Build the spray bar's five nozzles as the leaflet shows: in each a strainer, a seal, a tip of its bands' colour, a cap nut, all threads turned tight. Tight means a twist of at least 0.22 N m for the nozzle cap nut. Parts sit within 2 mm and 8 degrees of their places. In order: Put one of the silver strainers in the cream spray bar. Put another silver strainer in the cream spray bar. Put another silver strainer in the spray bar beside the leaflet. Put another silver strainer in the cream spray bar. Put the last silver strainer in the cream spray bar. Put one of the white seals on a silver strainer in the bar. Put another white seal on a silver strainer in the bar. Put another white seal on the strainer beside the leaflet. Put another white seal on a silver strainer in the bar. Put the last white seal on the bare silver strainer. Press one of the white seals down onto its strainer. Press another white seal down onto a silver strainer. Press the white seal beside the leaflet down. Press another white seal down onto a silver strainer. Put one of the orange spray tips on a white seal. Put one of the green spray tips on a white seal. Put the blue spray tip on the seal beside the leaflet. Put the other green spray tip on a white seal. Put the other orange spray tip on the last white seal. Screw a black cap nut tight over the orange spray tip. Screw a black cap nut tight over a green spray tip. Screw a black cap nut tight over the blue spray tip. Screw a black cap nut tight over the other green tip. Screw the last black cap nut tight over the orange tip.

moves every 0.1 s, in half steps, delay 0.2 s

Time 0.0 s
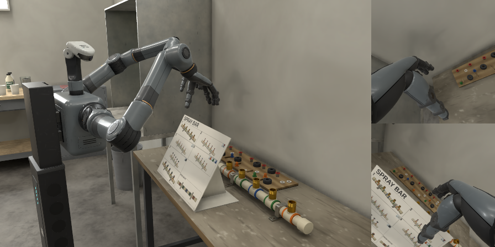C515 R514565568499600500583501555096t517487622i529606624m506607625r482607621e449577507 L508564668500600500417500444096t517513622i529394623m506393625r482393621e409534694

hold
B500500498
B500500493
B500500486
B500500478
R499500496 B500500471
L501500496 B500500465
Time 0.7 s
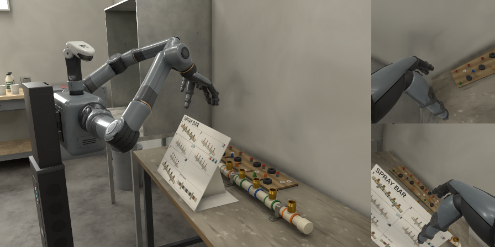C515 R514565566499600500584501554096t517487622i529606624m506607625r482607621e447577505 L509564666500600500416500446096t517513622i529394623m506393625r482393621e411534694

B500500460
B500500455
B500500449
R499500498 B500500443
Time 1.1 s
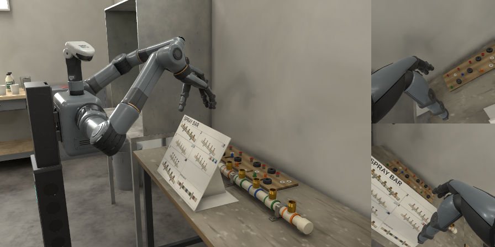C515 R509565551499600500589501545096t517487622i529606623m506607625r482607621e436577498 L515564651500600500411500455096t517513622i529394623m506393625r482393621e420534688

B500500438
B500500434
L499498498 B500500430
R497498499 L499498498 B500500426
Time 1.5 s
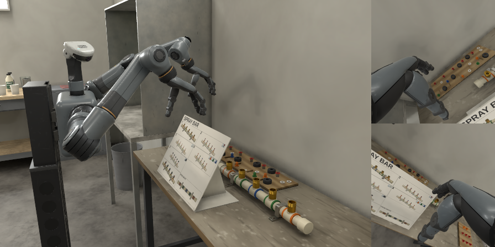C515 R497565528499600500596501529096t517487622i529606623m506607625r482607621e417577487 L520564625500600500405500470096t517513622i529394623m506393625r482393621e433534678

B500500423
B500500420
B500500418
B500500416
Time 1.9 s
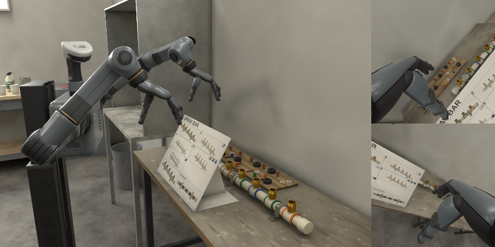C515 R476565501499600500600501507096t517487622i529606623m506607625r482607621e389577480 L520564591500600500400500492096t517513622i529394623m506393625r482393621e447534662

B500500416
B500500416
B500500416
B500500416
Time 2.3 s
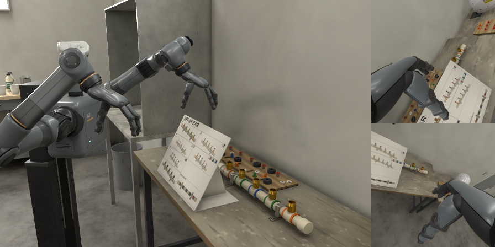C515 R446565477499600501598501482096t517487622i529606623m506607625r482607621e356577478 L512564553500600500402500517096t517513622i529394623m506393625r482393621e458534640

B500500417
B500500420
B500500423
L500500502 B500500426
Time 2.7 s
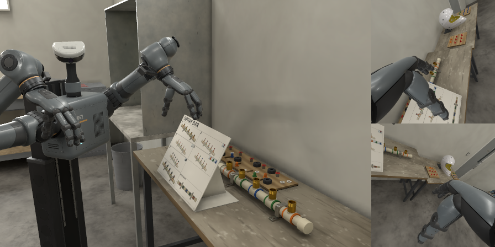C515 R411565461500600501591501458096t517487622i529606623m506607625r482607621e324577485 L493564518500600500409500542096t517513622i529394623m506393625r482393621e464534616

B500500429
B500500433
B500500437
B500500442
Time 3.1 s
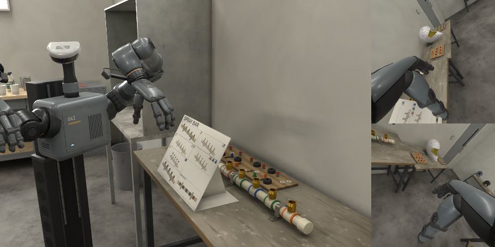C515 R377565455500600501579501438096t517487622i529606623m506607625r482607621e298578498 L470564492500600500421500561096t517513622i529394623m506393625r482393621e464534594

R502500502 L502500502 B500500448
B500500454
B500500460
L502500502 B500500466
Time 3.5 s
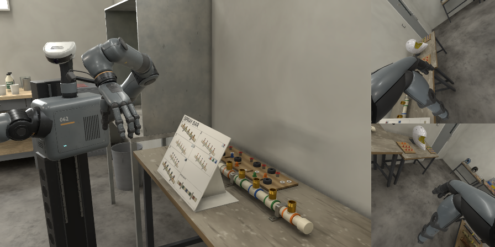C515 R349565456500600501566501425096t517487622i529606623m506607625r482607621e280578513 L448564476500600500433500574096t517513622i529394623m506393625r482393621e460534577

R502500500 B500500472
L502500502 B500500479
B500500485
R504498501 L504500501 B500500492
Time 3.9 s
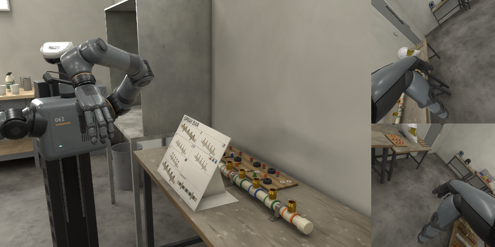C515 R335565459500600501559501419096t517487622i529606623m506607625r482607621e270578523 L434564469500600500441500581096t517513622i529394623m506393625r482393621e456534567

hold
hold
hold
R500500500
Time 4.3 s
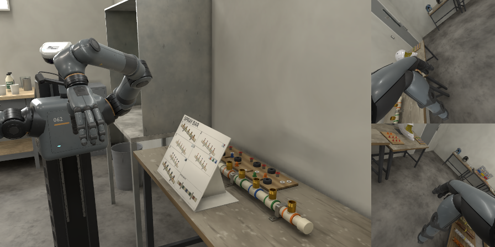C515 R329565460500600501555501417096t517487622i529606623m506607625r482607621e267577526 L429564466500600500444500583096t517513622i529394623m506393625r482393621e455534565

hold
hold
B502500500
B509500499
B519500499
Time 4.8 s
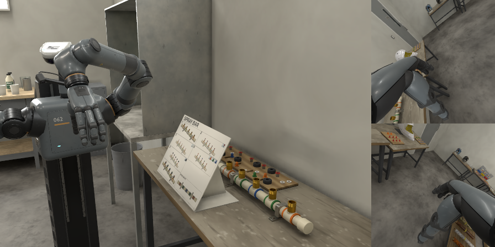C515 R329565460500600501555501417096t517487622i529606623m506607625r482607621e268577526 L429564466500600500444500583096t517513622i529394623m506393625r482393621e455534565

B530500499
B539500498
B547500498
B555500497
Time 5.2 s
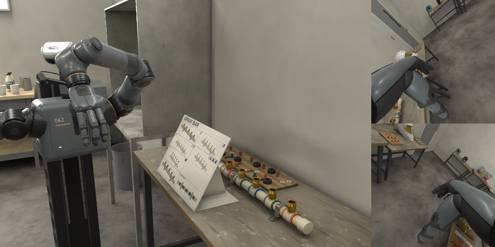C515 R333565455500600500555500417096t517487622i529606623m506607625r482607621e272577519 L433563461500600499444501583096t517513622i529394623m506393625r482393621e459534558

B560500497
B564500496
B566500496
B567500496
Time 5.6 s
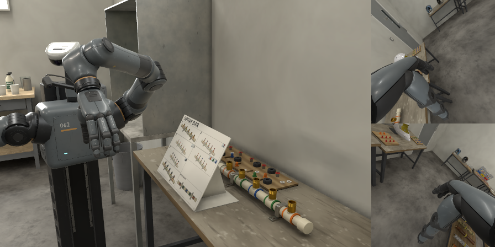C515 R345565435500600501555501416096t517487622i529606623m506607625r482607621e284577500 L445563440500600500445501583096t517513622i529394623m506393625r482393621e472534538

B565500497
B562500497
B556500497
B550500497
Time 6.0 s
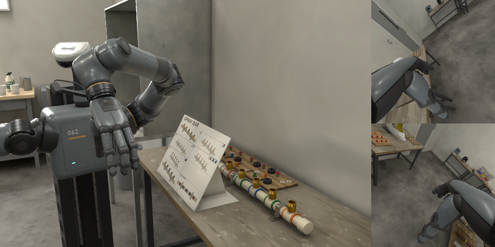C515 R360565410500600501554501416096t517487622i529606623m506607625r482607621e299577477 L460564414500600500446500584096t517513622i529394623m506393625r482393621e487534513

B543500498
B534500498
B525500499
B514500500
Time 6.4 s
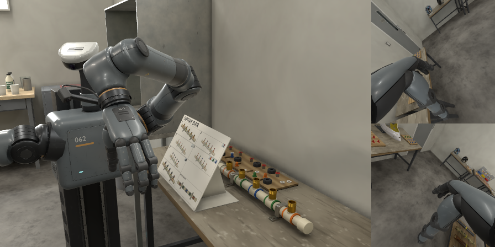C515 R371565391500600501553501415096t517487622i529606623m506607625r482607621e310577458 L471564395500600500446500584096t517513622i529394623m506393625r482393621e499534493

B505500502
B502500510
B505500522
R504500499 B510500536
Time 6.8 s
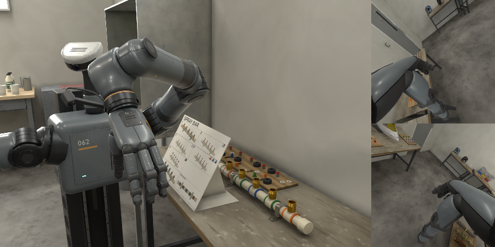C515 R374565385500600501553501415096t517487622i529606623m506607625r482607621e314577452 L475564388500600500446500584096t517513622i529394623m506393625r482393621e503534487

R511502493 L511506495 B514500547
L513506495 B517501557
R506500499 B519501564
R502498504 B520501569
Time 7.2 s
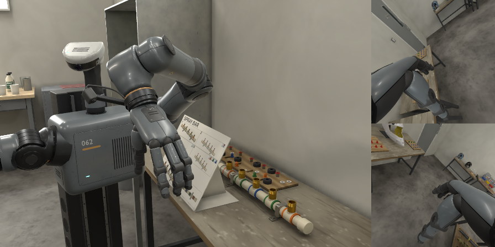C515 R390565379500600501561500421096t517487622i529606623m506607625r482607621e324577440 L489564392501600500439501579096t517513622i529394623m506393625r482393621e509534492

B521501572
L500498502 B522501576
B523501577
B522501575
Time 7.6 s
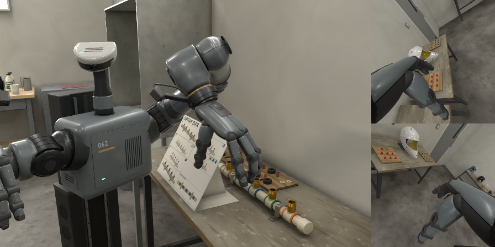C515 R427565370500600501576501435096t517487622i529606623m506607625r482607621e350577416 L522564403500600500424500565096t517513622i529394623m506393625r482393621e520534505

R502498502 B521501571
B519501566
B517501558
B514501547
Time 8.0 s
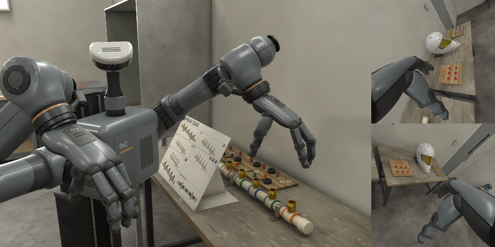C515 R470565369499600501589501453096t517487622i529606623m506607625r482607621e384577396 L555564422500600500411500546096t517513622i529394623m506393625r482393621e530534521

R496500500 B511501536
B508500524
L495498498 B504500511
R494498499 L493498497
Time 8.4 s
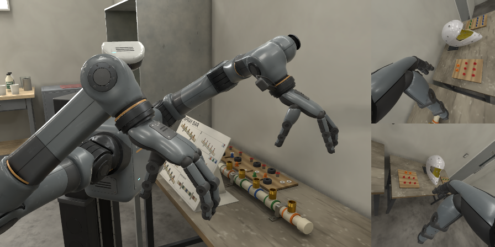C515 R496565373499600501594501466096t517487622i529606623m506607625r482607621e408577388 L572564438500600500406500533096t517513622i529394623m506393625r482393621e534534534

hold
hold
R500500500 L502500501
hold
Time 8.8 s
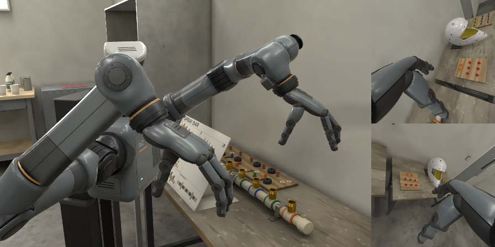C515 R501565374499600501595501469096t517487622i529606623m506607625r482607621e412577387 L575564441500600500405500530096t517513622i529394623m506393625r482393621e534534535

hold
hold
hold
R500496500 L500496500
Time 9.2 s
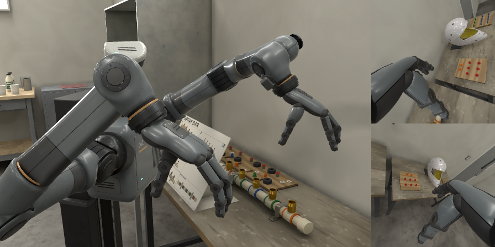C515 R501565374499600501595501469096t517487622i529606623m506607625r482607621e412577387 L575564441500600500405500530096t517513622i529394623m506393625r482393621e534534535

R500488500e500488500 L500488500e500488500
R500476500e500476500 L500476500e500474500
R499464502e500464500 L499464502e502464501
R499456502e500456500 L499456502e500458500
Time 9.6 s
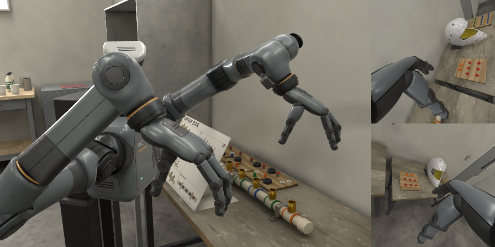C515 R501564374499600501595501469096t517487622i529606623m506607625r482607621e412576387 L575562441500600500405500530096t517513622i529394623m506393625r482393621e534533535

R499446502e503450499 L499448502e496454498
R500452500e503456499 L500452500e496458498
R500460500e500460500 L500458500e500462500
R500460500e500460500 L500460500e500460500
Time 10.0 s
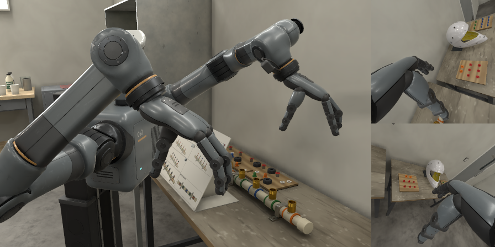C515 R501554374499600501595501469096t517487622i529606623m506607625r482607621e412567387 L575553441500600500405500530096t517513622i529394623m506393625r482393621e534524535

R499458502e500460500 L500460500e500460500
R499462502e500462500 L500460500e500460500
R499462502e500462500 L499460502e500460500
R500462500e500462500 L500462500e500462500
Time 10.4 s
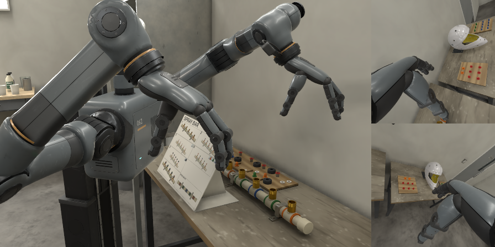C515 R501545374499600501595501469096t517487622i529606623m506607625r482607621e412558387 L575544441500600500405500530096t517513622i529394623m506393625r482393621e533515534

R500460500e500460500 L500462500e500462500
R502460501e500460500 L500462500e500460500
R502458501e500460500 L500458500e500460500
R499462502e500462500 L499460502e502460501
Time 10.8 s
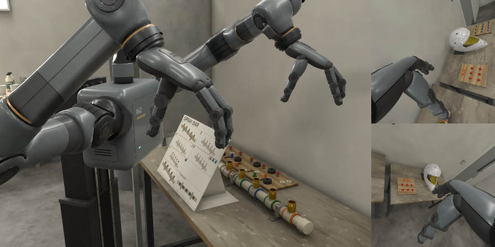C515 R501536374499600501595501469096t517487622i529606623m506607625r482607621e412549387 L575535441500600500405500530096t517513622i529394623m506393625r482393621e533506534

R499462502e498462499 L499462502e502460501
R500460500e500460500 L500460500e500458500
R500460500e500460500 L500462500e500458500
R500468500e496466500 L500468500e503462504
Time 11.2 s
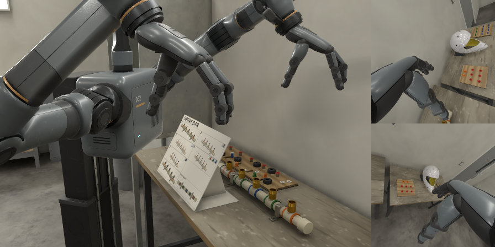C515 R501529374499600501595501469096t517487622i529606623m506607625r482607621e412540387 L575527441500600500405500530096t517513622i529394623m506393625r482393621e534497534

R500480500e495476502 L500480500e504474502
hold
hold
L502498501
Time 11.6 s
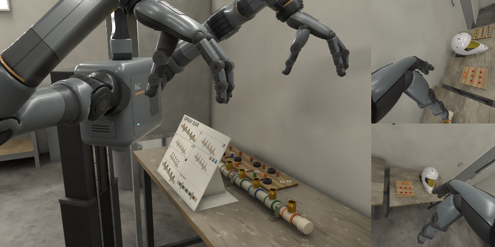C515 R501521374499600501595501469096t517487622i529606623m506607625r482607621e412533387 L575519441500600500405500530096t517513622i529394623m506393625r482393621e534489535

R500498500
L499498502
E502500
E513503
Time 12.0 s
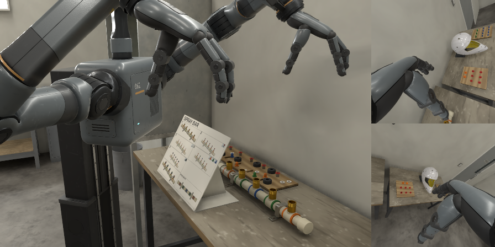C515 R501521374499600501595501469096t517487622i529606623m506607625r482607621e412533387 L575519441500600500405500530096t517513622i529394623m506393625r482393621e534489535

E536509
E566516
E596523
E623530
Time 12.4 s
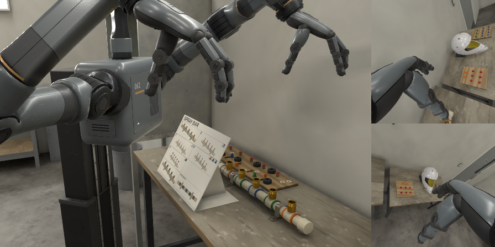C515 R501521374499600501595501469096t517487622i529606623m506607625r482607621e412533387 L575519441500600500405500530096t517513622i529394623m506393625r482393621e534489535

E643535
E656538
E661539
E658538
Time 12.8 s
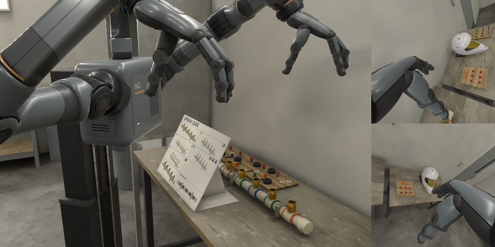C515 R501521374499600501595501469096t517487622i529606623m506607625r482607621e412533387 L575519441500600500405500530096t517513622i529394623m506393625r482393621e534489535

E647535
E628531
E603525
E572517
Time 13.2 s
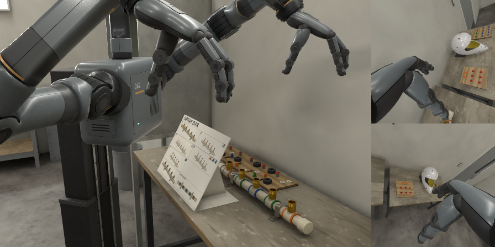C515 R501521374499600501595501469096t517487622i529606623m506607625r482607621e412533387 L575519441500600500405500530096t517513622i529394623m506393625r482393621e534489535

hold
hold
hold
hold
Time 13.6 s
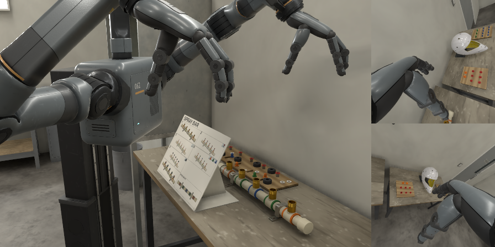C515 R501521374499600501595501469096t517487622i529606623m506607625r482607621e412533387 L575519441500600500405500530096t517513622i529394623m506393625r482393621e534489535

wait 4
Lr500504501
Lr502523500
Lr505557482
Lr505560457
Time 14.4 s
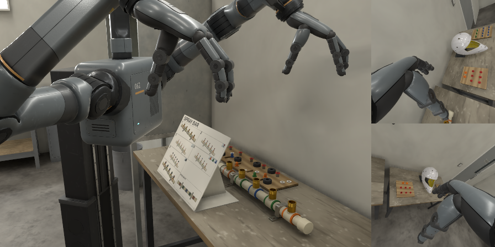C515 R501521374499600501595501469096t517487622i529606623m506607625r482607621e412533387 L575519441500600500405500530096t517513622i529394623m506393625r482394621e534489535

Lr503540451
hold
Lr500502487
Lr500501494
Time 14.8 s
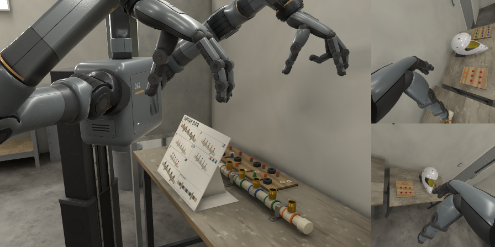C515 R501521374499600501595501469096t517487622i529606623m506607625r482607621e412533387 L575519441500600500405500530096t517513622i529394623m506393625r487459584e534489535

L501500507t500496501i500503501m500504500r500499495
L505502525500496500500t500491502i499509501m500509500
L510510549500492500500t500489501i499511501m500512500
L513522577500488500500t500488501i499512500m500512500
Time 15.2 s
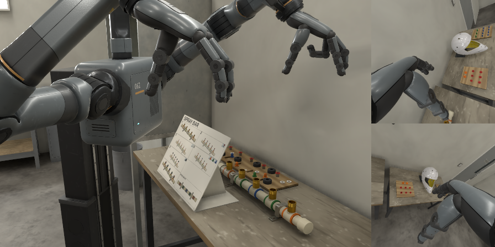C515 R501521374499600501595501469096t517487622i529606623m506607625r482607621e412533387 L575519442500600500405500530096t517512622i529395624m506394625r487461569e534489535

L517532600500486500500t500488500i499511500m500512500
L519540610500484500500t500488500i499512500m500512500
L521546611501484503500t500488500i499512500m500512500
L521548606501484503500t500488500i499511500m500512500
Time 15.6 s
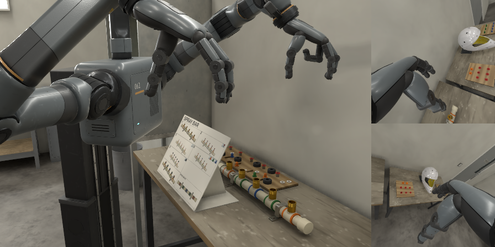C515 R501521374499600501595501469096t517487622i529606623m506607625r482607621e412533387 L578524457501600500402501522072t517498624i528410625m506409625r487459567e538489550

L519550605502482501500t500489500i499512500m500512500
L517550604502482501500t500491500i499510500m500511500
L517552604500484500500t500492500i499506500m500505500e482514581
L519556605500484500500t500497500i500503500m500504500
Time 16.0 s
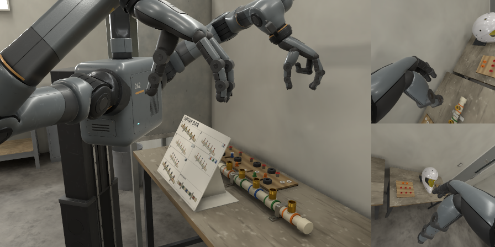C515 R501521375499600501595501469096t517487622i529606623m506607625r482607621e412533387 L582533478500600499401500511046t517485624i526422625m506422625r487459567e538492571

L520554603502482501500t500497500
L519558601502482501500t500498499i500503499m500503499
L519560601502484501500t500499500i500500499m500501500
L518560598500484500500t500499500i500499500
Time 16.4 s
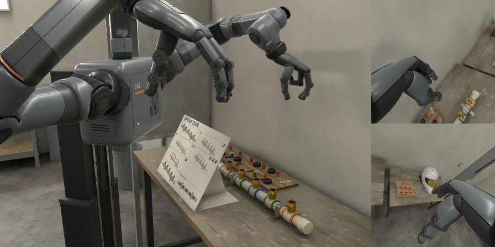C515 R501521374499600501595501469096t517487622i529606623m506607625r482607621e412533387 L586547504500600499400500496030t517477624i526431625m506431625r487459567e534497589

L518562598500482500500i500499500m500499500
L518566598502482501500
L517568597500484500500
L516570594500484500500
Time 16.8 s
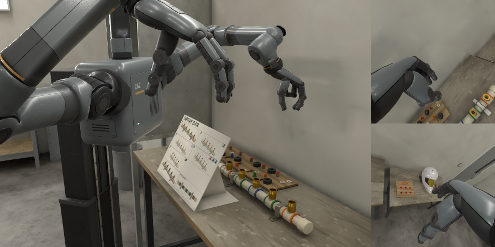C515 R501521374499600501595501469096t517487622i529606623m506607625r482607621e412533387 L590560526500600499401500483028t517476624i526431624m506431625r487459567e527503603

L517570593500482500500e471512530
L518574591500482500500
L518576586500484500500
L516582585502484501500
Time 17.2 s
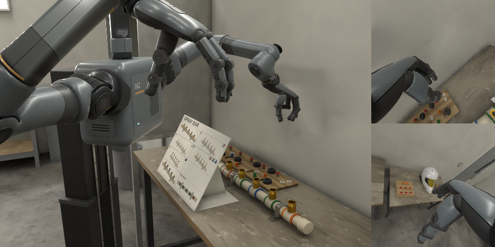C515 R501521374499600501595501469096t517487622i529606623m506607625r482607621e412533387 L594576548500600499404500471028t517476624i526431624m506431624r487459567e520507612

L515584583500482500500
L515588578500482500500
L514592573501484498500
L513596566501484498500
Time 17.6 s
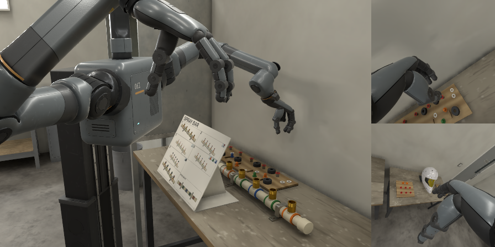C515 R501521374499600501595501469096t517487622i529606623m506607625r482607621e412533387 L598594567500600499409500459028t517476624i526431624m506431624r487459567e517511615

L509600559500482500500
L508606549500482500500e539532478
L508604540500484500500e542534472
L505592525501486498500
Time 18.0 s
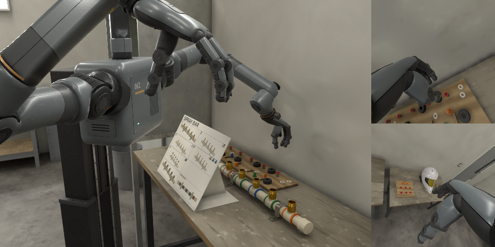C515 R501521374500600501595501469096t517487622i529606623m506607625r482607621e412533387 L600615582500600500415500447028t517476624i526431624m506431624r487459567e521517614

L501576514501488498500
L501554507
L499534502500496500500
L500516500
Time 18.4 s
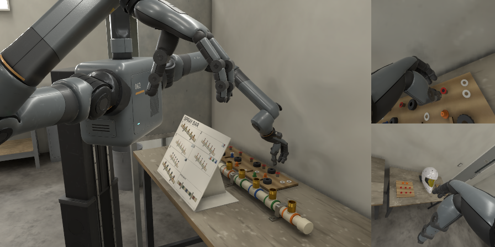C515 R501521374499600501595501469096t517487622i529606623m506607625r482607621e412533387 L601634588500600500421500439028t517476624i526431624m506431624r487459567e530525608

hold
L500498500
hold
hold
L500512500
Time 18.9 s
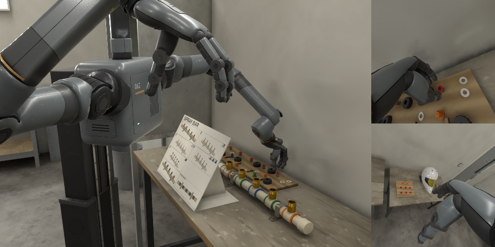C515 R501521374499600501595501469096t517487622i529606623m506607625r482607621e412533387 L601640588500600500422500437028t517476624i526431624m506431624r487459567e532528606

L501526498
L501530498
L502526496
L501520498
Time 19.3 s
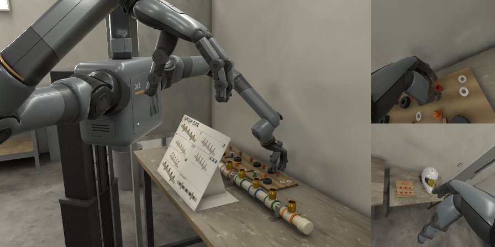C515 R501521374499600501595501469096t517487622i529606623m506607625r482607621e412533387 L601644588500600500422500437028t517476624i526431624m506431624r487459567e533530605

L500512500t500497500i500501501m500502501
L499506502t500495500i500503501m500504501
L500504500t500495500i500504500m500505500
Lt500495500i499506500m500506500
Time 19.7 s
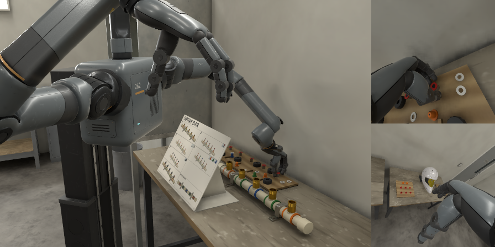C515 R501521374499600501595501469096t517487622i529606623m506607625r482607621e412533387 L602648588500600500422500437027t517475624i526431624m506431624r487459567e534532604

Lt500496500i499506500m500506500
Lt499496500i499505500m500505500
Lt499496500i499506500m500506500
Lt500495500i499506500m500506500
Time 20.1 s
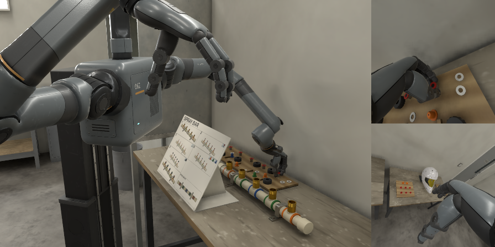C515 R501521374499600501595501469096t517487622i529606623m506607625r482607621e412533387 L602648588500600500422500437013t517468624i525438625m506439625r487459567e534533603

Lt500495500i499506500m500506500
Lt500498499i500502499m500502499
Lt501493497i500503498m500503497r500500498
L500498500r500500497
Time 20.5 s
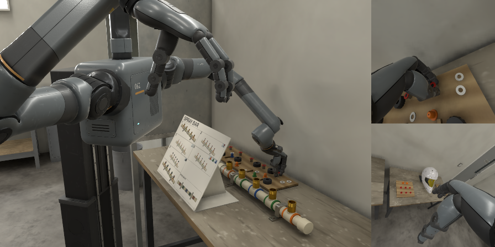C515 R501521374499600501595501469096t517487622i529606623m506607625r482607621e412533387 L602648588500600500422500437007t516467625i524443626m506443626r487459567e534533603

L500490500t501493498m500502499
L499476497t500495499r500500497
L497456485
L494442465m500503499r500500497
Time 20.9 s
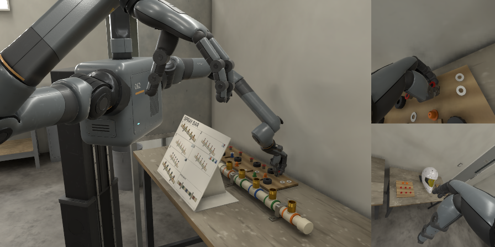C515 R501521374499600501595501469096t517487622i529606623m506607625r482607621e412533387 L602647588500600500422500437006t517465623i524443625m506443624r487459564e534532604

L489444440
L488450419
L488460408r500499498e521486473
L485468404e525486466
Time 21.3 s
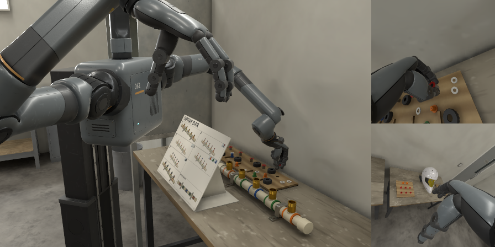C515 R501520375499600501595501469096t517487622i529606623m506607625r482607621e412533387 L600637580500600500422500437006t516466623i524443625m506443625r487459561e532527605

L485474404
L483480403
L484482401
L484484401
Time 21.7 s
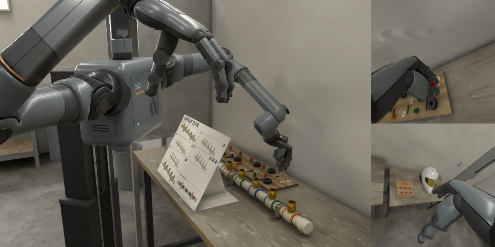C515 R501521374499600501595501469096t517487622i529606623m506607625r482607621e412533387 L597628557500600500423500437006t516466623i524443625m506443625r487458559e537524599

L485486399
L485490399
L484492399
L483494400
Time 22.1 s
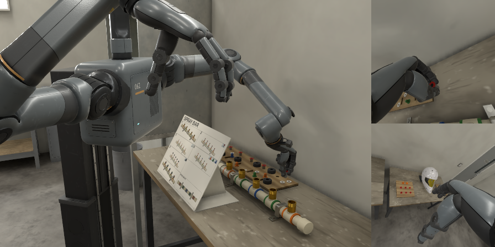C515 R501521374499600501595501469096t517487622i529606623m506607625r482607621e412533387 L594625535500600500423500437006t516466623i524443625m506443625r487458559e544526587

L484494401
L483498403
L485502408
L488506421
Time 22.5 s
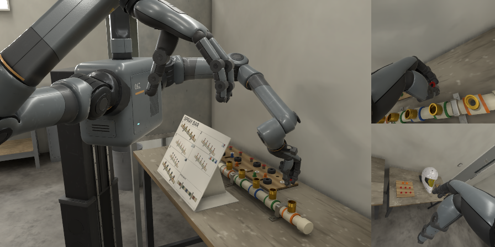C515 R501521374499600501595501469096t517487622i529606623m506607625r482607621e412533387 L590624512500600500423500437006t516466623i524443625m506443625r487458559e549529571

L491510443
L494514469
L497510489
hold
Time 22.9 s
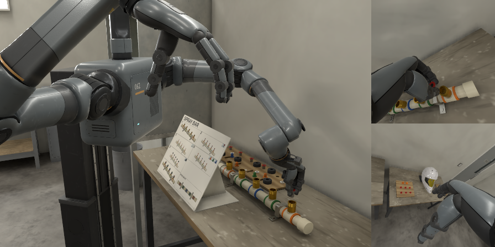C515 R501521374499600501595501469096t517487622i529606623m506607625r482607621e412533387 L588626497500600500423500437006t516466623i524443625m506443625r487458559e550534557

hold
hold
L498506499
L499514497
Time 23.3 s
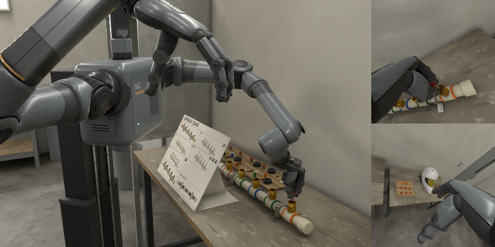C515 R501521374499600501595501469096t517487622i529606623m506607625r482607621e412533387 L588626497500600500423500437006t516466623i524443625m506443625r487458559e550535555

L499516497
L500512500t501496499i500502500m500502499
L500508500t500499500i500501500m500501500
L500506500t500501500i500499500m500499500
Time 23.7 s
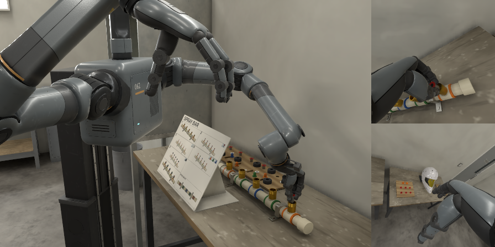C515 R501521374499600501595501469096t517487622i529606623m506607625r482607621e412533387 L588629496500600500423500437006t516466623i524443625m506443625r487458559e550536555

L500504500t500501500
L500504500t500502500i500498500m500498500
Lt500503500i500497500m500497500
L500504500t500506500i501493500m500491500r500500501
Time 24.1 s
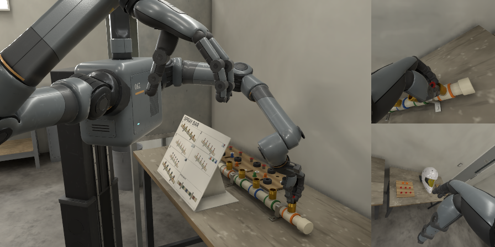C515 R501521374499600501595501469096t517487622i529606623m506607625r482607621e412533387 L588630496500600500423500437009t516467624i525442625m506442625r487458559e550537554

Lt500509500i501487500m500485500r500501504
L500504500t500507500i501491500m500484500r500501505
Lm500492500r500501505
Lm500501500r500500504
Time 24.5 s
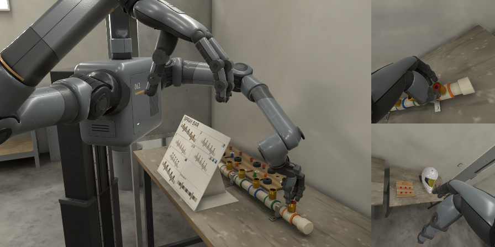C515 R501521374499600501595501469096t517487622i529606623m506607625r482607621e412533387 L588631496500600500423500437026t516474624i525432625m506432625r487459562e550537554

hold
hold
L501490516t501498500m500499500
L502484535t501499500i500501500m500501500
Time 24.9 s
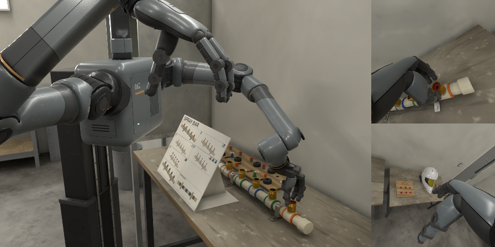C515 R501521374499600501595501469096t517487622i529606623m506607625r482607621e412533387 L588631496500600500423500437031t516477624i526430625m506429624r487459566e550538554

L503486563
L504490586
L504494599
L502498603
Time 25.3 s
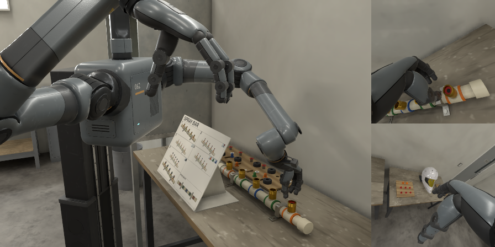C515 R501521374499600501595501469096t517487622i529606623m506607625r482607621e412533387 L588629506500600500422500437029t517476624i526431625m506430624r487459566e550534561

L504500604
L505502602
L503504601
L503504601
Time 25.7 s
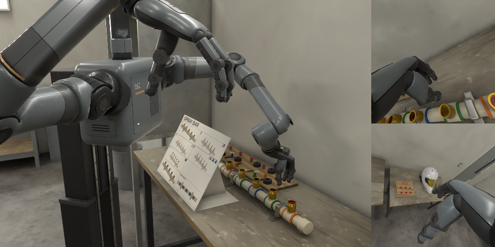C515 R501521374499600501595501469096t517487622i529606623m506607625r482607621e412533387 L589628529500600499422500437028t517476624i526431625m506431624r487459566e547529579

L505504602e465476561
L505506602
L504506599
L505506602
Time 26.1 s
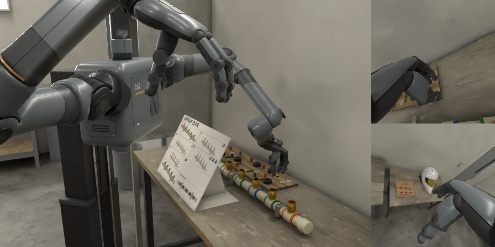C515 R501521374499600501595501469096t517487622i529606623m506607625r482607621e412533387 L590629551500600500422500437028t517476624i526431625m506431624r487459566e540525594

L505508602
L504510604
L505510602501500498500
L503512601
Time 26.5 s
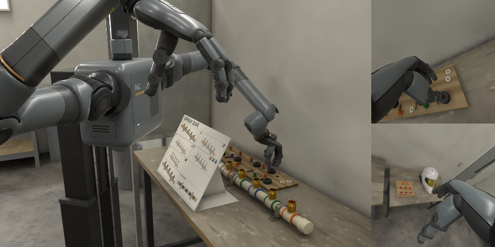C515 R501521374499600501595501469096t517487622i529606623m506607625r482607621e412533387 L590631574500600500422500437028t517476624i526431625m506431624r487459566e531522606

L504514599e472490523
L505518598e476494519
L505520589e484502514
L504524579
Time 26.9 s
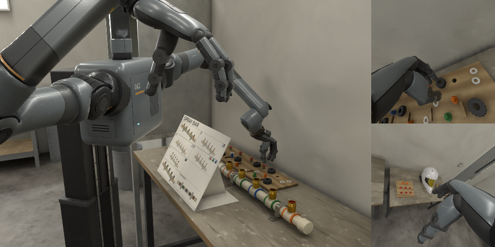C515 R501520374500600501595501469096t517487622i529606623m506607625r482607621e412533387 L591634596500600500422500437028t517476624i526431625m506431624r487459566e523521614

L502524551
L500524525
L501514507
hold
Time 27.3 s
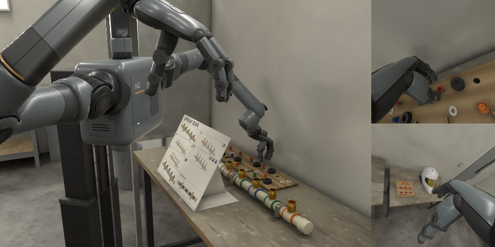C515 R501521375499600501595501469096t517487622i529606623m506607625r482607621e412533387 L592639611500600500422500437028t517476624i526431625m506431624r487459566e521522616

L500500500
hold
L500502500
L502512501
L502524501
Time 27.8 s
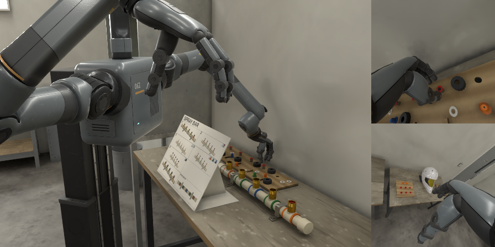C515 R501521374499600501595501469096t517487622i529606623m506607625r482607621e412533387 L592640611500600500422500437028t517476624i526431625m506431624r487459566e521523615

L501528498
L498528499
L500520500
L499514502t500497500i500503500m500503500
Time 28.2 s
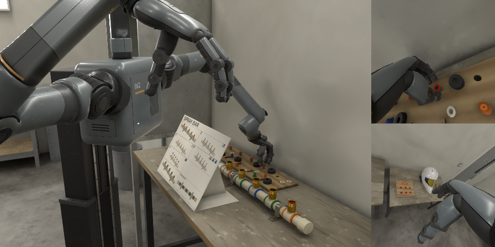C515 R501521374499600501595501469096t517487622i529606623m506607625r482607621e412533387 L592645611500600500422500437028t517476624i526431625m506431624r487459566e524526614

Lt500495500i500505500m500505500
L498504499i500505500
Lt500495500i500505500m500505500
Lt500496500i500505500m500505500
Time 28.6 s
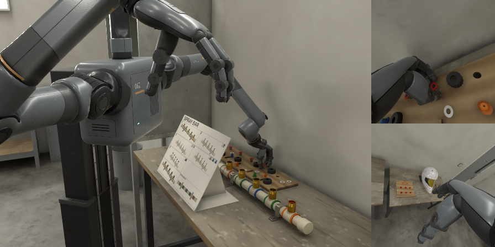C515 R501521374499600501595501469096t517487622i529606623m506607625r482607621e412533387 L592648611500600500422500437024t517474624i525433625m506433624r487459566e525528613

Lt500495500i500505500m500505500
Lt500495500i499505500m500505500
Lt500495500i499506500m500505500
Lt500495500i499506500m500505500
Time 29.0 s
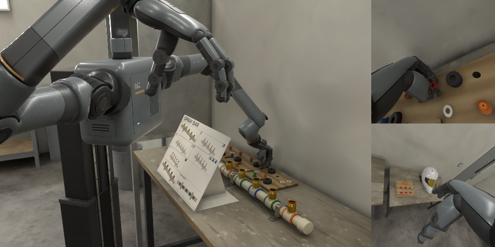C515 R501521374499600501595501469096t517487622i529606623m506607625r482607621e412533387 L592648611500600500422501437012t517468624i525439625m506439625r487459566e525528613

Lt500497499i500502499m500501499
Lt500493497i500502498m500501498r500500498
L500498500r500500497
L500488500t501494498m500502499
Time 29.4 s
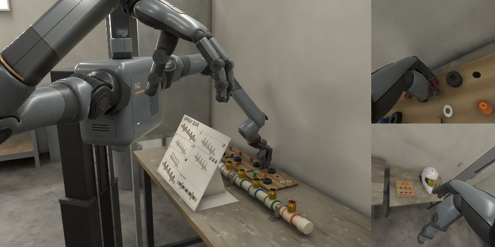C515 R501521374499600501595501469096t517487622i529606623m506607625r482607621e412533387 L592648611500600500422500437007t517467625i524443625m506443625r487459566e525528613

L499476497t501496499r500500497
L498458483
L495444466r500500497
L491442441
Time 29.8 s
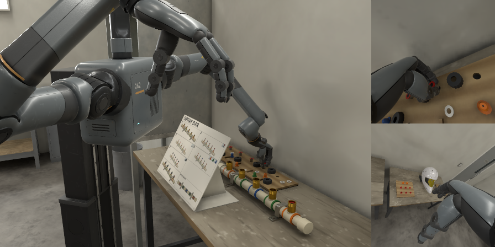C515 R501521374499600501595501469096t517487622i529606623m506607625r482607621e412533387 L592646611500600500422500437006t517465623i524442624m506442624r487459563e524526614

L487450418
L486460407
L487468405
L486476402r500499499e529494475
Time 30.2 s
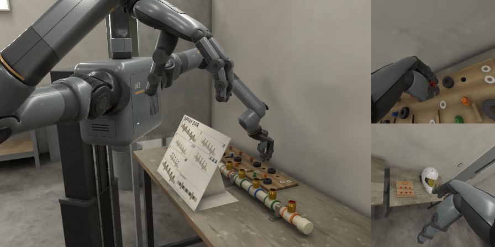C515 R501521375499600501595501469096t517487622i529606623m506607625r482607621e412533387 L590634599501600500422501437006t517465623i524442624m506442624r487459560e520521616

L484480401
L484482401
L483484400
L484486401
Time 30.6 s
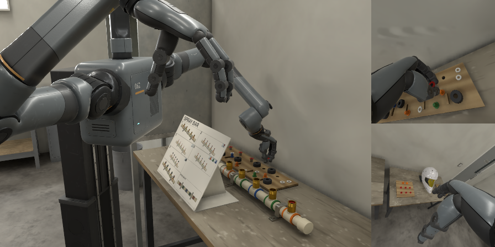C515 R501521374499600501595501469096t517487622i529606623m506607625r482607621e412533387 L587628577501600500422501437006t517465623i524442624m506442624r487459560e526519611

L485490399
L484494401e547508437
L485494399e545512436
L484494399e541516436
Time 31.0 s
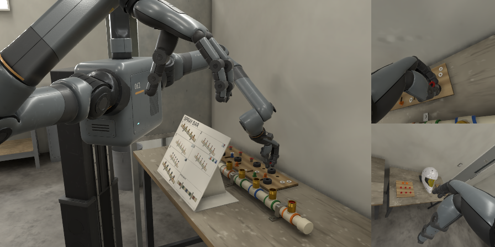C515 R501521374499600501595501469096t517487622i529606623m506607625r482607621e412533387 L583625555501600500423501437006t517465623i524442624m506442624r487458560e535522602

L483498400e538516428
L485502408
L488506421
L491512445
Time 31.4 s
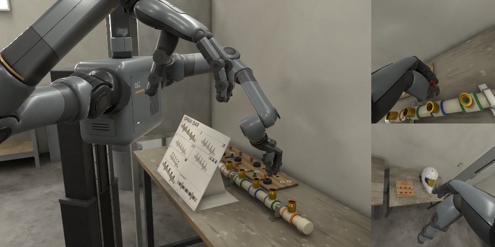C515 R501521374499600501595501469096t517487622i529606623m506607625r482607621e411533387 L580624532501600500423501437006t517465623i524442624m506442624r487458559e544524586

L495514470
L498510487
hold
hold
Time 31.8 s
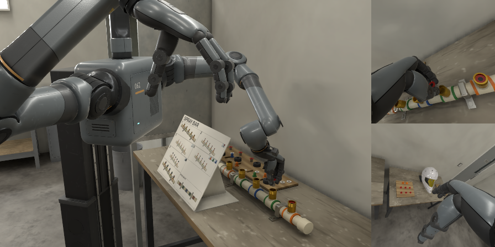C515 R501521374499600501595501469096t517487622i529606623m506607625r482607621e411533387 L578626519501600500423501437006t517465623i524442624m506442624r487458559e548529576

hold
L501506498
L499512497
L498514499
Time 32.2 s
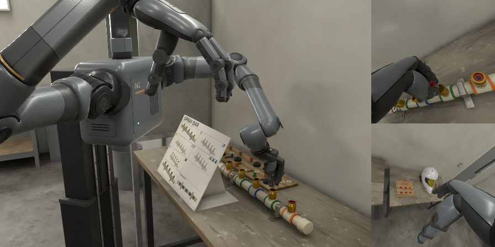C515 R501521374499600501595501469096t517487622i529606623m506607625r482607621e411533387 L578627519501600500423500437006t517465623i524442624m506442624r487458559e548529575

L500512500t500497499
L500508500t500499500i500501500m500501500
L498506499t500501500i500499500m500499500
L498504499t500501500i500498500m500498500
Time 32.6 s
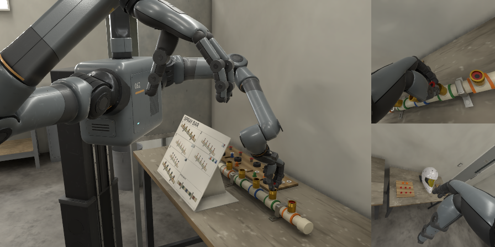C515 R501521374499600501595501469096t517487622i529606623m506607625r482607621e412533387 L578629519501600500422500437006t517465623i524442624m506442624r487458559e548531574

L500504500t500502500i500498500m500498500
Lt500503500i500497500m500497500
L499504502t500506500i501493500m500494500r500500501
Lt500508500i501488500m500490500r500501504
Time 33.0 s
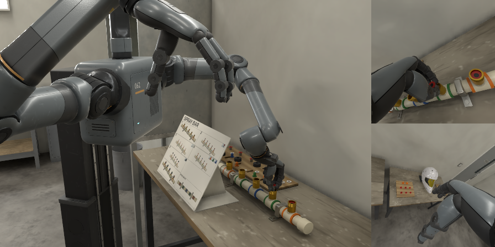C515 R501521374499600501595501469096t517487622i529606623m506607625r482607621e411533387 L578631518501600500422500437009t517467623i525441624m506440624r487458559e549531574

L499504502t500507500i501491500m500489501r500501505
Li500496500r500501505
Lm500498500
Lt500501500m500501500r500500502
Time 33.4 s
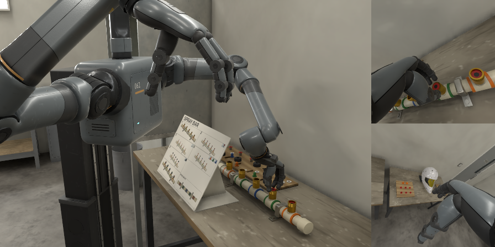C515 R501521374499600501595501469096t517487622i529606623m506607625r482607621e411533387 L578631519501600500422500437027t517474623i526431624m506431624r487459563e549532574

hold
L501498503i500501500m500502500r500500501
L501490514500498500500t500496500r500500499
L502484530500496500500t500499500r500500501
L502486560500490500500t500497500m500501500r500500499
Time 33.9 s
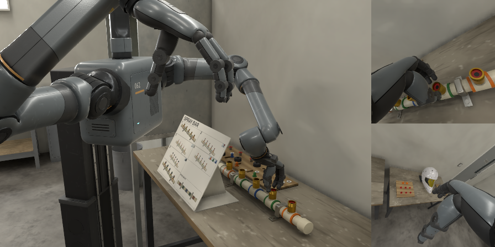C515 R501521374499600501595501469096t517487622i529606623m506607625r482607621e411533387 L578631519501600500422500437029t517476623i526430624m506430625r487460566e549532574

L502492587502486501500t500502500r500500501
L503496601501486503500
L505498602499486502500t500502500
L505500602500484500500m500499500
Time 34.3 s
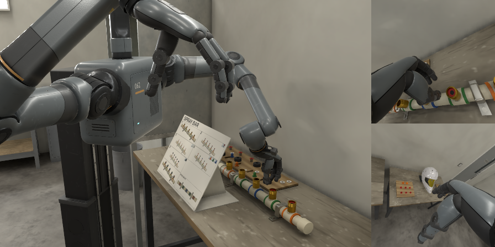C515 R501521374499600501595501469096t517487622i529606623m506607625r482607621e411533387 L578628531501600500427501432026t517474623i526431624m506431624r487460566e546528583

L505502602500484500500
L503502601500484500500
L503504601500484500500
L505506602500486500500
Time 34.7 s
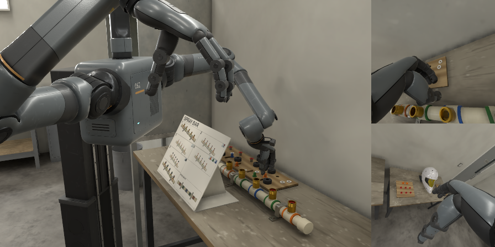C515 R501521375499600501595501469096t517487622i529606623m506607625r482607621e412533387 L579628551500600500434500425028t517476623i526431624m506431624r487460567e538524598

L507504603500484500500
L505506602502484501500
L505508602503484499500
L503508601501486498500
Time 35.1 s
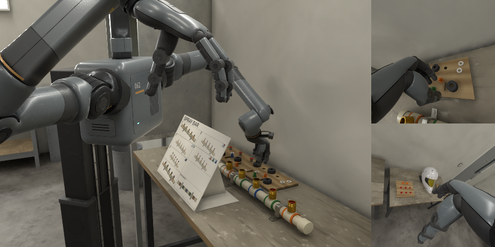C515 R501521374499600501595501469096t517487622i529606623m506607625r482607621e411533387 L580629577500600499445499417028t517476623i526431624m506431624r487460567e528522609

L505508602500484500500e471490521
L505510602500484500500
L506510600500484500500
L503514601500484500500
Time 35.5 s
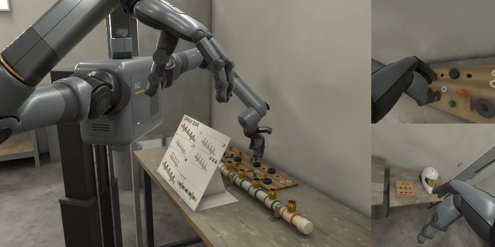C515 R501521374499600501595501469096t517487622i529606623m506607625r482607621e412533387 L580631599500600500455500411028t517476623i526431624m506431624r487460567e521520615

L504518599500486500500
L504520590500488500500
L504522577501488498500
L502524551501490498500
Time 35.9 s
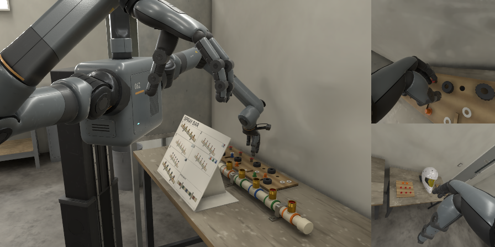C515 R501521374499600501595501469096t517487622i529606623m506607625r482607621e412533387 L581634622499600500466500406028t517476623i526431624m506431624r487460567e517521618

L500524525
L500516509500498500500
hold
hold
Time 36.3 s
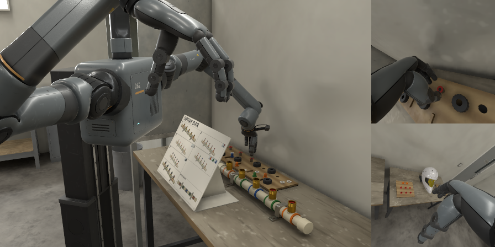C515 R501521375499600501595501469096t517487622i529606623m506607625r482607621e412533387 L582640634500600500472500404028t517476623i526431624m506431624r487460567e518524618

hold
L500512500
L500526500
L499530502
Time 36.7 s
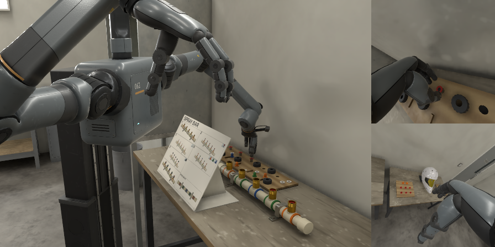C515 R501521374499600501595501469096t517487622i529606623m506607625r482607621e412533387 L582640634500600500473500404028t517476623i526431624m506431624r487460567e519525618

L500526500
L500520500
L500512500t500498500i500501500m500503500e511506492
L500506500t500495500i500504500m500505500e511502492
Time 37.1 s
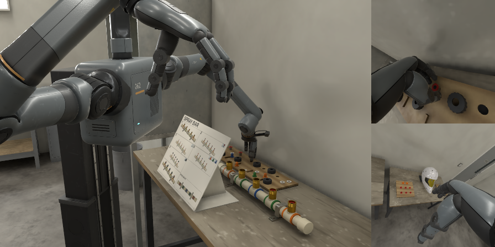C515 R501521374499600501595501469096t517487622i529606623m506607625r482607621e412533387 L582647634500600500473500404028t517476623i526431624m506431624r487460567e521528616

L501504498
Lt500496500i500504500m500505500
Lt500496500i500504500m500505500
Li500504500m500505500
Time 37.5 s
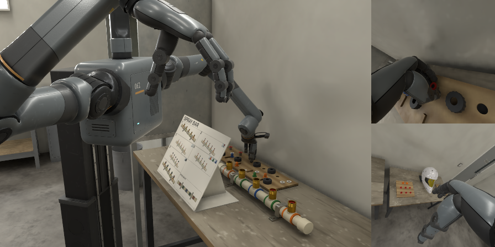C515 R501521374499600501595501469096t517487622i529606623m506607625r482607621e412533387 L582648634500600500473500404020t517471623i525435624m506435624r487460567e523529615

Lt500496500i500504500m500505500
Lt500496500i500504500m500505500
Lt500496500i500504500m500505500
Lt500496500i500504500m500505500
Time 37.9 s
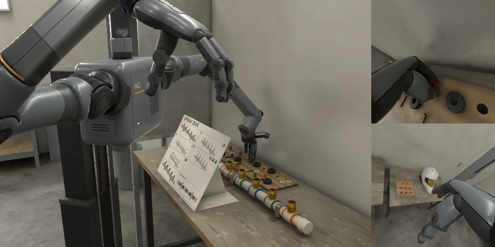C515 R501521374499600501595501469096t517487622i529606623m506607625r482607621e412533387 L582648634500600500473500404011t517467623i525439624m506441625r487460567e523529615

Lt500499499i500500499m500501499
L499498502t500494498i500501499m500502498r500500498
L500488500r500500497
L499476497i500502500
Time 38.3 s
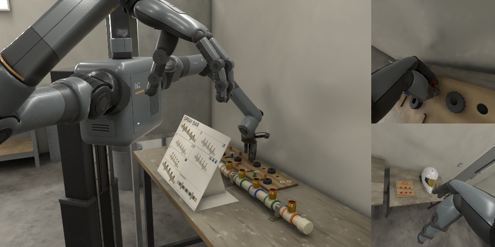C515 R501521374499600501595501469096t517487622i529606623m506607625r482607621e412533387 L582648634500600500473500404008t517467624i525441624m506444625r487460567e523529615

L498458483r500500497
L495444463m500503499r500500497
L490442438
L486450420r500499498
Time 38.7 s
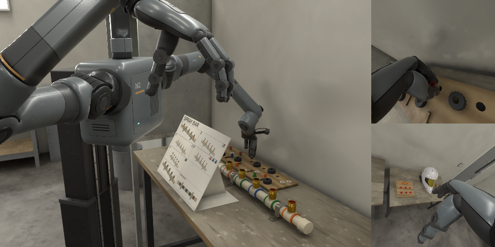C515 R501521375499600501595501469096t517487622i529606623m506607625r482607621e412533387 L581641632500600500473500404006t517465623i525441624m506443624r487460563e520526616

L485460408
L485470404
L484476401
L484480401
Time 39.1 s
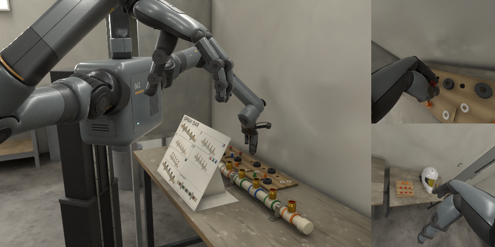C515 R501521374499600501595501469096t517487622i529606623m506607625r482607621e412533387 L578631614501600500473500404006t517465623i525441625m506443624r487459561e517520618

L483482400
L483484400e539500469
L483488400
L485490399
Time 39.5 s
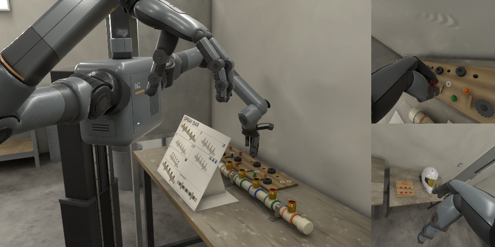C515 R501521374499600501595501469096t517487622i529606623m506607625r482607621e412533387 L575626591501600500473500404006t517465623i525441625m506443624r487459561e521520615

L484492401501500503500
L484494399
L484496399500500500500
L483498400
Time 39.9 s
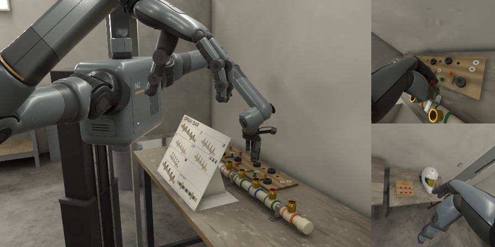C515 R501521374499600501595501469096t517487622i529606623m506607625r482607621e411533387 L572624569500600500473500404006t517465623i525441625m506443624r487459561e531521606

L485502408
L488506421e535516437
L491512445
L494514469
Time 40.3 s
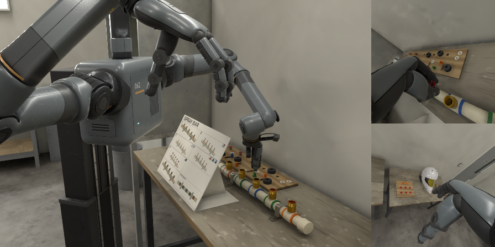C515 R501521374499600501595501469096t517487622i529606623m506607625r482607621e411533387 L569624550500600500473500404006t517465623i525441625m506443624r487459561e541526593

L496510486
hold
hold
hold
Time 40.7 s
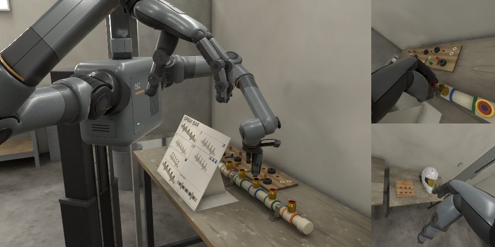C515 R501521374499600501595501469096t517487622i529606623m506607625r482607621e412533387 L567627542500600500473500404006t517465623i525441624m506443624r487459561e545528586

L500506500
L501512498
L503514499
L502512501t501497499m500502499r500500499
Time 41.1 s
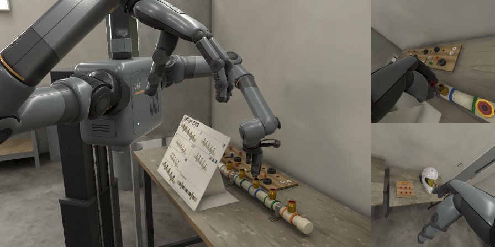C515 R501521374499600501595501469096t517487622i529606623m506607625r482607621e412533387 L567628542500600500473500404006t517465623i525441624m506443624r487459561e545528586

L499510502t500499500i500501500m500501500
L498508499t500501500i500499500m500499500r500500501
Lt500501500i500498500m500498500r500500501
L500502500t500502500i500498500m500498500
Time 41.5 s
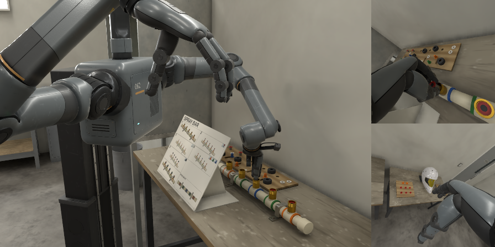C515 R501521374499600501595501469096t517487622i529606623m506607625r482607621e412533387 L567630542500600500473500404007t517466623i525441625m506443625r487459560e545530585

L502504501t500503500i500497500m500497500
Lt500506500i501494500m500493500r500500501
L500504500t500509500i501492500m500487500r500501503
Lt500507500m500486500r500501504
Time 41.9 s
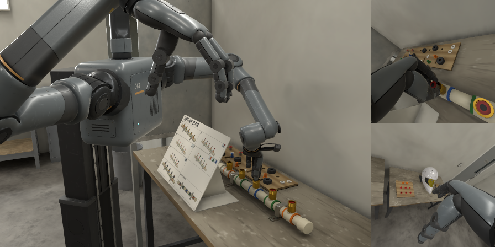C515 R501521374499600501595501469096t517487622i529606623m506607625r482607621e412533387 L567631542500600500473500404012t517468623i525438625m506441624r487459561e545531584

Lm500489501r500501504
Li500498500m500498500
Lm500502500r500500502
Lm500503500
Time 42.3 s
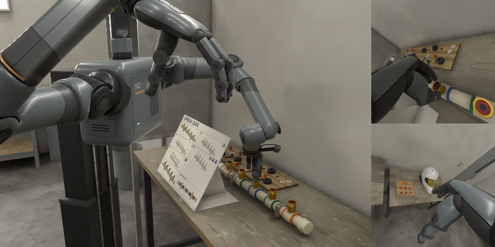C515 R501521374499600501595501469096t517487622i529606623m506607625r482607621e412533387 L567631542500600500473500404030t517476623i526431625m506427624r487460565e545531584

L499498502t500499500i500501500
L500488513t500497500m500499500
L502478530500498500500t500495499i500503499m500501499r500500497
L503478558t500499500i500501500m500501500r500501500
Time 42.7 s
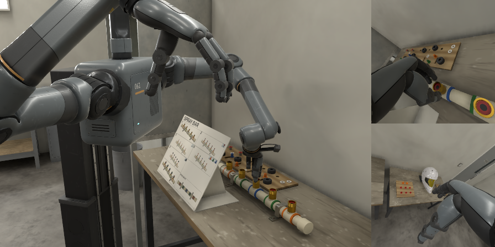C515 R501521374499600501595501469096t517487622i529606623m506607625r482607621e412533387 L567631542500600500473500404030t517476623i526430625m506430624r487460567e545531584

L502484587500496500500t500502500r500500501
L503490601500494500500i500499501m500501501
L504494604i500499500
L504498604502496501500
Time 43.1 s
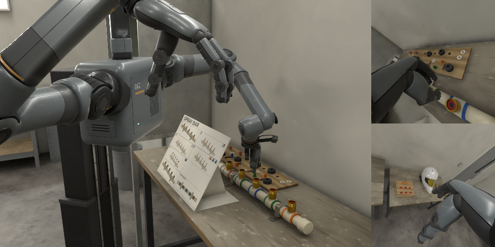C515 R501521374499600501595501469096t517487622i529606623m506607625r482607621e412533387 L568627557500600500475500403027t517474623i525432625m506430624r487460566e540526595

L504498604502496501500
L505500602500496500500
L505502602500496500500
L504504604500494500500
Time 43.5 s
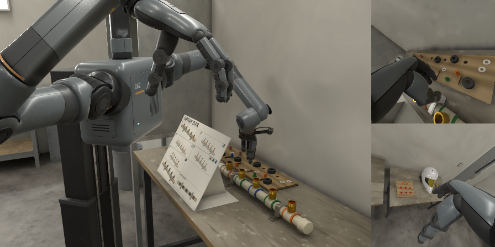C515 R501521374499600501595501469096t517487622i529606623m506607625r482607621e412533387 L569626580500600500478500402028t517476623i526431624m506431625r487460567e528521609

L506504605
L506504605501496498500
L504506604501494498500
L505508602500494500500
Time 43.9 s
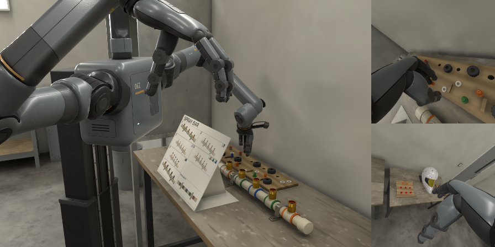C515 R501521374499600501595501469096t517487622i529606623m506607625r482607621e412533387 L570627603500600500481500402028t517476623i526431624m506431625r487460567e517519618

L505510602500496500500
L505512602500496500500
L505514602500496500500
L505518602501496498500
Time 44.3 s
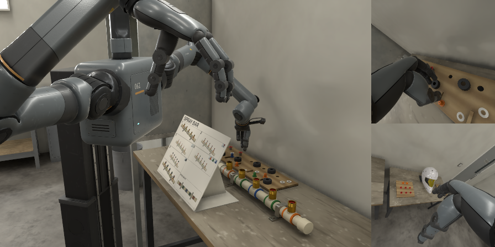C515 R501521374499600501595501469096t517487622i529606623m506607625r482607621e412533387 L570629626500600500485500401028t517476623i526431624m506431625r487460567e509517622

L504522599501496498500e511508497
L504528590500496500500
L505530575501496498500
L502532548
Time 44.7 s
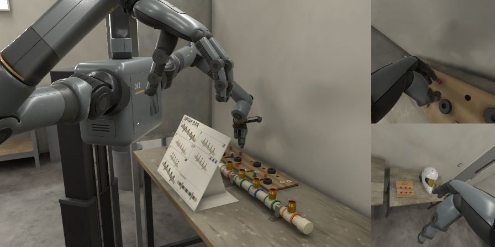C515 R501520374500600501595501469096t517487622i529606623m506607625r482607621e412533387 L571633648500600500488500401028t517476623i526431624m506431625r487460567e509519622

L502528522
L499518506
hold
hold
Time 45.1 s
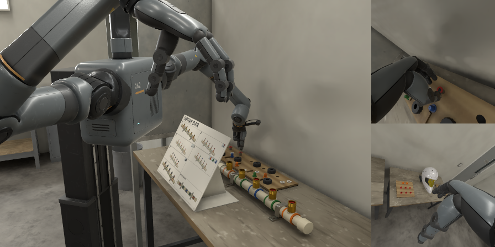C515 R501521375499600501595501469096t517487622i529606623m506607625r482607621e412533387 L572640657500600500489500401028t517476623i526431624m506431625r487460567e514523620

hold
L500512500
L500526500
L500530500
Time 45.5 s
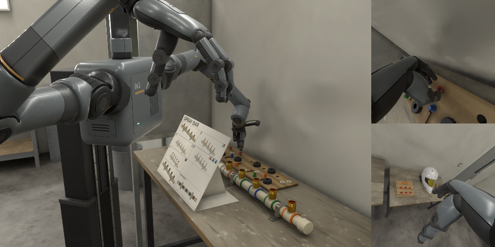C515 R501521374499600501595501469096t517487622i529606623m506607625r482607621e412533387 L572640657500600500490500401028t517476623i526431624m506431625r487460567e514524620

L500528500
L501520498
L500512500t500498500i500502500m500503500
L500508500t500496500i500504500m500505500
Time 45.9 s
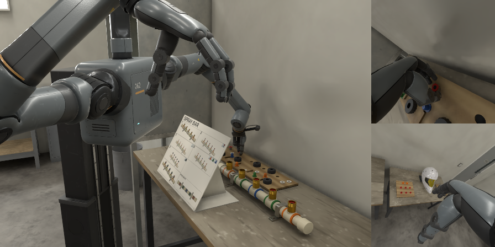C515 R501521374499600501595501469096t517487622i529606623m506607625r482607621e412533387 L572647657500600500489500401028t517476623i526431624m506431625r487460567e517528619

Li500504500m500505500
Lt500496500i500504500m500505500
Lt500497500i500504500m500505500
Lt500497500i500504500m500506500
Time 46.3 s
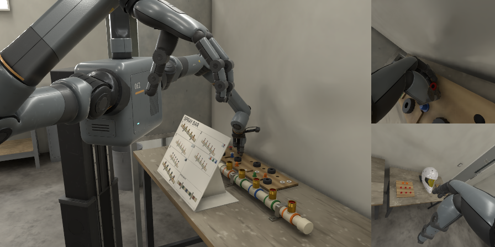C515 R501521374499600501595501469096t517487622i529606623m506607625r482607621e412533387 L572648657500600500489500401020t517472623i525434624m506436625r487460567e518529618

Lt500497500i500505500m500506500
Lt500497500i500505500m500506499
Lt500497500i500505500m500506499
Lt500501500i500505500m500506500
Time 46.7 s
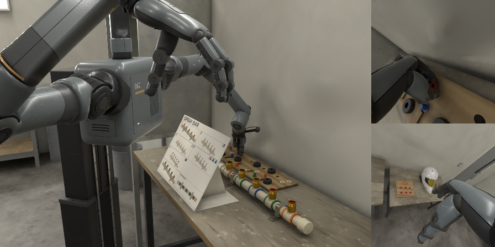C515 R501521374499600501595501469096t517487622i529606623m506607625r482607621e412533387 L572648657500600500489500401011t517469623i525439625m506443625r487460567e518529618

Lm500499500
Lt500495499i500501499m500501499r500500499
Lt501492498r500500497
Lt501493499m500502499
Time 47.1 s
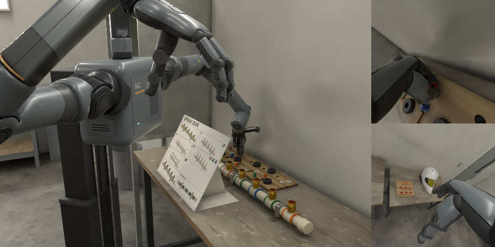C515 R501521374499600501595501469096t517487622i529606623m506607625r482607621e412533387 L572648657500600500489500401009t517470624i524444625m506445625r487460567e518529618

Lt500496499i500501500r500500497
Li500502500r500500497
hold
Lr500499498
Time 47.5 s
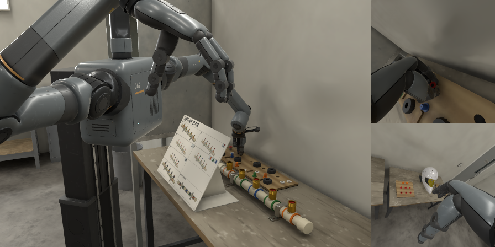C515 R501521374499600501595501469096t517487622i529606623m506607625r482607621e412533387 L572648657500600500489500401007t517467623i524442625m506445625r487460564e518529618

hold
L498490499
L499476497499498502500
L498456483500496500500
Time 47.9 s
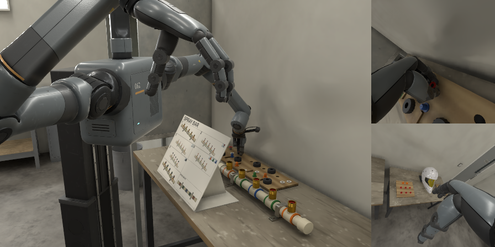C515 R501521374499600501595501469096t517487622i529606623m506607625r482607621e412533387 L572648657500600500489500401007t517467623i524442625m506445625r487459561e518529618

L495444463500496500500
L490444438500494500500
L487450418500492500500i500502499m500503499
L485460408499492502500i500503499
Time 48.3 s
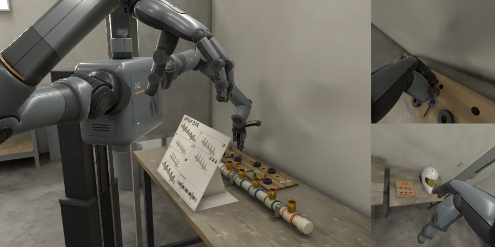C515 R501521375499600501595501469096t517487622i529606623m506607625r482607621e412533387 L571638652500600500492500400007t517467623i524442625m506445625r487459561e514523620

L485468404499492502500t501496499r500500499
L484476401500492500500
L484480401499492502500
L485482399499492502500
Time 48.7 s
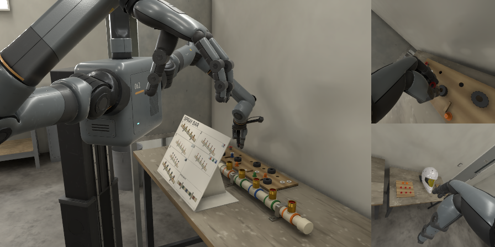C515 R501521374499600501595501469096t517487622i529606623m506607625r482607621e412533387 L568629631500600500498500400006t517467623i524443625m506445625r487459561e509518622

L484486399499492502500e529498484
L484488399499492502500
L484490399500492500500
L483492400500492500500
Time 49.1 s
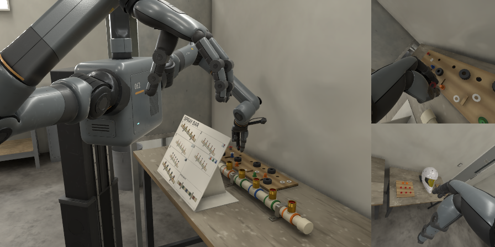C515 R501521374499600501595501469096t517487622i529606623m506607625r482607621e412533387 L564626609500600500504500400006t517467623i524443625m506446625r487459560e512517620

L484494401499492502500i500502500
L483496400499492502500t500497500i500501500
L483500400499494502500
L485502408499494502500m500502499e554514449
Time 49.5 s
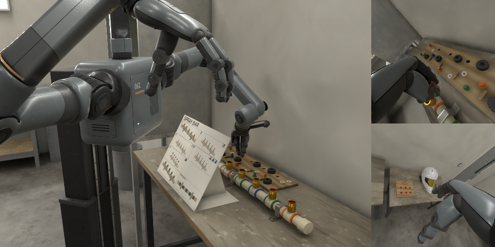C515 R501521374499600501595501469096t517487622i529606623m506607625r482607621e412533387 L561624590500600500510500400006t517467623i524443625m506446625r487459560e522519614

L488506421500494500500t500496499r500500501
L491512443500496500500
L494516468
L498510487500498500500
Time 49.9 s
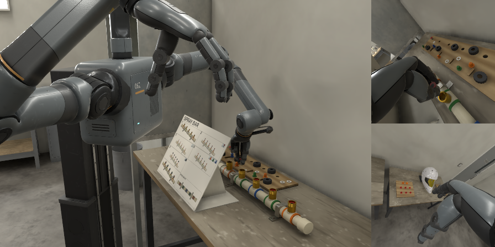C515 R501521374499600501595501469096t517487622i529606623m506607625r482607621e412533387 L558625568500600500515500401007t517468624i524443625m506445625r487459561e533522604

hold
hold
hold
L500506500
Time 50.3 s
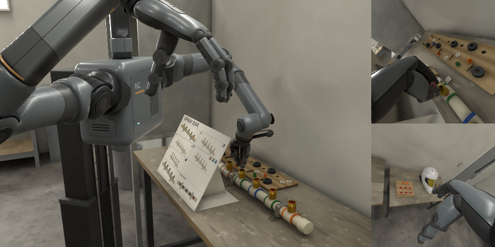C515 R501521374499600501595501469096t517487622i529606623m506607625r482607621e411533387 L557627565500600501516501401007t517467624i524443625m506445625r487459561e536525601

L500512500
L499514502
L499512502t500498499m500502499
L499510502t500499500i500501500m500501500
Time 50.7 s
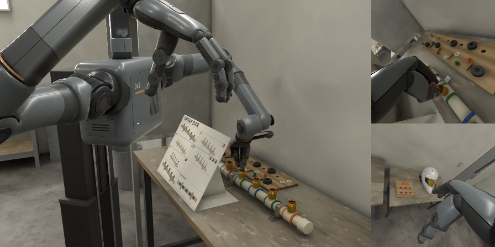C515 R501521374499600501595501469096t517487622i529606623m506607625r482607621e412533387 L557628565500600500516500401007t517467624i524443625m506445625r487459561e536525600

L498506499t500501500i500499500m500499500
L498504499t500501500i500498500m500498500
L500504500t500502500i500497500m500498500
Lt500503500i500497500m500497500
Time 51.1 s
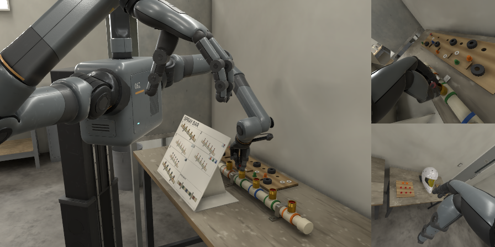C515 R501521374499600501595501469096t517487622i529606623m506607625r482607621e412533387 L557630565500600501516501401009t517469624i524442625m506445625r487459561e537526600

L500504500t500506500i501493500m500492500r500500501
Lt500509500i501490500m500484500r500501503
Lt500506500m500481500r500501504
L500502500t500502500m500489500r500501504
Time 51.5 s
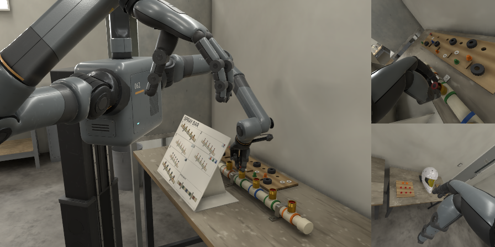C515 R501521374499600501595501469096t517487622i529606623m506607625r482607621e412533387 L557631565500600500516500401017t517473624i525437625m506441623r487459562e537527600

Lm500499500
L500500500
Lr500500501
L501498503t500499500i500501500
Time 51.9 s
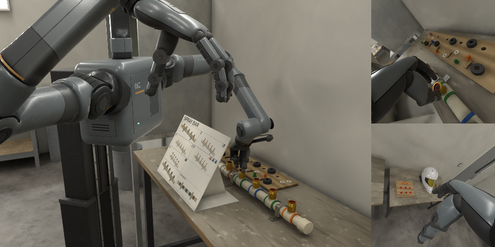C515 R501521374499600501595501469096t517487622i529606623m506607625r482607621e412533387 L557631565500600500516500401031t517477624i526430625m506428624r487460566e537527599

L501488512m500502501
L501478528
L502478560500502500500m500501500
L503484588500504500500
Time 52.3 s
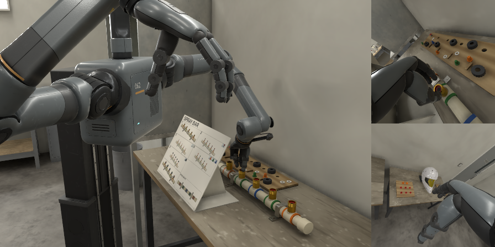C515 R501521374499600501595501469096t517487622i529606623m506607625r482607621e412533387 L557630567500600500516500401029t517476624i526431625m506430625r487460567e536526600

L504490599497506501500
L504494604
L504496604500504500500
L505498602503504499500
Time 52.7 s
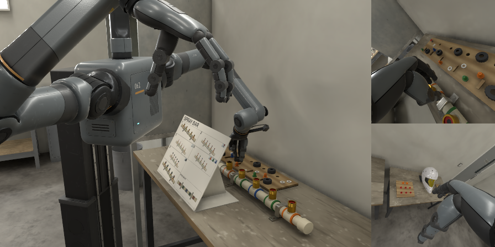C515 R501521374499600501595501469096t517487622i529606623m506607625r482607621e412533387 L558626586500600499513499401028t517476624i526431625m506431624r487460567e526521611

L505500602503504499500
L505502602500504500500
L506502605500504500500
L504504604501504498500
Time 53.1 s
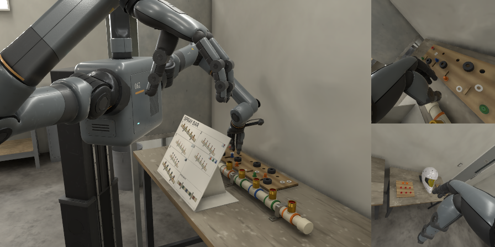C515 R501521374499600501595501469096t517487622i529606623m506607625r482607621e412533387 L559626609500600500510500400028t517476624i526431625m506431624r487460567e513517620

L505506602501504498500
L505508602500504500500
L504508604500504500500
L505510602501506498500
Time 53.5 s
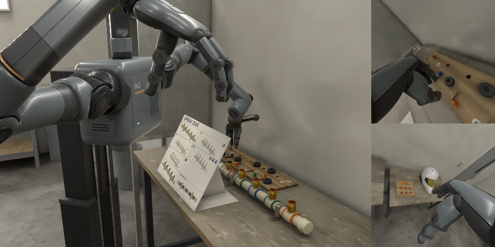C515 R501521374500600501595501469096t517487622i529606623m506607625r482607621e412533387 L560627632500600500507500400028t517476624i526431625m506431624r487460567e504515623

L507512603
L505514602500504500500
L503518601500504500500
L505522598500504500500
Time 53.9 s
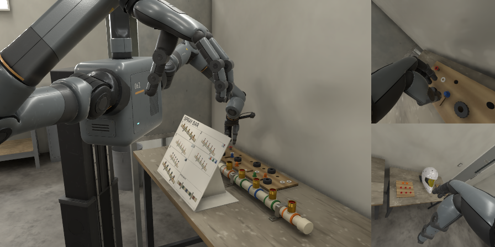C515 R501521374500600501595501469096t517487622i529606623m506607625r482607621e412533387 L561630655499600500503500400028t517476624i526431625m506431624r487460567e502516624

L505526589501504498500e534528491
L503532576501504498500e532536492
L504532548
L498530521
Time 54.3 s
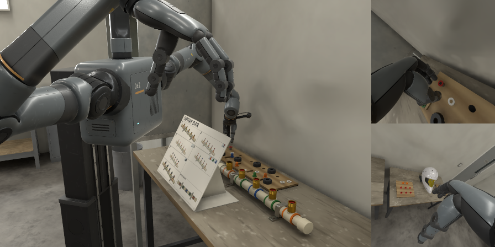C515 R501521374500600501595501469096t517487622i529606623m506607625r482607621e412533387 L561635675499600500500500400028t517476624i526431625m506431624r487460567e508521623

L500518504
hold
hold
hold
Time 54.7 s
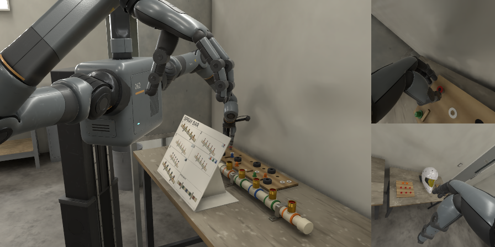C515 R501521374499600501595501469096t517487622i529606623m506607625r482607621e412533387 L561640680499600500499500400028t517476624i526431625m506431624r487460567e511527622

L500512500
L502526501
L500532500
L500528500
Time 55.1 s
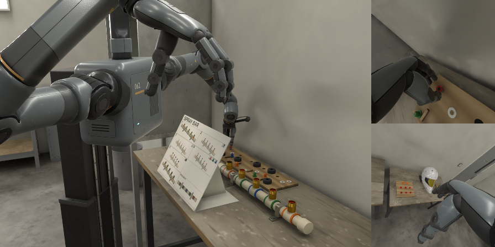C515 R501521374500600501595501469096t517487622i529606623m506607625r482607621e412533387 L562642680500600500499500400028t517476624i526431625m506431624r487460567e512528622

L500520500
L500512500t500497500i500504500m500503500
L498508499t500495500i499506500m500505500
Lt500495500i499507500m500505500
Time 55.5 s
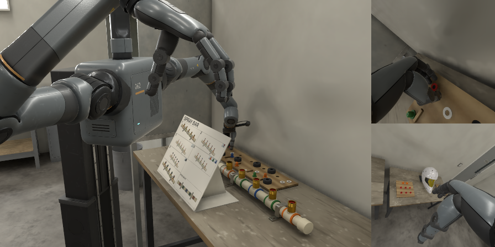C515 R501521374499600501595501469096t517487622i529606623m506607625r482607621e412533387 L562647680500600500499500400028t517476624i526431625m506431624r487460567e514533621

Lt500496500i499507500m500505500
L500500500t500496500i499507499m500505500
Lt500496500i499507499m500505500
Lt500495500i499506500m500505500
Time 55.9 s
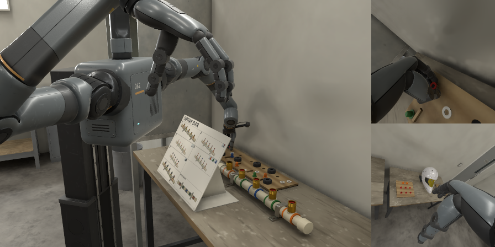C515 R501521374499600501595501469096t517487622i529606623m506607625r482607621e412533387 L562648680500600500499500400016t517470624i525439625m506437625r487460567e515534621

Lt500495500i500505500m500505500
Lt499500500i500500499m500505500
Lt500496499i500502499m500501499
Lt500494498i500503499m500502498r500500497
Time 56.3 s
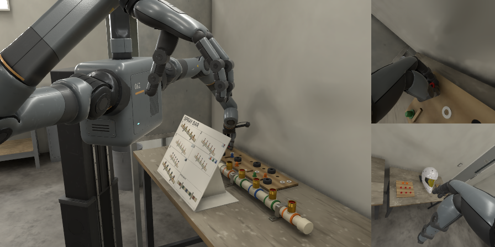C515 R501521374499600501595501469096t517487622i529606623m506607625r482607621e412533387 L562648680500600500499500400007t517467624i524445625m506442625r487460567e515534621

L500498500i500502500m500500499
L500488500t500496499m500501499r500500497
L499476497m500502499r500500497
L498458483t501497499r500499498
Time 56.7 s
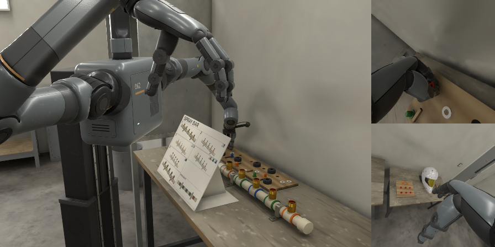C515 R501521374499600501595501469096t517487622i529606623m506607625r482607621e412533387 L562648680499600500499500400006t517466624i524445625m506441625r487460564e515533621

L495444463500498500500
L492442439500496500500
L488450419500494500500i500503499r500500499
L486460407499494502500t500496499
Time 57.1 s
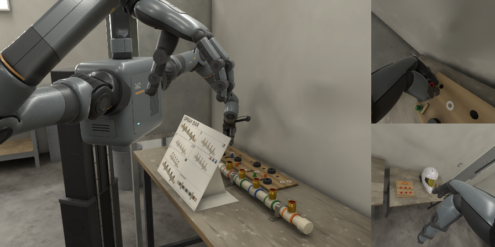C515 R501521375499600500595501469096t517487622i529606623m506607625r482607621e412533387 L561638674500600500500500400006t517466623i524445625m506441625r487459562e510525622

L486468402499496502500t500495499r500500498
L484476401499496502500
L484480401499494502500r500499499
L485482399499494502500
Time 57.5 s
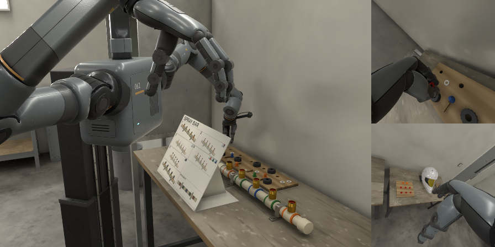C515 R501521374499600501595501469096t517487622i529606623m506607625r482607621e412533387 L558629654500600500504500400006t517466623i524445625m506441624r487459560e501516625

L484484399499494502500
L484488399500494500500
L485490399
L484494401499496502500
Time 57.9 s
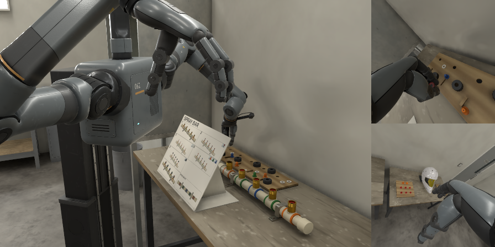C515 R501521374499600501595501469096t517487622i529606623m506607625r482607621e412533387 L555625632500600500509500400006t517466624i524445625m506441624r487458560e499514625

L485494399499494502500
L485496399499494502500
L484500401499494502500e551510480
L485502408e553510476
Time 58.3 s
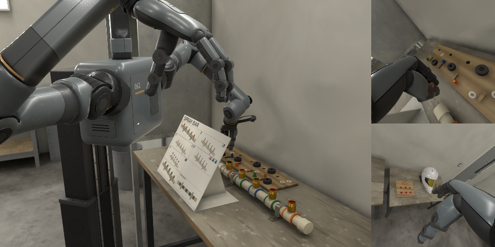C515 R501521374499600501595501469096t517487622i529606623m506607625r482607621e412533387 L552624610500600500512500401006t517466624i524445625m506441624r487458560e504515624

L488504421500496500500e549512476
L491512445e541514479
L494516468
L498512487
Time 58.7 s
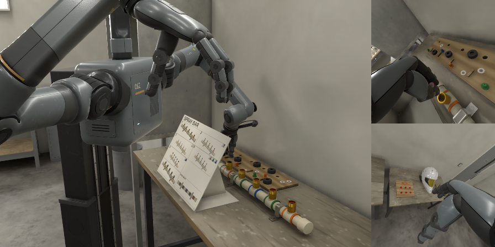C515 R501521374499600501595501469096t517487622i529606623m506607625r482607621e412533387 L549625591500600500515500401006t517466624i524445625m506441624r487458560e515518619

hold
hold
hold
L500506500
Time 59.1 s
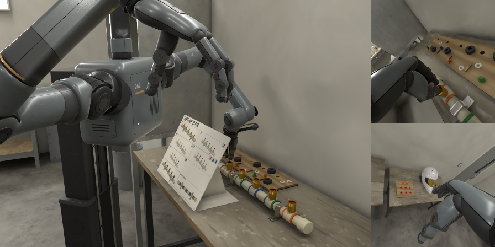C515 R501521374499600501595501469096t517487622i529606623m506607625r482607621e412533387 L548627588500600500516500401006t517466624i524445625m506441624r487458560e519520616

L499512497
L499514497
L500514500t501497499i500502499
L500510500t500499500i500501500m500501500
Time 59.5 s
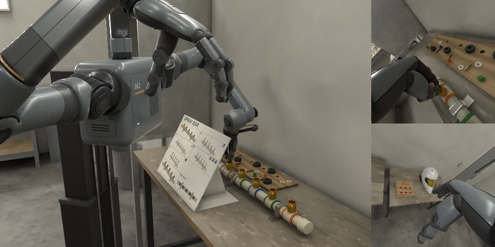C515 R501521374499600501595501469096t517487622i529606623m506607625r482607621e412533387 L548628588500600500516500401006t517466624i524445625m506441624r487458560e520520616

L500506500t500501500i500499500m500499500
Lt500501500i500498500m500498500
L500502500t500502500i500498500m500498500
L500504500t500503500i500497500m500497500
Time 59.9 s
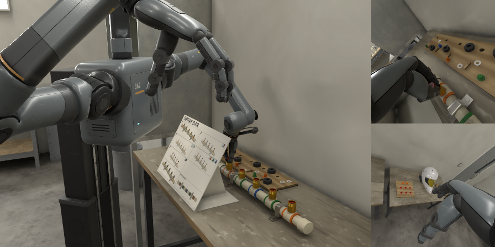C515 R501521374499600501595501469096t517487622i529606623m506607625r482607621e412533387 L548630588500600500516500401008t517467624i524445625m506441625r487458560e521521615

Lt500506500i501493500m500495500r500500501
L500504500t500509500i502483500m500488500r500501504
Lt500507500i502483500m500488500r500501505
L500502500t500504500i501492500m500495500r500501505
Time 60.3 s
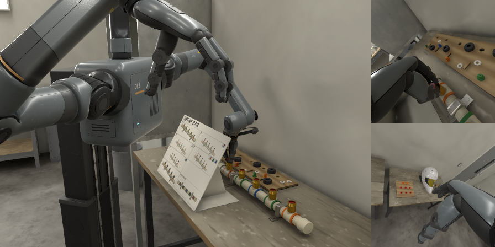C515 R501521374499600501595501469096t517487622i529606623m506607625r482607621e412533387 L548631588500600500516500401016t517471624i525440624m506436624r487458560e521522615

hold
Li500502500m500502500
Li500502500r500500501
Li500501500m500501500
Lt500504501i500496502m500504498
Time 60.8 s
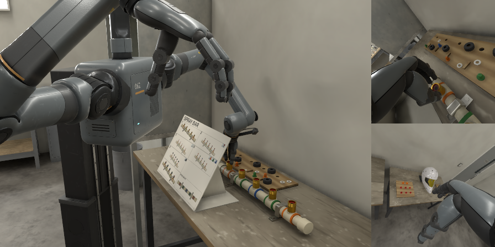C515 R501521374499600501595501469096t517487622i529606623m506607625r482607621e412533387 L548631588500600500516500401031t517477624i526429625m506429624r487459566e522522615

Lt500515502i502484503m500516487
Lt500527500i502476501m500526468
Lt501529498i503472497m500520463
Lt500523496i502480496m500509470
Lm500502481
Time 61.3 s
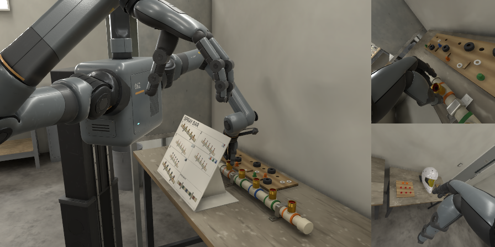C515 R501521374499600501595501469096t517487622i529606623m506607625r482607621e412533387 L548631588500600500516500401043t517490626i527415627m506446610r487459566e522522615

hold
Li500499500m500501494
Lm500500498
L500498504t500490502i499509502
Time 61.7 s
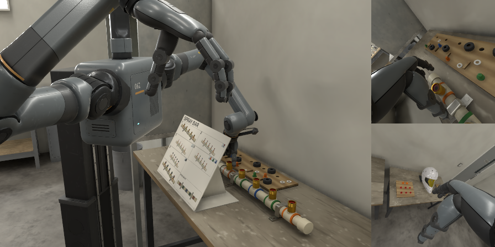C515 R501521374499600501595501469096t517487622i529606623m506607625r482607621e412533387 L548631588500600500516500401070t517512622i529395624m506456577r487459566e522522615

L501490514500502500500t500484502i498515502
L506484532500506500500t501483497i499515499
L510488562498514499500t500487493i499510495
L515496587498520499500t500488486i499510488
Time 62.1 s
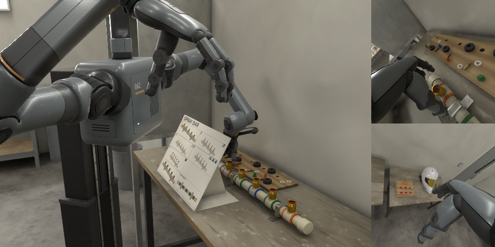C515 R501521374499600501595501469096t517487622i529606623m506607625r482607621e412533387 L548630589500600500515500401059t516505623i528403625m506456575r487459566e520521616

L516500599500522500500t500489487i499511485
L516504601500522500500t500489491i499511489
L519508601500522500500t500490496i499510495
L519510601501520498500t500499499i500501499m500500499
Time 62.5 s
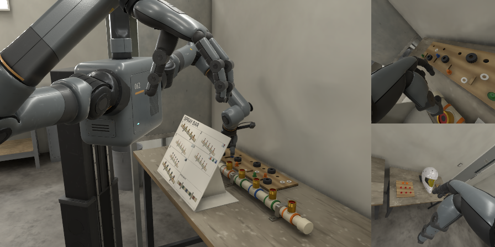C515 R501521374499600501595501469096t517487622i529606623m506607625r482607621e412533387 L551629606500600499502499400032t517487611i527420614m506456575r487459566e508517622

L517510600501520498500t501497499i500503499m500500497r500500498
L515512601500522500500t500498500i499503500m500500499r500501500
L516514601500522500500m500500501r500500501
L517518600501522498500t500501500i500501500r500500501
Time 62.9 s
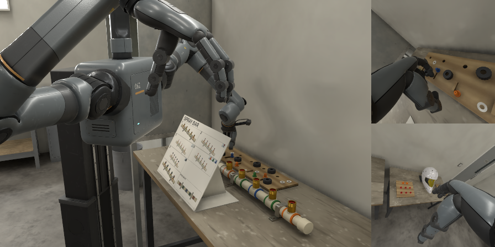C515 R501521374499600501595501469096t517487622i529606623m506607625r482607621e412533387 L555631629500600500486500401022t517480607i526426609m506456574r487459566e500514625

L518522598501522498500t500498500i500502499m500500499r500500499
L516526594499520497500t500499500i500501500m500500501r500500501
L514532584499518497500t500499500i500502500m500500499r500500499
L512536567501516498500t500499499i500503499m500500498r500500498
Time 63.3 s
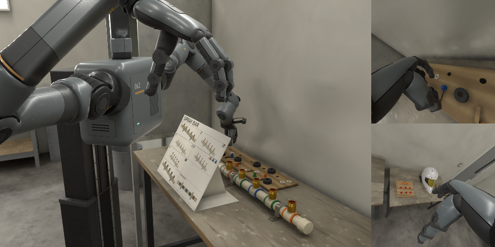C515 R501521374500600501595501469096t517487622i529606623m506607625r482607621e412533387 L559635651499600500469500405018t517478607i526430609m506456575r487460566e500515625

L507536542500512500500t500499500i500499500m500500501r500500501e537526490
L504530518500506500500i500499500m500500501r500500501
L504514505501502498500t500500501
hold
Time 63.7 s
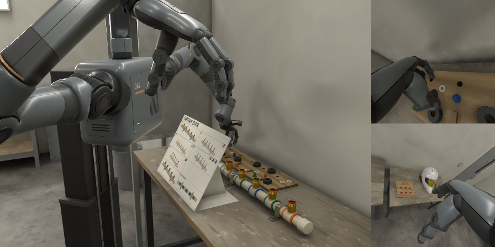C515 R501520375500600501595501469096t517487622i529606623m506607625r482607621e412533387 L561642666499600499457499410015t517476607i526433608m506456573r487460565e506521624

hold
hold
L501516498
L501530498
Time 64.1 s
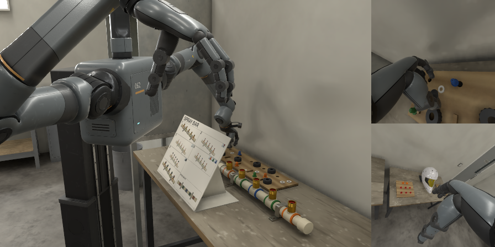C515 R501521374499600501595501469096t517487622i529606623m506607625r482607621e411533387 L561644667500600500456500410016t517476608i526431608m506456575r487460567e508522623

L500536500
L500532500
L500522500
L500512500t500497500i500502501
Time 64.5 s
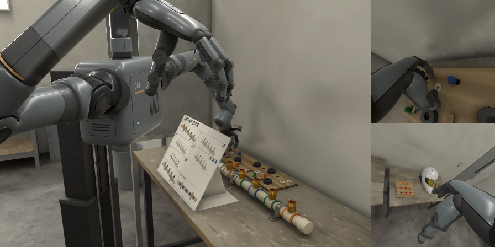C515 R501521374499600501595501469096t517487622i529606623m506607625r482607621e411533387 L561649667500600500456500410016t517476608i526431608m506456575r487460567e511526622

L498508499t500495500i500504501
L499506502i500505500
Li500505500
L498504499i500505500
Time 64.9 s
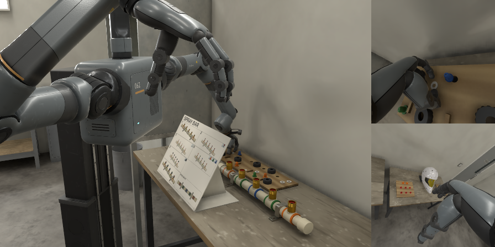C515 R501521374499600501595501469096t517487622i529606623m506607625r482607621e411533387 L561653667500600500456500410013t517474608i526433609m506456575r487460567e513529621

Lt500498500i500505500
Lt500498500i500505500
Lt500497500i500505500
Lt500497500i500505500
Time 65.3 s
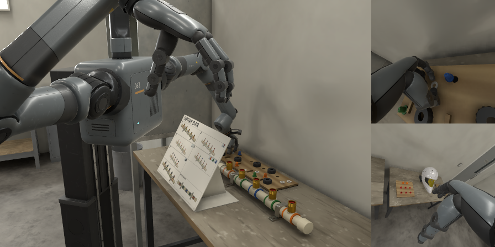C515 R501521374499600501595501469096t517487622i529606623m506607625r482607621e411533387 L561653667500600500457500410007t518471608i525438609m506456575r487460567e514529621

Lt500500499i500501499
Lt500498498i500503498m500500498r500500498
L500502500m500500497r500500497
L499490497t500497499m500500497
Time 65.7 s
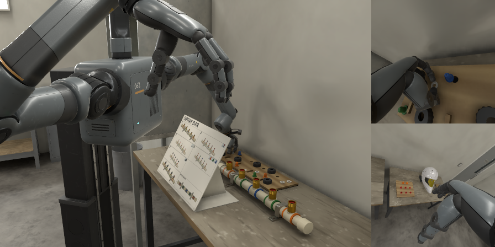C515 R501521374499600501595501469096t517487622i529606623m506607625r482607621e411533387 L561653667500600500457500410006t518471608i525441609m506456575r487460567e513529621

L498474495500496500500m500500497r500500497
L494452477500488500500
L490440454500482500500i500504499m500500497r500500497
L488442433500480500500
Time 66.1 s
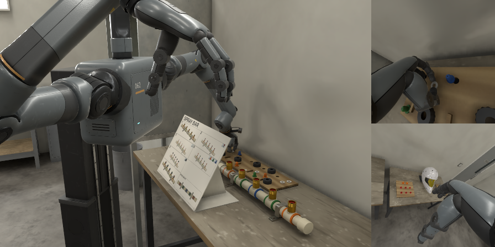C515 R501521375499600501595501469096t517487622i529606623m506607625r482607621e411533387 L561649666500600500459500409005t517471607i525441609m506456571r487460563e512527622

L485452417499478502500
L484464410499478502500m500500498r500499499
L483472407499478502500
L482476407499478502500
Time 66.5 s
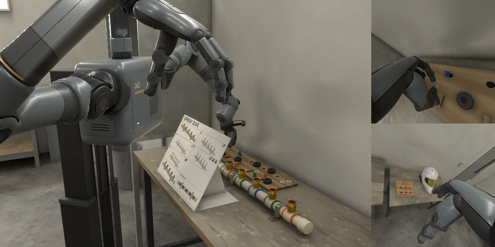C515 R500521374499600501595501469096t517487622i529606623m506607625r482607621e412533387 L558637650500600500474500403005t517471607i525441609m506456568r487460561e503517625

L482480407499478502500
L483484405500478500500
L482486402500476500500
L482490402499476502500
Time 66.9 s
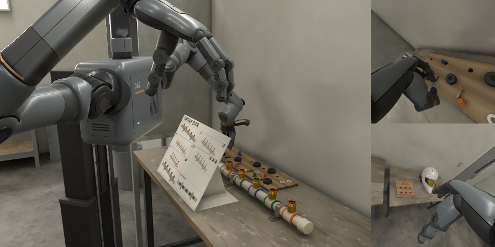C515 R501521374499600501595501469096t517487622i529606623m506607625r482607621e411533387 L554632630500600500490500400005t517471607i525441609m506456567r487459560e501515625

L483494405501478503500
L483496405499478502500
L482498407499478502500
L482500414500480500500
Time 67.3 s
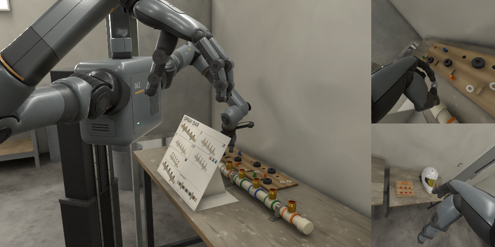C515 R501521374499600501595501469096t517487622i529606623m506607625r482607621e411533387 L550630608500600500508500400005t517471607i525441609m506456567r487459560e507517623

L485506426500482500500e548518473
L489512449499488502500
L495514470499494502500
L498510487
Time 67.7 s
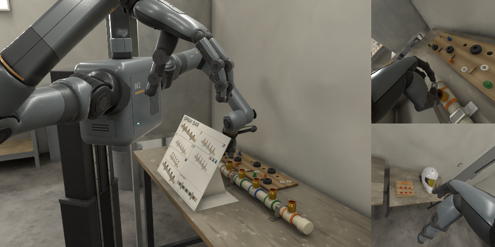C515 R501521374499600501595501469096t517487622i529606623m506607625r482607621e412533387 L547631591501600500522500402005t517471607i525441609m506456567r487459560e518522618

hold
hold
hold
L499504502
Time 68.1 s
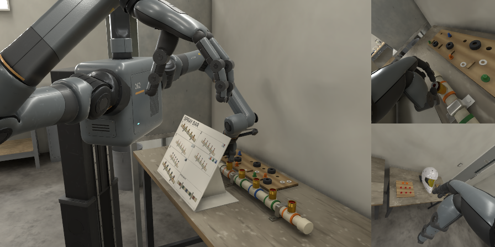C515 R501521374499600501595501469096t517487622i529606623m506607625r482607621e412533387 L547633588500600500524500403005t517471607i525441609m506456567r487459560e521524615

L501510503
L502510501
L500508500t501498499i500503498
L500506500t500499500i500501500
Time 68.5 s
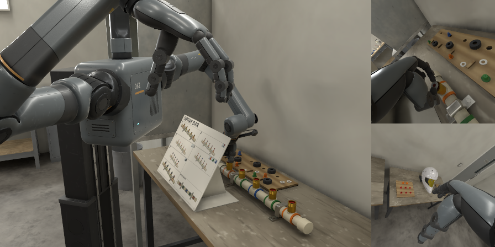C515 R501521374499600501595501469096t517487622i529606623m506607625r482607621e412533387 L547634588500600500524500403005t517471607i525441609m506456567r487459560e522524615

L500504500t500501500i500499500
Lt500502500i500498500
Li500497500
Lt500503500i500496500
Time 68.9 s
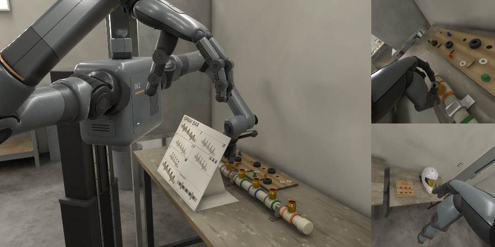C515 R501521374499600501595501469096t517487622i529606623m506607625r482607621e412533387 L547635588500600500524500403006t517471608i525441609m506456567r487459560e522525615

Lt500506501i501492501m500500501r500500501
Lt500509502i501489500m500500504r500501504
Lt500508501i501492500m500500506r500501505
L500498500t500503500i500497500m500500506r500501505
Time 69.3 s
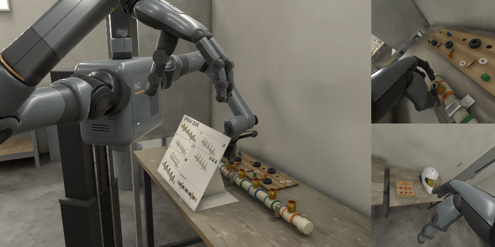C515 R501521374499600501595501469096t517487622i529606623m506607625r482607621e412533387 L547635588500600500524500403013t517475607i526435609m506456567r487459560e522525615

L503486504500502500500t500497499i500501500r500500503
L510476510500508500500m500500502
L531484528500524500500
L552498548500538500500
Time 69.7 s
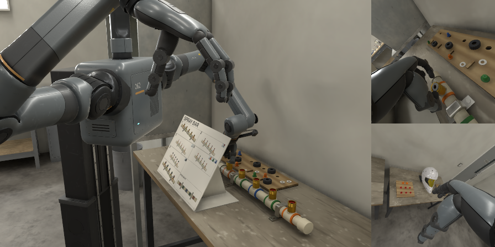C515 R501521374499600501595501469096t517487622i529606623m506607625r482607621e412533387 L547633589500600500522500403019t517479608i526430609m506456574r487460566e522524615

L567516562500548500500t500499500
L571530567501554498500
L562542558501550498500
L546546540498540499500
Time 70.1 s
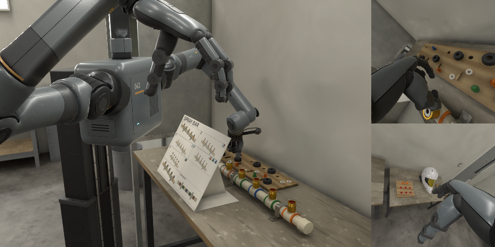C515 R501521374500600501595501469096t517487622i529606623m506607625r482607621e412533387 L559634600499600500492500400017t517477608i526431609m506456574r487460566e517522618

L525542522498528499500
L509532509501516498500
L501518503501508498500
hold
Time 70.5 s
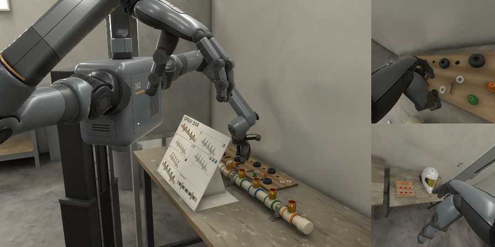C515 R501521374499600501595501469096t517487622i529606623m506607625r482607621e412533387 L568643608499600500466500406016t517476608i526431609m506456574r487460566e518524618

hold
hold
L500516500
L500530500e521514486
L500534500
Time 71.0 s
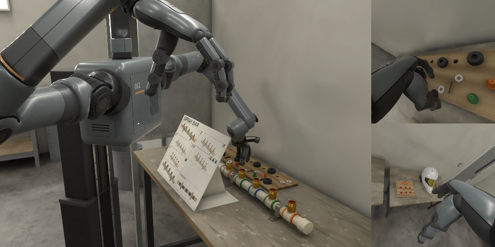C515 R501521374499600501595501469096t517487622i529606623m506607625r482607621e412533387 L568644608500600500464500407016t517476608i526431609m506456574r487460566e519525617

L501528498
L498522499
L500514500t500498500i500503500
L499508502t500496500i500505500
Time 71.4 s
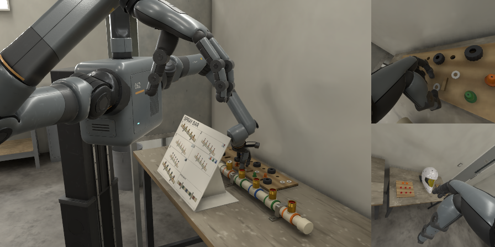C515 R501521374499600501595501469096t517487622i529606623m506607625r482607621e411533387 L568651608500600500464500407016t517476608i526431609m506456574r487460566e523529615

L500506500t500496500
Lt500497500i500505500
Lt500498500i500505500
Lt500498500i500505500
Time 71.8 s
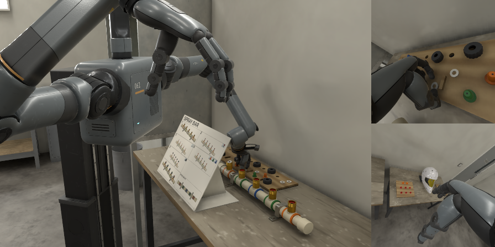C515 R501521374499600501595501469096t517487622i529606623m506607625r482607621e412533387 L568653608500600500464500407012t517474608i526434609m506456574r487460566e524530614

Lt500497500i500505500
Lt500497500i500505500
Lt500497500i500505500
Lt500501500i500501500
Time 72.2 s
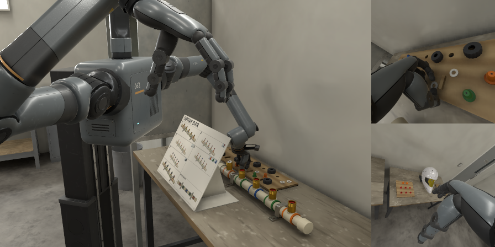C515 R501521374499600501595501469096t517487622i529606623m506607625r482607621e412533387 L568653608500600500464500407007t517471607i525439609m506456574r487460566e524530614

Lt500498499i500502499m500500499r500500499
L498502499i500502498m500500497r500500497
L498488499500498500500t501497499i500503499
L497472496500494500500m500500497r500500497
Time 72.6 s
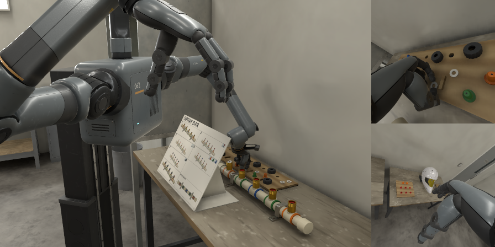C515 R501521374500600501595501469096t517487622i529606623m506607625r482607621e412533387 L568653608500600500464500407006t517471607i525441609m506456574r487460566e524530614

L495448484500484500500t501497499m500500497r500500497
L492432468500476500500
L487434448500472500500m500500497r500499498
L483442430499468502500
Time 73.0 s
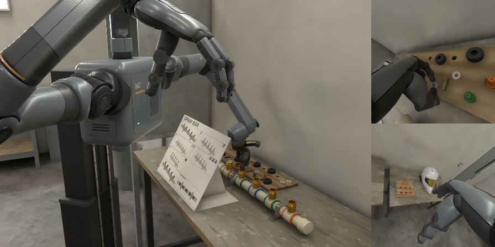C515 R501521375499600501595501469096t517487622i529606623m506607625r482607621e412533387 L567647606500600500470500405006t517471608i525441609m506456570r487460562e522527616

L480454417501468503500
L479466412501468503500
L476476408500468500500e541510465
L476484408500470500500e545516458
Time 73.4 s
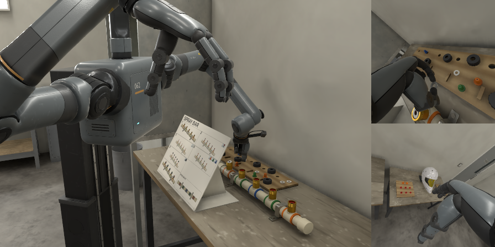C515 R501521374499600501595501469096t517487622i529606623m506607625r482607621e412533387 L564634592500600500492500400006t517471608i525441609m506456568r487459560e523524614

L479492416501472503500e542522459
L481500429499476502500e537522461
L487512452500484500500
L493518474500490500500
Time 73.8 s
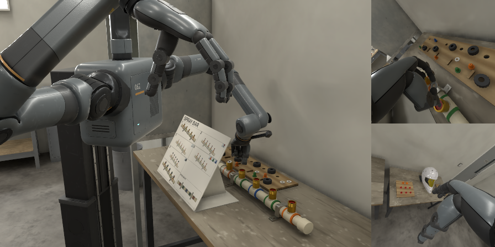C515 R501521374499600501595501469096t517487622i529606623m506607625r482607621e412533387 L559630572500600500515500401006t517471608i525441609m506456568r487459560e532528606

L498512490
hold
hold
hold
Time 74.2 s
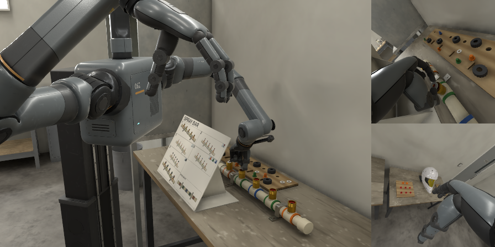C515 R501521374499600501595501469096t517487622i529606623m506607625r482607621e411533387 L557633565500600500524500403006t517471608i525441609m506456568r487459560e536531601

L498504499
L497508501
L499510502
L500508500r500500499
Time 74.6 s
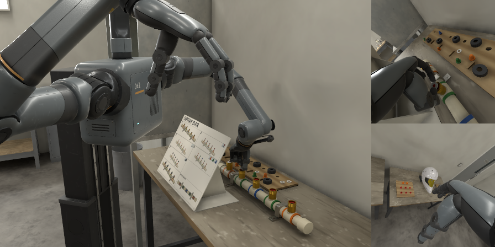C515 R501521374499600501595501469096t517487622i529606623m506607625r482607621e412533387 L557633565500600500524500403006t517471608i525441609m506456568r487459560e536531601

L500506500t500499500i500501500r500500499
Lt500501500i500499500r500500501
Lt500502500i500498500r500500501
Lt500503500i500497500
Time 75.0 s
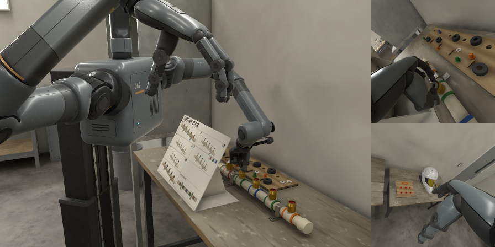C515 R501521374499600501595501469096t517487622i529606623m506607625r482607621e412533387 L557635565500600500524500403005t517471608i525441609m506456568r487459560e536532601

Lt500503500i500497500
L500502500t500506500i501492500m500500501r500500501
Lt500508502i501489500m500500504r500501503
Lt500507501m500500505r500501504
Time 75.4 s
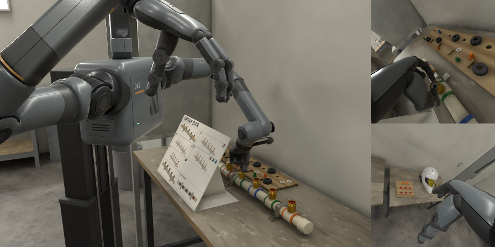C515 R501521374499600501595501469096t517487622i529606623m506607625r482607621e412533387 L557635565500600500524500403009t517473607i525439609m506456568r487459561e536532601

L502498501t500501500i500497500m500500505r500501504
L503486506t500497499i500501500r500500503
L509476516m500500502r500500502
L526482541
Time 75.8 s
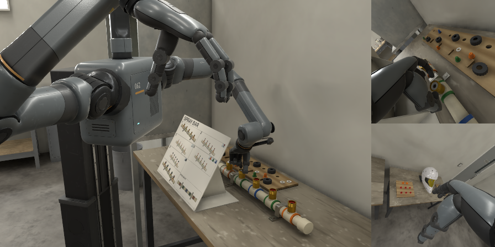C515 R501521374499600501595501469096t517487622i529606623m506607625r482607621e412533387 L557635565500600500524500403021t517480608i526429609m506456572r487460564e536532601

L544492566m500500501
L554504581
L556514586
L556520586
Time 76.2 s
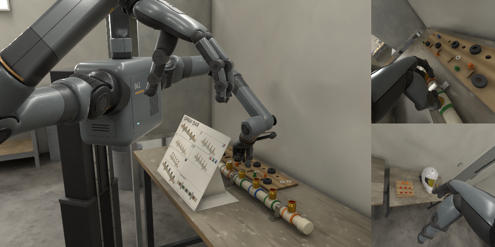C515 R501521374500600501595501469096t517487622i529606623m506607625r482607621e412533387 L562631574500600500524500403017t517477607i526431609m506456574r487460566e533529605

L554526581
L547534573
L539540559
L524540535
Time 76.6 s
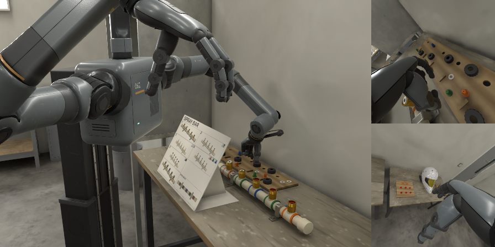C515 R501521374499600501595501469096t517487622i529606623m506607625r482607621e412533387 L575636593500600500524500403017t517477607i526431609m506456575r487460566e530530608

L509532516
L503518504
hold
hold
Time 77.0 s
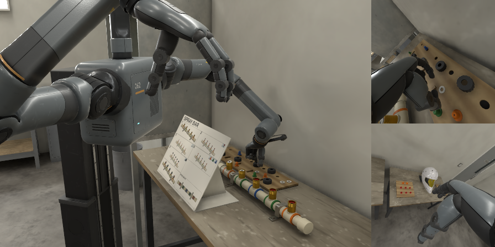C515 R501521375499600501595501469096t517487622i529606623m506607625r482607621e412533387 L580644602500600500524500403017t517477607i526431609m506456575r487460566e532535607

hold
L500514500
L500528500e512516486
L500534500e509516487
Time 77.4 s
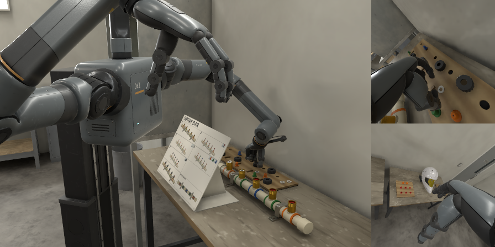C515 R501521374499600501595501469096t517487622i529606623m506607625r482607621e412533387 L580644602500600500524500403017t517477607i526431609m506456575r487460566e532535606

L500530500e508520489
L500522500e504512493
L498514499t500498500i500503500
L499508502t500496500i499505500
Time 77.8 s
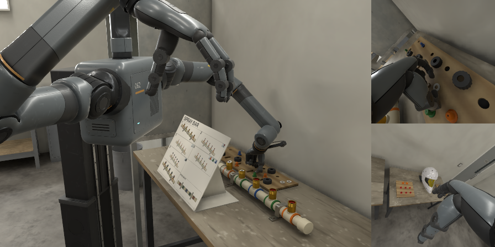C515 R501521374499600501595501469096t517487622i529606623m506607625r482607621e412533387 L580651602500600500524500403017t517477607i526431609m506456575r487460566e534539604

Lt500496500
L501502498t500497500i500505500
Lt500498500i500505500
Lt500498500
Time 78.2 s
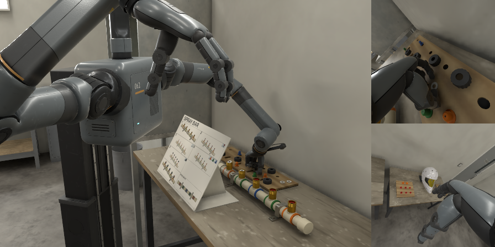C515 R501521374499600501595501469096t517487622i529606623m506607625r482607621e412533387 L580653602500600500524500403012t517474608i526434609m506456575r487460566e534540603

L500502500t500497500i500505500
Lt500497500i500505500
Lt500497500
Lt500501500i500501500
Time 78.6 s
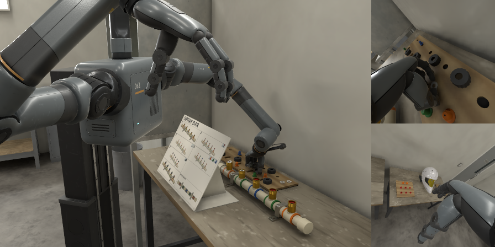C515 R501521374499600501595501469096t517487622i529606623m506607625r482607621e412533387 L580653602500600500524500403007t517471607i525439609m506456575r487460566e534540603

Lt501498499i500502498m500500498r500500499
L500500500m500500497r500500497
L499486497t501497499i500503499
L498468495t500497499m500500497r500500497
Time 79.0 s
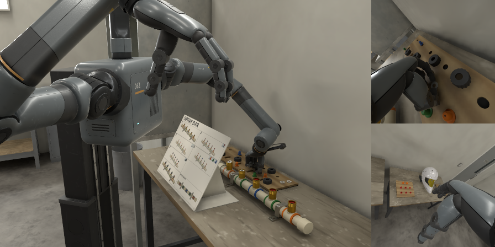C515 R501521374499600501595501469096t517487622i529606623m506607625r482607621e412533387 L580653602500600500524500403006t517471607i525441609m506456574r487460566e534540603

L494446477
L489434453m500500497r500500497
L485438431
L480450417m500500497r500499498
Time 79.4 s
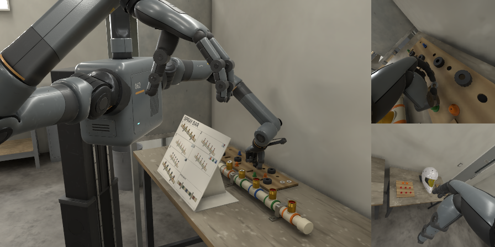C515 R501521375499600501595501469096t517487622i529606623m506607625r482607621e412533387 L580646599500600500523500403006t517471608i525441609m506456571r487460563e533536605

L479460407
L478470405
L478476405
L476482404e527502458
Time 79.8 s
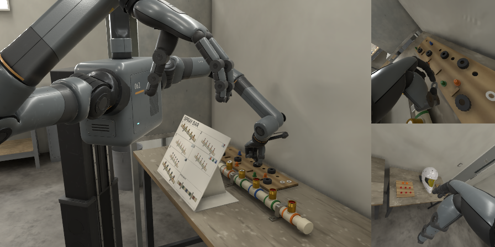C515 R501521374499600501595501469096t517487622i529606623m506607625r482607621e412533387 L575634579501600500523500403006t517471608i525441609m506456567r487459560e534531604

L475486403
L477490402
L478498409
L482504423
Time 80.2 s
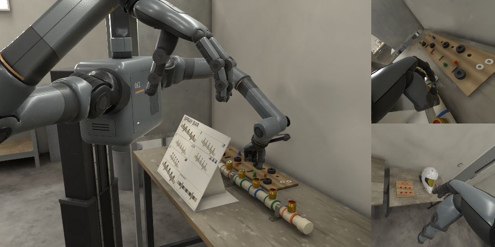C515 R501521374499600501595501469096t517487622i529606623m506607625r482607621e411532387 L570630558500600500524500403006t517471608i525441609m506456567r487459560e540532595

L487512448
L494516469
L498512487
hold
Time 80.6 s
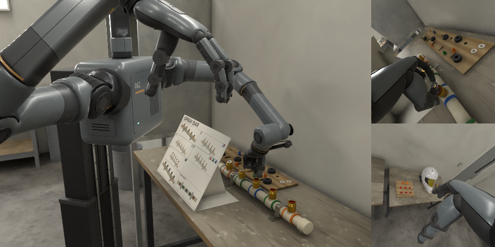C515 R501521374499600501595501469096t517487622i529606623m506607625r482607621e411533387 L567632543500600500524500403006t517471608i525441609m506456567r487459560e545536585

L499500502
hold
hold
L500504500
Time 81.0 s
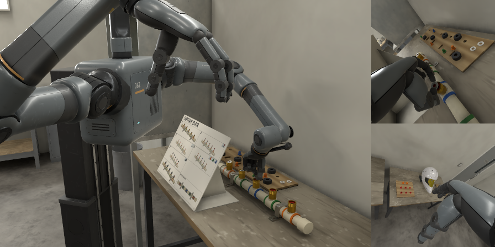C515 R501521374499600501595501469096t517487622i529606623m506607625r482607621e411533387 L567633542500600500524500403006t517471608i525441609m506456567r487459560e546537583

L499508502
L499510502
L499508502
L500506500t500499500i500501500
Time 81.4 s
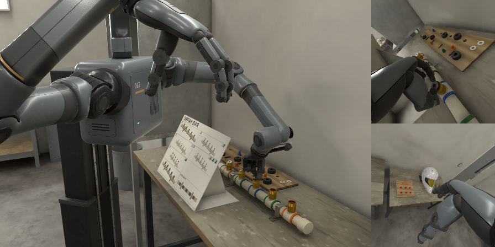C515 R501521374499600501595501469096t517487622i529606623m506607625r482607621e411533387 L566634542500600500524500403006t517471608i525441609m506456567r487459560e546538583

L500504500t500501500i500499500
Lt500502500i500498500
Lt500503500i500497500
Lt500503500i500497500
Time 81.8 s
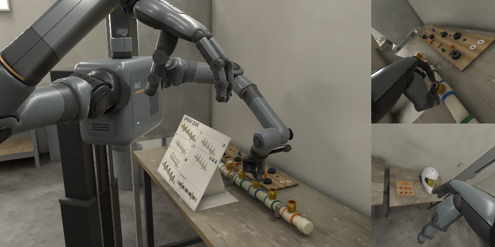C515 R501521374499600501595501469096t517487622i529606623m506607625r482607621e411533387 L566635542500600500524500403006t517471607i525441609m506456567r487459560e546539583

Lt500506500i501492500m500500501r500500501
Lt500508502i501489500m500500504r500501504
Lt501507501i501492500m500500506r500501505
L502498501t500501500i500497500m500500506r500501505
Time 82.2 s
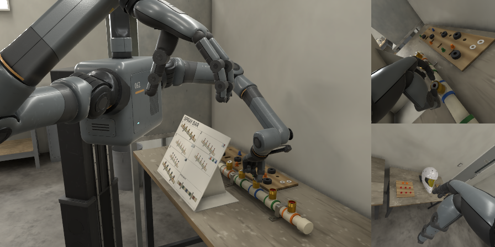C515 R501521374499600501595501469096t517487622i529606623m506607625r482607621e411533387 L566635542500600500524500403013t517476607i526435609m506456567r487459561e546539583

L503488504t500497499i500501500r500500503
L510478507m500500502
L528480524500502500500
L547490543499504502500
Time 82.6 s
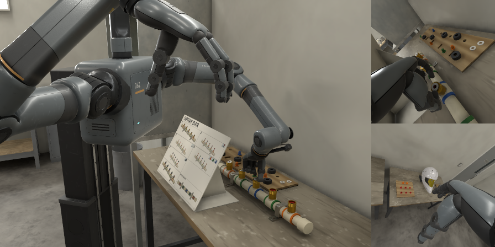C515 R501521374499600501595501469096t517487622i529606623m506607625r482607621e411533387 L567633543500600500524500403018t517478608i526430609m506456574r487460566e545538583

L563500556500504500500
L570506560500504500500
L572512561500504500500
L569518562500504500500
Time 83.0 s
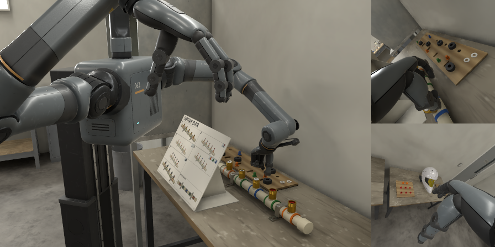C515 R501521374500600501595501469096t517487622i529606623m506607625r482607621e411533387 L578632553500600500521500402017t517477607i526431609m506456574r487460566e544535587

L567522561501506498500
L565526557501506498500
L556534548
L544538537498504499500
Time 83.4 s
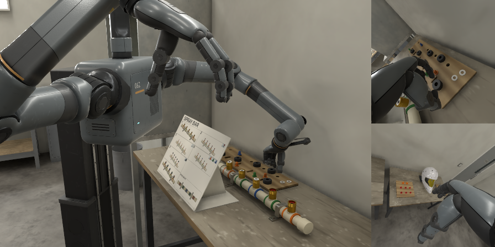C515 R501521374500600501595501469096t517487622i529606623m506607625r482607621e411533387 L593636566499600500518500402017t517477607i526431609m506456574r487460566e544537588

L525534520
L511528508
L502516501
L498506499501500498500
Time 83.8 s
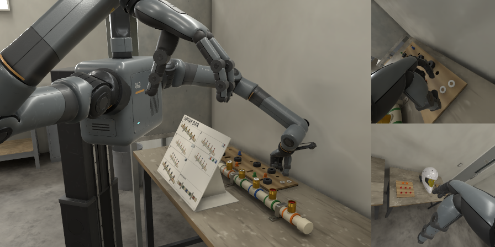C515 R501521374499600501595501469096t517487622i529606623m506607625r482607621e411533387 L601643573499600499516500401017t517477607i526431609m506456574r487460566e544543585

hold
hold
L500514500
L502528501
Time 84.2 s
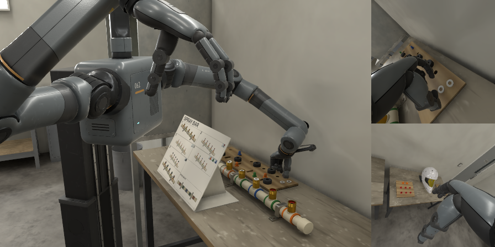C515 R501521374499600501595501469096t517487622i529606623m506607625r482607621e411533387 L601645573500600500515500401017t517477607i526431609m506456574r487460566e544545584

L500532500
L500530500
L500522500
L500514500t500499500i500502500
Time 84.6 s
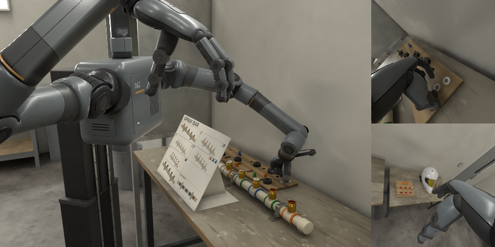C515 R501521374499600501595501469096t517487622i529606623m506607625r482607621e411533387 L602650573499600500515500401017t517477607i526431609m506456574r487460566e544548582

L500508500t500497500i499505500
L500504500t500497500
L498504499t500497500i500505500
Lt500497500i500505500
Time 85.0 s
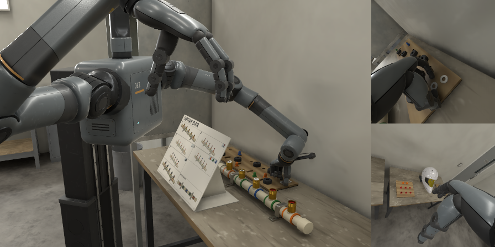C515 R501521374499600501595501469096t517487622i529606623m506607625r482607621e411533387 L602653573500600500516500401014t517475607i526433609m506456574r487460566e544551580

Lt500497500
Lt500497500i500504500
L500502500t500497500i500504500
Lt500497500i500504500
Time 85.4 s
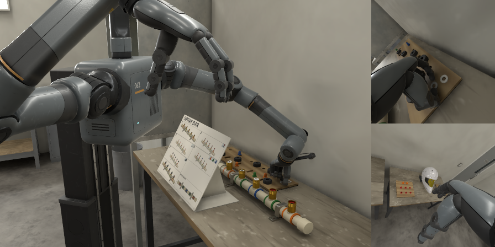C515 R501521374500600501595501469096t517487622i529606623m506607625r482607621e411533387 L602653573500600500516500401008t517472607i525438609m506456574r487460566e544551580

Lt500497500i500504500
Lt500500499i500501499
L500502500t500499499i500502499m500500497r500500497
L498488499
L498468495t501497499i500503499m500500497r500500497
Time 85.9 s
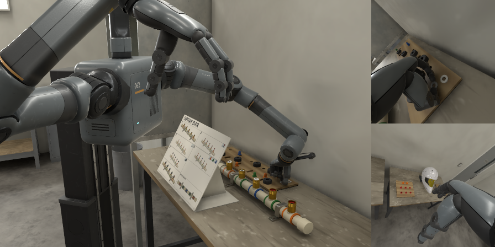C515 R501521374500600501595501469096t517487622i529606623m506607625r482607621e411533387 L602653573500600500515500401006t517471607i525440609m506456574r487460566e544551580

L491446479m500500497r500500497
L480434457m500500497r500500497
L471436439t500497499i500504498m500500497
L464448427r500499498
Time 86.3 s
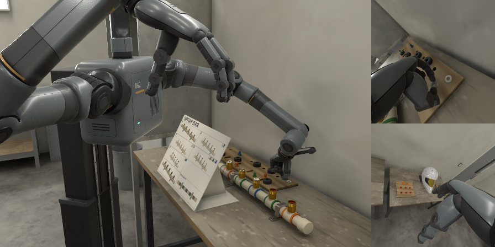C515 R501521374499600501595501469096t517487622i529606623m506607625r482607621e411533387 L600645570500600500515500401006t518471607i525440609m506456570r487460562e545546582

L462460419
L462470414e511482470
L461476411
L458482412
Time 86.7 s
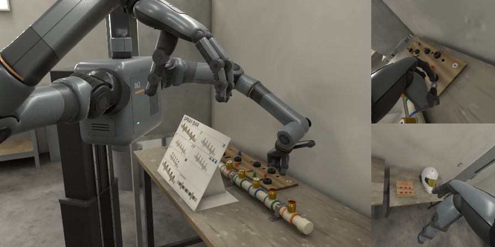C515 R501521374499600501595501469096t517487622i529606623m506607625r482607621e411533387 L592634553500600500515500401005t517471607i525441609m506456568r487459560e546539582

L456486411
L457490410
L462498419
L469504431
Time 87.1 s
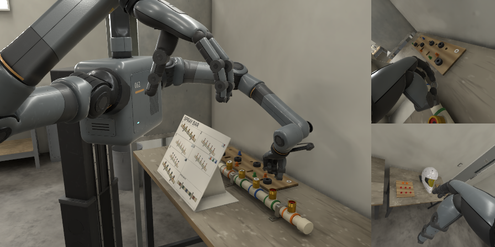C515 R501521374499600501595501469096t517487622i529606623m506607625r482607621e411532387 L583630533500600500515500401005t517471607i525441609m506456568r487459560e548538573

L478512452
L487516473
L494512490
hold
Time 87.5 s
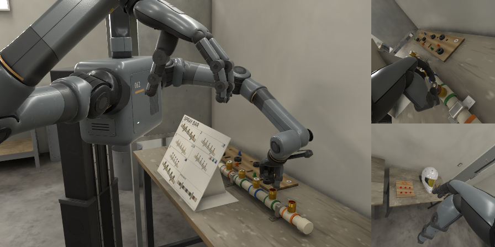C515 R501521374499600501595501469096t517487622i529606623m506607625r482607621e411532387 L577632520500600500515500401005t517471607i525441609m506456568r487459560e549541563

hold
hold
L500504500
L500508500
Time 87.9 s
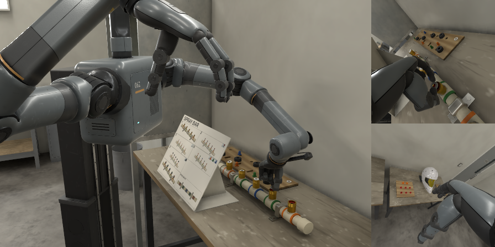C515 R501521374499600501595501469096t517487622i529606623m506607625r482607621e411532387 L577633519500600500516500401005t517471607i525441609m506456568r487459560e549542562

L500510500
L500508500i500503499m500500499
Lt500499500i500501500
L500502500t500501500i500499500m500500501
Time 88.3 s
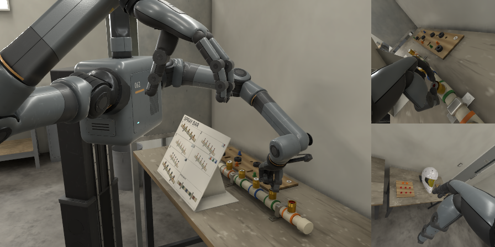C515 R501521374499600501595501469096t517487622i529606623m506607625r482607621e411532387 L577634519500600500516500401005t517471607i525441609m506456568r487459560e549543561

L500502500t500502500i500498500m500500501
Lt500503500i500497500
Lt500503500i500497500
Lt500506500i501492500m500500501r500500501
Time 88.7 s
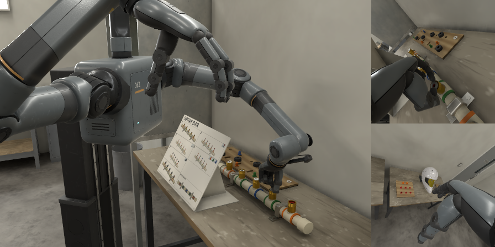C515 R501521374499600501595501469096t517487622i529606623m506607625r482607621e411532387 L577635519500600500516500401007t517472607i525440609m506456568r487459560e549543561

Lt500507501i501490500m500500504r500501504
Lt501503500i501491500m500500505r500501505
L499498502i500497500m500500505r500501505
L502488505500502500500t500498500i500501500
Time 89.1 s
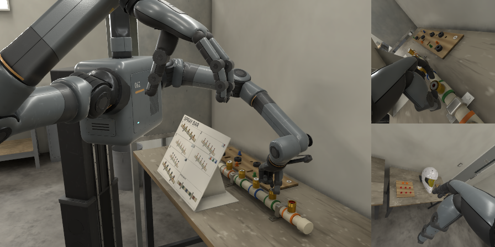C515 R501521374499600501595501469096t517487622i529606623m506607625r482607621e411532387 L577635519500600500516500401018t517478608i526431609m506457571r487459562e549543561

L509478514r500500502
L524480540500506500500
L538488565500508500500
L546498581500510500500
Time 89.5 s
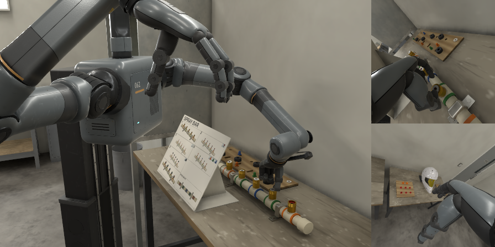C515 R501521374499600501595501469096t517487622i529606623m506607625r482607621e411532387 L578632522500600500514500401017t517477608i526430609m506457574r487460566e549542563

L550504585500512500500
L553508589500512500500
L552510586500510500500
L550512585501510498500
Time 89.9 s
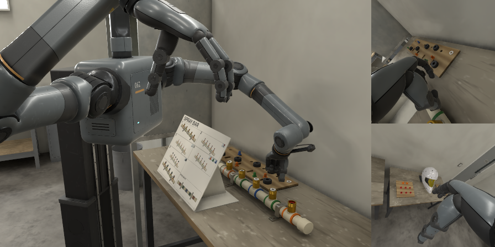C515 R501521375499600501595501469096t517487622i529606623m506607625r482607621e411532387 L588632539500600500506500400016t517477608i526431609m506457574r487460566e548538573

L550514585501512498500
L550520585500512500500
L549524583500510500500
L545528574501510498500
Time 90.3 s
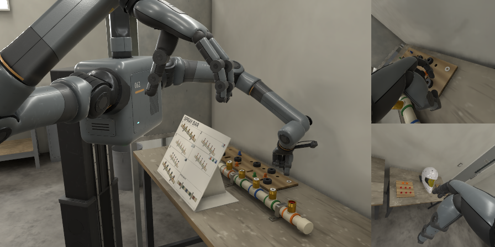C515 R501521374500600501595501469096t517487622i529606623m506607625r482607621e411532387 L600635559500600500497500400016t517477608i526431609m506456574r487460566e546537581

L536534560501508498500
L523534537500506500500
L509528516498504499500
L502516505
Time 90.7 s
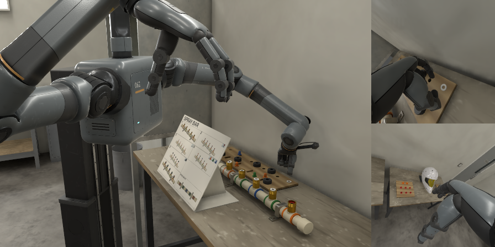C515 R501521375499600501595501469096t517487622i529606623m506607625r482607621e411532387 L608642574499600500491500400016t517477608i526431609m506456574r487460566e545541584

hold
hold
hold
hold
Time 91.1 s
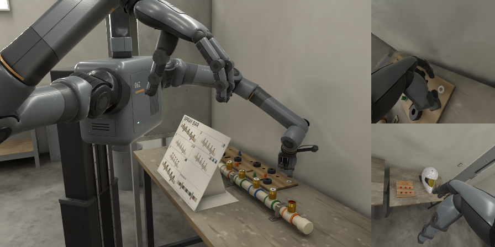C515 R501521374499600501595501469096t517487622i529606623m506607625r482607621e411532387 L609645575500600499489499401016t517477608i526431609m506456574r487460566e544543584

L501514498
L501528498
L500534500
L500530500
L500522500
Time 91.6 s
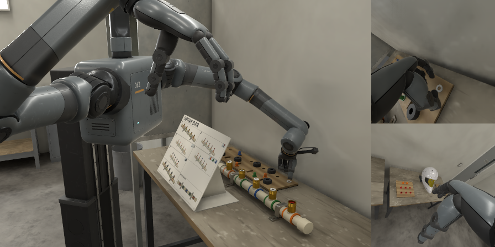C515 R501521374499600501595501469096t517487622i529606623m506607625r482607621e411532387 L609648575500600500489500401016t517477608i526431609m506456574r487460566e545546582

L499514502t500499500i500502500
L499508502t500496500i499505500
L500504500
Lt500496500i499504500
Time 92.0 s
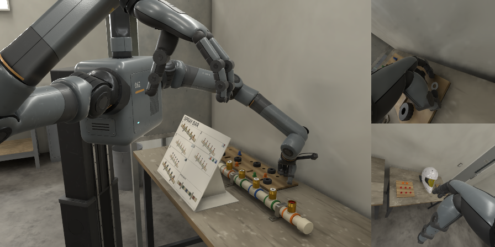C515 R501521374499600501595501469096t517487622i529606623m506607625r482607621e411532387 L609653575500600500489500401016t517476608i526431609m506456574r487460566e545549580

Li499505500
hold
L500502500t500498500i499504500
Lt500497500i499505500
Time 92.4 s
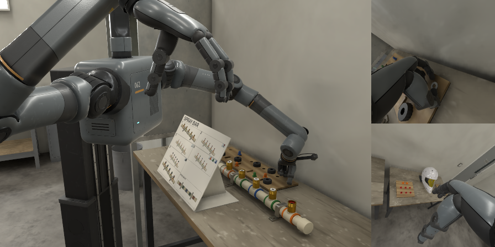C515 R501521374500600501595501469096t517487622i529606623m506607625r482607621e411532387 L609653575500600500489500401009t517472608i525436609m506456574r487460566e545550580

hold
Lt500497500i499504500
Lt501499499i500501499
L500502500t501498498i500502498m500500497r500500498
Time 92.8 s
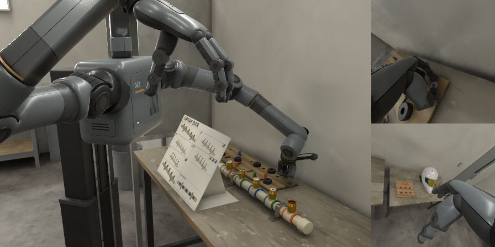C515 R501521374500600501595501469096t517487622i529606623m506607625r482607621e411532387 L609653575500600500489500401005t517471608i525441609m506456574r487460566e545550580

L498490499r500500497
L498472495t501496499i500504499m500500497
L494452477m500500497r500500497
L485442456
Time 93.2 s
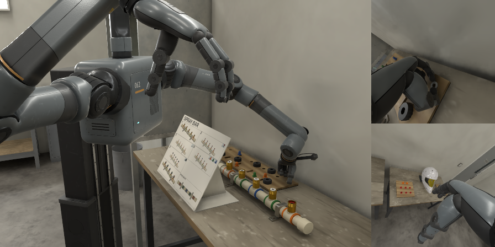C515 R501521374499600501595501469096t517487622i529606623m506607625r482607621e411533387 L609652575500600500489499401005t517470607i525441609m506456572r487460565e545549580

L480442435t500497499m500500497r500500497
L477452420502500501500
L474464412
L474472409m500499499r500499499
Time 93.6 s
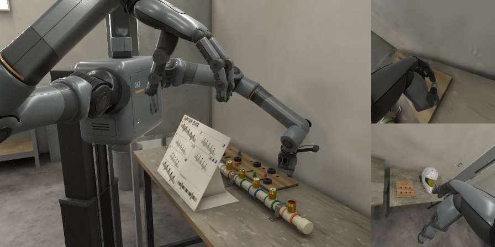C515 R501520375499600501595501469096t517487622i529606623m506607625r482607621e411532387 L606641566500600499489499401005t517471608i525441609m506456569r487460562e545541582

L473476406
L474478407
L472484408
L473486406
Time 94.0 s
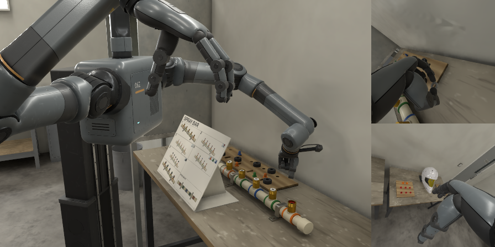C515 R501521374499600501595501469096t517487622i529606623m506607625r482607621e411532387 L601634546500600500489500401005t517471608i525441609m506456567r487459560e548539575

L473490406
L474492405
L474494405
L473496406
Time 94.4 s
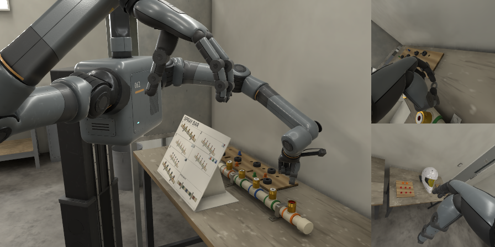C515 R501521374499600501595501469096t517487622i529606623m506607625r482607621e411532387 L595631525500600500489500401006t517471608i525441609m506455567r487459560e550540562

L472500415
L478504427
L486512450
L493516471
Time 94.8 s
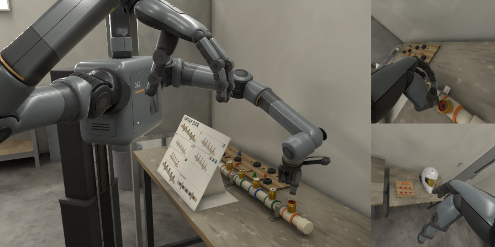C515 R501521374499600501595501469096t517487622i529606623m506607625r482607621e411532387 L589630504500600500489500401006t517471608i525441609m506455567r487459560e549543547

L497510489
hold
hold
hold
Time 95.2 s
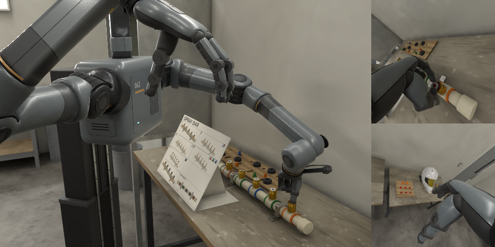C515 R501521374499600501595501469096t517487622i529606623m506607625r482607621e411532387 L587633496500600500489500401006t517471608i525441609m506455567r487459560e546546539

L500504500
L499510502
L501510503
L501508503t501498499i500503498
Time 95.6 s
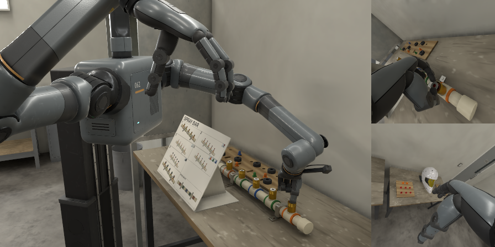C515 R501521374499600501595501469096t517487622i529606623m506607625r482607621e411532387 L587633497500600500489500401006t517471608i525441609m506455567r487459560e546546539

L500506500t500499500i500501500
L498504499t500501500i500499500
Lt500502500i500498500
Lt500503500i500497500
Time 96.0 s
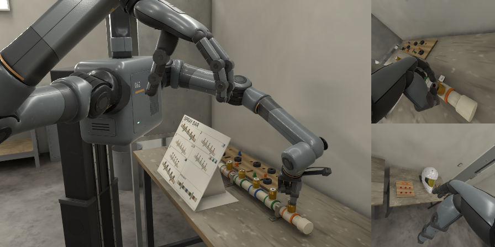C515 R501521374499600501595501469096t517487622i529606623m506607625r482607621e411532387 L587635497500600500489500401006t517471608i525441609m506455567r487459560e546547539

Lt500503500i500497500
Lt500506500i501492500m500500501r500500501
Lt500508501i501489500m500501504r500501504
Lm500500505r500501505
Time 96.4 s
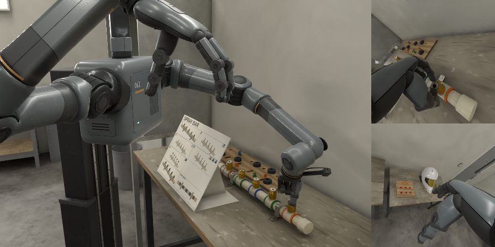C515 R501521374499600501595501469096t517487622i529606623m506607625r482607621e411532387 L587635497500600500489500401009t517473607i525439609m506455567r487459560e546547539

L500498500t500501500i500497500m500500505r500501505
L498484499500502500500t501497500i500501500m500500504
L497470494500506500500r500500502
L490466476500510500500t500498500
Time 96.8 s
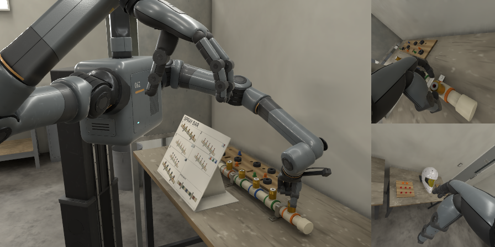C515 R501521374499600501595501469096t517487622i529606623m506607625r482607621e411532387 L587635497500600500489500401021t517480608i526429609m506456572r487460564e546547539

L482468457500514500500
L474480443500516500500
L473494440500516500500
L480506456500514500500
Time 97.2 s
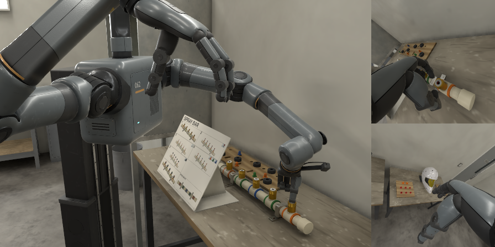C515 R501520375499600501595501469096t517487622i529606623m506607625r482607621e411532387 L585628492500600500482500402017t517477608i526431609m506456574r487460566e547543538

L490512476500508500500
L496510491500504500500
hold
hold
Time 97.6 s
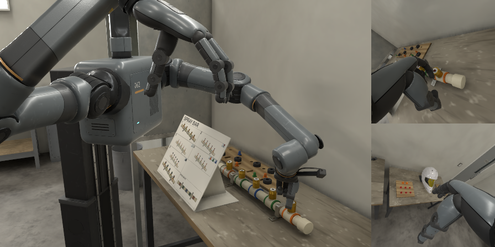C515 R501521374499600501595501469096t517487622i529606623m506607625r482607621e411532387 L580629482500600500473500404017t517477608i526431609m506456574r487460566e544544531

hold
hold
Lt513494503i501493503m500500506r500500502
Lt536475501i503470509m500489531r500501515
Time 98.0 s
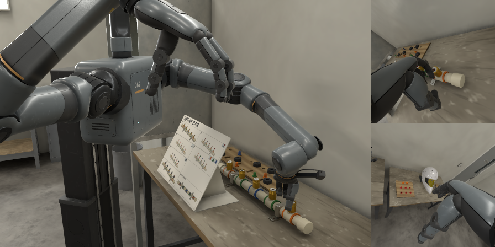C515 R501521374499600501595501469096t517487622i529606623m506607625r482607621e411532387 L580629482500600500472500404017t517477608i526431609m506456574r487460566e544544531

Lt548455489i505445501m500447550r499475546
Lt537441473i506441488m500403528r494424546
Lt507441464i504461483m500403495r492403518
Lt490460474r492419484
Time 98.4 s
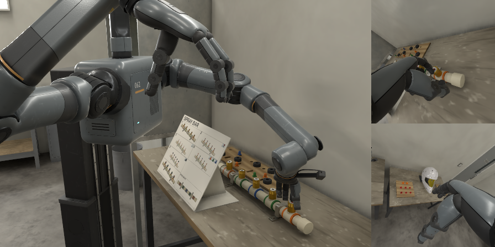C515 R501521374499600501595501469096t517487622i529606623m506607625r482607621e411532387 L580629482500600500472500404017t552457610i529401618m506445608r487460586e544544531

Lt490483489i501492493m500488492r497469485
Lt495498501i500499500m500507506r499493494
Lt495508510i499510509m500554521r502521513
Lt489515516i498520516m500595495r507573511
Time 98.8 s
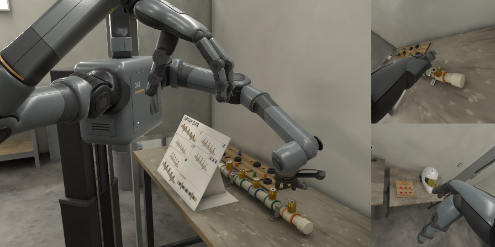C515 R501521374499600501595501469096t517487622i529606623m506607625r482607621e411532387 L580629482500600500472500404027t562399575i533361601m506351605r479361602e544544531

Lt479519515i497525517m500594455r508597475
Lt479516510i498519511m500554440r506574443
Lt487510504i499512506
Lt495505503
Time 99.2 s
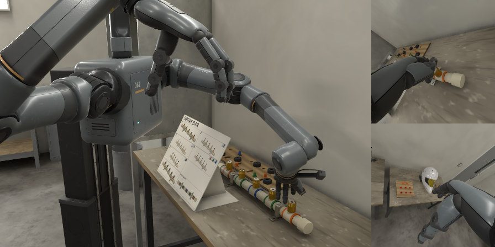C515 R501521374499600501595501469096t517487622i529606623m506607625r482607621e411532387 L580629482500600500472500404000t551413590i531378615m506446607r485433614e544544531

Lt497501501m500500496
Lm500500498r500500498
L499508502t498500500
L499516502t500501499
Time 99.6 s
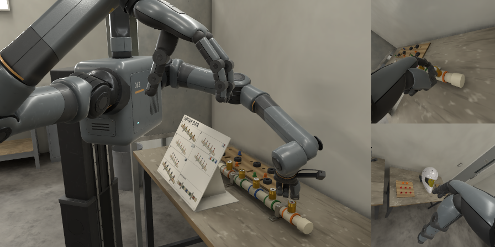C515 R501521374499600501595501469096t517487622i529606623m506607625r482607621e411532387 L580629482500600500472500404000t537423595i530390620m506460566r487462560e544544531

L500518500
L502516501
L502516501
L500522500
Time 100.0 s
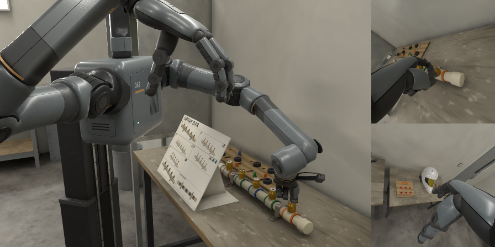C515 R501521374499600501595501469096t517487622i529606623m506607625r482607621e411532387 L580632482500600500472500404000t535423594i530389620m506460565r487463560e543546530

L501526503
L502526505i500504502
Li499505502
hold
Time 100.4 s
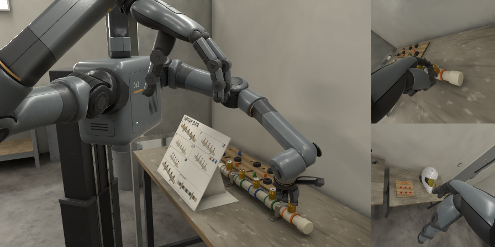C515 R500521374500600501595500469096t517487622i529606623m506607625r482607621e411533387 L580634481501600502472502404000t536423594i530387619m506460565r487463560e542547528

Li499507503
L503518504
Li499508503
hold
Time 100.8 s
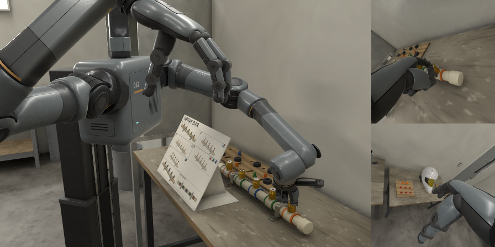C515 R500521374500600501595501469096t517487622i529606623m506607625r482607621e411533387 L580634481502600503472504404000t536423594i530387619m506460565r487463560e541547527

L502516505i499509503
L503506504
L503496504i499509503
L501486503i499508503
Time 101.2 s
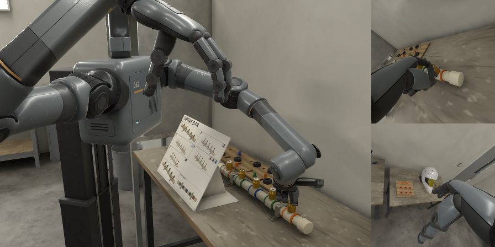C515 R500521374500600501595501469096t517487622i529606623m506607625r482607621e411533387 L580634482502600504472504404000t536423594i530388620m506460565r487463560e541547527

L498480499
R496500498 L491480500
L486486501i500496499
L485490503i501494498
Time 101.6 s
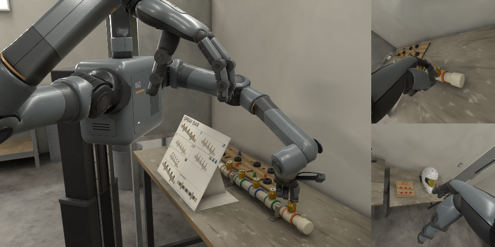C515 R501521375499600501595501470096t517487622i529606623m506607625r482607621e412532387 L580631482500600501472501404000t536423594i529396623m506460565r487463560e543545530

L486494504
Li500497499
hold
R502500501 L499500502
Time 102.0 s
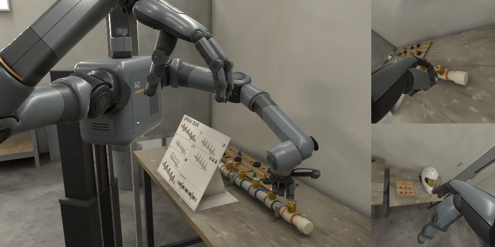C515 R500521374500600501595501469096t517487622i529606623m506607625r482607621e411533387 L577629483500600500472500404000t536423594i529391621m506460565r487463560e545543532

L499500502
hold
L496490512
L492480528
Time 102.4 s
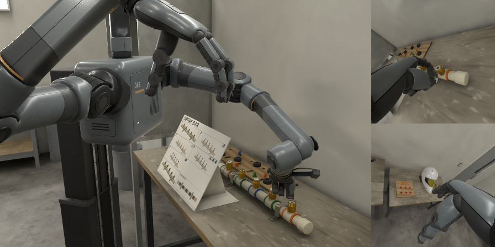C515 R501521374499600501595501469096t517487622i529606623m506607625r482607621e411532387 L577629483500600500472500404000t536423594i530390621m506460565r487463560e545543533

L485482553
L478492576
L476502580
L480510568
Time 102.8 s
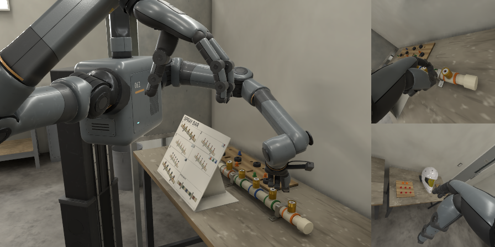C515 R501521374499600501595501469096t517487622i529606623m506607625r482607621e411532387 L575626491500600500472500404000t536423594i530390621m506460565r487463560e548540540

L487516545
L492518523
L495512509
hold
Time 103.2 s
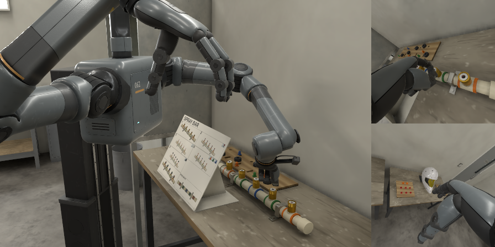C515 R501520375499600501595501469096t517487622i529606623m506607625r482607621e411532387 L571628504500600500472500404000t536423594i530390621m506460565r487463560e550537553

hold
hold
L502510501
L503518499
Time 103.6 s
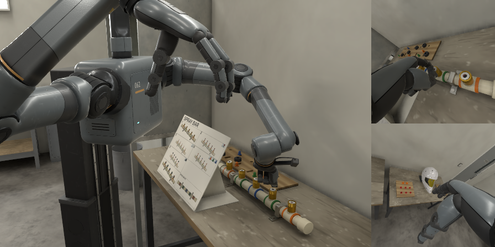C515 R501521374499600501595501469096t517487622i529606623m506607625r482607621e411532387 L570629504500600500472500404000t536423594i530390621m506460565r487463560e550538554

R500500500 L503516499
L500512500
L496508503
L495508504
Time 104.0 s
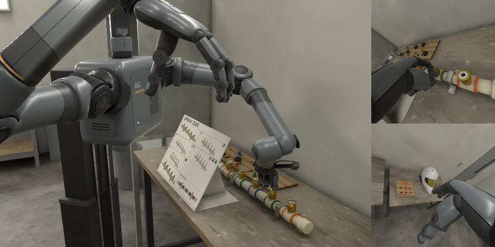C515 R501521374499600501595501469096t517487622i529606623m506607625r482607621e411532387 L571632504500600500472500404000t536423594i530390621m506460565r487463560e550540553

L494506506
hold
L498500504
L502496501
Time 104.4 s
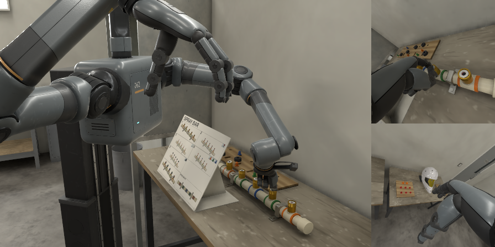C515 R500521374500600501595501469096t517487622i529606623m506607625r482607621e411532387 L570632505501600501471501404000t536423594i530389621m506460565r487463560e550540553

L503496499i500500499
L504498497
L502504496
L499510497i500500501
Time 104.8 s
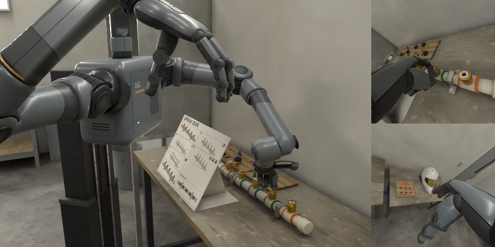C515 R501521374499600501595501469096t517487622i529606623m506607625r482607621e411532387 L571632505500600500472500404000t536423594i529390621m506460565r487463560e550540553

L500514500i500501501
L499518502i500502501
L501522503
L503524504i500504502
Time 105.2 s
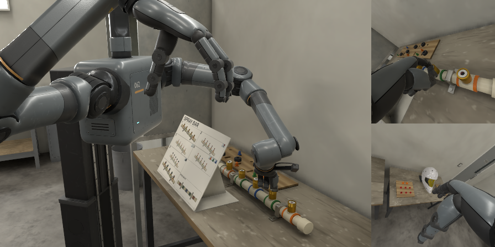C515 R500521374500600501595501469096t517487622i529606623m506607625r482607621e411532387 L571633504500600501472501404000t536423594i530387620m506460565r487463560e549541552

hold
L503520506
Li499507503
hold
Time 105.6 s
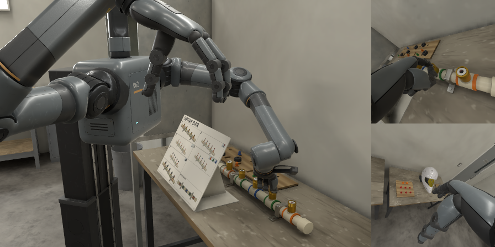C515 R500521374500600501595500469096t517487622i529606623m506607625r482607621e411532387 L570634503502600503472503404000t536423594i530385619m506460565r487463560e549542550

Li499508503
L503506506i499509503
L503496506i499510504
L503486504i499510503
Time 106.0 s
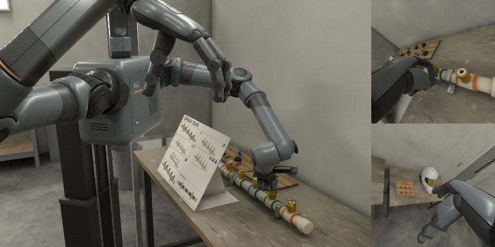C515 R500521374500600501595500469096t517487622i529606623m506607625r482607621e411533387 L570634504502600504472504404000t536423594i530386619m506460565r487463560e549542550

L499480502i499508503
L492480502
R495500497 L483484502i500498499
L483488502i501494498
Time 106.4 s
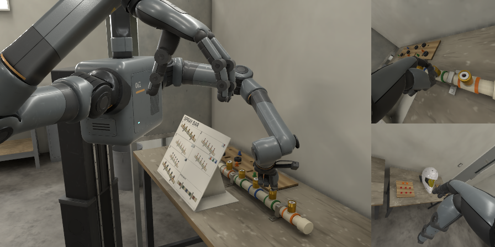C515 R501521375499600501595501469096t517487622i529606623m506607625r482607621e412532387 L571631505500600501472501404000t536423594i529396623m506460565r487463560e550539553

L489494503
L494498503
hold
R502500501 L501500503
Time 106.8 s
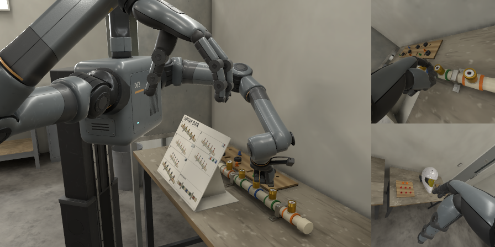C515 R500521374499600501595501469096t517487622i529606623m506607625r482607621e411533387 L567629505500600500472500404000t536423594i529391621m506460565r487463560e550538555

hold
L499500502500498500500
L500492504500492500500
L502484513500486500500
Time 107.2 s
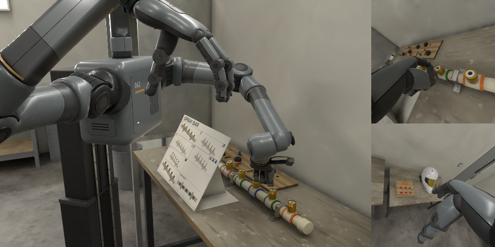C515 R501521374499600501595501469096t517487622i529606623m506607625r482607621e411532387 L567629506500600500472500404000t536423594i529391621m506460565r487463560e550538555

L505486525500476500500
L505490537500468500500
L504494543500466500500
L506498544500466500500
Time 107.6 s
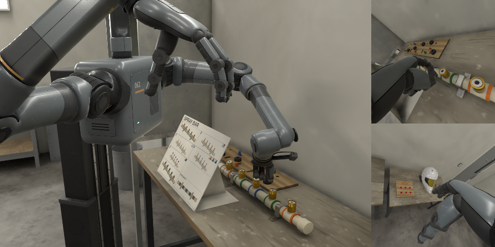C515 R501521374499600501595501469096t517487622i529606623m506607625r482607621e411532387 L568626509500600500486500401000t536423594i529391621m506460565r487463560e550537558

L506502544500464500500
L506506544500464500500
L506510540502468501500
L506510532500472500500
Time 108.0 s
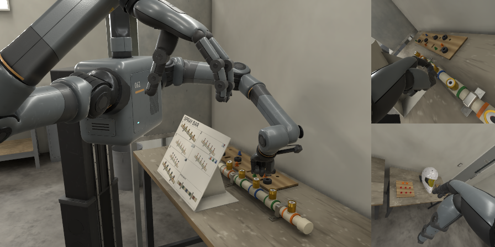C515 R501520374499600501595501469096t517487622i529606623m506607625r482607621e411532387 L569626519500600500513500401000t536423594i529391621m506460565r487463560e550538565

L504512522500480500500
L502514513500488500500
L499508502500494500500
L498502499
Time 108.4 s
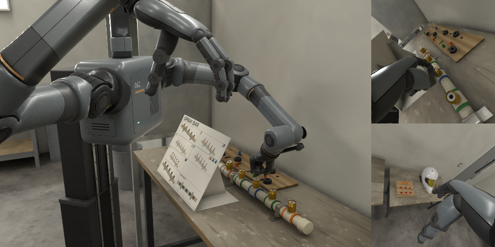C515 R501520374499600501595501469096t517487622i529606623m506607625r482607621e411532387 L570628526500600500531500405000t536423594i529391621m506460565r487463560e549540570

hold
hold
L501508503
L501516503
L500516500
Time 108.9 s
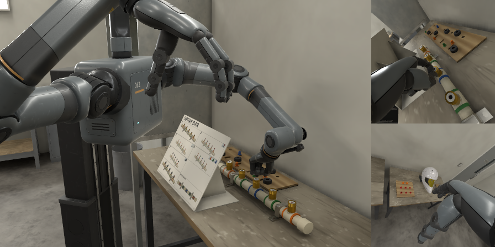C515 R501521374499600501595501469096t517487622i529606623m506607625r482607621e411532387 L570629526500600500533500406000t536423594i529391621m506460565r487463560e549540570

L500512500
L501508503
L499506506
hold
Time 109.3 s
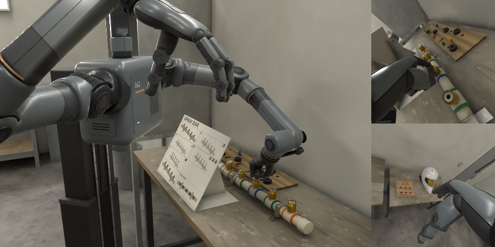C515 R501521374499600501595501469096t517487622i529606623m506607625r482607621e411532387 L570632526500600500533500406000t536423594i529390621m506460565r487463560e549542569

L499504506
L500500504
L500496500i500499499
L502496496
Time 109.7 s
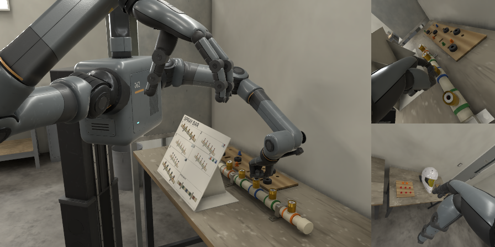C515 R500521374500600501595501469096t517487622i529606623m506607625r482607621e411532387 L570632526500600501533501405000t536423594i529391621m506460565r487463560e549542570

L503498495
L502504496
L501508498
L500514500i500501501
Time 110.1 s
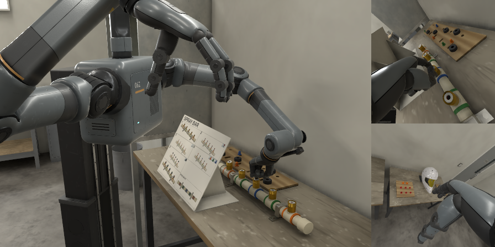C515 R501520374499600501595501469096t517487622i529606623m506607625r482607621e411532387 L570632526500600500533500405000t536423594i530390620m506460565r487463560e549542569

L499518502
L499520502i500502501
L499524502i500503502
L500524504i499505502
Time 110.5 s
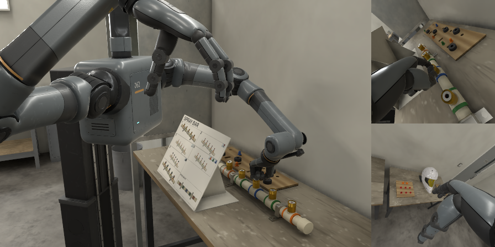C515 R500520374500600501595501469096t517487622i529606623m506607625r482607621e411532387 L570633526500600501533501406000t536423594i530388620m506460565r487463560e549543568

hold
hold
Li499508503
L499516506i499509503
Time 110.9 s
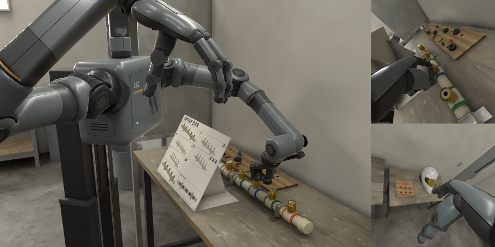C515 R500521374500600501595501469096t517487622i529606623m506607625r482607621e411533387 L570634525500600504532503405000t536423594i530385619m506460565r487463560e549544566

L499508506i499509504
L499496506i499509504
L500486504i499509504
L499480502i499508503
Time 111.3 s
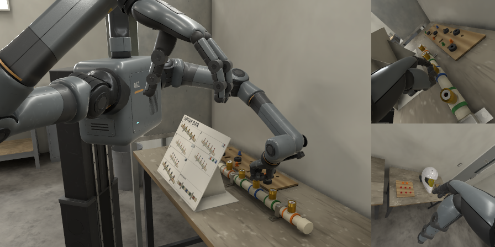C515 R500521374500600501595501469096t517487622i529606623m506607625r482607621e411533387 L570634525500600504532504405000t536423594i530387619m506460565r487463560e549544566

L492480498
R496500498 L485484494i500497499
L486488492i501494498
L487494495i501494497
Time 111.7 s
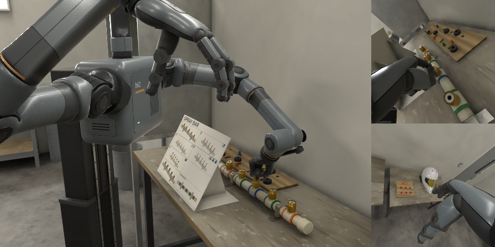C515 R501520375499600501595501469096t517487622i529606623m506607625r482607621e412532387 L570630526500600501533500405000t536423594i529397623m506460565r487463560e549541570

hold
R502500501
Li500499500
hold
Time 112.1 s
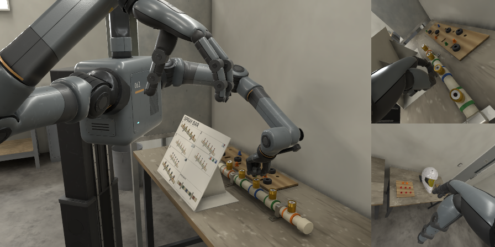C515 R500520374499600501595501469096t517487622i529606623m506607625r482607621e411533387 L567629525500600500533500405000t536423594i529391621m506460565r487463560e549540570

L498498504
L496490516500496500500
L493480535500492500500
R501500503 L486480565500488500500
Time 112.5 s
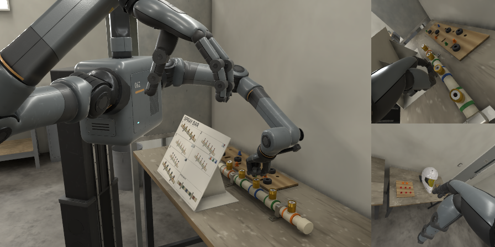C515 R501521374499600501595501469096t517487622i529606623m506607625r482607621e411533387 L567629525500600500533500405000t536423594i530390621m506460565r487463560e549540571

L480488589500482500500
L478494601499480502500
L478496601499480502500
L476500601502480501500
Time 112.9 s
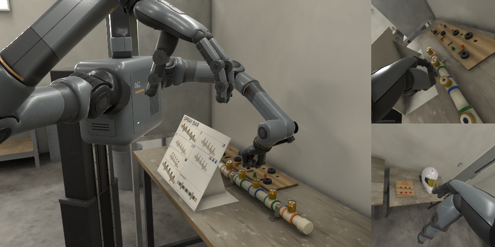C515 R501521374499600501595501469096t517487622i529606623m506607625r482607621e411532387 L564625538501600500541500409000t536423594i530390621m506460565r487463560e546536583

L477504599502480501500
L479510591500482500500
L481512578500484500500
L486516556502488501500
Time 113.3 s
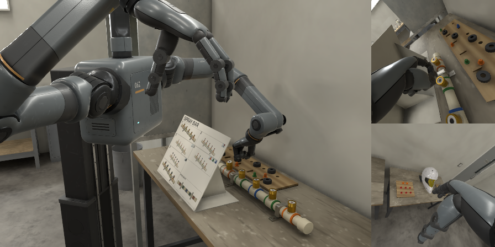C515 R501521374499600501595501469096t517487622i529606623m506607625r482607621e411532387 L559625560500600500555500416000t536423594i530390621m506460565r487463560e536532601

L494518533501492503500
L500512513
hold
hold
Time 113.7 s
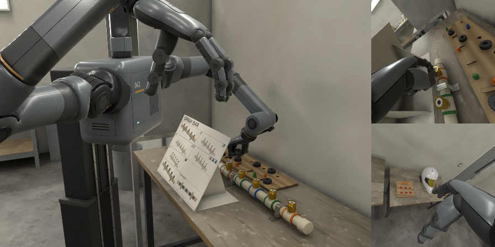C515 R501520375500600501595501469096t517487622i529606623m506607625r482607621e411532387 L556628573500600500563500422000t536423594i530390621m506460565r487463560e531530608

hold
L497508501
L497516501
Re500502500 L500516500e506502492
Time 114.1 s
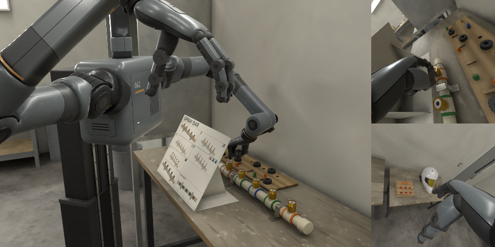C515 R501521374499600501595501469096t517487622i529606623m506607625r482607621e411532387 L556629574499600500563500422000t536423594i530390621m506460565r487463560e531530608

L501512498
L496508498
L494506499
L494506499
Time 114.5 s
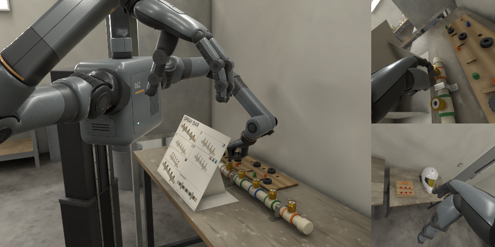C515 R501521374499600501595501469096t517487622i529606623m506607625r482607621e411533387 L555632574499600500563501422000t536423594i530389620m506460565r487463560e532531607

L496504500i500502501
L499500502i500503501
L504494502
L505494503
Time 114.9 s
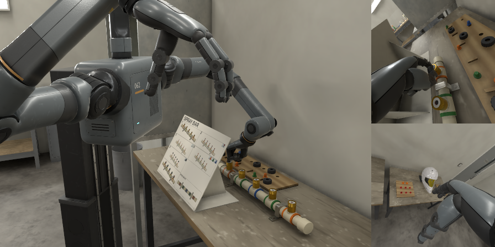C515 R501521374500600501595501469096t517487622i529606623m506607625r482607621e411533387 L554632573499600501563501422000t536423594i530388620m506460565r487463560e532532606

L505498503
L504504502
L501510498i500499500
L500516500
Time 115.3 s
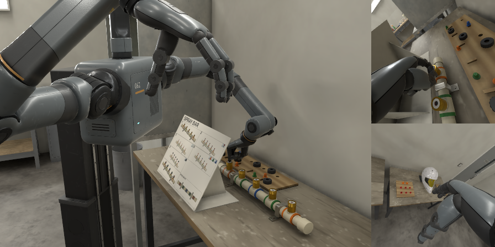C515 R501521374499600501595501469096t517487622i529606623m506607625r482607621e411533387 L555632574499600500563501422000t536423594i529391621m506460565r487463560e531531607

L499522502498500499500
L500526504
L499530506i499506502
hold
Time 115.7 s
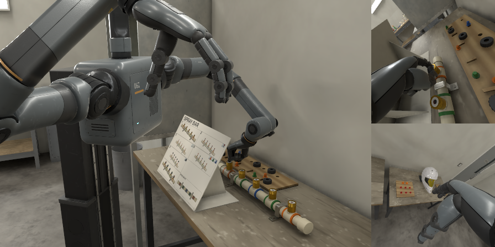C515 R500521374500600501595501469096t517487622i529606623m506607625r482607621e411533387 L555633573499600501563502422000t536423594i530386619m506460565r487463560e533532606

Li499508503
Li499507503
Li499508503
Li499509503
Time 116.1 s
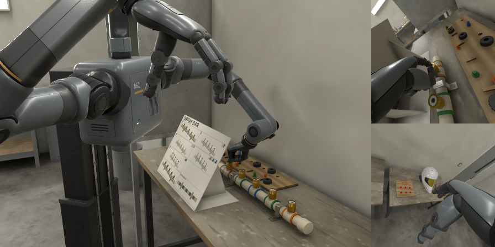C515 R500521374500600501595501469096t517487622i529606623m506607625r482607621e411533387 L556634573498600504563504422000t536423594i530384618m506460565r487463560e534534604

L498508508
L499496506
L500486504i499508503
L499480502i499509503
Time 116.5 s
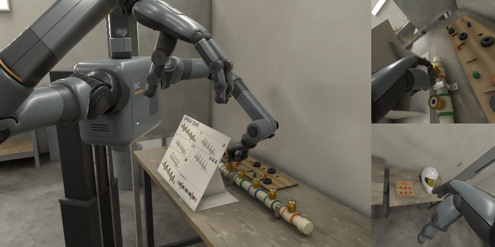C515 R500521374500600501595501469096t517487622i529606623m506607625r482607621e411533387 L555634573498600503563504422000t536423594i530387619m506460565r487463560e533533605

R498500499 L495478493i499507503
L490482488i500499500
R497500496 L488490489i501494499
L490494493
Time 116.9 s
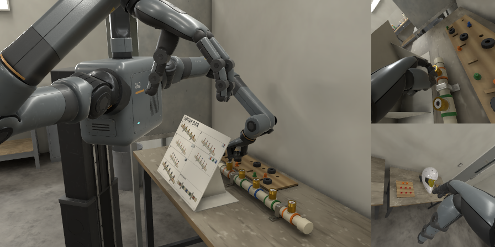C515 R501521375499600501595501469096t517487622i529606623m506607625r482607621e412533387 L554630573500600500563500422000t536423594i529397623m506460565r487463560e531531607

L495498497
Li500499499
R502500501 L499502502
L499500502
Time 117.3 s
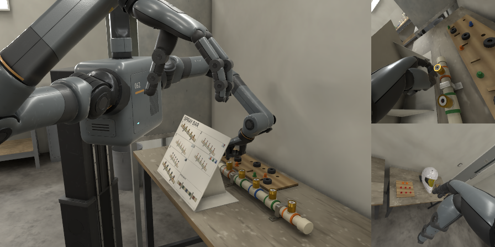C515 R500520374499600501595501469096t517487622i529606623m506607625r482607621e411533387 L553629571500600500563500422000t536423594i529390621m506460565r487463560e531530608

hold
Lt499506508i500501501m500500501
Lt497527523i500502502m500499503r500500501
Lt490564531i499504503m500499505r500499504
Lt486574521m500497508r500498506
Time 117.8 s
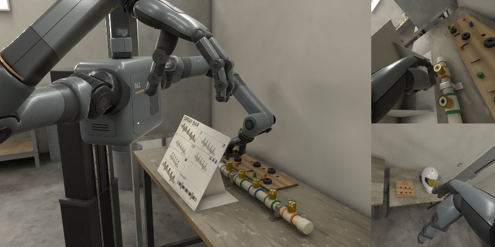C515 R501520374499600501595501469096t517487622i529606623m506607625r482607621e412533387 L553629572500600500563500422000t536424596i530390620m506460565r487463560e531530608

Lt485559507m500498506r500498506
Lt490536497i500502501m500498505r500498504
Lt494518496
hold
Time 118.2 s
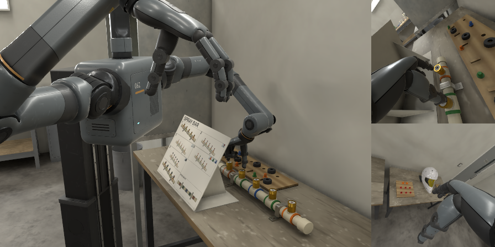C515 R501520374499600501595501469096t517487622i529606623m506607625r482607621e412533387 L553629572500600500563500422053t523495626i529394623m506458572r487461565e531530608

Lm500499501
hold
L501496507500496500500t500496501i500504501
L503488520500488500500t500490502i499510501
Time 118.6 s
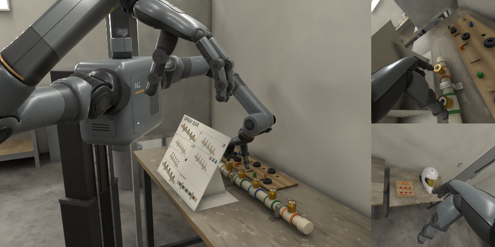C515 R501520374499600501595501469096t517487622i529606623m506607625r482607621e412533387 L553629572500600500563500422071t517513622i529395624m506456575r487460567e531530608

L508486545500474500500t500489502i499511501
R499500502 L512494579500458500500t500488501i499512500
L517504604500446500500t500489500i499512500
L519512614500440500500t500491500i499512500
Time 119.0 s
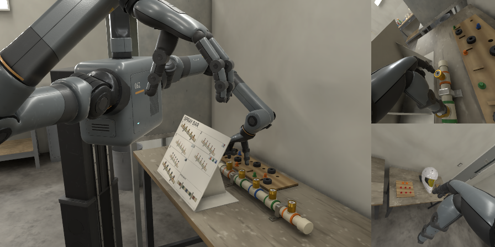C515 R501521374499600501595501469096t517487622i529606623m506607625r482607621e411533387 L554626579500600500573500432055t517503624i528406625m506456575r487460567e528528610

L520520612500440500500t500491500i499512500
L521526611500442500500t500490500i499512500
L517530600500446500500t500491500i499512500
L513536582501452498500t500492500i499512500
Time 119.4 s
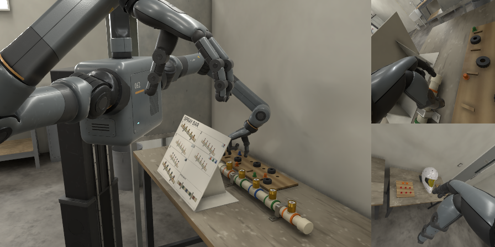C515 R501520375500600501595501469096t517487622i529606623m506607625r482607621e411533387 L558630603500600500596500471036t517491624i526421625m506456575r487460567e521528616

L510538558501464498500t500493500i500506500
L505536532502476501500t500492500i500504500e510526490
L501526512502488501500e512516490
L502510501501496498500t500498499i500506499m500500498r500500499
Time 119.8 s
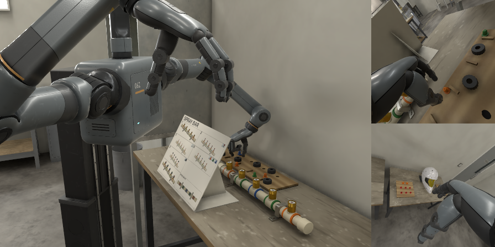C515 R501520375500600501595501469096t517487622i529606623m506607625r482607621e412533387 L561637620500600500600500503020t517481624i525433625m506456575r487460567e521534617

Lt500498500i500501500m500500499r500500499
L498500499t500498500i500501500
Lt500494499i500503499m500500499r500500499
L500506500t500499500i500499500m500500501r500500501
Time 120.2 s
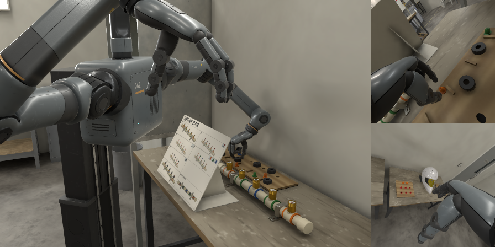C515 R501521374499600501595501469096t517487622i529606623m506607625r482607621e412533387 L561640620500600500600500507014t517477624i525436625m506456574r487460566e522536616

L500518500t499498500r500500501
L500528500
L501530498t500499500
L498526499
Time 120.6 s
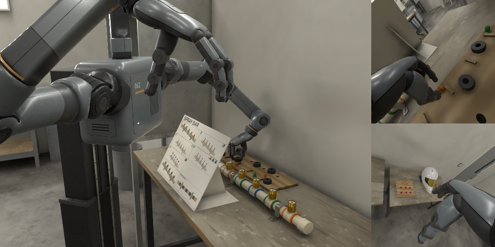C515 R501521374499600501595501469096t517487622i529606623m506607625r482607621e411533387 L561643620500600500600500507012t517474624i525435625m506456575r487460567e522538615

L497518501
L500510500t500495500i499505500
L500506500
L500504500t500495500i500505500
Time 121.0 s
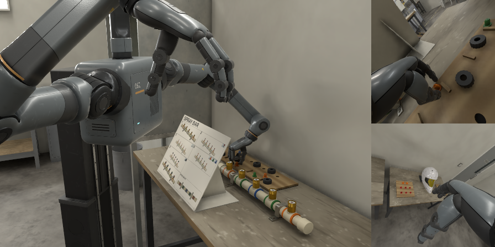C515 R501521374499600501595501469096t517487622i529606623m506607625r482607621e411533387 L561648620500600500600500507011t517473624i525435625m506456575r487460567e524542614

Lt500495500i500505500
Lt500495500i500505500
Lt500495500i500506500
Lt501497499i500504499m500500499r500500499
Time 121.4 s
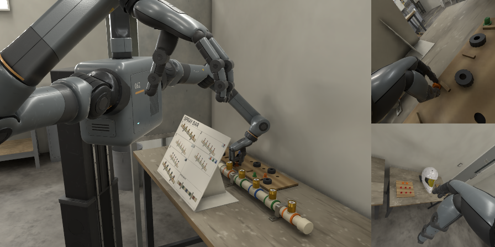C515 R501521374499600501595501469096t517487622i529606623m506607625r482607621e411533387 L561648620500600500600500507002t517467624i525441625m506456575r487460567e524542613

Lt501495498i500506497m500500497r500500497
hold
L500494500t501491498i499508498m500500497r500500497
L500482500m500500497r500500497
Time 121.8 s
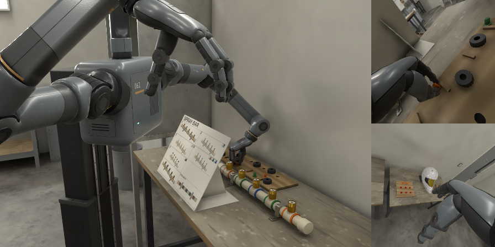C515 R501521374499600501595501469096t517487622i529606623m506607625r482607621e412533387 L561648620500600500600500507001t517467624i524442625m506456574r487460566e524542613

L498464495
L492442485t502493498m500500497r500500497
L486428467
L478428443
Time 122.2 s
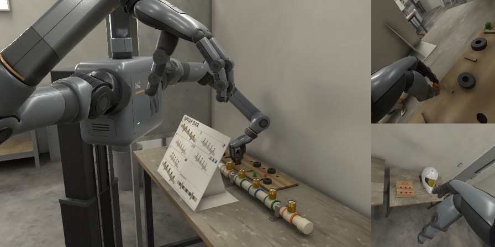C515 R501521374499600501595501469096t517487622i529606623m506607625r482607621e412533387 L560643619500600500600500507000t516465624i524443626m506456570r487460562e523539615

L470438423m500500498r500499499
L464454413
L464472411
L465486416
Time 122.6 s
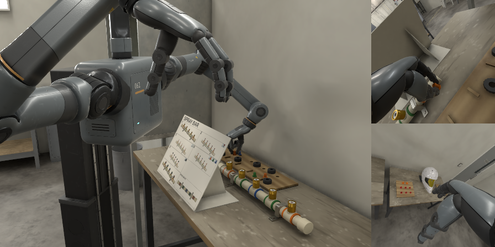C515 R501521374499600501595501469096t517487622i529606623m506607625r482607621e412533387 L555628606501600501600499507000t516466624i524443626m506456567r487459560e517527619

L471500430
L481514454
L490518476
hold
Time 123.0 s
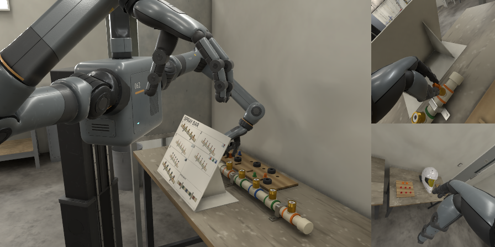C515 R501521374499600501595501469096t517487622i529606623m506607625r482607621e412533387 L548626589501600501600499507000t516466624i524443626m506456567r487459559e516525620

hold
hold
L499506502
L499512502
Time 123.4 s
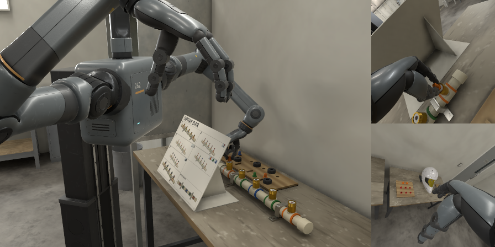C515 R501521374499600501595501469096t517487622i529606623m506607625r482607621e411533387 L548628587500600500600500507000t516466624i524443626m506456567r487459559e517526619

L500514500
L500512500
L502506501
L504504502t503494499i499509497
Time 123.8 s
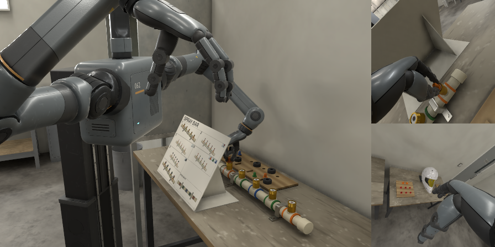C515 R501521374499600501595501469096t517487622i529606623m506607625r482607621e412533387 L547630587500600500600500507000t516465623i524443626m506456567r487459559e517527619

L501504503
L498504504
L497504501
L499504497t502495499i499507498
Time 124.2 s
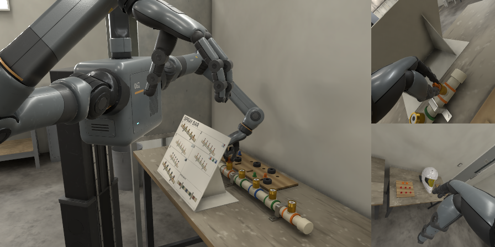C515 R500521374500600501595501469096t517487622i529606623m506607625r482607621e411533387 L547630587500600500600500507000t516466624i524443626m506456567r487459559e518528619

L501504498t501498499i500502499
L503504499t499500500i500499500
Lt500501500i500499500
L502502501t500502500i500498500
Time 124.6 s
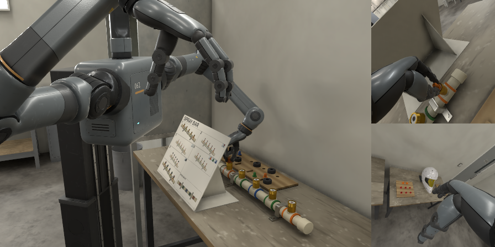C515 R500521374499600501595501469096t517487622i529606623m506607625r482607621e411533387 L547630587500600500600500507000t516466624i524443626m506456567r487459559e517527619

L499502502t500503500i500498500
Lt500507500i501493499m500500501r500500501
Lt501513500i501490499m500500504r500501504
Li501492499m500500506r500501505
Lt501504500m500500506r500501505
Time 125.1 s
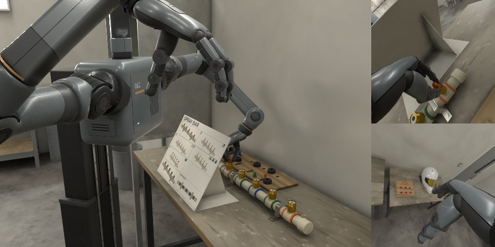C515 R501521374499600501595501469096t517487622i529606623m506607625r482607621e412533387 L547631587500600500600500507007t516470624i525437625m506456567r487459560e517528619

Lt500495500i500502500m500500505r500500504
L500498500t500492500i500505500
L498496499t500493500
Lt500495500i499505500
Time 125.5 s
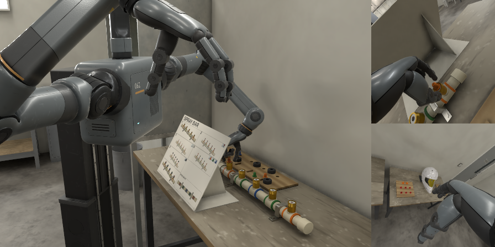C515 R501521374499600501595501469096t517487622i529606623m506607625r482607621e412533387 L547631587500600500600500507014t517475624i525432625m506456574r487460566e517528619

Lt500496500i500505500
Lt500496500i500505500
Lt500496500i500505500
Lt500496500i500505500
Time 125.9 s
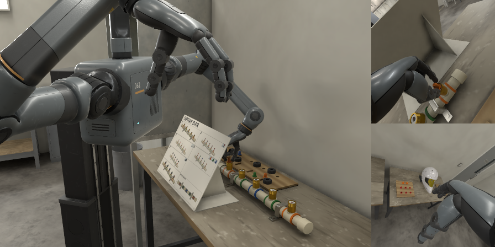C515 R501521374499600501595501469096t517487622i529606623m506607625r482607621e412533387 L547630587500600500600500507005t517469624i525439625m506456575r487460567e517527619

Lt500495500
Lt500497499i500503499
Lt501495498i500506497m500500497r500500497
hold
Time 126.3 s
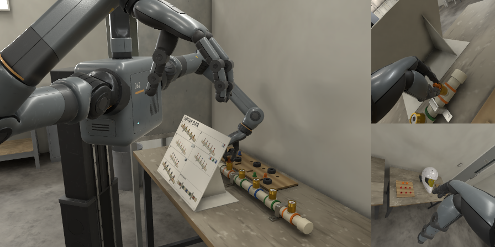C515 R501521374499600501595501469096t517487622i529606623m506607625r482607621e412533387 L547630587500600500600500507001t517466624i525441626m506456575r487460567e517527619

L500496500t501493498i499507498m500500497r500500497
L500492500m500500497r500500497
L500492500
L498494499m500500497r500500497
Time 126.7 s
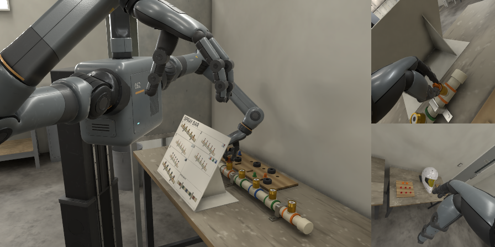C515 R501521374499600501595501469096t517487622i529606623m506607625r482607621e412533387 L547630587500600500600500507000t516466623i524443625m506456572r487460563e517527619

L498494499
L500498500m500500497r500499498
hold
L500500500
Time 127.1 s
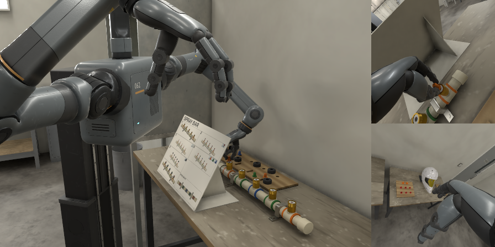C515 R501521374499600501595501469096t517487622i529606623m506607625r482607621e412533387 L547628587500600500600500507000t516466623i524443625m506456569r487460560e517526619

hold
L500504500
L502510501
L502512501
L502510501
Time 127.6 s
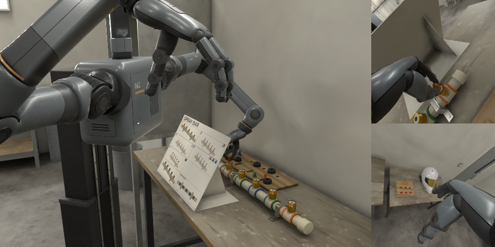C515 R501521374499600501595501469096t517487622i529606623m506607625r482607621e412533387 L547629587500600500600500507000t516466623i524443625m506456567r487459559e517527619

hold
L503502504
L501504503
L496504503
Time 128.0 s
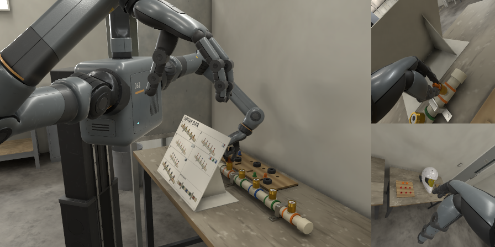C515 R501521374499600501595501469096t517487622i529606623m506607625r482607621e412533387 L547630587500600500600500507000t516466623i524443625m506456567r487459559e517528619

L497502501
L499502497t503494499i500506498
Lt501498499i500502499
L504502497t500501500i500499500e507498495
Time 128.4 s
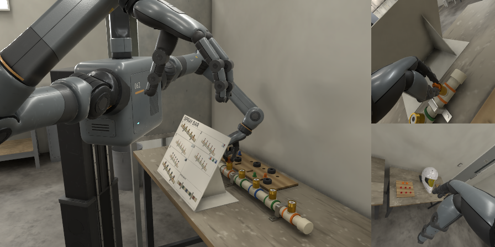C515 R501521374499600501595501469096t517487622i529606623m506607625r482607621e411533387 L547630587500600500600500507000t516466623i524443625m506456567r487459559e517527619

Li500499500
L502500501t499502500i500498500
Lt499503500i500498500
L499500502t500505500i501495500
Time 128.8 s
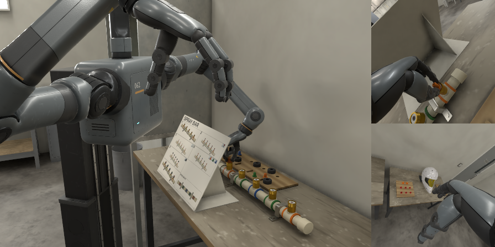C515 R501520374500600501595501469096t517487622i529606623m506607625r482607621e411533387 L547630587500600500600500507001t516467623i525441625m506456567r487459559e518527618

Lt501510500i501491500m500500504r500501503
Lt501507500i501493500m500500506r500501505
Lt501504500m500500506r500501505
Lt501497500i500502500m500500505r500500505
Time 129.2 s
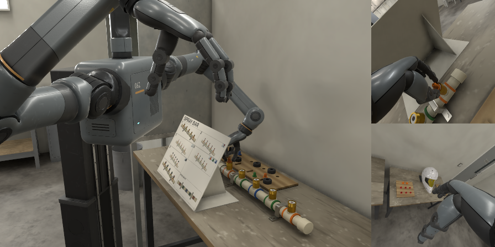C515 R501521374499600501595501469096t517487622i529606623m506607625r482607621e411533387 L547630587500600500600500507009t516472623i525436625m506456568r487459560e518527618

Lt500493500i499506499
L498498499t500494500i499506500
Lt500496500i499505500
Lt500497500i499504500
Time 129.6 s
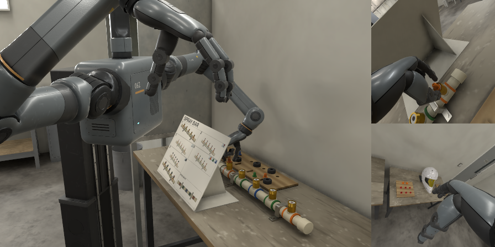C515 R501521374499600501595501469096t517487622i529606623m506607625r482607621e411533387 L547630587500600500600500507013t517474623i525433625m506456574r487460566e518527618

Lt500497500i499506500
Lt500496500i499506500
Lt500496500i499506500
Lt501499500i500503499
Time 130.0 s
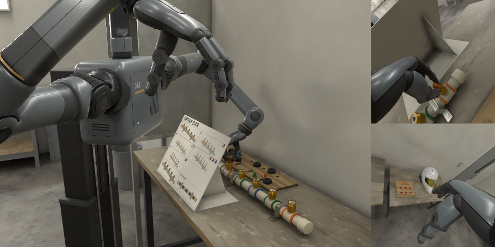C515 R501521374499600501595501469096t517487622i529606623m506607625r482607621e411533387 L547630587500600500600500507004t517469623i525440625m506456575r487460567e518527619

Lt501495498i500506497m500500498r500500498
Lm500500497r500500497
Lt501492498i500507498
L500496500m500500497r500500497
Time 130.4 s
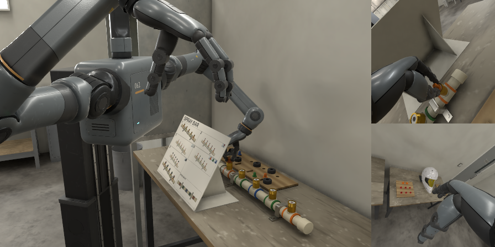C515 R501521374499600501595501469096t517487622i529606623m506607625r482607621e411533387 L547630587500600500600500507001t517468624i524443625m506456575r487460567e518527619

L500490500
L500484500t501494499m500500497r500500497
L498482499
L498478499t502494499m500500497r500499498
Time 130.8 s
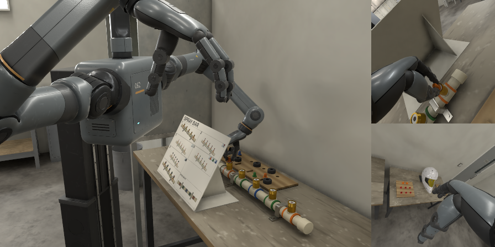C515 R501521374499600501595501469096t517487622i529606623m506607625r482607621e411533387 L547629587500600500600500507000t516467623i524444625m506456571r487459563e517526619

L500476500
L502480501
L500486500
L500492500
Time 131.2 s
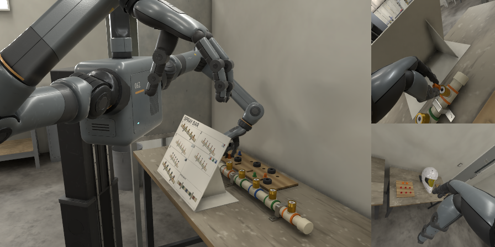C515 R501521374499600501595501469096t517487622i529606623m506607625r482607621e411533387 L547624587500600500600500507000t516467624i524444625m506456568r487459560e515524620

hold
hold
L505494512
L511492531
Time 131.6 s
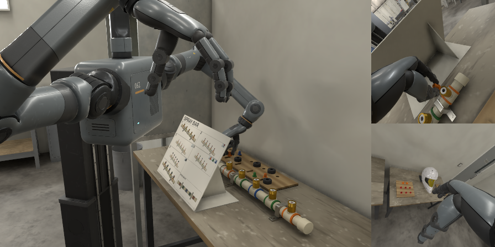C515 R501521374499600501595501469096t517487622i529606623m506607625r482607621e411533387 L547623587500600500600500507000t516467624i524444625m506456567r487459560e515523620

L523504555
L530522575
L535536584
L535546584
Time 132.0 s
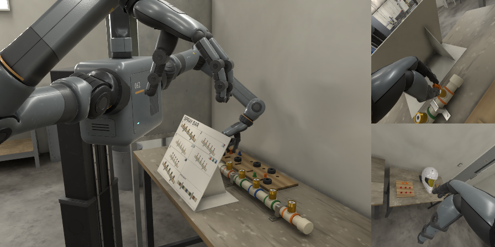C515 R500521374499600501595501469096t517487622i529606623m506607625r482607621e411533387 L550622594500600500600500507000t516467624i524444625m506456567r487459560e514523620

L531556578
L527564569
L522570552
L515570535e528550477
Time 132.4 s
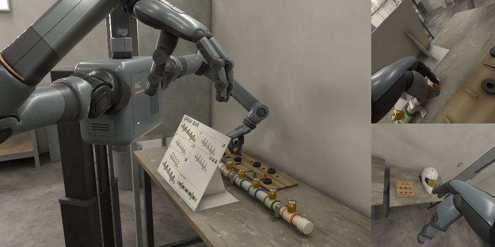C515 R501520375499600501595501469096t517487622i529606623m506607625r482607621e411533387 L557632612499600500600501507000t516467624i524444625m506456567r487459560e518530619

L507556517
L503538504
L497520501
hold
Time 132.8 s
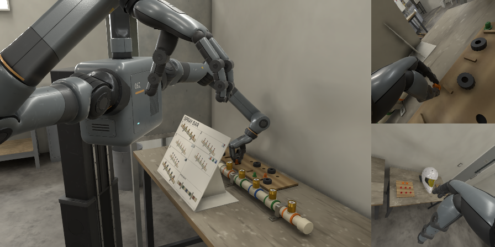C515 R501521375499600501595501469096t517487622i529606623m506607625r482607621e412533387 L561646620500600500600500507000t516467624i524444625m506456567r487459560e524540614

hold
hold
Lt502495499i499504499
L502500501t501498500i500501500
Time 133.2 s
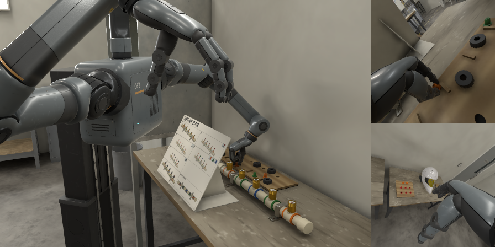C515 R500521374500600501595501469096t517487622i529606623m506607625r482607621e412533387 L560648620500600500600500507001t516467624i524444625m506456567r487459560e524542613

Lt500501500i500499500
Lt500501500i500499500
Lt500502500i500498500
Lt500502500i500498500
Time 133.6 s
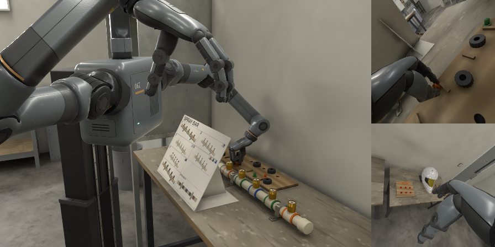C515 R501521374499600501595501469096t517487622i529606623m506607625r482607621e412533387 L561648620500600500600500507002t516468624i524443626m506456567r487459560e524542613

Lt501505500i501493500m500500501r500500501
Lt501508499i501490499m500500504r500501503
Lt501505499m500500506r500501505
Lm500500505
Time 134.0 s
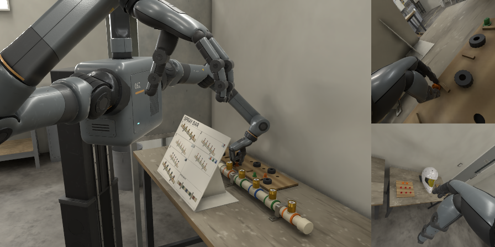C515 R501521374499600501595501469096t517487622i529606623m506607625r482607621e412533387 L561648620500600500600500507006t516471624i525440625m506456568r487459560e524542613

Li500498500m500500503r500500503
Lm500500502r500500502
hold
hold
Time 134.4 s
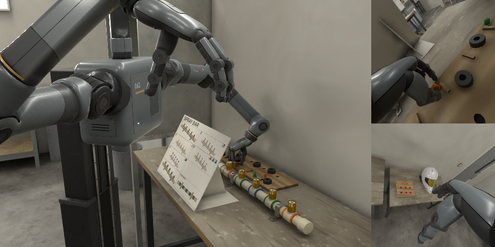C515 R501521374499600501595501469096t517487622i529606623m506607625r482607621e412533387 L561648620500600500600500507015t517476623i525432625m506456574r487460566e524542613

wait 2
L500496500
L500480500
R500500500 L499462497
L500440482
L504428463
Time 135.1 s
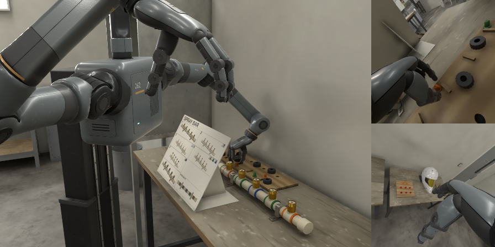C515 R501521374499600501595501469096t517487622i529606623m506607625r482607621e412533387 L561645620500600500600500507015t517476623i525432625m506456575r487460567e523541614

L506434442
L507446422499500502500
L510462413
L511476411
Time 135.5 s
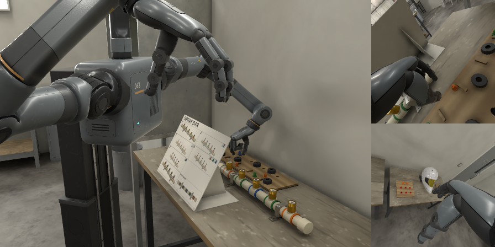C515 R500521374499600501595501469096t517487622i529606623m506607625r482607621e412533387 L561631610501600500600499507015t517476623i525432625m506456575r487460567e521531617

L508490416
L507500427
L504510450
L502514471
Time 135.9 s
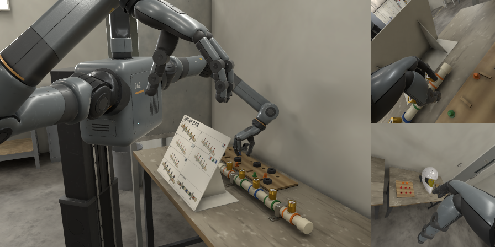C515 R501521374499600501595501469096t517487622i529606623m506607625r482607621e412533387 L564627592500600500600500507015t517476623i525432625m506456575r487460567e523530615

L501510489
hold
hold
hold
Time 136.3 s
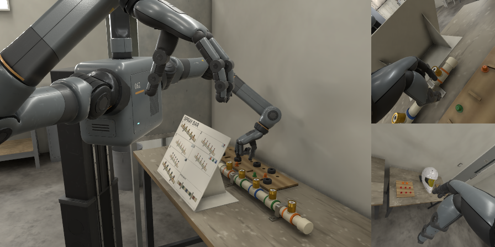C515 R501521374499600501595501469096t517487622i529606623m506607625r482607621e412533387 L564629586500600500600500507015t517476623i525432625m506456575r487460567e526533612

L498500499
Lt515493501i501489501m500500506r500500501
Lt539476493i503465498m500489531r500501516
Lt550457478i506441485m500447550r499474547
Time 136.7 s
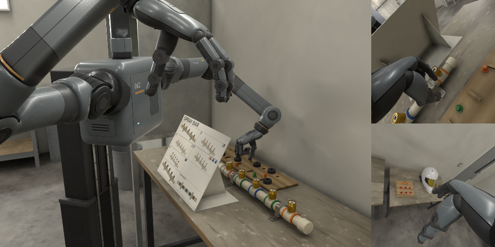C515 R501521374499600501595501469096t517487622i529606623m506607625r482607621e412533387 L564629586500600500600500507015t517476623i525432625m506456575r487460567e526533612

Lt537443462i506443475m500403528r494424546
Lt504441457i504464478m500403495r492403517
L500500500t490461471i502485487m500440476r493424488
Lt486481486i501493493m500488492
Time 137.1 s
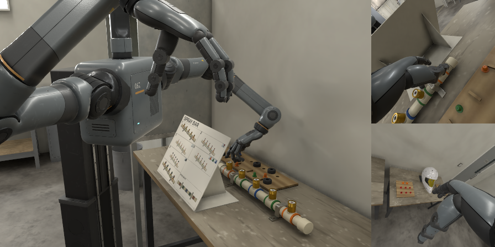C515 R501521374499600501595501469096t517487622i529606623m506607625r482607621e412533387 L564629586500600500600500507033t573427596i532370609m506386625r484415621e526533612

Lt493497500i500500501m500508506r499490492
Lt495507509i499509508m500554521r502521512
Lt491514515i497523518m500595494r507575512
Lt482519516m500593455r508599475
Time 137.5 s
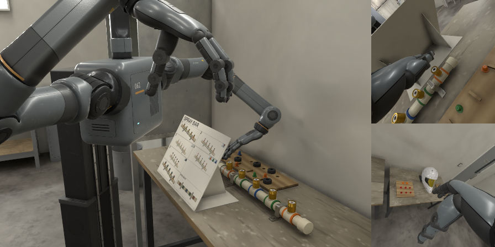C515 R501521374499600501595501469096t517487622i529606623m506607625r482607621e412533387 L564629586500600500600500507023t560399577i533361601m506359612r479361602e526533612

Lt480516511i498519511m500554440r505574443
Lt485509503i499510505
Lt492506501i499507503
Lm500499496r500499493
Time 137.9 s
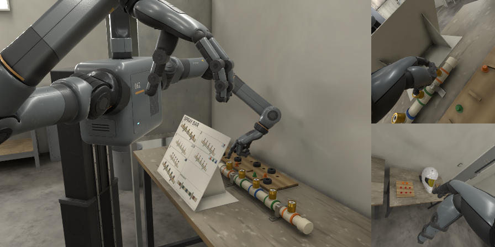C515 R501521374499600501595501469096t517487622i529606623m506607625r482607621e412533387 L564629586500600500600500507000t541418594i530386619m506460573r487463574e526533612

L500502500t499502500
L502508501t499501501
L501514503
L499514502
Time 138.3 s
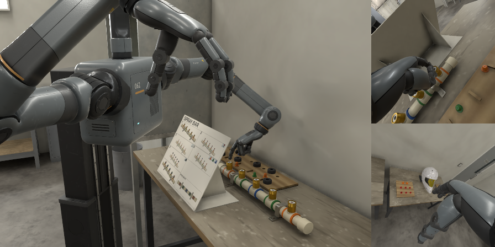C515 R501521374499600501595501469096t517487622i529606623m506607625r482607621e412533387 L564629586500600500600500507000t536422594i530390621m506459565r487462560e526533612

L498512499
L495508497
L492504498
L494502499
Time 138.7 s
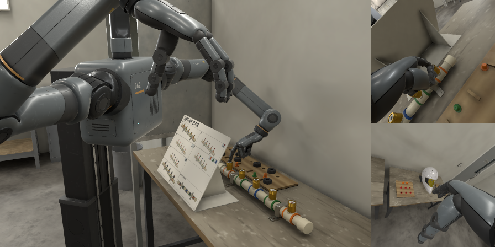C515 R501521374499600501595501469096t517487622i529606623m506607625r482607621e412533387 L564632586500600500600500507000t535423594i530390621m506459565r487462560e527534612

Le503494499
L500496500
L504492502i500499500
L505494503
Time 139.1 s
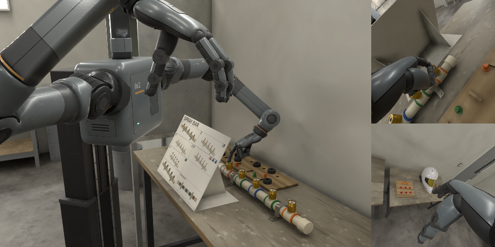C515 R501521374499600501595501469096t517487622i529606623m506607625r482607621e412533387 L563632586500600500600500507000t535423594i529391621m506459565r487462560e527534612

L506498501
L504504500
L502510501
L500516500
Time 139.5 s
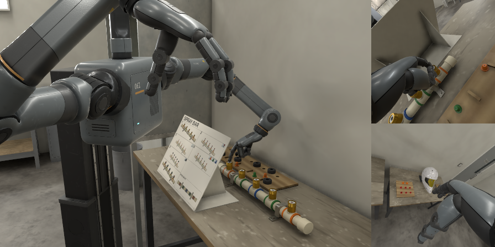C515 R501521374499600501595501469096t517487622i529606623m506607625r482607621e412533387 L564632586500600500600500507000t535423594i530390621m506459565r487462560e527533611

L500520500
L500522500i500501500
L499528502i500503501
L500526504
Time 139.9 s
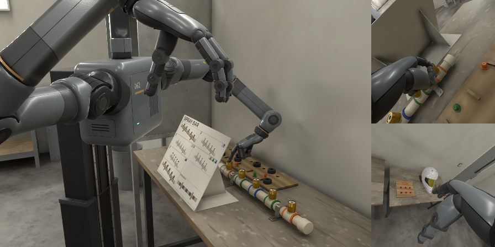C515 R500521374500600501595501469096t517487622i529606623m506607625r482607621e412533387 L564633586499600500600501507000t535423594i530386619m506459565r487462560e528535610

L499524506
L494522508
L487520507i499508503
L487520502i499508503
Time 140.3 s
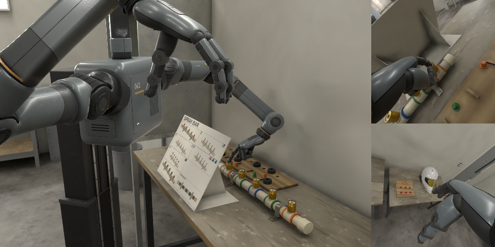C515 R500521374500600501595501469096t517487622i529606623m506607625r482607621e411533387 L565635586496600500600504507000t535423594i530383617m506459565r487462560e530537609

L490522497i499508503
L497522496i499508503
L502522496
L500522500i499509504
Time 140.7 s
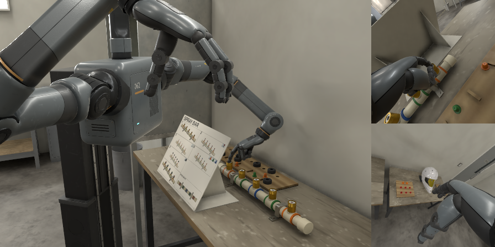C515 R500521374500600501595501469096t517487622i529606623m506607625r482607621e411533387 L564634586495600501600505507000t535423594i530386619m506459565r487462560e529537609

L496520503
hold
R501498503 Li499512505
Li499513505
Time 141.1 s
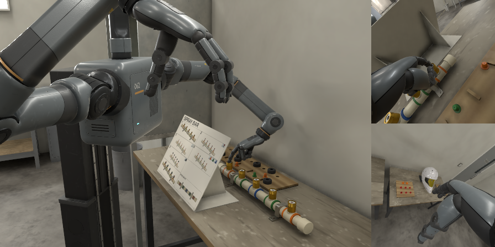C515 R500521374500600501595501469096t517487622i529606623m506607625r482607621e412533387 L564634586495600501600505506000t535423594i530386618m506459565r487462560e530537609

Li499514505
L496520503i498515505
R505500503 L498510504i498516506
L498500504
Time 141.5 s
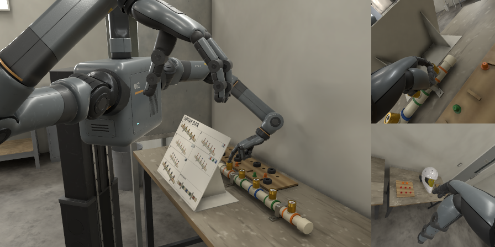C515 R500521374500600501595501469096t517487622i529606623m506607625r482607621e412533387 L564634586495600501600505506000t535423594i530386619m506459565r487462560e530537609

L501490503i498515505
L504482502
L504480493i499513503
L503484486i499507501
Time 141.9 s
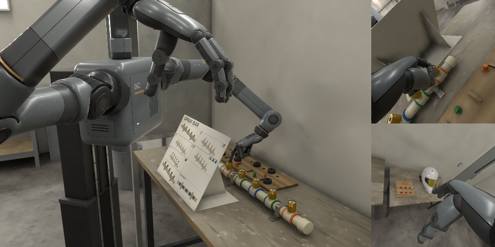C515 R501521374500600501595501469096t517487622i529606623m506607625r482607621e412533387 L564632586498600500600502507000t535423594i529397623m506459565r487462560e528535610

L499490484i501491497
R498500499 L498494487i501486496
L498498492i501487496
hold
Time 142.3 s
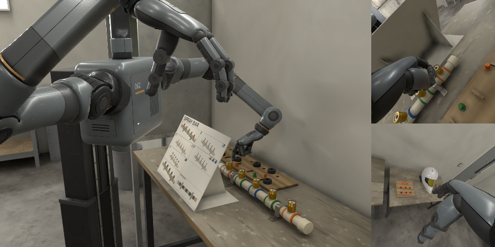C515 R501521374499600501595501469096t517487622i529606623m506607625r482607621e412533387 L564629583500600500600500507000t535423594i528400624m506459565r487462560e527533611

L500500500i500497499
hold
hold
L500500500t500507508i500501501
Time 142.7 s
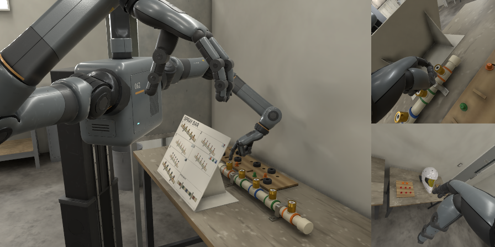C515 R501520375499600501595501469096t517487622i529606623m506607625r482607621e412533387 L564629583500600500600500507000t535423594i530390621m506459565r487462560e527532611

Lt497529524i500502502m500500503r500500501
Lt490557530i499504502m500499506r500499504
Lt486578520i500505502m500497508r500498506
Lt486557508m500497507r500498506
Lt490539497
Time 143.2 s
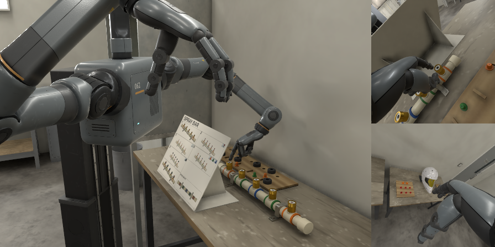C515 R501520374499600501595501469096t517487622i529606623m506607625r482607621e412533387 L564629583500600500600500507006t532448617i529391622m506459568r487462561e527532611

Lt495517496
hold
hold
L498492512t499498501i499508502
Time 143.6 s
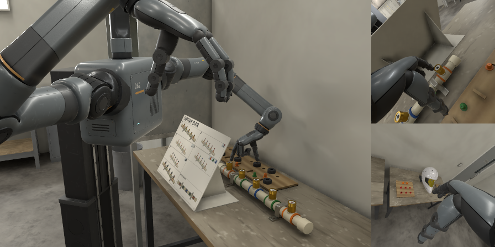C515 R501520374499600501595501469096t517487622i529606623m506607625r482607621e412533387 L564629583500600500600500507067t518509623i529395623m506456574r487460567e527532611

L498484529t499492501i499513501
L497488553t499488501i498516501
L495500574t500488501i499512500
L493510587i499512500
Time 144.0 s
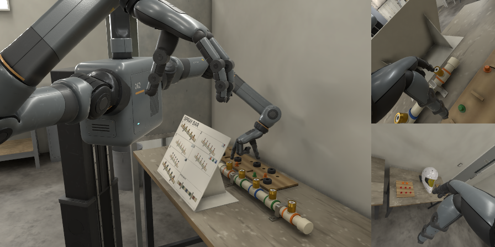C515 R501521374499600501595501469096t517487622i529606623m506607625r482607621e412533387 L564628585500600500600500507067t517511622i529399625m506456575r487460567e526531613

L492516588i499512500
L493524587t500496498i499512500
L494530580t500492499i499512500
L494536567t500490500i499512500
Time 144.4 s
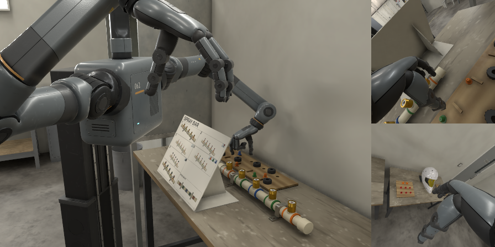C515 R501520374499600501595501469096t517487622i529606623m506607625r482607621e412533387 L562628603500600500600500507043t517497624i527419625m506456575r487460567e521530616

L495540552t500489500i500505500
L497536530t500490500i500505500e514516491
L499528511t500491500i500502500e509512491
L500514500t500490500
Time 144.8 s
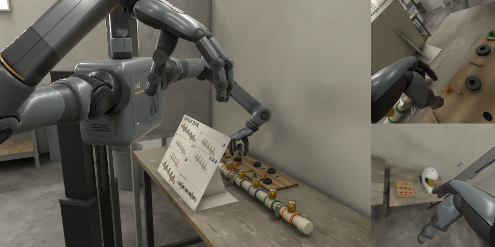C515 R501520374500600501595501469096t517487622i529606623m506607625r482607621e412533387 L561636618499600500600501507027t517488624i525432625m506456575r487460567e521535617

Lt500499500i500503500
L500500500t500497499i500506498m500500498r500500498
Lt500496500i500499500m500500501r500499500
L500502500t500497500i500501500m500500501r500499500
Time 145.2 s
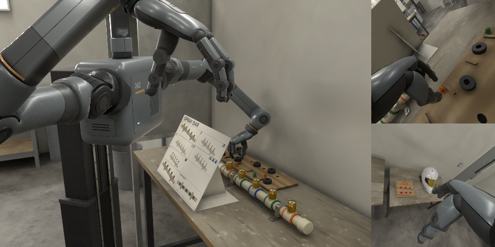C515 R501521374499600501595501469096t517487622i529606623m506607625r482607621e412533387 L561640620500600500600500507016t517478624i525434625m506456575r487460567e522536616

L500514500i500497501m500500501r500500501
L501526498t500499500i500500499
L501530498t499498500i500498500
L500528500t500498500
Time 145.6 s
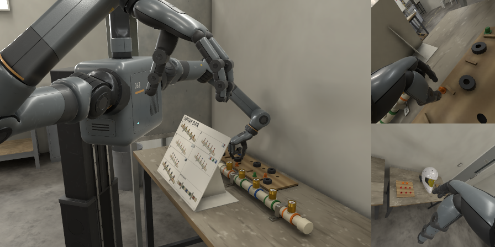C515 R501521374499600501595501469096t517487622i529606623m506607625r482607621e412533387 L561641620500600500600500507012t517475624i525436625m506456575r487459566e522537615

L499520502
L500512500t500497500i500501500
L500506500t500495500i500504500
L498504499
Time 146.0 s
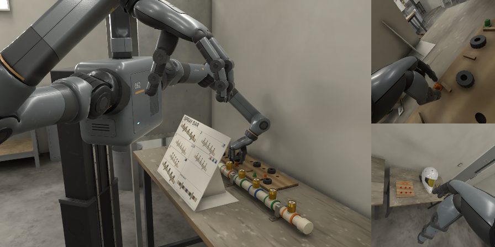C515 R501521374499600501595501469096t517487622i529606623m506607625r482607621e412533387 L561647620500600500600500507011t517473624i525434625m506456575r487460567e524542614

Lt500495500i500504500
Lt500496500i500504500
Lt500496500i500504500
Lt500496500i500504500
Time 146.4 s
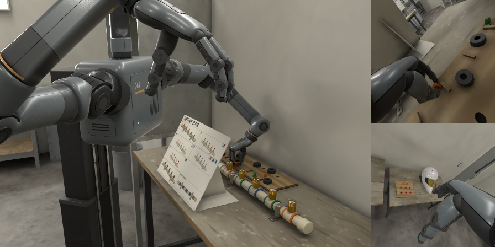C515 R501521374499600501595501469096t517487622i529606623m506607625r482607621e412533387 L561648620500600500600500507004t517468624i525438625m506456575r487460567e524542613

Lt500498499i500502499
Lt501495498i500505498m500500498r500500498
L500498500m500500497r500500497
L500488500t501495499i500505499m500500497
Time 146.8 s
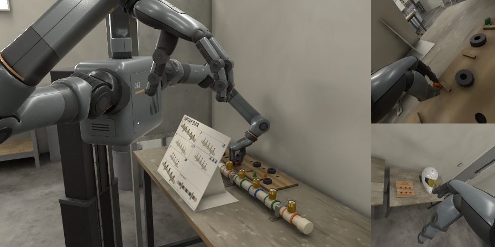C515 R501521374499600501595501469096t517487622i529606623m506607625r482607621e412533387 L561648620500600500600500507001t517466624i525441625m506456575r487460567e524542613

L500474500m500500497r500500497
L496450491m500500497r500500497
L489430474m500500497
L481428451
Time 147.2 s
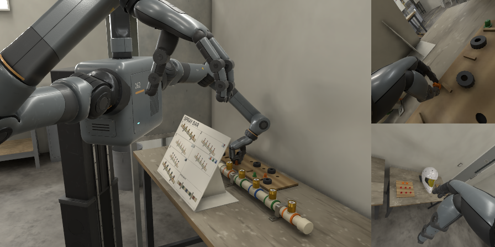C515 R501521374499600501595501469096t517487622i529606623m506607625r482607621e412533387 L561646620500600500600500507000t517465623i525441625m506456572r487460564e523540614

L473434431m500500498r500499498
L467448417
L465464409
L465480412
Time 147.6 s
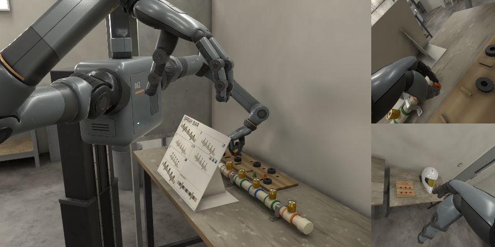C515 R501520374499600501595501469096t517487622i529606623m506607625r482607621e412533387 L557630610500600500600500507000t516465623i525441625m506456568r487459561e518528619

L469494422
L479508446
L487518468497500501500
L495514488
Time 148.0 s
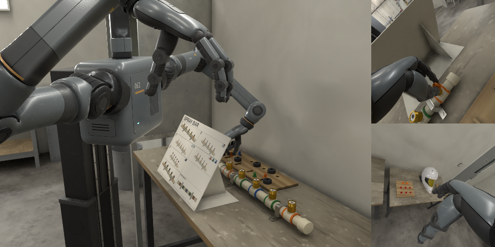C515 R501521374499600501595501469096t517487622i529606623m506607625r482607621e412533387 L550625593500600501600500507000t516465623i525441625m506456568r487459560e516525620

hold
L500500500
hold
hold
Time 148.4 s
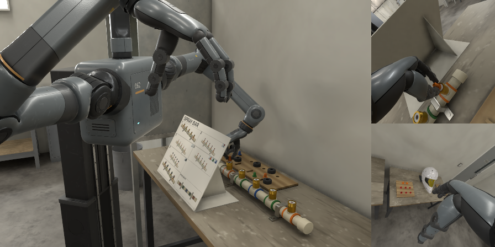C515 R501521374499600501595501469096t517487622i529606623m506607625r482607621e412533387 L548628587500600500600500507000t516465623i525441625m506456568r487459560e517526619

L500506500
L499512502
L499514502
L500510500
L502506501
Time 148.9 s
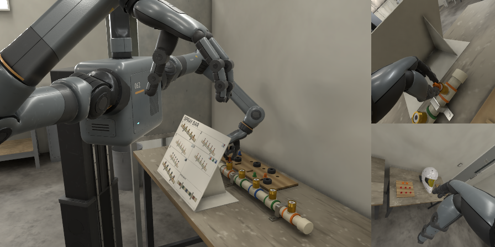C515 R501521374499600501595501469096t517487622i529606623m506607625r482607621e412533387 L548629587500600500600500507000t516465623i525441625m506456568r487459560e517527619

hold
L499502502
L496502503
L497502501
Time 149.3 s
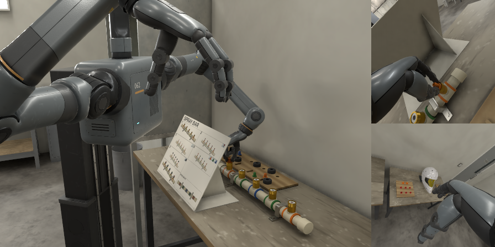C515 R500521374500600501595501469096t517487622i529606623m506607625r482607621e412533387 L548630587500600500600500507000t516465623i525441625m506456568r487459560e518528618

L499502497t502497499
L502502496t501499500i500501500
L504502497t500501500i500499500
L503500499t500501500i500499500
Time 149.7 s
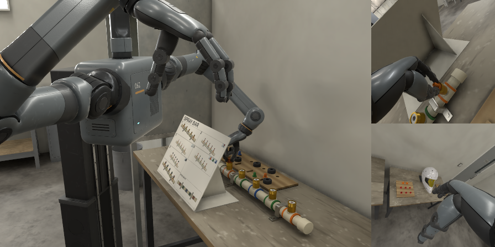C515 R501521374499600501595501469096t517487622i529606623m506607625r482607621e412533387 L547630587500600500600500507000t516465623i525441625m506456568r487459560e518527619

L502500501t500502500i500498500
Lt500503500i500498500
L499498502t500506500i501494500m500500501r500500501
Lt500508500i501493500m500500504r500501504
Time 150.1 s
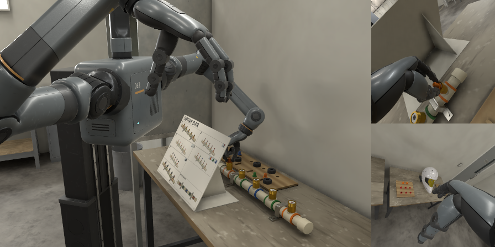C515 R501521374499600501595501469096t517487622i529606623m506607625r482607621e412533387 L548630587500600500600500507002t517466623i525439625m506456568r487459560e518528618

Lm500500505r500501505
Lm500500505r500501505
hold
L500492500t500498500i500503499m500500502r500500502
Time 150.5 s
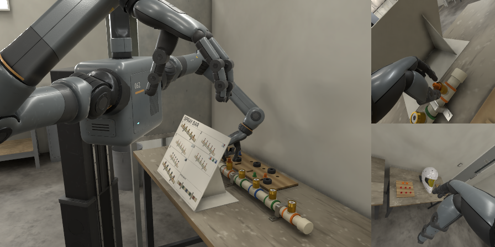C515 R501520374499600501595501469096t517487622i529606623m506607625r482607621e412533387 L548630587500600499600500507013t517474624i525432625m506456571r487460563e518528619

L499476502500502500500
L497470519500512500500i500502500m500500501
L494478546500528500500
L493488573500544500500
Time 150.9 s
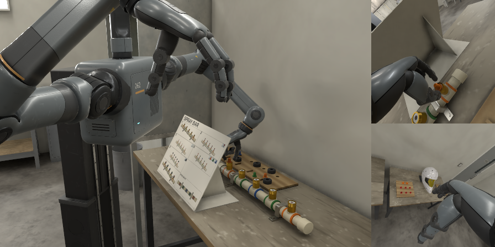C515 R501521374499600501595501469096t517487622i529606623m506607625r482607621e412533387 L548629587500600499600500507013t517474623i525433625m506456574r487460566e517526619

L490496596500558500500
L487502606501564498500
L485504610501566498500
L485506610502566501500
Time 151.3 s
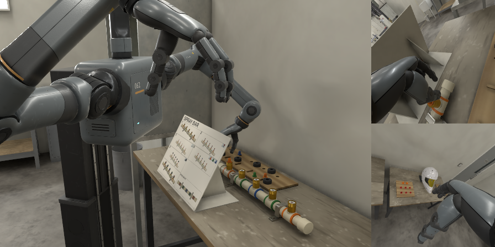C515 R501521374499600501595501469096t517487622i529606623m506607625r482607621e411533387 L546625602500600499597500475011t517473623i525434625m506456575r487460566e511522622

L488508609502566501500
L488512609501566498500
L488514609501566498500
L486514608501566498500
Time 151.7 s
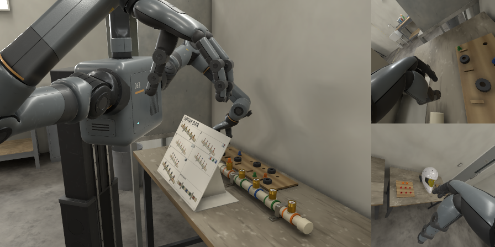C515 R501521374499600501595501469096t517487622i529606623m506607625r482607621e412533387 L543626626499600499573500431011t517473623i525434625m506456575r487460566e503516624

L486516608501568498500e461482504
L486520608501566498500e469488504
L489524607499566497500
L487528597501560498500
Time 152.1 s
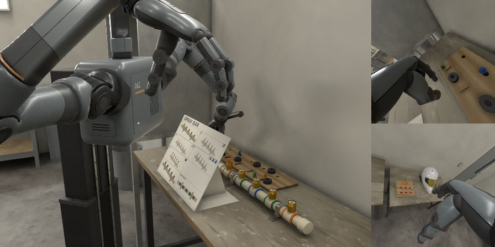C515 R501521374499600501595501469096t517487622i529606623m506607625r482607621e412533387 L540629650499600500530500405011t517473623i525434625m506456575r487460566e494511626

L491530581501552498500
L494532558499540497500
L497532532499526497500
L498524512501514498500
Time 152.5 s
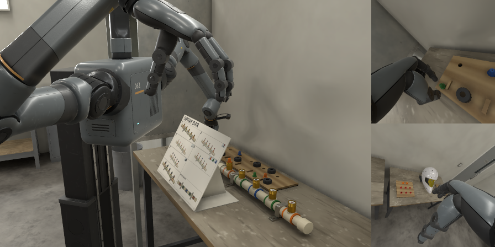C515 R501520374500600501595501469096t517487622i529606623m506607625r482607621e412533387 L537635671499600500485500401011t517473623i525434625m506456575r487460566e493512626

hold
L500502500500500500500
hold
L500500500
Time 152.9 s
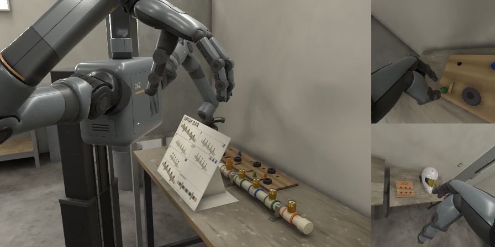C515 R501520375499600501595501469096t517487622i529606623m506607625r482607621e412533387 L537639676500600500472500404011t517473623i525434625m506456575r487460566e496515626

hold
L500506500
L500520500
L500528500
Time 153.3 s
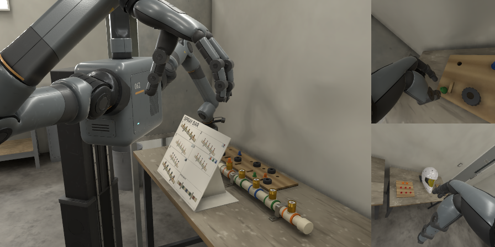C515 R501520374499600501595501469096t517487622i529606623m506607625r482607621e412533387 L537640676500600500472500404011t517473623i525434625m506456575r487460566e496515626

L500530500
L500526500
L502518501
L500510500t500496500i499506500
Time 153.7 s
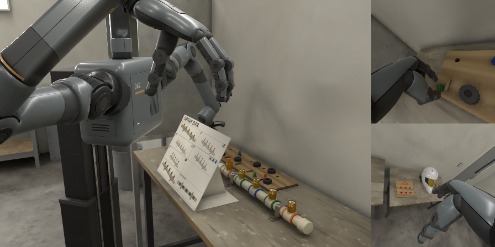C515 R501521374499600501595501469096t517487622i529606623m506607625r482607621e412533387 L537646675500600500472500404011t517473623i525434625m506456575r487460566e500519626

L498506499
Lt500496500i499506500
Lt500496500i499507500
Lt500496500i499506500
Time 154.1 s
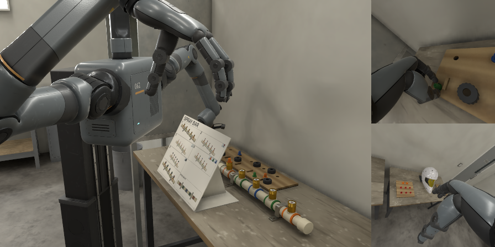C515 R501521374499600501595501469096t517487622i529606623m506607625r482607621e412533387 L537648676500600500472500404005t517470624i525439625m506456575r487460566e502521626

Lt500496500i499507499
Lt501498499i500505498
Lt501495498i499506497m500500497r500500498
Lt501494498r500500497
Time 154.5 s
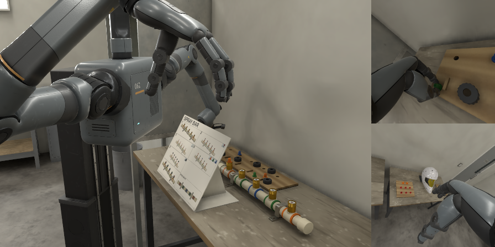C515 R501521374499600501595501469096t517487622i529606623m506607625r482607621e412533387 L537648676500600500472500404001t516468624i524443626m506456575r487460566e502521626

L500494500t501492498i499506498m500500497
L500480500m500500497r500500497
L502460488500498500500
L505442464500492500500t502494499i499507498m500500497r500500497
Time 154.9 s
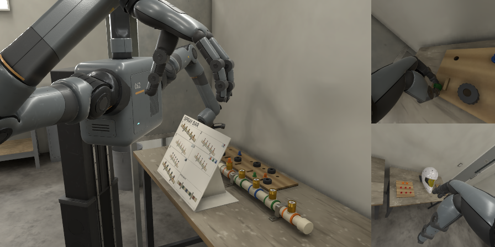C515 R501521374499600501595501469096t517487622i529606623m506607625r482607621e412533387 L537647676500600500472500404000t516467623i524444625m506456572r487460564e501521626

L511436440500488500500
L514444417500488500500
L518456403500488500500m500500498r500499499
L520466398499486502500e478486499
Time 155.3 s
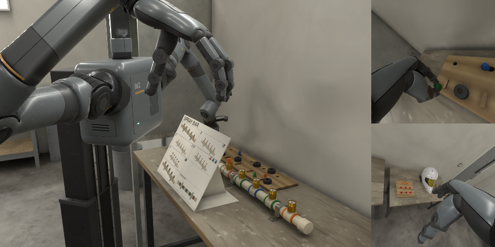C515 R501520375499600500595501469096t517487622i529606623m506607625r482607621e412533387 L538635666500600500479500402000t516467623i524444625m506456568r487460561e494512626

L519474397499486502500
L519480395498486499500
L517484396500486500500
L518484394499486502500
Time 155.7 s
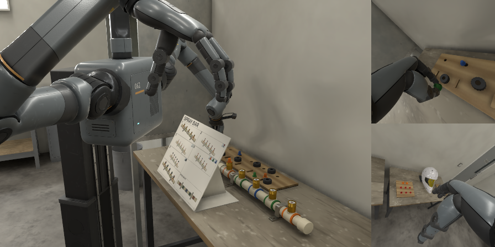C515 R501521374499600501595501469096t517487622i529606623m506607625r482607621e412533387 L542627644500600500489500401000t516467624i524444625m506456567r487459560e489508626

L519486392499486502500
L519490392499488502500
L519494395500488500500
L519496395500486500500
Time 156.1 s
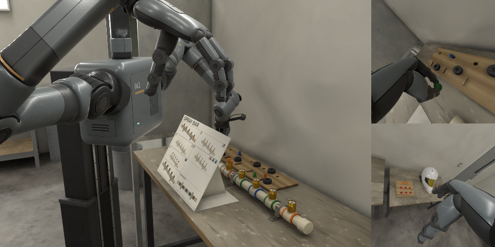C515 R501521374499600501595501469096t517487622i529606623m506607625r482607621e412533387 L546624620500600500499500400000t516467624i524444625m506456567r487459560e494510625

L519496395500486500500
L518498394499486502500
L518500394499486502500e580536461
L519504395500488500500e578538455
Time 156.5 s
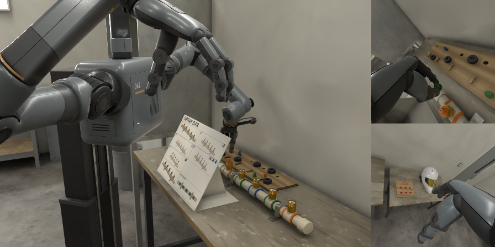C515 R501520374499600500595501469096t517487622i529606623m506607625r482607621e412533387 L551623597500600500510500400000t516467624i524444625m506456567r487459560e508518622

L519506399500488500500e571540452
L516512406500488500500e567540447
L512516425498490499500
L506522455497494501500
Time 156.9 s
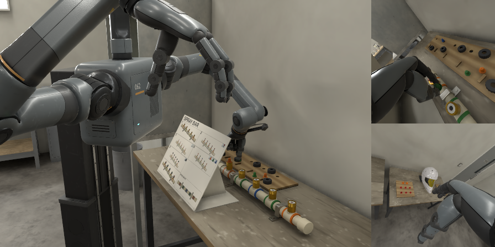C515 R501521374499600501595501469096t517487622i529606623m506607625r482607621e412533387 L555624574500600500520501402000t516467624i524444625m506456567r487459560e525527613

L502520479500496500500
hold
hold
hold
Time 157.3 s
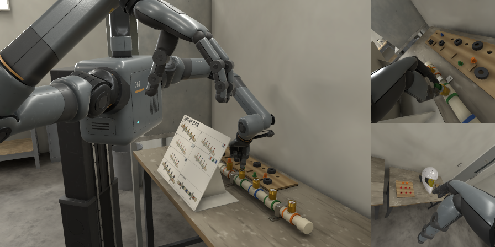C515 R501521374499600501595501469096t517487622i529606623m506607625r482607621e411532387 L557628565500600501524501403000t516467624i524444625m506456567r487459560e533533605

hold
L499506502
L499512502t503494499
L499514502
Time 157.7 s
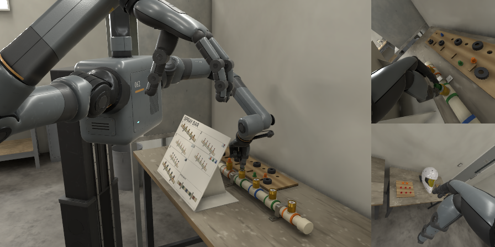C515 R501521374499600501595501469096t517487622i529606623m506607625r482607621e411532387 L556628565500600500524500403000t516467624i524444625m506456567r487459560e533533605

L500510500
L502506501
L504502502
L501502503
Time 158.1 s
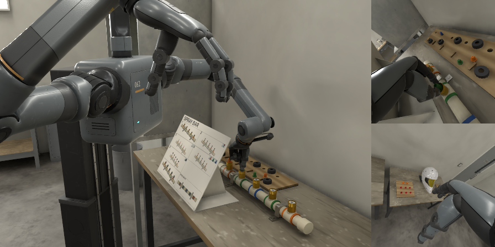C515 R501521374499600501595501469096t517487622i529606623m506607625r482607621e411532387 L556631565500600500524500403001t517467624i524444625m506456567r487459560e533534605

L498502504
L497502501
L499502497t502495499i500505499
L502500496t501498500i500502500
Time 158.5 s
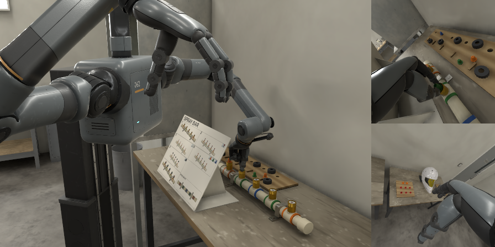C515 R501521374499600501595501469096t517487622i529606623m506607625r482607621e411532387 L556631566500600500524500403001t516468624i524445625m506456567r487459560e533534605

L504500497t500501500i500500499
Lt500502500i500499499
L499500502t500502500i500498500
Lt500503500i500498500
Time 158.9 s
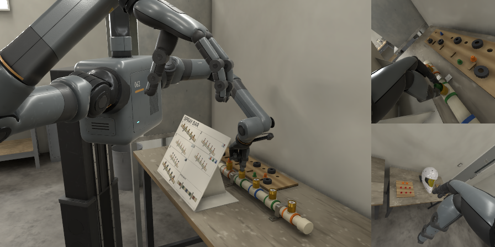C515 R501521374500600501595501469096t517487622i529606623m506607625r482607621e411532387 L556630565500600501524500403002t516469624i524443626m506456567r487459560e533534604

Lt500505500i500493500m500500501r500500501
Lt500508499i501489499m500500504r500501504
Lt501505500i501491500m500500506r500501505
Lt500502500m500500506r500501505
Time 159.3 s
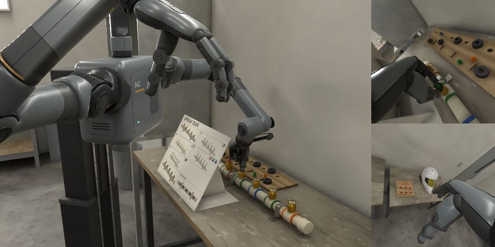C515 R501521374499600501595501469096t517487622i529606623m506607625r482607621e411532387 L556630565500600500524500403008t516473624i525439625m506456567r487459560e533534605

Li500499500m500500504
L502490501t500496500i500502500m500500503r500500502
L501472503
L501462516i500502500
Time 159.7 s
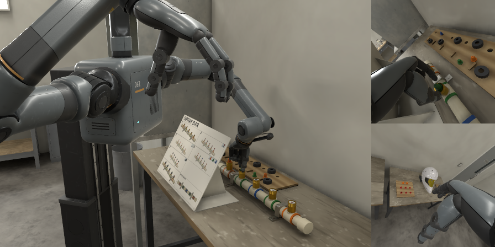C515 R501521374499600501595501469096t517487622i529606623m506607625r482607621e411532387 L556630565500600500524500403015t516476624i525432625m506456574r487460566e533534605

L500460547
L502468578500498500500
L502480598
L502490607499496502500
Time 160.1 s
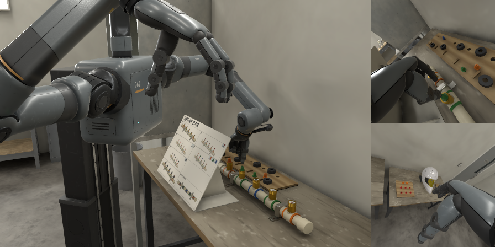C515 R501521374499600501595501469096t517487622i529606623m506607625r482607621e411532387 L557622572500600500524500403011t517473624i525434625m506456575r487460566e529529609

L502496607
L503500606500496500500
L504504604
L505506607501498498500
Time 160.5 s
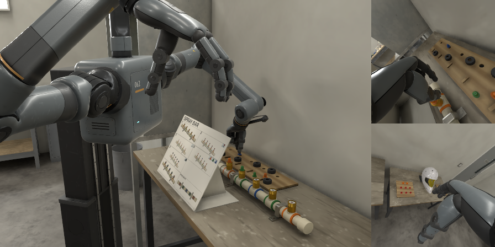C515 R501520375499600501595501469096t517487622i529606623m506607625r482607621e411532387 L557620596500600500527500404011t517473624i525434625m506456575r487460566e516521619

L505510607501498498500
L503516606500496500500
L504520604
L504526604500498500500
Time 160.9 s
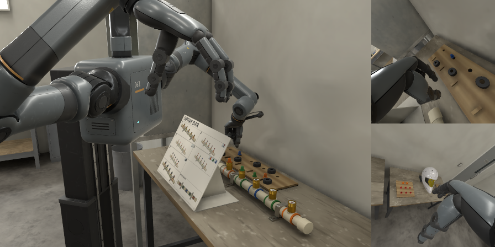C515 R501521374500600501595501469096t517487622i529606623m506607625r482607621e411532387 L558622619500600500529500404011t517473624i525434625m506456575r487460566e507516623

L503532601501496498500
L503540592
L503550576500498500500
L501552555500498500500
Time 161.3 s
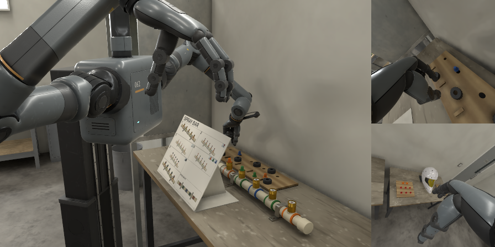C515 R501521374500600501595501469096t517487622i529606623m506607625r482607621e411532387 L558628642500600500531500405011t517473624i525434625m506456575r487460566e505517624

L499546527e524526493
L501532507
L503512499
L498502499
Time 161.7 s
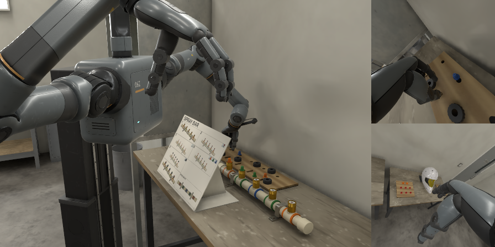C515 R501520375499600501595501469096t517487622i529606623m506607625r482607621e411532387 L559639652499600499532499405011t517473624i525434625m506456575r487460566e509523623

hold
hold
L506492506500506500500
L514486512500516500500
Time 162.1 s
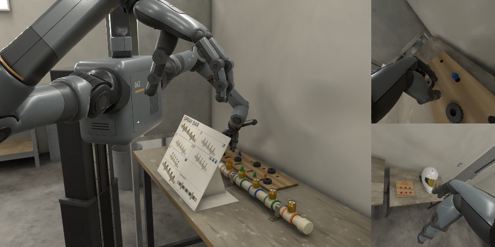C515 R501521374500600501595501469096t517487622i529606623m506607625r482607621e411532387 L559640652500600500532500405011t517473624i525434625m506456575r487460566e510524623

L526486519500526500500
L535490528501532498500
L538498531501532498500
L535506528500528500500
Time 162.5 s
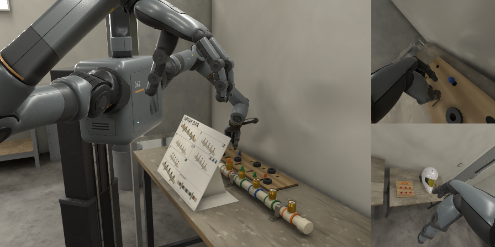C515 R501521374499600501595501469096t517487622i529606623m506607625r482607621e411532387 L563637655500600500518500402011t517473624i525434625m506456575r487460566e510523623

L525512518500520500500
L511514508501512498500
L503510504501506498500
hold
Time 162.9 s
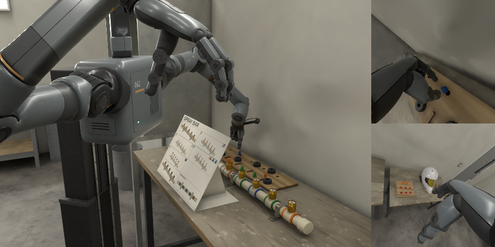C515 R501520375499600501595501469096t517487622i529606623m506607625r482607621e411532387 L569639660499600500499500400011t517473624i525434625m506456575r487460566e511525623

hold
hold
L500512500
L500526500
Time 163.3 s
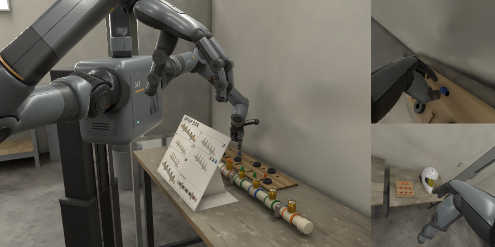C515 R501521374499600501595501469096t517487622i529606623m506607625r482607621e411532387 L569640660500600500498500400011t517473624i525434625m506456575r487460566e511526622

L500532500
L500528500
L500520500
L500512500t500497500i500503500
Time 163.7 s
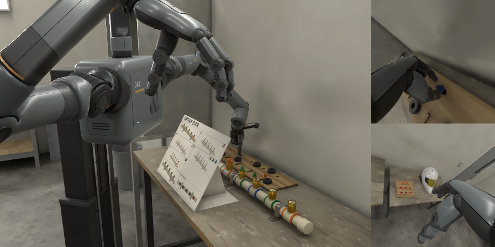C515 R501521374499600501595501469096t517487622i529606623m506607625r482607621e411532387 L569645660500600500498500400011t517473624i525434625m506456575r487460566e513529622

L500508500t500494500i499506500
hold
L500502500t500494500i499506500
Lt500495500i499506500
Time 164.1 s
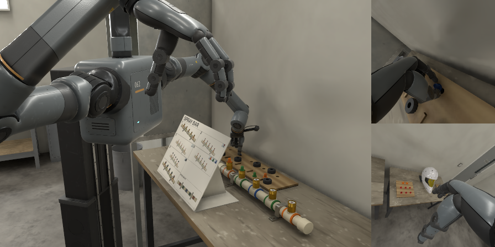C515 R501521374499600501595501469096t517487622i529606623m506607625r482607621e411532387 L570648660500600500498500400005t517469624i525438625m506456575r487460566e514532621

Lt500494500i499506500
Lt501496498i500504498m500500499
Lt501494497i500506497m500500497r500500497
hold
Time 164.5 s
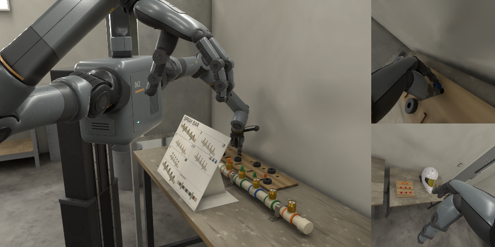C515 R501521374499600501595501469096t517487622i529606623m506607625r482607621e411532387 L570648660500600500498500400000t516466625i524441626m506456575r487460566e514532621

L500498500m500500497r500500497
L500486500t501495499m500500497r500500497
L499472497
L498450483m500500497r500499498
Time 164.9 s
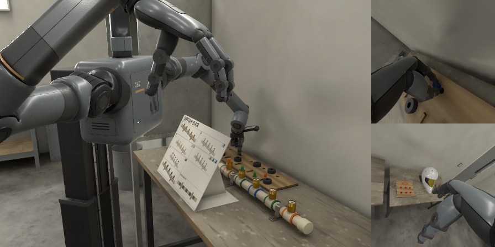C515 R501521375499600501595501469096t517487622i529606623m506607625r482607621e411532387 L570648660500600500498500400000t516465623i524442625m506456572r487460563e514532621

L499434463
L499434438
L498442418t502495499m500500498r500499499
L499454404
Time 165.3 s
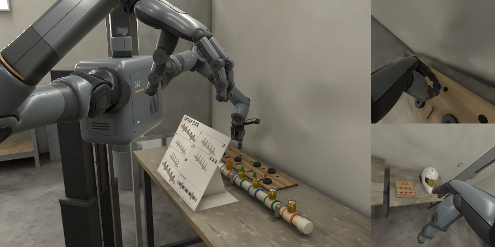C515 R501520375499600501595501469096t517487622i529606623m506607625r482607621e411532387 L569636655501600500498500400000t516466623i524442625m506456568r487459561e510524623

L499464400
L498470397499500502500
L496476396
L498482397
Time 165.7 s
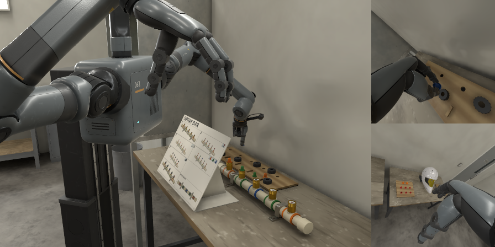C515 R501521374499600501595501469096t517487622i529606623m506607625r482607621e411532387 L569626634501600500498500400000t516466624i524442625m506456567r487458560e506518623

L497484394
L497486394e536510483
L497490394
L497492394
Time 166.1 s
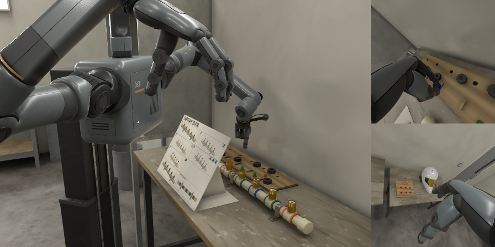C515 R501520374499600501595501469096t517487622i529606623m506607625r482607621e411532387 L568622613501600500498500400000t516466624i524442625m506456567r487458560e509518622

L497496394
L497496394
L497498394
L497500394
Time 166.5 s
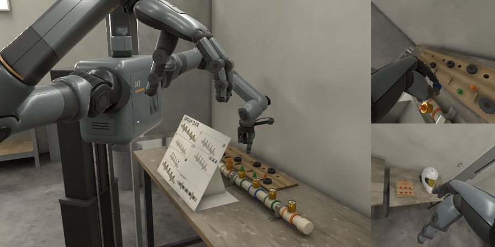C515 R501521374499600501595501469096t517487622i529606623m506607625r482607621e411532387 L568621587500600500498500400000t516466624i524442625m506456567r487458560e519522617

L497504394e560530441
L497508394
L497512399
L498516406
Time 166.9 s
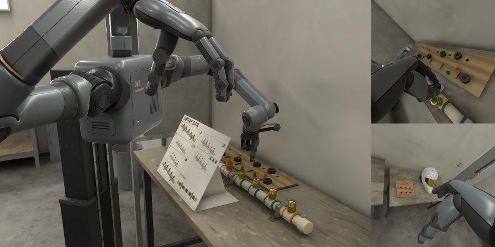C515 R501520374500600500595501469096t517487622i529606623m506607625r482607621e411532387 L567621564500600500498500400000t516466624i524442625m506456567r487458560e531529607

L498520418
L498526444
L499526472
L498516492
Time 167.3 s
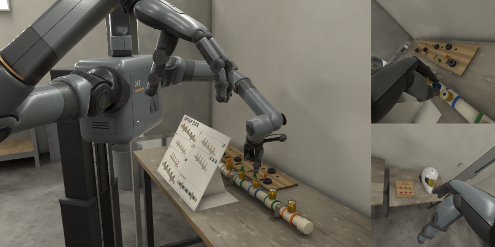C515 R501521374499600501595501469096t517487622i529606623m506607625r482607621e411532387 L567625544500600500498500400000t516466624i524442625m506456567r487458560e541536592

hold
L499500502
hold
hold
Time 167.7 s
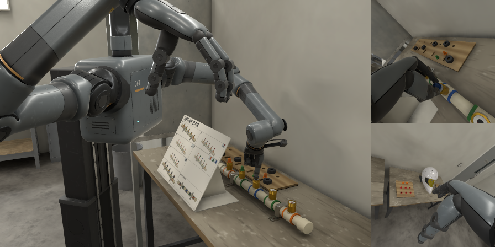C515 R501520375499600501595501469096t517487622i529606623m506607625r482607621e411532387 L567628542500600500498500400000t516466624i524442625m506456567r487458560e543539589

L501506498
L502512501
L501512503
L501510503
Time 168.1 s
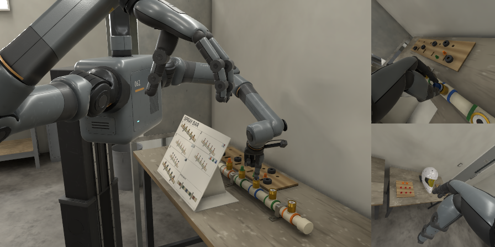C515 R501521374499600501595501469096t517487622i529606623m506607625r482607621e411532387 L567629542500600500498500400000t516466624i524442625m506456567r487458560e543540589

L502506501
hold
L501502503
L499502502
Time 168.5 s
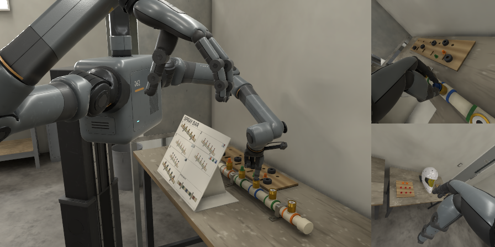C515 R500520374500600501595501469096t517487622i529606623m506607625r482607621e411532387 L567630542500600500498500400000t516466624i524442625m506456567r487458560e543541588

L498502499
L497502496t502496499i500503499
L500502496t501499500i500501500
L504502497t500501500i500499500
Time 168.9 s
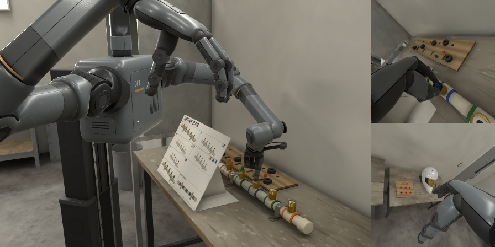C515 R501521374499600501595501469096t517487622i529606623m506607625r482607621e411532387 L567630542500600500498500400000t516466624i524442625m506456567r487458560e543541588

L503502499t499502500
L501500503t500502500i500498500
L499500502t500503500i500497500
Lt500505500i500494500m500500501r500500501
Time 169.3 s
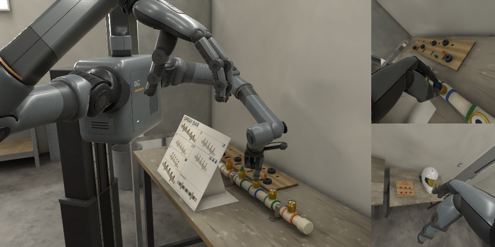C515 R500521374500600501595501469096t517487622i529606623m506607625r482607621e411532387 L567630542500600500498500400002t516468624i525441625m506456567r487458560e543541588

Lt501507500i501492500m500500504r500501504
Lm500500506r500501505
Lm500500506r500501504
Lt500501500m500500504r500501503
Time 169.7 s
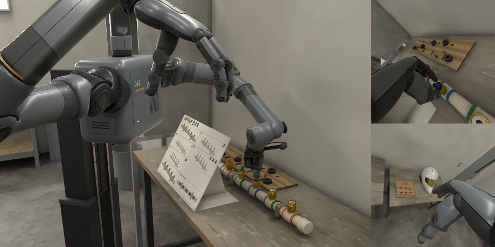C515 R501521374499600501595501469096t517487622i529606623m506607625r482607621e411532387 L567630542500600500498500400011t517473624i525434625m506456569r487459562e543541588

L502494501t500496500i500502500
L501476503t500492499i499506499m500500499r500500499
L502464513500502500500t500498500i500501500m500500501r500500501
L506466540500508500500i500501500
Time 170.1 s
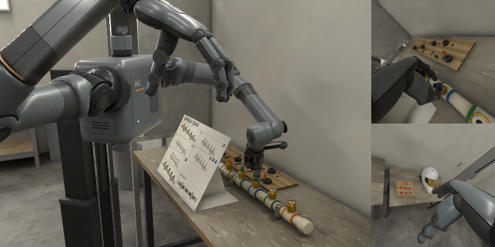C515 R501521374499600501595501469096t517487622i529606623m506607625r482607621e411532387 L567629542500600500498500400012t517473624i525433625m506456574r487460566e543540588

L511476569500510500500i500499500
L515490592502512501500
L519504601500514500500
L518512602500514500500
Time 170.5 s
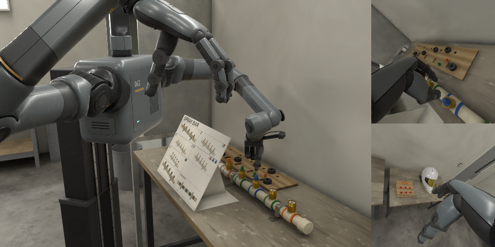C515 R501521374499600501595501469096t517487622i529606623m506607625r482607621e411532387 L569623553500600500492500400010t517472624i525435625m506457575r487460567e539534596

L517520600500514500500
L516530597500514500500
L517540588500512500500
L513550575501512498500
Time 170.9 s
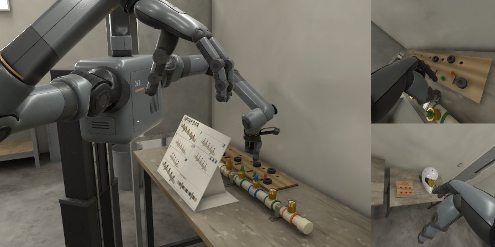C515 R501520375499600501595501469096t517487622i529606623m506607625r482607621e411532387 L572626573500600500483500402010t517473624i525435624m506456575r487460567e529528609

L510552553501510498500
L506544528500506500500
L502532510500504500500
L500516500
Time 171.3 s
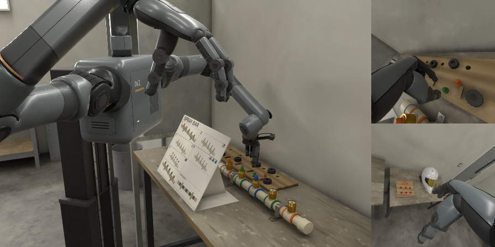C515 R501520375500600501595501469096t517487622i529606623m506607625r482607621e411532387 L575637590500600500473500404010t517473624i525435624m506456575r487460567e525529613

hold
L500498500
hold
hold
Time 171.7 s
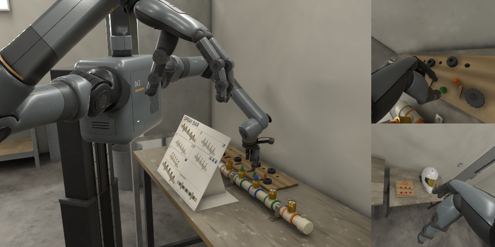C515 R501521374499600501595501469096t517487622i529606623m506607625r482607621e411532387 L575640590500600500472500404010t517473624i525435624m506456575r487460567e526531613

L500512500e503514499
L500526500
L500530500
L500526500
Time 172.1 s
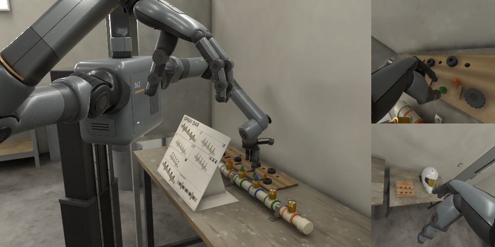C515 R501521374499600501595501469096t517487622i529606623m506607625r482607621e411533387 L575642590500600500472500404010t517473624i525435624m506456575r487460567e526532613

L498522499
L500514500t500496500i500501501
L500508500t500494500i500503501
L498504499t500494500i500504500
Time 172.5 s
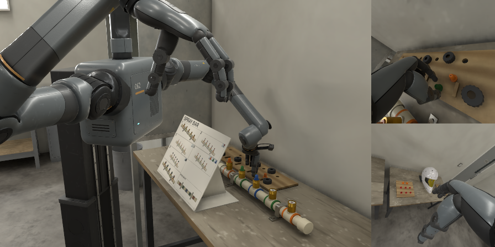C515 R501520374499600501595501469096t517487622i529606623m506607625r482607621e412533387 L575647590500600500472500404010t517472624i525435625m506456575r487460567e527536611

Lt500494500i500507500
Lt500495500i500507500
Lt500495500
Lt501497499i500504499
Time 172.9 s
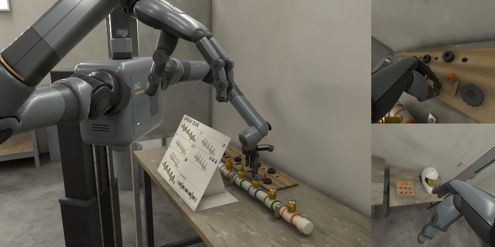C515 R501521374499600501595501469096t517487622i529606623m506607625r482607621e412533387 L575648590500600500472500404001t517466624i525439625m506456575r487460567e527537611

Lt501494497i500506497m500500497r500500497
L500502500
Lt501491498i499508498m500500497r500500497
Lt501492499m500500497r500500497
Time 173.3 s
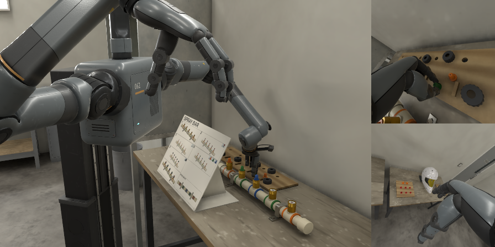C515 R501521374499600501595501469096t517487622i529606623m506607625r482607621e412533387 L575648590500600500472500404000t517465624i525441625m506456573r487460565e527537611

L500492500
L500482500t502492498m500500497r500500497
L501464489
L501444473500502500500
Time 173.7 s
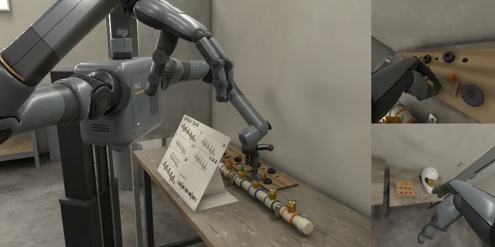C515 R501521374499600501595501469096t517487622i529606623m506607625r482607621e412533387 L575647590500600500472500404000t516464624i525441626m506456570r487460562e527536611

L500438448i499508497m500499498r500499499
L501444426500504500500
L502456411
L502464402500504500500
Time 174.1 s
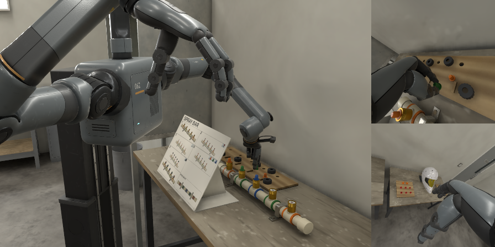C515 R501520375499600501595501469096t517487622i529606623m506607625r482607621e412533387 L575635582500600500471500404000t516464624i525441626m506456568r487459560e526532612

L502474402
L502478402500502500500
L501482401502504501500
L501486399500504500500
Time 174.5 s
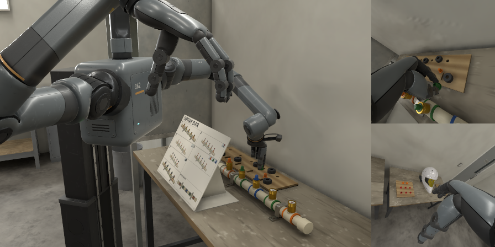C515 R501521374499600501595501469096t517487622i529606623m506607625r482607621e412533387 L576628561500600500469500405000t516464624i525441626m506455567r487459560e533533605

L500490398
L501494399500504500500
L502498402t503492498
L502502411500504500500
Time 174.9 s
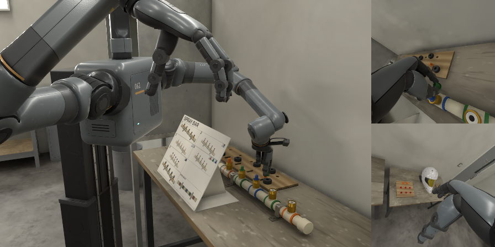C515 R501521374499600500595501469096t517487622i529606623m506607625r482607621e412533387 L576625538500600500466500406000t516464624i525441626m506455567r487459560e542538591

L500508432
L500514457
L500514479t503493498
Lt503494499i499507498m500501501
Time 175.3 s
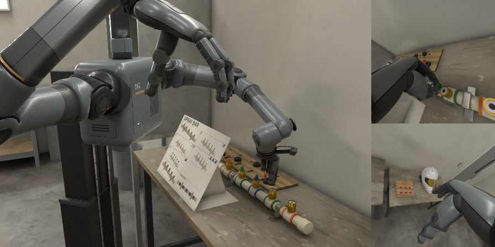C515 R501521374499600501595501469096t517487622i529606623m506607625r482607621e412533387 L577626522500600501464501407000t516464624i525441626m506455567r487459560e547543575

Lr500500501
hold
Lt502493498m500500501
L499504502
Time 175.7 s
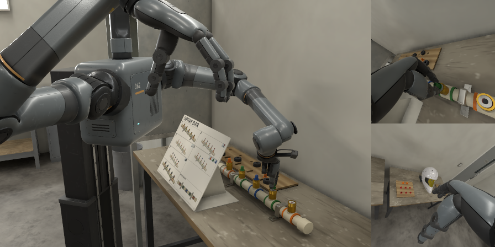C515 R501520374499600501595501469096t517487622i529606623m506607625r482607621e412533387 L577628519500600501464500407000t517465624i525441626m506456568r487459560e548545572

L501510503
L501512503
L499512502
L499508502
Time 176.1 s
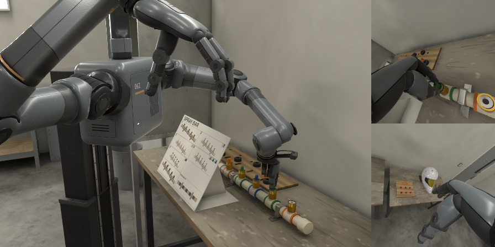C515 R501521374499600501595501469096t517487622i529606623m506607625r482607621e412533387 L577629519500600501464501407000t517465624i525441626m506456568r487459561e548545572

L502504501
L501504503
L498504504
L496504503
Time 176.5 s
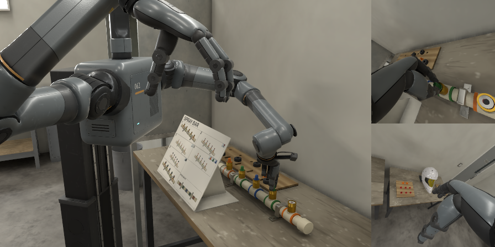C515 R500520374500600501595501469096t517487622i529606623m506607625r482607621e412533387 L577630520500600500464500407000t517464624i525441626m506456568r487459561e548546572

L496504498i499508497
Lt501497499i500504498
L502502496t500501500i500501500
Li500499500
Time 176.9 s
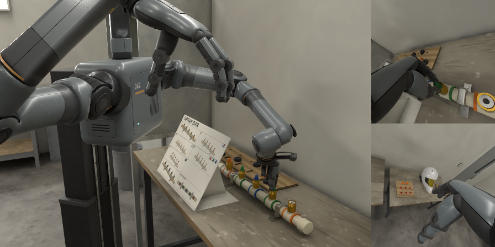C515 R501521374499600501595501469096t517487622i529606623m506607625r482607621e412533387 L577630520500600500464501407000t517464624i525441626m506456568r487459561e548546572

L500500500t500502500i500499500
L498500504t500502500i500498500
Lt500503500i500498500
Lt500509500i501494500m500500502r500500502
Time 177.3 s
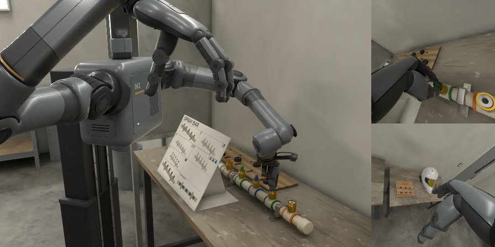C515 R501521374499600501595501469096t517487622i529606623m506607625r482607621e412533387 L577630519500600500464500407002t517466624i525439626m506456568r487459561e548546572

Lt500509500i501493499m500500504r500501504
Lm500500505r500501505
Li500498499m500500504
L502500501t500492500i500506500m500500503r500500502
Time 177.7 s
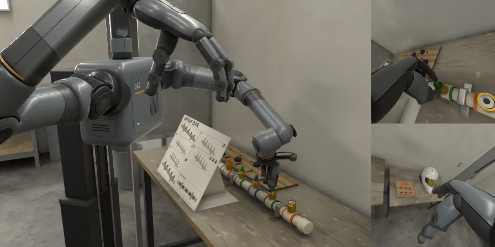C515 R501520374499600501595501469096t517487622i529606623m506607625r482607621e412533387 L577630520500600500464500407013t517474624i525433625m506456571r487460563e548546572

L504500502t500492500i500505500r500500501
L504498505i500505500
Lt500494500i500506500
Lt500499500
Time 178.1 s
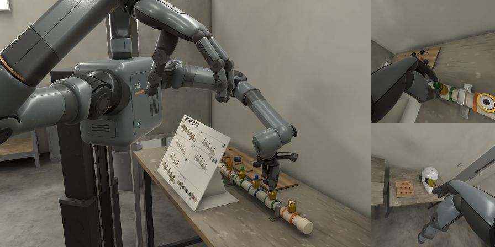C515 R501521374499600501595501469096t517487622i529606623m506607625r482607621e412533387 L577630520500600501464500407006t517469624i525436625m506456575r487460566e548546572

L500500500i499506500
Lt500500499i499506500
Li499506499
Lt501493498i500504498m500500499
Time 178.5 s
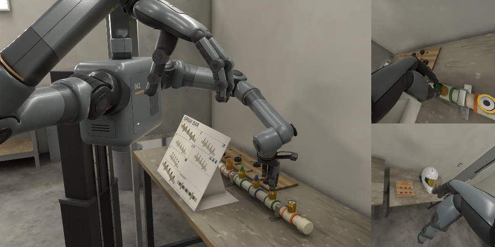C515 R501521374499600501595501469096t517487622i529606623m506607625r482607621e412533387 L577630520500600500464500407003t517468624i524442625m506456575r487460566e548545572

Lt501490498i500504498m500500497r500500497
hold
L500498500t501493498m500500497r500500497
L500496500i499506498m500500497r500500497
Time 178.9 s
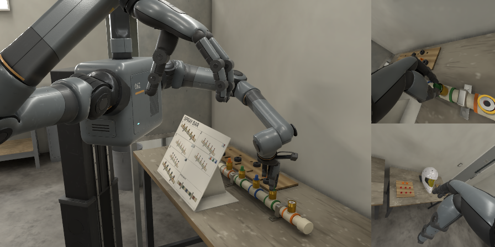C515 R501521374499600501595501469096t517487622i529606623m506607625r482607621e412533387 L577630520500600500464500407001t516467624i524443625m506456573r487460565e548545572

L500492500m500500497r500500497
L499492502
L500494500t501494499m500500497r500499498
L500496500
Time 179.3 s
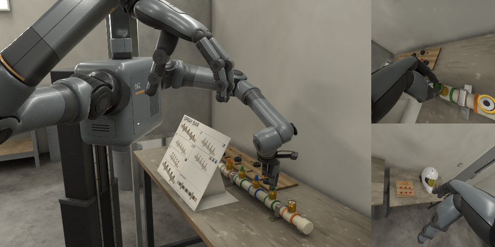C515 R501521374499600501595501469096t517487622i529606623m506607625r482607621e412533387 L577629520500600500464500407000t516466623i524443625m506456570r487460561e548545573

hold
hold
L501506498
L501510498
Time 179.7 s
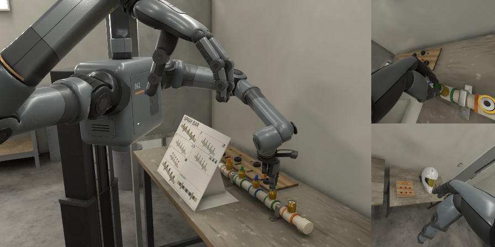C515 R501521374499600501595501469096t517487622i529606623m506607625r482607621e412533387 L577628520500600500464500407000t516467624i524443625m506456567r487459560e548545573

L498512499
L500508500
L502504501
hold
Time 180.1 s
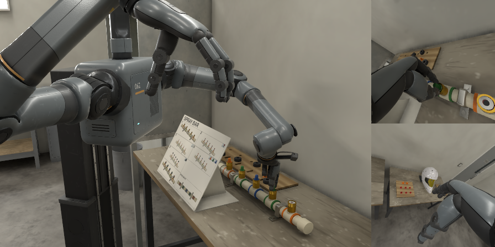C515 R501521374499600501595501469096t517487622i529606623m506607625r482607621e412533387 L577630520500600500464500407000t516467624i524443625m506456567r487459560e548545572

L499502502
L496502503
L496502500
L497502496t502495499i500504498
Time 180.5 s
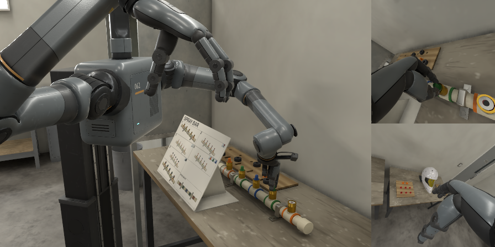C515 R501521374499600501595501469096t517487622i529606623m506607625r482607621e412533387 L577630520500600500464500407000t516466624i524443625m506456567r487459560e548546572

L500502496t501499500i500502500
L502502496t500501500i500500499
L503502499t500502500i500499500
L502500501t500503500
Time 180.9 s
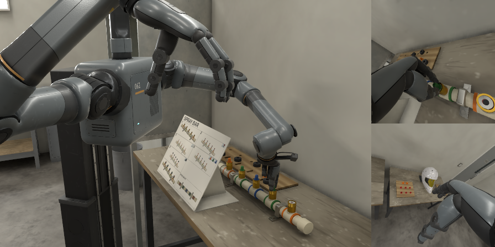C515 R501520374499600501595501469096t517487622i529606623m506607625r482607621e412533387 L577630520500600501464501407001t516466624i525442626m506456567r487459560e548546572

L499500502t500503500i500498500
Lt500506500i500494500m500500501r500500501
Lt501509500i501491500m500500504r500501504
Lt501507500m500500506r500501505
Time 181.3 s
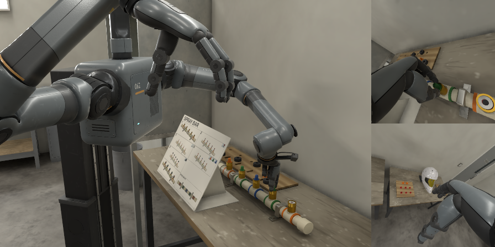C515 R501521374499600501595501469096t517487622i529606623m506607625r482607621e412533387 L577630520500600500464500407004t516469624i525440625m506456567r487459560e548546572

Lt501503500m500500506r500501505
Lt500495500i499504500m500500504r500500504
L501498503t500492500i499506500
Li499506500m500500501
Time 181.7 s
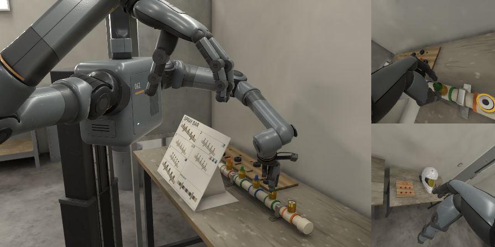C515 R501521374499600501595501469096t517487622i529606623m506607625r482607621e412533387 L577630520500600501464500407015t517476624i525432625m506456573r487460565e548546572

Lt500495500i499507500
Lt500495500i499506500
Lt500495500i499507500
Lt500497500i499507500
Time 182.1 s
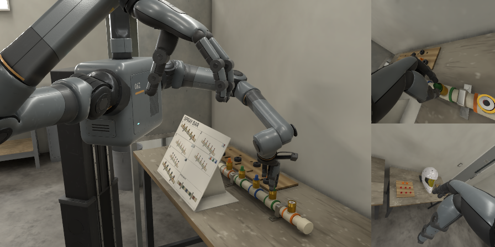C515 R501521374499600501595501469096t517487622i529606623m506607625r482607621e412533387 L577630520500600500464500407004t517468624i525440626m506456575r487460567e548545572

L500498500t501496499i500505498r500500499
L499496502t501494498i499507497m500500497r500500497
L500496500
Lm500500497r500500497
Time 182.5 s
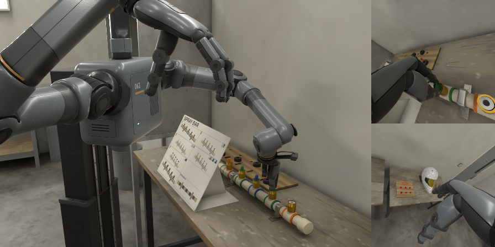C515 R501521374499600501595501469096t517487622i529606623m506607625r482607621e412533387 L577630520500600500464500407001t516468624i524444626m506456575r487460567e548545572

Lm500500497r500500497
hold
Lm500500497r500500497
L499502502
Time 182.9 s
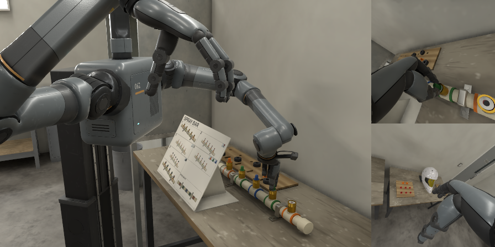C515 R501521374499600501595501469096t517487622i529606623m506607625r482607621e412533387 L577629520500600500464500407001t516467624i524443626m506456570r487460562e548545572

L497506501
L498506499m500500498r500499499
L500506500
hold
L497502501t502496499i500505498
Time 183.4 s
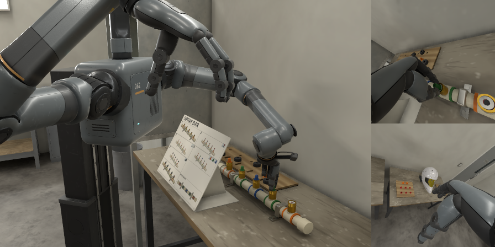C515 R501521374499600501595501469096t517487622i529606623m506607625r482607621e412533387 L577630520500600500464500407001t516467624i524443625m506456568r487459560e548546572

Lt501499499i500502499
Lt500501500i500499500m500500501
Lt499501500
L499502502t500502500i500498500
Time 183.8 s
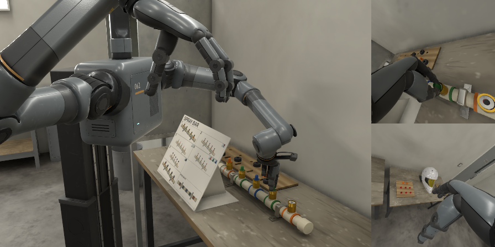C515 R501521374499600501595501469096t517487622i529606623m506607625r482607621e412533387 L577630520500600500464500407001t516467624i524443625m506456567r487459560e548546572

Lt500503500i500498500
Lt500506500i501494500r500500501
Lt500512500i501489499m500500504r500501504
Lt501511500m500500505r500501505
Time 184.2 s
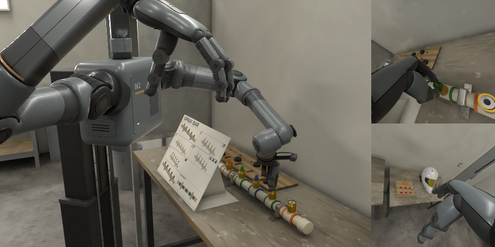C515 R501521374499600501595501469096t517487622i529606623m506607625r482607621e412533387 L577631520500600500464500407004t516469623i525440626m506456568r487459560e548546572

R500500500 Lt501504500i501495500m500500505r500501505
Lt500499500m500500504
Lt500497500r500500502
hold
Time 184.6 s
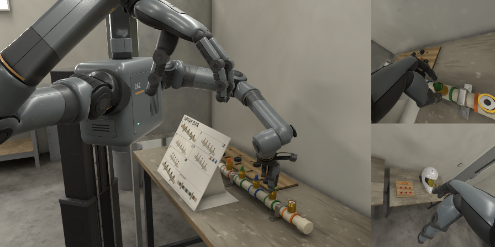C515 R501521374499600501595501469096t517487622i529606623m506607625r482607621e412533387 L577631520500600500464500407019t517479623i526431625m506456573r487460565e548546572

hold
hold
L501498498
hold
L501498498
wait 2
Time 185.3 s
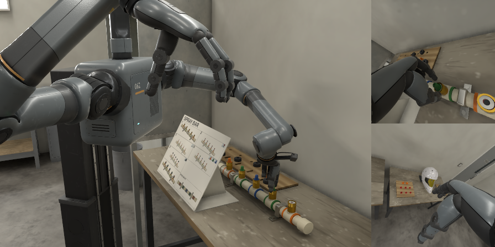C515 R501521374499600501595501469096t517487622i529606623m506607625r482607621e412533387 L577630520500600501464500407016t517477623i526431625m506457575r487460566e548546572

hold
L501500503t500496500i499506499
L500498504
Lt500496500i499506500
Lt500496500i500504500
Li500504500
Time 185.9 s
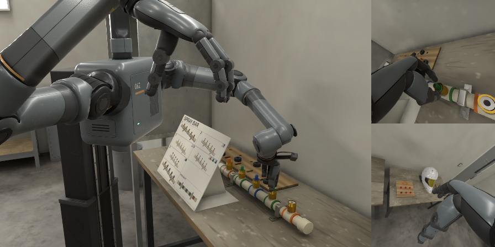C515 R501521374499600501595501469096t517487622i529606623m506607625r482607621e412533387 L577630520500600500464500407011t517474623i525435625m506457575r487460566e548545572

Lt500496500i500505500
Lt500496500i500504500
Lt500496500i500505500
L500494500t500496500i500505500
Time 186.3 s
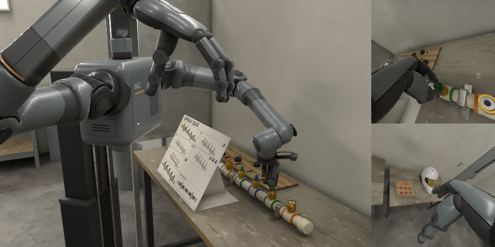C515 R501521374499600501595501469096t517487622i529606623m506607625r482607621e412533387 L577630520500600500464500407004t517469623i525441625m506457575r487460566e548545573

L500488500t500498499i500502499
L500482500t501495499i500505498m500500498r500500498
L500478500t501495498m500500497r500500497
L500476500t501493498i499506498
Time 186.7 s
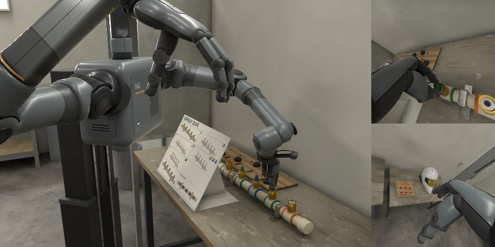C515 R501521374499600501595501469096t517487622i529606623m506607625r482607621e412533387 L577628520500600501464500407002t516468624i524443625m506457575r487460566e548545573

L499476502m500500497r500500497
L499480502t501494499m500500497r500500497
L500486500m500500497
hold
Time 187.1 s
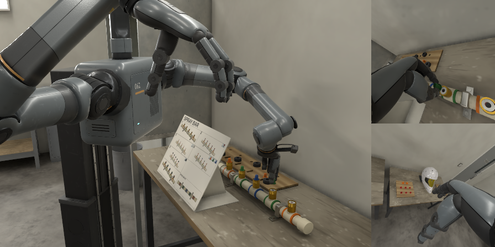C515 R501521374499600501595501469096t517487622i529606623m506607625r482607621e412533387 L577623520500600500464500407001t516467623i524443625m506456571r487460563e548542574

Lm500499498r500499499
hold
hold
L501494516
L499488536
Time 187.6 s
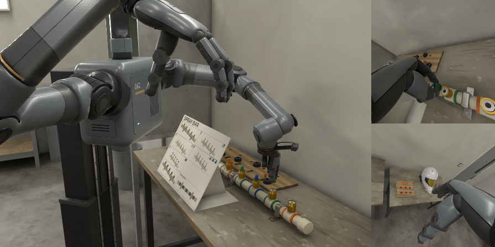C515 R501521374499600501595501469096t517487622i529606623m506607625r482607621e412533387 L577622520500600500464500407001t516467624i524443625m506455568r487459560e548541574

L499494563
L498504585
L499512597
L498518598
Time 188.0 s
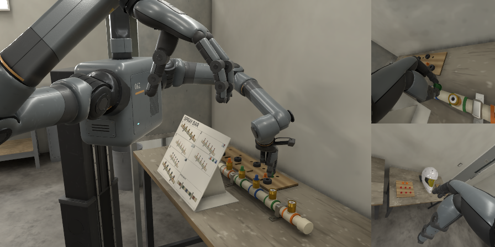C515 R501521374499600501595501469096t517487622i529606623m506607625r482607621e412533387 L577621528500600500464500407001t516467624i524443625m506455567r487459560e546539581

L497520596
L498522594
L499524592
L499526592500500500500
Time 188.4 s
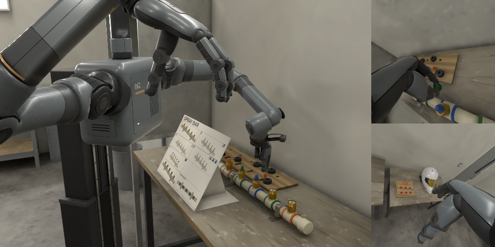C515 R501521374499600501595501469096t517487622i529606623m506607625r482607621e412533387 L576625552500600500464500407001t516467624i524443625m506455567r487459560e539535597

L497530591
L497536591
L499542588
L500548581498500499500
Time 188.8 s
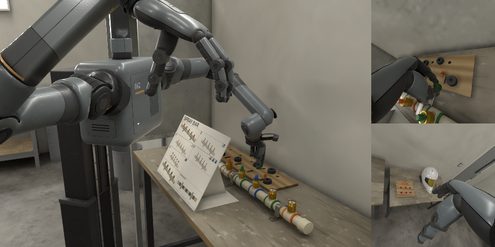C515 R501521374499600501595501469096t517487622i529606623m506607625r482607621e412533387 L576631572500600500464500407001t516467624i524443625m506455567r487459560e530532608

L498552564
L498554546
L500546525
L501534507
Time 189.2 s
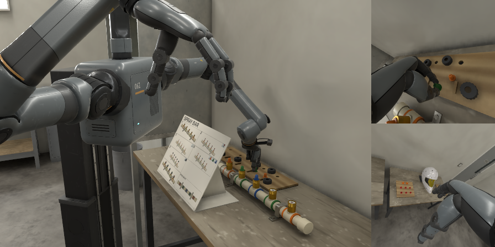C515 R501521374499600501595501469096t517487622i529606623m506607625r482607621e412533387 L575642588500600500464500407001t516467624i524443625m506455567r487459560e525533613

L500518500
hold
Lt503494498r500499499
hold
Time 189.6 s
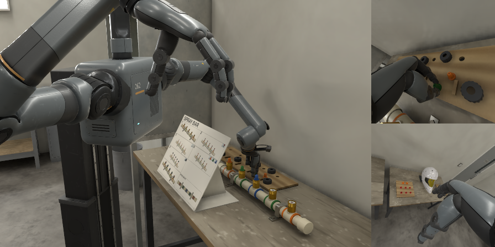C515 R501521374499600501595501469096t517487622i529606623m506607625r482607621e412533387 L576648590500600500464500407001t516467624i524444625m506455567r487459560e526536612

Lt502496499i500504499
Lt500498500i500501500r500501500
Lt499500500i500499500r500501501
Lt499501500i500499500
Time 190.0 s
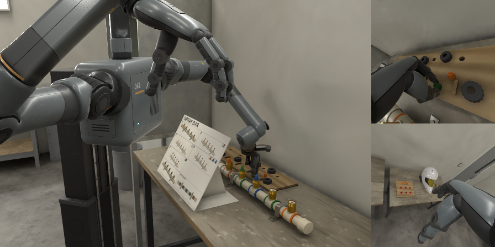C515 R501521374499600501595501469096t517487622i529606623m506607625r482607621e412533387 L576648590500600500464500407001t517468623i524444625m506455567r487458559e526537612

L500500500t500502500i500498500
Lt500503500i500498500
Lt501505500i501493500m500500501r500500501
Lt501506500i501491500m500501504r500501503
Lm500500505r500501505
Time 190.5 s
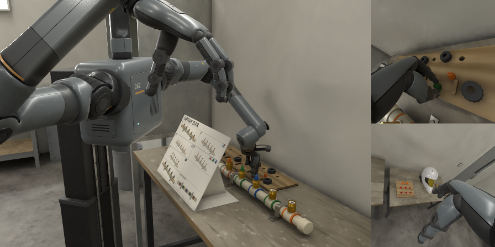C515 R501521374499600501595501469096t517487622i529606623m506607625r482607621e412533387 L576648590500600500464500407005t516470624i525441625m506455567r487459560e526537612

Lm500500505
Li500498500m500500504r500500503
Lr500500502
hold
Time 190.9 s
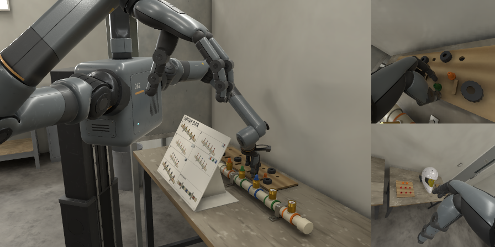C515 R501521374499600501595501469096t517487622i529606623m506607625r482607621e412533387 L576648590500600500464500407014t517475624i525433625m506456572r487460565e526537612

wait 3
L500496500
L500478500e499482502
L499458497500502500500
L497438480500508500500
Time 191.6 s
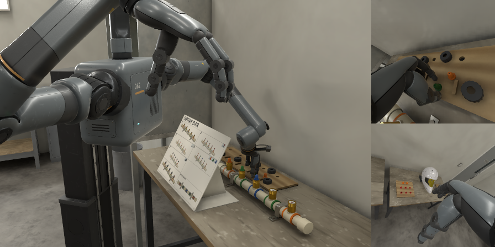C515 R501521374499600501595501469096t517487622i529606623m506607625r482607621e412533387 L576648590500600500464500407015t517476624i525432625m506456575r487460566e526536612

L492426460500514500500
L490430438500516500500
L488444421502516501500
L487458409501516503500
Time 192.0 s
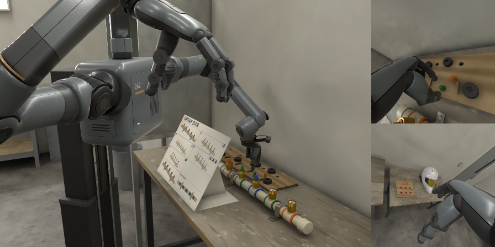C515 R501521374499600501595501469096t517487622i529606623m506607625r482607621e412533387 L575635586500600499458500409015t517476624i525432625m506456575r487460566e523529615

L485468404499518502500
L485476404500518500500
L483482403500516500500
L482486402500516500500
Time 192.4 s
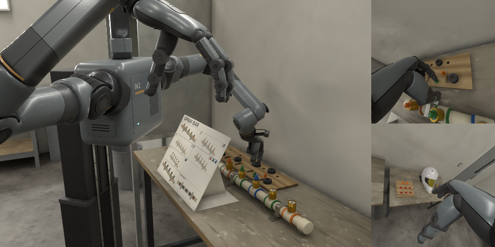C515 R501521374499600501595501469096t517487622i529606623m506607625r482607621e412533387 L572625567500600500447500415015t517476624i525432625m506456575r487460566e527528611

L484490401500516500500e548518444
L485494399500516500500e546518434
L484500401500516500500
L484506401500518500500
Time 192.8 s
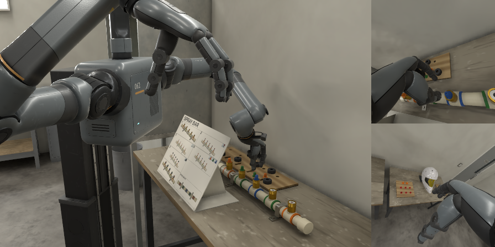C515 R501520374499600500595501469096t517487622i529606623m506607625r482607621e412533387 L568622545500600500437500422015t517476624i525432625m506456575r487460566e536532601

L483510403500518500500
L485516413498516499500
L486524427498512499500
L491528452499510502500
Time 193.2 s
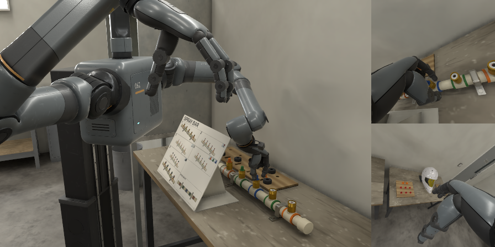C515 R501521374499600501595501469096t517487622i529606623m506607625r482607621e411533387 L565623523500600501427500431015t517476624i525432625m506456575r487460566e545538585

L496526478499506502500
L499516493
hold
hold
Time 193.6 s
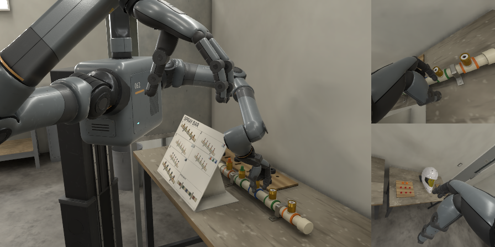C515 R501521374499600501595501469096t517487622i529606623m506607625r482607621e411533387 L563628511499600500422500437015t517476624i525432625m506456575r487460566e547543575

hold
hold
Lt515494500i501490501m500500505r500500501
Lt539476493i503466498m500489531r500501515
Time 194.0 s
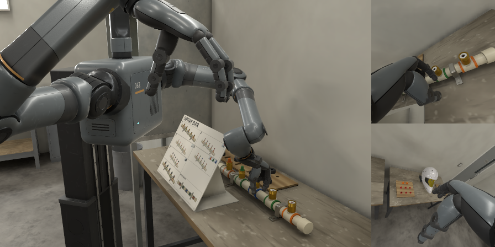C515 R501521374499600501595501469096t517487622i529606623m506607625r482607621e412533387 L563629511499600500422500437015t517476624i525432625m506456575r487460566e547543575

Lt550457478i506441484m500446550r499474546
Lt537443462i506440473m500403529r494424546
Lt503441457i504464479m500403495r492403518
Lt490461471i502485487r492419484
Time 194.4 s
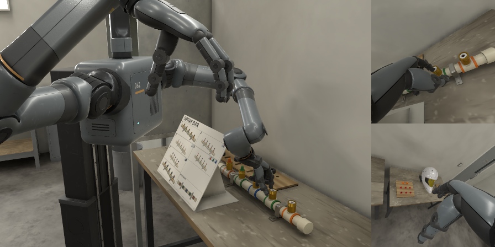C515 R501521374499600501595501469096t517487622i529606623m506607625r482607621e412533387 L563629511499600500422499437023t564447612i530387619m506429620r487452600e547543575

Lt485480486i501494493m500488491r497469485
Lt491496499i500499500m500509507r499493494
Lt494506508i499509508m500555521r502521513
Lt491515515i497523518m500595495r507573512
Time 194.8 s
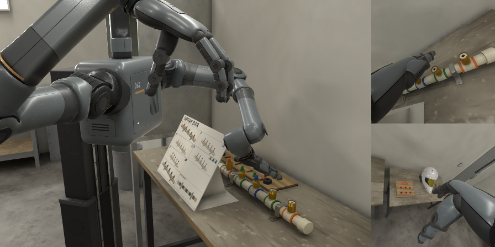C515 R501521374499600501595501469096t517487622i529606623m506607625r482607621e412533387 L563629511499600500422500437025t560399575i533360599m506353607r479361602e547543575

Lt483520516m500592455r508598475
Lt482515509i498520512m500553440r506575443
Lt486509504i499511506
Lt495506503
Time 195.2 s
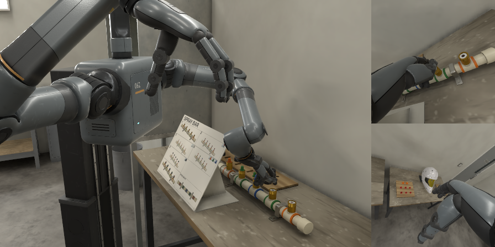C515 R501521374499600501595501469096t517487622i529606623m506607625r482607621e411533387 L563629511499600500422499437000t550411589i531379615m506447607r485433614e547543575

Lt497504502m500500495r500499493
Li500501500m500500498
L500508500
L501516498
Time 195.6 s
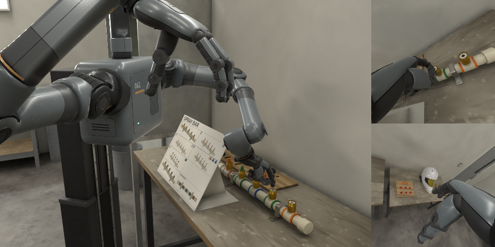C515 R501521374499600501595501469096t517487622i529606623m506607625r482607621e411533387 L563629511499600500422499437000t537422594i530389621m506460565r487463560e547543575

L500518500
L500516500
L500516500
L498520499
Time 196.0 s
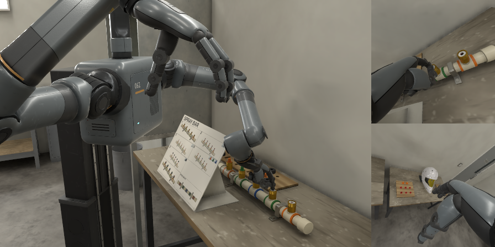C515 R501521374499600501595501469096t517487622i529606623m506607625r482607621e411533387 L563632511499600500422500437000t536422594i530390620m506460565r487462559e547545574

L499524502
L501528503
L500526500
L502524501i499507503
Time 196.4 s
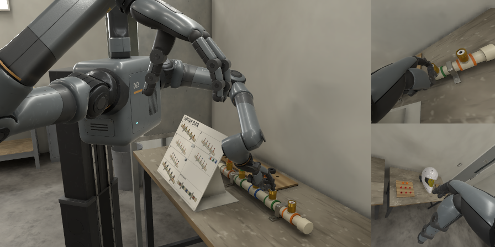C515 R499520374500600501595500469096t517487622i529606623m506607625r482607621e411533387 L563634511502600501422502437000t536422594i530386618m506460565r487462559e547546572

L508520502i499509504
L514520503i499511505
L513520509i499511505
L510522515i499508504
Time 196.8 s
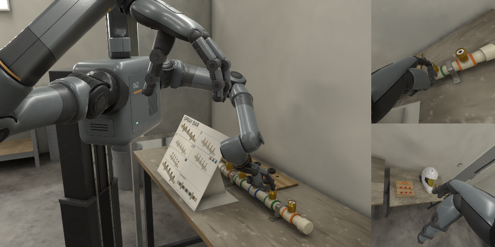C515 R499520374500600501595500469096t517487622i529606623m506607625r482607621e411533387 L563634510504600502423504436000t536422594i530385618m506460565r487462559e547547571

L503524511i499509504
L496524507496502512500
L497524505i499509503
L503522504
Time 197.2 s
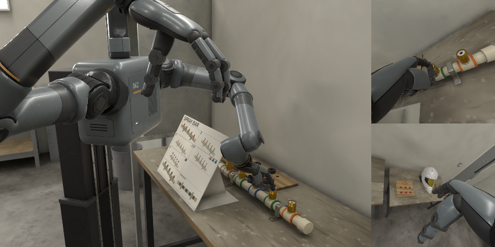C515 R499521374500600501595500469096t517487622i529606623m506607625r482607621e411533387 L563634511505600502423505437000t536422594i530388620m506460565r487462559e547546572

L505522503i499511504
Li499512504
hold
Li499512504
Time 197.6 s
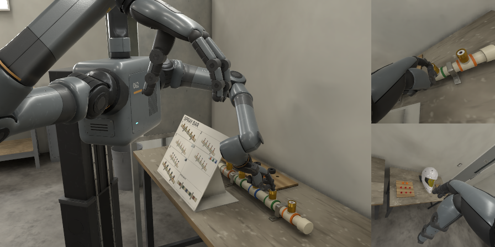C515 R499520374500600501595500469096t517487622i529606623m506607625r482607621e412533387 L563634511505600502422505437000t536422594i530387620m506460565r487462559e547547571

L503520504
L503510504i499512504
L503500504
L501488503i499513503
L497482501
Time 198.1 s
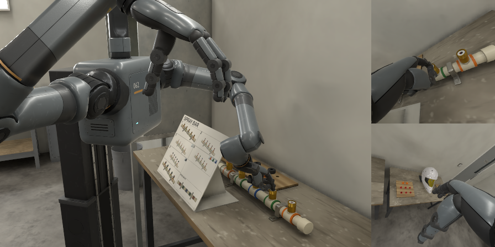C515 R500521374500600501595500469096t517487622i529606623m506607625r482607621e412533387 L563634511505600502422505437000t536422594i530388620m506460565r487462559e547546572

L493480505
L489482512i500505501
L490488515i501495499
L495494513i501492498
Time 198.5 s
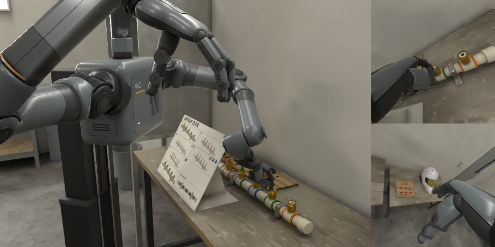C515 R501521374499600501595501469096t517487622i529606623m506607625r482607621e412533387 L563631512501600500422501437000t536422594i528400623m506460565r487462559e547544574

L499498506i501491498
Li501494498
Li500496499
hold
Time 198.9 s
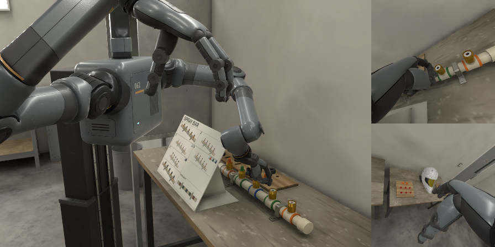C515 R501520374499600501595501469096t517487622i529606623m506607625r482607621e412533387 L562629514500600500422500437000t536422594i529394621m506460565r487462559e547542577

L501498498
L507488488
L514478469
L527482440
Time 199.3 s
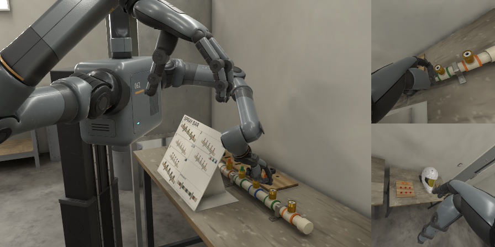C515 R501521374499600501595501469096t517487622i529606623m506607625r482607621e411533387 L562629514500600500422500437000t536422594i530390620m506460565r487462559e547542577

L538490416
L539502410
L534512419
L525518445
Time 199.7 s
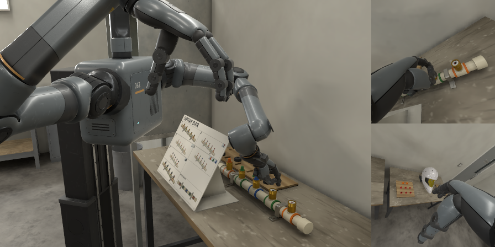C515 R501520375499600500595501469096t517487622i529606623m506607625r482607621e412533387 L567625502500600500422500437000t536422594i530390620m506460565r487462559e549543567

L512520473
L505514491
hold
hold
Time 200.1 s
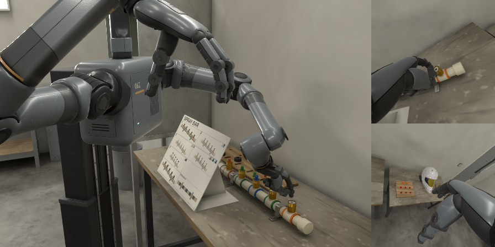C515 R501521374499600501595501469096t517487622i529606623m506607625r482607621e411533387 L573629489499600501422500437000t536422594i530390620m506460565r487462559e549546554

hold
L501508498
L501516498
L500518500
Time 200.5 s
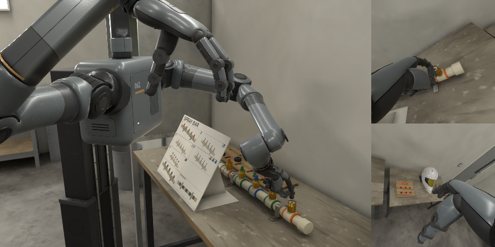C515 R501521374499600501595501469096t517487622i529606623m506607625r482607621e412533387 L573629489500600500422500437000t536422594i530390620m506460565r487462559e549547554

L499516502
L499518502
L500520500
L500524500
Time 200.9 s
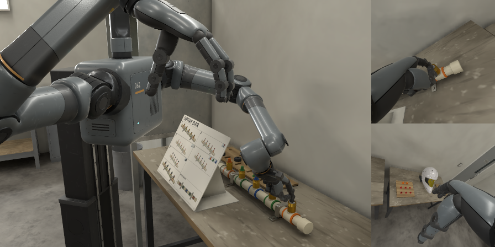C515 R501521374499600501595501469096t517487622i529606623m506607625r482607621e412533387 L573633489500600500422500437000t536422594i530390620m506460565r487462559e548549553

L501528503i500504502
L498528504
L498524504
L504522502i499507503
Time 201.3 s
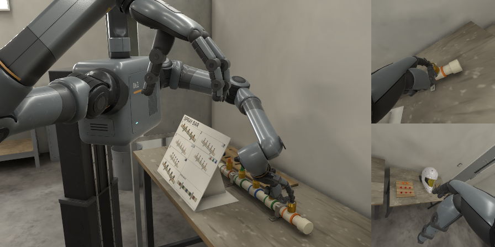C515 R499520374500600501595500469096t517487622i529606623m506607625r482607621e411533387 L572634488503600501422503437000t536422594i530385618m506460565r487462559e548550551

L509520500
L516520504i499509504
L519520508i499510504
L512522511i499511504
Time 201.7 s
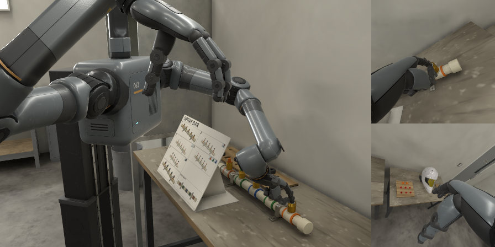C515 R500520374500600501595500469096t517487622i529606623m506607625r482607621e411533387 L572635488505600502423505437000t536422594i530383618m506460565r487462559e548550550

L503524511i499511504
L501524507i499511504
L501524503
Li499512504
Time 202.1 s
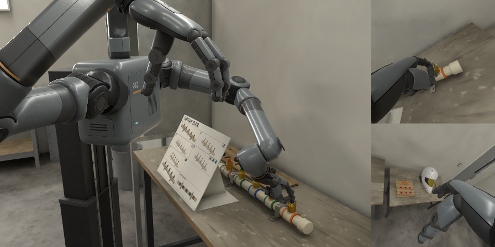C515 R499520374500600501595500469096t517487622i529606623m506607625r482607621e411533387 L573634488505600502422505437000t536422594i530387619m506460565r487462559e548550551

Li499513504
Li499514505
Li499515505
L503522504
L503512504i498516505
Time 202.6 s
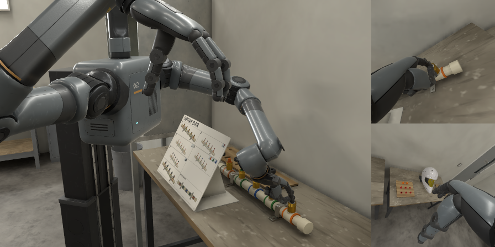C515 R500520374500600501595500469096t517487622i529606623m506607625r482607621e412533387 L573634488505600502423505437000t536422594i530387619m506460565r487462559e548550551

L503500504
L501490503i498515504
L495482502i499513504
L490480506
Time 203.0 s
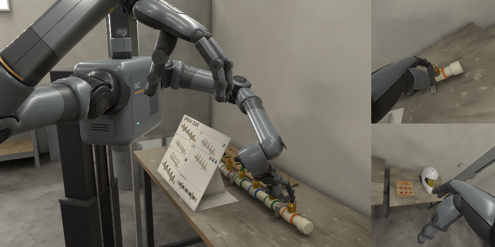C515 R501521374499600501595501469096t517487622i529606623m506607625r482607621e412533387 L574633489503600501422503437000t536422594i529392621m506460565r487462559e548549551

L490482510i499507502
L492488511i501495499
R500500500 L496494512i501488496
R502500501 Li501487496
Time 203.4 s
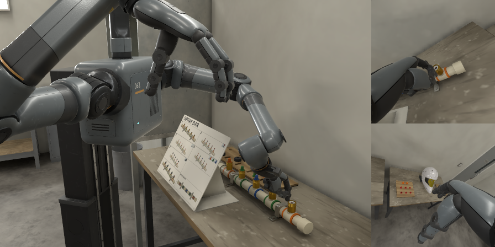C515 R500520374500600501595501469096t517487622i529606623m506607625r482607621e412533387 L572629490500600500422500437000t536422594i528404625m506460565r487462559e549547555

L501500503
hold
hold
hold
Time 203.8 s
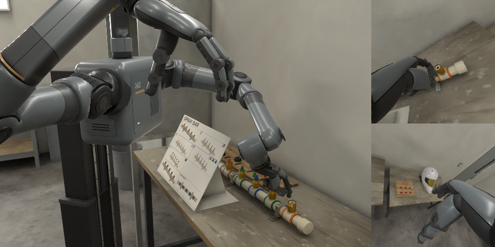C515 R501520374499600501595501469096t517487622i529606623m506607625r482607621e411533387 L572629491500600500422500437000t536422594i529391621m506460565r487462559e549546556

Lt499507508
Lt497527523i500502502m500499503r500500501
Lt491562531i500503502m500499505r500499504
Lt485572522i499504502m500497508r500499505
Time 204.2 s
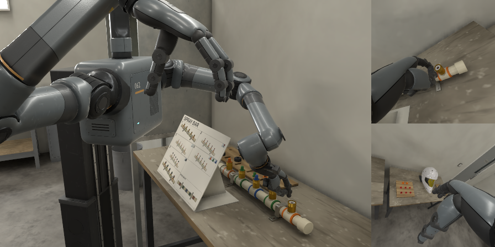C515 R501520374499600501595501469096t517487622i529606623m506607625r482607621e412533387 L571629491500600500422500437000t535426598i529390621m506460565r487462559e549546556

Lt485563506m500498506
Lt489538496m500498505r500498504
Lt495519496
Lt498508498m500499502
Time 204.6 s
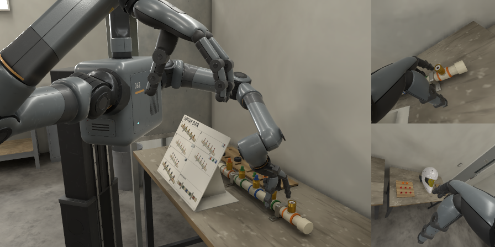C515 R501520374499600501595501469096t517487622i529606623m506607625r482607621e412533387 L571629491500600500422500437058t520500625i529394623m506457573r487461564e549546556

hold
L499498502t499498501i499507502
L500488513t500492502i499514502
L501474528t499489501i498516501e503488533
L502472556t500489501i499512500
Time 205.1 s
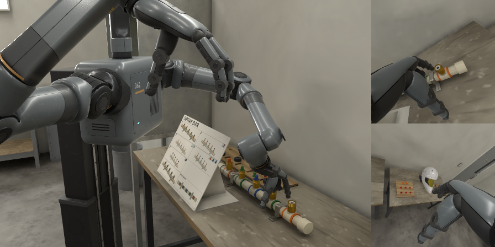C515 R501520374499600501595501469096t517487622i529606623m506607625r482607621e412533387 L571629491500600500422500437070t517512622i529395624m506456575r487460567e549546556

L503476583t500488500i499511500
L506484600t500489500i499512500
L505490602t500489500i499512500
L505494602t500489500i499512500
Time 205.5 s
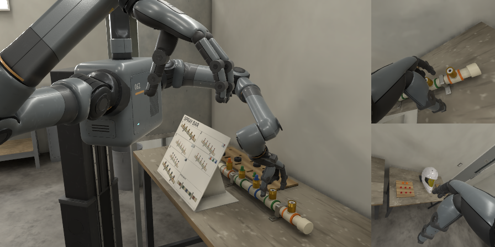C515 R501521374499600501595501469096t517487622i529606623m506607625r482607621e412533387 L572623503500600500422500437047t517499624i527413625m506456575r487460567e549541569

L505498602t500490500i499512500
L505502602t500491500i500505500
L506504600t500492500i500506500
L506506600t500491500
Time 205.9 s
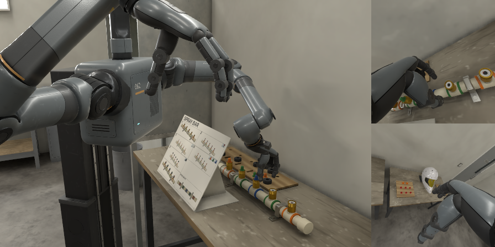C515 R501520374499600501595501469096t517487622i529606623m506607625r482607621e412533387 L573622526500600500422500437026t517486624i526429625m506456575r487460567e543535589

L505508602t500500499i500505499
L503510601t500497499i499506498m500500497r500500498
L504512599t500497500i500499500m500500499r500500501
L507516599t500497500i500501500r500499500
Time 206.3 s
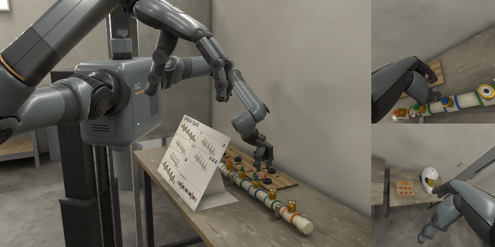C515 R501520374499600501595501469096t517487622i529606623m506607625r482607621e412533387 L574623548500600500422500437015t517477624i525435625m506456575r487460567e533529605

L507520599t500496500i500502500m500500498r500500498
L505526598t500499500i500499500m500500501r500500501
L504532595t500498500i500501500r500500501
L503540583i500497501
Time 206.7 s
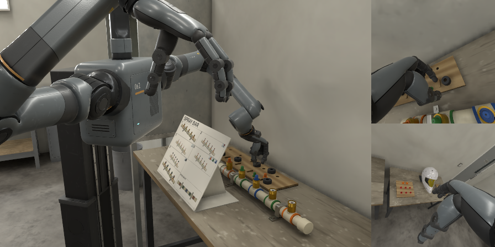C515 R501520374499600501595501469096t517487622i529606623m506607625r482607621e412533387 L575626570500600500422500437011t517474623i525437624m506456573r487459566e521524616

L504546565
L504544540
L501536516
L500520504
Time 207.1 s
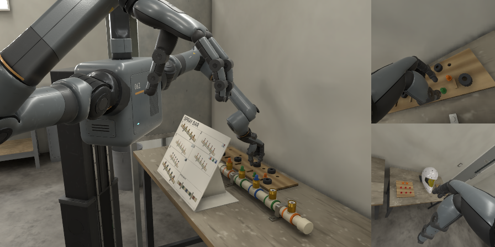C515 R500520374500600501595501469096t517487622i529606623m506607625r482607621e412533387 L576635589500600500422500438010t517473623i525435625m506456575r487459567e515524619

hold
L500500500
hold
L500502500
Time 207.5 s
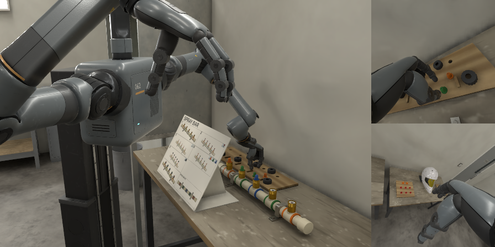C515 R501521374499600501595501469096t517487622i529606623m506607625r482607621e412533387 L576640591500600500422500437011t517473623i525435625m506456575r487459567e517526619

L500512500
L500524500
L500530500
L500528500e517510489
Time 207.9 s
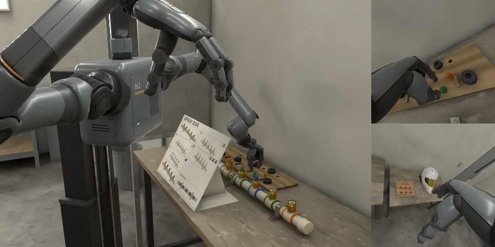C515 R501520374499600501595501469096t517487622i529606623m506607625r482607621e412533387 L576641591500600500422500437011t517473623i525435625m506456575r487459567e517527619

L500520500e514510491
L501512498t500498500i500503500e507506495
L498510499t500496500i500506500e504504497
R500500500
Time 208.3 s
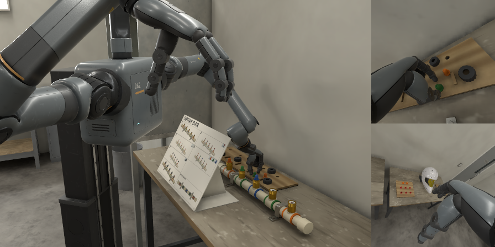C515 R501520374499600501595501469096t517487622i529606623m506607625r482607621e412533387 L576647591500600500422500438011t517473623i525435625m506456575r487459567e520530617

Lt500496500i500506500
Lt500496500i500506500
Li499506500
Lt500499500i500503499
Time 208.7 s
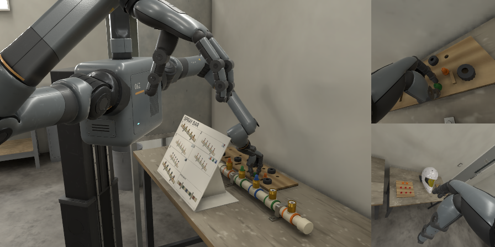C515 R501521374499600501595501469096t517487622i529606623m506607625r482607621e412533387 L576648591500600500422500437004t517469623i525441625m506456575r487459567e521530616

L500502500t500495498i499506497m500500498r500500498
Lm500500497r500500497
Lt501493498i500507498
Lm500500497r500500497
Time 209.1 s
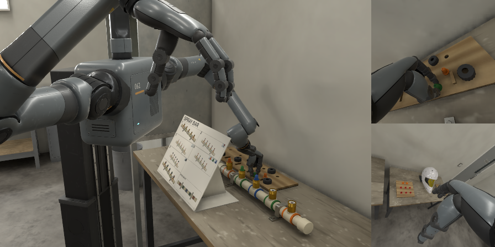C515 R501521374499600501595501469096t517487622i529606623m506607625r482607621e412533387 L576648591500600500422500437002t517468624i524444625m506456574r487459566e521530616

L500494500t502494499m500500497r500500497
L500482500m500500497
L500464491m500500497r500500497
L501446473
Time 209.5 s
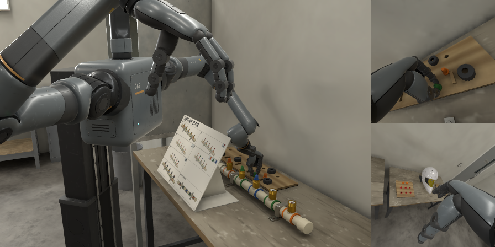C515 R501521374499600501595501469096t517487622i529606623m506607625r482607621e412533387 L576648591500600500422500437001t516467623i524444625m506456570r487459563e521530616

L501438451
L500444428
L501454412
L503464404
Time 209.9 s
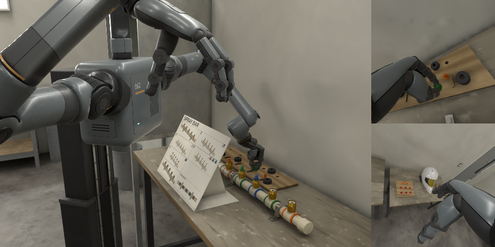C515 R501520375499600501595501469096t517487622i529606623m506607625r482607621e412533387 L576637585500600500422500437001t516468623i524444625m506456567r487459560e519526618

L504474403
L502480402
L502482402
L501484399e554520440
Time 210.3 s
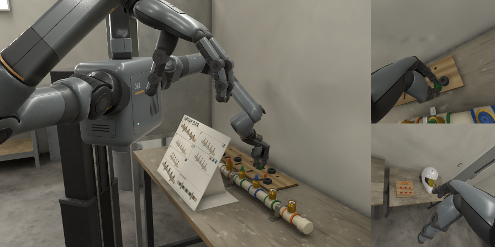C515 R501521374499600501595501469096t517487622i529606623m506607625r482607621e412533387 L577629564500600500422500437001t516468623i524444625m506456567r487459560e526527612

L501490399e554520436
L501494399
L501498403
L501502412
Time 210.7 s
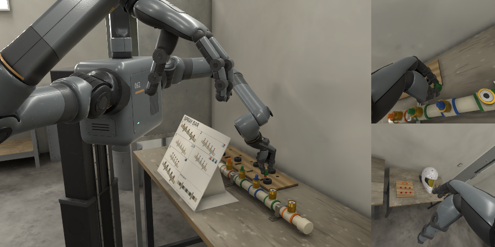C515 R501520374500600500595501469096t517487622i529606623m506607625r482607621e412533387 L577626542500600500422500437001t516468623i524444625m506456567r487459560e537532600

L501506430
L501512455
L501514478
L499508493
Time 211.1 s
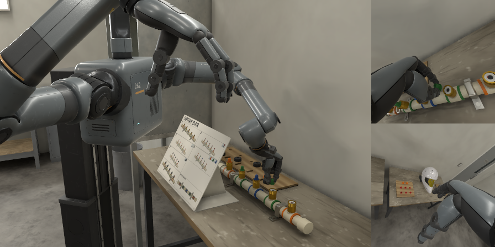C515 R501521374499600501595501469096t517487622i529606623m506607625r482607621e412533387 L578626523500600500422500437001t516468623i524444625m506456567r487459560e545538585

L500502500
hold
hold
L499506502
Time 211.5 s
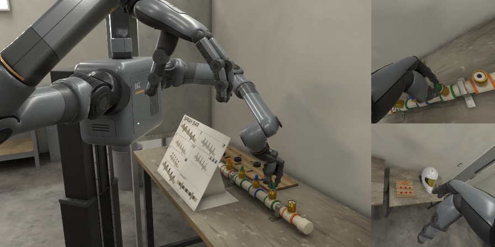C515 R501521374499600501595501469096t517487622i529606623m506607625r482607621e412533387 L578628520500600500422500437001t516468623i524444625m506456567r487459560e546540582

L499512502
L499514502
L502510501
L502506501
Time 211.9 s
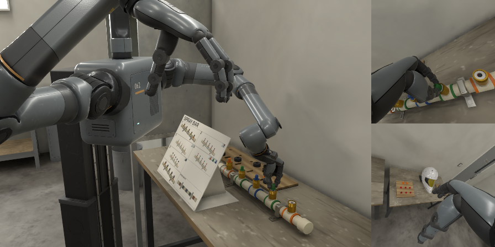C515 R501521374499600501595501469096t517487622i529606623m506607625r482607621e412533387 L578629520500600500422500437001t516468623i524444625m506456567r487459560e546540582

L501504503t503494499r500499500
hold
L496502503
L496502500
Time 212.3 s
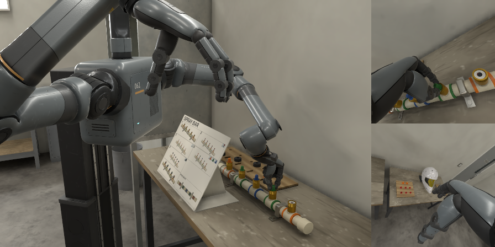C515 R501521374500600501595501469096t517487622i529606623m506607625r482607621e412533387 L578631520500600500422500437001t516468623i524444625m506456567r487459560e546541582

L497504496t502495499i500505498
L500504496t500499500i500502500
L504502497t500501500i500500499
L502502501t500502500i500499500
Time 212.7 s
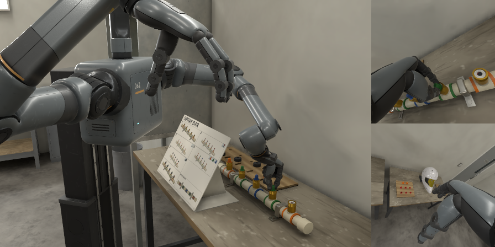C515 R501521374499600501595501469096t517487622i529606623m506607625r482607621e412533387 L577631520500600500422500437001t517467624i524444625m506456567r487458560e546541582

L499500502t500502500i500498500
Lt500502500i500497500
Lt500505500i501493500m500500501r500500501
Lt500508500i501488500m500500504r500501504
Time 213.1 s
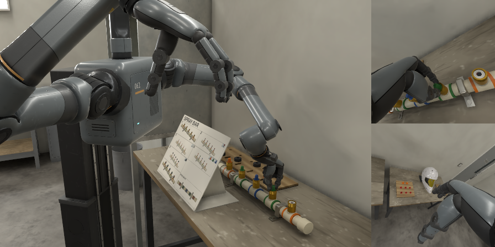C515 R501521374499600501595501469096t517487622i529606623m506607625r482607621e412533387 L578631520500600500422500437004t517470624i524443625m506456567r487458560e546541582

Lt500505500i501491500m500500506r500501505
Lt500502500i500495500m500500505r500501505
Lm500500504
L502492501t500495499i499504499r500500502
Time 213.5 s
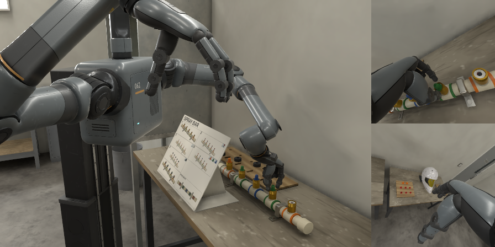C515 R501521374499600501595501469096t517487622i529606623m506607625r482607621e412533387 L578631520500600500422500437015t517476624i525432625m506456571r487459563e546541582

L502476501t500492499i499507499m500500499r500500499
L502466513500502500500t500498500i500502500m500500501r500500501
L504468536500504500500t501496499i500504499m500500499r500500499
L507476563500506500500t500502500i500498500m500500501r500500501
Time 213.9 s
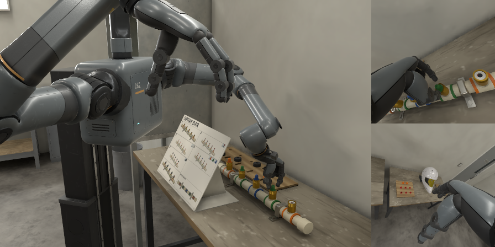C515 R501521374499600501595501469096t517487622i529606623m506607625r482607621e412533387 L578628520500600500422500437010t517472623i525435625m506456574r487460566e546540582

L511488585500510500500r500500501
L514496598500510500500t500503501
L515502601500510500500
L516506599500510500500
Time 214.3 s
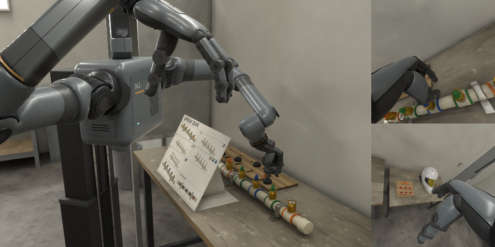C515 R501521374499600501595501469096t517487622i529606623m506607625r482607621e412533387 L579623533500600500419500441009t517471623i525435624m506456574r487460566e541533594

L515510596500510500500
L513514595500510500500
L514518598500510500500
L514524598500510500500
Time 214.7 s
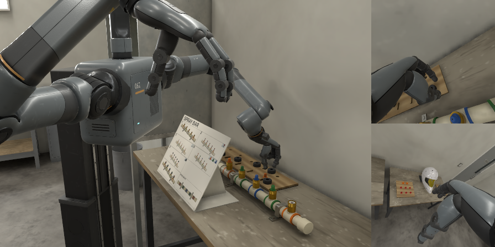C515 R501521374499600501595501469096t517487622i529606623m506607625r482607621e412533387 L583624555500600500415500448011t517473624i525435625m506456575r487460567e529527609

L516528594498510499500
L514536584498508499500
L511544569500508500500
L508544549500506500500
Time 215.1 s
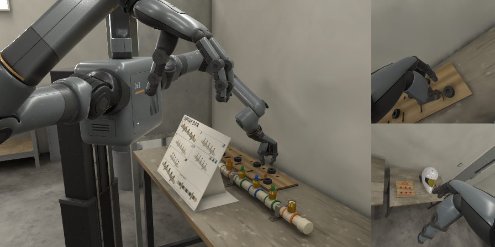C515 R501521374499600501595501469096t517487622i529606623m506607625r482607621e412533387 L586629576500600500411500455011t517473624i525434625m506456575r487460567e519524617

L505538525500504500500
L501528507
L499514502
hold
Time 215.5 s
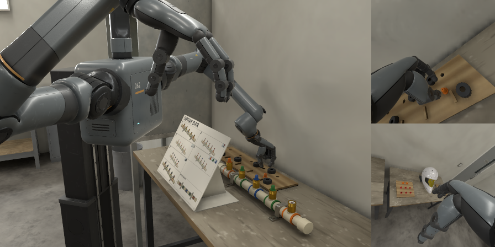C515 R501521374499600501595501469096t517487622i529606623m506607625r482607621e412533387 L587638587500600500409499459011t517473624i525434625m506456575r487460567e518526618

hold
hold
hold
hold
L501498498
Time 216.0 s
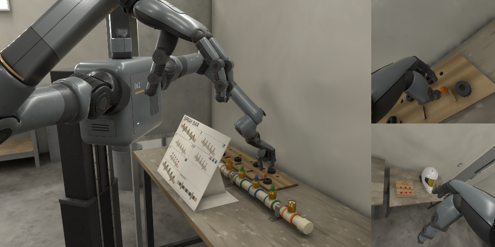C515 R501521374499600501595501469096t517487622i529606623m506607625r482607621e412533387 L587640588500600500409500459011t517473624i525434625m506456575r487460567e519527618

hold
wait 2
L500514500
L500528500e515508490
L500532500
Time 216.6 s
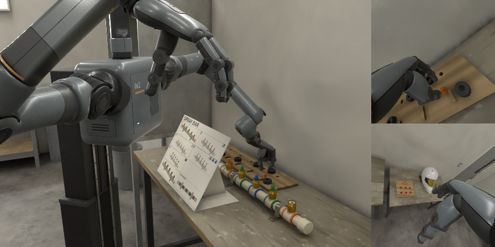C515 R501521374499600501595501469096t517487622i529606623m506607625r482607621e412533387 L587640587500600500409500459011t517473624i525434625m506456575r487460567e519527617

L502526501
L499520502
L498514499t500496500i500501500
L498508499t500494500i500504500
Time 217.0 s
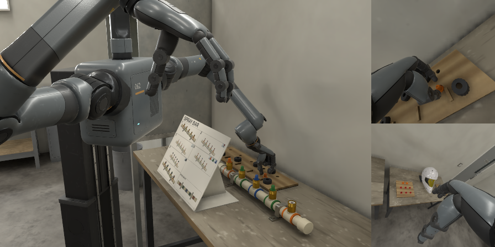C515 R501521374499600501595501469096t517487622i529606623m506607625r482607621e412533387 L588646587500600500409500459011t517473624i525434625m506456575r487460567e522530615

L500504500
Lt500495500i500504500
L500500500t500496500i500504500
Lt500496500i500504500
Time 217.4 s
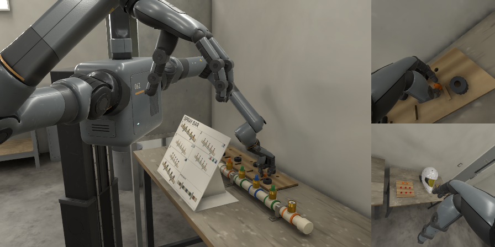C515 R501521374499600501595501469096t517487622i529606623m506607625r482607621e412533387 L587648587500600500409500459005t517468624i525437625m506456575r487460567e523532615

Lt500495500i500504500
Lt500497499i500502499r500500499
Lt501495498i500504498m500500497r500500497
L500498500
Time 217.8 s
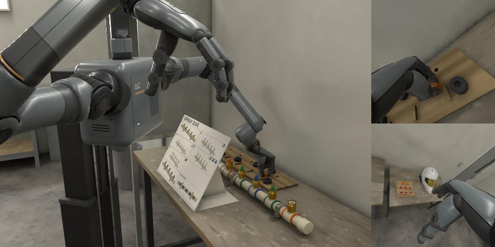C515 R501521374499600501595501469096t517487622i529606623m506607625r482607621e412533387 L587648587500600500409500459001t517465624i525440625m506456575r487460567e523531615

L500490500t501493498i499507498m500500497r500500497
L501476498t501494499m500500497r500500497
L500456487
L500440470m500500497r500500497
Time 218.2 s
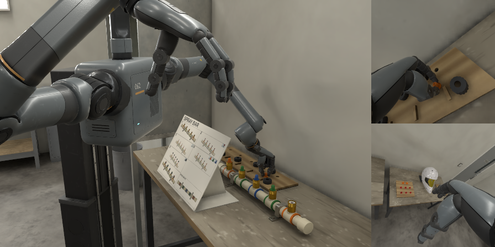C515 R501521374499600501595501469096t517487622i529606623m506607625r482607621e412533387 L587647587500600500409500459000t517464623i525440624m506456572r487460564e523531615

L499438445
L498444422
L499456409m500500498r500499499
L500464405500502500500
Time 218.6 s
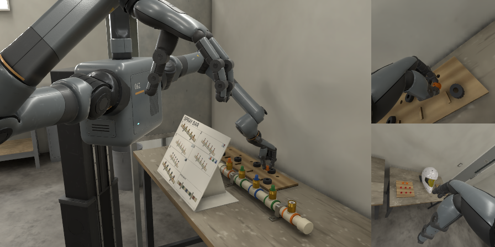C515 R501520375499600501595501469096t517487622i529606623m506607625r482607621e412533387 L587636581500600500409500459000t516464624i525441625m506456568r487460560e520526616

L500472402
L501478401
L499482400e549514451
L499484400e551514443
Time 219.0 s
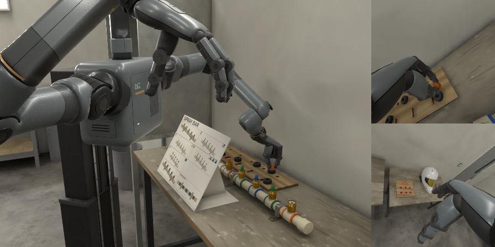C515 R501521374499600501595501469096t517487622i529606623m506607625r482607621e412533387 L587627560500600500408500460000t516464624i525441625m506456567r487459559e526527611

L499488400
L500490398
L499494400
L499496400
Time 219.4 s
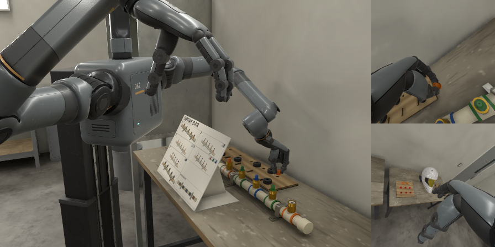C515 R501520374499600501595501469096t517487622i529606623m506607625r482607621e412533387 L587624538500600500408500460000t516464624i525441625m506456567r487459559e537530600

L499500400
L499504400
L500510407
L499514420
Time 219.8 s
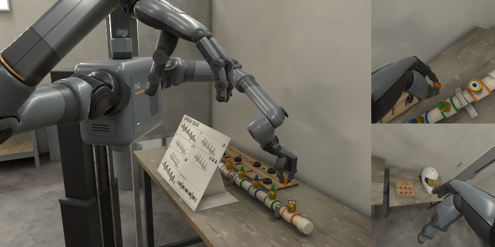C515 R501521374499600500595501469096t517487622i529606623m506607625r482607621e412533387 L587623515500600500408500460000t516464624i525441625m506456567r487459559e546536583

L499518447
L499520472500500500500
L499514493
L500504500
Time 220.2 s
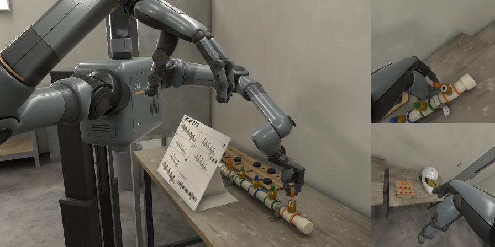C515 R501521374499600501595501469096t517487622i529606623m506607625r482607621e412533387 L587626498500600500408500460000t516464624i525441625m506456567r487459559e549541568

hold
Lt502493498
L500500500
L500506500
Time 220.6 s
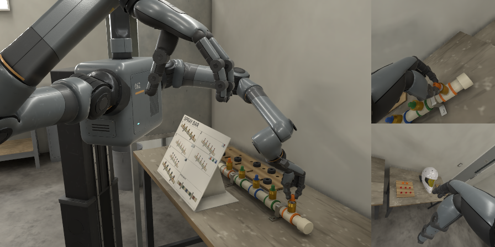C515 R501521374499600501595501469096t517487622i529606623m506607625r482607621e412533387 L587628497500600500408500460000t516464624i525441625m506456567r487459559e549542566

L500512500
L500514500
L500510500
L501506503
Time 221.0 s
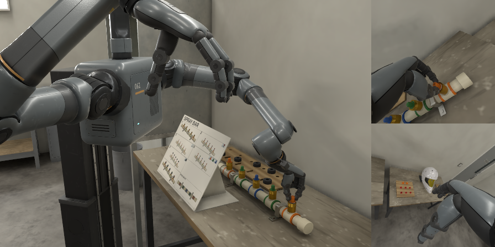C515 R501521374499600501595501469096t517487622i529606623m506607625r482607621e412533387 L587630497500600500408500460000t516464624i525441625m506456567r487459559e549543566

hold
hold
L498502504
L497502501
L497502496t502495499i499504499
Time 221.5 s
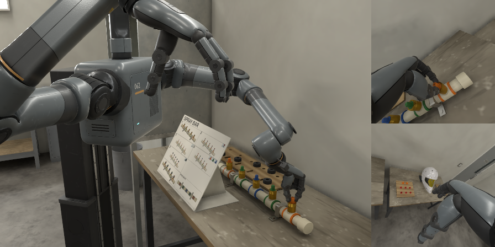C515 R501521374500600501595501469096t517487622i529606623m506607625r482607621e412533387 L587630497500600500408500460000t516464624i525441625m506456567r487459559e549544566

L500502496t501498500i500502500
L502502496t500501500i500499500
L503502499t500501500
L500502500t500502500i500498500
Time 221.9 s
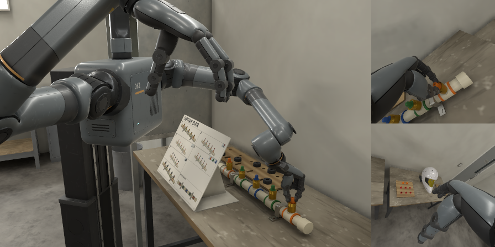C515 R501520374500600501595501469096t517487622i529606623m506607625r482607621e412533387 L587630497500600500408500460000t517465624i525441625m506456567r487459559e549544565

L499500502t500502500i500497500
Lt500507500i500494500m500500501r500500501
Lt501509500i501492500m500500505r500501504
Li500495500m500500506r500501505
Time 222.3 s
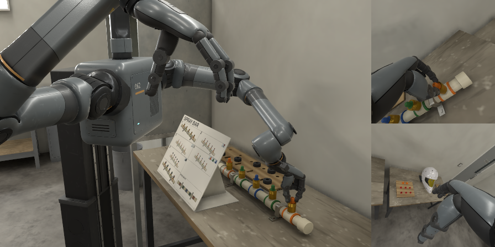C515 R501521374499600501595501469096t517487622i529606623m506607625r482607621e412533387 L587631497500600500408500460003t516467624i525439625m506456567r487459559e549544566

Lm500500506r500501505
Lr500500504
L502494501t500503499i500498500m500500502
L500478500t500508499i501492500
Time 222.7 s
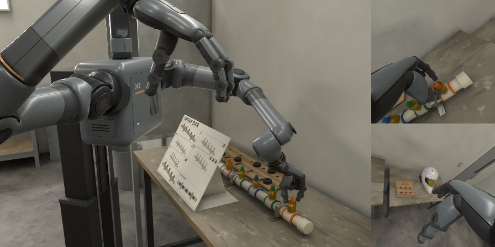C515 R501521374499600501595501469096t517487622i529606623m506607625r482607621e412533387 L587631497500600500408500460014t517475624i525432625m506456572r487460564e549544566

L500468509t500509500i501491500m500500501
L498468533
L500476559
L500486581
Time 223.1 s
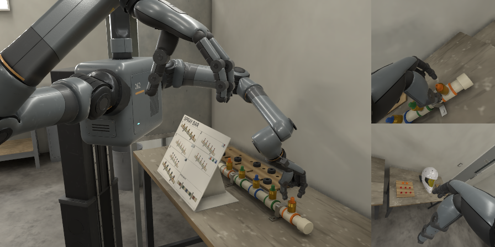C515 R501521374499600501595501469096t517487622i529606623m506607625r482607621e412533387 L587627497500600500408500460024t517481623i526425625m506456574r487460567e549541567

L500494595
L499498599
L499502599
L499506597
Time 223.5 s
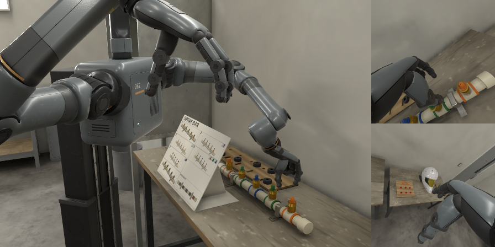C515 R501521374499600501595501469096t517487622i529606623m506607625r482607621e412533387 L587623514500600500408500460029t517485624i526423625m506456575r487460567e546536582

L499510597
L499512597
L499516597
L501518596
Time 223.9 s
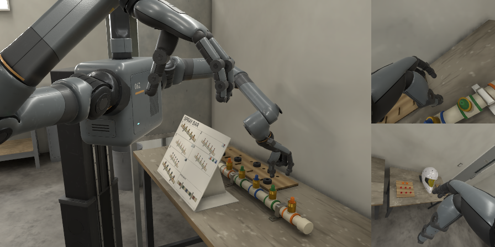C515 R501521374499600501595501469096t517487622i529606623m506607625r482607621e412533387 L587624535500600500408500460029t517485624i526423625m506456575r487460567e538531598

L500522595
L499528592
L500536586
L500542572
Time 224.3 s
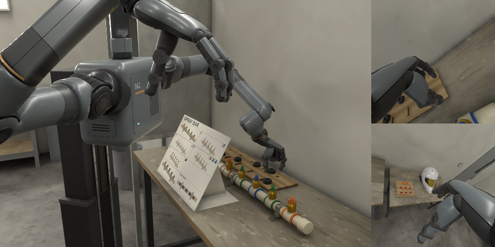C515 R501521374499600501595501469096t517487622i529606623m506607625r482607621e412533387 L587628557500600500408500460029t517485624i526423625m506456575r487460567e528528610

L500542552
L501538528
L500528509
L500514500
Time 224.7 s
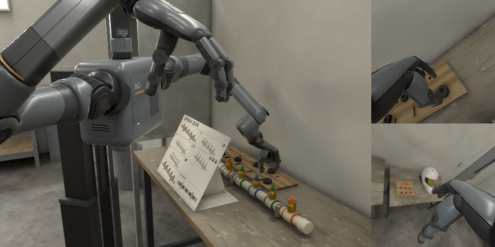C515 R501520374499600501595501469096t517487622i529606623m506607625r482607621e412533387 L586637573500600500408500460029t517485624i526423625m506456575r487460567e523528614

hold
hold
hold
L500512500
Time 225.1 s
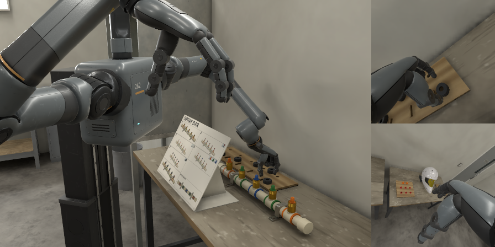C515 R501521374499600501595501469096t517487622i529606623m506607625r482607621e412533387 L586641574500600500408500460029t517485624i526423625m506456575r487460567e524530614

L500526500
L499530502e515516490
L500528500e513512489
L501520498
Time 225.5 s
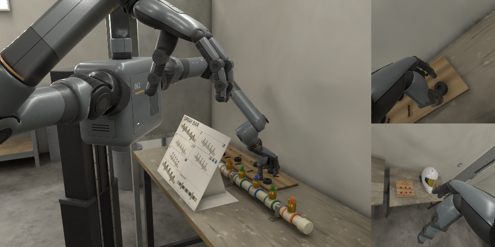C515 R501521374499600501595501469096t517487622i529606623m506607625r482607621e412533387 L586644574500600500408500460029t517485624i526423625m506456575r487460567e525532613

L500512500t500495500i500503500
L499506502t500493500i500505500
L499504502
Lt500495500i500505500
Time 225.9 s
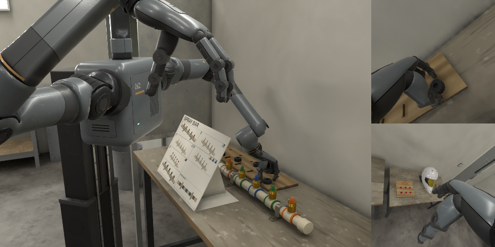C515 R501521374499600501595501469096t517487622i529606623m506607625r482607621e412533387 L586648574500600500408500460026t517483624i526424625m506456575r487460567e527534611

Lt500495500i500505500
Lt500499500i500505500
Lt500496499i500504499
L500500500t501491498i500508498m500500497r500500497
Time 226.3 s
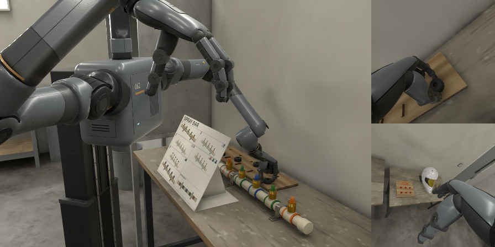C515 R501521374499600501595501469096t517487622i529606623m506607625r482607621e412533387 L586649574500600500408500460018t517478624i526428625m506456575r487460567e527535611

Lt501486497i499512497
L500498500m500500497r500500497
L500486500t502486497i499513497m500500497r500500497
L500468496m500500497r500500497
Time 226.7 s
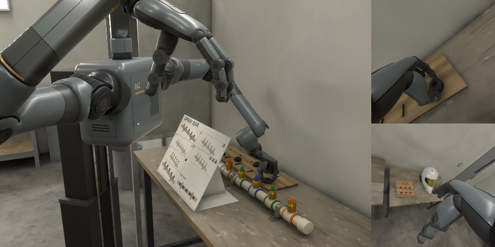C515 R501521374499600501595501469096t517487622i529606623m506607625r482607621e412533387 L586649574500600500408500460016t516476623i526430625m506456572r487460564e527535611

L500446482t503487497m500500497r500500497
L499430463m500500497r500500497
L500432441500500500500
L501440421m500500497r500499497
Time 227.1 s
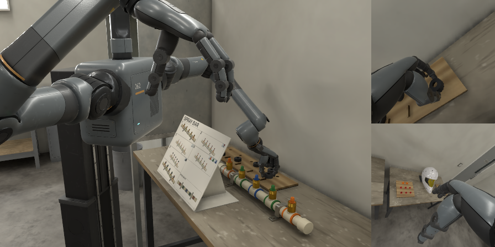C515 R501521374499600501595501469096t517487622i529606623m506607625r482607621e412533387 L587640571500600500408500460016t516476623i526430625m506456569r487460561e526531613

L500452410
L502462406m500500497
L501470403m500499498r500499499e543506453
L501476401
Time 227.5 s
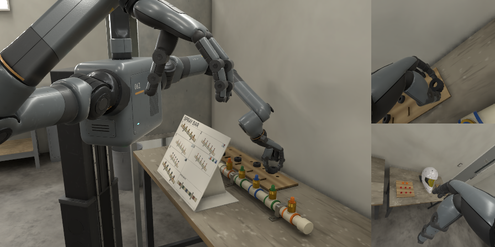C515 R501521374499600501595501469096t517487622i529606623m506607625r482607621e412533387 L587628554500600500408500460016t516475623i526430625m506456566r487459557e529528610

L501482401
L501486399
L501488399
L500494398
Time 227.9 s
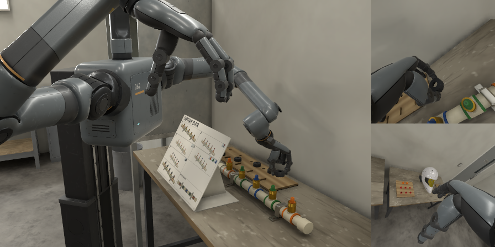C515 R501521374499600501595501469096t517487622i529606623m506607625r482607621e412533387 L587623532500600500409500460016t516475623i526430625m506455564r486458557e538531598

L500500398
L500504402
L499512416
L501518435t504488497i499514496r500499500
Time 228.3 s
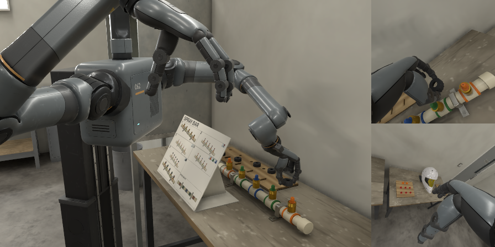C515 R501521374499600500595501469096t517487622i529606623m506607625r482607621e412533387 L587622509500600500409500460016t516475623i526430625m506455564r486458557e547536581

L502524462
L500526487
L500518500
hold
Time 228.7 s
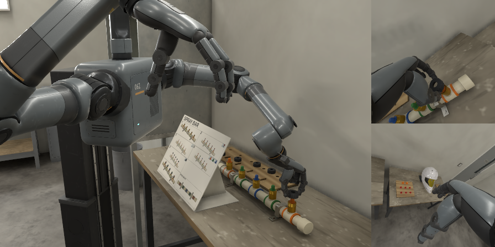C515 R501521374499600501595501469096t517487622i529606623m506607625r482607621e412533387 L588626497500600500409500460017t517476623i526430625m506455564r486457557e549541567

hold
hold
L497508501
L497514501
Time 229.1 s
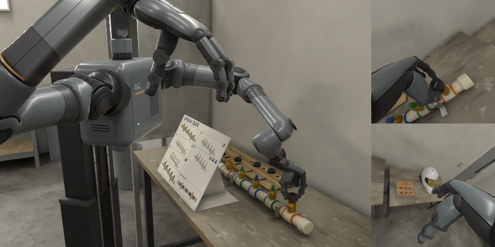C515 R501521374499600501595501469096t517487622i529606623m506607625r482607621e412533387 L587628497500600500408500460017t517476623i526430625m506455564r486457557e549542567

L499516502
L500514500
L500510500
L498506499
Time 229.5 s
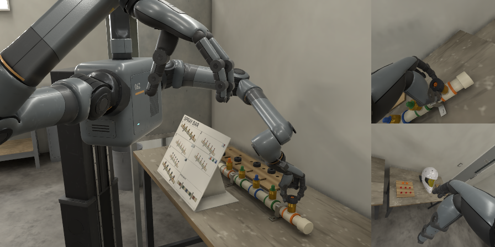C515 R501521374499600501595501469096t517487622i529606623m506607625r482607621e412533387 L587631497500600500408500460017t517476623i526430625m506455564r486457557e549543566

hold
hold
hold
L499500502500500500500
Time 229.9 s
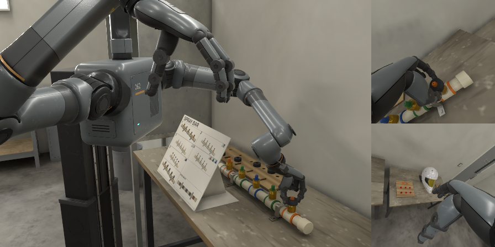C515 R501521374499600501595501469096t517487622i529606623m506607625r482607621e412533387 L587632497500600500408500460017t517476623i526430624m506455564r486457557e549544566

L500500500500502500500
L500500500500514500500
L502500501500526500500
L502500501500530500500
L502500501500532500500
L502500501499532502500t501486497i499512497
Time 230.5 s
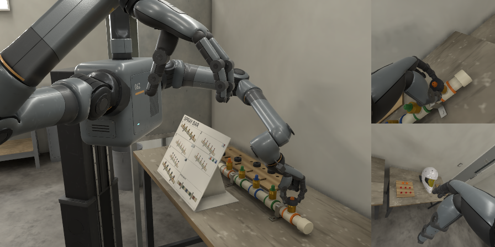C515 R501521374499600501595501469096t517487622i529606623m506607625r482607621e412533387 L587632497501600500405501469017t518477623i526431624m506455564r486457557e549543568

L502500501499532502500
L502500501500532500500
L502500501500532500500t501490498i499509498
L502500501500532500500t501497500i500503500
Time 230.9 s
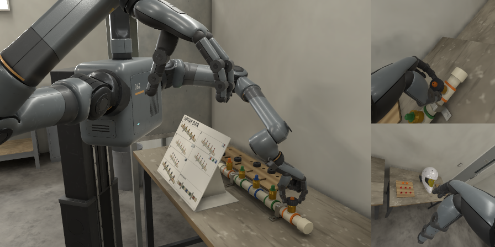C515 R501521374499600501595501469096t517487622i529606623m506607625r482607621e412533387 L588632497500600500401500490017t518477623i526431624m506455564r486457557e548541573

L499500502500528500500t500501500i500499500
L491504509499516502500t500501500i500499500
L479508509499502502500t500502500i500499500
L470510498500496500500t500503500i500500499
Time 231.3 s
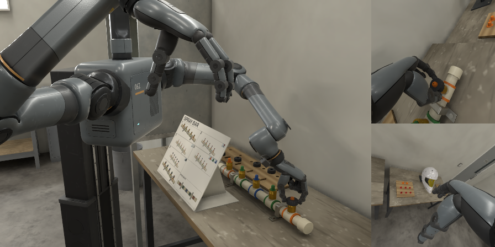C515 R501521374499600501595501469096t517487622i529606623m506607625r482607621e412533387 L588632497501600500401501516019t518478624i526429625m506455564r486457557e547539577

L458510485500494500500t500507500i500500499m500500502r500501501
L453508482501494503500t500507500i500501499m500501505r500501505
L451506490501496503500t499506500i499506500m500500506
L456506506501494503500i499511500m500500506r500501505
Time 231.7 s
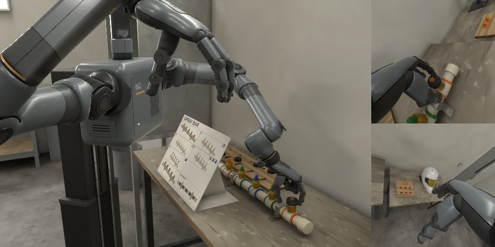C515 R501521374499600501595501469096t517487622i529606623m506607625r482607621e412533387 L584633497502600499401502516029t518481623i527415625m506455564r486457557e547539577

L465504524501492503500i499513500m500500506r500501505
L483504541502492501500i499511500
L503504549500492500500m500500503r500501503
L527504544500492500500r500501502
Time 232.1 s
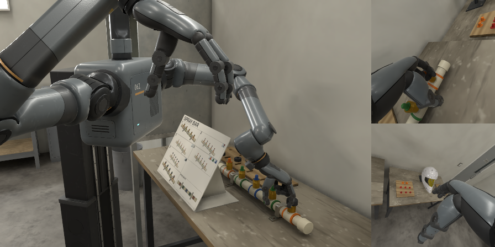C515 R500521373499600501595501469096t517487622i529606623m506607625r482607621e412533387 L575633495500600499401500514031t517486623i527421624m506456572r487459563e547540577

L541504529502492501500i500496501m500500501
L552502509502492501500i501492501
L551502493500494500500i501489501
R502502496 L531502471500494500500i501489501
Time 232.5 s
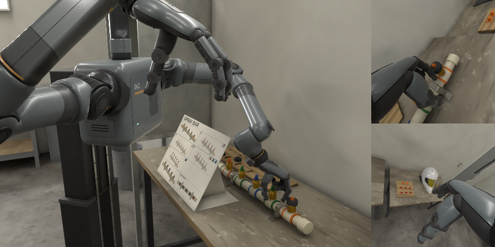C515 R500520375500600500595500469096t517487622i529606623m506607625r482607621e412533387 L578634505501600500400501509026t517487624i526431624m506456575r487460566e546539582

R497502496 L506500458500494500500i501492500
R496500498 L486498458500494500500i500498500
L473496461500496500500
L466498471500496500500i499506500
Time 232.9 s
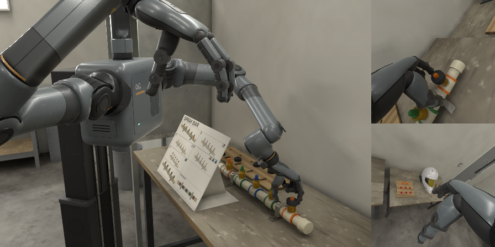C515 R501521374499600501595501469096t517487622i529606623m506607625r482607621e412533387 L585634500500600500400500504033t517486623i527417625m506456575r487460567e547540577

L461500484500494500500i499509500
R499500502 L459500501500494500500i499512500
R498498504 L463500519500494500500i499514499
L478500538500492500500i499511499
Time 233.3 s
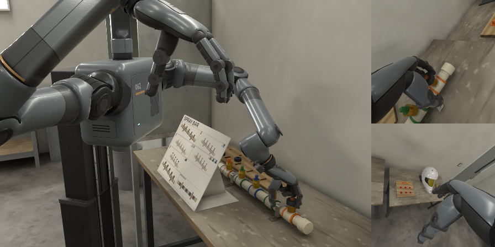C515 R501521374499600501595501469096t517487622i529606623m506607625r482607621e412533387 L579634493500600500400500501036t517487623i527411625m506456575r487460567e548542572

L497502548500492500500
R504498505 L520504547500492500500
L538504536502492501500i500496501
R504502500 L550502517i501492501
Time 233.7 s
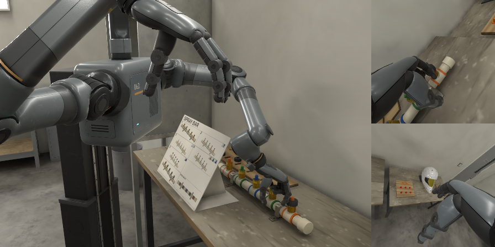C515 R500521374500600501595501469096t517487622i529606623m506607625r482607621e412533387 L574633498501600500400501498028t517487623i526428624m506456575r487460567e547541576

R504502497 L552502500500494500500i501488501
L535500478500494500500i501488501
R498502495 L510500460500494500500i501492501
L492498455500496500500i500498500
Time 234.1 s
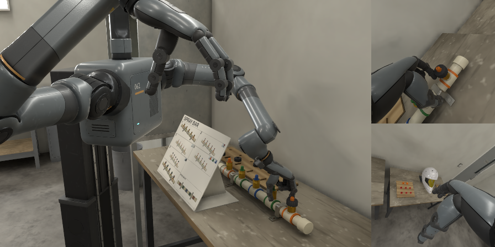C515 R501520375500600500595501470096t517487622i529606623m506607625r482607621e412533387 L582634504501600500400501493029t517487624i526425624m506456575r487460567e547541578

L479498459500496500500i500503500
L469498468500496500500i499507500
L463500480500494500500i499510500
L459500496500494500500i499513500
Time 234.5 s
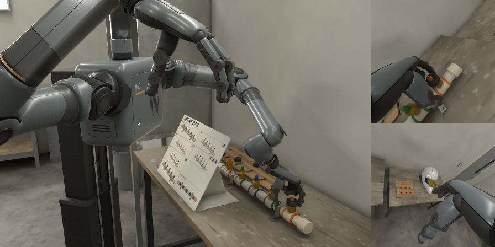C515 R501521374499600501595501469096t517487622i529606623m506607625r482607621e412533387 L583634495500600500401500489036t517487623i527412625m506456575r487460567e548543570

R496498503 L460500515500494500500i499515499
L474500536500494500500i499511499
L490500549500492500500i500504500
L510502553500492500500i500498500
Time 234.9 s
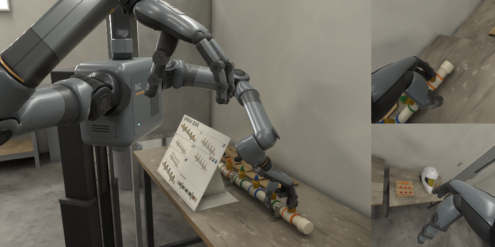C515 R500521373499600501595501469096t517487622i529606623m506607625r482607621e412533387 L575634492500600500401500486031t517487623i526422625m506456575r487460567e549544568

L528504549502494501500i500494501
L550504533502494501500i501492501
L562504510500494500500i501491501
L543502482500494500500
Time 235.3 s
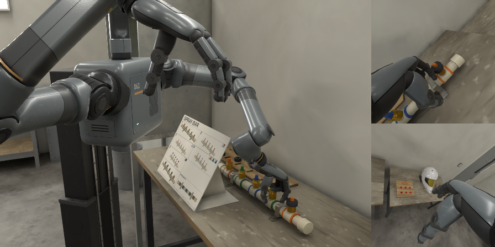C515 R500520375500600501595501469096t517487622i529606623m506607625r482607621e412533387 L576634502501600500402501482027t517487624i526429624m506456575r487460567e547542575

L516498461500496500500i500498500
R496500498 L503496470500496500500
hold
Li500501500
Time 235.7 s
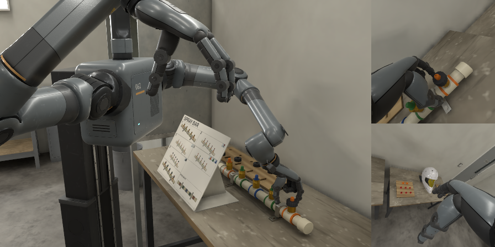C515 R501521374499600501595501469096t517487622i529606623m506607625r482607621e412533387 L585634500500600500402500478031t517486623i526421625m506456575r487460567e548543572

Li500502500
L501500503
R500500500 Li500503500
L499500502
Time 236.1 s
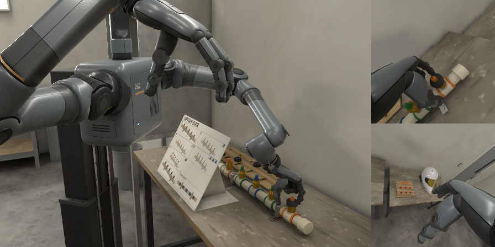C515 R501521374499600501595501469096t517487622i529606623m506607625r482607621e412533387 L585634498500600500403500477032t517487623i527419625m506456575r487460567e548544570

hold
hold
L485502481
L473502461500498500500
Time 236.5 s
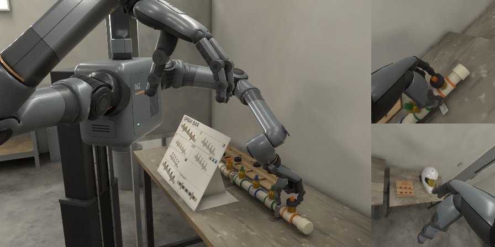C515 R501521374499600501595501469096t517487622i529606623m506607625r482607621e412533387 L585634499500600500403500477032t517487623i527420625m506456575r487460567e548544571

L470500455500496500500
L467502460i499511499
L458502480500498500500i499514499
L454500505500496500500i499512499
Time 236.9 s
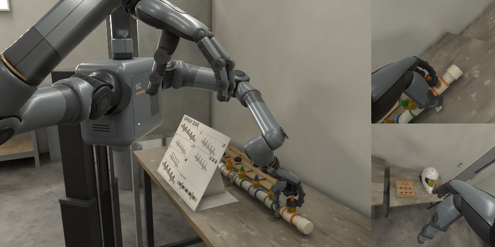C515 R501521375499600500595501469096t517487622i529606623m506607625r482607621e412533387 L582634493501600500403501475036t517487623i527412625m506456575r487460567e549545565

L472500532
L493500551499496502500i500498501
L509502557i500494501
L524502553500496500500i501489501
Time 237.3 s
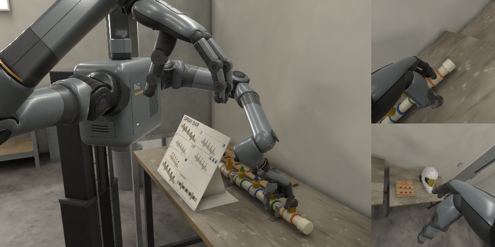C515 R500521374500600501595501469096t517487622i529606623m506607625r482607621e412533387 L574634492501600500404501474028t517487623i526428624m506456575r487460567e549545565

L547502539500494500500i501488501
L560502516i501489501
L537500486502496501500i500497500
L508498459i500501500
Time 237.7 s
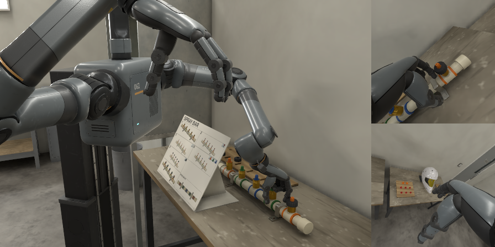C515 R500520375500600501595501469096t517487622i529606623m506607625r482607621e412533387 L578634503501600500404501470031t517487624i526422625m506456575r487460567e548543573

L493496449500498500500i500503500
L489498449498496499500
R498500499 L482498449i499508500
L475498457500498500500i499513499
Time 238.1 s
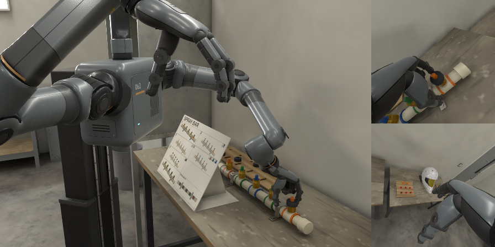C515 R501521375499600501595501469096t517487622i529606623m506607625r482607621e412533387 L583635499500600501405500468034t517487623i527416625m506456575r487460567e549545567

R495500497 L462500478i499515499
L456500502500498500500i499513499
L469500529500496500500i500504500
R503498506 L486500552500496500500i500498500
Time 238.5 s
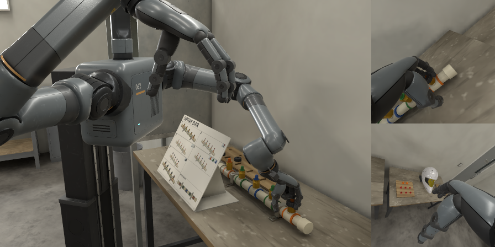C515 R501521374499600501595501469096t517487622i529606623m506607625r482607621e412533387 L579634489500600500406500466031t517487623i526422624m506456575r487460567e549547560

L503502558500496500500i500494501
L518504559500494500500i501490501
L544504546500494500500i501487501
L560502523i501489501
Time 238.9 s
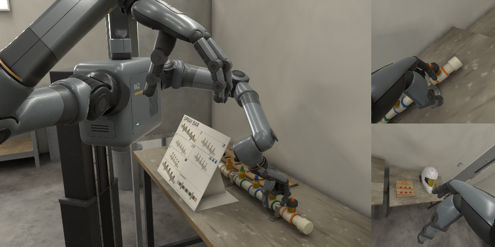C515 R500521374500600501595501469096t517487622i529606623m506607625r482607621e412533387 L573634496501600500407501464026t517487624i526431624m506456575r487460567e549545566

L540502489501496503500i500498500
L515498463500494500500i500502500
L517494468501484498500
R495500497 L530492486500472500500t500496500i500501500
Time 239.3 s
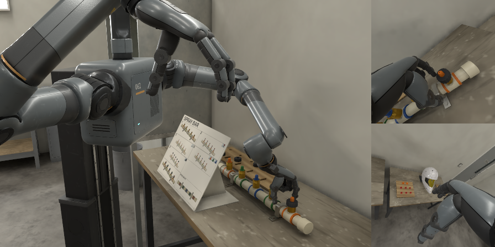C515 R501521375499600500595501469096t517487622i529606623m506607625r482607621e412533387 L583635502500600500408500461033t517487623i527418625m506456575r487460567e548544569

L524494497500466500500t500495500i500499500
R501498503 L509498500500468500500i500499500
R503498504 L501500503500480500500t500501500i500501500
Lt500493499i499510499m500500499r500500499
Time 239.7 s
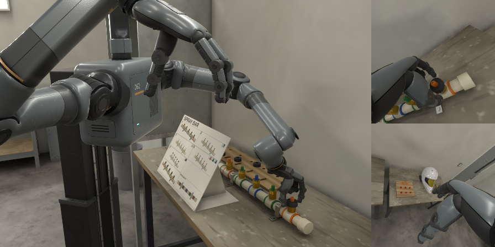C515 R500521374500600501595501469096t517487622i529606623m506607625r482607621e412533387 L587633497500600500417500444029t517484624i527420625m506456575r487460567e549547561

Lt500499500i500502500m500501500r500499500
Lt500495500i499505500m500501500r500500501
R500500500 Lt500503500i499507500m500500501r500500501
Lt501496500i500505500m500499500r500500499
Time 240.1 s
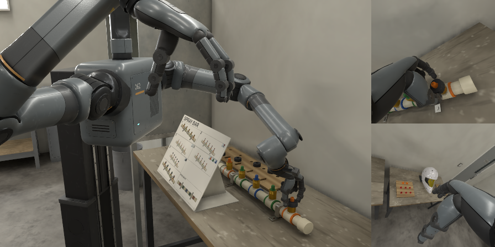C515 R501521374499600501595501469096t517487622i529606623m506607625r482607621e412533387 L587633498500600500422500437023t517481623i526425625m506456575r487460566e549548560

Lt501486497i499513497m500500498r500500497
Lt503470492i498524491m500500497
Lt504465488i498529488m500500497r500500497
Lm500500497r500500497
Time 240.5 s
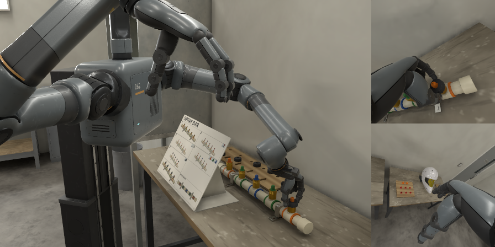C515 R501521374499600501595501469096t517487622i529606623m506607625r482607621e412533387 L587633498500600500422500437019t517480623i526431624m506456575r487460566e549547560

Lt505466488i498529488m500500497r500500497
Lm500500497r500500497
Lm500500497r500500497
Lm500500497
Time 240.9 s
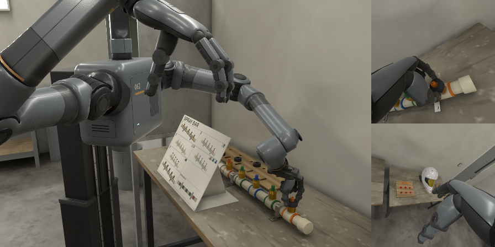C515 R501521374499600501595501469096t517487622i529606623m506607625r482607621e412533387 L587633497500600500422500437016t516477623i525432624m506456571r487460562e549548560

L501500503500504500500m500500497r500499497
L503500504500516500500
L503500504500530500500m500500497
L503500504500538500500r500499499
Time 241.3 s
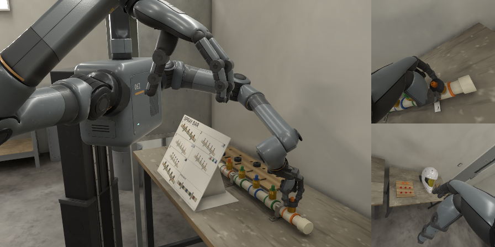C515 R501521374499600501595501469096t517487622i529606623m506607625r482607621e412533387 L587633497500600500422500438016t516477623i525432624m506456567r487459559e549547560

L503500504500538500500
L503500504500538500500
L504500502500540500500
L504500502500540500500
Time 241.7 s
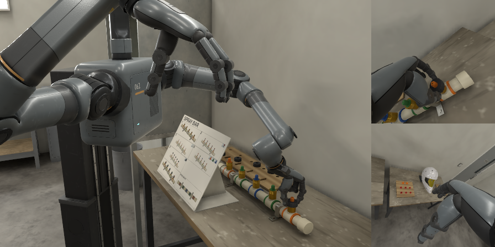C515 R501521374499600501595501469096t517487622i529606623m506607625r482607621e412533387 L588633498500600500409500459016t517477623i525432624m506456564r487458557e549545565

L504500502498540499500
L504500502498540499500
L504500502500538500500
L500500500500492500500
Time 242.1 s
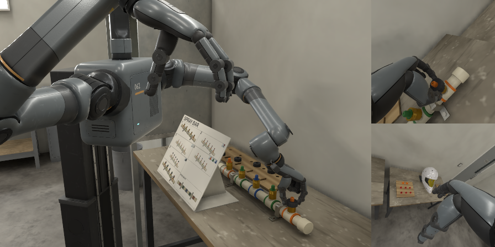C515 R501521374500600501595501469096t517487622i529606623m506607625r482607621e412533387 L588633498500600500401500486017t519477623i525432624m506456564r487458557e548542571

hold
hold
hold
hold
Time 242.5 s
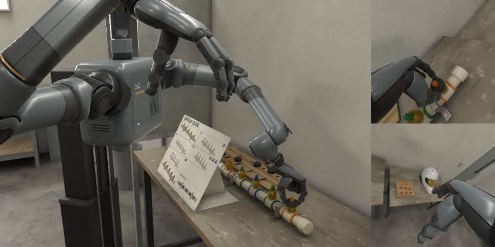C515 R501520375499600500595501469096t517487622i529606623m506607625r482607621e412533387 L588634498500600500401500490015t516476623i525433624m506456564r487458557e548542572

Lt504476493i498521492m500499500
L501498498t501493499i499506499m500499500
Lt500501500i500499500m500501500
L499498497500500500500t500501500i500499500m500501500
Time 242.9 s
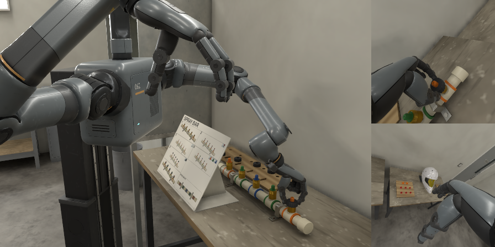C515 R501520375499600501595501469096t517487622i529606623m506607625r482607621e412533387 L588634498501600500401500489015t515476623i525432624m506456564r487458557e548542572

L499498497499492502500t500501500i500498500
L499500497499486502500t500501500i500498500
L499502497500482500500t501507500i500494500m500500502r500501502
L498500499502484501500t503508500i501493500m500500506r500501505
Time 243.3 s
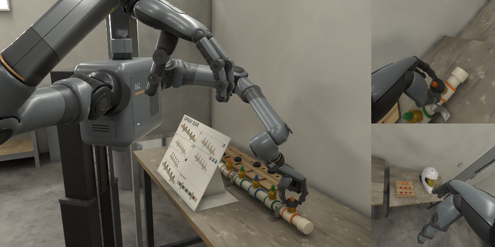C515 R501521374499600501595501469096t517487622i529606623m506607625r482607621e412533387 L588633498500600499401500485020t514479623i526430624m506456564r487458557e548542571

L500500500502490501500t502506500i500495500m500501507r500502506
L500500500500496500500t501501500m500500506r500501506
Lm500499505r500501505
Lm500499504
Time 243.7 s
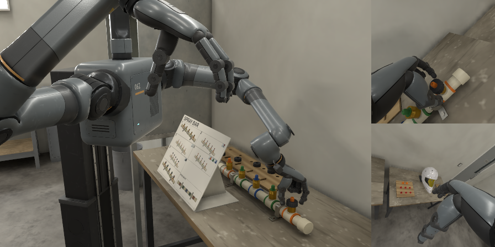C515 R501521374499600501595501469096t517487622i529606623m506607625r482607621e412533387 L588633497500600500403500476029t516486623i526423624m506457569r487459561e549543569

Lr500500502
hold
Lt500499500
L501500503t501491499i500508499m500500499r500500499
Lt500498500i500501500m500500501r500500501
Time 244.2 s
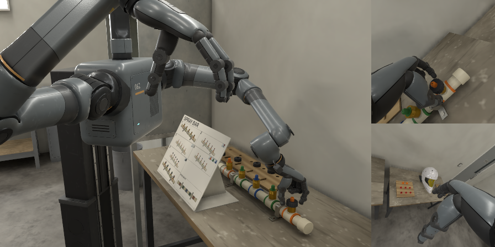C515 R501521374499600501595501469096t517487622i529606623m506607625r482607621e412533387 L588633497500600500403500476029t516485623i526423624m506456575r487460566e549543568

Lt500494501i499505501
Lt500502501m500500501r500500501
hold
Li499506500
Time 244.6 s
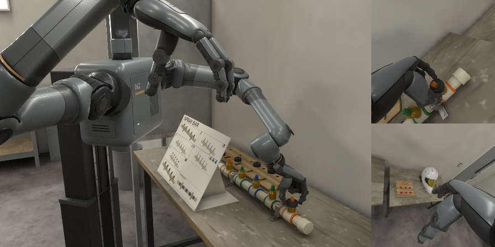C515 R501521374499600501595501469096t517487622i529606623m506607625r482607621e412533387 L588633498500600500403500476022t517480624i526427625m506456575r487460567e549543569

Lt500490498i499508498m500500499r500500499
Lt501477495i498520494m500500497r500500497
Lt503466489i498529487
Lt504465488i497531485m500500497r500500497
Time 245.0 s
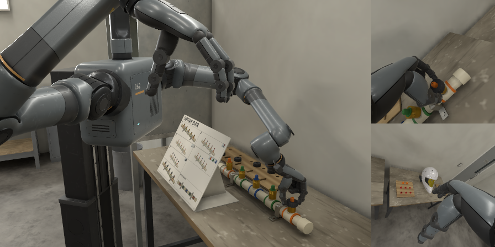C515 R501521374499600501595501469096t517487622i529606623m506607625r482607621e412533387 L588634498500600500403500476019t517480623i525432625m506456575r487460566e549543569

Li497532485m500500497r500500497
Lt505466488m500500497r500500497
Li497531486m500500497r500500497
Lt505468490i498529488m500500497r500500497
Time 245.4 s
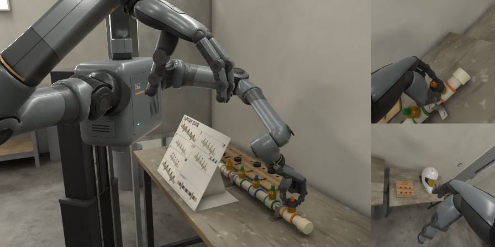C515 R501521374499600501595501469096t517487622i529606623m506607625r482607621e412533387 L588634497500600500403500475016t515477623i525433624m506456571r487460562e549543569

Lt505471491i498526489m500500497
Lt504474493i498524491m500500497r500499497
Lt504476493i498522492m500500497
Lt504478494i498520493m500500497
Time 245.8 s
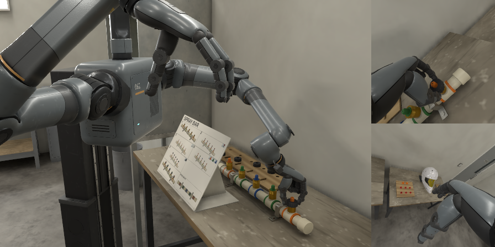C515 R501521374499600501595501469096t517487622i529606623m506607625r482607621e412533387 L588634497500600500403500475016t516478623i525433625m506456567r487460559e549543569

L499498502t504479495i499519494m500499498r500499499
hold
Lt503478495i498521493m500499499r500498499
hold
Lt504476494i498523492
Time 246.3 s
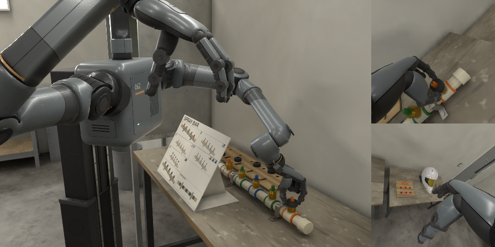C515 R501521374499600501595501469096t517487622i529606623m506607625r482607621e412533387 L588633498500600500403500476017t516478624i525432625m506455563r486457556e549543569

L499500502500502500500t504473492i498526490
L501500503500512500500t505467488i497532486
L501498503500522500500t505466488i497533485
L502498501501526498500t505464487i497534484
L502500501501526498500
L500500500498522499500
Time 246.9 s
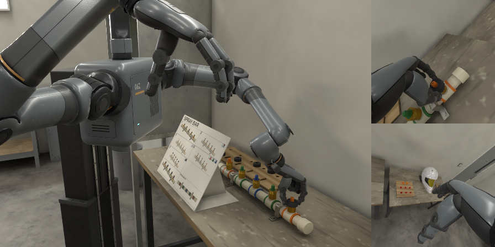C515 R501521374499600501595501469096t517487622i529606623m506607625r482607621e412533387 L588633498500600500401500484017t518477624i525432625m506455563r486457556e549542571

L500500500500494500500
hold
hold
hold
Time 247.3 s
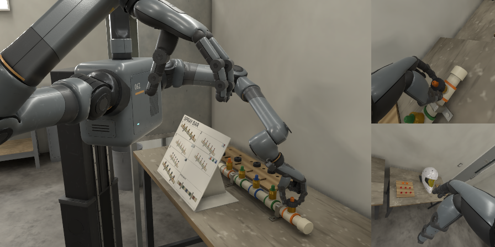C515 R501520375499600501595501469096t517487622i529606623m506607625r482607621e412533387 L588633498500600500400500492017t519478624i525432625m506455563r486457556e548541572

hold
L500498500t501476493i498523492
Lt500494499i499506499
Lt500501500i500499500
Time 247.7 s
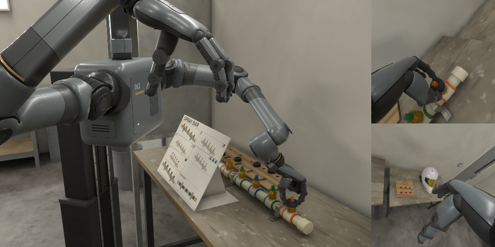C515 R501521374499600501595501469096t517487622i529606623m506607625r482607621e412533387 L588634498500600501401500489017t518477624i525432625m506455563r486457556e548541571

L500498500t500501500i500499500
Lt500501500i500498500
L500496500i500500499
L500480500t500505500i501496500m500500501r500501501
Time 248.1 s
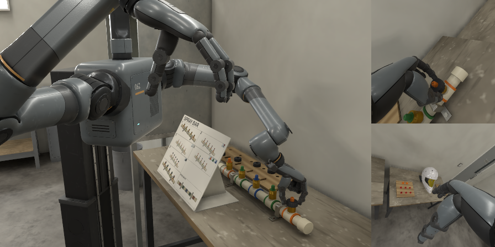C515 R501521374499600501595501469096t517487622i529606623m506607625r482607621e412533387 L588633498500600501401500490021t518480624i526430625m506455563r486457556e548541571

L501464507500498500500t499508499i501492500m500501505r500501505
L503460529500490500500t499506499i501493500m500502507r500503506
L502466556500482500500t499502500m500502507r500502507
L506474578500478500500t499499500m500500506r500501505
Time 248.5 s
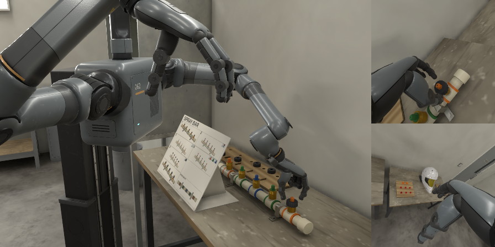C515 R501521374499600501595501469096t517487622i529606623m506607625r482607621e412533387 L588629498500600500401500489027t518484624i526426625m506455565r487458558e548539573

L509482595500474500500m500499505r500500504
L510490600499472502500
L510494600502472501500
L508496600502472501500r500500501
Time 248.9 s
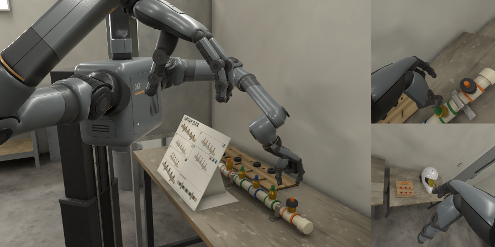C515 R501521374499600501595501469096t517487622i529606623m506607625r482607621e412533387 L590623517501600500404501471030t517486623i526422625m506456574r487460565e545534584

L508500600500472500500
L510502600500472500500
L509504602500472500500
L509508602500472500500
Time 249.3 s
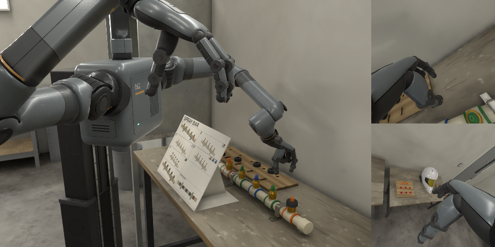C515 R501521374499600501595501469096t517487622i529606623m506607625r482607621e412533387 L592622539501600500413500451030t517486623i526422625m506456575r487460567e539530597

L508510600502472501500
L509512598502472501500
L509512598500472500500
L508516600500472500500
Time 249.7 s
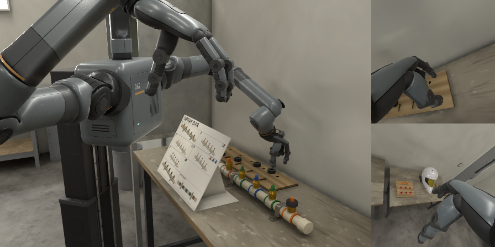C515 R501520374499600501595501469096t517487622i529606623m506607625r482607621e412533387 L594624562500600500425500434030t517486623i526422625m506456575r487460567e532528606

L508520600500472500500
L509526598500474500500
L509532593500474500500
L508540579500474500500e504512497
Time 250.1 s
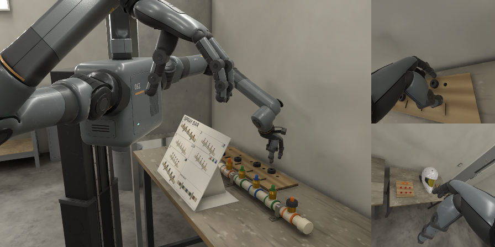C515 R501521374499600501595501469096t517487622i529606623m506607625r482607621e412533387 L595628583500600500441500419030t517486623i526422625m506456575r487460567e527528611

L507546560500478500500
L505540537501484498500
L501534514
L498518504502496501500
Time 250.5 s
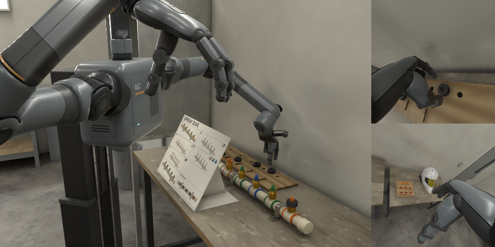C515 R501521374499600501595501469096t517487622i529606623m506607625r482607621e412533387 L597637600500600500456500410030t517486623i526422625m506456575r487460567e527531611

L498504499
hold
hold
hold
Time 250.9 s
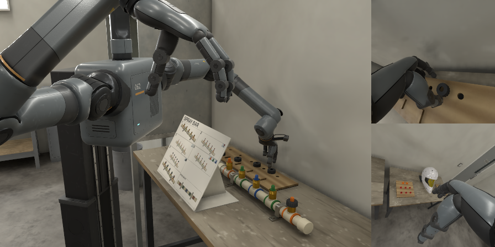C515 R501521374499600501595501469096t517487622i529606623m506607625r482607621e412533387 L597640600500600500459500409030t517486623i526422625m506456575r487460567e528534610

hold
hold
L501500498
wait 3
L499514502
L499528502
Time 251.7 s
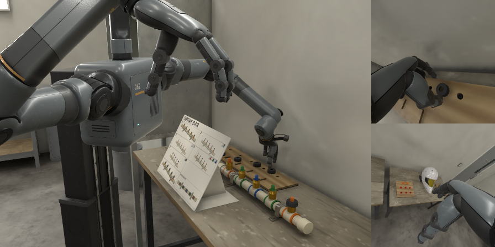C515 R501521374499600501595501469096t517487622i529606623m506607625r482607621e412533387 L597640600500600500459500409030t517486623i526422625m506456575r487460567e529534610

L497532501
L500528500
L500522500
L499514502t500497500i500503500
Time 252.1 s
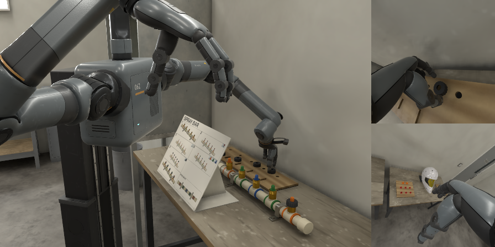C515 R501521374499600501595501469096t517487622i529606623m506607625r482607621e412533387 L597645601500600500459500409030t517486623i526422625m506456575r487460567e530537609

L498508499t500495500i499505500
hold
Lt500496500i499505500
Lt500496500i500505500
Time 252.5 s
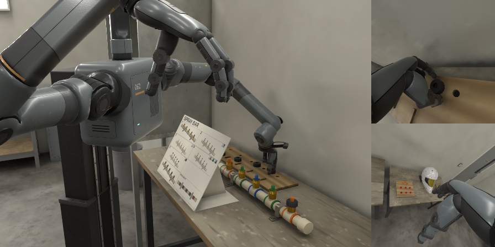C515 R501521374499600501595501469096t517487622i529606623m506607625r482607621e412533387 L597649600500600500459500409027t517483623i526424625m506456575r487460567e531539607

hold
Lt500496500i500505500
Lt500501500i500501500
L500502500t501496499i500505499m500500499r500500499
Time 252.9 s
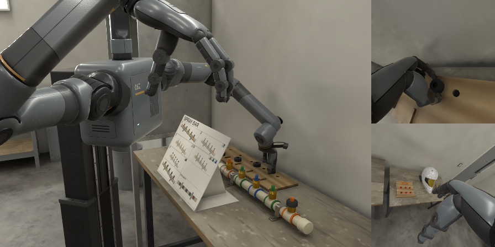C515 R501521374499600501595501469096t517487622i529606623m506607625r482607621e412533387 L597649600500600500459500409020t517479623i526429625m506456575r487460567e531539607

L500500500t501490498i499510497m500500497r500500497
L500486500t501487498i499512497
L500466496t501488498m500500497r500500497
L494444477t502487498i499512497m500500497r500500497
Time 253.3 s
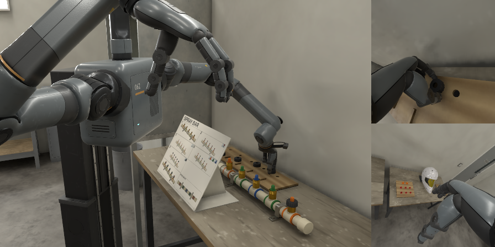C515 R501521374499600501595501469096t517487622i529606623m506607625r482607621e412533387 L597649600500600500459500409018t517478623i526431625m506456574r487460566e531539607

L488428458m500500497r500500497
L483428434m500500497r500500497
L479440416i499513497m500500497r500500497
L475454405
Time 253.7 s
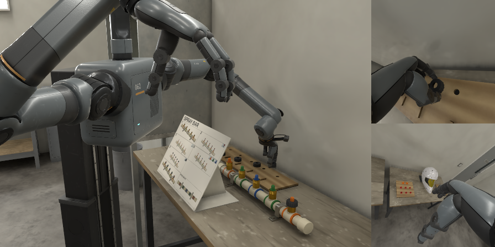C515 R501520375499600501595501469096t517487622i529606623m506607625r482607621e412533387 L596637596500600500459500409017t516477623i526431625m506456570r487460562e528533610

L475466401m500500497r500499497
L475472398
L475476398
L473482397m500499498r500499499e536506453
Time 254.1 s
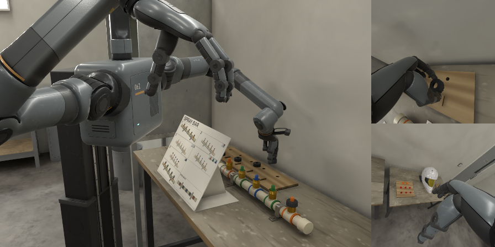C515 R501521374499600501595501469096t517487622i529606623m506607625r482607621e412533387 L591627576500600500459500409017t516477623i526431625m506456566r487459558e531530607

L474486396
L474490396
L473494397
L474500396
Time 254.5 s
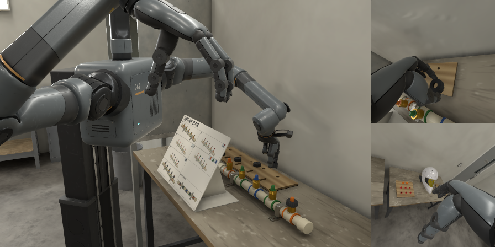C515 R501520374499600500595501469096t517487622i529606623m506607625r482607621e412533387 L585622553500600500459500409018t516477623i525431625m506455564r487458557e539532597

L474506400
L476512413
L483518430498500499500
L490524459
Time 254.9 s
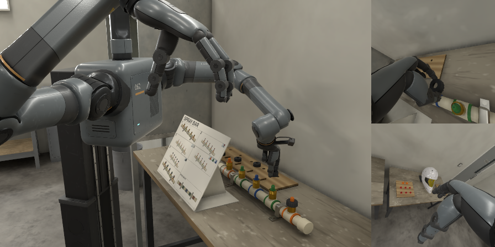C515 R501521374499600500595501469096t517487622i529606623m506607625r482607621e412533387 L579622530500600500459500409018t516477623i525431625m506455563r487458557e546537582

L495528484
L498520499
hold
hold
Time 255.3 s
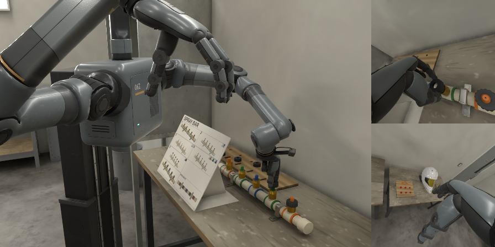C515 R501521374499600501595501469096t517487622i529606623m506607625r482607621e412533387 L577627519500600500459500409018t516477623i525431625m506455563r487458556e548542573

hold
L499506497
L501514498
L500516500
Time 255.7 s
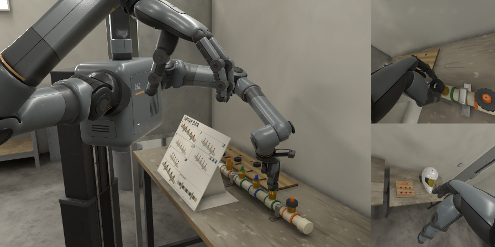C515 R501521374499600501595501469096t517487622i529606623m506607625r482607621e412533387 L577628520500600500459500409018t516477623i525431625m506455563r487458556e548542573

L499514502t504487497r500499500
L499510502
L499510502
hold
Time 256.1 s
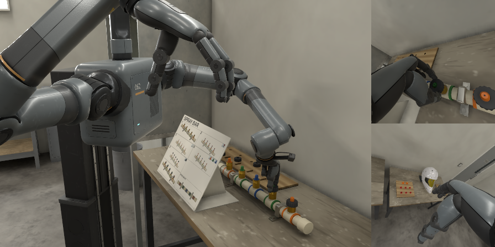C515 R501521374499600501595501469096t517487622i529606623m506607625r482607621e412533387 L577631519500600500459500409018t516477623i525431625m506455563r486458556e548544572

L502508501
hold
hold
hold
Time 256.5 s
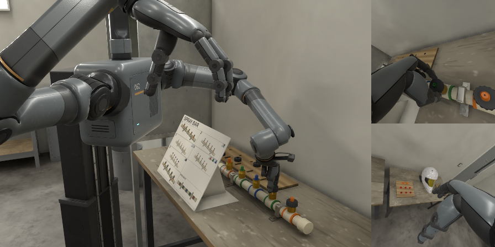C515 R500521374500600501595501469096t517487622i529606623m506607625r482607621e412533387 L577631519501600500459500409018t517478623i525432625m506455563r486457556e548544572

hold
L503508504
hold
L500508504
L498508504
L497508501
L498508499
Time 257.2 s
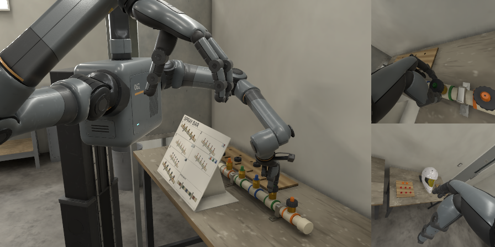C515 R500521374500600501595501469096t517487622i529606623m506607625r482607621e412533387 L577631519501600500459500409018t517478623i525432624m506455563r486457556e548544572

L499506497
L501506498
L503508499
hold
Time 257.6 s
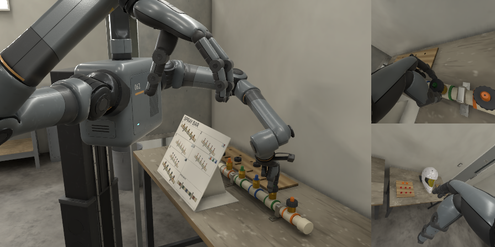C515 R501520374500600501595501469096t517487622i529606623m506607625r482607621e412533387 L577631519501600500459500409018t517478623i525432625m506455563r486457556e548544572

L500506500
hold
hold
hold
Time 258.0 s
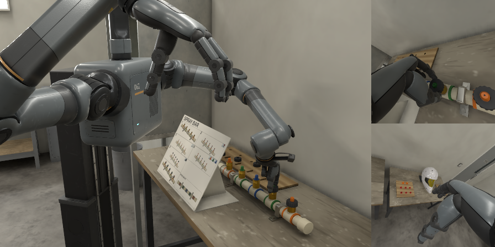C515 R500520374500600501595501469096t517487622i529606623m506607625r482607621e412533387 L577631519501600500459500409018t517478623i525432625m506455563r486457556e548544572

hold
L502502501
L502498501
L500492500
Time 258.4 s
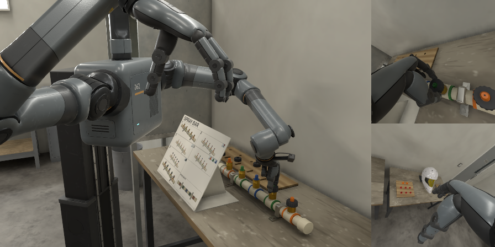C515 R500520374500600501595501469096t517487622i529606623m506607625r482607621e412533387 L577631519501600500459500409018t517478623i525432625m506455563r486457556e548544572

L500486500
L499486502
L499488502
hold
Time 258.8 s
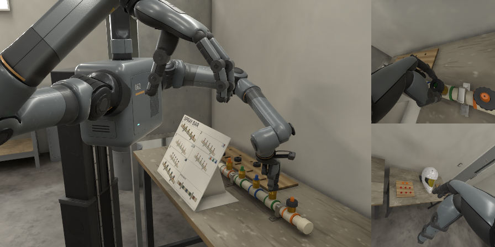C515 R501521374499600501595501469096t517487622i529606623m506607625r482607621e412533387 L577629519500600500459500409018t517478623i525432625m506455563r486457556e548543573

hold
hold
L500508500
L499516502t501487498i499512497
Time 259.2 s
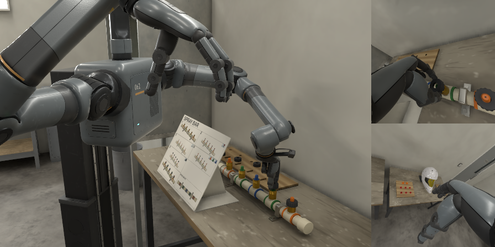C515 R501520374499600501595501469096t517487622i529606623m506607625r482607621e412533387 L577628519500600500459500409018t517478623i525432625m506455563r486457556e548542573

L499516502
L500512500
L500510500
L500508500
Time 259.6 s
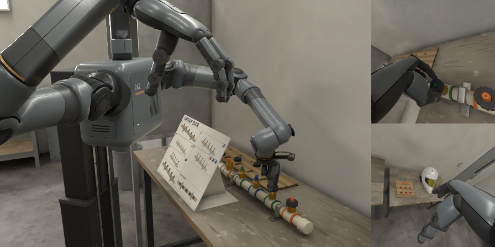C515 R501521374499600501595501469096t517487622i529606623m506607625r482607621e412533387 L577630520500600500459500409018t516478623i525431625m506455563r486457556e548543573

hold
hold
L500502500500514500500
L500502500500526500500
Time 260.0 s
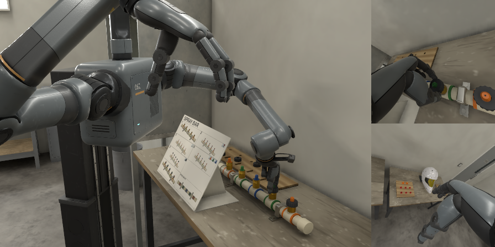C515 R501521374499600501595501469096t517487622i529606623m506607625r482607621e412533387 L577632520500600500459500409018t516477623i526431625m506455563r486457556e548544572

L500500500500532500500
L500502500500532500500
L500502500500532500500
L500500500500532500500
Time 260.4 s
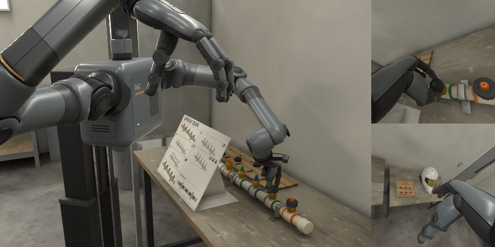C515 R501521374499600501595501469096t517487622i529606623m506607625r482607621e412533387 L577632520500600500443500418017t516477624i526431625m506455563r486457556e548542574

L499500502500532500500
L499502502500532500500t502491498i499510497
L500502500500532500500t501497499i500503499
L497502501500530500500t500501500i500499500
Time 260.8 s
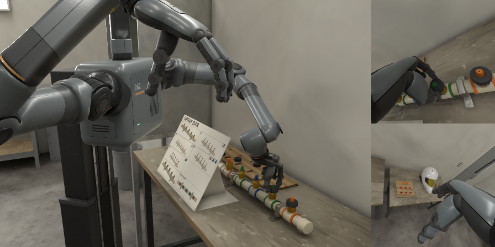C515 R501521374499600501595501469096t517487622i529606623m506607625r482607621e412533387 L577632520500600500425500434017t516477624i526431625m506455563r486457556e547539578

L489504499500518500500i500499500
L480508494t499502500i500499500
L478508477t499503500i500501500
L479510462t500506500i500500499m500501502r500501502
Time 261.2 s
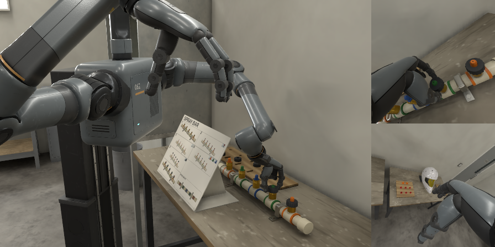C515 R501520375499600501595501469096t517487622i529606623m506607625r482607621e412533387 L576632520501600500415500448021t517478623i526425625m506455563r486457556e546537581

L475506457t500508500i500501499m500501505r500501505
L467504464i499505499m500500506r500501505
L459504478i499510500m500500506r500501505
L456502497i499513500m500500506r500501505
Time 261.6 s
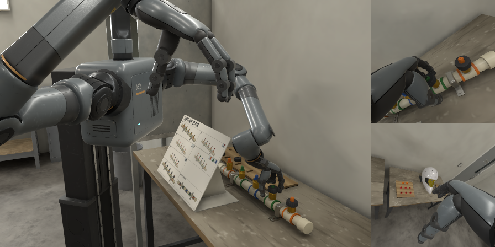C515 R501521374499600501595501469096t517487622i529606623m506607625r482607621e412533387 L573633513501600500415501448034t516484623i527412625m506456567r487458560e548539576

L461502522i499512500m500501505r500501504
L473502542r500501503
L497502553
R504498505 L519502553i500497500
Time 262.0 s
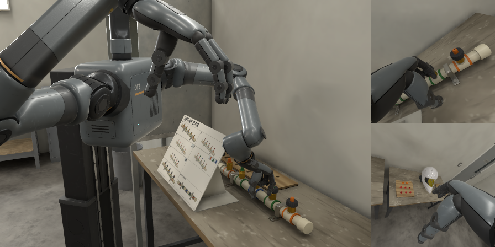C515 R500521374500600501595501469096t517487622i529606623m506607625r482607621e412533387 L565633512500600500414500449029t516487623i526427624m506456574r487459565e548540575

L538502543i501492500
L549502526i501488501
R504502497 L544500494i501487501
L529500470500500500500i501491501
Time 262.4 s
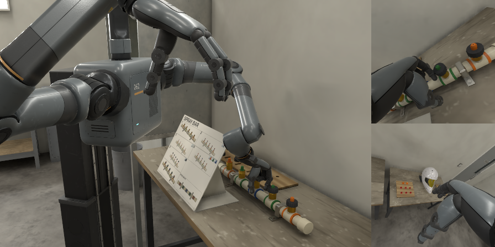C515 R500520375500600501595500469096t517487622i529606623m506607625r482607621e412533387 L568634523500600500414500448028t516487623i526429624m506456574r487460566e546537583

L512500456
L498498453
R496500498 L486498458i500504500
L474500468i499508500
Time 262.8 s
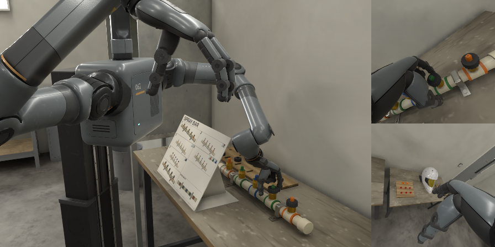C515 R501520374499600501595501469096t517487622i529606623m506607625r482607621e412533387 L574634517500600500415500448036t516487623i527412625m506456574r487460566e547538579

L465500481i499511500
R497500501 L458500498i499513500
R496498503 L460500524i499513500
L470500543
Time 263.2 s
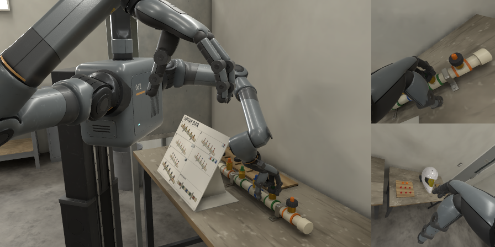C515 R501521374499600501595501469096t517487622i529606623m506607625r482607621e412533387 L569634510500600499414500449034t516487623i527416625m506456574r487460566e548540574

R501498507 L493502555i500502500
R505498507 L517504554i500497500
L536504544i501493500
L549504528i501488501
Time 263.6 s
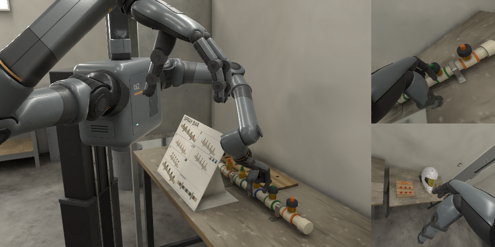C515 R500521374500600501595500469096t517487622i529606623m506607625r482607621e412533387 L564633518501600500414500449026t516487623i525433624m506456574r487460566e547539579

R504502497 L545504497i501487501
L529502470i501490501
R498502495 L512500456i501494500
R496500495 L498498453
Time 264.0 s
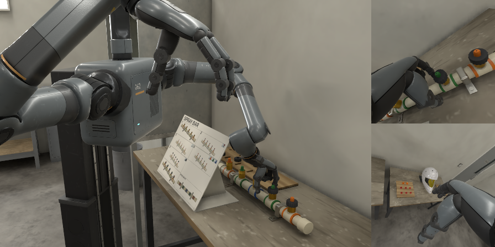C515 R501520375499600500595501470096t517487622i529606623m506607625r482607621e412533387 L572634522500600500415500448032t516487623i527420625m506456574r487460566e546537583

L483498459i500503500
L474500468i499507500
L465500481i499511500
R499500502 L460500499i499513500
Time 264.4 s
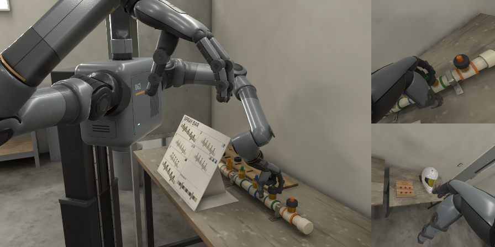C515 R501521374499600501595501469096t517487622i529606623m506607625r482607621e412533387 L572634513500600500414500448037t516487623i528410624m506456574r487460566e548539576

L460500524i499512500
L470502543i499507500
L487504559
R503498506 L508506563i500498501
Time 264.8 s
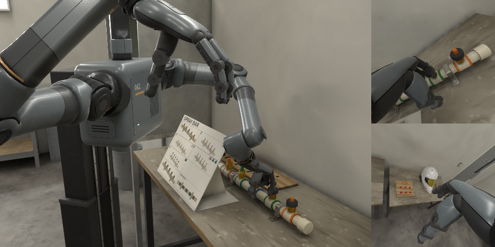C515 R500521373499600501595501469096t517487622i529606623m506607625r482607621e412533387 L565633512501600499414500449029t516487623i526425624m506456574r487460566e548540575

L536506553i501494501
L555504533i501492501
R501500498 L547502498
R497500496 L529498470
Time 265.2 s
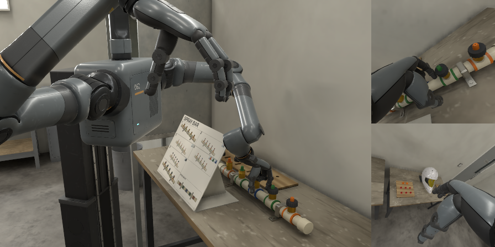C515 R501520375500600500595501469096t517487622i529606623m506607625r482607621e412533387 L569634524501600500414500448030t516487623i526425625m506456574r487460566e545537583

L511498474
L503498490
hold
hold
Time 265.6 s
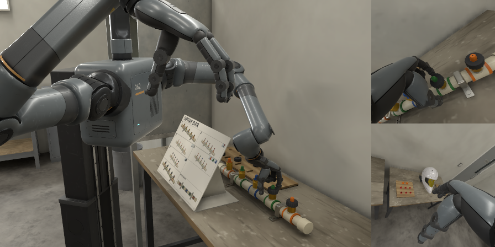C515 R501521374499600501595501469096t517487622i529606623m506607625r482607621e412533387 L574634520500600500415500448032t516487623i527420625m506456574r487460566e546537581

L492502477i500502499
L486502454
L483500446i500505499
L479500455i499510499
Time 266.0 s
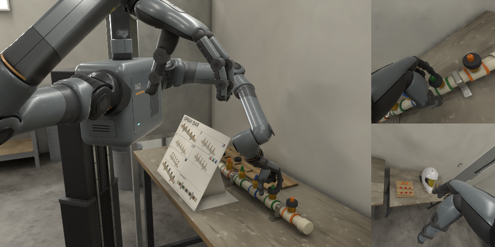C515 R501520375499600500595501469096t517487622i529606623m506607625r482607621e412533387 L574634518501600500415500448035t516487623i527414625m506456574r487460566e547538580

L467500473i499513500
L459500496i499509500
L466500525i500501500
L479500548i500497500
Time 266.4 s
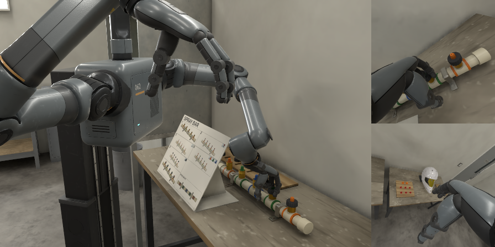C515 R501521374499600501595501469096t517487622i529606623m506607625r482607621e412533387 L569634510500600500414500448030t516487623i526423624m506456574r487460566e548541573

L492502557i501493501
R504500502 L508504563i501490501
L536506555i501487501
L557506537i501487501
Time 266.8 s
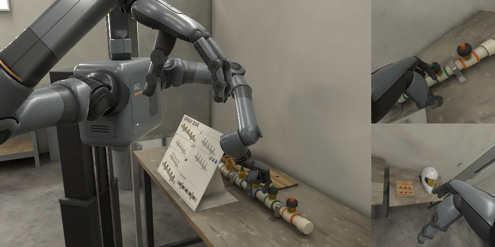C515 R500521374500600501595501469096t517487622i529606623m506607625r482607621e412533387 L564634518501600500414500449027t516487623i526429624m506456575r487460566e547539578

L542502497i500498500
L518498462i500503500
L503496447
L499498447
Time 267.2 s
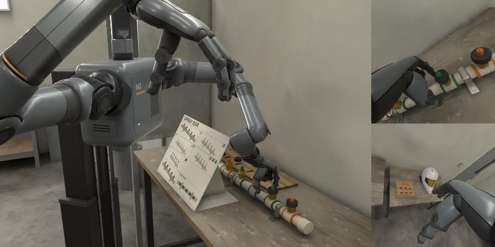C515 R502520375499600500595501469096t517487622i529606623m506607625r482607621e412533387 L572635523500600500414500448033t516487623i527418625m506456575r487460566e545537584

R496500500 L492498446i499508500
L483500455i499513500
L468500471i499515500
L458498494i499511499
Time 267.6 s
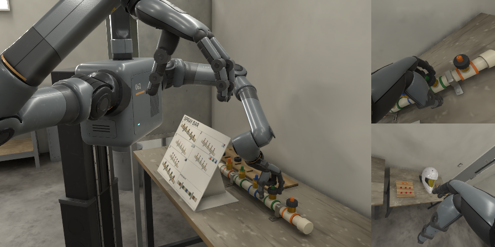C515 R501521375499600500595501469096t517487622i529606623m506607625r482607621e412533387 L573634512500600500415500448036t516487623i527413625m506456575r487460566e548540575

R499498502 L464500526i500501500
L477500549i500496500
L492502559
L509504561i501491501
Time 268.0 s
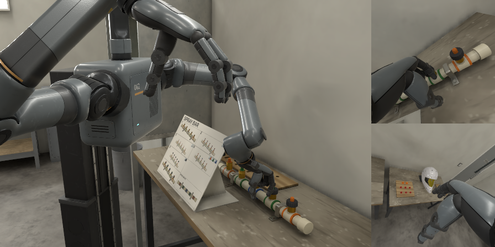C515 R500521374500600501595501469096t517487622i529606623m506607625r482607621e412533387 L565634512501600500414500449028t516487623i526428624m506456575r487460566e548540574

R505500503 L536506555i501487501
L556504534i501488501
L540502496i500498500
R499500497 L521498466500498500500i500502500
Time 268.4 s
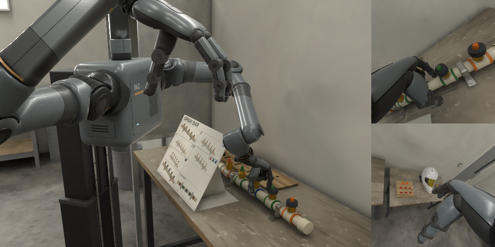C515 R501520375500600501595501469096t517487622i529606623m506607625r482607621e412533387 L568634524501600500414500448032t516487623i527420625m506456575r487460566e546537583

L522494471500486500500i500504500
R495500497 L532492490500472500500t501496500i500501500
L522494501500466500500i500499500
L508498502500468500500t500496500
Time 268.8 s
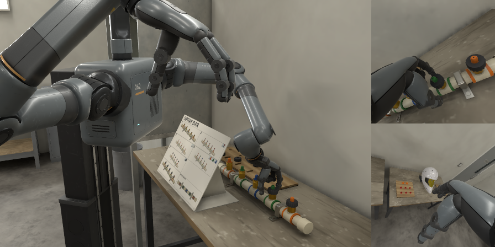C515 R501521374499600501595501469096t517487622i529606623m506607625r482607621e412533387 L575634520500600500419500442032t516487623i527420625m506456575r487460566e547538580

L502500501500482500500t500496500
L500500500500494500500t500494499i499509499
Lt500500501i500502500
Lt500497500i499506500
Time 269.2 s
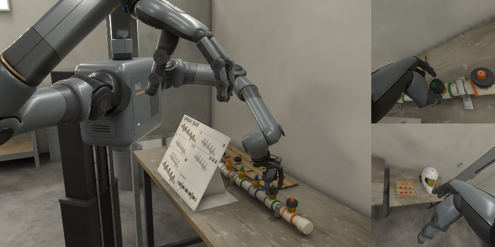C515 R501520374499600501595501469096t517487622i529606623m506607625r482607621e412533387 L577633520500600500431500428028t517482623i527418625m506456575r487460566e547540577

Li499508500
Lt500496500i499512500
Lt500497500i499505500
Lt500498500i500502500
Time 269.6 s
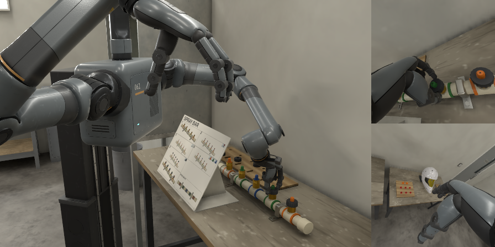C515 R501520374499600501595501469096t517487622i529606623m506607625r482607621e412533387 L577633520500600500431500428020t517479623i526428625m506456575r487460566e547540576

Lt502485497i499514496m500500498r500500499
Lt503472492i498527490m500500497r500500497
Lt503466488i497533486m500500497
Lt504467488m500500497r500500497
Lt505466487i497533485m500500497r500500497
Lt505467488i497532486m500500497
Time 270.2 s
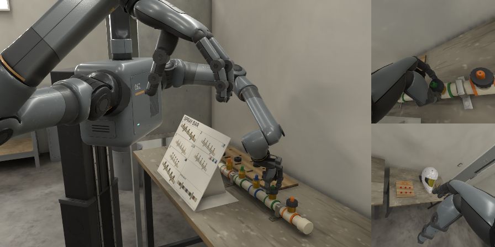C515 R501521374499600501595501469096t517487622i529606623m506607625r482607621e412533387 L577633520500600500431500428016t515477623i525432625m506456572r487460564e547540576

Lt505470490i498530488m500500497r500500497
Lt505473492i498527490m500500497r500500497
L499500502500504500500t505472491i498528489m500500497
L501500503500516500500t505467488i497532486m500500497r500499498
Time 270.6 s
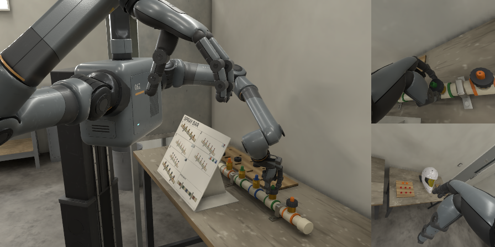C515 R501521374499600501595501469096t517487622i529606623m506607625r482607621e412533387 L577633520500600500431500428016t515477623i525432625m506456568r487460560e548540576

L501500503500530500500t505466488i497533485
L501500503500538500500m500499498r500499499
L501500503500538500500r500499499
L501500503500538500500
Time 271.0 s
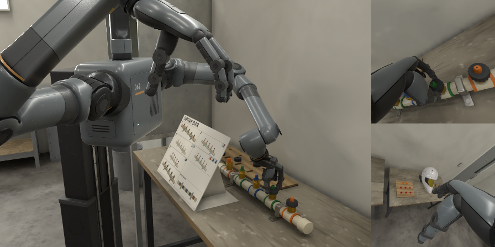C515 R501521374499600501595501469096t517487622i529606623m506607625r482607621e412533387 L577633520500600500423500436016t516477623i525432625m506456565r487459558e547539578

L502500501500538500500
L502500501500538500500
L500500500500496500500
hold
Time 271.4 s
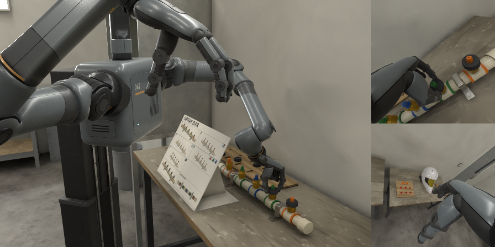C515 R501520374499600501595501469096t517487622i529606623m506607625r482607621e412533387 L578633520500600500408500460017t518477623i525432625m506455564r487458557e546535583

hold
L499500502500502500500
hold
hold
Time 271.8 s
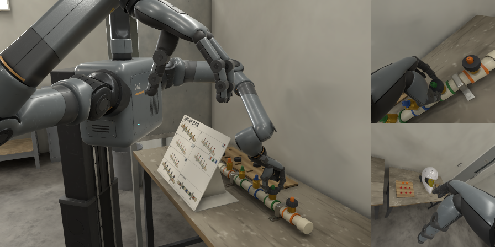C515 R501521374499600501595501469096t517487622i529606623m506607625r482607621e412533387 L578633520500600500409500458016t516477623i525432625m506455564r487458557e546536583

L501500503500512500500
L500500504500528500500
L502500505498534499500
L503502504498536499500
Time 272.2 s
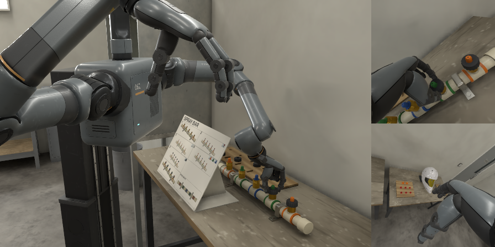C515 R501521374499600501595501469096t517487622i529606623m506607625r482607621e412533387 L578633520500600500407500464017t517477623i525432625m506455564r487458557e546535583

L500500500500492500500
hold
L500500500t500465487r500499499
hold
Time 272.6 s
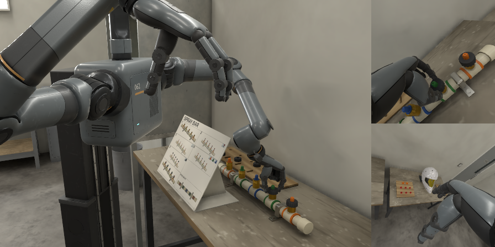C515 R501520375500600501595501469096t517487622i529606623m506607625r482607621e412533387 L578633520500600500405500469017t518477623i525432625m506455564r487458557e545534586

hold
Lt501477493i498523492
L501498503t500494499i499506499
Lt500501500i500499500
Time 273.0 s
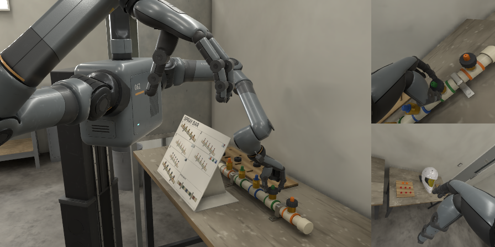C515 R501521374499600501595501469096t517487622i529606623m506607625r482607621e412533387 L578633520500600500405500469016t517477623i525432625m506455564r486457556e545535585

L499498502t500501500i500499500
Lt500501500i500498500
L499496502
L499480502t500505500i501496500m500500501r500501502
L502466505500498500500t500508500i501492500m500501505r500501505
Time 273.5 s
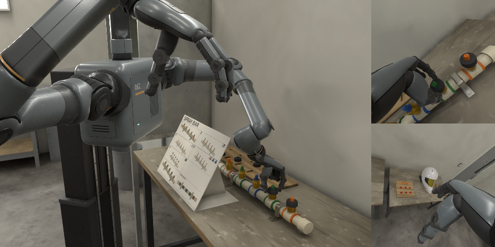C515 R501520374499600501595501469096t517487622i529606623m506607625r482607621e412533387 L578633520500600500405500469021t517480624i526429625m506455564r486457556e545534585

L502466530500490500500t500506500i501494500m500500506r500501505
L502472560500482500500t499502500m500500506r500501505
L506482587500474500500m500500506r500501505
L509490602500470500500m500501505r500501505
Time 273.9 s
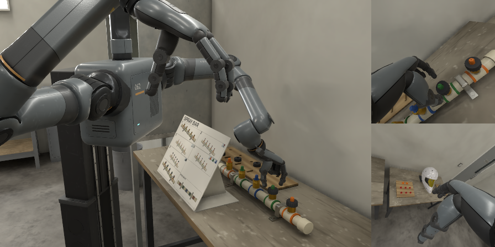C515 R501521374499600501595501469096t517487622i529606623m506607625r482607621e412533387 L578627523500600500406500466030t517486624i526423625m506456568r487458560e543531589

L508496608501470503500
L507500606502470501500m500500502
L507502606500468500500
L507504606500468500500
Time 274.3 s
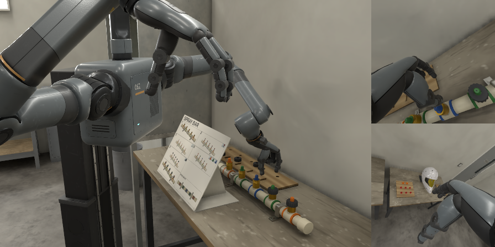C515 R501520374499600501595501469096t517487622i529606623m506607625r482607621e412533387 L579625545500600500415500447029t516485624i526422625m506457574r487459566e536526601

L506506608500470500500
L509506607502470501500
L509510607502470501500
L509512607500470500500e475488518
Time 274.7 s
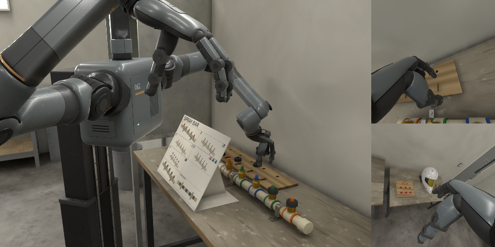C515 R501521374499600501595501469096t517487622i529606623m506607625r482607621e412533387 L581625568500600500430500429030t516485624i526422625m506456575r487459566e526524611

L507514606500468500500
L508514604500468500500
L508520604500470500500
L507526601500470500500
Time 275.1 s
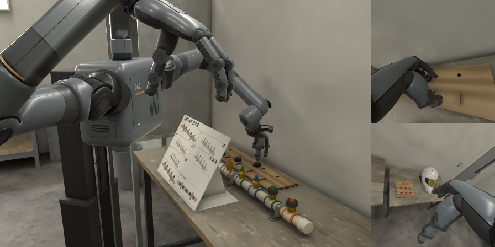C515 R501520374499600501595501469096t517487622i529606623m506607625r482607621e412533387 L582628592500600500449500414030t516485624i526422625m506456575r487459566e520522616

L505534593502472501500
L506538578502476501500
L504538548501482498500
L502532522501490498500
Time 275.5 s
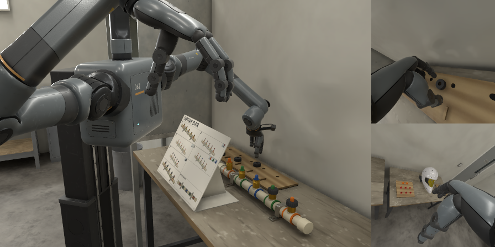C515 R501520374500600501595501469096t517487622i529606623m506607625r482607621e412533387 L584634614499600500470500405030t516485624i526422625m506456575r487459566e519524617

L499518506500496500500
L499504502500498500500
hold
hold
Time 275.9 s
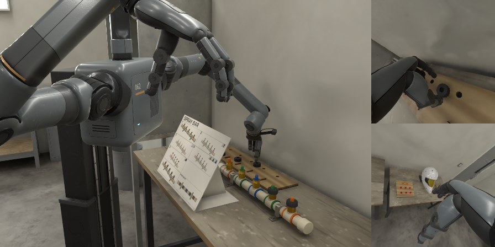C515 R501520374499600501595501469096t517487622i529606623m506607625r482607621e412533387 L584640621500600500478500402030t516485624i526422625m506456575r487459566e521528616

L499514497
L499528497
L499532497
L501528498
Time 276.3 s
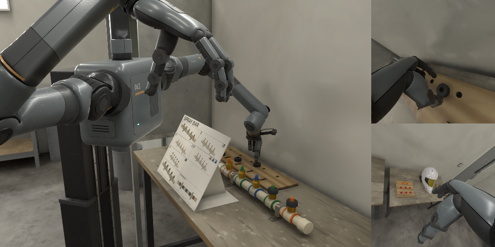C515 R501520374500600501595501469096t517487622i529606623m506607625r482607621e412533387 L584641621500600500479500402030t516485624i526422625m506456575r487459566e522529616

L500520500
L498512499t501497500i500504500
L500506500t500495500i499506500
L500504500t500495500i499506500
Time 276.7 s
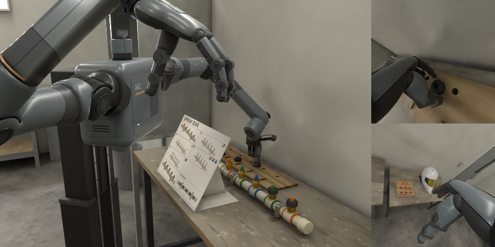C515 R501520374499600501595501469096t517487622i529606623m506607625r482607621e412533387 L584648621500600500479500402030t516485624i526422625m506456575r487459566e524533614

Lt500495500i499507500
Lt500496500i499507500
Lt500496500i499507500
Lt500498500i499505499
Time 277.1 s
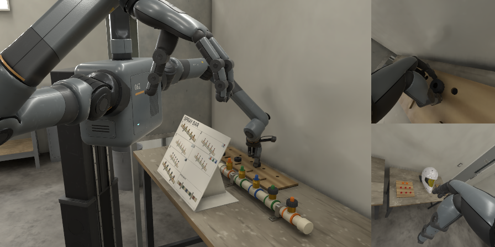C515 R501520374499600501595501469096t517487622i529606623m506607625r482607621e412533387 L584648621500600500479500402022t517480624i526428626m506456575r487459566e525533614

Lt501493498i499509497m500500498r500500499
Lt501488498i499513496m500500497r500500497
Lt502486497i499513496
Lt502486497i499513496m500500497r500500497
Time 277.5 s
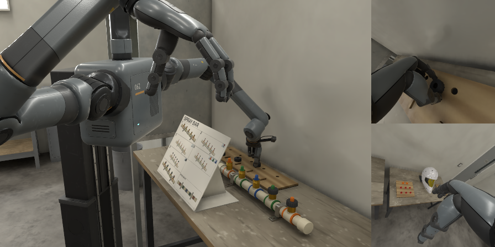C515 R501520374499600501595501469096t517487622i529606623m506607625r482607621e412533387 L584648621500600500479500402019t516480624i525432625m506456575r487459566e525533614

L500494500500498500500i499514496m500500497r500500497
L500480500500494500500m500500497
L498458490500482500500m500500497r500500497
L494436472500462500500
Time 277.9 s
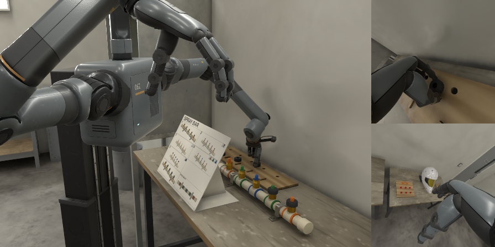C515 R501520374499600501595501469096t517487622i529606623m506607625r482607621e412533387 L584648621500600500479500402017t516478623i525432625m506456571r487459563e524533614

L489428449502446501500m500500497r500499497
L485432426502438501500e522486480
L482446409501434503500m500500497r500499498
L480456401501432503500
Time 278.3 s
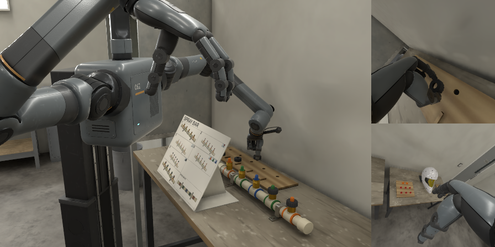C515 R501520375499600500595501469096t517487622i529606623m506607625r482607621e412533387 L583636615501600500505500400017t516478623i525432625m506456567r487459559e524529614

L477466397499434502500
L478472396499434502500m500499498r500499499
L477478395499432502500
L476484392499432502500
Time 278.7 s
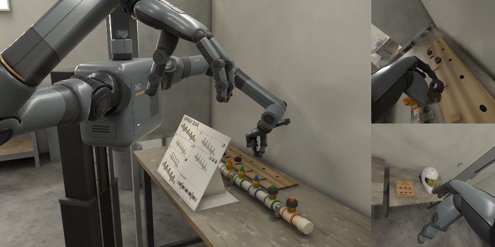C515 R501521374499600501595501469096t517487622i529606623m506607625r482607621e412533387 L579626593500600500552500415017t516478623i525432625m506456565r487458557e530529608

L477490390501432503500
L477494390499432502500
L477498393500434500500e515518476
L476502397500436500500e514518478
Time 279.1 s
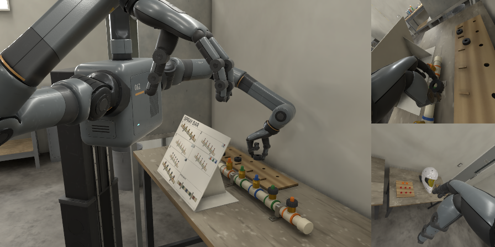C515 R501520374499600501595501469096t517487622i529606623m506607625r482607621e412533387 L574622570500600500587500451018t516478623i525432625m506455563r486457557e536534601

L479510407499440502500t504487497e509524482
L483518425499450502500e507526486
L489522449498466499500e506518489
L495528475498480499500
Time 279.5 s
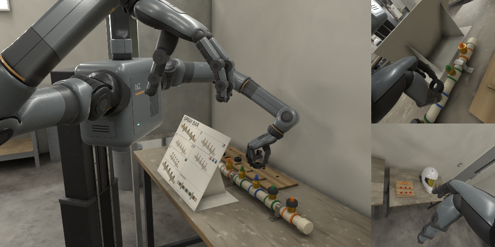C515 R501521374499600501595501469096t517487622i529606623m506607625r482607621e412533387 L569622548500600501600500497018t516478623i525432625m506455563r486457557e539538596

L498526492
hold
hold
hold
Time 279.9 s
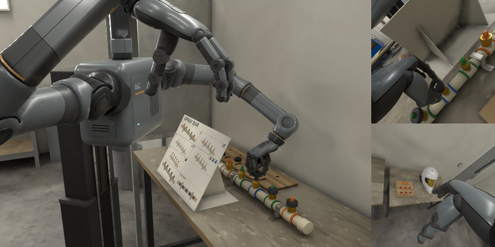C515 R501521374499600501595501469096t517487622i529606623m506607625r482607621e412533387 L568628541500600500599500514018t517479623i525432625m506455563r486457557e540542594

L499508497
L499516497
L498516499
L500512500
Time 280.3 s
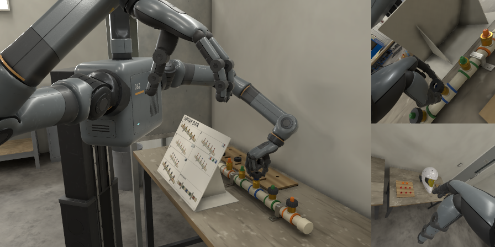C515 R501520374499600501595501469096t517487622i529606623m506607625r482607621e412533387 L567629541500600500599500514018t517479623i525432625m506455563r486457557e540542594

L500510500
L500506500
L500502500
hold
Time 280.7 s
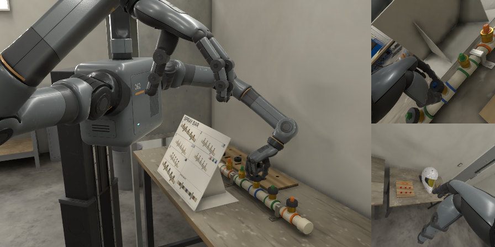C515 R501520374499600501595501469096t517487622i529606623m506607625r482607621e412533387 L567631541500600500599500514018t517478623i525432625m506455563r486457557e540544593

hold
L500500500500514500500
L500500500500528500500
L499500502500534500500
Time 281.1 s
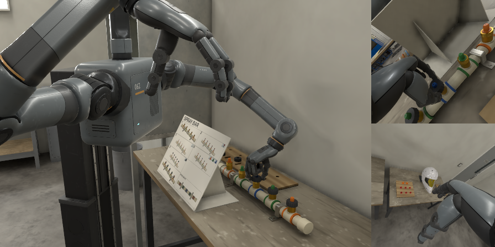C515 R501520374499600501595501469096t517487622i529606623m506607625r482607621e412533387 L567632541500600500599500513018t517479623i525432625m506455563r486457557e540544593

L499500502498534499500t501486498
L499500502499534497500
L499500502501534498500t500490499i499510498
L499500502502534501500t501497499i500504499
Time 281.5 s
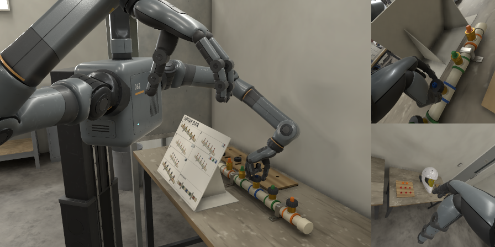C515 R501521374499600501595501469096t517487622i529606623m506607625r482607621e412533387 L567632541499600500600501491018t517479623i525432625m506455563r486457557e542544590

L501502498500532500500t501500500i500499500
L510504490500520500500t501501500i500499500
L521508486t500502500i500499500
L534510495t500503500i500500499
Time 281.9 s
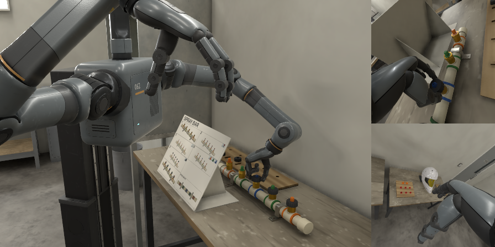C515 R501520374499600501595501469096t517487622i529606623m506607625r482607621e412533387 L567632541500600500593500464020t517479623i526430625m506455563r486457557e543543587

L544510507t500506500i500500499m500500502r500501502
L549508506t500507500i500501499m500501506r500501505
L548506496t500504500i500505499m500500506r500503506
R504502497 L538504479i499509499m500500506r500502506
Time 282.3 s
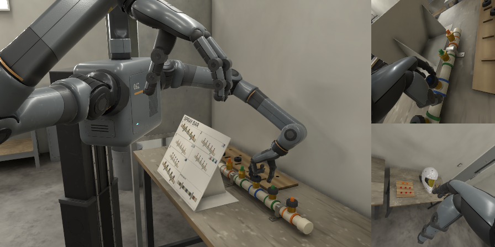C515 R500520375500600501595500469096t517487622i529606623m506607625r482607621e412533387 L573633541499600501593501463031t517483623i527415625m506455564r487458558e545545582

L527500467i499510499m500500506r500501505
L506498455i499508500r500500504
L482500452m500501504
R498500499 L462500469
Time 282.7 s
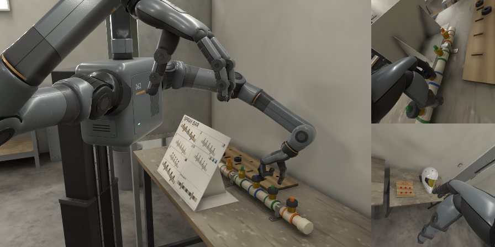C515 R501520375499600500595501469096t517487622i529606623m506607625r482607621e412533387 L581634538499600500593501462030t517486623i526424624m506456572r487460565e547547576

L452502488i501494501m500500501
L448502509i501491501
L452502527i501488501
R499496506 L478502542i501487501
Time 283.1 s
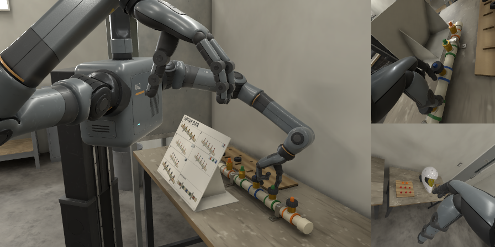C515 R501521373499600501595501469096t517487622i529606623m506607625r482607621e412533387 L574634530500600500593500462025t517486623i526431624m506456575r487460566e547547574

L505502546i501490501
L526502541
L535502528
R501502498 L540502510i500504500
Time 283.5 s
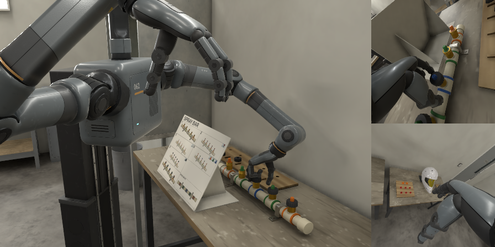C515 R500520374500600501595501469096t517487622i529606623m506607625r482607621e412533387 L570634538500600500593500463034t517486623i527414625m506456575r487460567e545545582

L539500496i499506499
R497500496 L533498481i499509499
L524500468i499511499
L506500455498500499500i499510500
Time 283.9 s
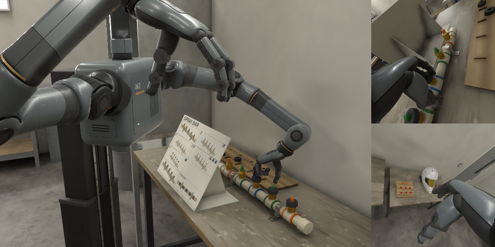C515 R501520375499600500595501470096t517487622i529606623m506607625r482607621e412533387 L578634541499600500593501463035t517486623i527413625m506456575r487460567e545546580

L484500449i499506500
R496502495 L461500459
L447500481i501495501
R496498503 L443500509i501492501
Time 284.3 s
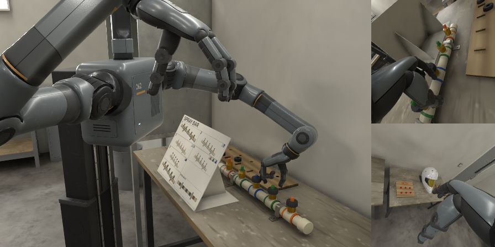C515 R501521374499600500595501469096t517487622i529606623m506607625r482607621e412533387 L579634533499600500592500462027t517486623i526429624m506456575r487460567e547548573

R498496508 L451502528i501489501
R502496510 L479502541i501489501
R505498507 L506502544i501491501
L526502541
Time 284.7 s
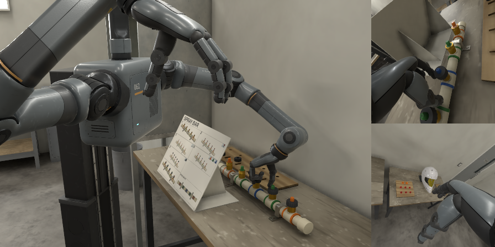C515 R500521374500600501595501469096t517487622i529606623m506607625r482607621e412533387 L569634533500600500593500462029t517486623i526423625m506456575r487460567e546547579

L535502528i500502500
R499500497 L539502512i500505500
L539500498i499508499
L534500484i499510499
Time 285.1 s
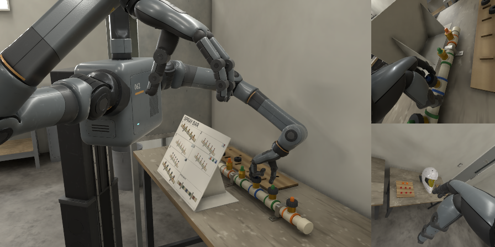C515 R501520375499600501595501469096t517487622i529606623m506607625r482607621e412533387 L574634541499600500593501463035t517486623i527412625m506456575r487460567e545546582

L526500468i499511499
R500502496 L506500455i499510500
L483500448
R496502495 L461502454e505496491
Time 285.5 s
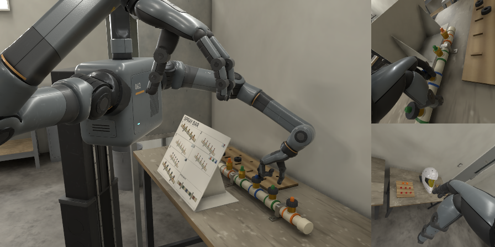C515 R501520375499600500595501470096t517487622i529606623m506607625r482607621e412533387 L581634538499600500593500462030t517486623i526422624m506456575r487460567e546548576

L447500472i501495501e502492510
R496498503 L437500503i501493501
L442500528i501493501
R503496508 L473502542
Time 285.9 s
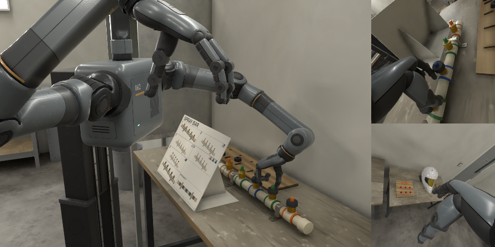C515 R501521373499600501595501469096t517487622i529606623m506607625r482607621e412533387 L575634530500600500592500462027t517486623i526428624m506456575r487460567e547547574

L504502543i500498500
L512500524
R500502496
hold
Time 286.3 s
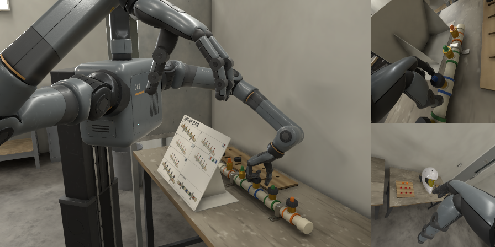C515 R501520375499600500595501469096t517487622i529606623m506607625r482607621e412533387 L568634538500600500593500463031t517486623i527420625m506456575r487460567e545545583

R498500499 L500500500
L504500502
L522502509i500503499
L543502516
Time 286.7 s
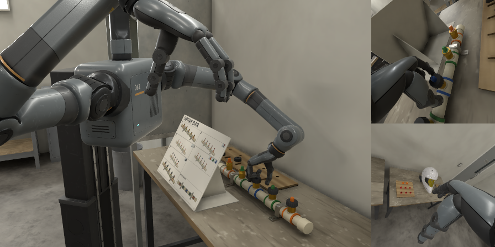C515 R501520374500600501595501469096t517487622i529606623m506607625r482607621e412533387 L569634538500600500593500463032t517486623i527419625m506456575r487460567e545545583

L550502517i499507499
L545500508i499511500
L538500488i499511500
L528500472
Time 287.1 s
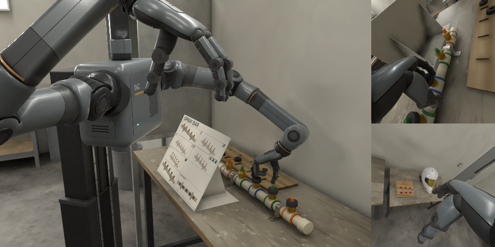C515 R500520375500600501595501469096t517487622i529606623m506607625r482607621e412533387 L576634542499600500593501463033t517486623i527417624m506456575r487460567e545546581

L504500459i500499500
L477498454i500496500
L458498460
L447502472i501490501
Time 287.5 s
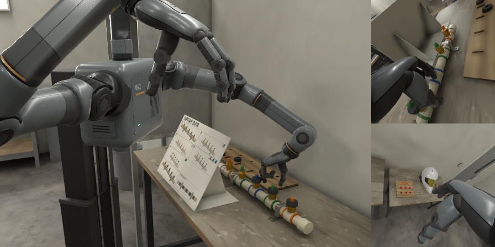C515 R501521374499600501595501469096t517487622i529606623m506607625r482607621e412533387 L581635535500600500593500463027t517486623i526428624m506456575r487460567e547548574

L439502500i501488501
L443500526i501488501
R499498506 L478500538i500497500
L518500539i500502500
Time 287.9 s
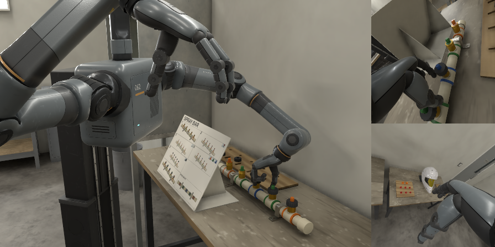C515 R501521374499600501595501469096t517487622i529606623m506607625r482607621e412533387 L570635531500600500593500462031t517486623i527420625m506456575r487460567e547547576

L536502535
L540502530i500505500
L542500523i499510500
L544500512i499514500
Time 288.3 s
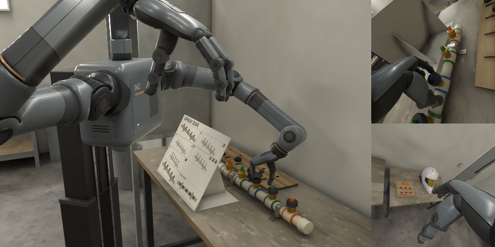C515 R501520375500600501595501469096t517487622i529606623m506607625r482607621e412533387 L572635539499600500593501463036t517486623i527411625m506456575r487460567e545546582

L539500491i499514499
R501500498 L528500469i499509499
L503500456i500499500
L476498456i501496501
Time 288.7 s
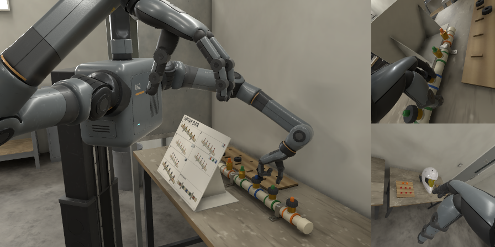C515 R501520375499600500595501469096t517487622i529606623m506607625r482607621e412533387 L580635540499600499593501463029t517486623i526425624m506456575r487460567e546547578

L460498461i501493501
L446502469i501488501
L439502500i501487501
L443500526i501490500
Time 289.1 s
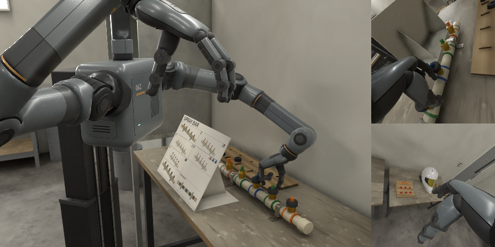C515 R501521374499600501595501469096t517487622i529606623m506607625r482607621e412533387 L576634530500600500593500462026t517486623i526430624m506456575r487460567e547548573

R500498504 L479498539i500497500
L513500539499496502500i500502500
L507498533499484502500i500504500
L487494529502472501500t500497500i500500499
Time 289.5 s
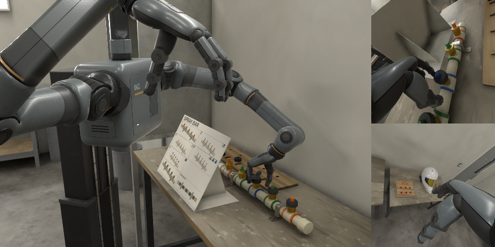C515 R500520375500600501595501469096t517487622i529606623m506607625r482607621e412533387 L569634536500600500593500463033t517486623i527417625m506456575r487460567e545546581

L485494519502468501500t499495500i500498500
L494498508500470500500
L499498502500480500500t500497500
Lt501495499i499510499m500500499r500500499
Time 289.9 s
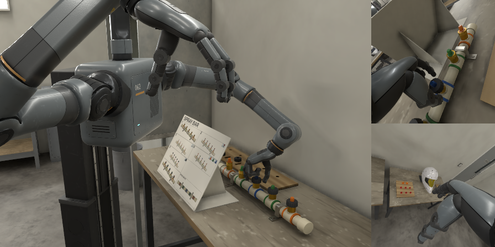C515 R501521374499600501595501469096t517487622i529606623m506607625r482607621e412533387 L567634541499600500598501482030t517483623i527417625m506456575r487460567e543545588

Lt501500500i500502500m500501500r500500501
Lt500497500i499505500m500500501r500500501
Li499507500m500500501r500500501
Li499512500
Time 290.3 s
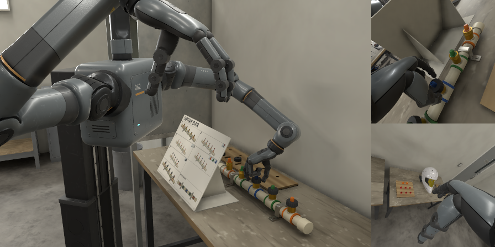C515 R501520374499600501595501469096t517487622i529606623m506607625r482607621e412533387 L567633541500600500599500488024t517480623i526422625m506456574r487460566e542546589

Lt500501500
Lt501491499i500506499m500500498r500500498
Lt502480495i499514495m500500497r500500497
Lt503471491i498522491
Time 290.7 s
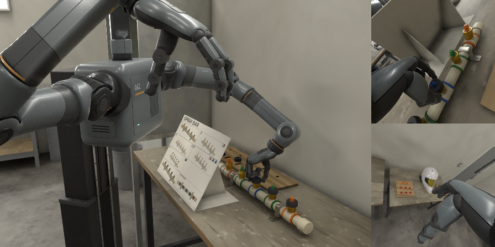C515 R501520374499600501595501469096t517487622i529606623m506607625r482607621e412533387 L567633541499600500599501488020t517480623i526430625m506456575r487460567e542546589

Li498523491m500500497r500500497
Lt504470490i498527490m500500497r500500497
Lt505468489i498529489m500500497r500500497
Lt505467488i497530488m500500497r500500497
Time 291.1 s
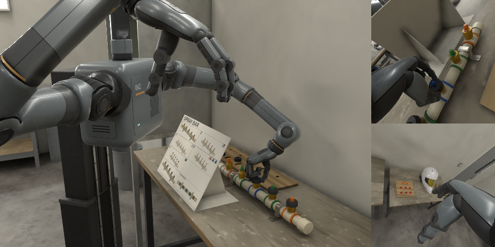C515 R501521374499600501595501469096t517487622i529606623m506607625r482607621e412533387 L568634541499600500599501488016t516476623i526431624m506456572r487460563e542546589

L498498499500502500500t505466488m500500497r500500497
L498500499498516499500m500500497e504490493
L496500498498532499500t506466488m500500497r500499497
L496498500500538500500
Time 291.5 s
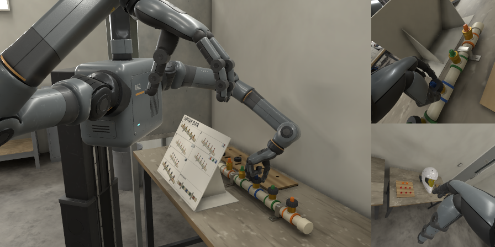C515 R501520374499600501595501469096t517487622i529606623m506607625r482607621e412533387 L567634541499600500599501486015t515476623i526431624m506456568r487460560e542546589

L496498500500538500500m500500497
L497500501500538500500m500499498r500499499
L497500501501538498500
L496500503501530498500
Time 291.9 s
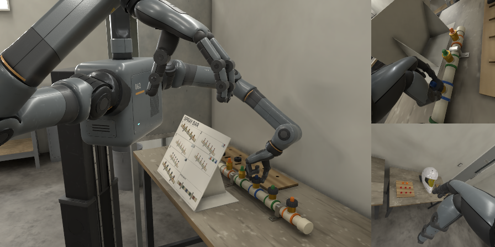C515 R501521374499600501595501469096t517487622i529606623m506607625r482607621e412533387 L567634541499600499592500460016t518476623i526431624m506456564r487459557e544544586

L496500503502518501500
L499500502502514501500
L500500500498496499500t501466487r500499500
hold
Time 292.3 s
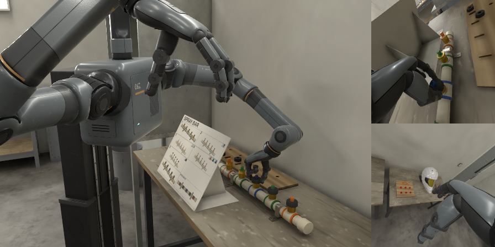C515 R501521374499600501595501469096t517487622i529606623m506607625r482607621e412533387 L567634541499600500583501444016t519476623i526431624m506455564r487458557e545543584

L499500502
hold
hold
L497498501t500482495i499516495
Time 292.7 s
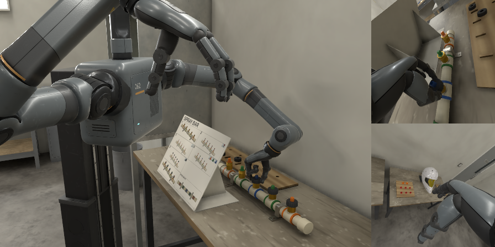C515 R501520375499600501595501469096t517487622i529606623m506607625r482607621e412533387 L567634541500600499585500447016t518476623i526431624m506455564r486457557e544543585

Lt500501500i500501500
Li500499500
L500498500t500501500i500498500
Lt500501500i500498500
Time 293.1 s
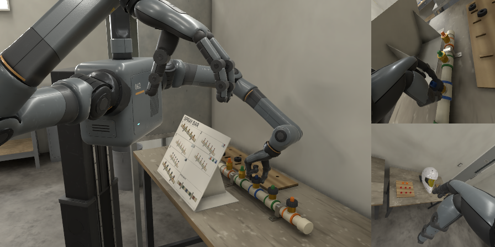C515 R501521374499600501595501469096t517487622i529606623m506607625r482607621e412533387 L567634541500600499585500447019t519478624i526430624m506455564r486457557e544543585

L500496500t500500499
L500480500t499508499i500493500m500501503r500501502
L499464506t499508500m500501507r500502506
L493460530t498506500i500496500m500502507r500503507
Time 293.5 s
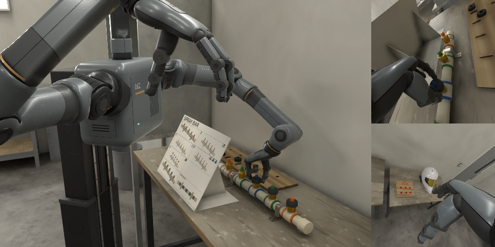C515 R501521374499600501595501469096t517487622i529606623m506607625r482607621e412533387 L567633541500600499585500447022t518480623i526428624m506455564r486457557e544543585

L489466560t499501500m500500506r500501506
L487474584m500500505r500500504
L484482598t500499500r500500503
L481490603502500501500
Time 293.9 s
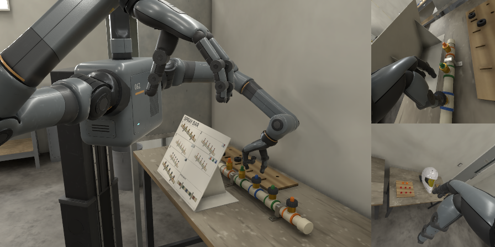C515 R501521374499600501595501469096t517487622i529606623m506607625r482607621e412533387 L565625550500600499585499447030t517486623i526423625m506457572r487460564e542537592

L481494603
L482496602
L482498602
L484500603
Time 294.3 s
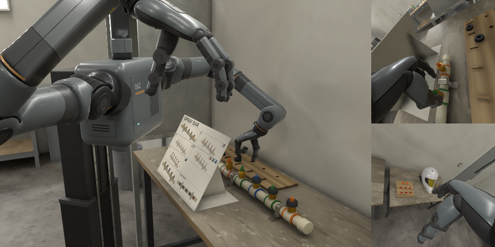C515 R501520375499600501595501469096t517487622i529606623m506607625r482607621e412533387 L561622573500600499585500447029t517486623i526423625m506457574r487460566e532531606

L483502604
L483504604
L482506602
L483506600
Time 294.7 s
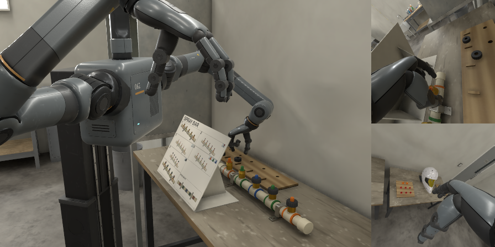C515 R501520374499600501595501469096t517487622i529606623m506607625r482607621e412533387 L557622595500600499585500447029t517485623i526423625m506457574r487460566e521525616

L482508602
L481510603
L484514603
L485516601
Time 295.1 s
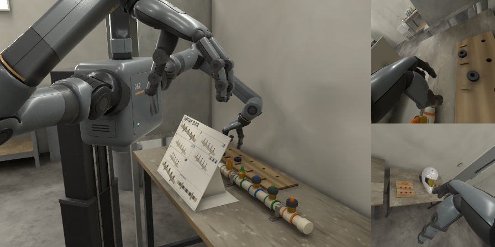C515 R501520374499600501595501469096t517487622i529606623m506607625r482607621e412533387 L553624618500600500585500447029t517485623i526423625m506457574r487460566e512522621

L482520602
L482524599
L483530595501500498500
L485538585e514516496
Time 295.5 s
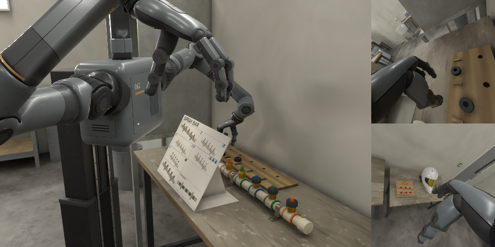C515 R501520374499600501595501469096t517487622i529606623m506607625r482607621e412533387 L549628641499600500585500447029t517485623i526423625m506457574r487460566e508521623

L489542569e519524494
L496538541
L495534518
L497520505
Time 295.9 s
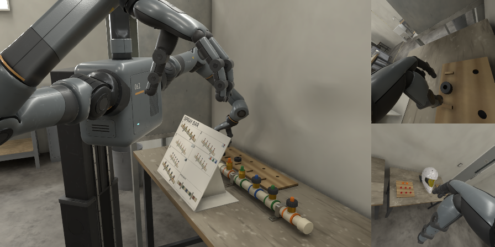C515 R501520375500600501595501469096t517487622i529606623m506607625r482607621e412533387 L547636658500600500585500447029t517485623i526423625m506457574r487460566e510525623

hold
hold
hold
L501512498
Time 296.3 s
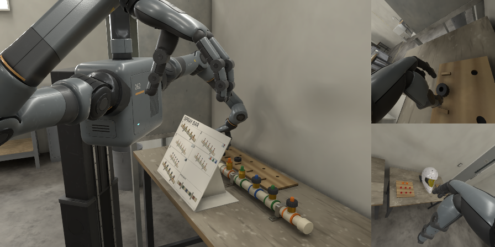C515 R501520374499600501595501469096t517487622i529606623m506607625r482607621e412533387 L546640659500600500585500447029t517485623i526423625m506457574r487460566e512529622

L503526499
L502530501
L500528500
L501522498
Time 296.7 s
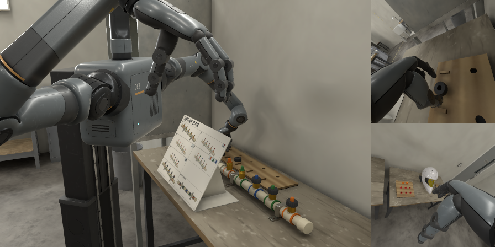C515 R501520374499600501595501469096t517487622i529606623m506607625r482607621e412533387 L546644659500600500585500447029t517485623i526423625m506457574r487460566e513531622

L498512499t500497500i500502500
L500506500t500495500i500504500
L500504500
Lt500496500i500504500
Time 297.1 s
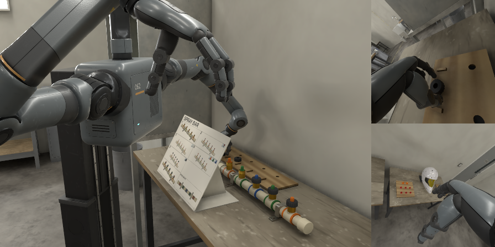C515 R501520374499600501595501469096t517487622i529606623m506607625r482607621e412533387 L546648659500600500585500447027t517484623i526424625m506457574r487460566e515534621

Lt500497500i500504500
Lt500497500
Lt500497500i500503500
Lt500497500i500504500
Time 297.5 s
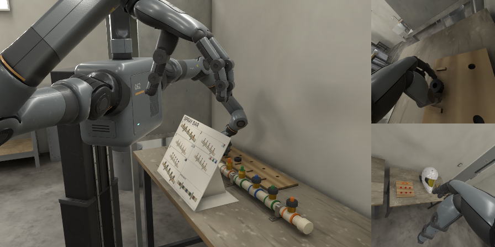C515 R501520374499600501595501469096t517487622i529606623m506607625r482607621e412533387 L547648659500600500585500447020t517480623i526429625m506457574r487460566e515535621

Lt500498500i500502500
Lt500493499i499507499m500500498r500500498
Lt501488498i499511497m500500497r500500497
hold
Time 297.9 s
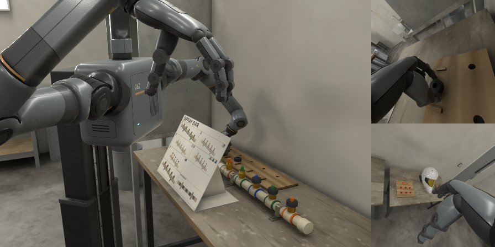C515 R501520374499600501595501469096t517487622i529606623m506607625r482607621e412533387 L547648659500600500585500447019t517479623i526430625m506457574r487460566e515535621

Lt502487498i499513497m500500497r500500497
Li499512497m500500497r500500497
Lm500500497
Lt503487497m500500497r500500497
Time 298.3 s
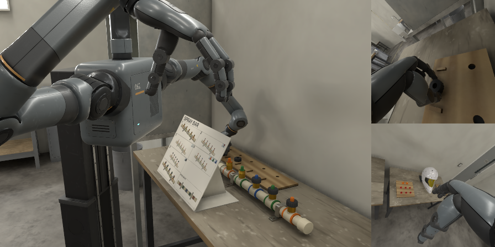C515 R501520374499600501595501469096t517487622i529606623m506607625r482607621e412533387 L547648659500600500585500447017t516477623i525431625m506457571r487460563e515535621

L500498500500498500500
L500486500m500500497r500499497
L500468496500494500500
L502446474500480500500
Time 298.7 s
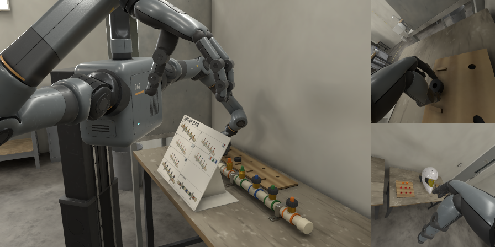C515 R501520374499600501595501469096t517487622i529606623m506607625r482607621e412533387 L547648659500600500585500447017t516477623i526431625m506456567r487460559e515535621

L506428451502468501500m500499498r500499499
L510428422500460500500
L513438398499456502500
L515452386499454502500m500499499r500499499
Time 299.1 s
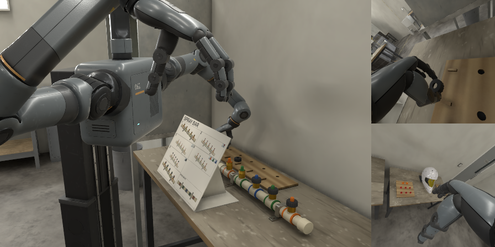C515 R501520375499600500595501469096t517487622i529606623m506607625r482607621e412533387 L548635651501600501593500463017t516477623i526431625m506456565r487458558e512528622

L516462380499454502500
L515470377499454502500
L515478374499454502500
L513484373499454502500
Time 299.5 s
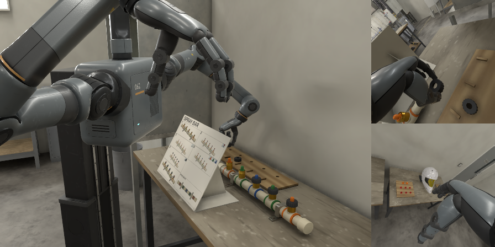C515 R501520374499600501595501469096t517487622i529606623m506607625r482607621e412533387 L551625626500600501600500496017t516477623i526431625m506455563r486457557e510523622

L516486372497454501500
L516490372497454501500e519502490
L515496374500454500500e523504487
L515500374500454500500
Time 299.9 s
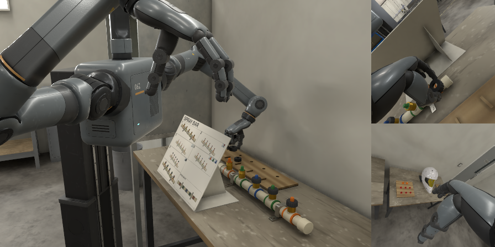C515 R501520374499600501595501469096t517487622i529606623m506607625r482607621e412533387 L554621599500600501595500530018t516477623i526431625m506455563r486457556e513523621

L514506380497456501500
L511512397497462501500
L508518421498470499500
L505526453498480499500
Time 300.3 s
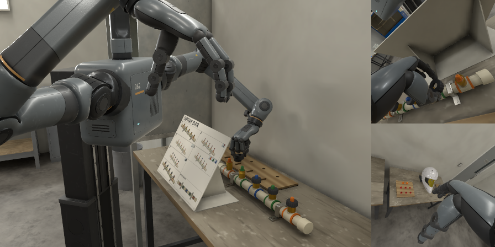C515 R501521374499600501595501469096t517487622i529606623m506607625r482607621e412533387 L557622573499600501580500559018t516477623i526431625m506455563r486457556e518525618

L500530482498490499500
L500520496
hold
hold
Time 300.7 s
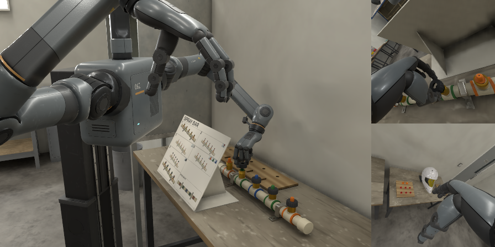C515 R501520374499600501595501469096t517487622i529606623m506607625r482607621e412533387 L558627564500600500572500569018t516477623i526431625m506455563r486457556e521529616

hold
L499508502
L497516501
L498516499
L500514500
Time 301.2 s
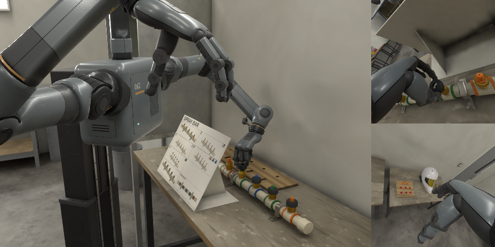C515 R501520374499600501595501469096t517487622i529606623m506607625r482607621e412533387 L558628564500600500572500569018t516477623i526431625m506455563r486457556e521530616

L500510500
L500506500t504487498i499513497
hold
hold
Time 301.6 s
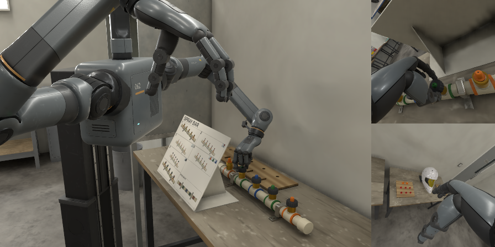C515 R501520374499600501595501469096t517487622i529606623m506607625r482607621e412533387 L558631564500600500572500569018t516477623i525431625m506455563r486457556e522531616

hold
hold
L500502500500514500500
L498502499500528500500
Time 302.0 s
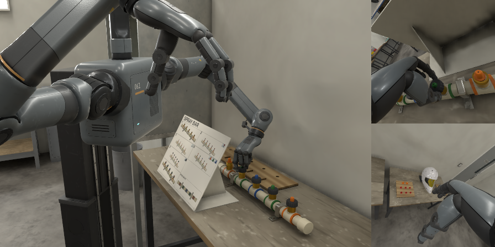C515 R501520374499600501595501469096t517487622i529606623m506607625r482607621e412533387 L558631564500600500572500569018t517477624i525431625m506455563r486457556e522531615

L498502499500532500500
L500502500500532500500
L500502500500532500500
Re500502500 L498502499500532500500e521500482
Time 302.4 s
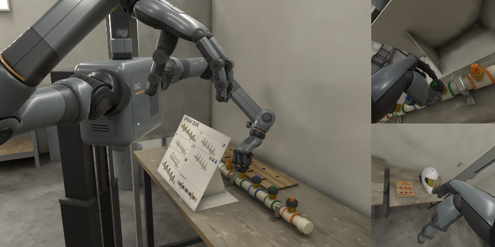C515 R501521374499600501595501469096t517487622i529606623m506607625r482607621e412533387 L558631564500600500584500554018t518478624i525431625m506455563r486457556e524532614

L497502501502532501500
L497504501502534501500t500490498i499510497
L499502502500534500500t500497499i500503499
L502502501500530500500t500501500i500499500
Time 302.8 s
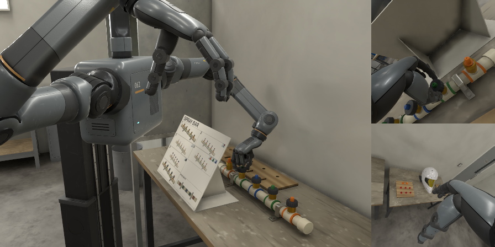C515 R501520374500600501595501469096t517487622i529606623m506607625r482607621e412533387 L558631564500600500595500532018t518478624i525431625m506455563r486457556e528533610

L513506498500518500500i500499500
L526510498t500502500i500498500
L533510511t500503500
L536510526t500506500i500500499m500501502r500501502
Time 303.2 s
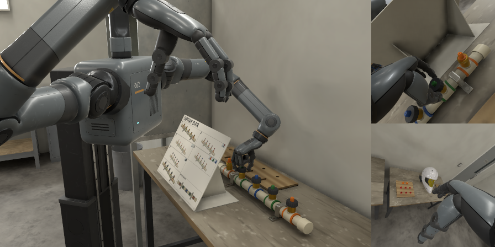C515 R500520374500600501595501469096t517487622i529606623m506607625r482607621e412533387 L559632564499600500599501515022t518479624i526426625m506455563r486457556e531534607

L540508530t500507500i500502499m500501505r500501505
L543506521t499505500i499506499m500500506r500502506
L544504503t499503500i499509500m500500506r500502506
L540502485i499510500m500500506r500501505
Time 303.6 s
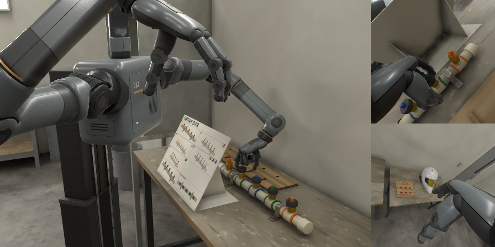C515 R500520375500600501595500469096t517487622i529606623m506607625r482607621e412533387 L565633569499600500599501515033t518485624i527414625m506456567r487458560e533536605

L526498464i499508500m500501505r500500504
R497502494 L508498450
L488500450
R496500498 L466500462i501494501m500500501
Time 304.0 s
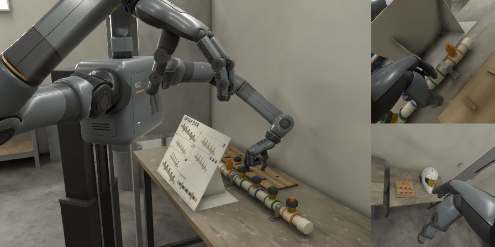C515 R501520375499600500595501469096t517487622i529606623m506607625r482607621e412533387 L572634566499600500599501514028t517487624i526428624m506456574r487460566e536539601

L449500480i501491501
R498498504 L446500499i501488501
L461500522i501488501
R499496506 L483500541i501491500
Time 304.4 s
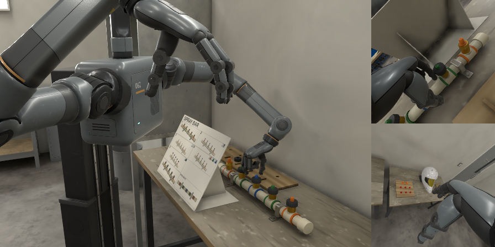C515 R501521374499600501595501469096t517487622i529606623m506607625r482607621e412533387 L566634558500600500599500515028t517487624i526428625m506456575r487460566e536538600

R502498505 L503502549i501495500
L519502546i500501500
R502500501 L529500531i500506500
L536500517i499509500
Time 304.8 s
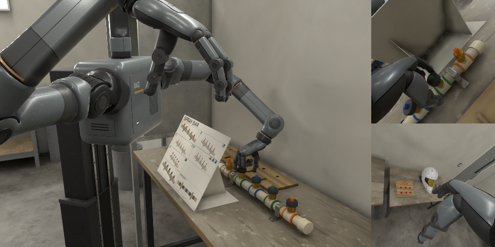C515 R500520374500600501595501469096t517487622i529606623m506607625r482607621e412533387 L562634564500600500599500515035t517487624i527412625m506456575r487460566e533536605

L540500501i499511500
R500502496 L538498484i499512500
R500502496 L526498464i499510500
L510500451500500500500e518504475
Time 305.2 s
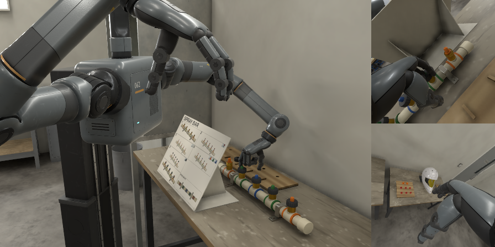C515 R501520375500600500595501470096t517487622i529606623m506607625r482607621e412533387 L569634569500600500599500515033t517487624i527418625m506456575r487460566e534538604

L486500454i500499500e508496489
L466498462i501495500
R497498501 L451498481i501491501
L446500499i501488501
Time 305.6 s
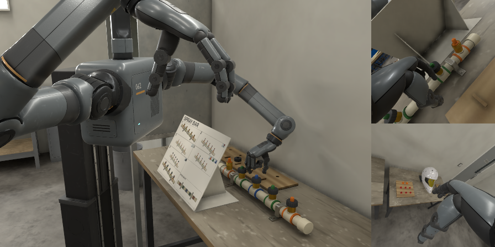C515 R501521374499600501595501469096t517487622i529606623m506607625r482607621e412534387 L571634560499600500599501514026t517487624i526431624m506456575r487460566e537539599

L463502523i501488501
R499498506 L483502541i501491500
L503502549i501496500
L517502545
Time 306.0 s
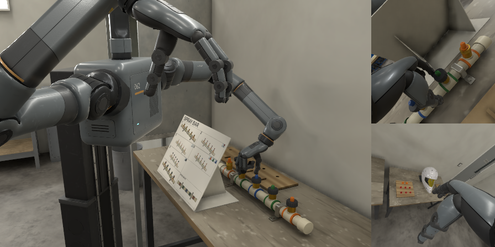C515 R500521374500600501595501469096t517487622i529606623m506607625r482607621e412533387 L562634560500600500599500514033t517487624i527417625m506456575r487460566e535537603

L530500534i500506500
R501500498 L537500520i499509500
L538500500i499511500
L538498484i499511500
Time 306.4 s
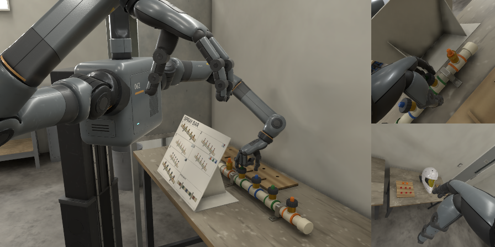C515 R501520375500600500595501470096t517487622i529606623m506607625r482607621e412533387 L565634569499600500599501515036t517487624i527412625m506456575r487460566e533537605

R499502497 L528498465i499509500
L511498449
L490500447
L470500450i501496500
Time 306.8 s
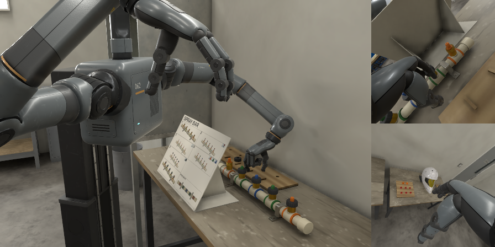C515 R501520375499600500595501469096t517487622i529606623m506607625r482607621e412534387 L572634565499600500599501514028t517487624i526427625m506456575r487460566e536539601

R497498501 L447500472i501494500
L438500497i501494500
L457500522
L483500536e484484521
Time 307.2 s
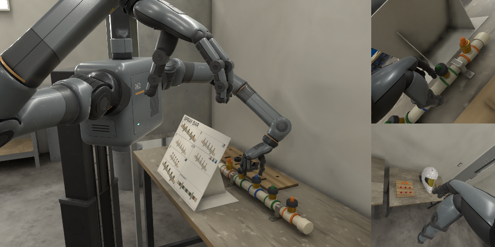C515 R501521374499600501595501469096t517487622i529606623m506607625r482607621e412533387 L565634557499600501599500514030t517487624i526424625m506456575r487460566e537539600

L498500526
hold
L501500503
Li500502501
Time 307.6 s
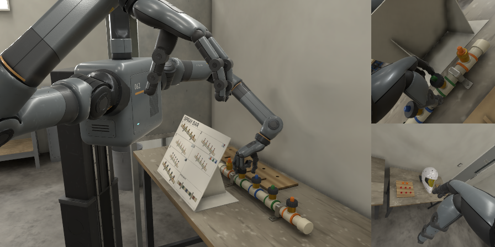C515 R501520375499600501595501469096t517487622i529606623m506607625r482607621e412533387 L560634562500600500599500515032t517487624i527419625m506456575r487460566e533536605

L503500506i500503501
L516502522
L530502536
L536502539i499508499
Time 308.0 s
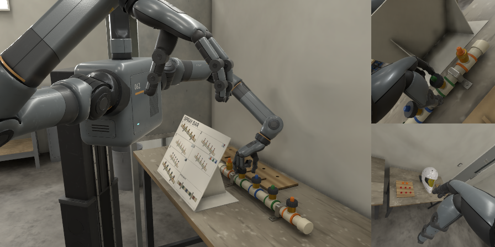C515 R500520374500600501595501469096t517487622i529606623m506607625r482607621e412533387 L561634563499600500599501515033t517487624i527418626m506456575r487460566e533536605

L537502529i499512499
L539502507i499511499
L538500488i500503500
L523498465i500498500
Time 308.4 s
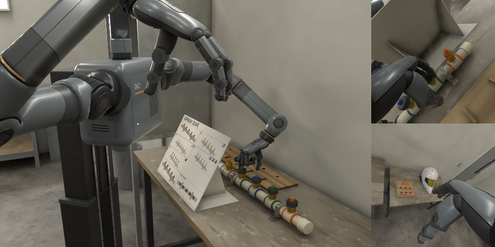C515 R501520375500600500595501469096t517487622i529606623m506607625r482607621e412533387 L568634571499600500599501515030t517487624i526423625m506456575r487460566e533537605

L502498449i500496500
L485500447
L470502450i501491501
L447502467i501489501
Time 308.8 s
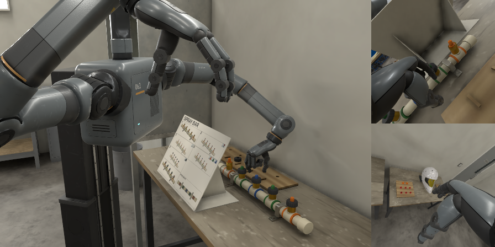C515 R501520374499600501595501469096t517487622i529606623m506607625r482607621e412533387 L572634563500600500599500515027t517487624i526429624m506456575r487460566e537539600

L438502492i501491501
L464500522i500497500
L495500543i500502500
L513500548
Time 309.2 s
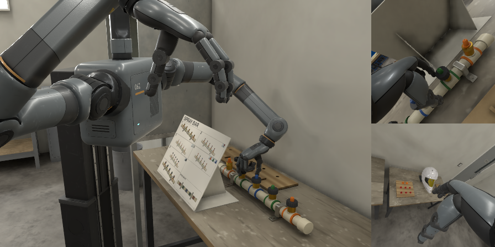C515 R500521374499600501595501469096t517487622i529606623m506607625r482607621e412533387 L562634557500600500599500514033t517487624i527418625m506456575r487460566e536538602

L520502547i500506500
L528502546i499511500
L533500536i499515500e506496494
L541500513i499515499
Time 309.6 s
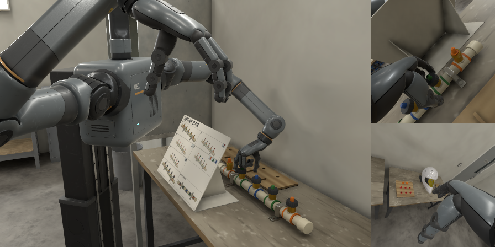C515 R500521374500600501595501469096t517487622i529606623m506607625r482607621e412533387 L564634567499600500599501515037t517487624i528410625m506456575r487460566e533537605

L541500488
L521500464i500499500
L500498448i501496501
L485498447i501494501
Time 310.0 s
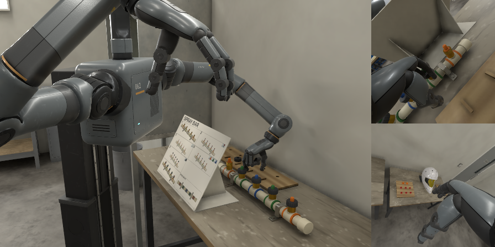C515 R501520375499600500595501469096t517487622i529606623m506607625r482607621e412533387 L572634568499600500599501515029t517487624i526426624m506456575r487460566e535538602

L470500450i501489501
L451502469i501488501
L438502492i501490500
L465500520i500498500
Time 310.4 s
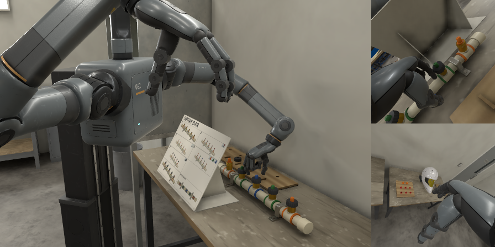C515 R501521374499600501595501469096t517487622i529606623m506607625r482607621e412533387 L568634557499600500599501514030t517487624i526423625m506456575r487460566e538539599

L493500539500496500500i500502500
R504500502 L488496535500484500500i500503500
L474494520500472500500t500497500i500499500
L479494509500468500500t500495500i500498500
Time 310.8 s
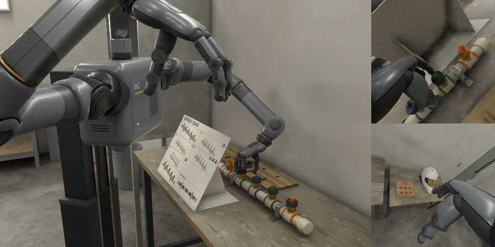C515 R500520374500600501595501469096t517487622i529606623m506607625r482607621e412533387 L561634562500600500599500517034t517487624i527416625m506456575r487460566e534537604

L491496504500468500500
L499498502499480502500t500496500
Lt500498500i500503500
L501502498t501488498i499515498m500500498r500500498
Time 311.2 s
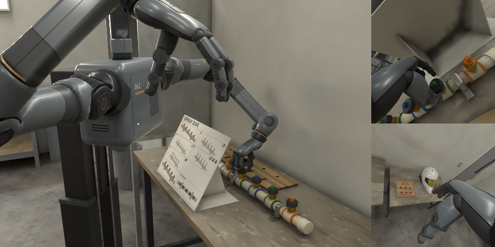C515 R501520375499600501595501469096t517487622i529606623m506607625r482607621e412533387 L558633564500600500592500539030t517483624i527416625m506456575r487460566e528534610

Lt500497500i500503500m500499500r500500501
Lt500498500i500505500m500500501r500500501
Lt499504500i499505500m500500501
Lt500499500i500506500
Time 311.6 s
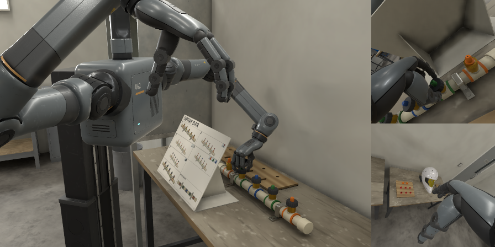C515 R501521374499600501595501469096t517487622i529606623m506607625r482607621e412533387 L558633564499600500592501540021t517477623i526424625m506456574r487460566e528534610

Lt501488498i499512498m500500497r500500498
Lt502474493i498521493r500500497
Lt503465487i497531487m500500497
Lt504467488m500500497r500500497
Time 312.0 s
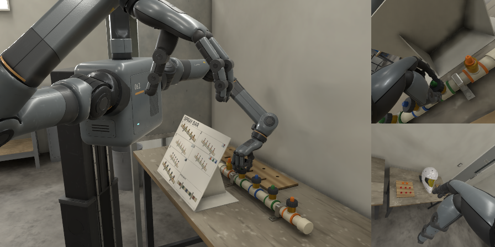C515 R501520374499600501595501469096t517487622i529606623m506607625r482607621e412533387 L558633564499600500592500540017t517477623i526430625m506456574r487459566e528534610

Lt504466488i497531487m500500497r500500497
Lt505467488m500500497r500500497
Lm500500497r500500497
Li498530488m500500497r500500497
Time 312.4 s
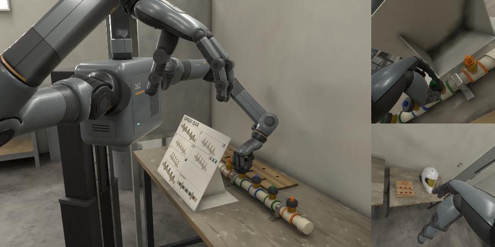C515 R501520375499600501595501469096t517487622i529606623m506607625r482607621e412533387 L558633564499600500592501540015t515475623i526431624m506456570r487459562e528535610

Lt506468489i498529489m500500497
L498498499500504500500t506468488i498530488m500500497r500499497
L498498499500516500500
L498500499500530500500t506467487i498531487m500499498
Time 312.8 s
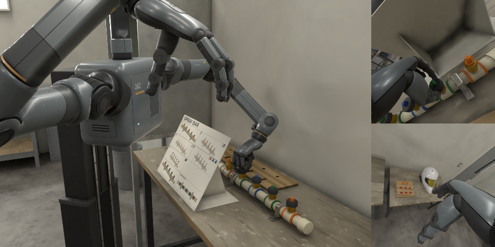C515 R501520375499600501595501469096t517487622i529606623m506607625r482607621e412533387 L558633564499600500592500540015t515475623i526431624m506456566r487459559e528534610

L498500499500538500500t505466487r500499499
L497500501500540500500
L497500501501538498500
L497500501501536498500e516494483
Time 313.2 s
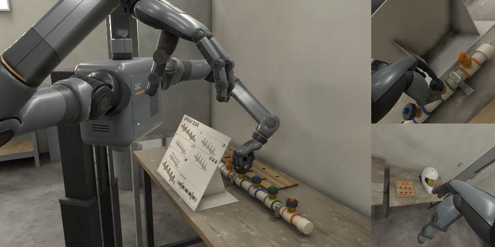C515 R501521374499600501595501469096t517487622i529606623m506607625r482607621e412533387 L558633564499600500598501519016t517475623i526430624m506455564r487458557e530535608

L497500501500528500500
L500500500500498500500
hold
hold
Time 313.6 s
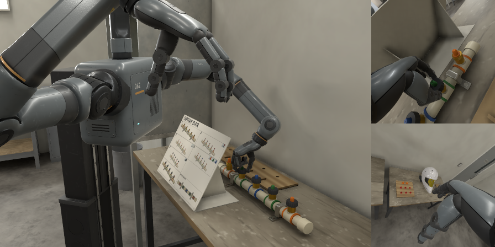C515 R501521374499600501595501469096t517487622i529606623m506607625r482607621e412533387 L558633563500600500600500498016t519475623i526430624m506455564r486458557e533534605

hold
hold
L499498502t503471490i498527490
Lt501487497i499512497
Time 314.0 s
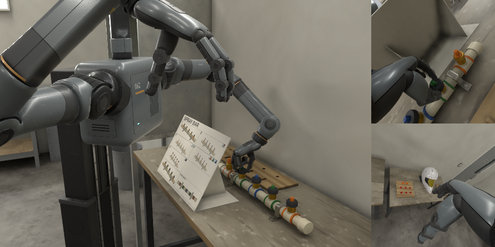C515 R501520374499600501595501469096t517487622i529606623m506607625r482607621e412533387 L558633564500600500600500504016t517475623i526430624m506455564r486458557e532534606

Lt500501500i500499500
Lt500501500i500499500
L500498500500500500500t500501500i500499500
L500496500
L500482500t500502500i500498500
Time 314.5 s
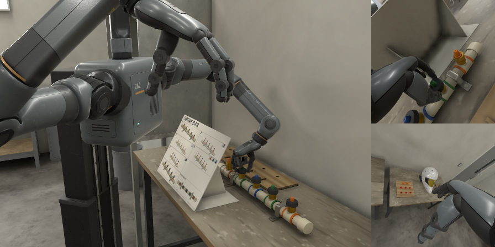C515 R501521374499600501595501469096t517487622i529606623m506607625r482607621e412533387 L558633564500600500600500504019t517477624i526428625m506455564r486458557e532534606

L500466504500496500500t500509500i501492500m500501504r500501504
L502470522500482500500m500500506r500501505
L505482541500464500500t500505500i501496500m500500506r500500506
L507492563500448500500i500501500m500500506r500501506
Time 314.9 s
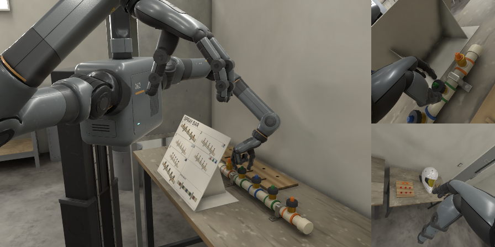C515 R501521374499600501595501469096t517487622i529606623m506607625r482607621e412533387 L558629564500600500600500505023t517480624i526426625m506455564r487458557e531532607

L509496577500438500500m500501505
L510502584500434500500m500501504r500501503
L510504584500434500500
L509504582500434500500r500500501
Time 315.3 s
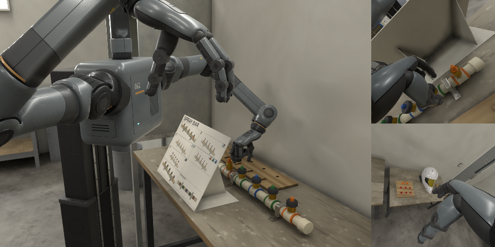C515 R501521374499600501595501469096t517487622i529606623m506607625r482607621e412533387 L559627577500600500591500540030t517485624i526422625m506456573r487459565e523529615

L509504582500434500500
L511508583500434500500
L511510583500434500500
L509510582500434500500
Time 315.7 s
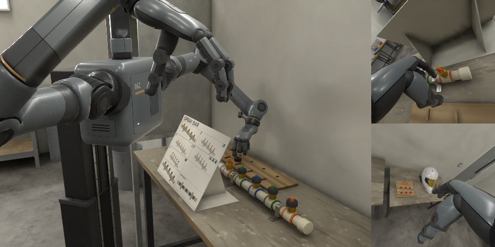C515 R501520374499600501595501469096t517487622i529606623m506607625r482607621e412533387 L561627595500600500560500580029t517485624i526423625m506456574r487460566e513526621

L509512582501434498500
L509514582501434498500
L509516582500434500500
L508520579500436500500
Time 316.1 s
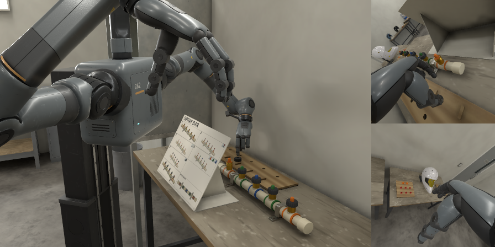C515 R501520375499600501595501469096t517487622i529606623m506607625r482607621e412533387 L563629611499600500519500598029t517485624i526423625m506456574r487460566e507525624

L508522574501438498500
L507526565501442498500
L505528550500452500500
L504528527500468500500
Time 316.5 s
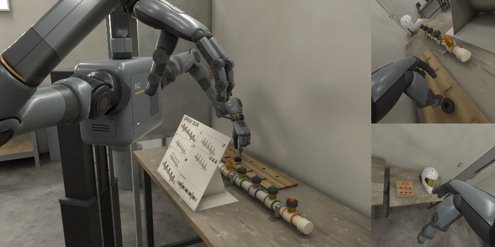C515 R501520374499600501595501469096t517487622i529606623m506607625r482607621e412533387 L565633629499600500470500595029t517485624i526423625m506456574r487460566e504526626

L503526511501480498500
L501516503
hold
hold
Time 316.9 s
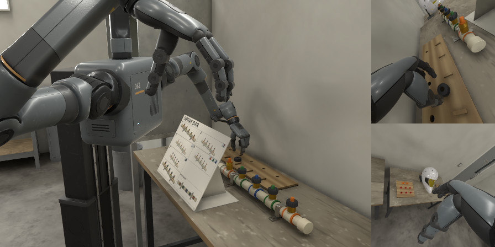C515 R501520375499600501595501469096t517487622i529606623m506607625r482607621e412533387 L566639639500600500440500580029t517485624i526423625m506456574r487460566e504529626

hold
hold
L501514498e509508496
L501528498e514518494
L501532498
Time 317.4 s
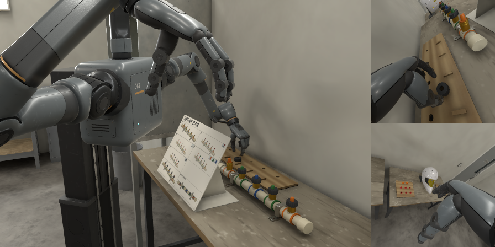C515 R501520374499600501595501469096t517487622i529606623m506607625r482607621e412533387 L566640639500600500440500580029t517485624i526423625m506456574r487460566e504530626

L500528500
L500522500
L500514500t500497500i500502500
L500508500t500495500i500504500
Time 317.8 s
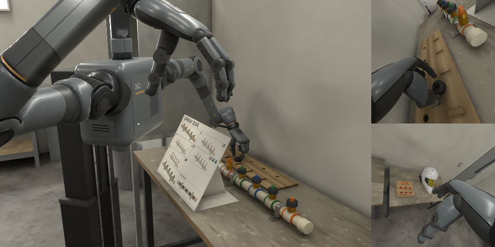C515 R501520374499600501595501469096t517487622i529606623m506607625r482607621e412533387 L566646639500600500440500580029t517485624i526423625m506456574r487460566e507534625

L499504497i500505500
Lt500496500i500504500
Lt500496500i500504500
Li500504500
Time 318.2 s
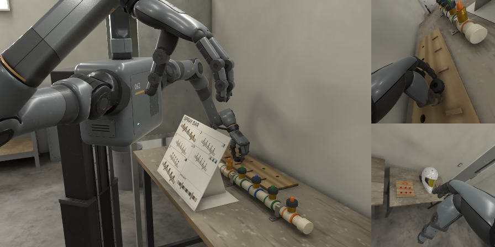C515 R501520374499600501595501469096t517487622i529606623m506607625r482607621e412533387 L566648638500600500440500580024t517482624i526426625m506456574r487460566e507536625

Lt500496500i500504500
Lt500499500i500501500
Lt500493499i500505499m500500499r500500499
L500498500t500489497i499510497m500500497r500500497
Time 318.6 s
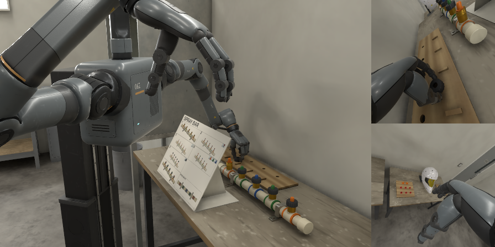C515 R501520374499600501595501469096t517487622i529606623m506607625r482607621e412533387 L566648638500600500440500580019t517479624i526430625m506456574r487460566e507536625

L500486500t501487497i499512497
L499470497500502500500t502487497i499513496m500500497r500500497
L496444486500506500500i499513497m500500497r500500497
L490424472500512500500m500500497
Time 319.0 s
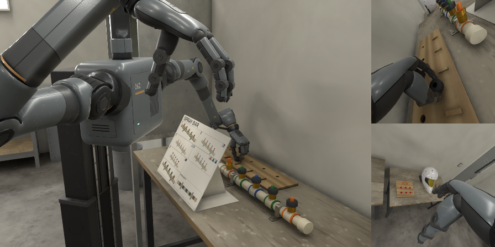C515 R501520374499600501595501469096t517487622i529606623m506607625r482607621e412533387 L566647638500600500440500580017t516477623i526431625m506456572r487460564e507535625

L483422450500514500500m500500497r500500497
L476430431499516502500
L472444417499516502500t503487498m500500497r500499497
L470458412499516502500
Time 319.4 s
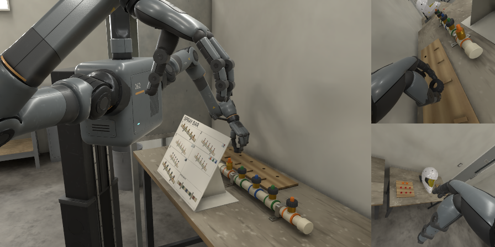C515 R501520375499600500595501469096t517487622i529606623m506607625r482607621e412533387 L564633632500600500446500584017t516477623i526431625m506456569r487460561e501522626

L470468407499516502500
L466478405499516502500m500499498r500499498
L466488403498516499500
L466496405498514499500
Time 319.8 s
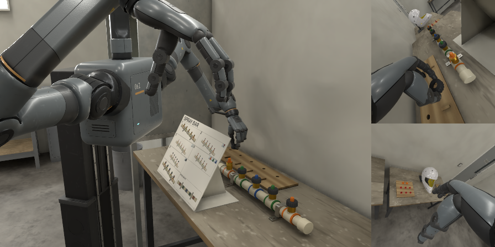C515 R501520374499600501595501469096t517487622i529606623m506607625r482607621e412533387 L558624616500600501455499589017t516477623i526431625m506456566r487459558e493510625

L469508418499512502500
L477518436499512502500
L488528462
L497530485498504499500
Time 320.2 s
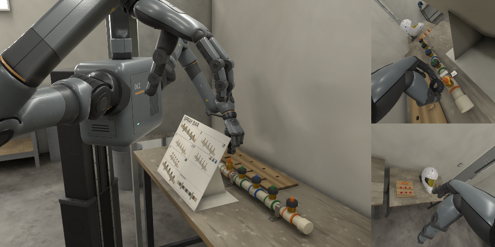C515 R501521374499600501595501469096t517487622i529606623m506607625r482607621e412533387 L550622593500600501467499594017t516477624i526431625m506455564r486458556e491507625

L499518497t504487497m500500499r500499500
hold
hold
hold
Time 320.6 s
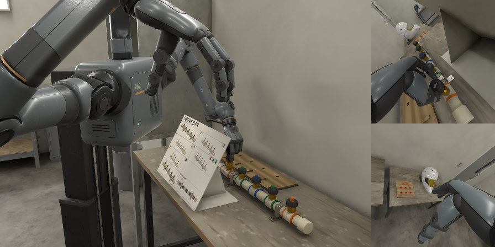C515 R501520375499600501595501469096t517487622i529606623m506607625r482607621e412533387 L549628588500600500471500596017t516477624i526431625m506455564r486458556e494511625

L500500500
L500502500
L501508503
L499514502
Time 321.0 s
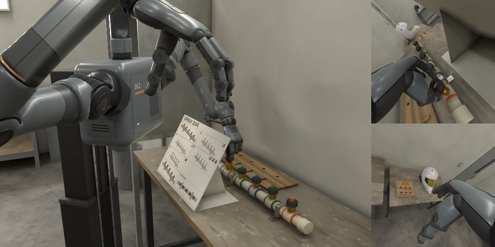C515 R501521374499600501595501469096t517487622i529606623m506607625r482607621e412533387 L549628588500600500470500596017t517477623i526431625m506455563r486457556e494511625

L499516502
L500514500
L500510500
L499508502
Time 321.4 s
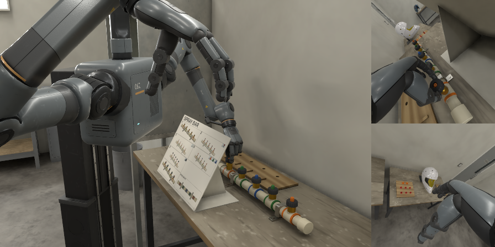C515 R501520374499600501595501469096t517487622i529606623m506607625r482607621e412533387 L549630588500600500470500596017t517477623i526431625m506455563r486457556e495512626

L500504500
hold
hold
hold
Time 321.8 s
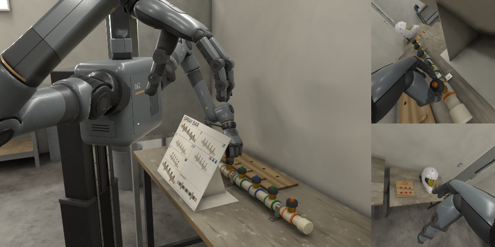C515 R501520374499600501595501469096t517487622i529606623m506607625r482607621e412533387 L549632588500600500471500596017t517477623i526431625m506455563r486457556e496513626

L501502498500512500500
L500502496500526500500
L500502496500532500500
L499502497502532501500
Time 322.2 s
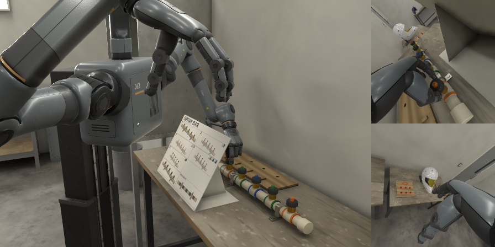C515 R501520374500600501595501469096t517487622i529606623m506607625r482607621e412533387 L549632588500600500476500597018t518478623i526431625m506455563r486457556e496514626

L499502497502534501500
L499502497499534502500
L498502499499532502500
L498502499500532500500t501490498i499509498
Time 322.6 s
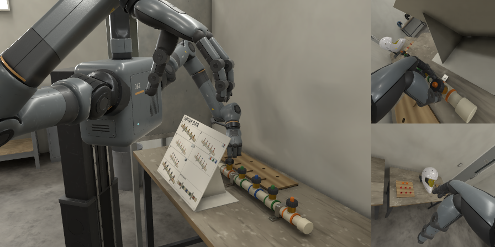C515 R501520374499600501595501469096t517487622i529606623m506607625r482607621e412533387 L549632587500600501501499600018t518478623i525432625m506455563r486457556e499517626

L498502499500534500500t501497499i500503499
L500502500500532500500t500501500i500499500
L508506511500518500500t500501500i500499500
L513508523500506500500t500502500i500498500
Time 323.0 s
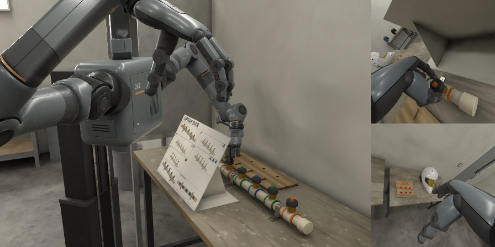C515 R501521374499600501595501469096t517487622i529606623m506607625r482607621e412533387 L549632587500600500525500597019t518479623i526431625m506455563r486457556e502520625

L504510536t500503500
L490510545t500506500i500500499m500500502r500501502
L489510551t500506500i500502499m500501506r500501505
L501508550t499505500m500502507r500501505
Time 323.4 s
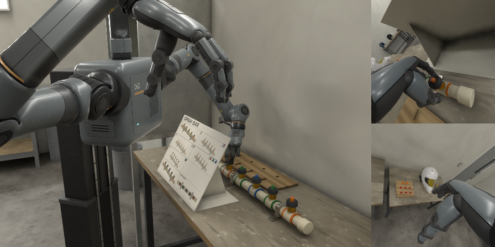C515 R500521374500600501595501469096t517487622i529606623m506607625r482607621e412533387 L549633591500600499531501595028t518481623i527418625m506455563r486457556e504522625

L517504545i499509500m500501507r500501505
L532502533i499511500m500500506r500501505
L545502508i499510500m500499504r500501504
R504502497 L549502485r500501503e525514491
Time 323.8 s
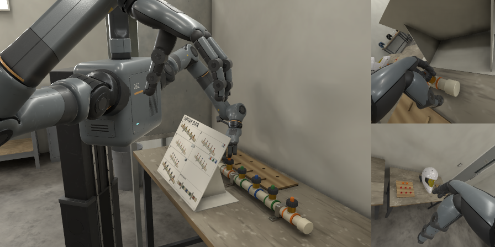C515 R500520375500600501595500469096t517487622i529606623m506607625r482607621e412533387 L549633601500600500531500595032t517487623i527418625m506457571r487459562e503522626

R500502496 L538500463
L520498450i500495501
L498500444i501491501
L480500449i501487502
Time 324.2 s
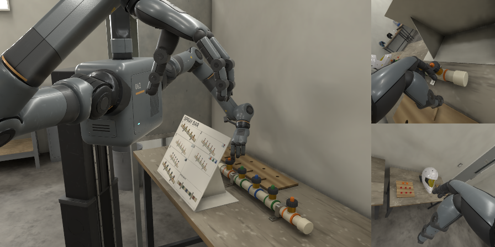C515 R501520375499600500595501469096t517487622i529606623m506607625r482607621e413534387 L557634598500600500530500595026t517487623i525433624m506456574r487460566e507525624

L463500476i501487501
R497498501 L459498505i501491500
L460500524
L468500535
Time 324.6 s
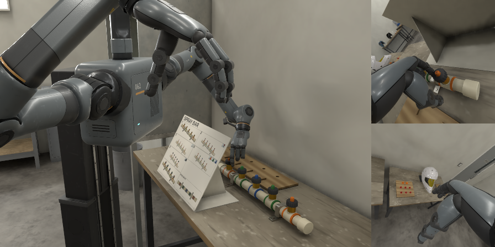C515 R500521374499600501595501469096t517487622i529606623m506607625r482607621e412534387 L554634590500600500530500595033t517487623i527419625m506456574r487460566e507524624

L482502543i500505500
R501500503 L496500541i499509500
L514500537i499512500
L530500529i499514500
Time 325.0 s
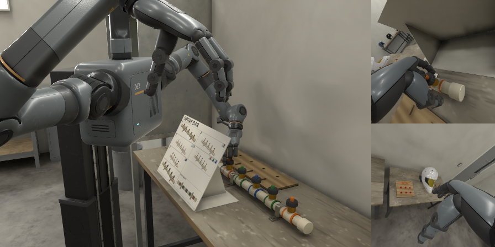C515 R500520374500600501595501469096t517487622i529606623m506607625r482607621e412533387 L548634596500600500531500595037t517487623i528410625m506456574r487460566e503521625

L544500510i499513500
R503500499 L550502488
L538500466
L520500450i500497500
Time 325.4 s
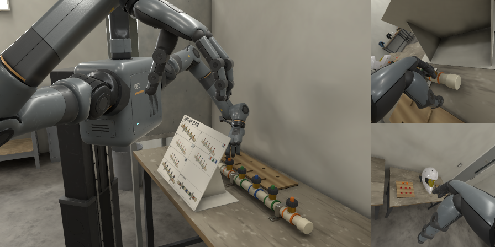C515 R501520375500600500595501470096t517487622i529606623m506607625r482607621e413533387 L553634601500600500531500595029t517487623i526427624m506456574r487460566e505523625

L500500445i501493501
L482500449i501489501
L466500475i501488501
L459498505i501491500
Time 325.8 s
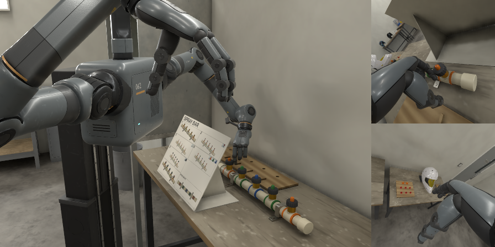C515 R501520374499600501595501469096t517487622i529606623m506607625r482607621e412533387 L557634592500600500530500595027t517487623i526429624m506456574r487460566e508526624

R498498504 L458500523i501495500
L468500535
L481500544i500505500
L496500546i499509500
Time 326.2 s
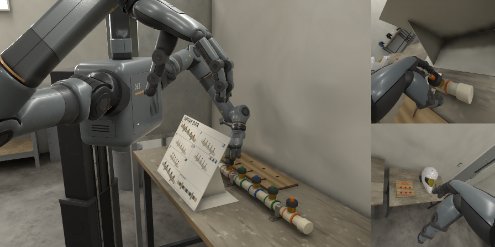C515 R500521374499600501595501469096t517487622i529606623m506607625r482607621e412533387 L550634592500600500530500595036t517487623i527413625m506456574r487460566e505523625

R502500501 L516500538i499512500
L531500528i499514500m500500501
L544500510i499513500
L550502488i499507500
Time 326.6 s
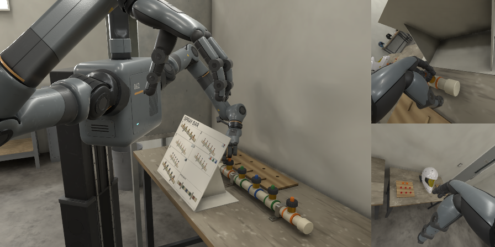C515 R500520374500600501595500469096t517487622i529606623m506607625r482607621e412533387 L549634600500600500531500595034t517487623i527417625m506456574r487460566e503522625

R502502496 L543502466
L532498449i500497501
L505498439i501494501
R496500498 L479500441i501492501
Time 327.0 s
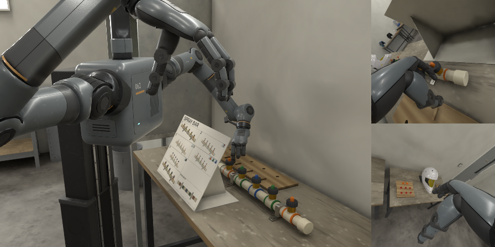C515 R501520375499600500595501469096t517487622i529606623m506607625r482607621e413533387 L558634597500600500530500595027t517487623i526430624m506456575r487460566e507526624

R497498501 L463498471
L458498503i500496500
L472500510
R501500503
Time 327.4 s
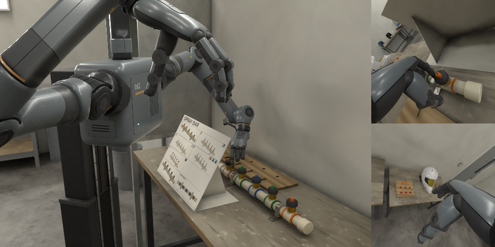C515 R501520374499600501595501469096t517487622i529606623m506607625r482607621e412533387 L553634588500600501530499595031t517487623i526422625m506456575r487460566e507525624

hold
Li500502499
L497500505
L490500524i500502499
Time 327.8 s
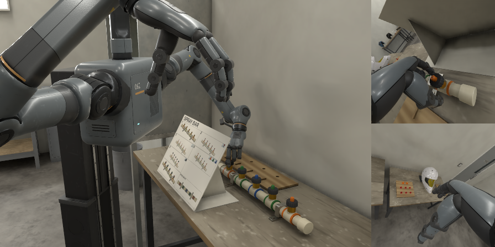C515 R501520374499600501595501469096t517487622i529606623m506607625r482607621e412533387 L551634589500600500530500595032t517487623i527419625m506456575r487460566e505523625

L480502542i500503500
L478502550i499507500
L485502549i499511500
L508502545i499514500
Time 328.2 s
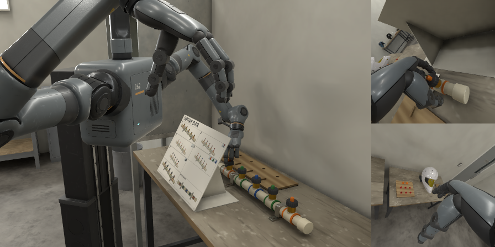C515 R501521374499600501595501469096t517487622i529606623m506607625r482607621e412533387 L548634594500600500530500595036t517487623i527412625m506456575r487460566e504522625

L528502533i499510500m500500499
L543502505i500501500
L547500480i500496500
L543498462
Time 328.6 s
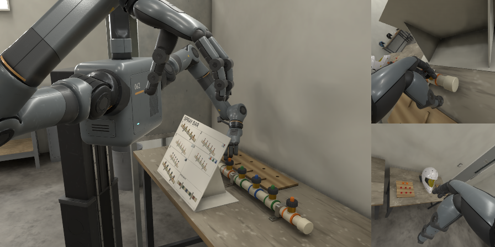C515 R501520375500600500595501469096t517487622i529606623m506607625r482607621e412533387 L551635602500600500530500595029t517487623i526426625m506456575r487460566e503522625

L534500448i501490501
R498502495 L507500436i501488501
L478500439i501487501
L467498476i500497500
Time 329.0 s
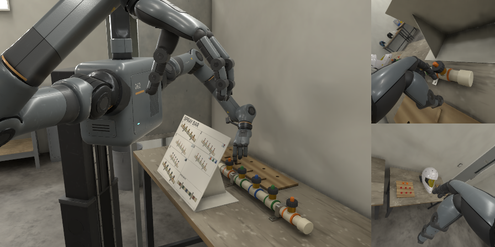C515 R501520375499600500595501469096t517487622i529606623m506607625r482607621e413533387 L559635594500600500530500595030t517487623i526425625m506456575r487460566e508527624

R499498502 L461498513500498500500i500502500
L462496507500486500500
R502498505 L469494486500472500500t500496500i500500499
L482496486500466500500t500495500i500499500
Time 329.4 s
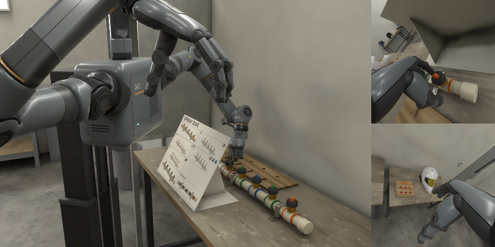C515 R500521374499600501595501469096t517487622i529606623m506607625r482607621e412533387 L552634590500600500528500596034t517487623i527417625m506456575r487460566e506524625

L494498494500468500500
L499498497500480500500t500496500
Lt500494499i499509499
Lt500501500i500502500
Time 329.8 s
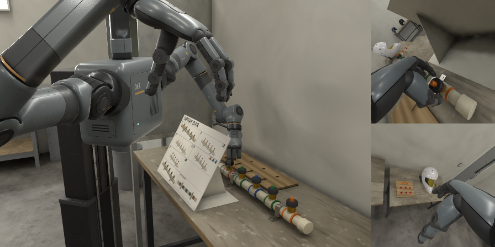C515 R501520374499600501595501469096t517487622i529606623m506607625r482607621e412533387 L549633588500600501506499600029t517483623i527417625m506456575r487460566e501519626

Lt500497500i499506500
Lt500503500i499508500
Lt500502500i499512500
Lt500497500i500503500
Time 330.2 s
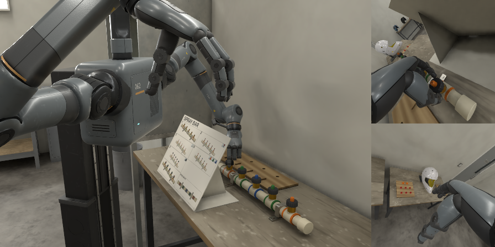C515 R501520375499600501595501469096t517487622i529606623m506607625r482607621e412533387 L549634588500600501504499600024t517480623i526423625m506456575r487460566e501519626

Lt501484497i499511497m500500498r500500498
Lt502472493i498522492m500500497r500500497
Lt504466489i498530488m500500497
Lt504468489m500500497r500500497
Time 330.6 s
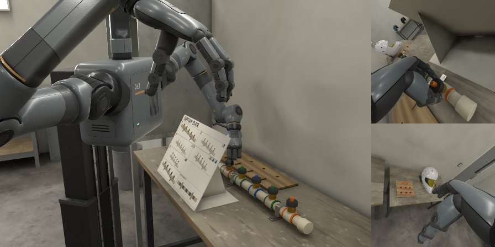C515 R501521374499600501595501469096t517487622i529606623m506607625r482607621e412533387 L549633587500600501504499600019t517479623i526430625m506456574r487460566e501519626

Lt505467489i497531487m500500497r500500497
Lt506467489m500500497
Lm500500497r500500497
Lt508468488m500500497
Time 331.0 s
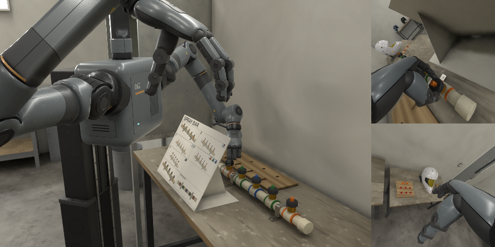C515 R501520375499600501595501469096t517487622i529606623m506607625r482607621e412533387 L549634588500600501504499600015t513475623i526431624m506456570r487460561e501519626

Lt508469489i497530488m500500497r500499497
Lt509470490i498529489m500500497
L502500496
Lt508471490m500499498r500499499
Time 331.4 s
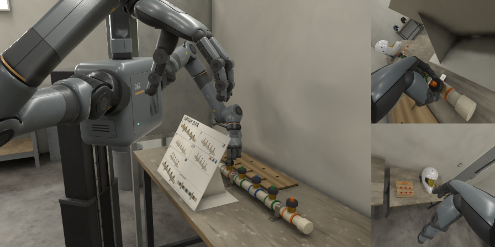C515 R501520375499600501595501469096t517487622i529606623m506607625r482607621e412533387 L549634588500600501504499600015t514475623i526431624m506456566r487459558e501519626

Li498528489
L499500497t508472491i498527490r500499499
Lr500499499
L499500497499508502500t508468488i497530487
L499500497499524502500t508467488i498531487
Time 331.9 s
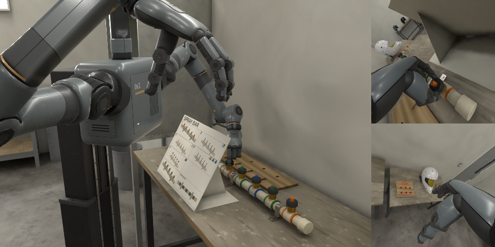C515 R501520375499600501595501469096t517487622i529606623m506607625r482607621e412533387 L549634588500600501505499600016t515475623i526431624m506455564r487458557e501519626

L497500496500534500500
L497500496500538500500
L497500496500538500500
L497500496500538500500e525512491
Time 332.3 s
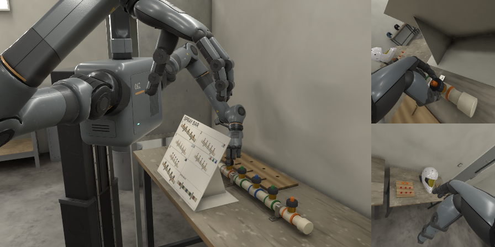C515 R501520375499600501595501469096t517487622i529606623m506607625r482607621e412533387 L549634587500600501519499598016t516475623i526431624m506455564r486457556e503521625

L497500496499538502500
L497500496499538502500
L496500498500538500500
L496500498500538500500
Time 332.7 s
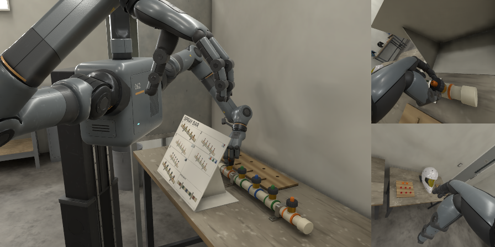C515 R501520375499600501595501469096t517487622i529606623m506607625r482607621e412533387 L549634587500600501546499589016t517476623i526431624m506455564r486457556e507523624

L496500498500538500500
L496500500500538500500
L496500500499538502500
L496500500499538502500
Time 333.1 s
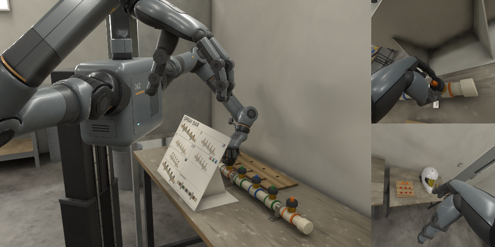C515 R501520374499600501595501469096t517487622i529606623m506607625r482607621e412533387 L549634586501600500570499572016t518476623i526431624m506455564r486457556e511526622

L498500499500532500500
L498500499500522500500t502466487
L498500499500516500500
L498500499500514500500
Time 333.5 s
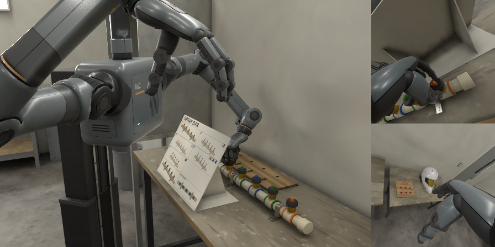C515 R501520375499600501595501469096t517487622i529606623m506607625r482607621e412533387 L548634586500600500586500551016t520476624i526431624m506455564r486457556e514528621

L498500499500512500500
L498500499500512500500
L498500499500514500500
L498500499500514500500
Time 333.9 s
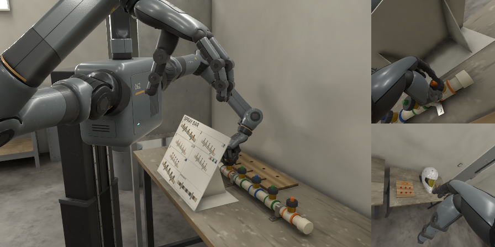C515 R501520375499600501595501469096t517487622i529606623m506607625r482607621e412533387 L548634586500600500591500542016t519476623i526431624m506455564r486457556e515528620

L497500501502514501500
L497500501500514500500
L498500499500514500500
L498500499500514500500t500466487
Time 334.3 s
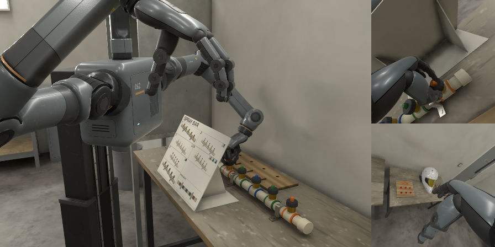C515 R501520374499600501595501469096t517487622i529606623m506607625r482607621e412533387 L548634586500600500594500534016t520476623i526431624m506455564r486457556e516529620

L498500499500516500500
L497500501500516500500
L498500499500514500500
L500500500500496500500
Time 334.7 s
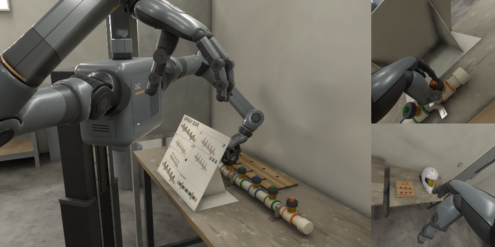C515 R501520375499600501595501469096t517487622i529606623m506607625r482607621e412533387 L548634586500600500597500524016t519476623i526431624m506455564r486457556e517529619

L500500500500490500500
hold
hold
hold
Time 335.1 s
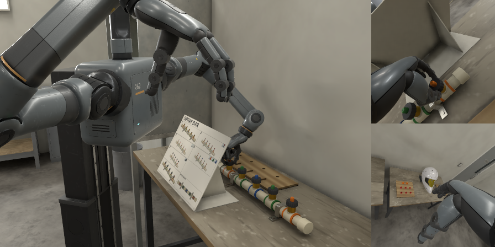C515 R501520375499600501595501469096t517487622i529606623m506607625r482607621e412533387 L548634587500600500597500525016t517475623i526431624m506455564r486457556e517529619

L499498497t501482495i499516495
Lt499500500i500501500
Lt500501500i500499500
L500498500t500501500i500499500
L500498500t500501500i500498500
L500496500t500502500i500498500
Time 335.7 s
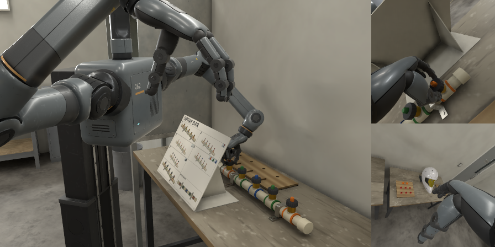C515 R501520375499600501595501469096t517487622i529606623m506607625r482607621e412533387 L548633586500600500597500524019t517478624i526429625m506455564r486457556e517529619

L500482500t500510499i501491500m500501504r500501504
L500462500t500505500i501496500m500501506r500502506
L500440500t500507500i501492500m500500506r500503507
L499422502t500507500i501492500m500500506r500501505
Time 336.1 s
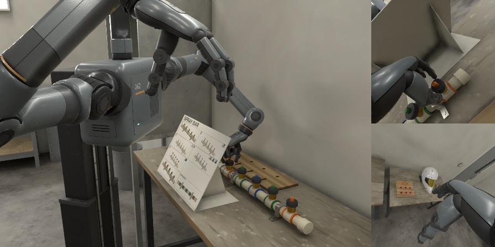C515 R501520375499600501595501469096t517487622i529606623m506607625r482607621e412533387 L548631586501600500597499524027t517483623i526423625m506456566r487458558e516528619

L499422502i501494500m500500505r500500504
L500432500m500501504r500500503
L500450500
L502468501m500500501
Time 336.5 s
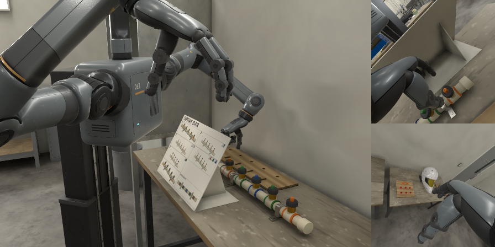C515 R501520374499600501595501469096t517487622i529606623m506607625r482607621e412533387 L548615586501600500597499524038t517491623i527416625m506456573r487459565e511521622

L500486500
L500496500
hold
hold
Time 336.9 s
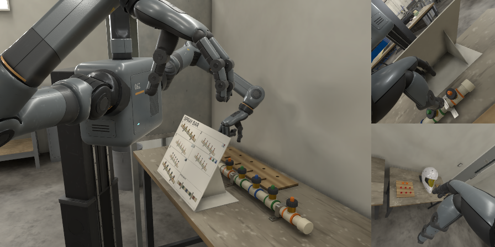C515 R501520375499600501595501469096t517487622i529606623m506607625r482607621e412533387 L548609587500600500597500524039t517492623i527416625m506456574r487460566e508518623

hold
hold
L499500502
hold
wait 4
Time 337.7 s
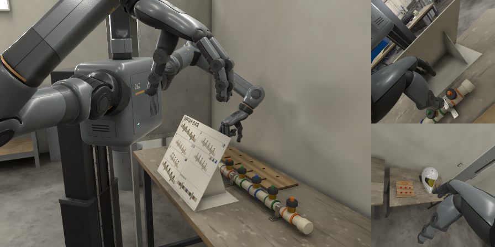C515 R501520375499600501595501469096t517487622i529606623m506607625r482607621e412533387 L548609587500600500597500524039t517492623i527416625m506456574r487460566e508518623

hold
hold
hold
hold
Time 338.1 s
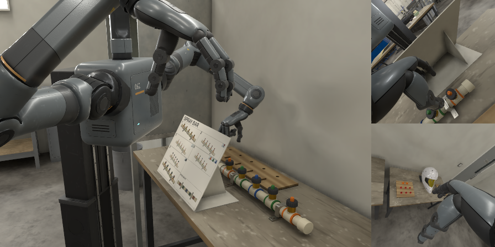C515 R501520374499600501595501469096t517487622i529606623m506607625r482607621e412533387 L548609587500600500597500524039t517492623i527416625m506456574r487460566e508518623

hold
hold
hold
hold
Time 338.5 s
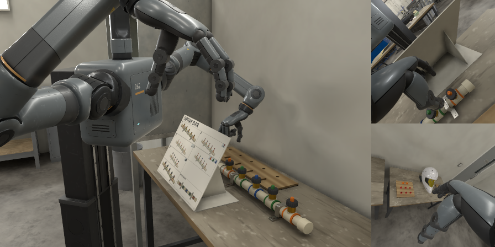C515 R501520375499600501595501469096t517487622i529606623m506607625r482607621e412533387 L548609587500600500597500524039t517492623i527416625m506456574r487460566e508518623

done
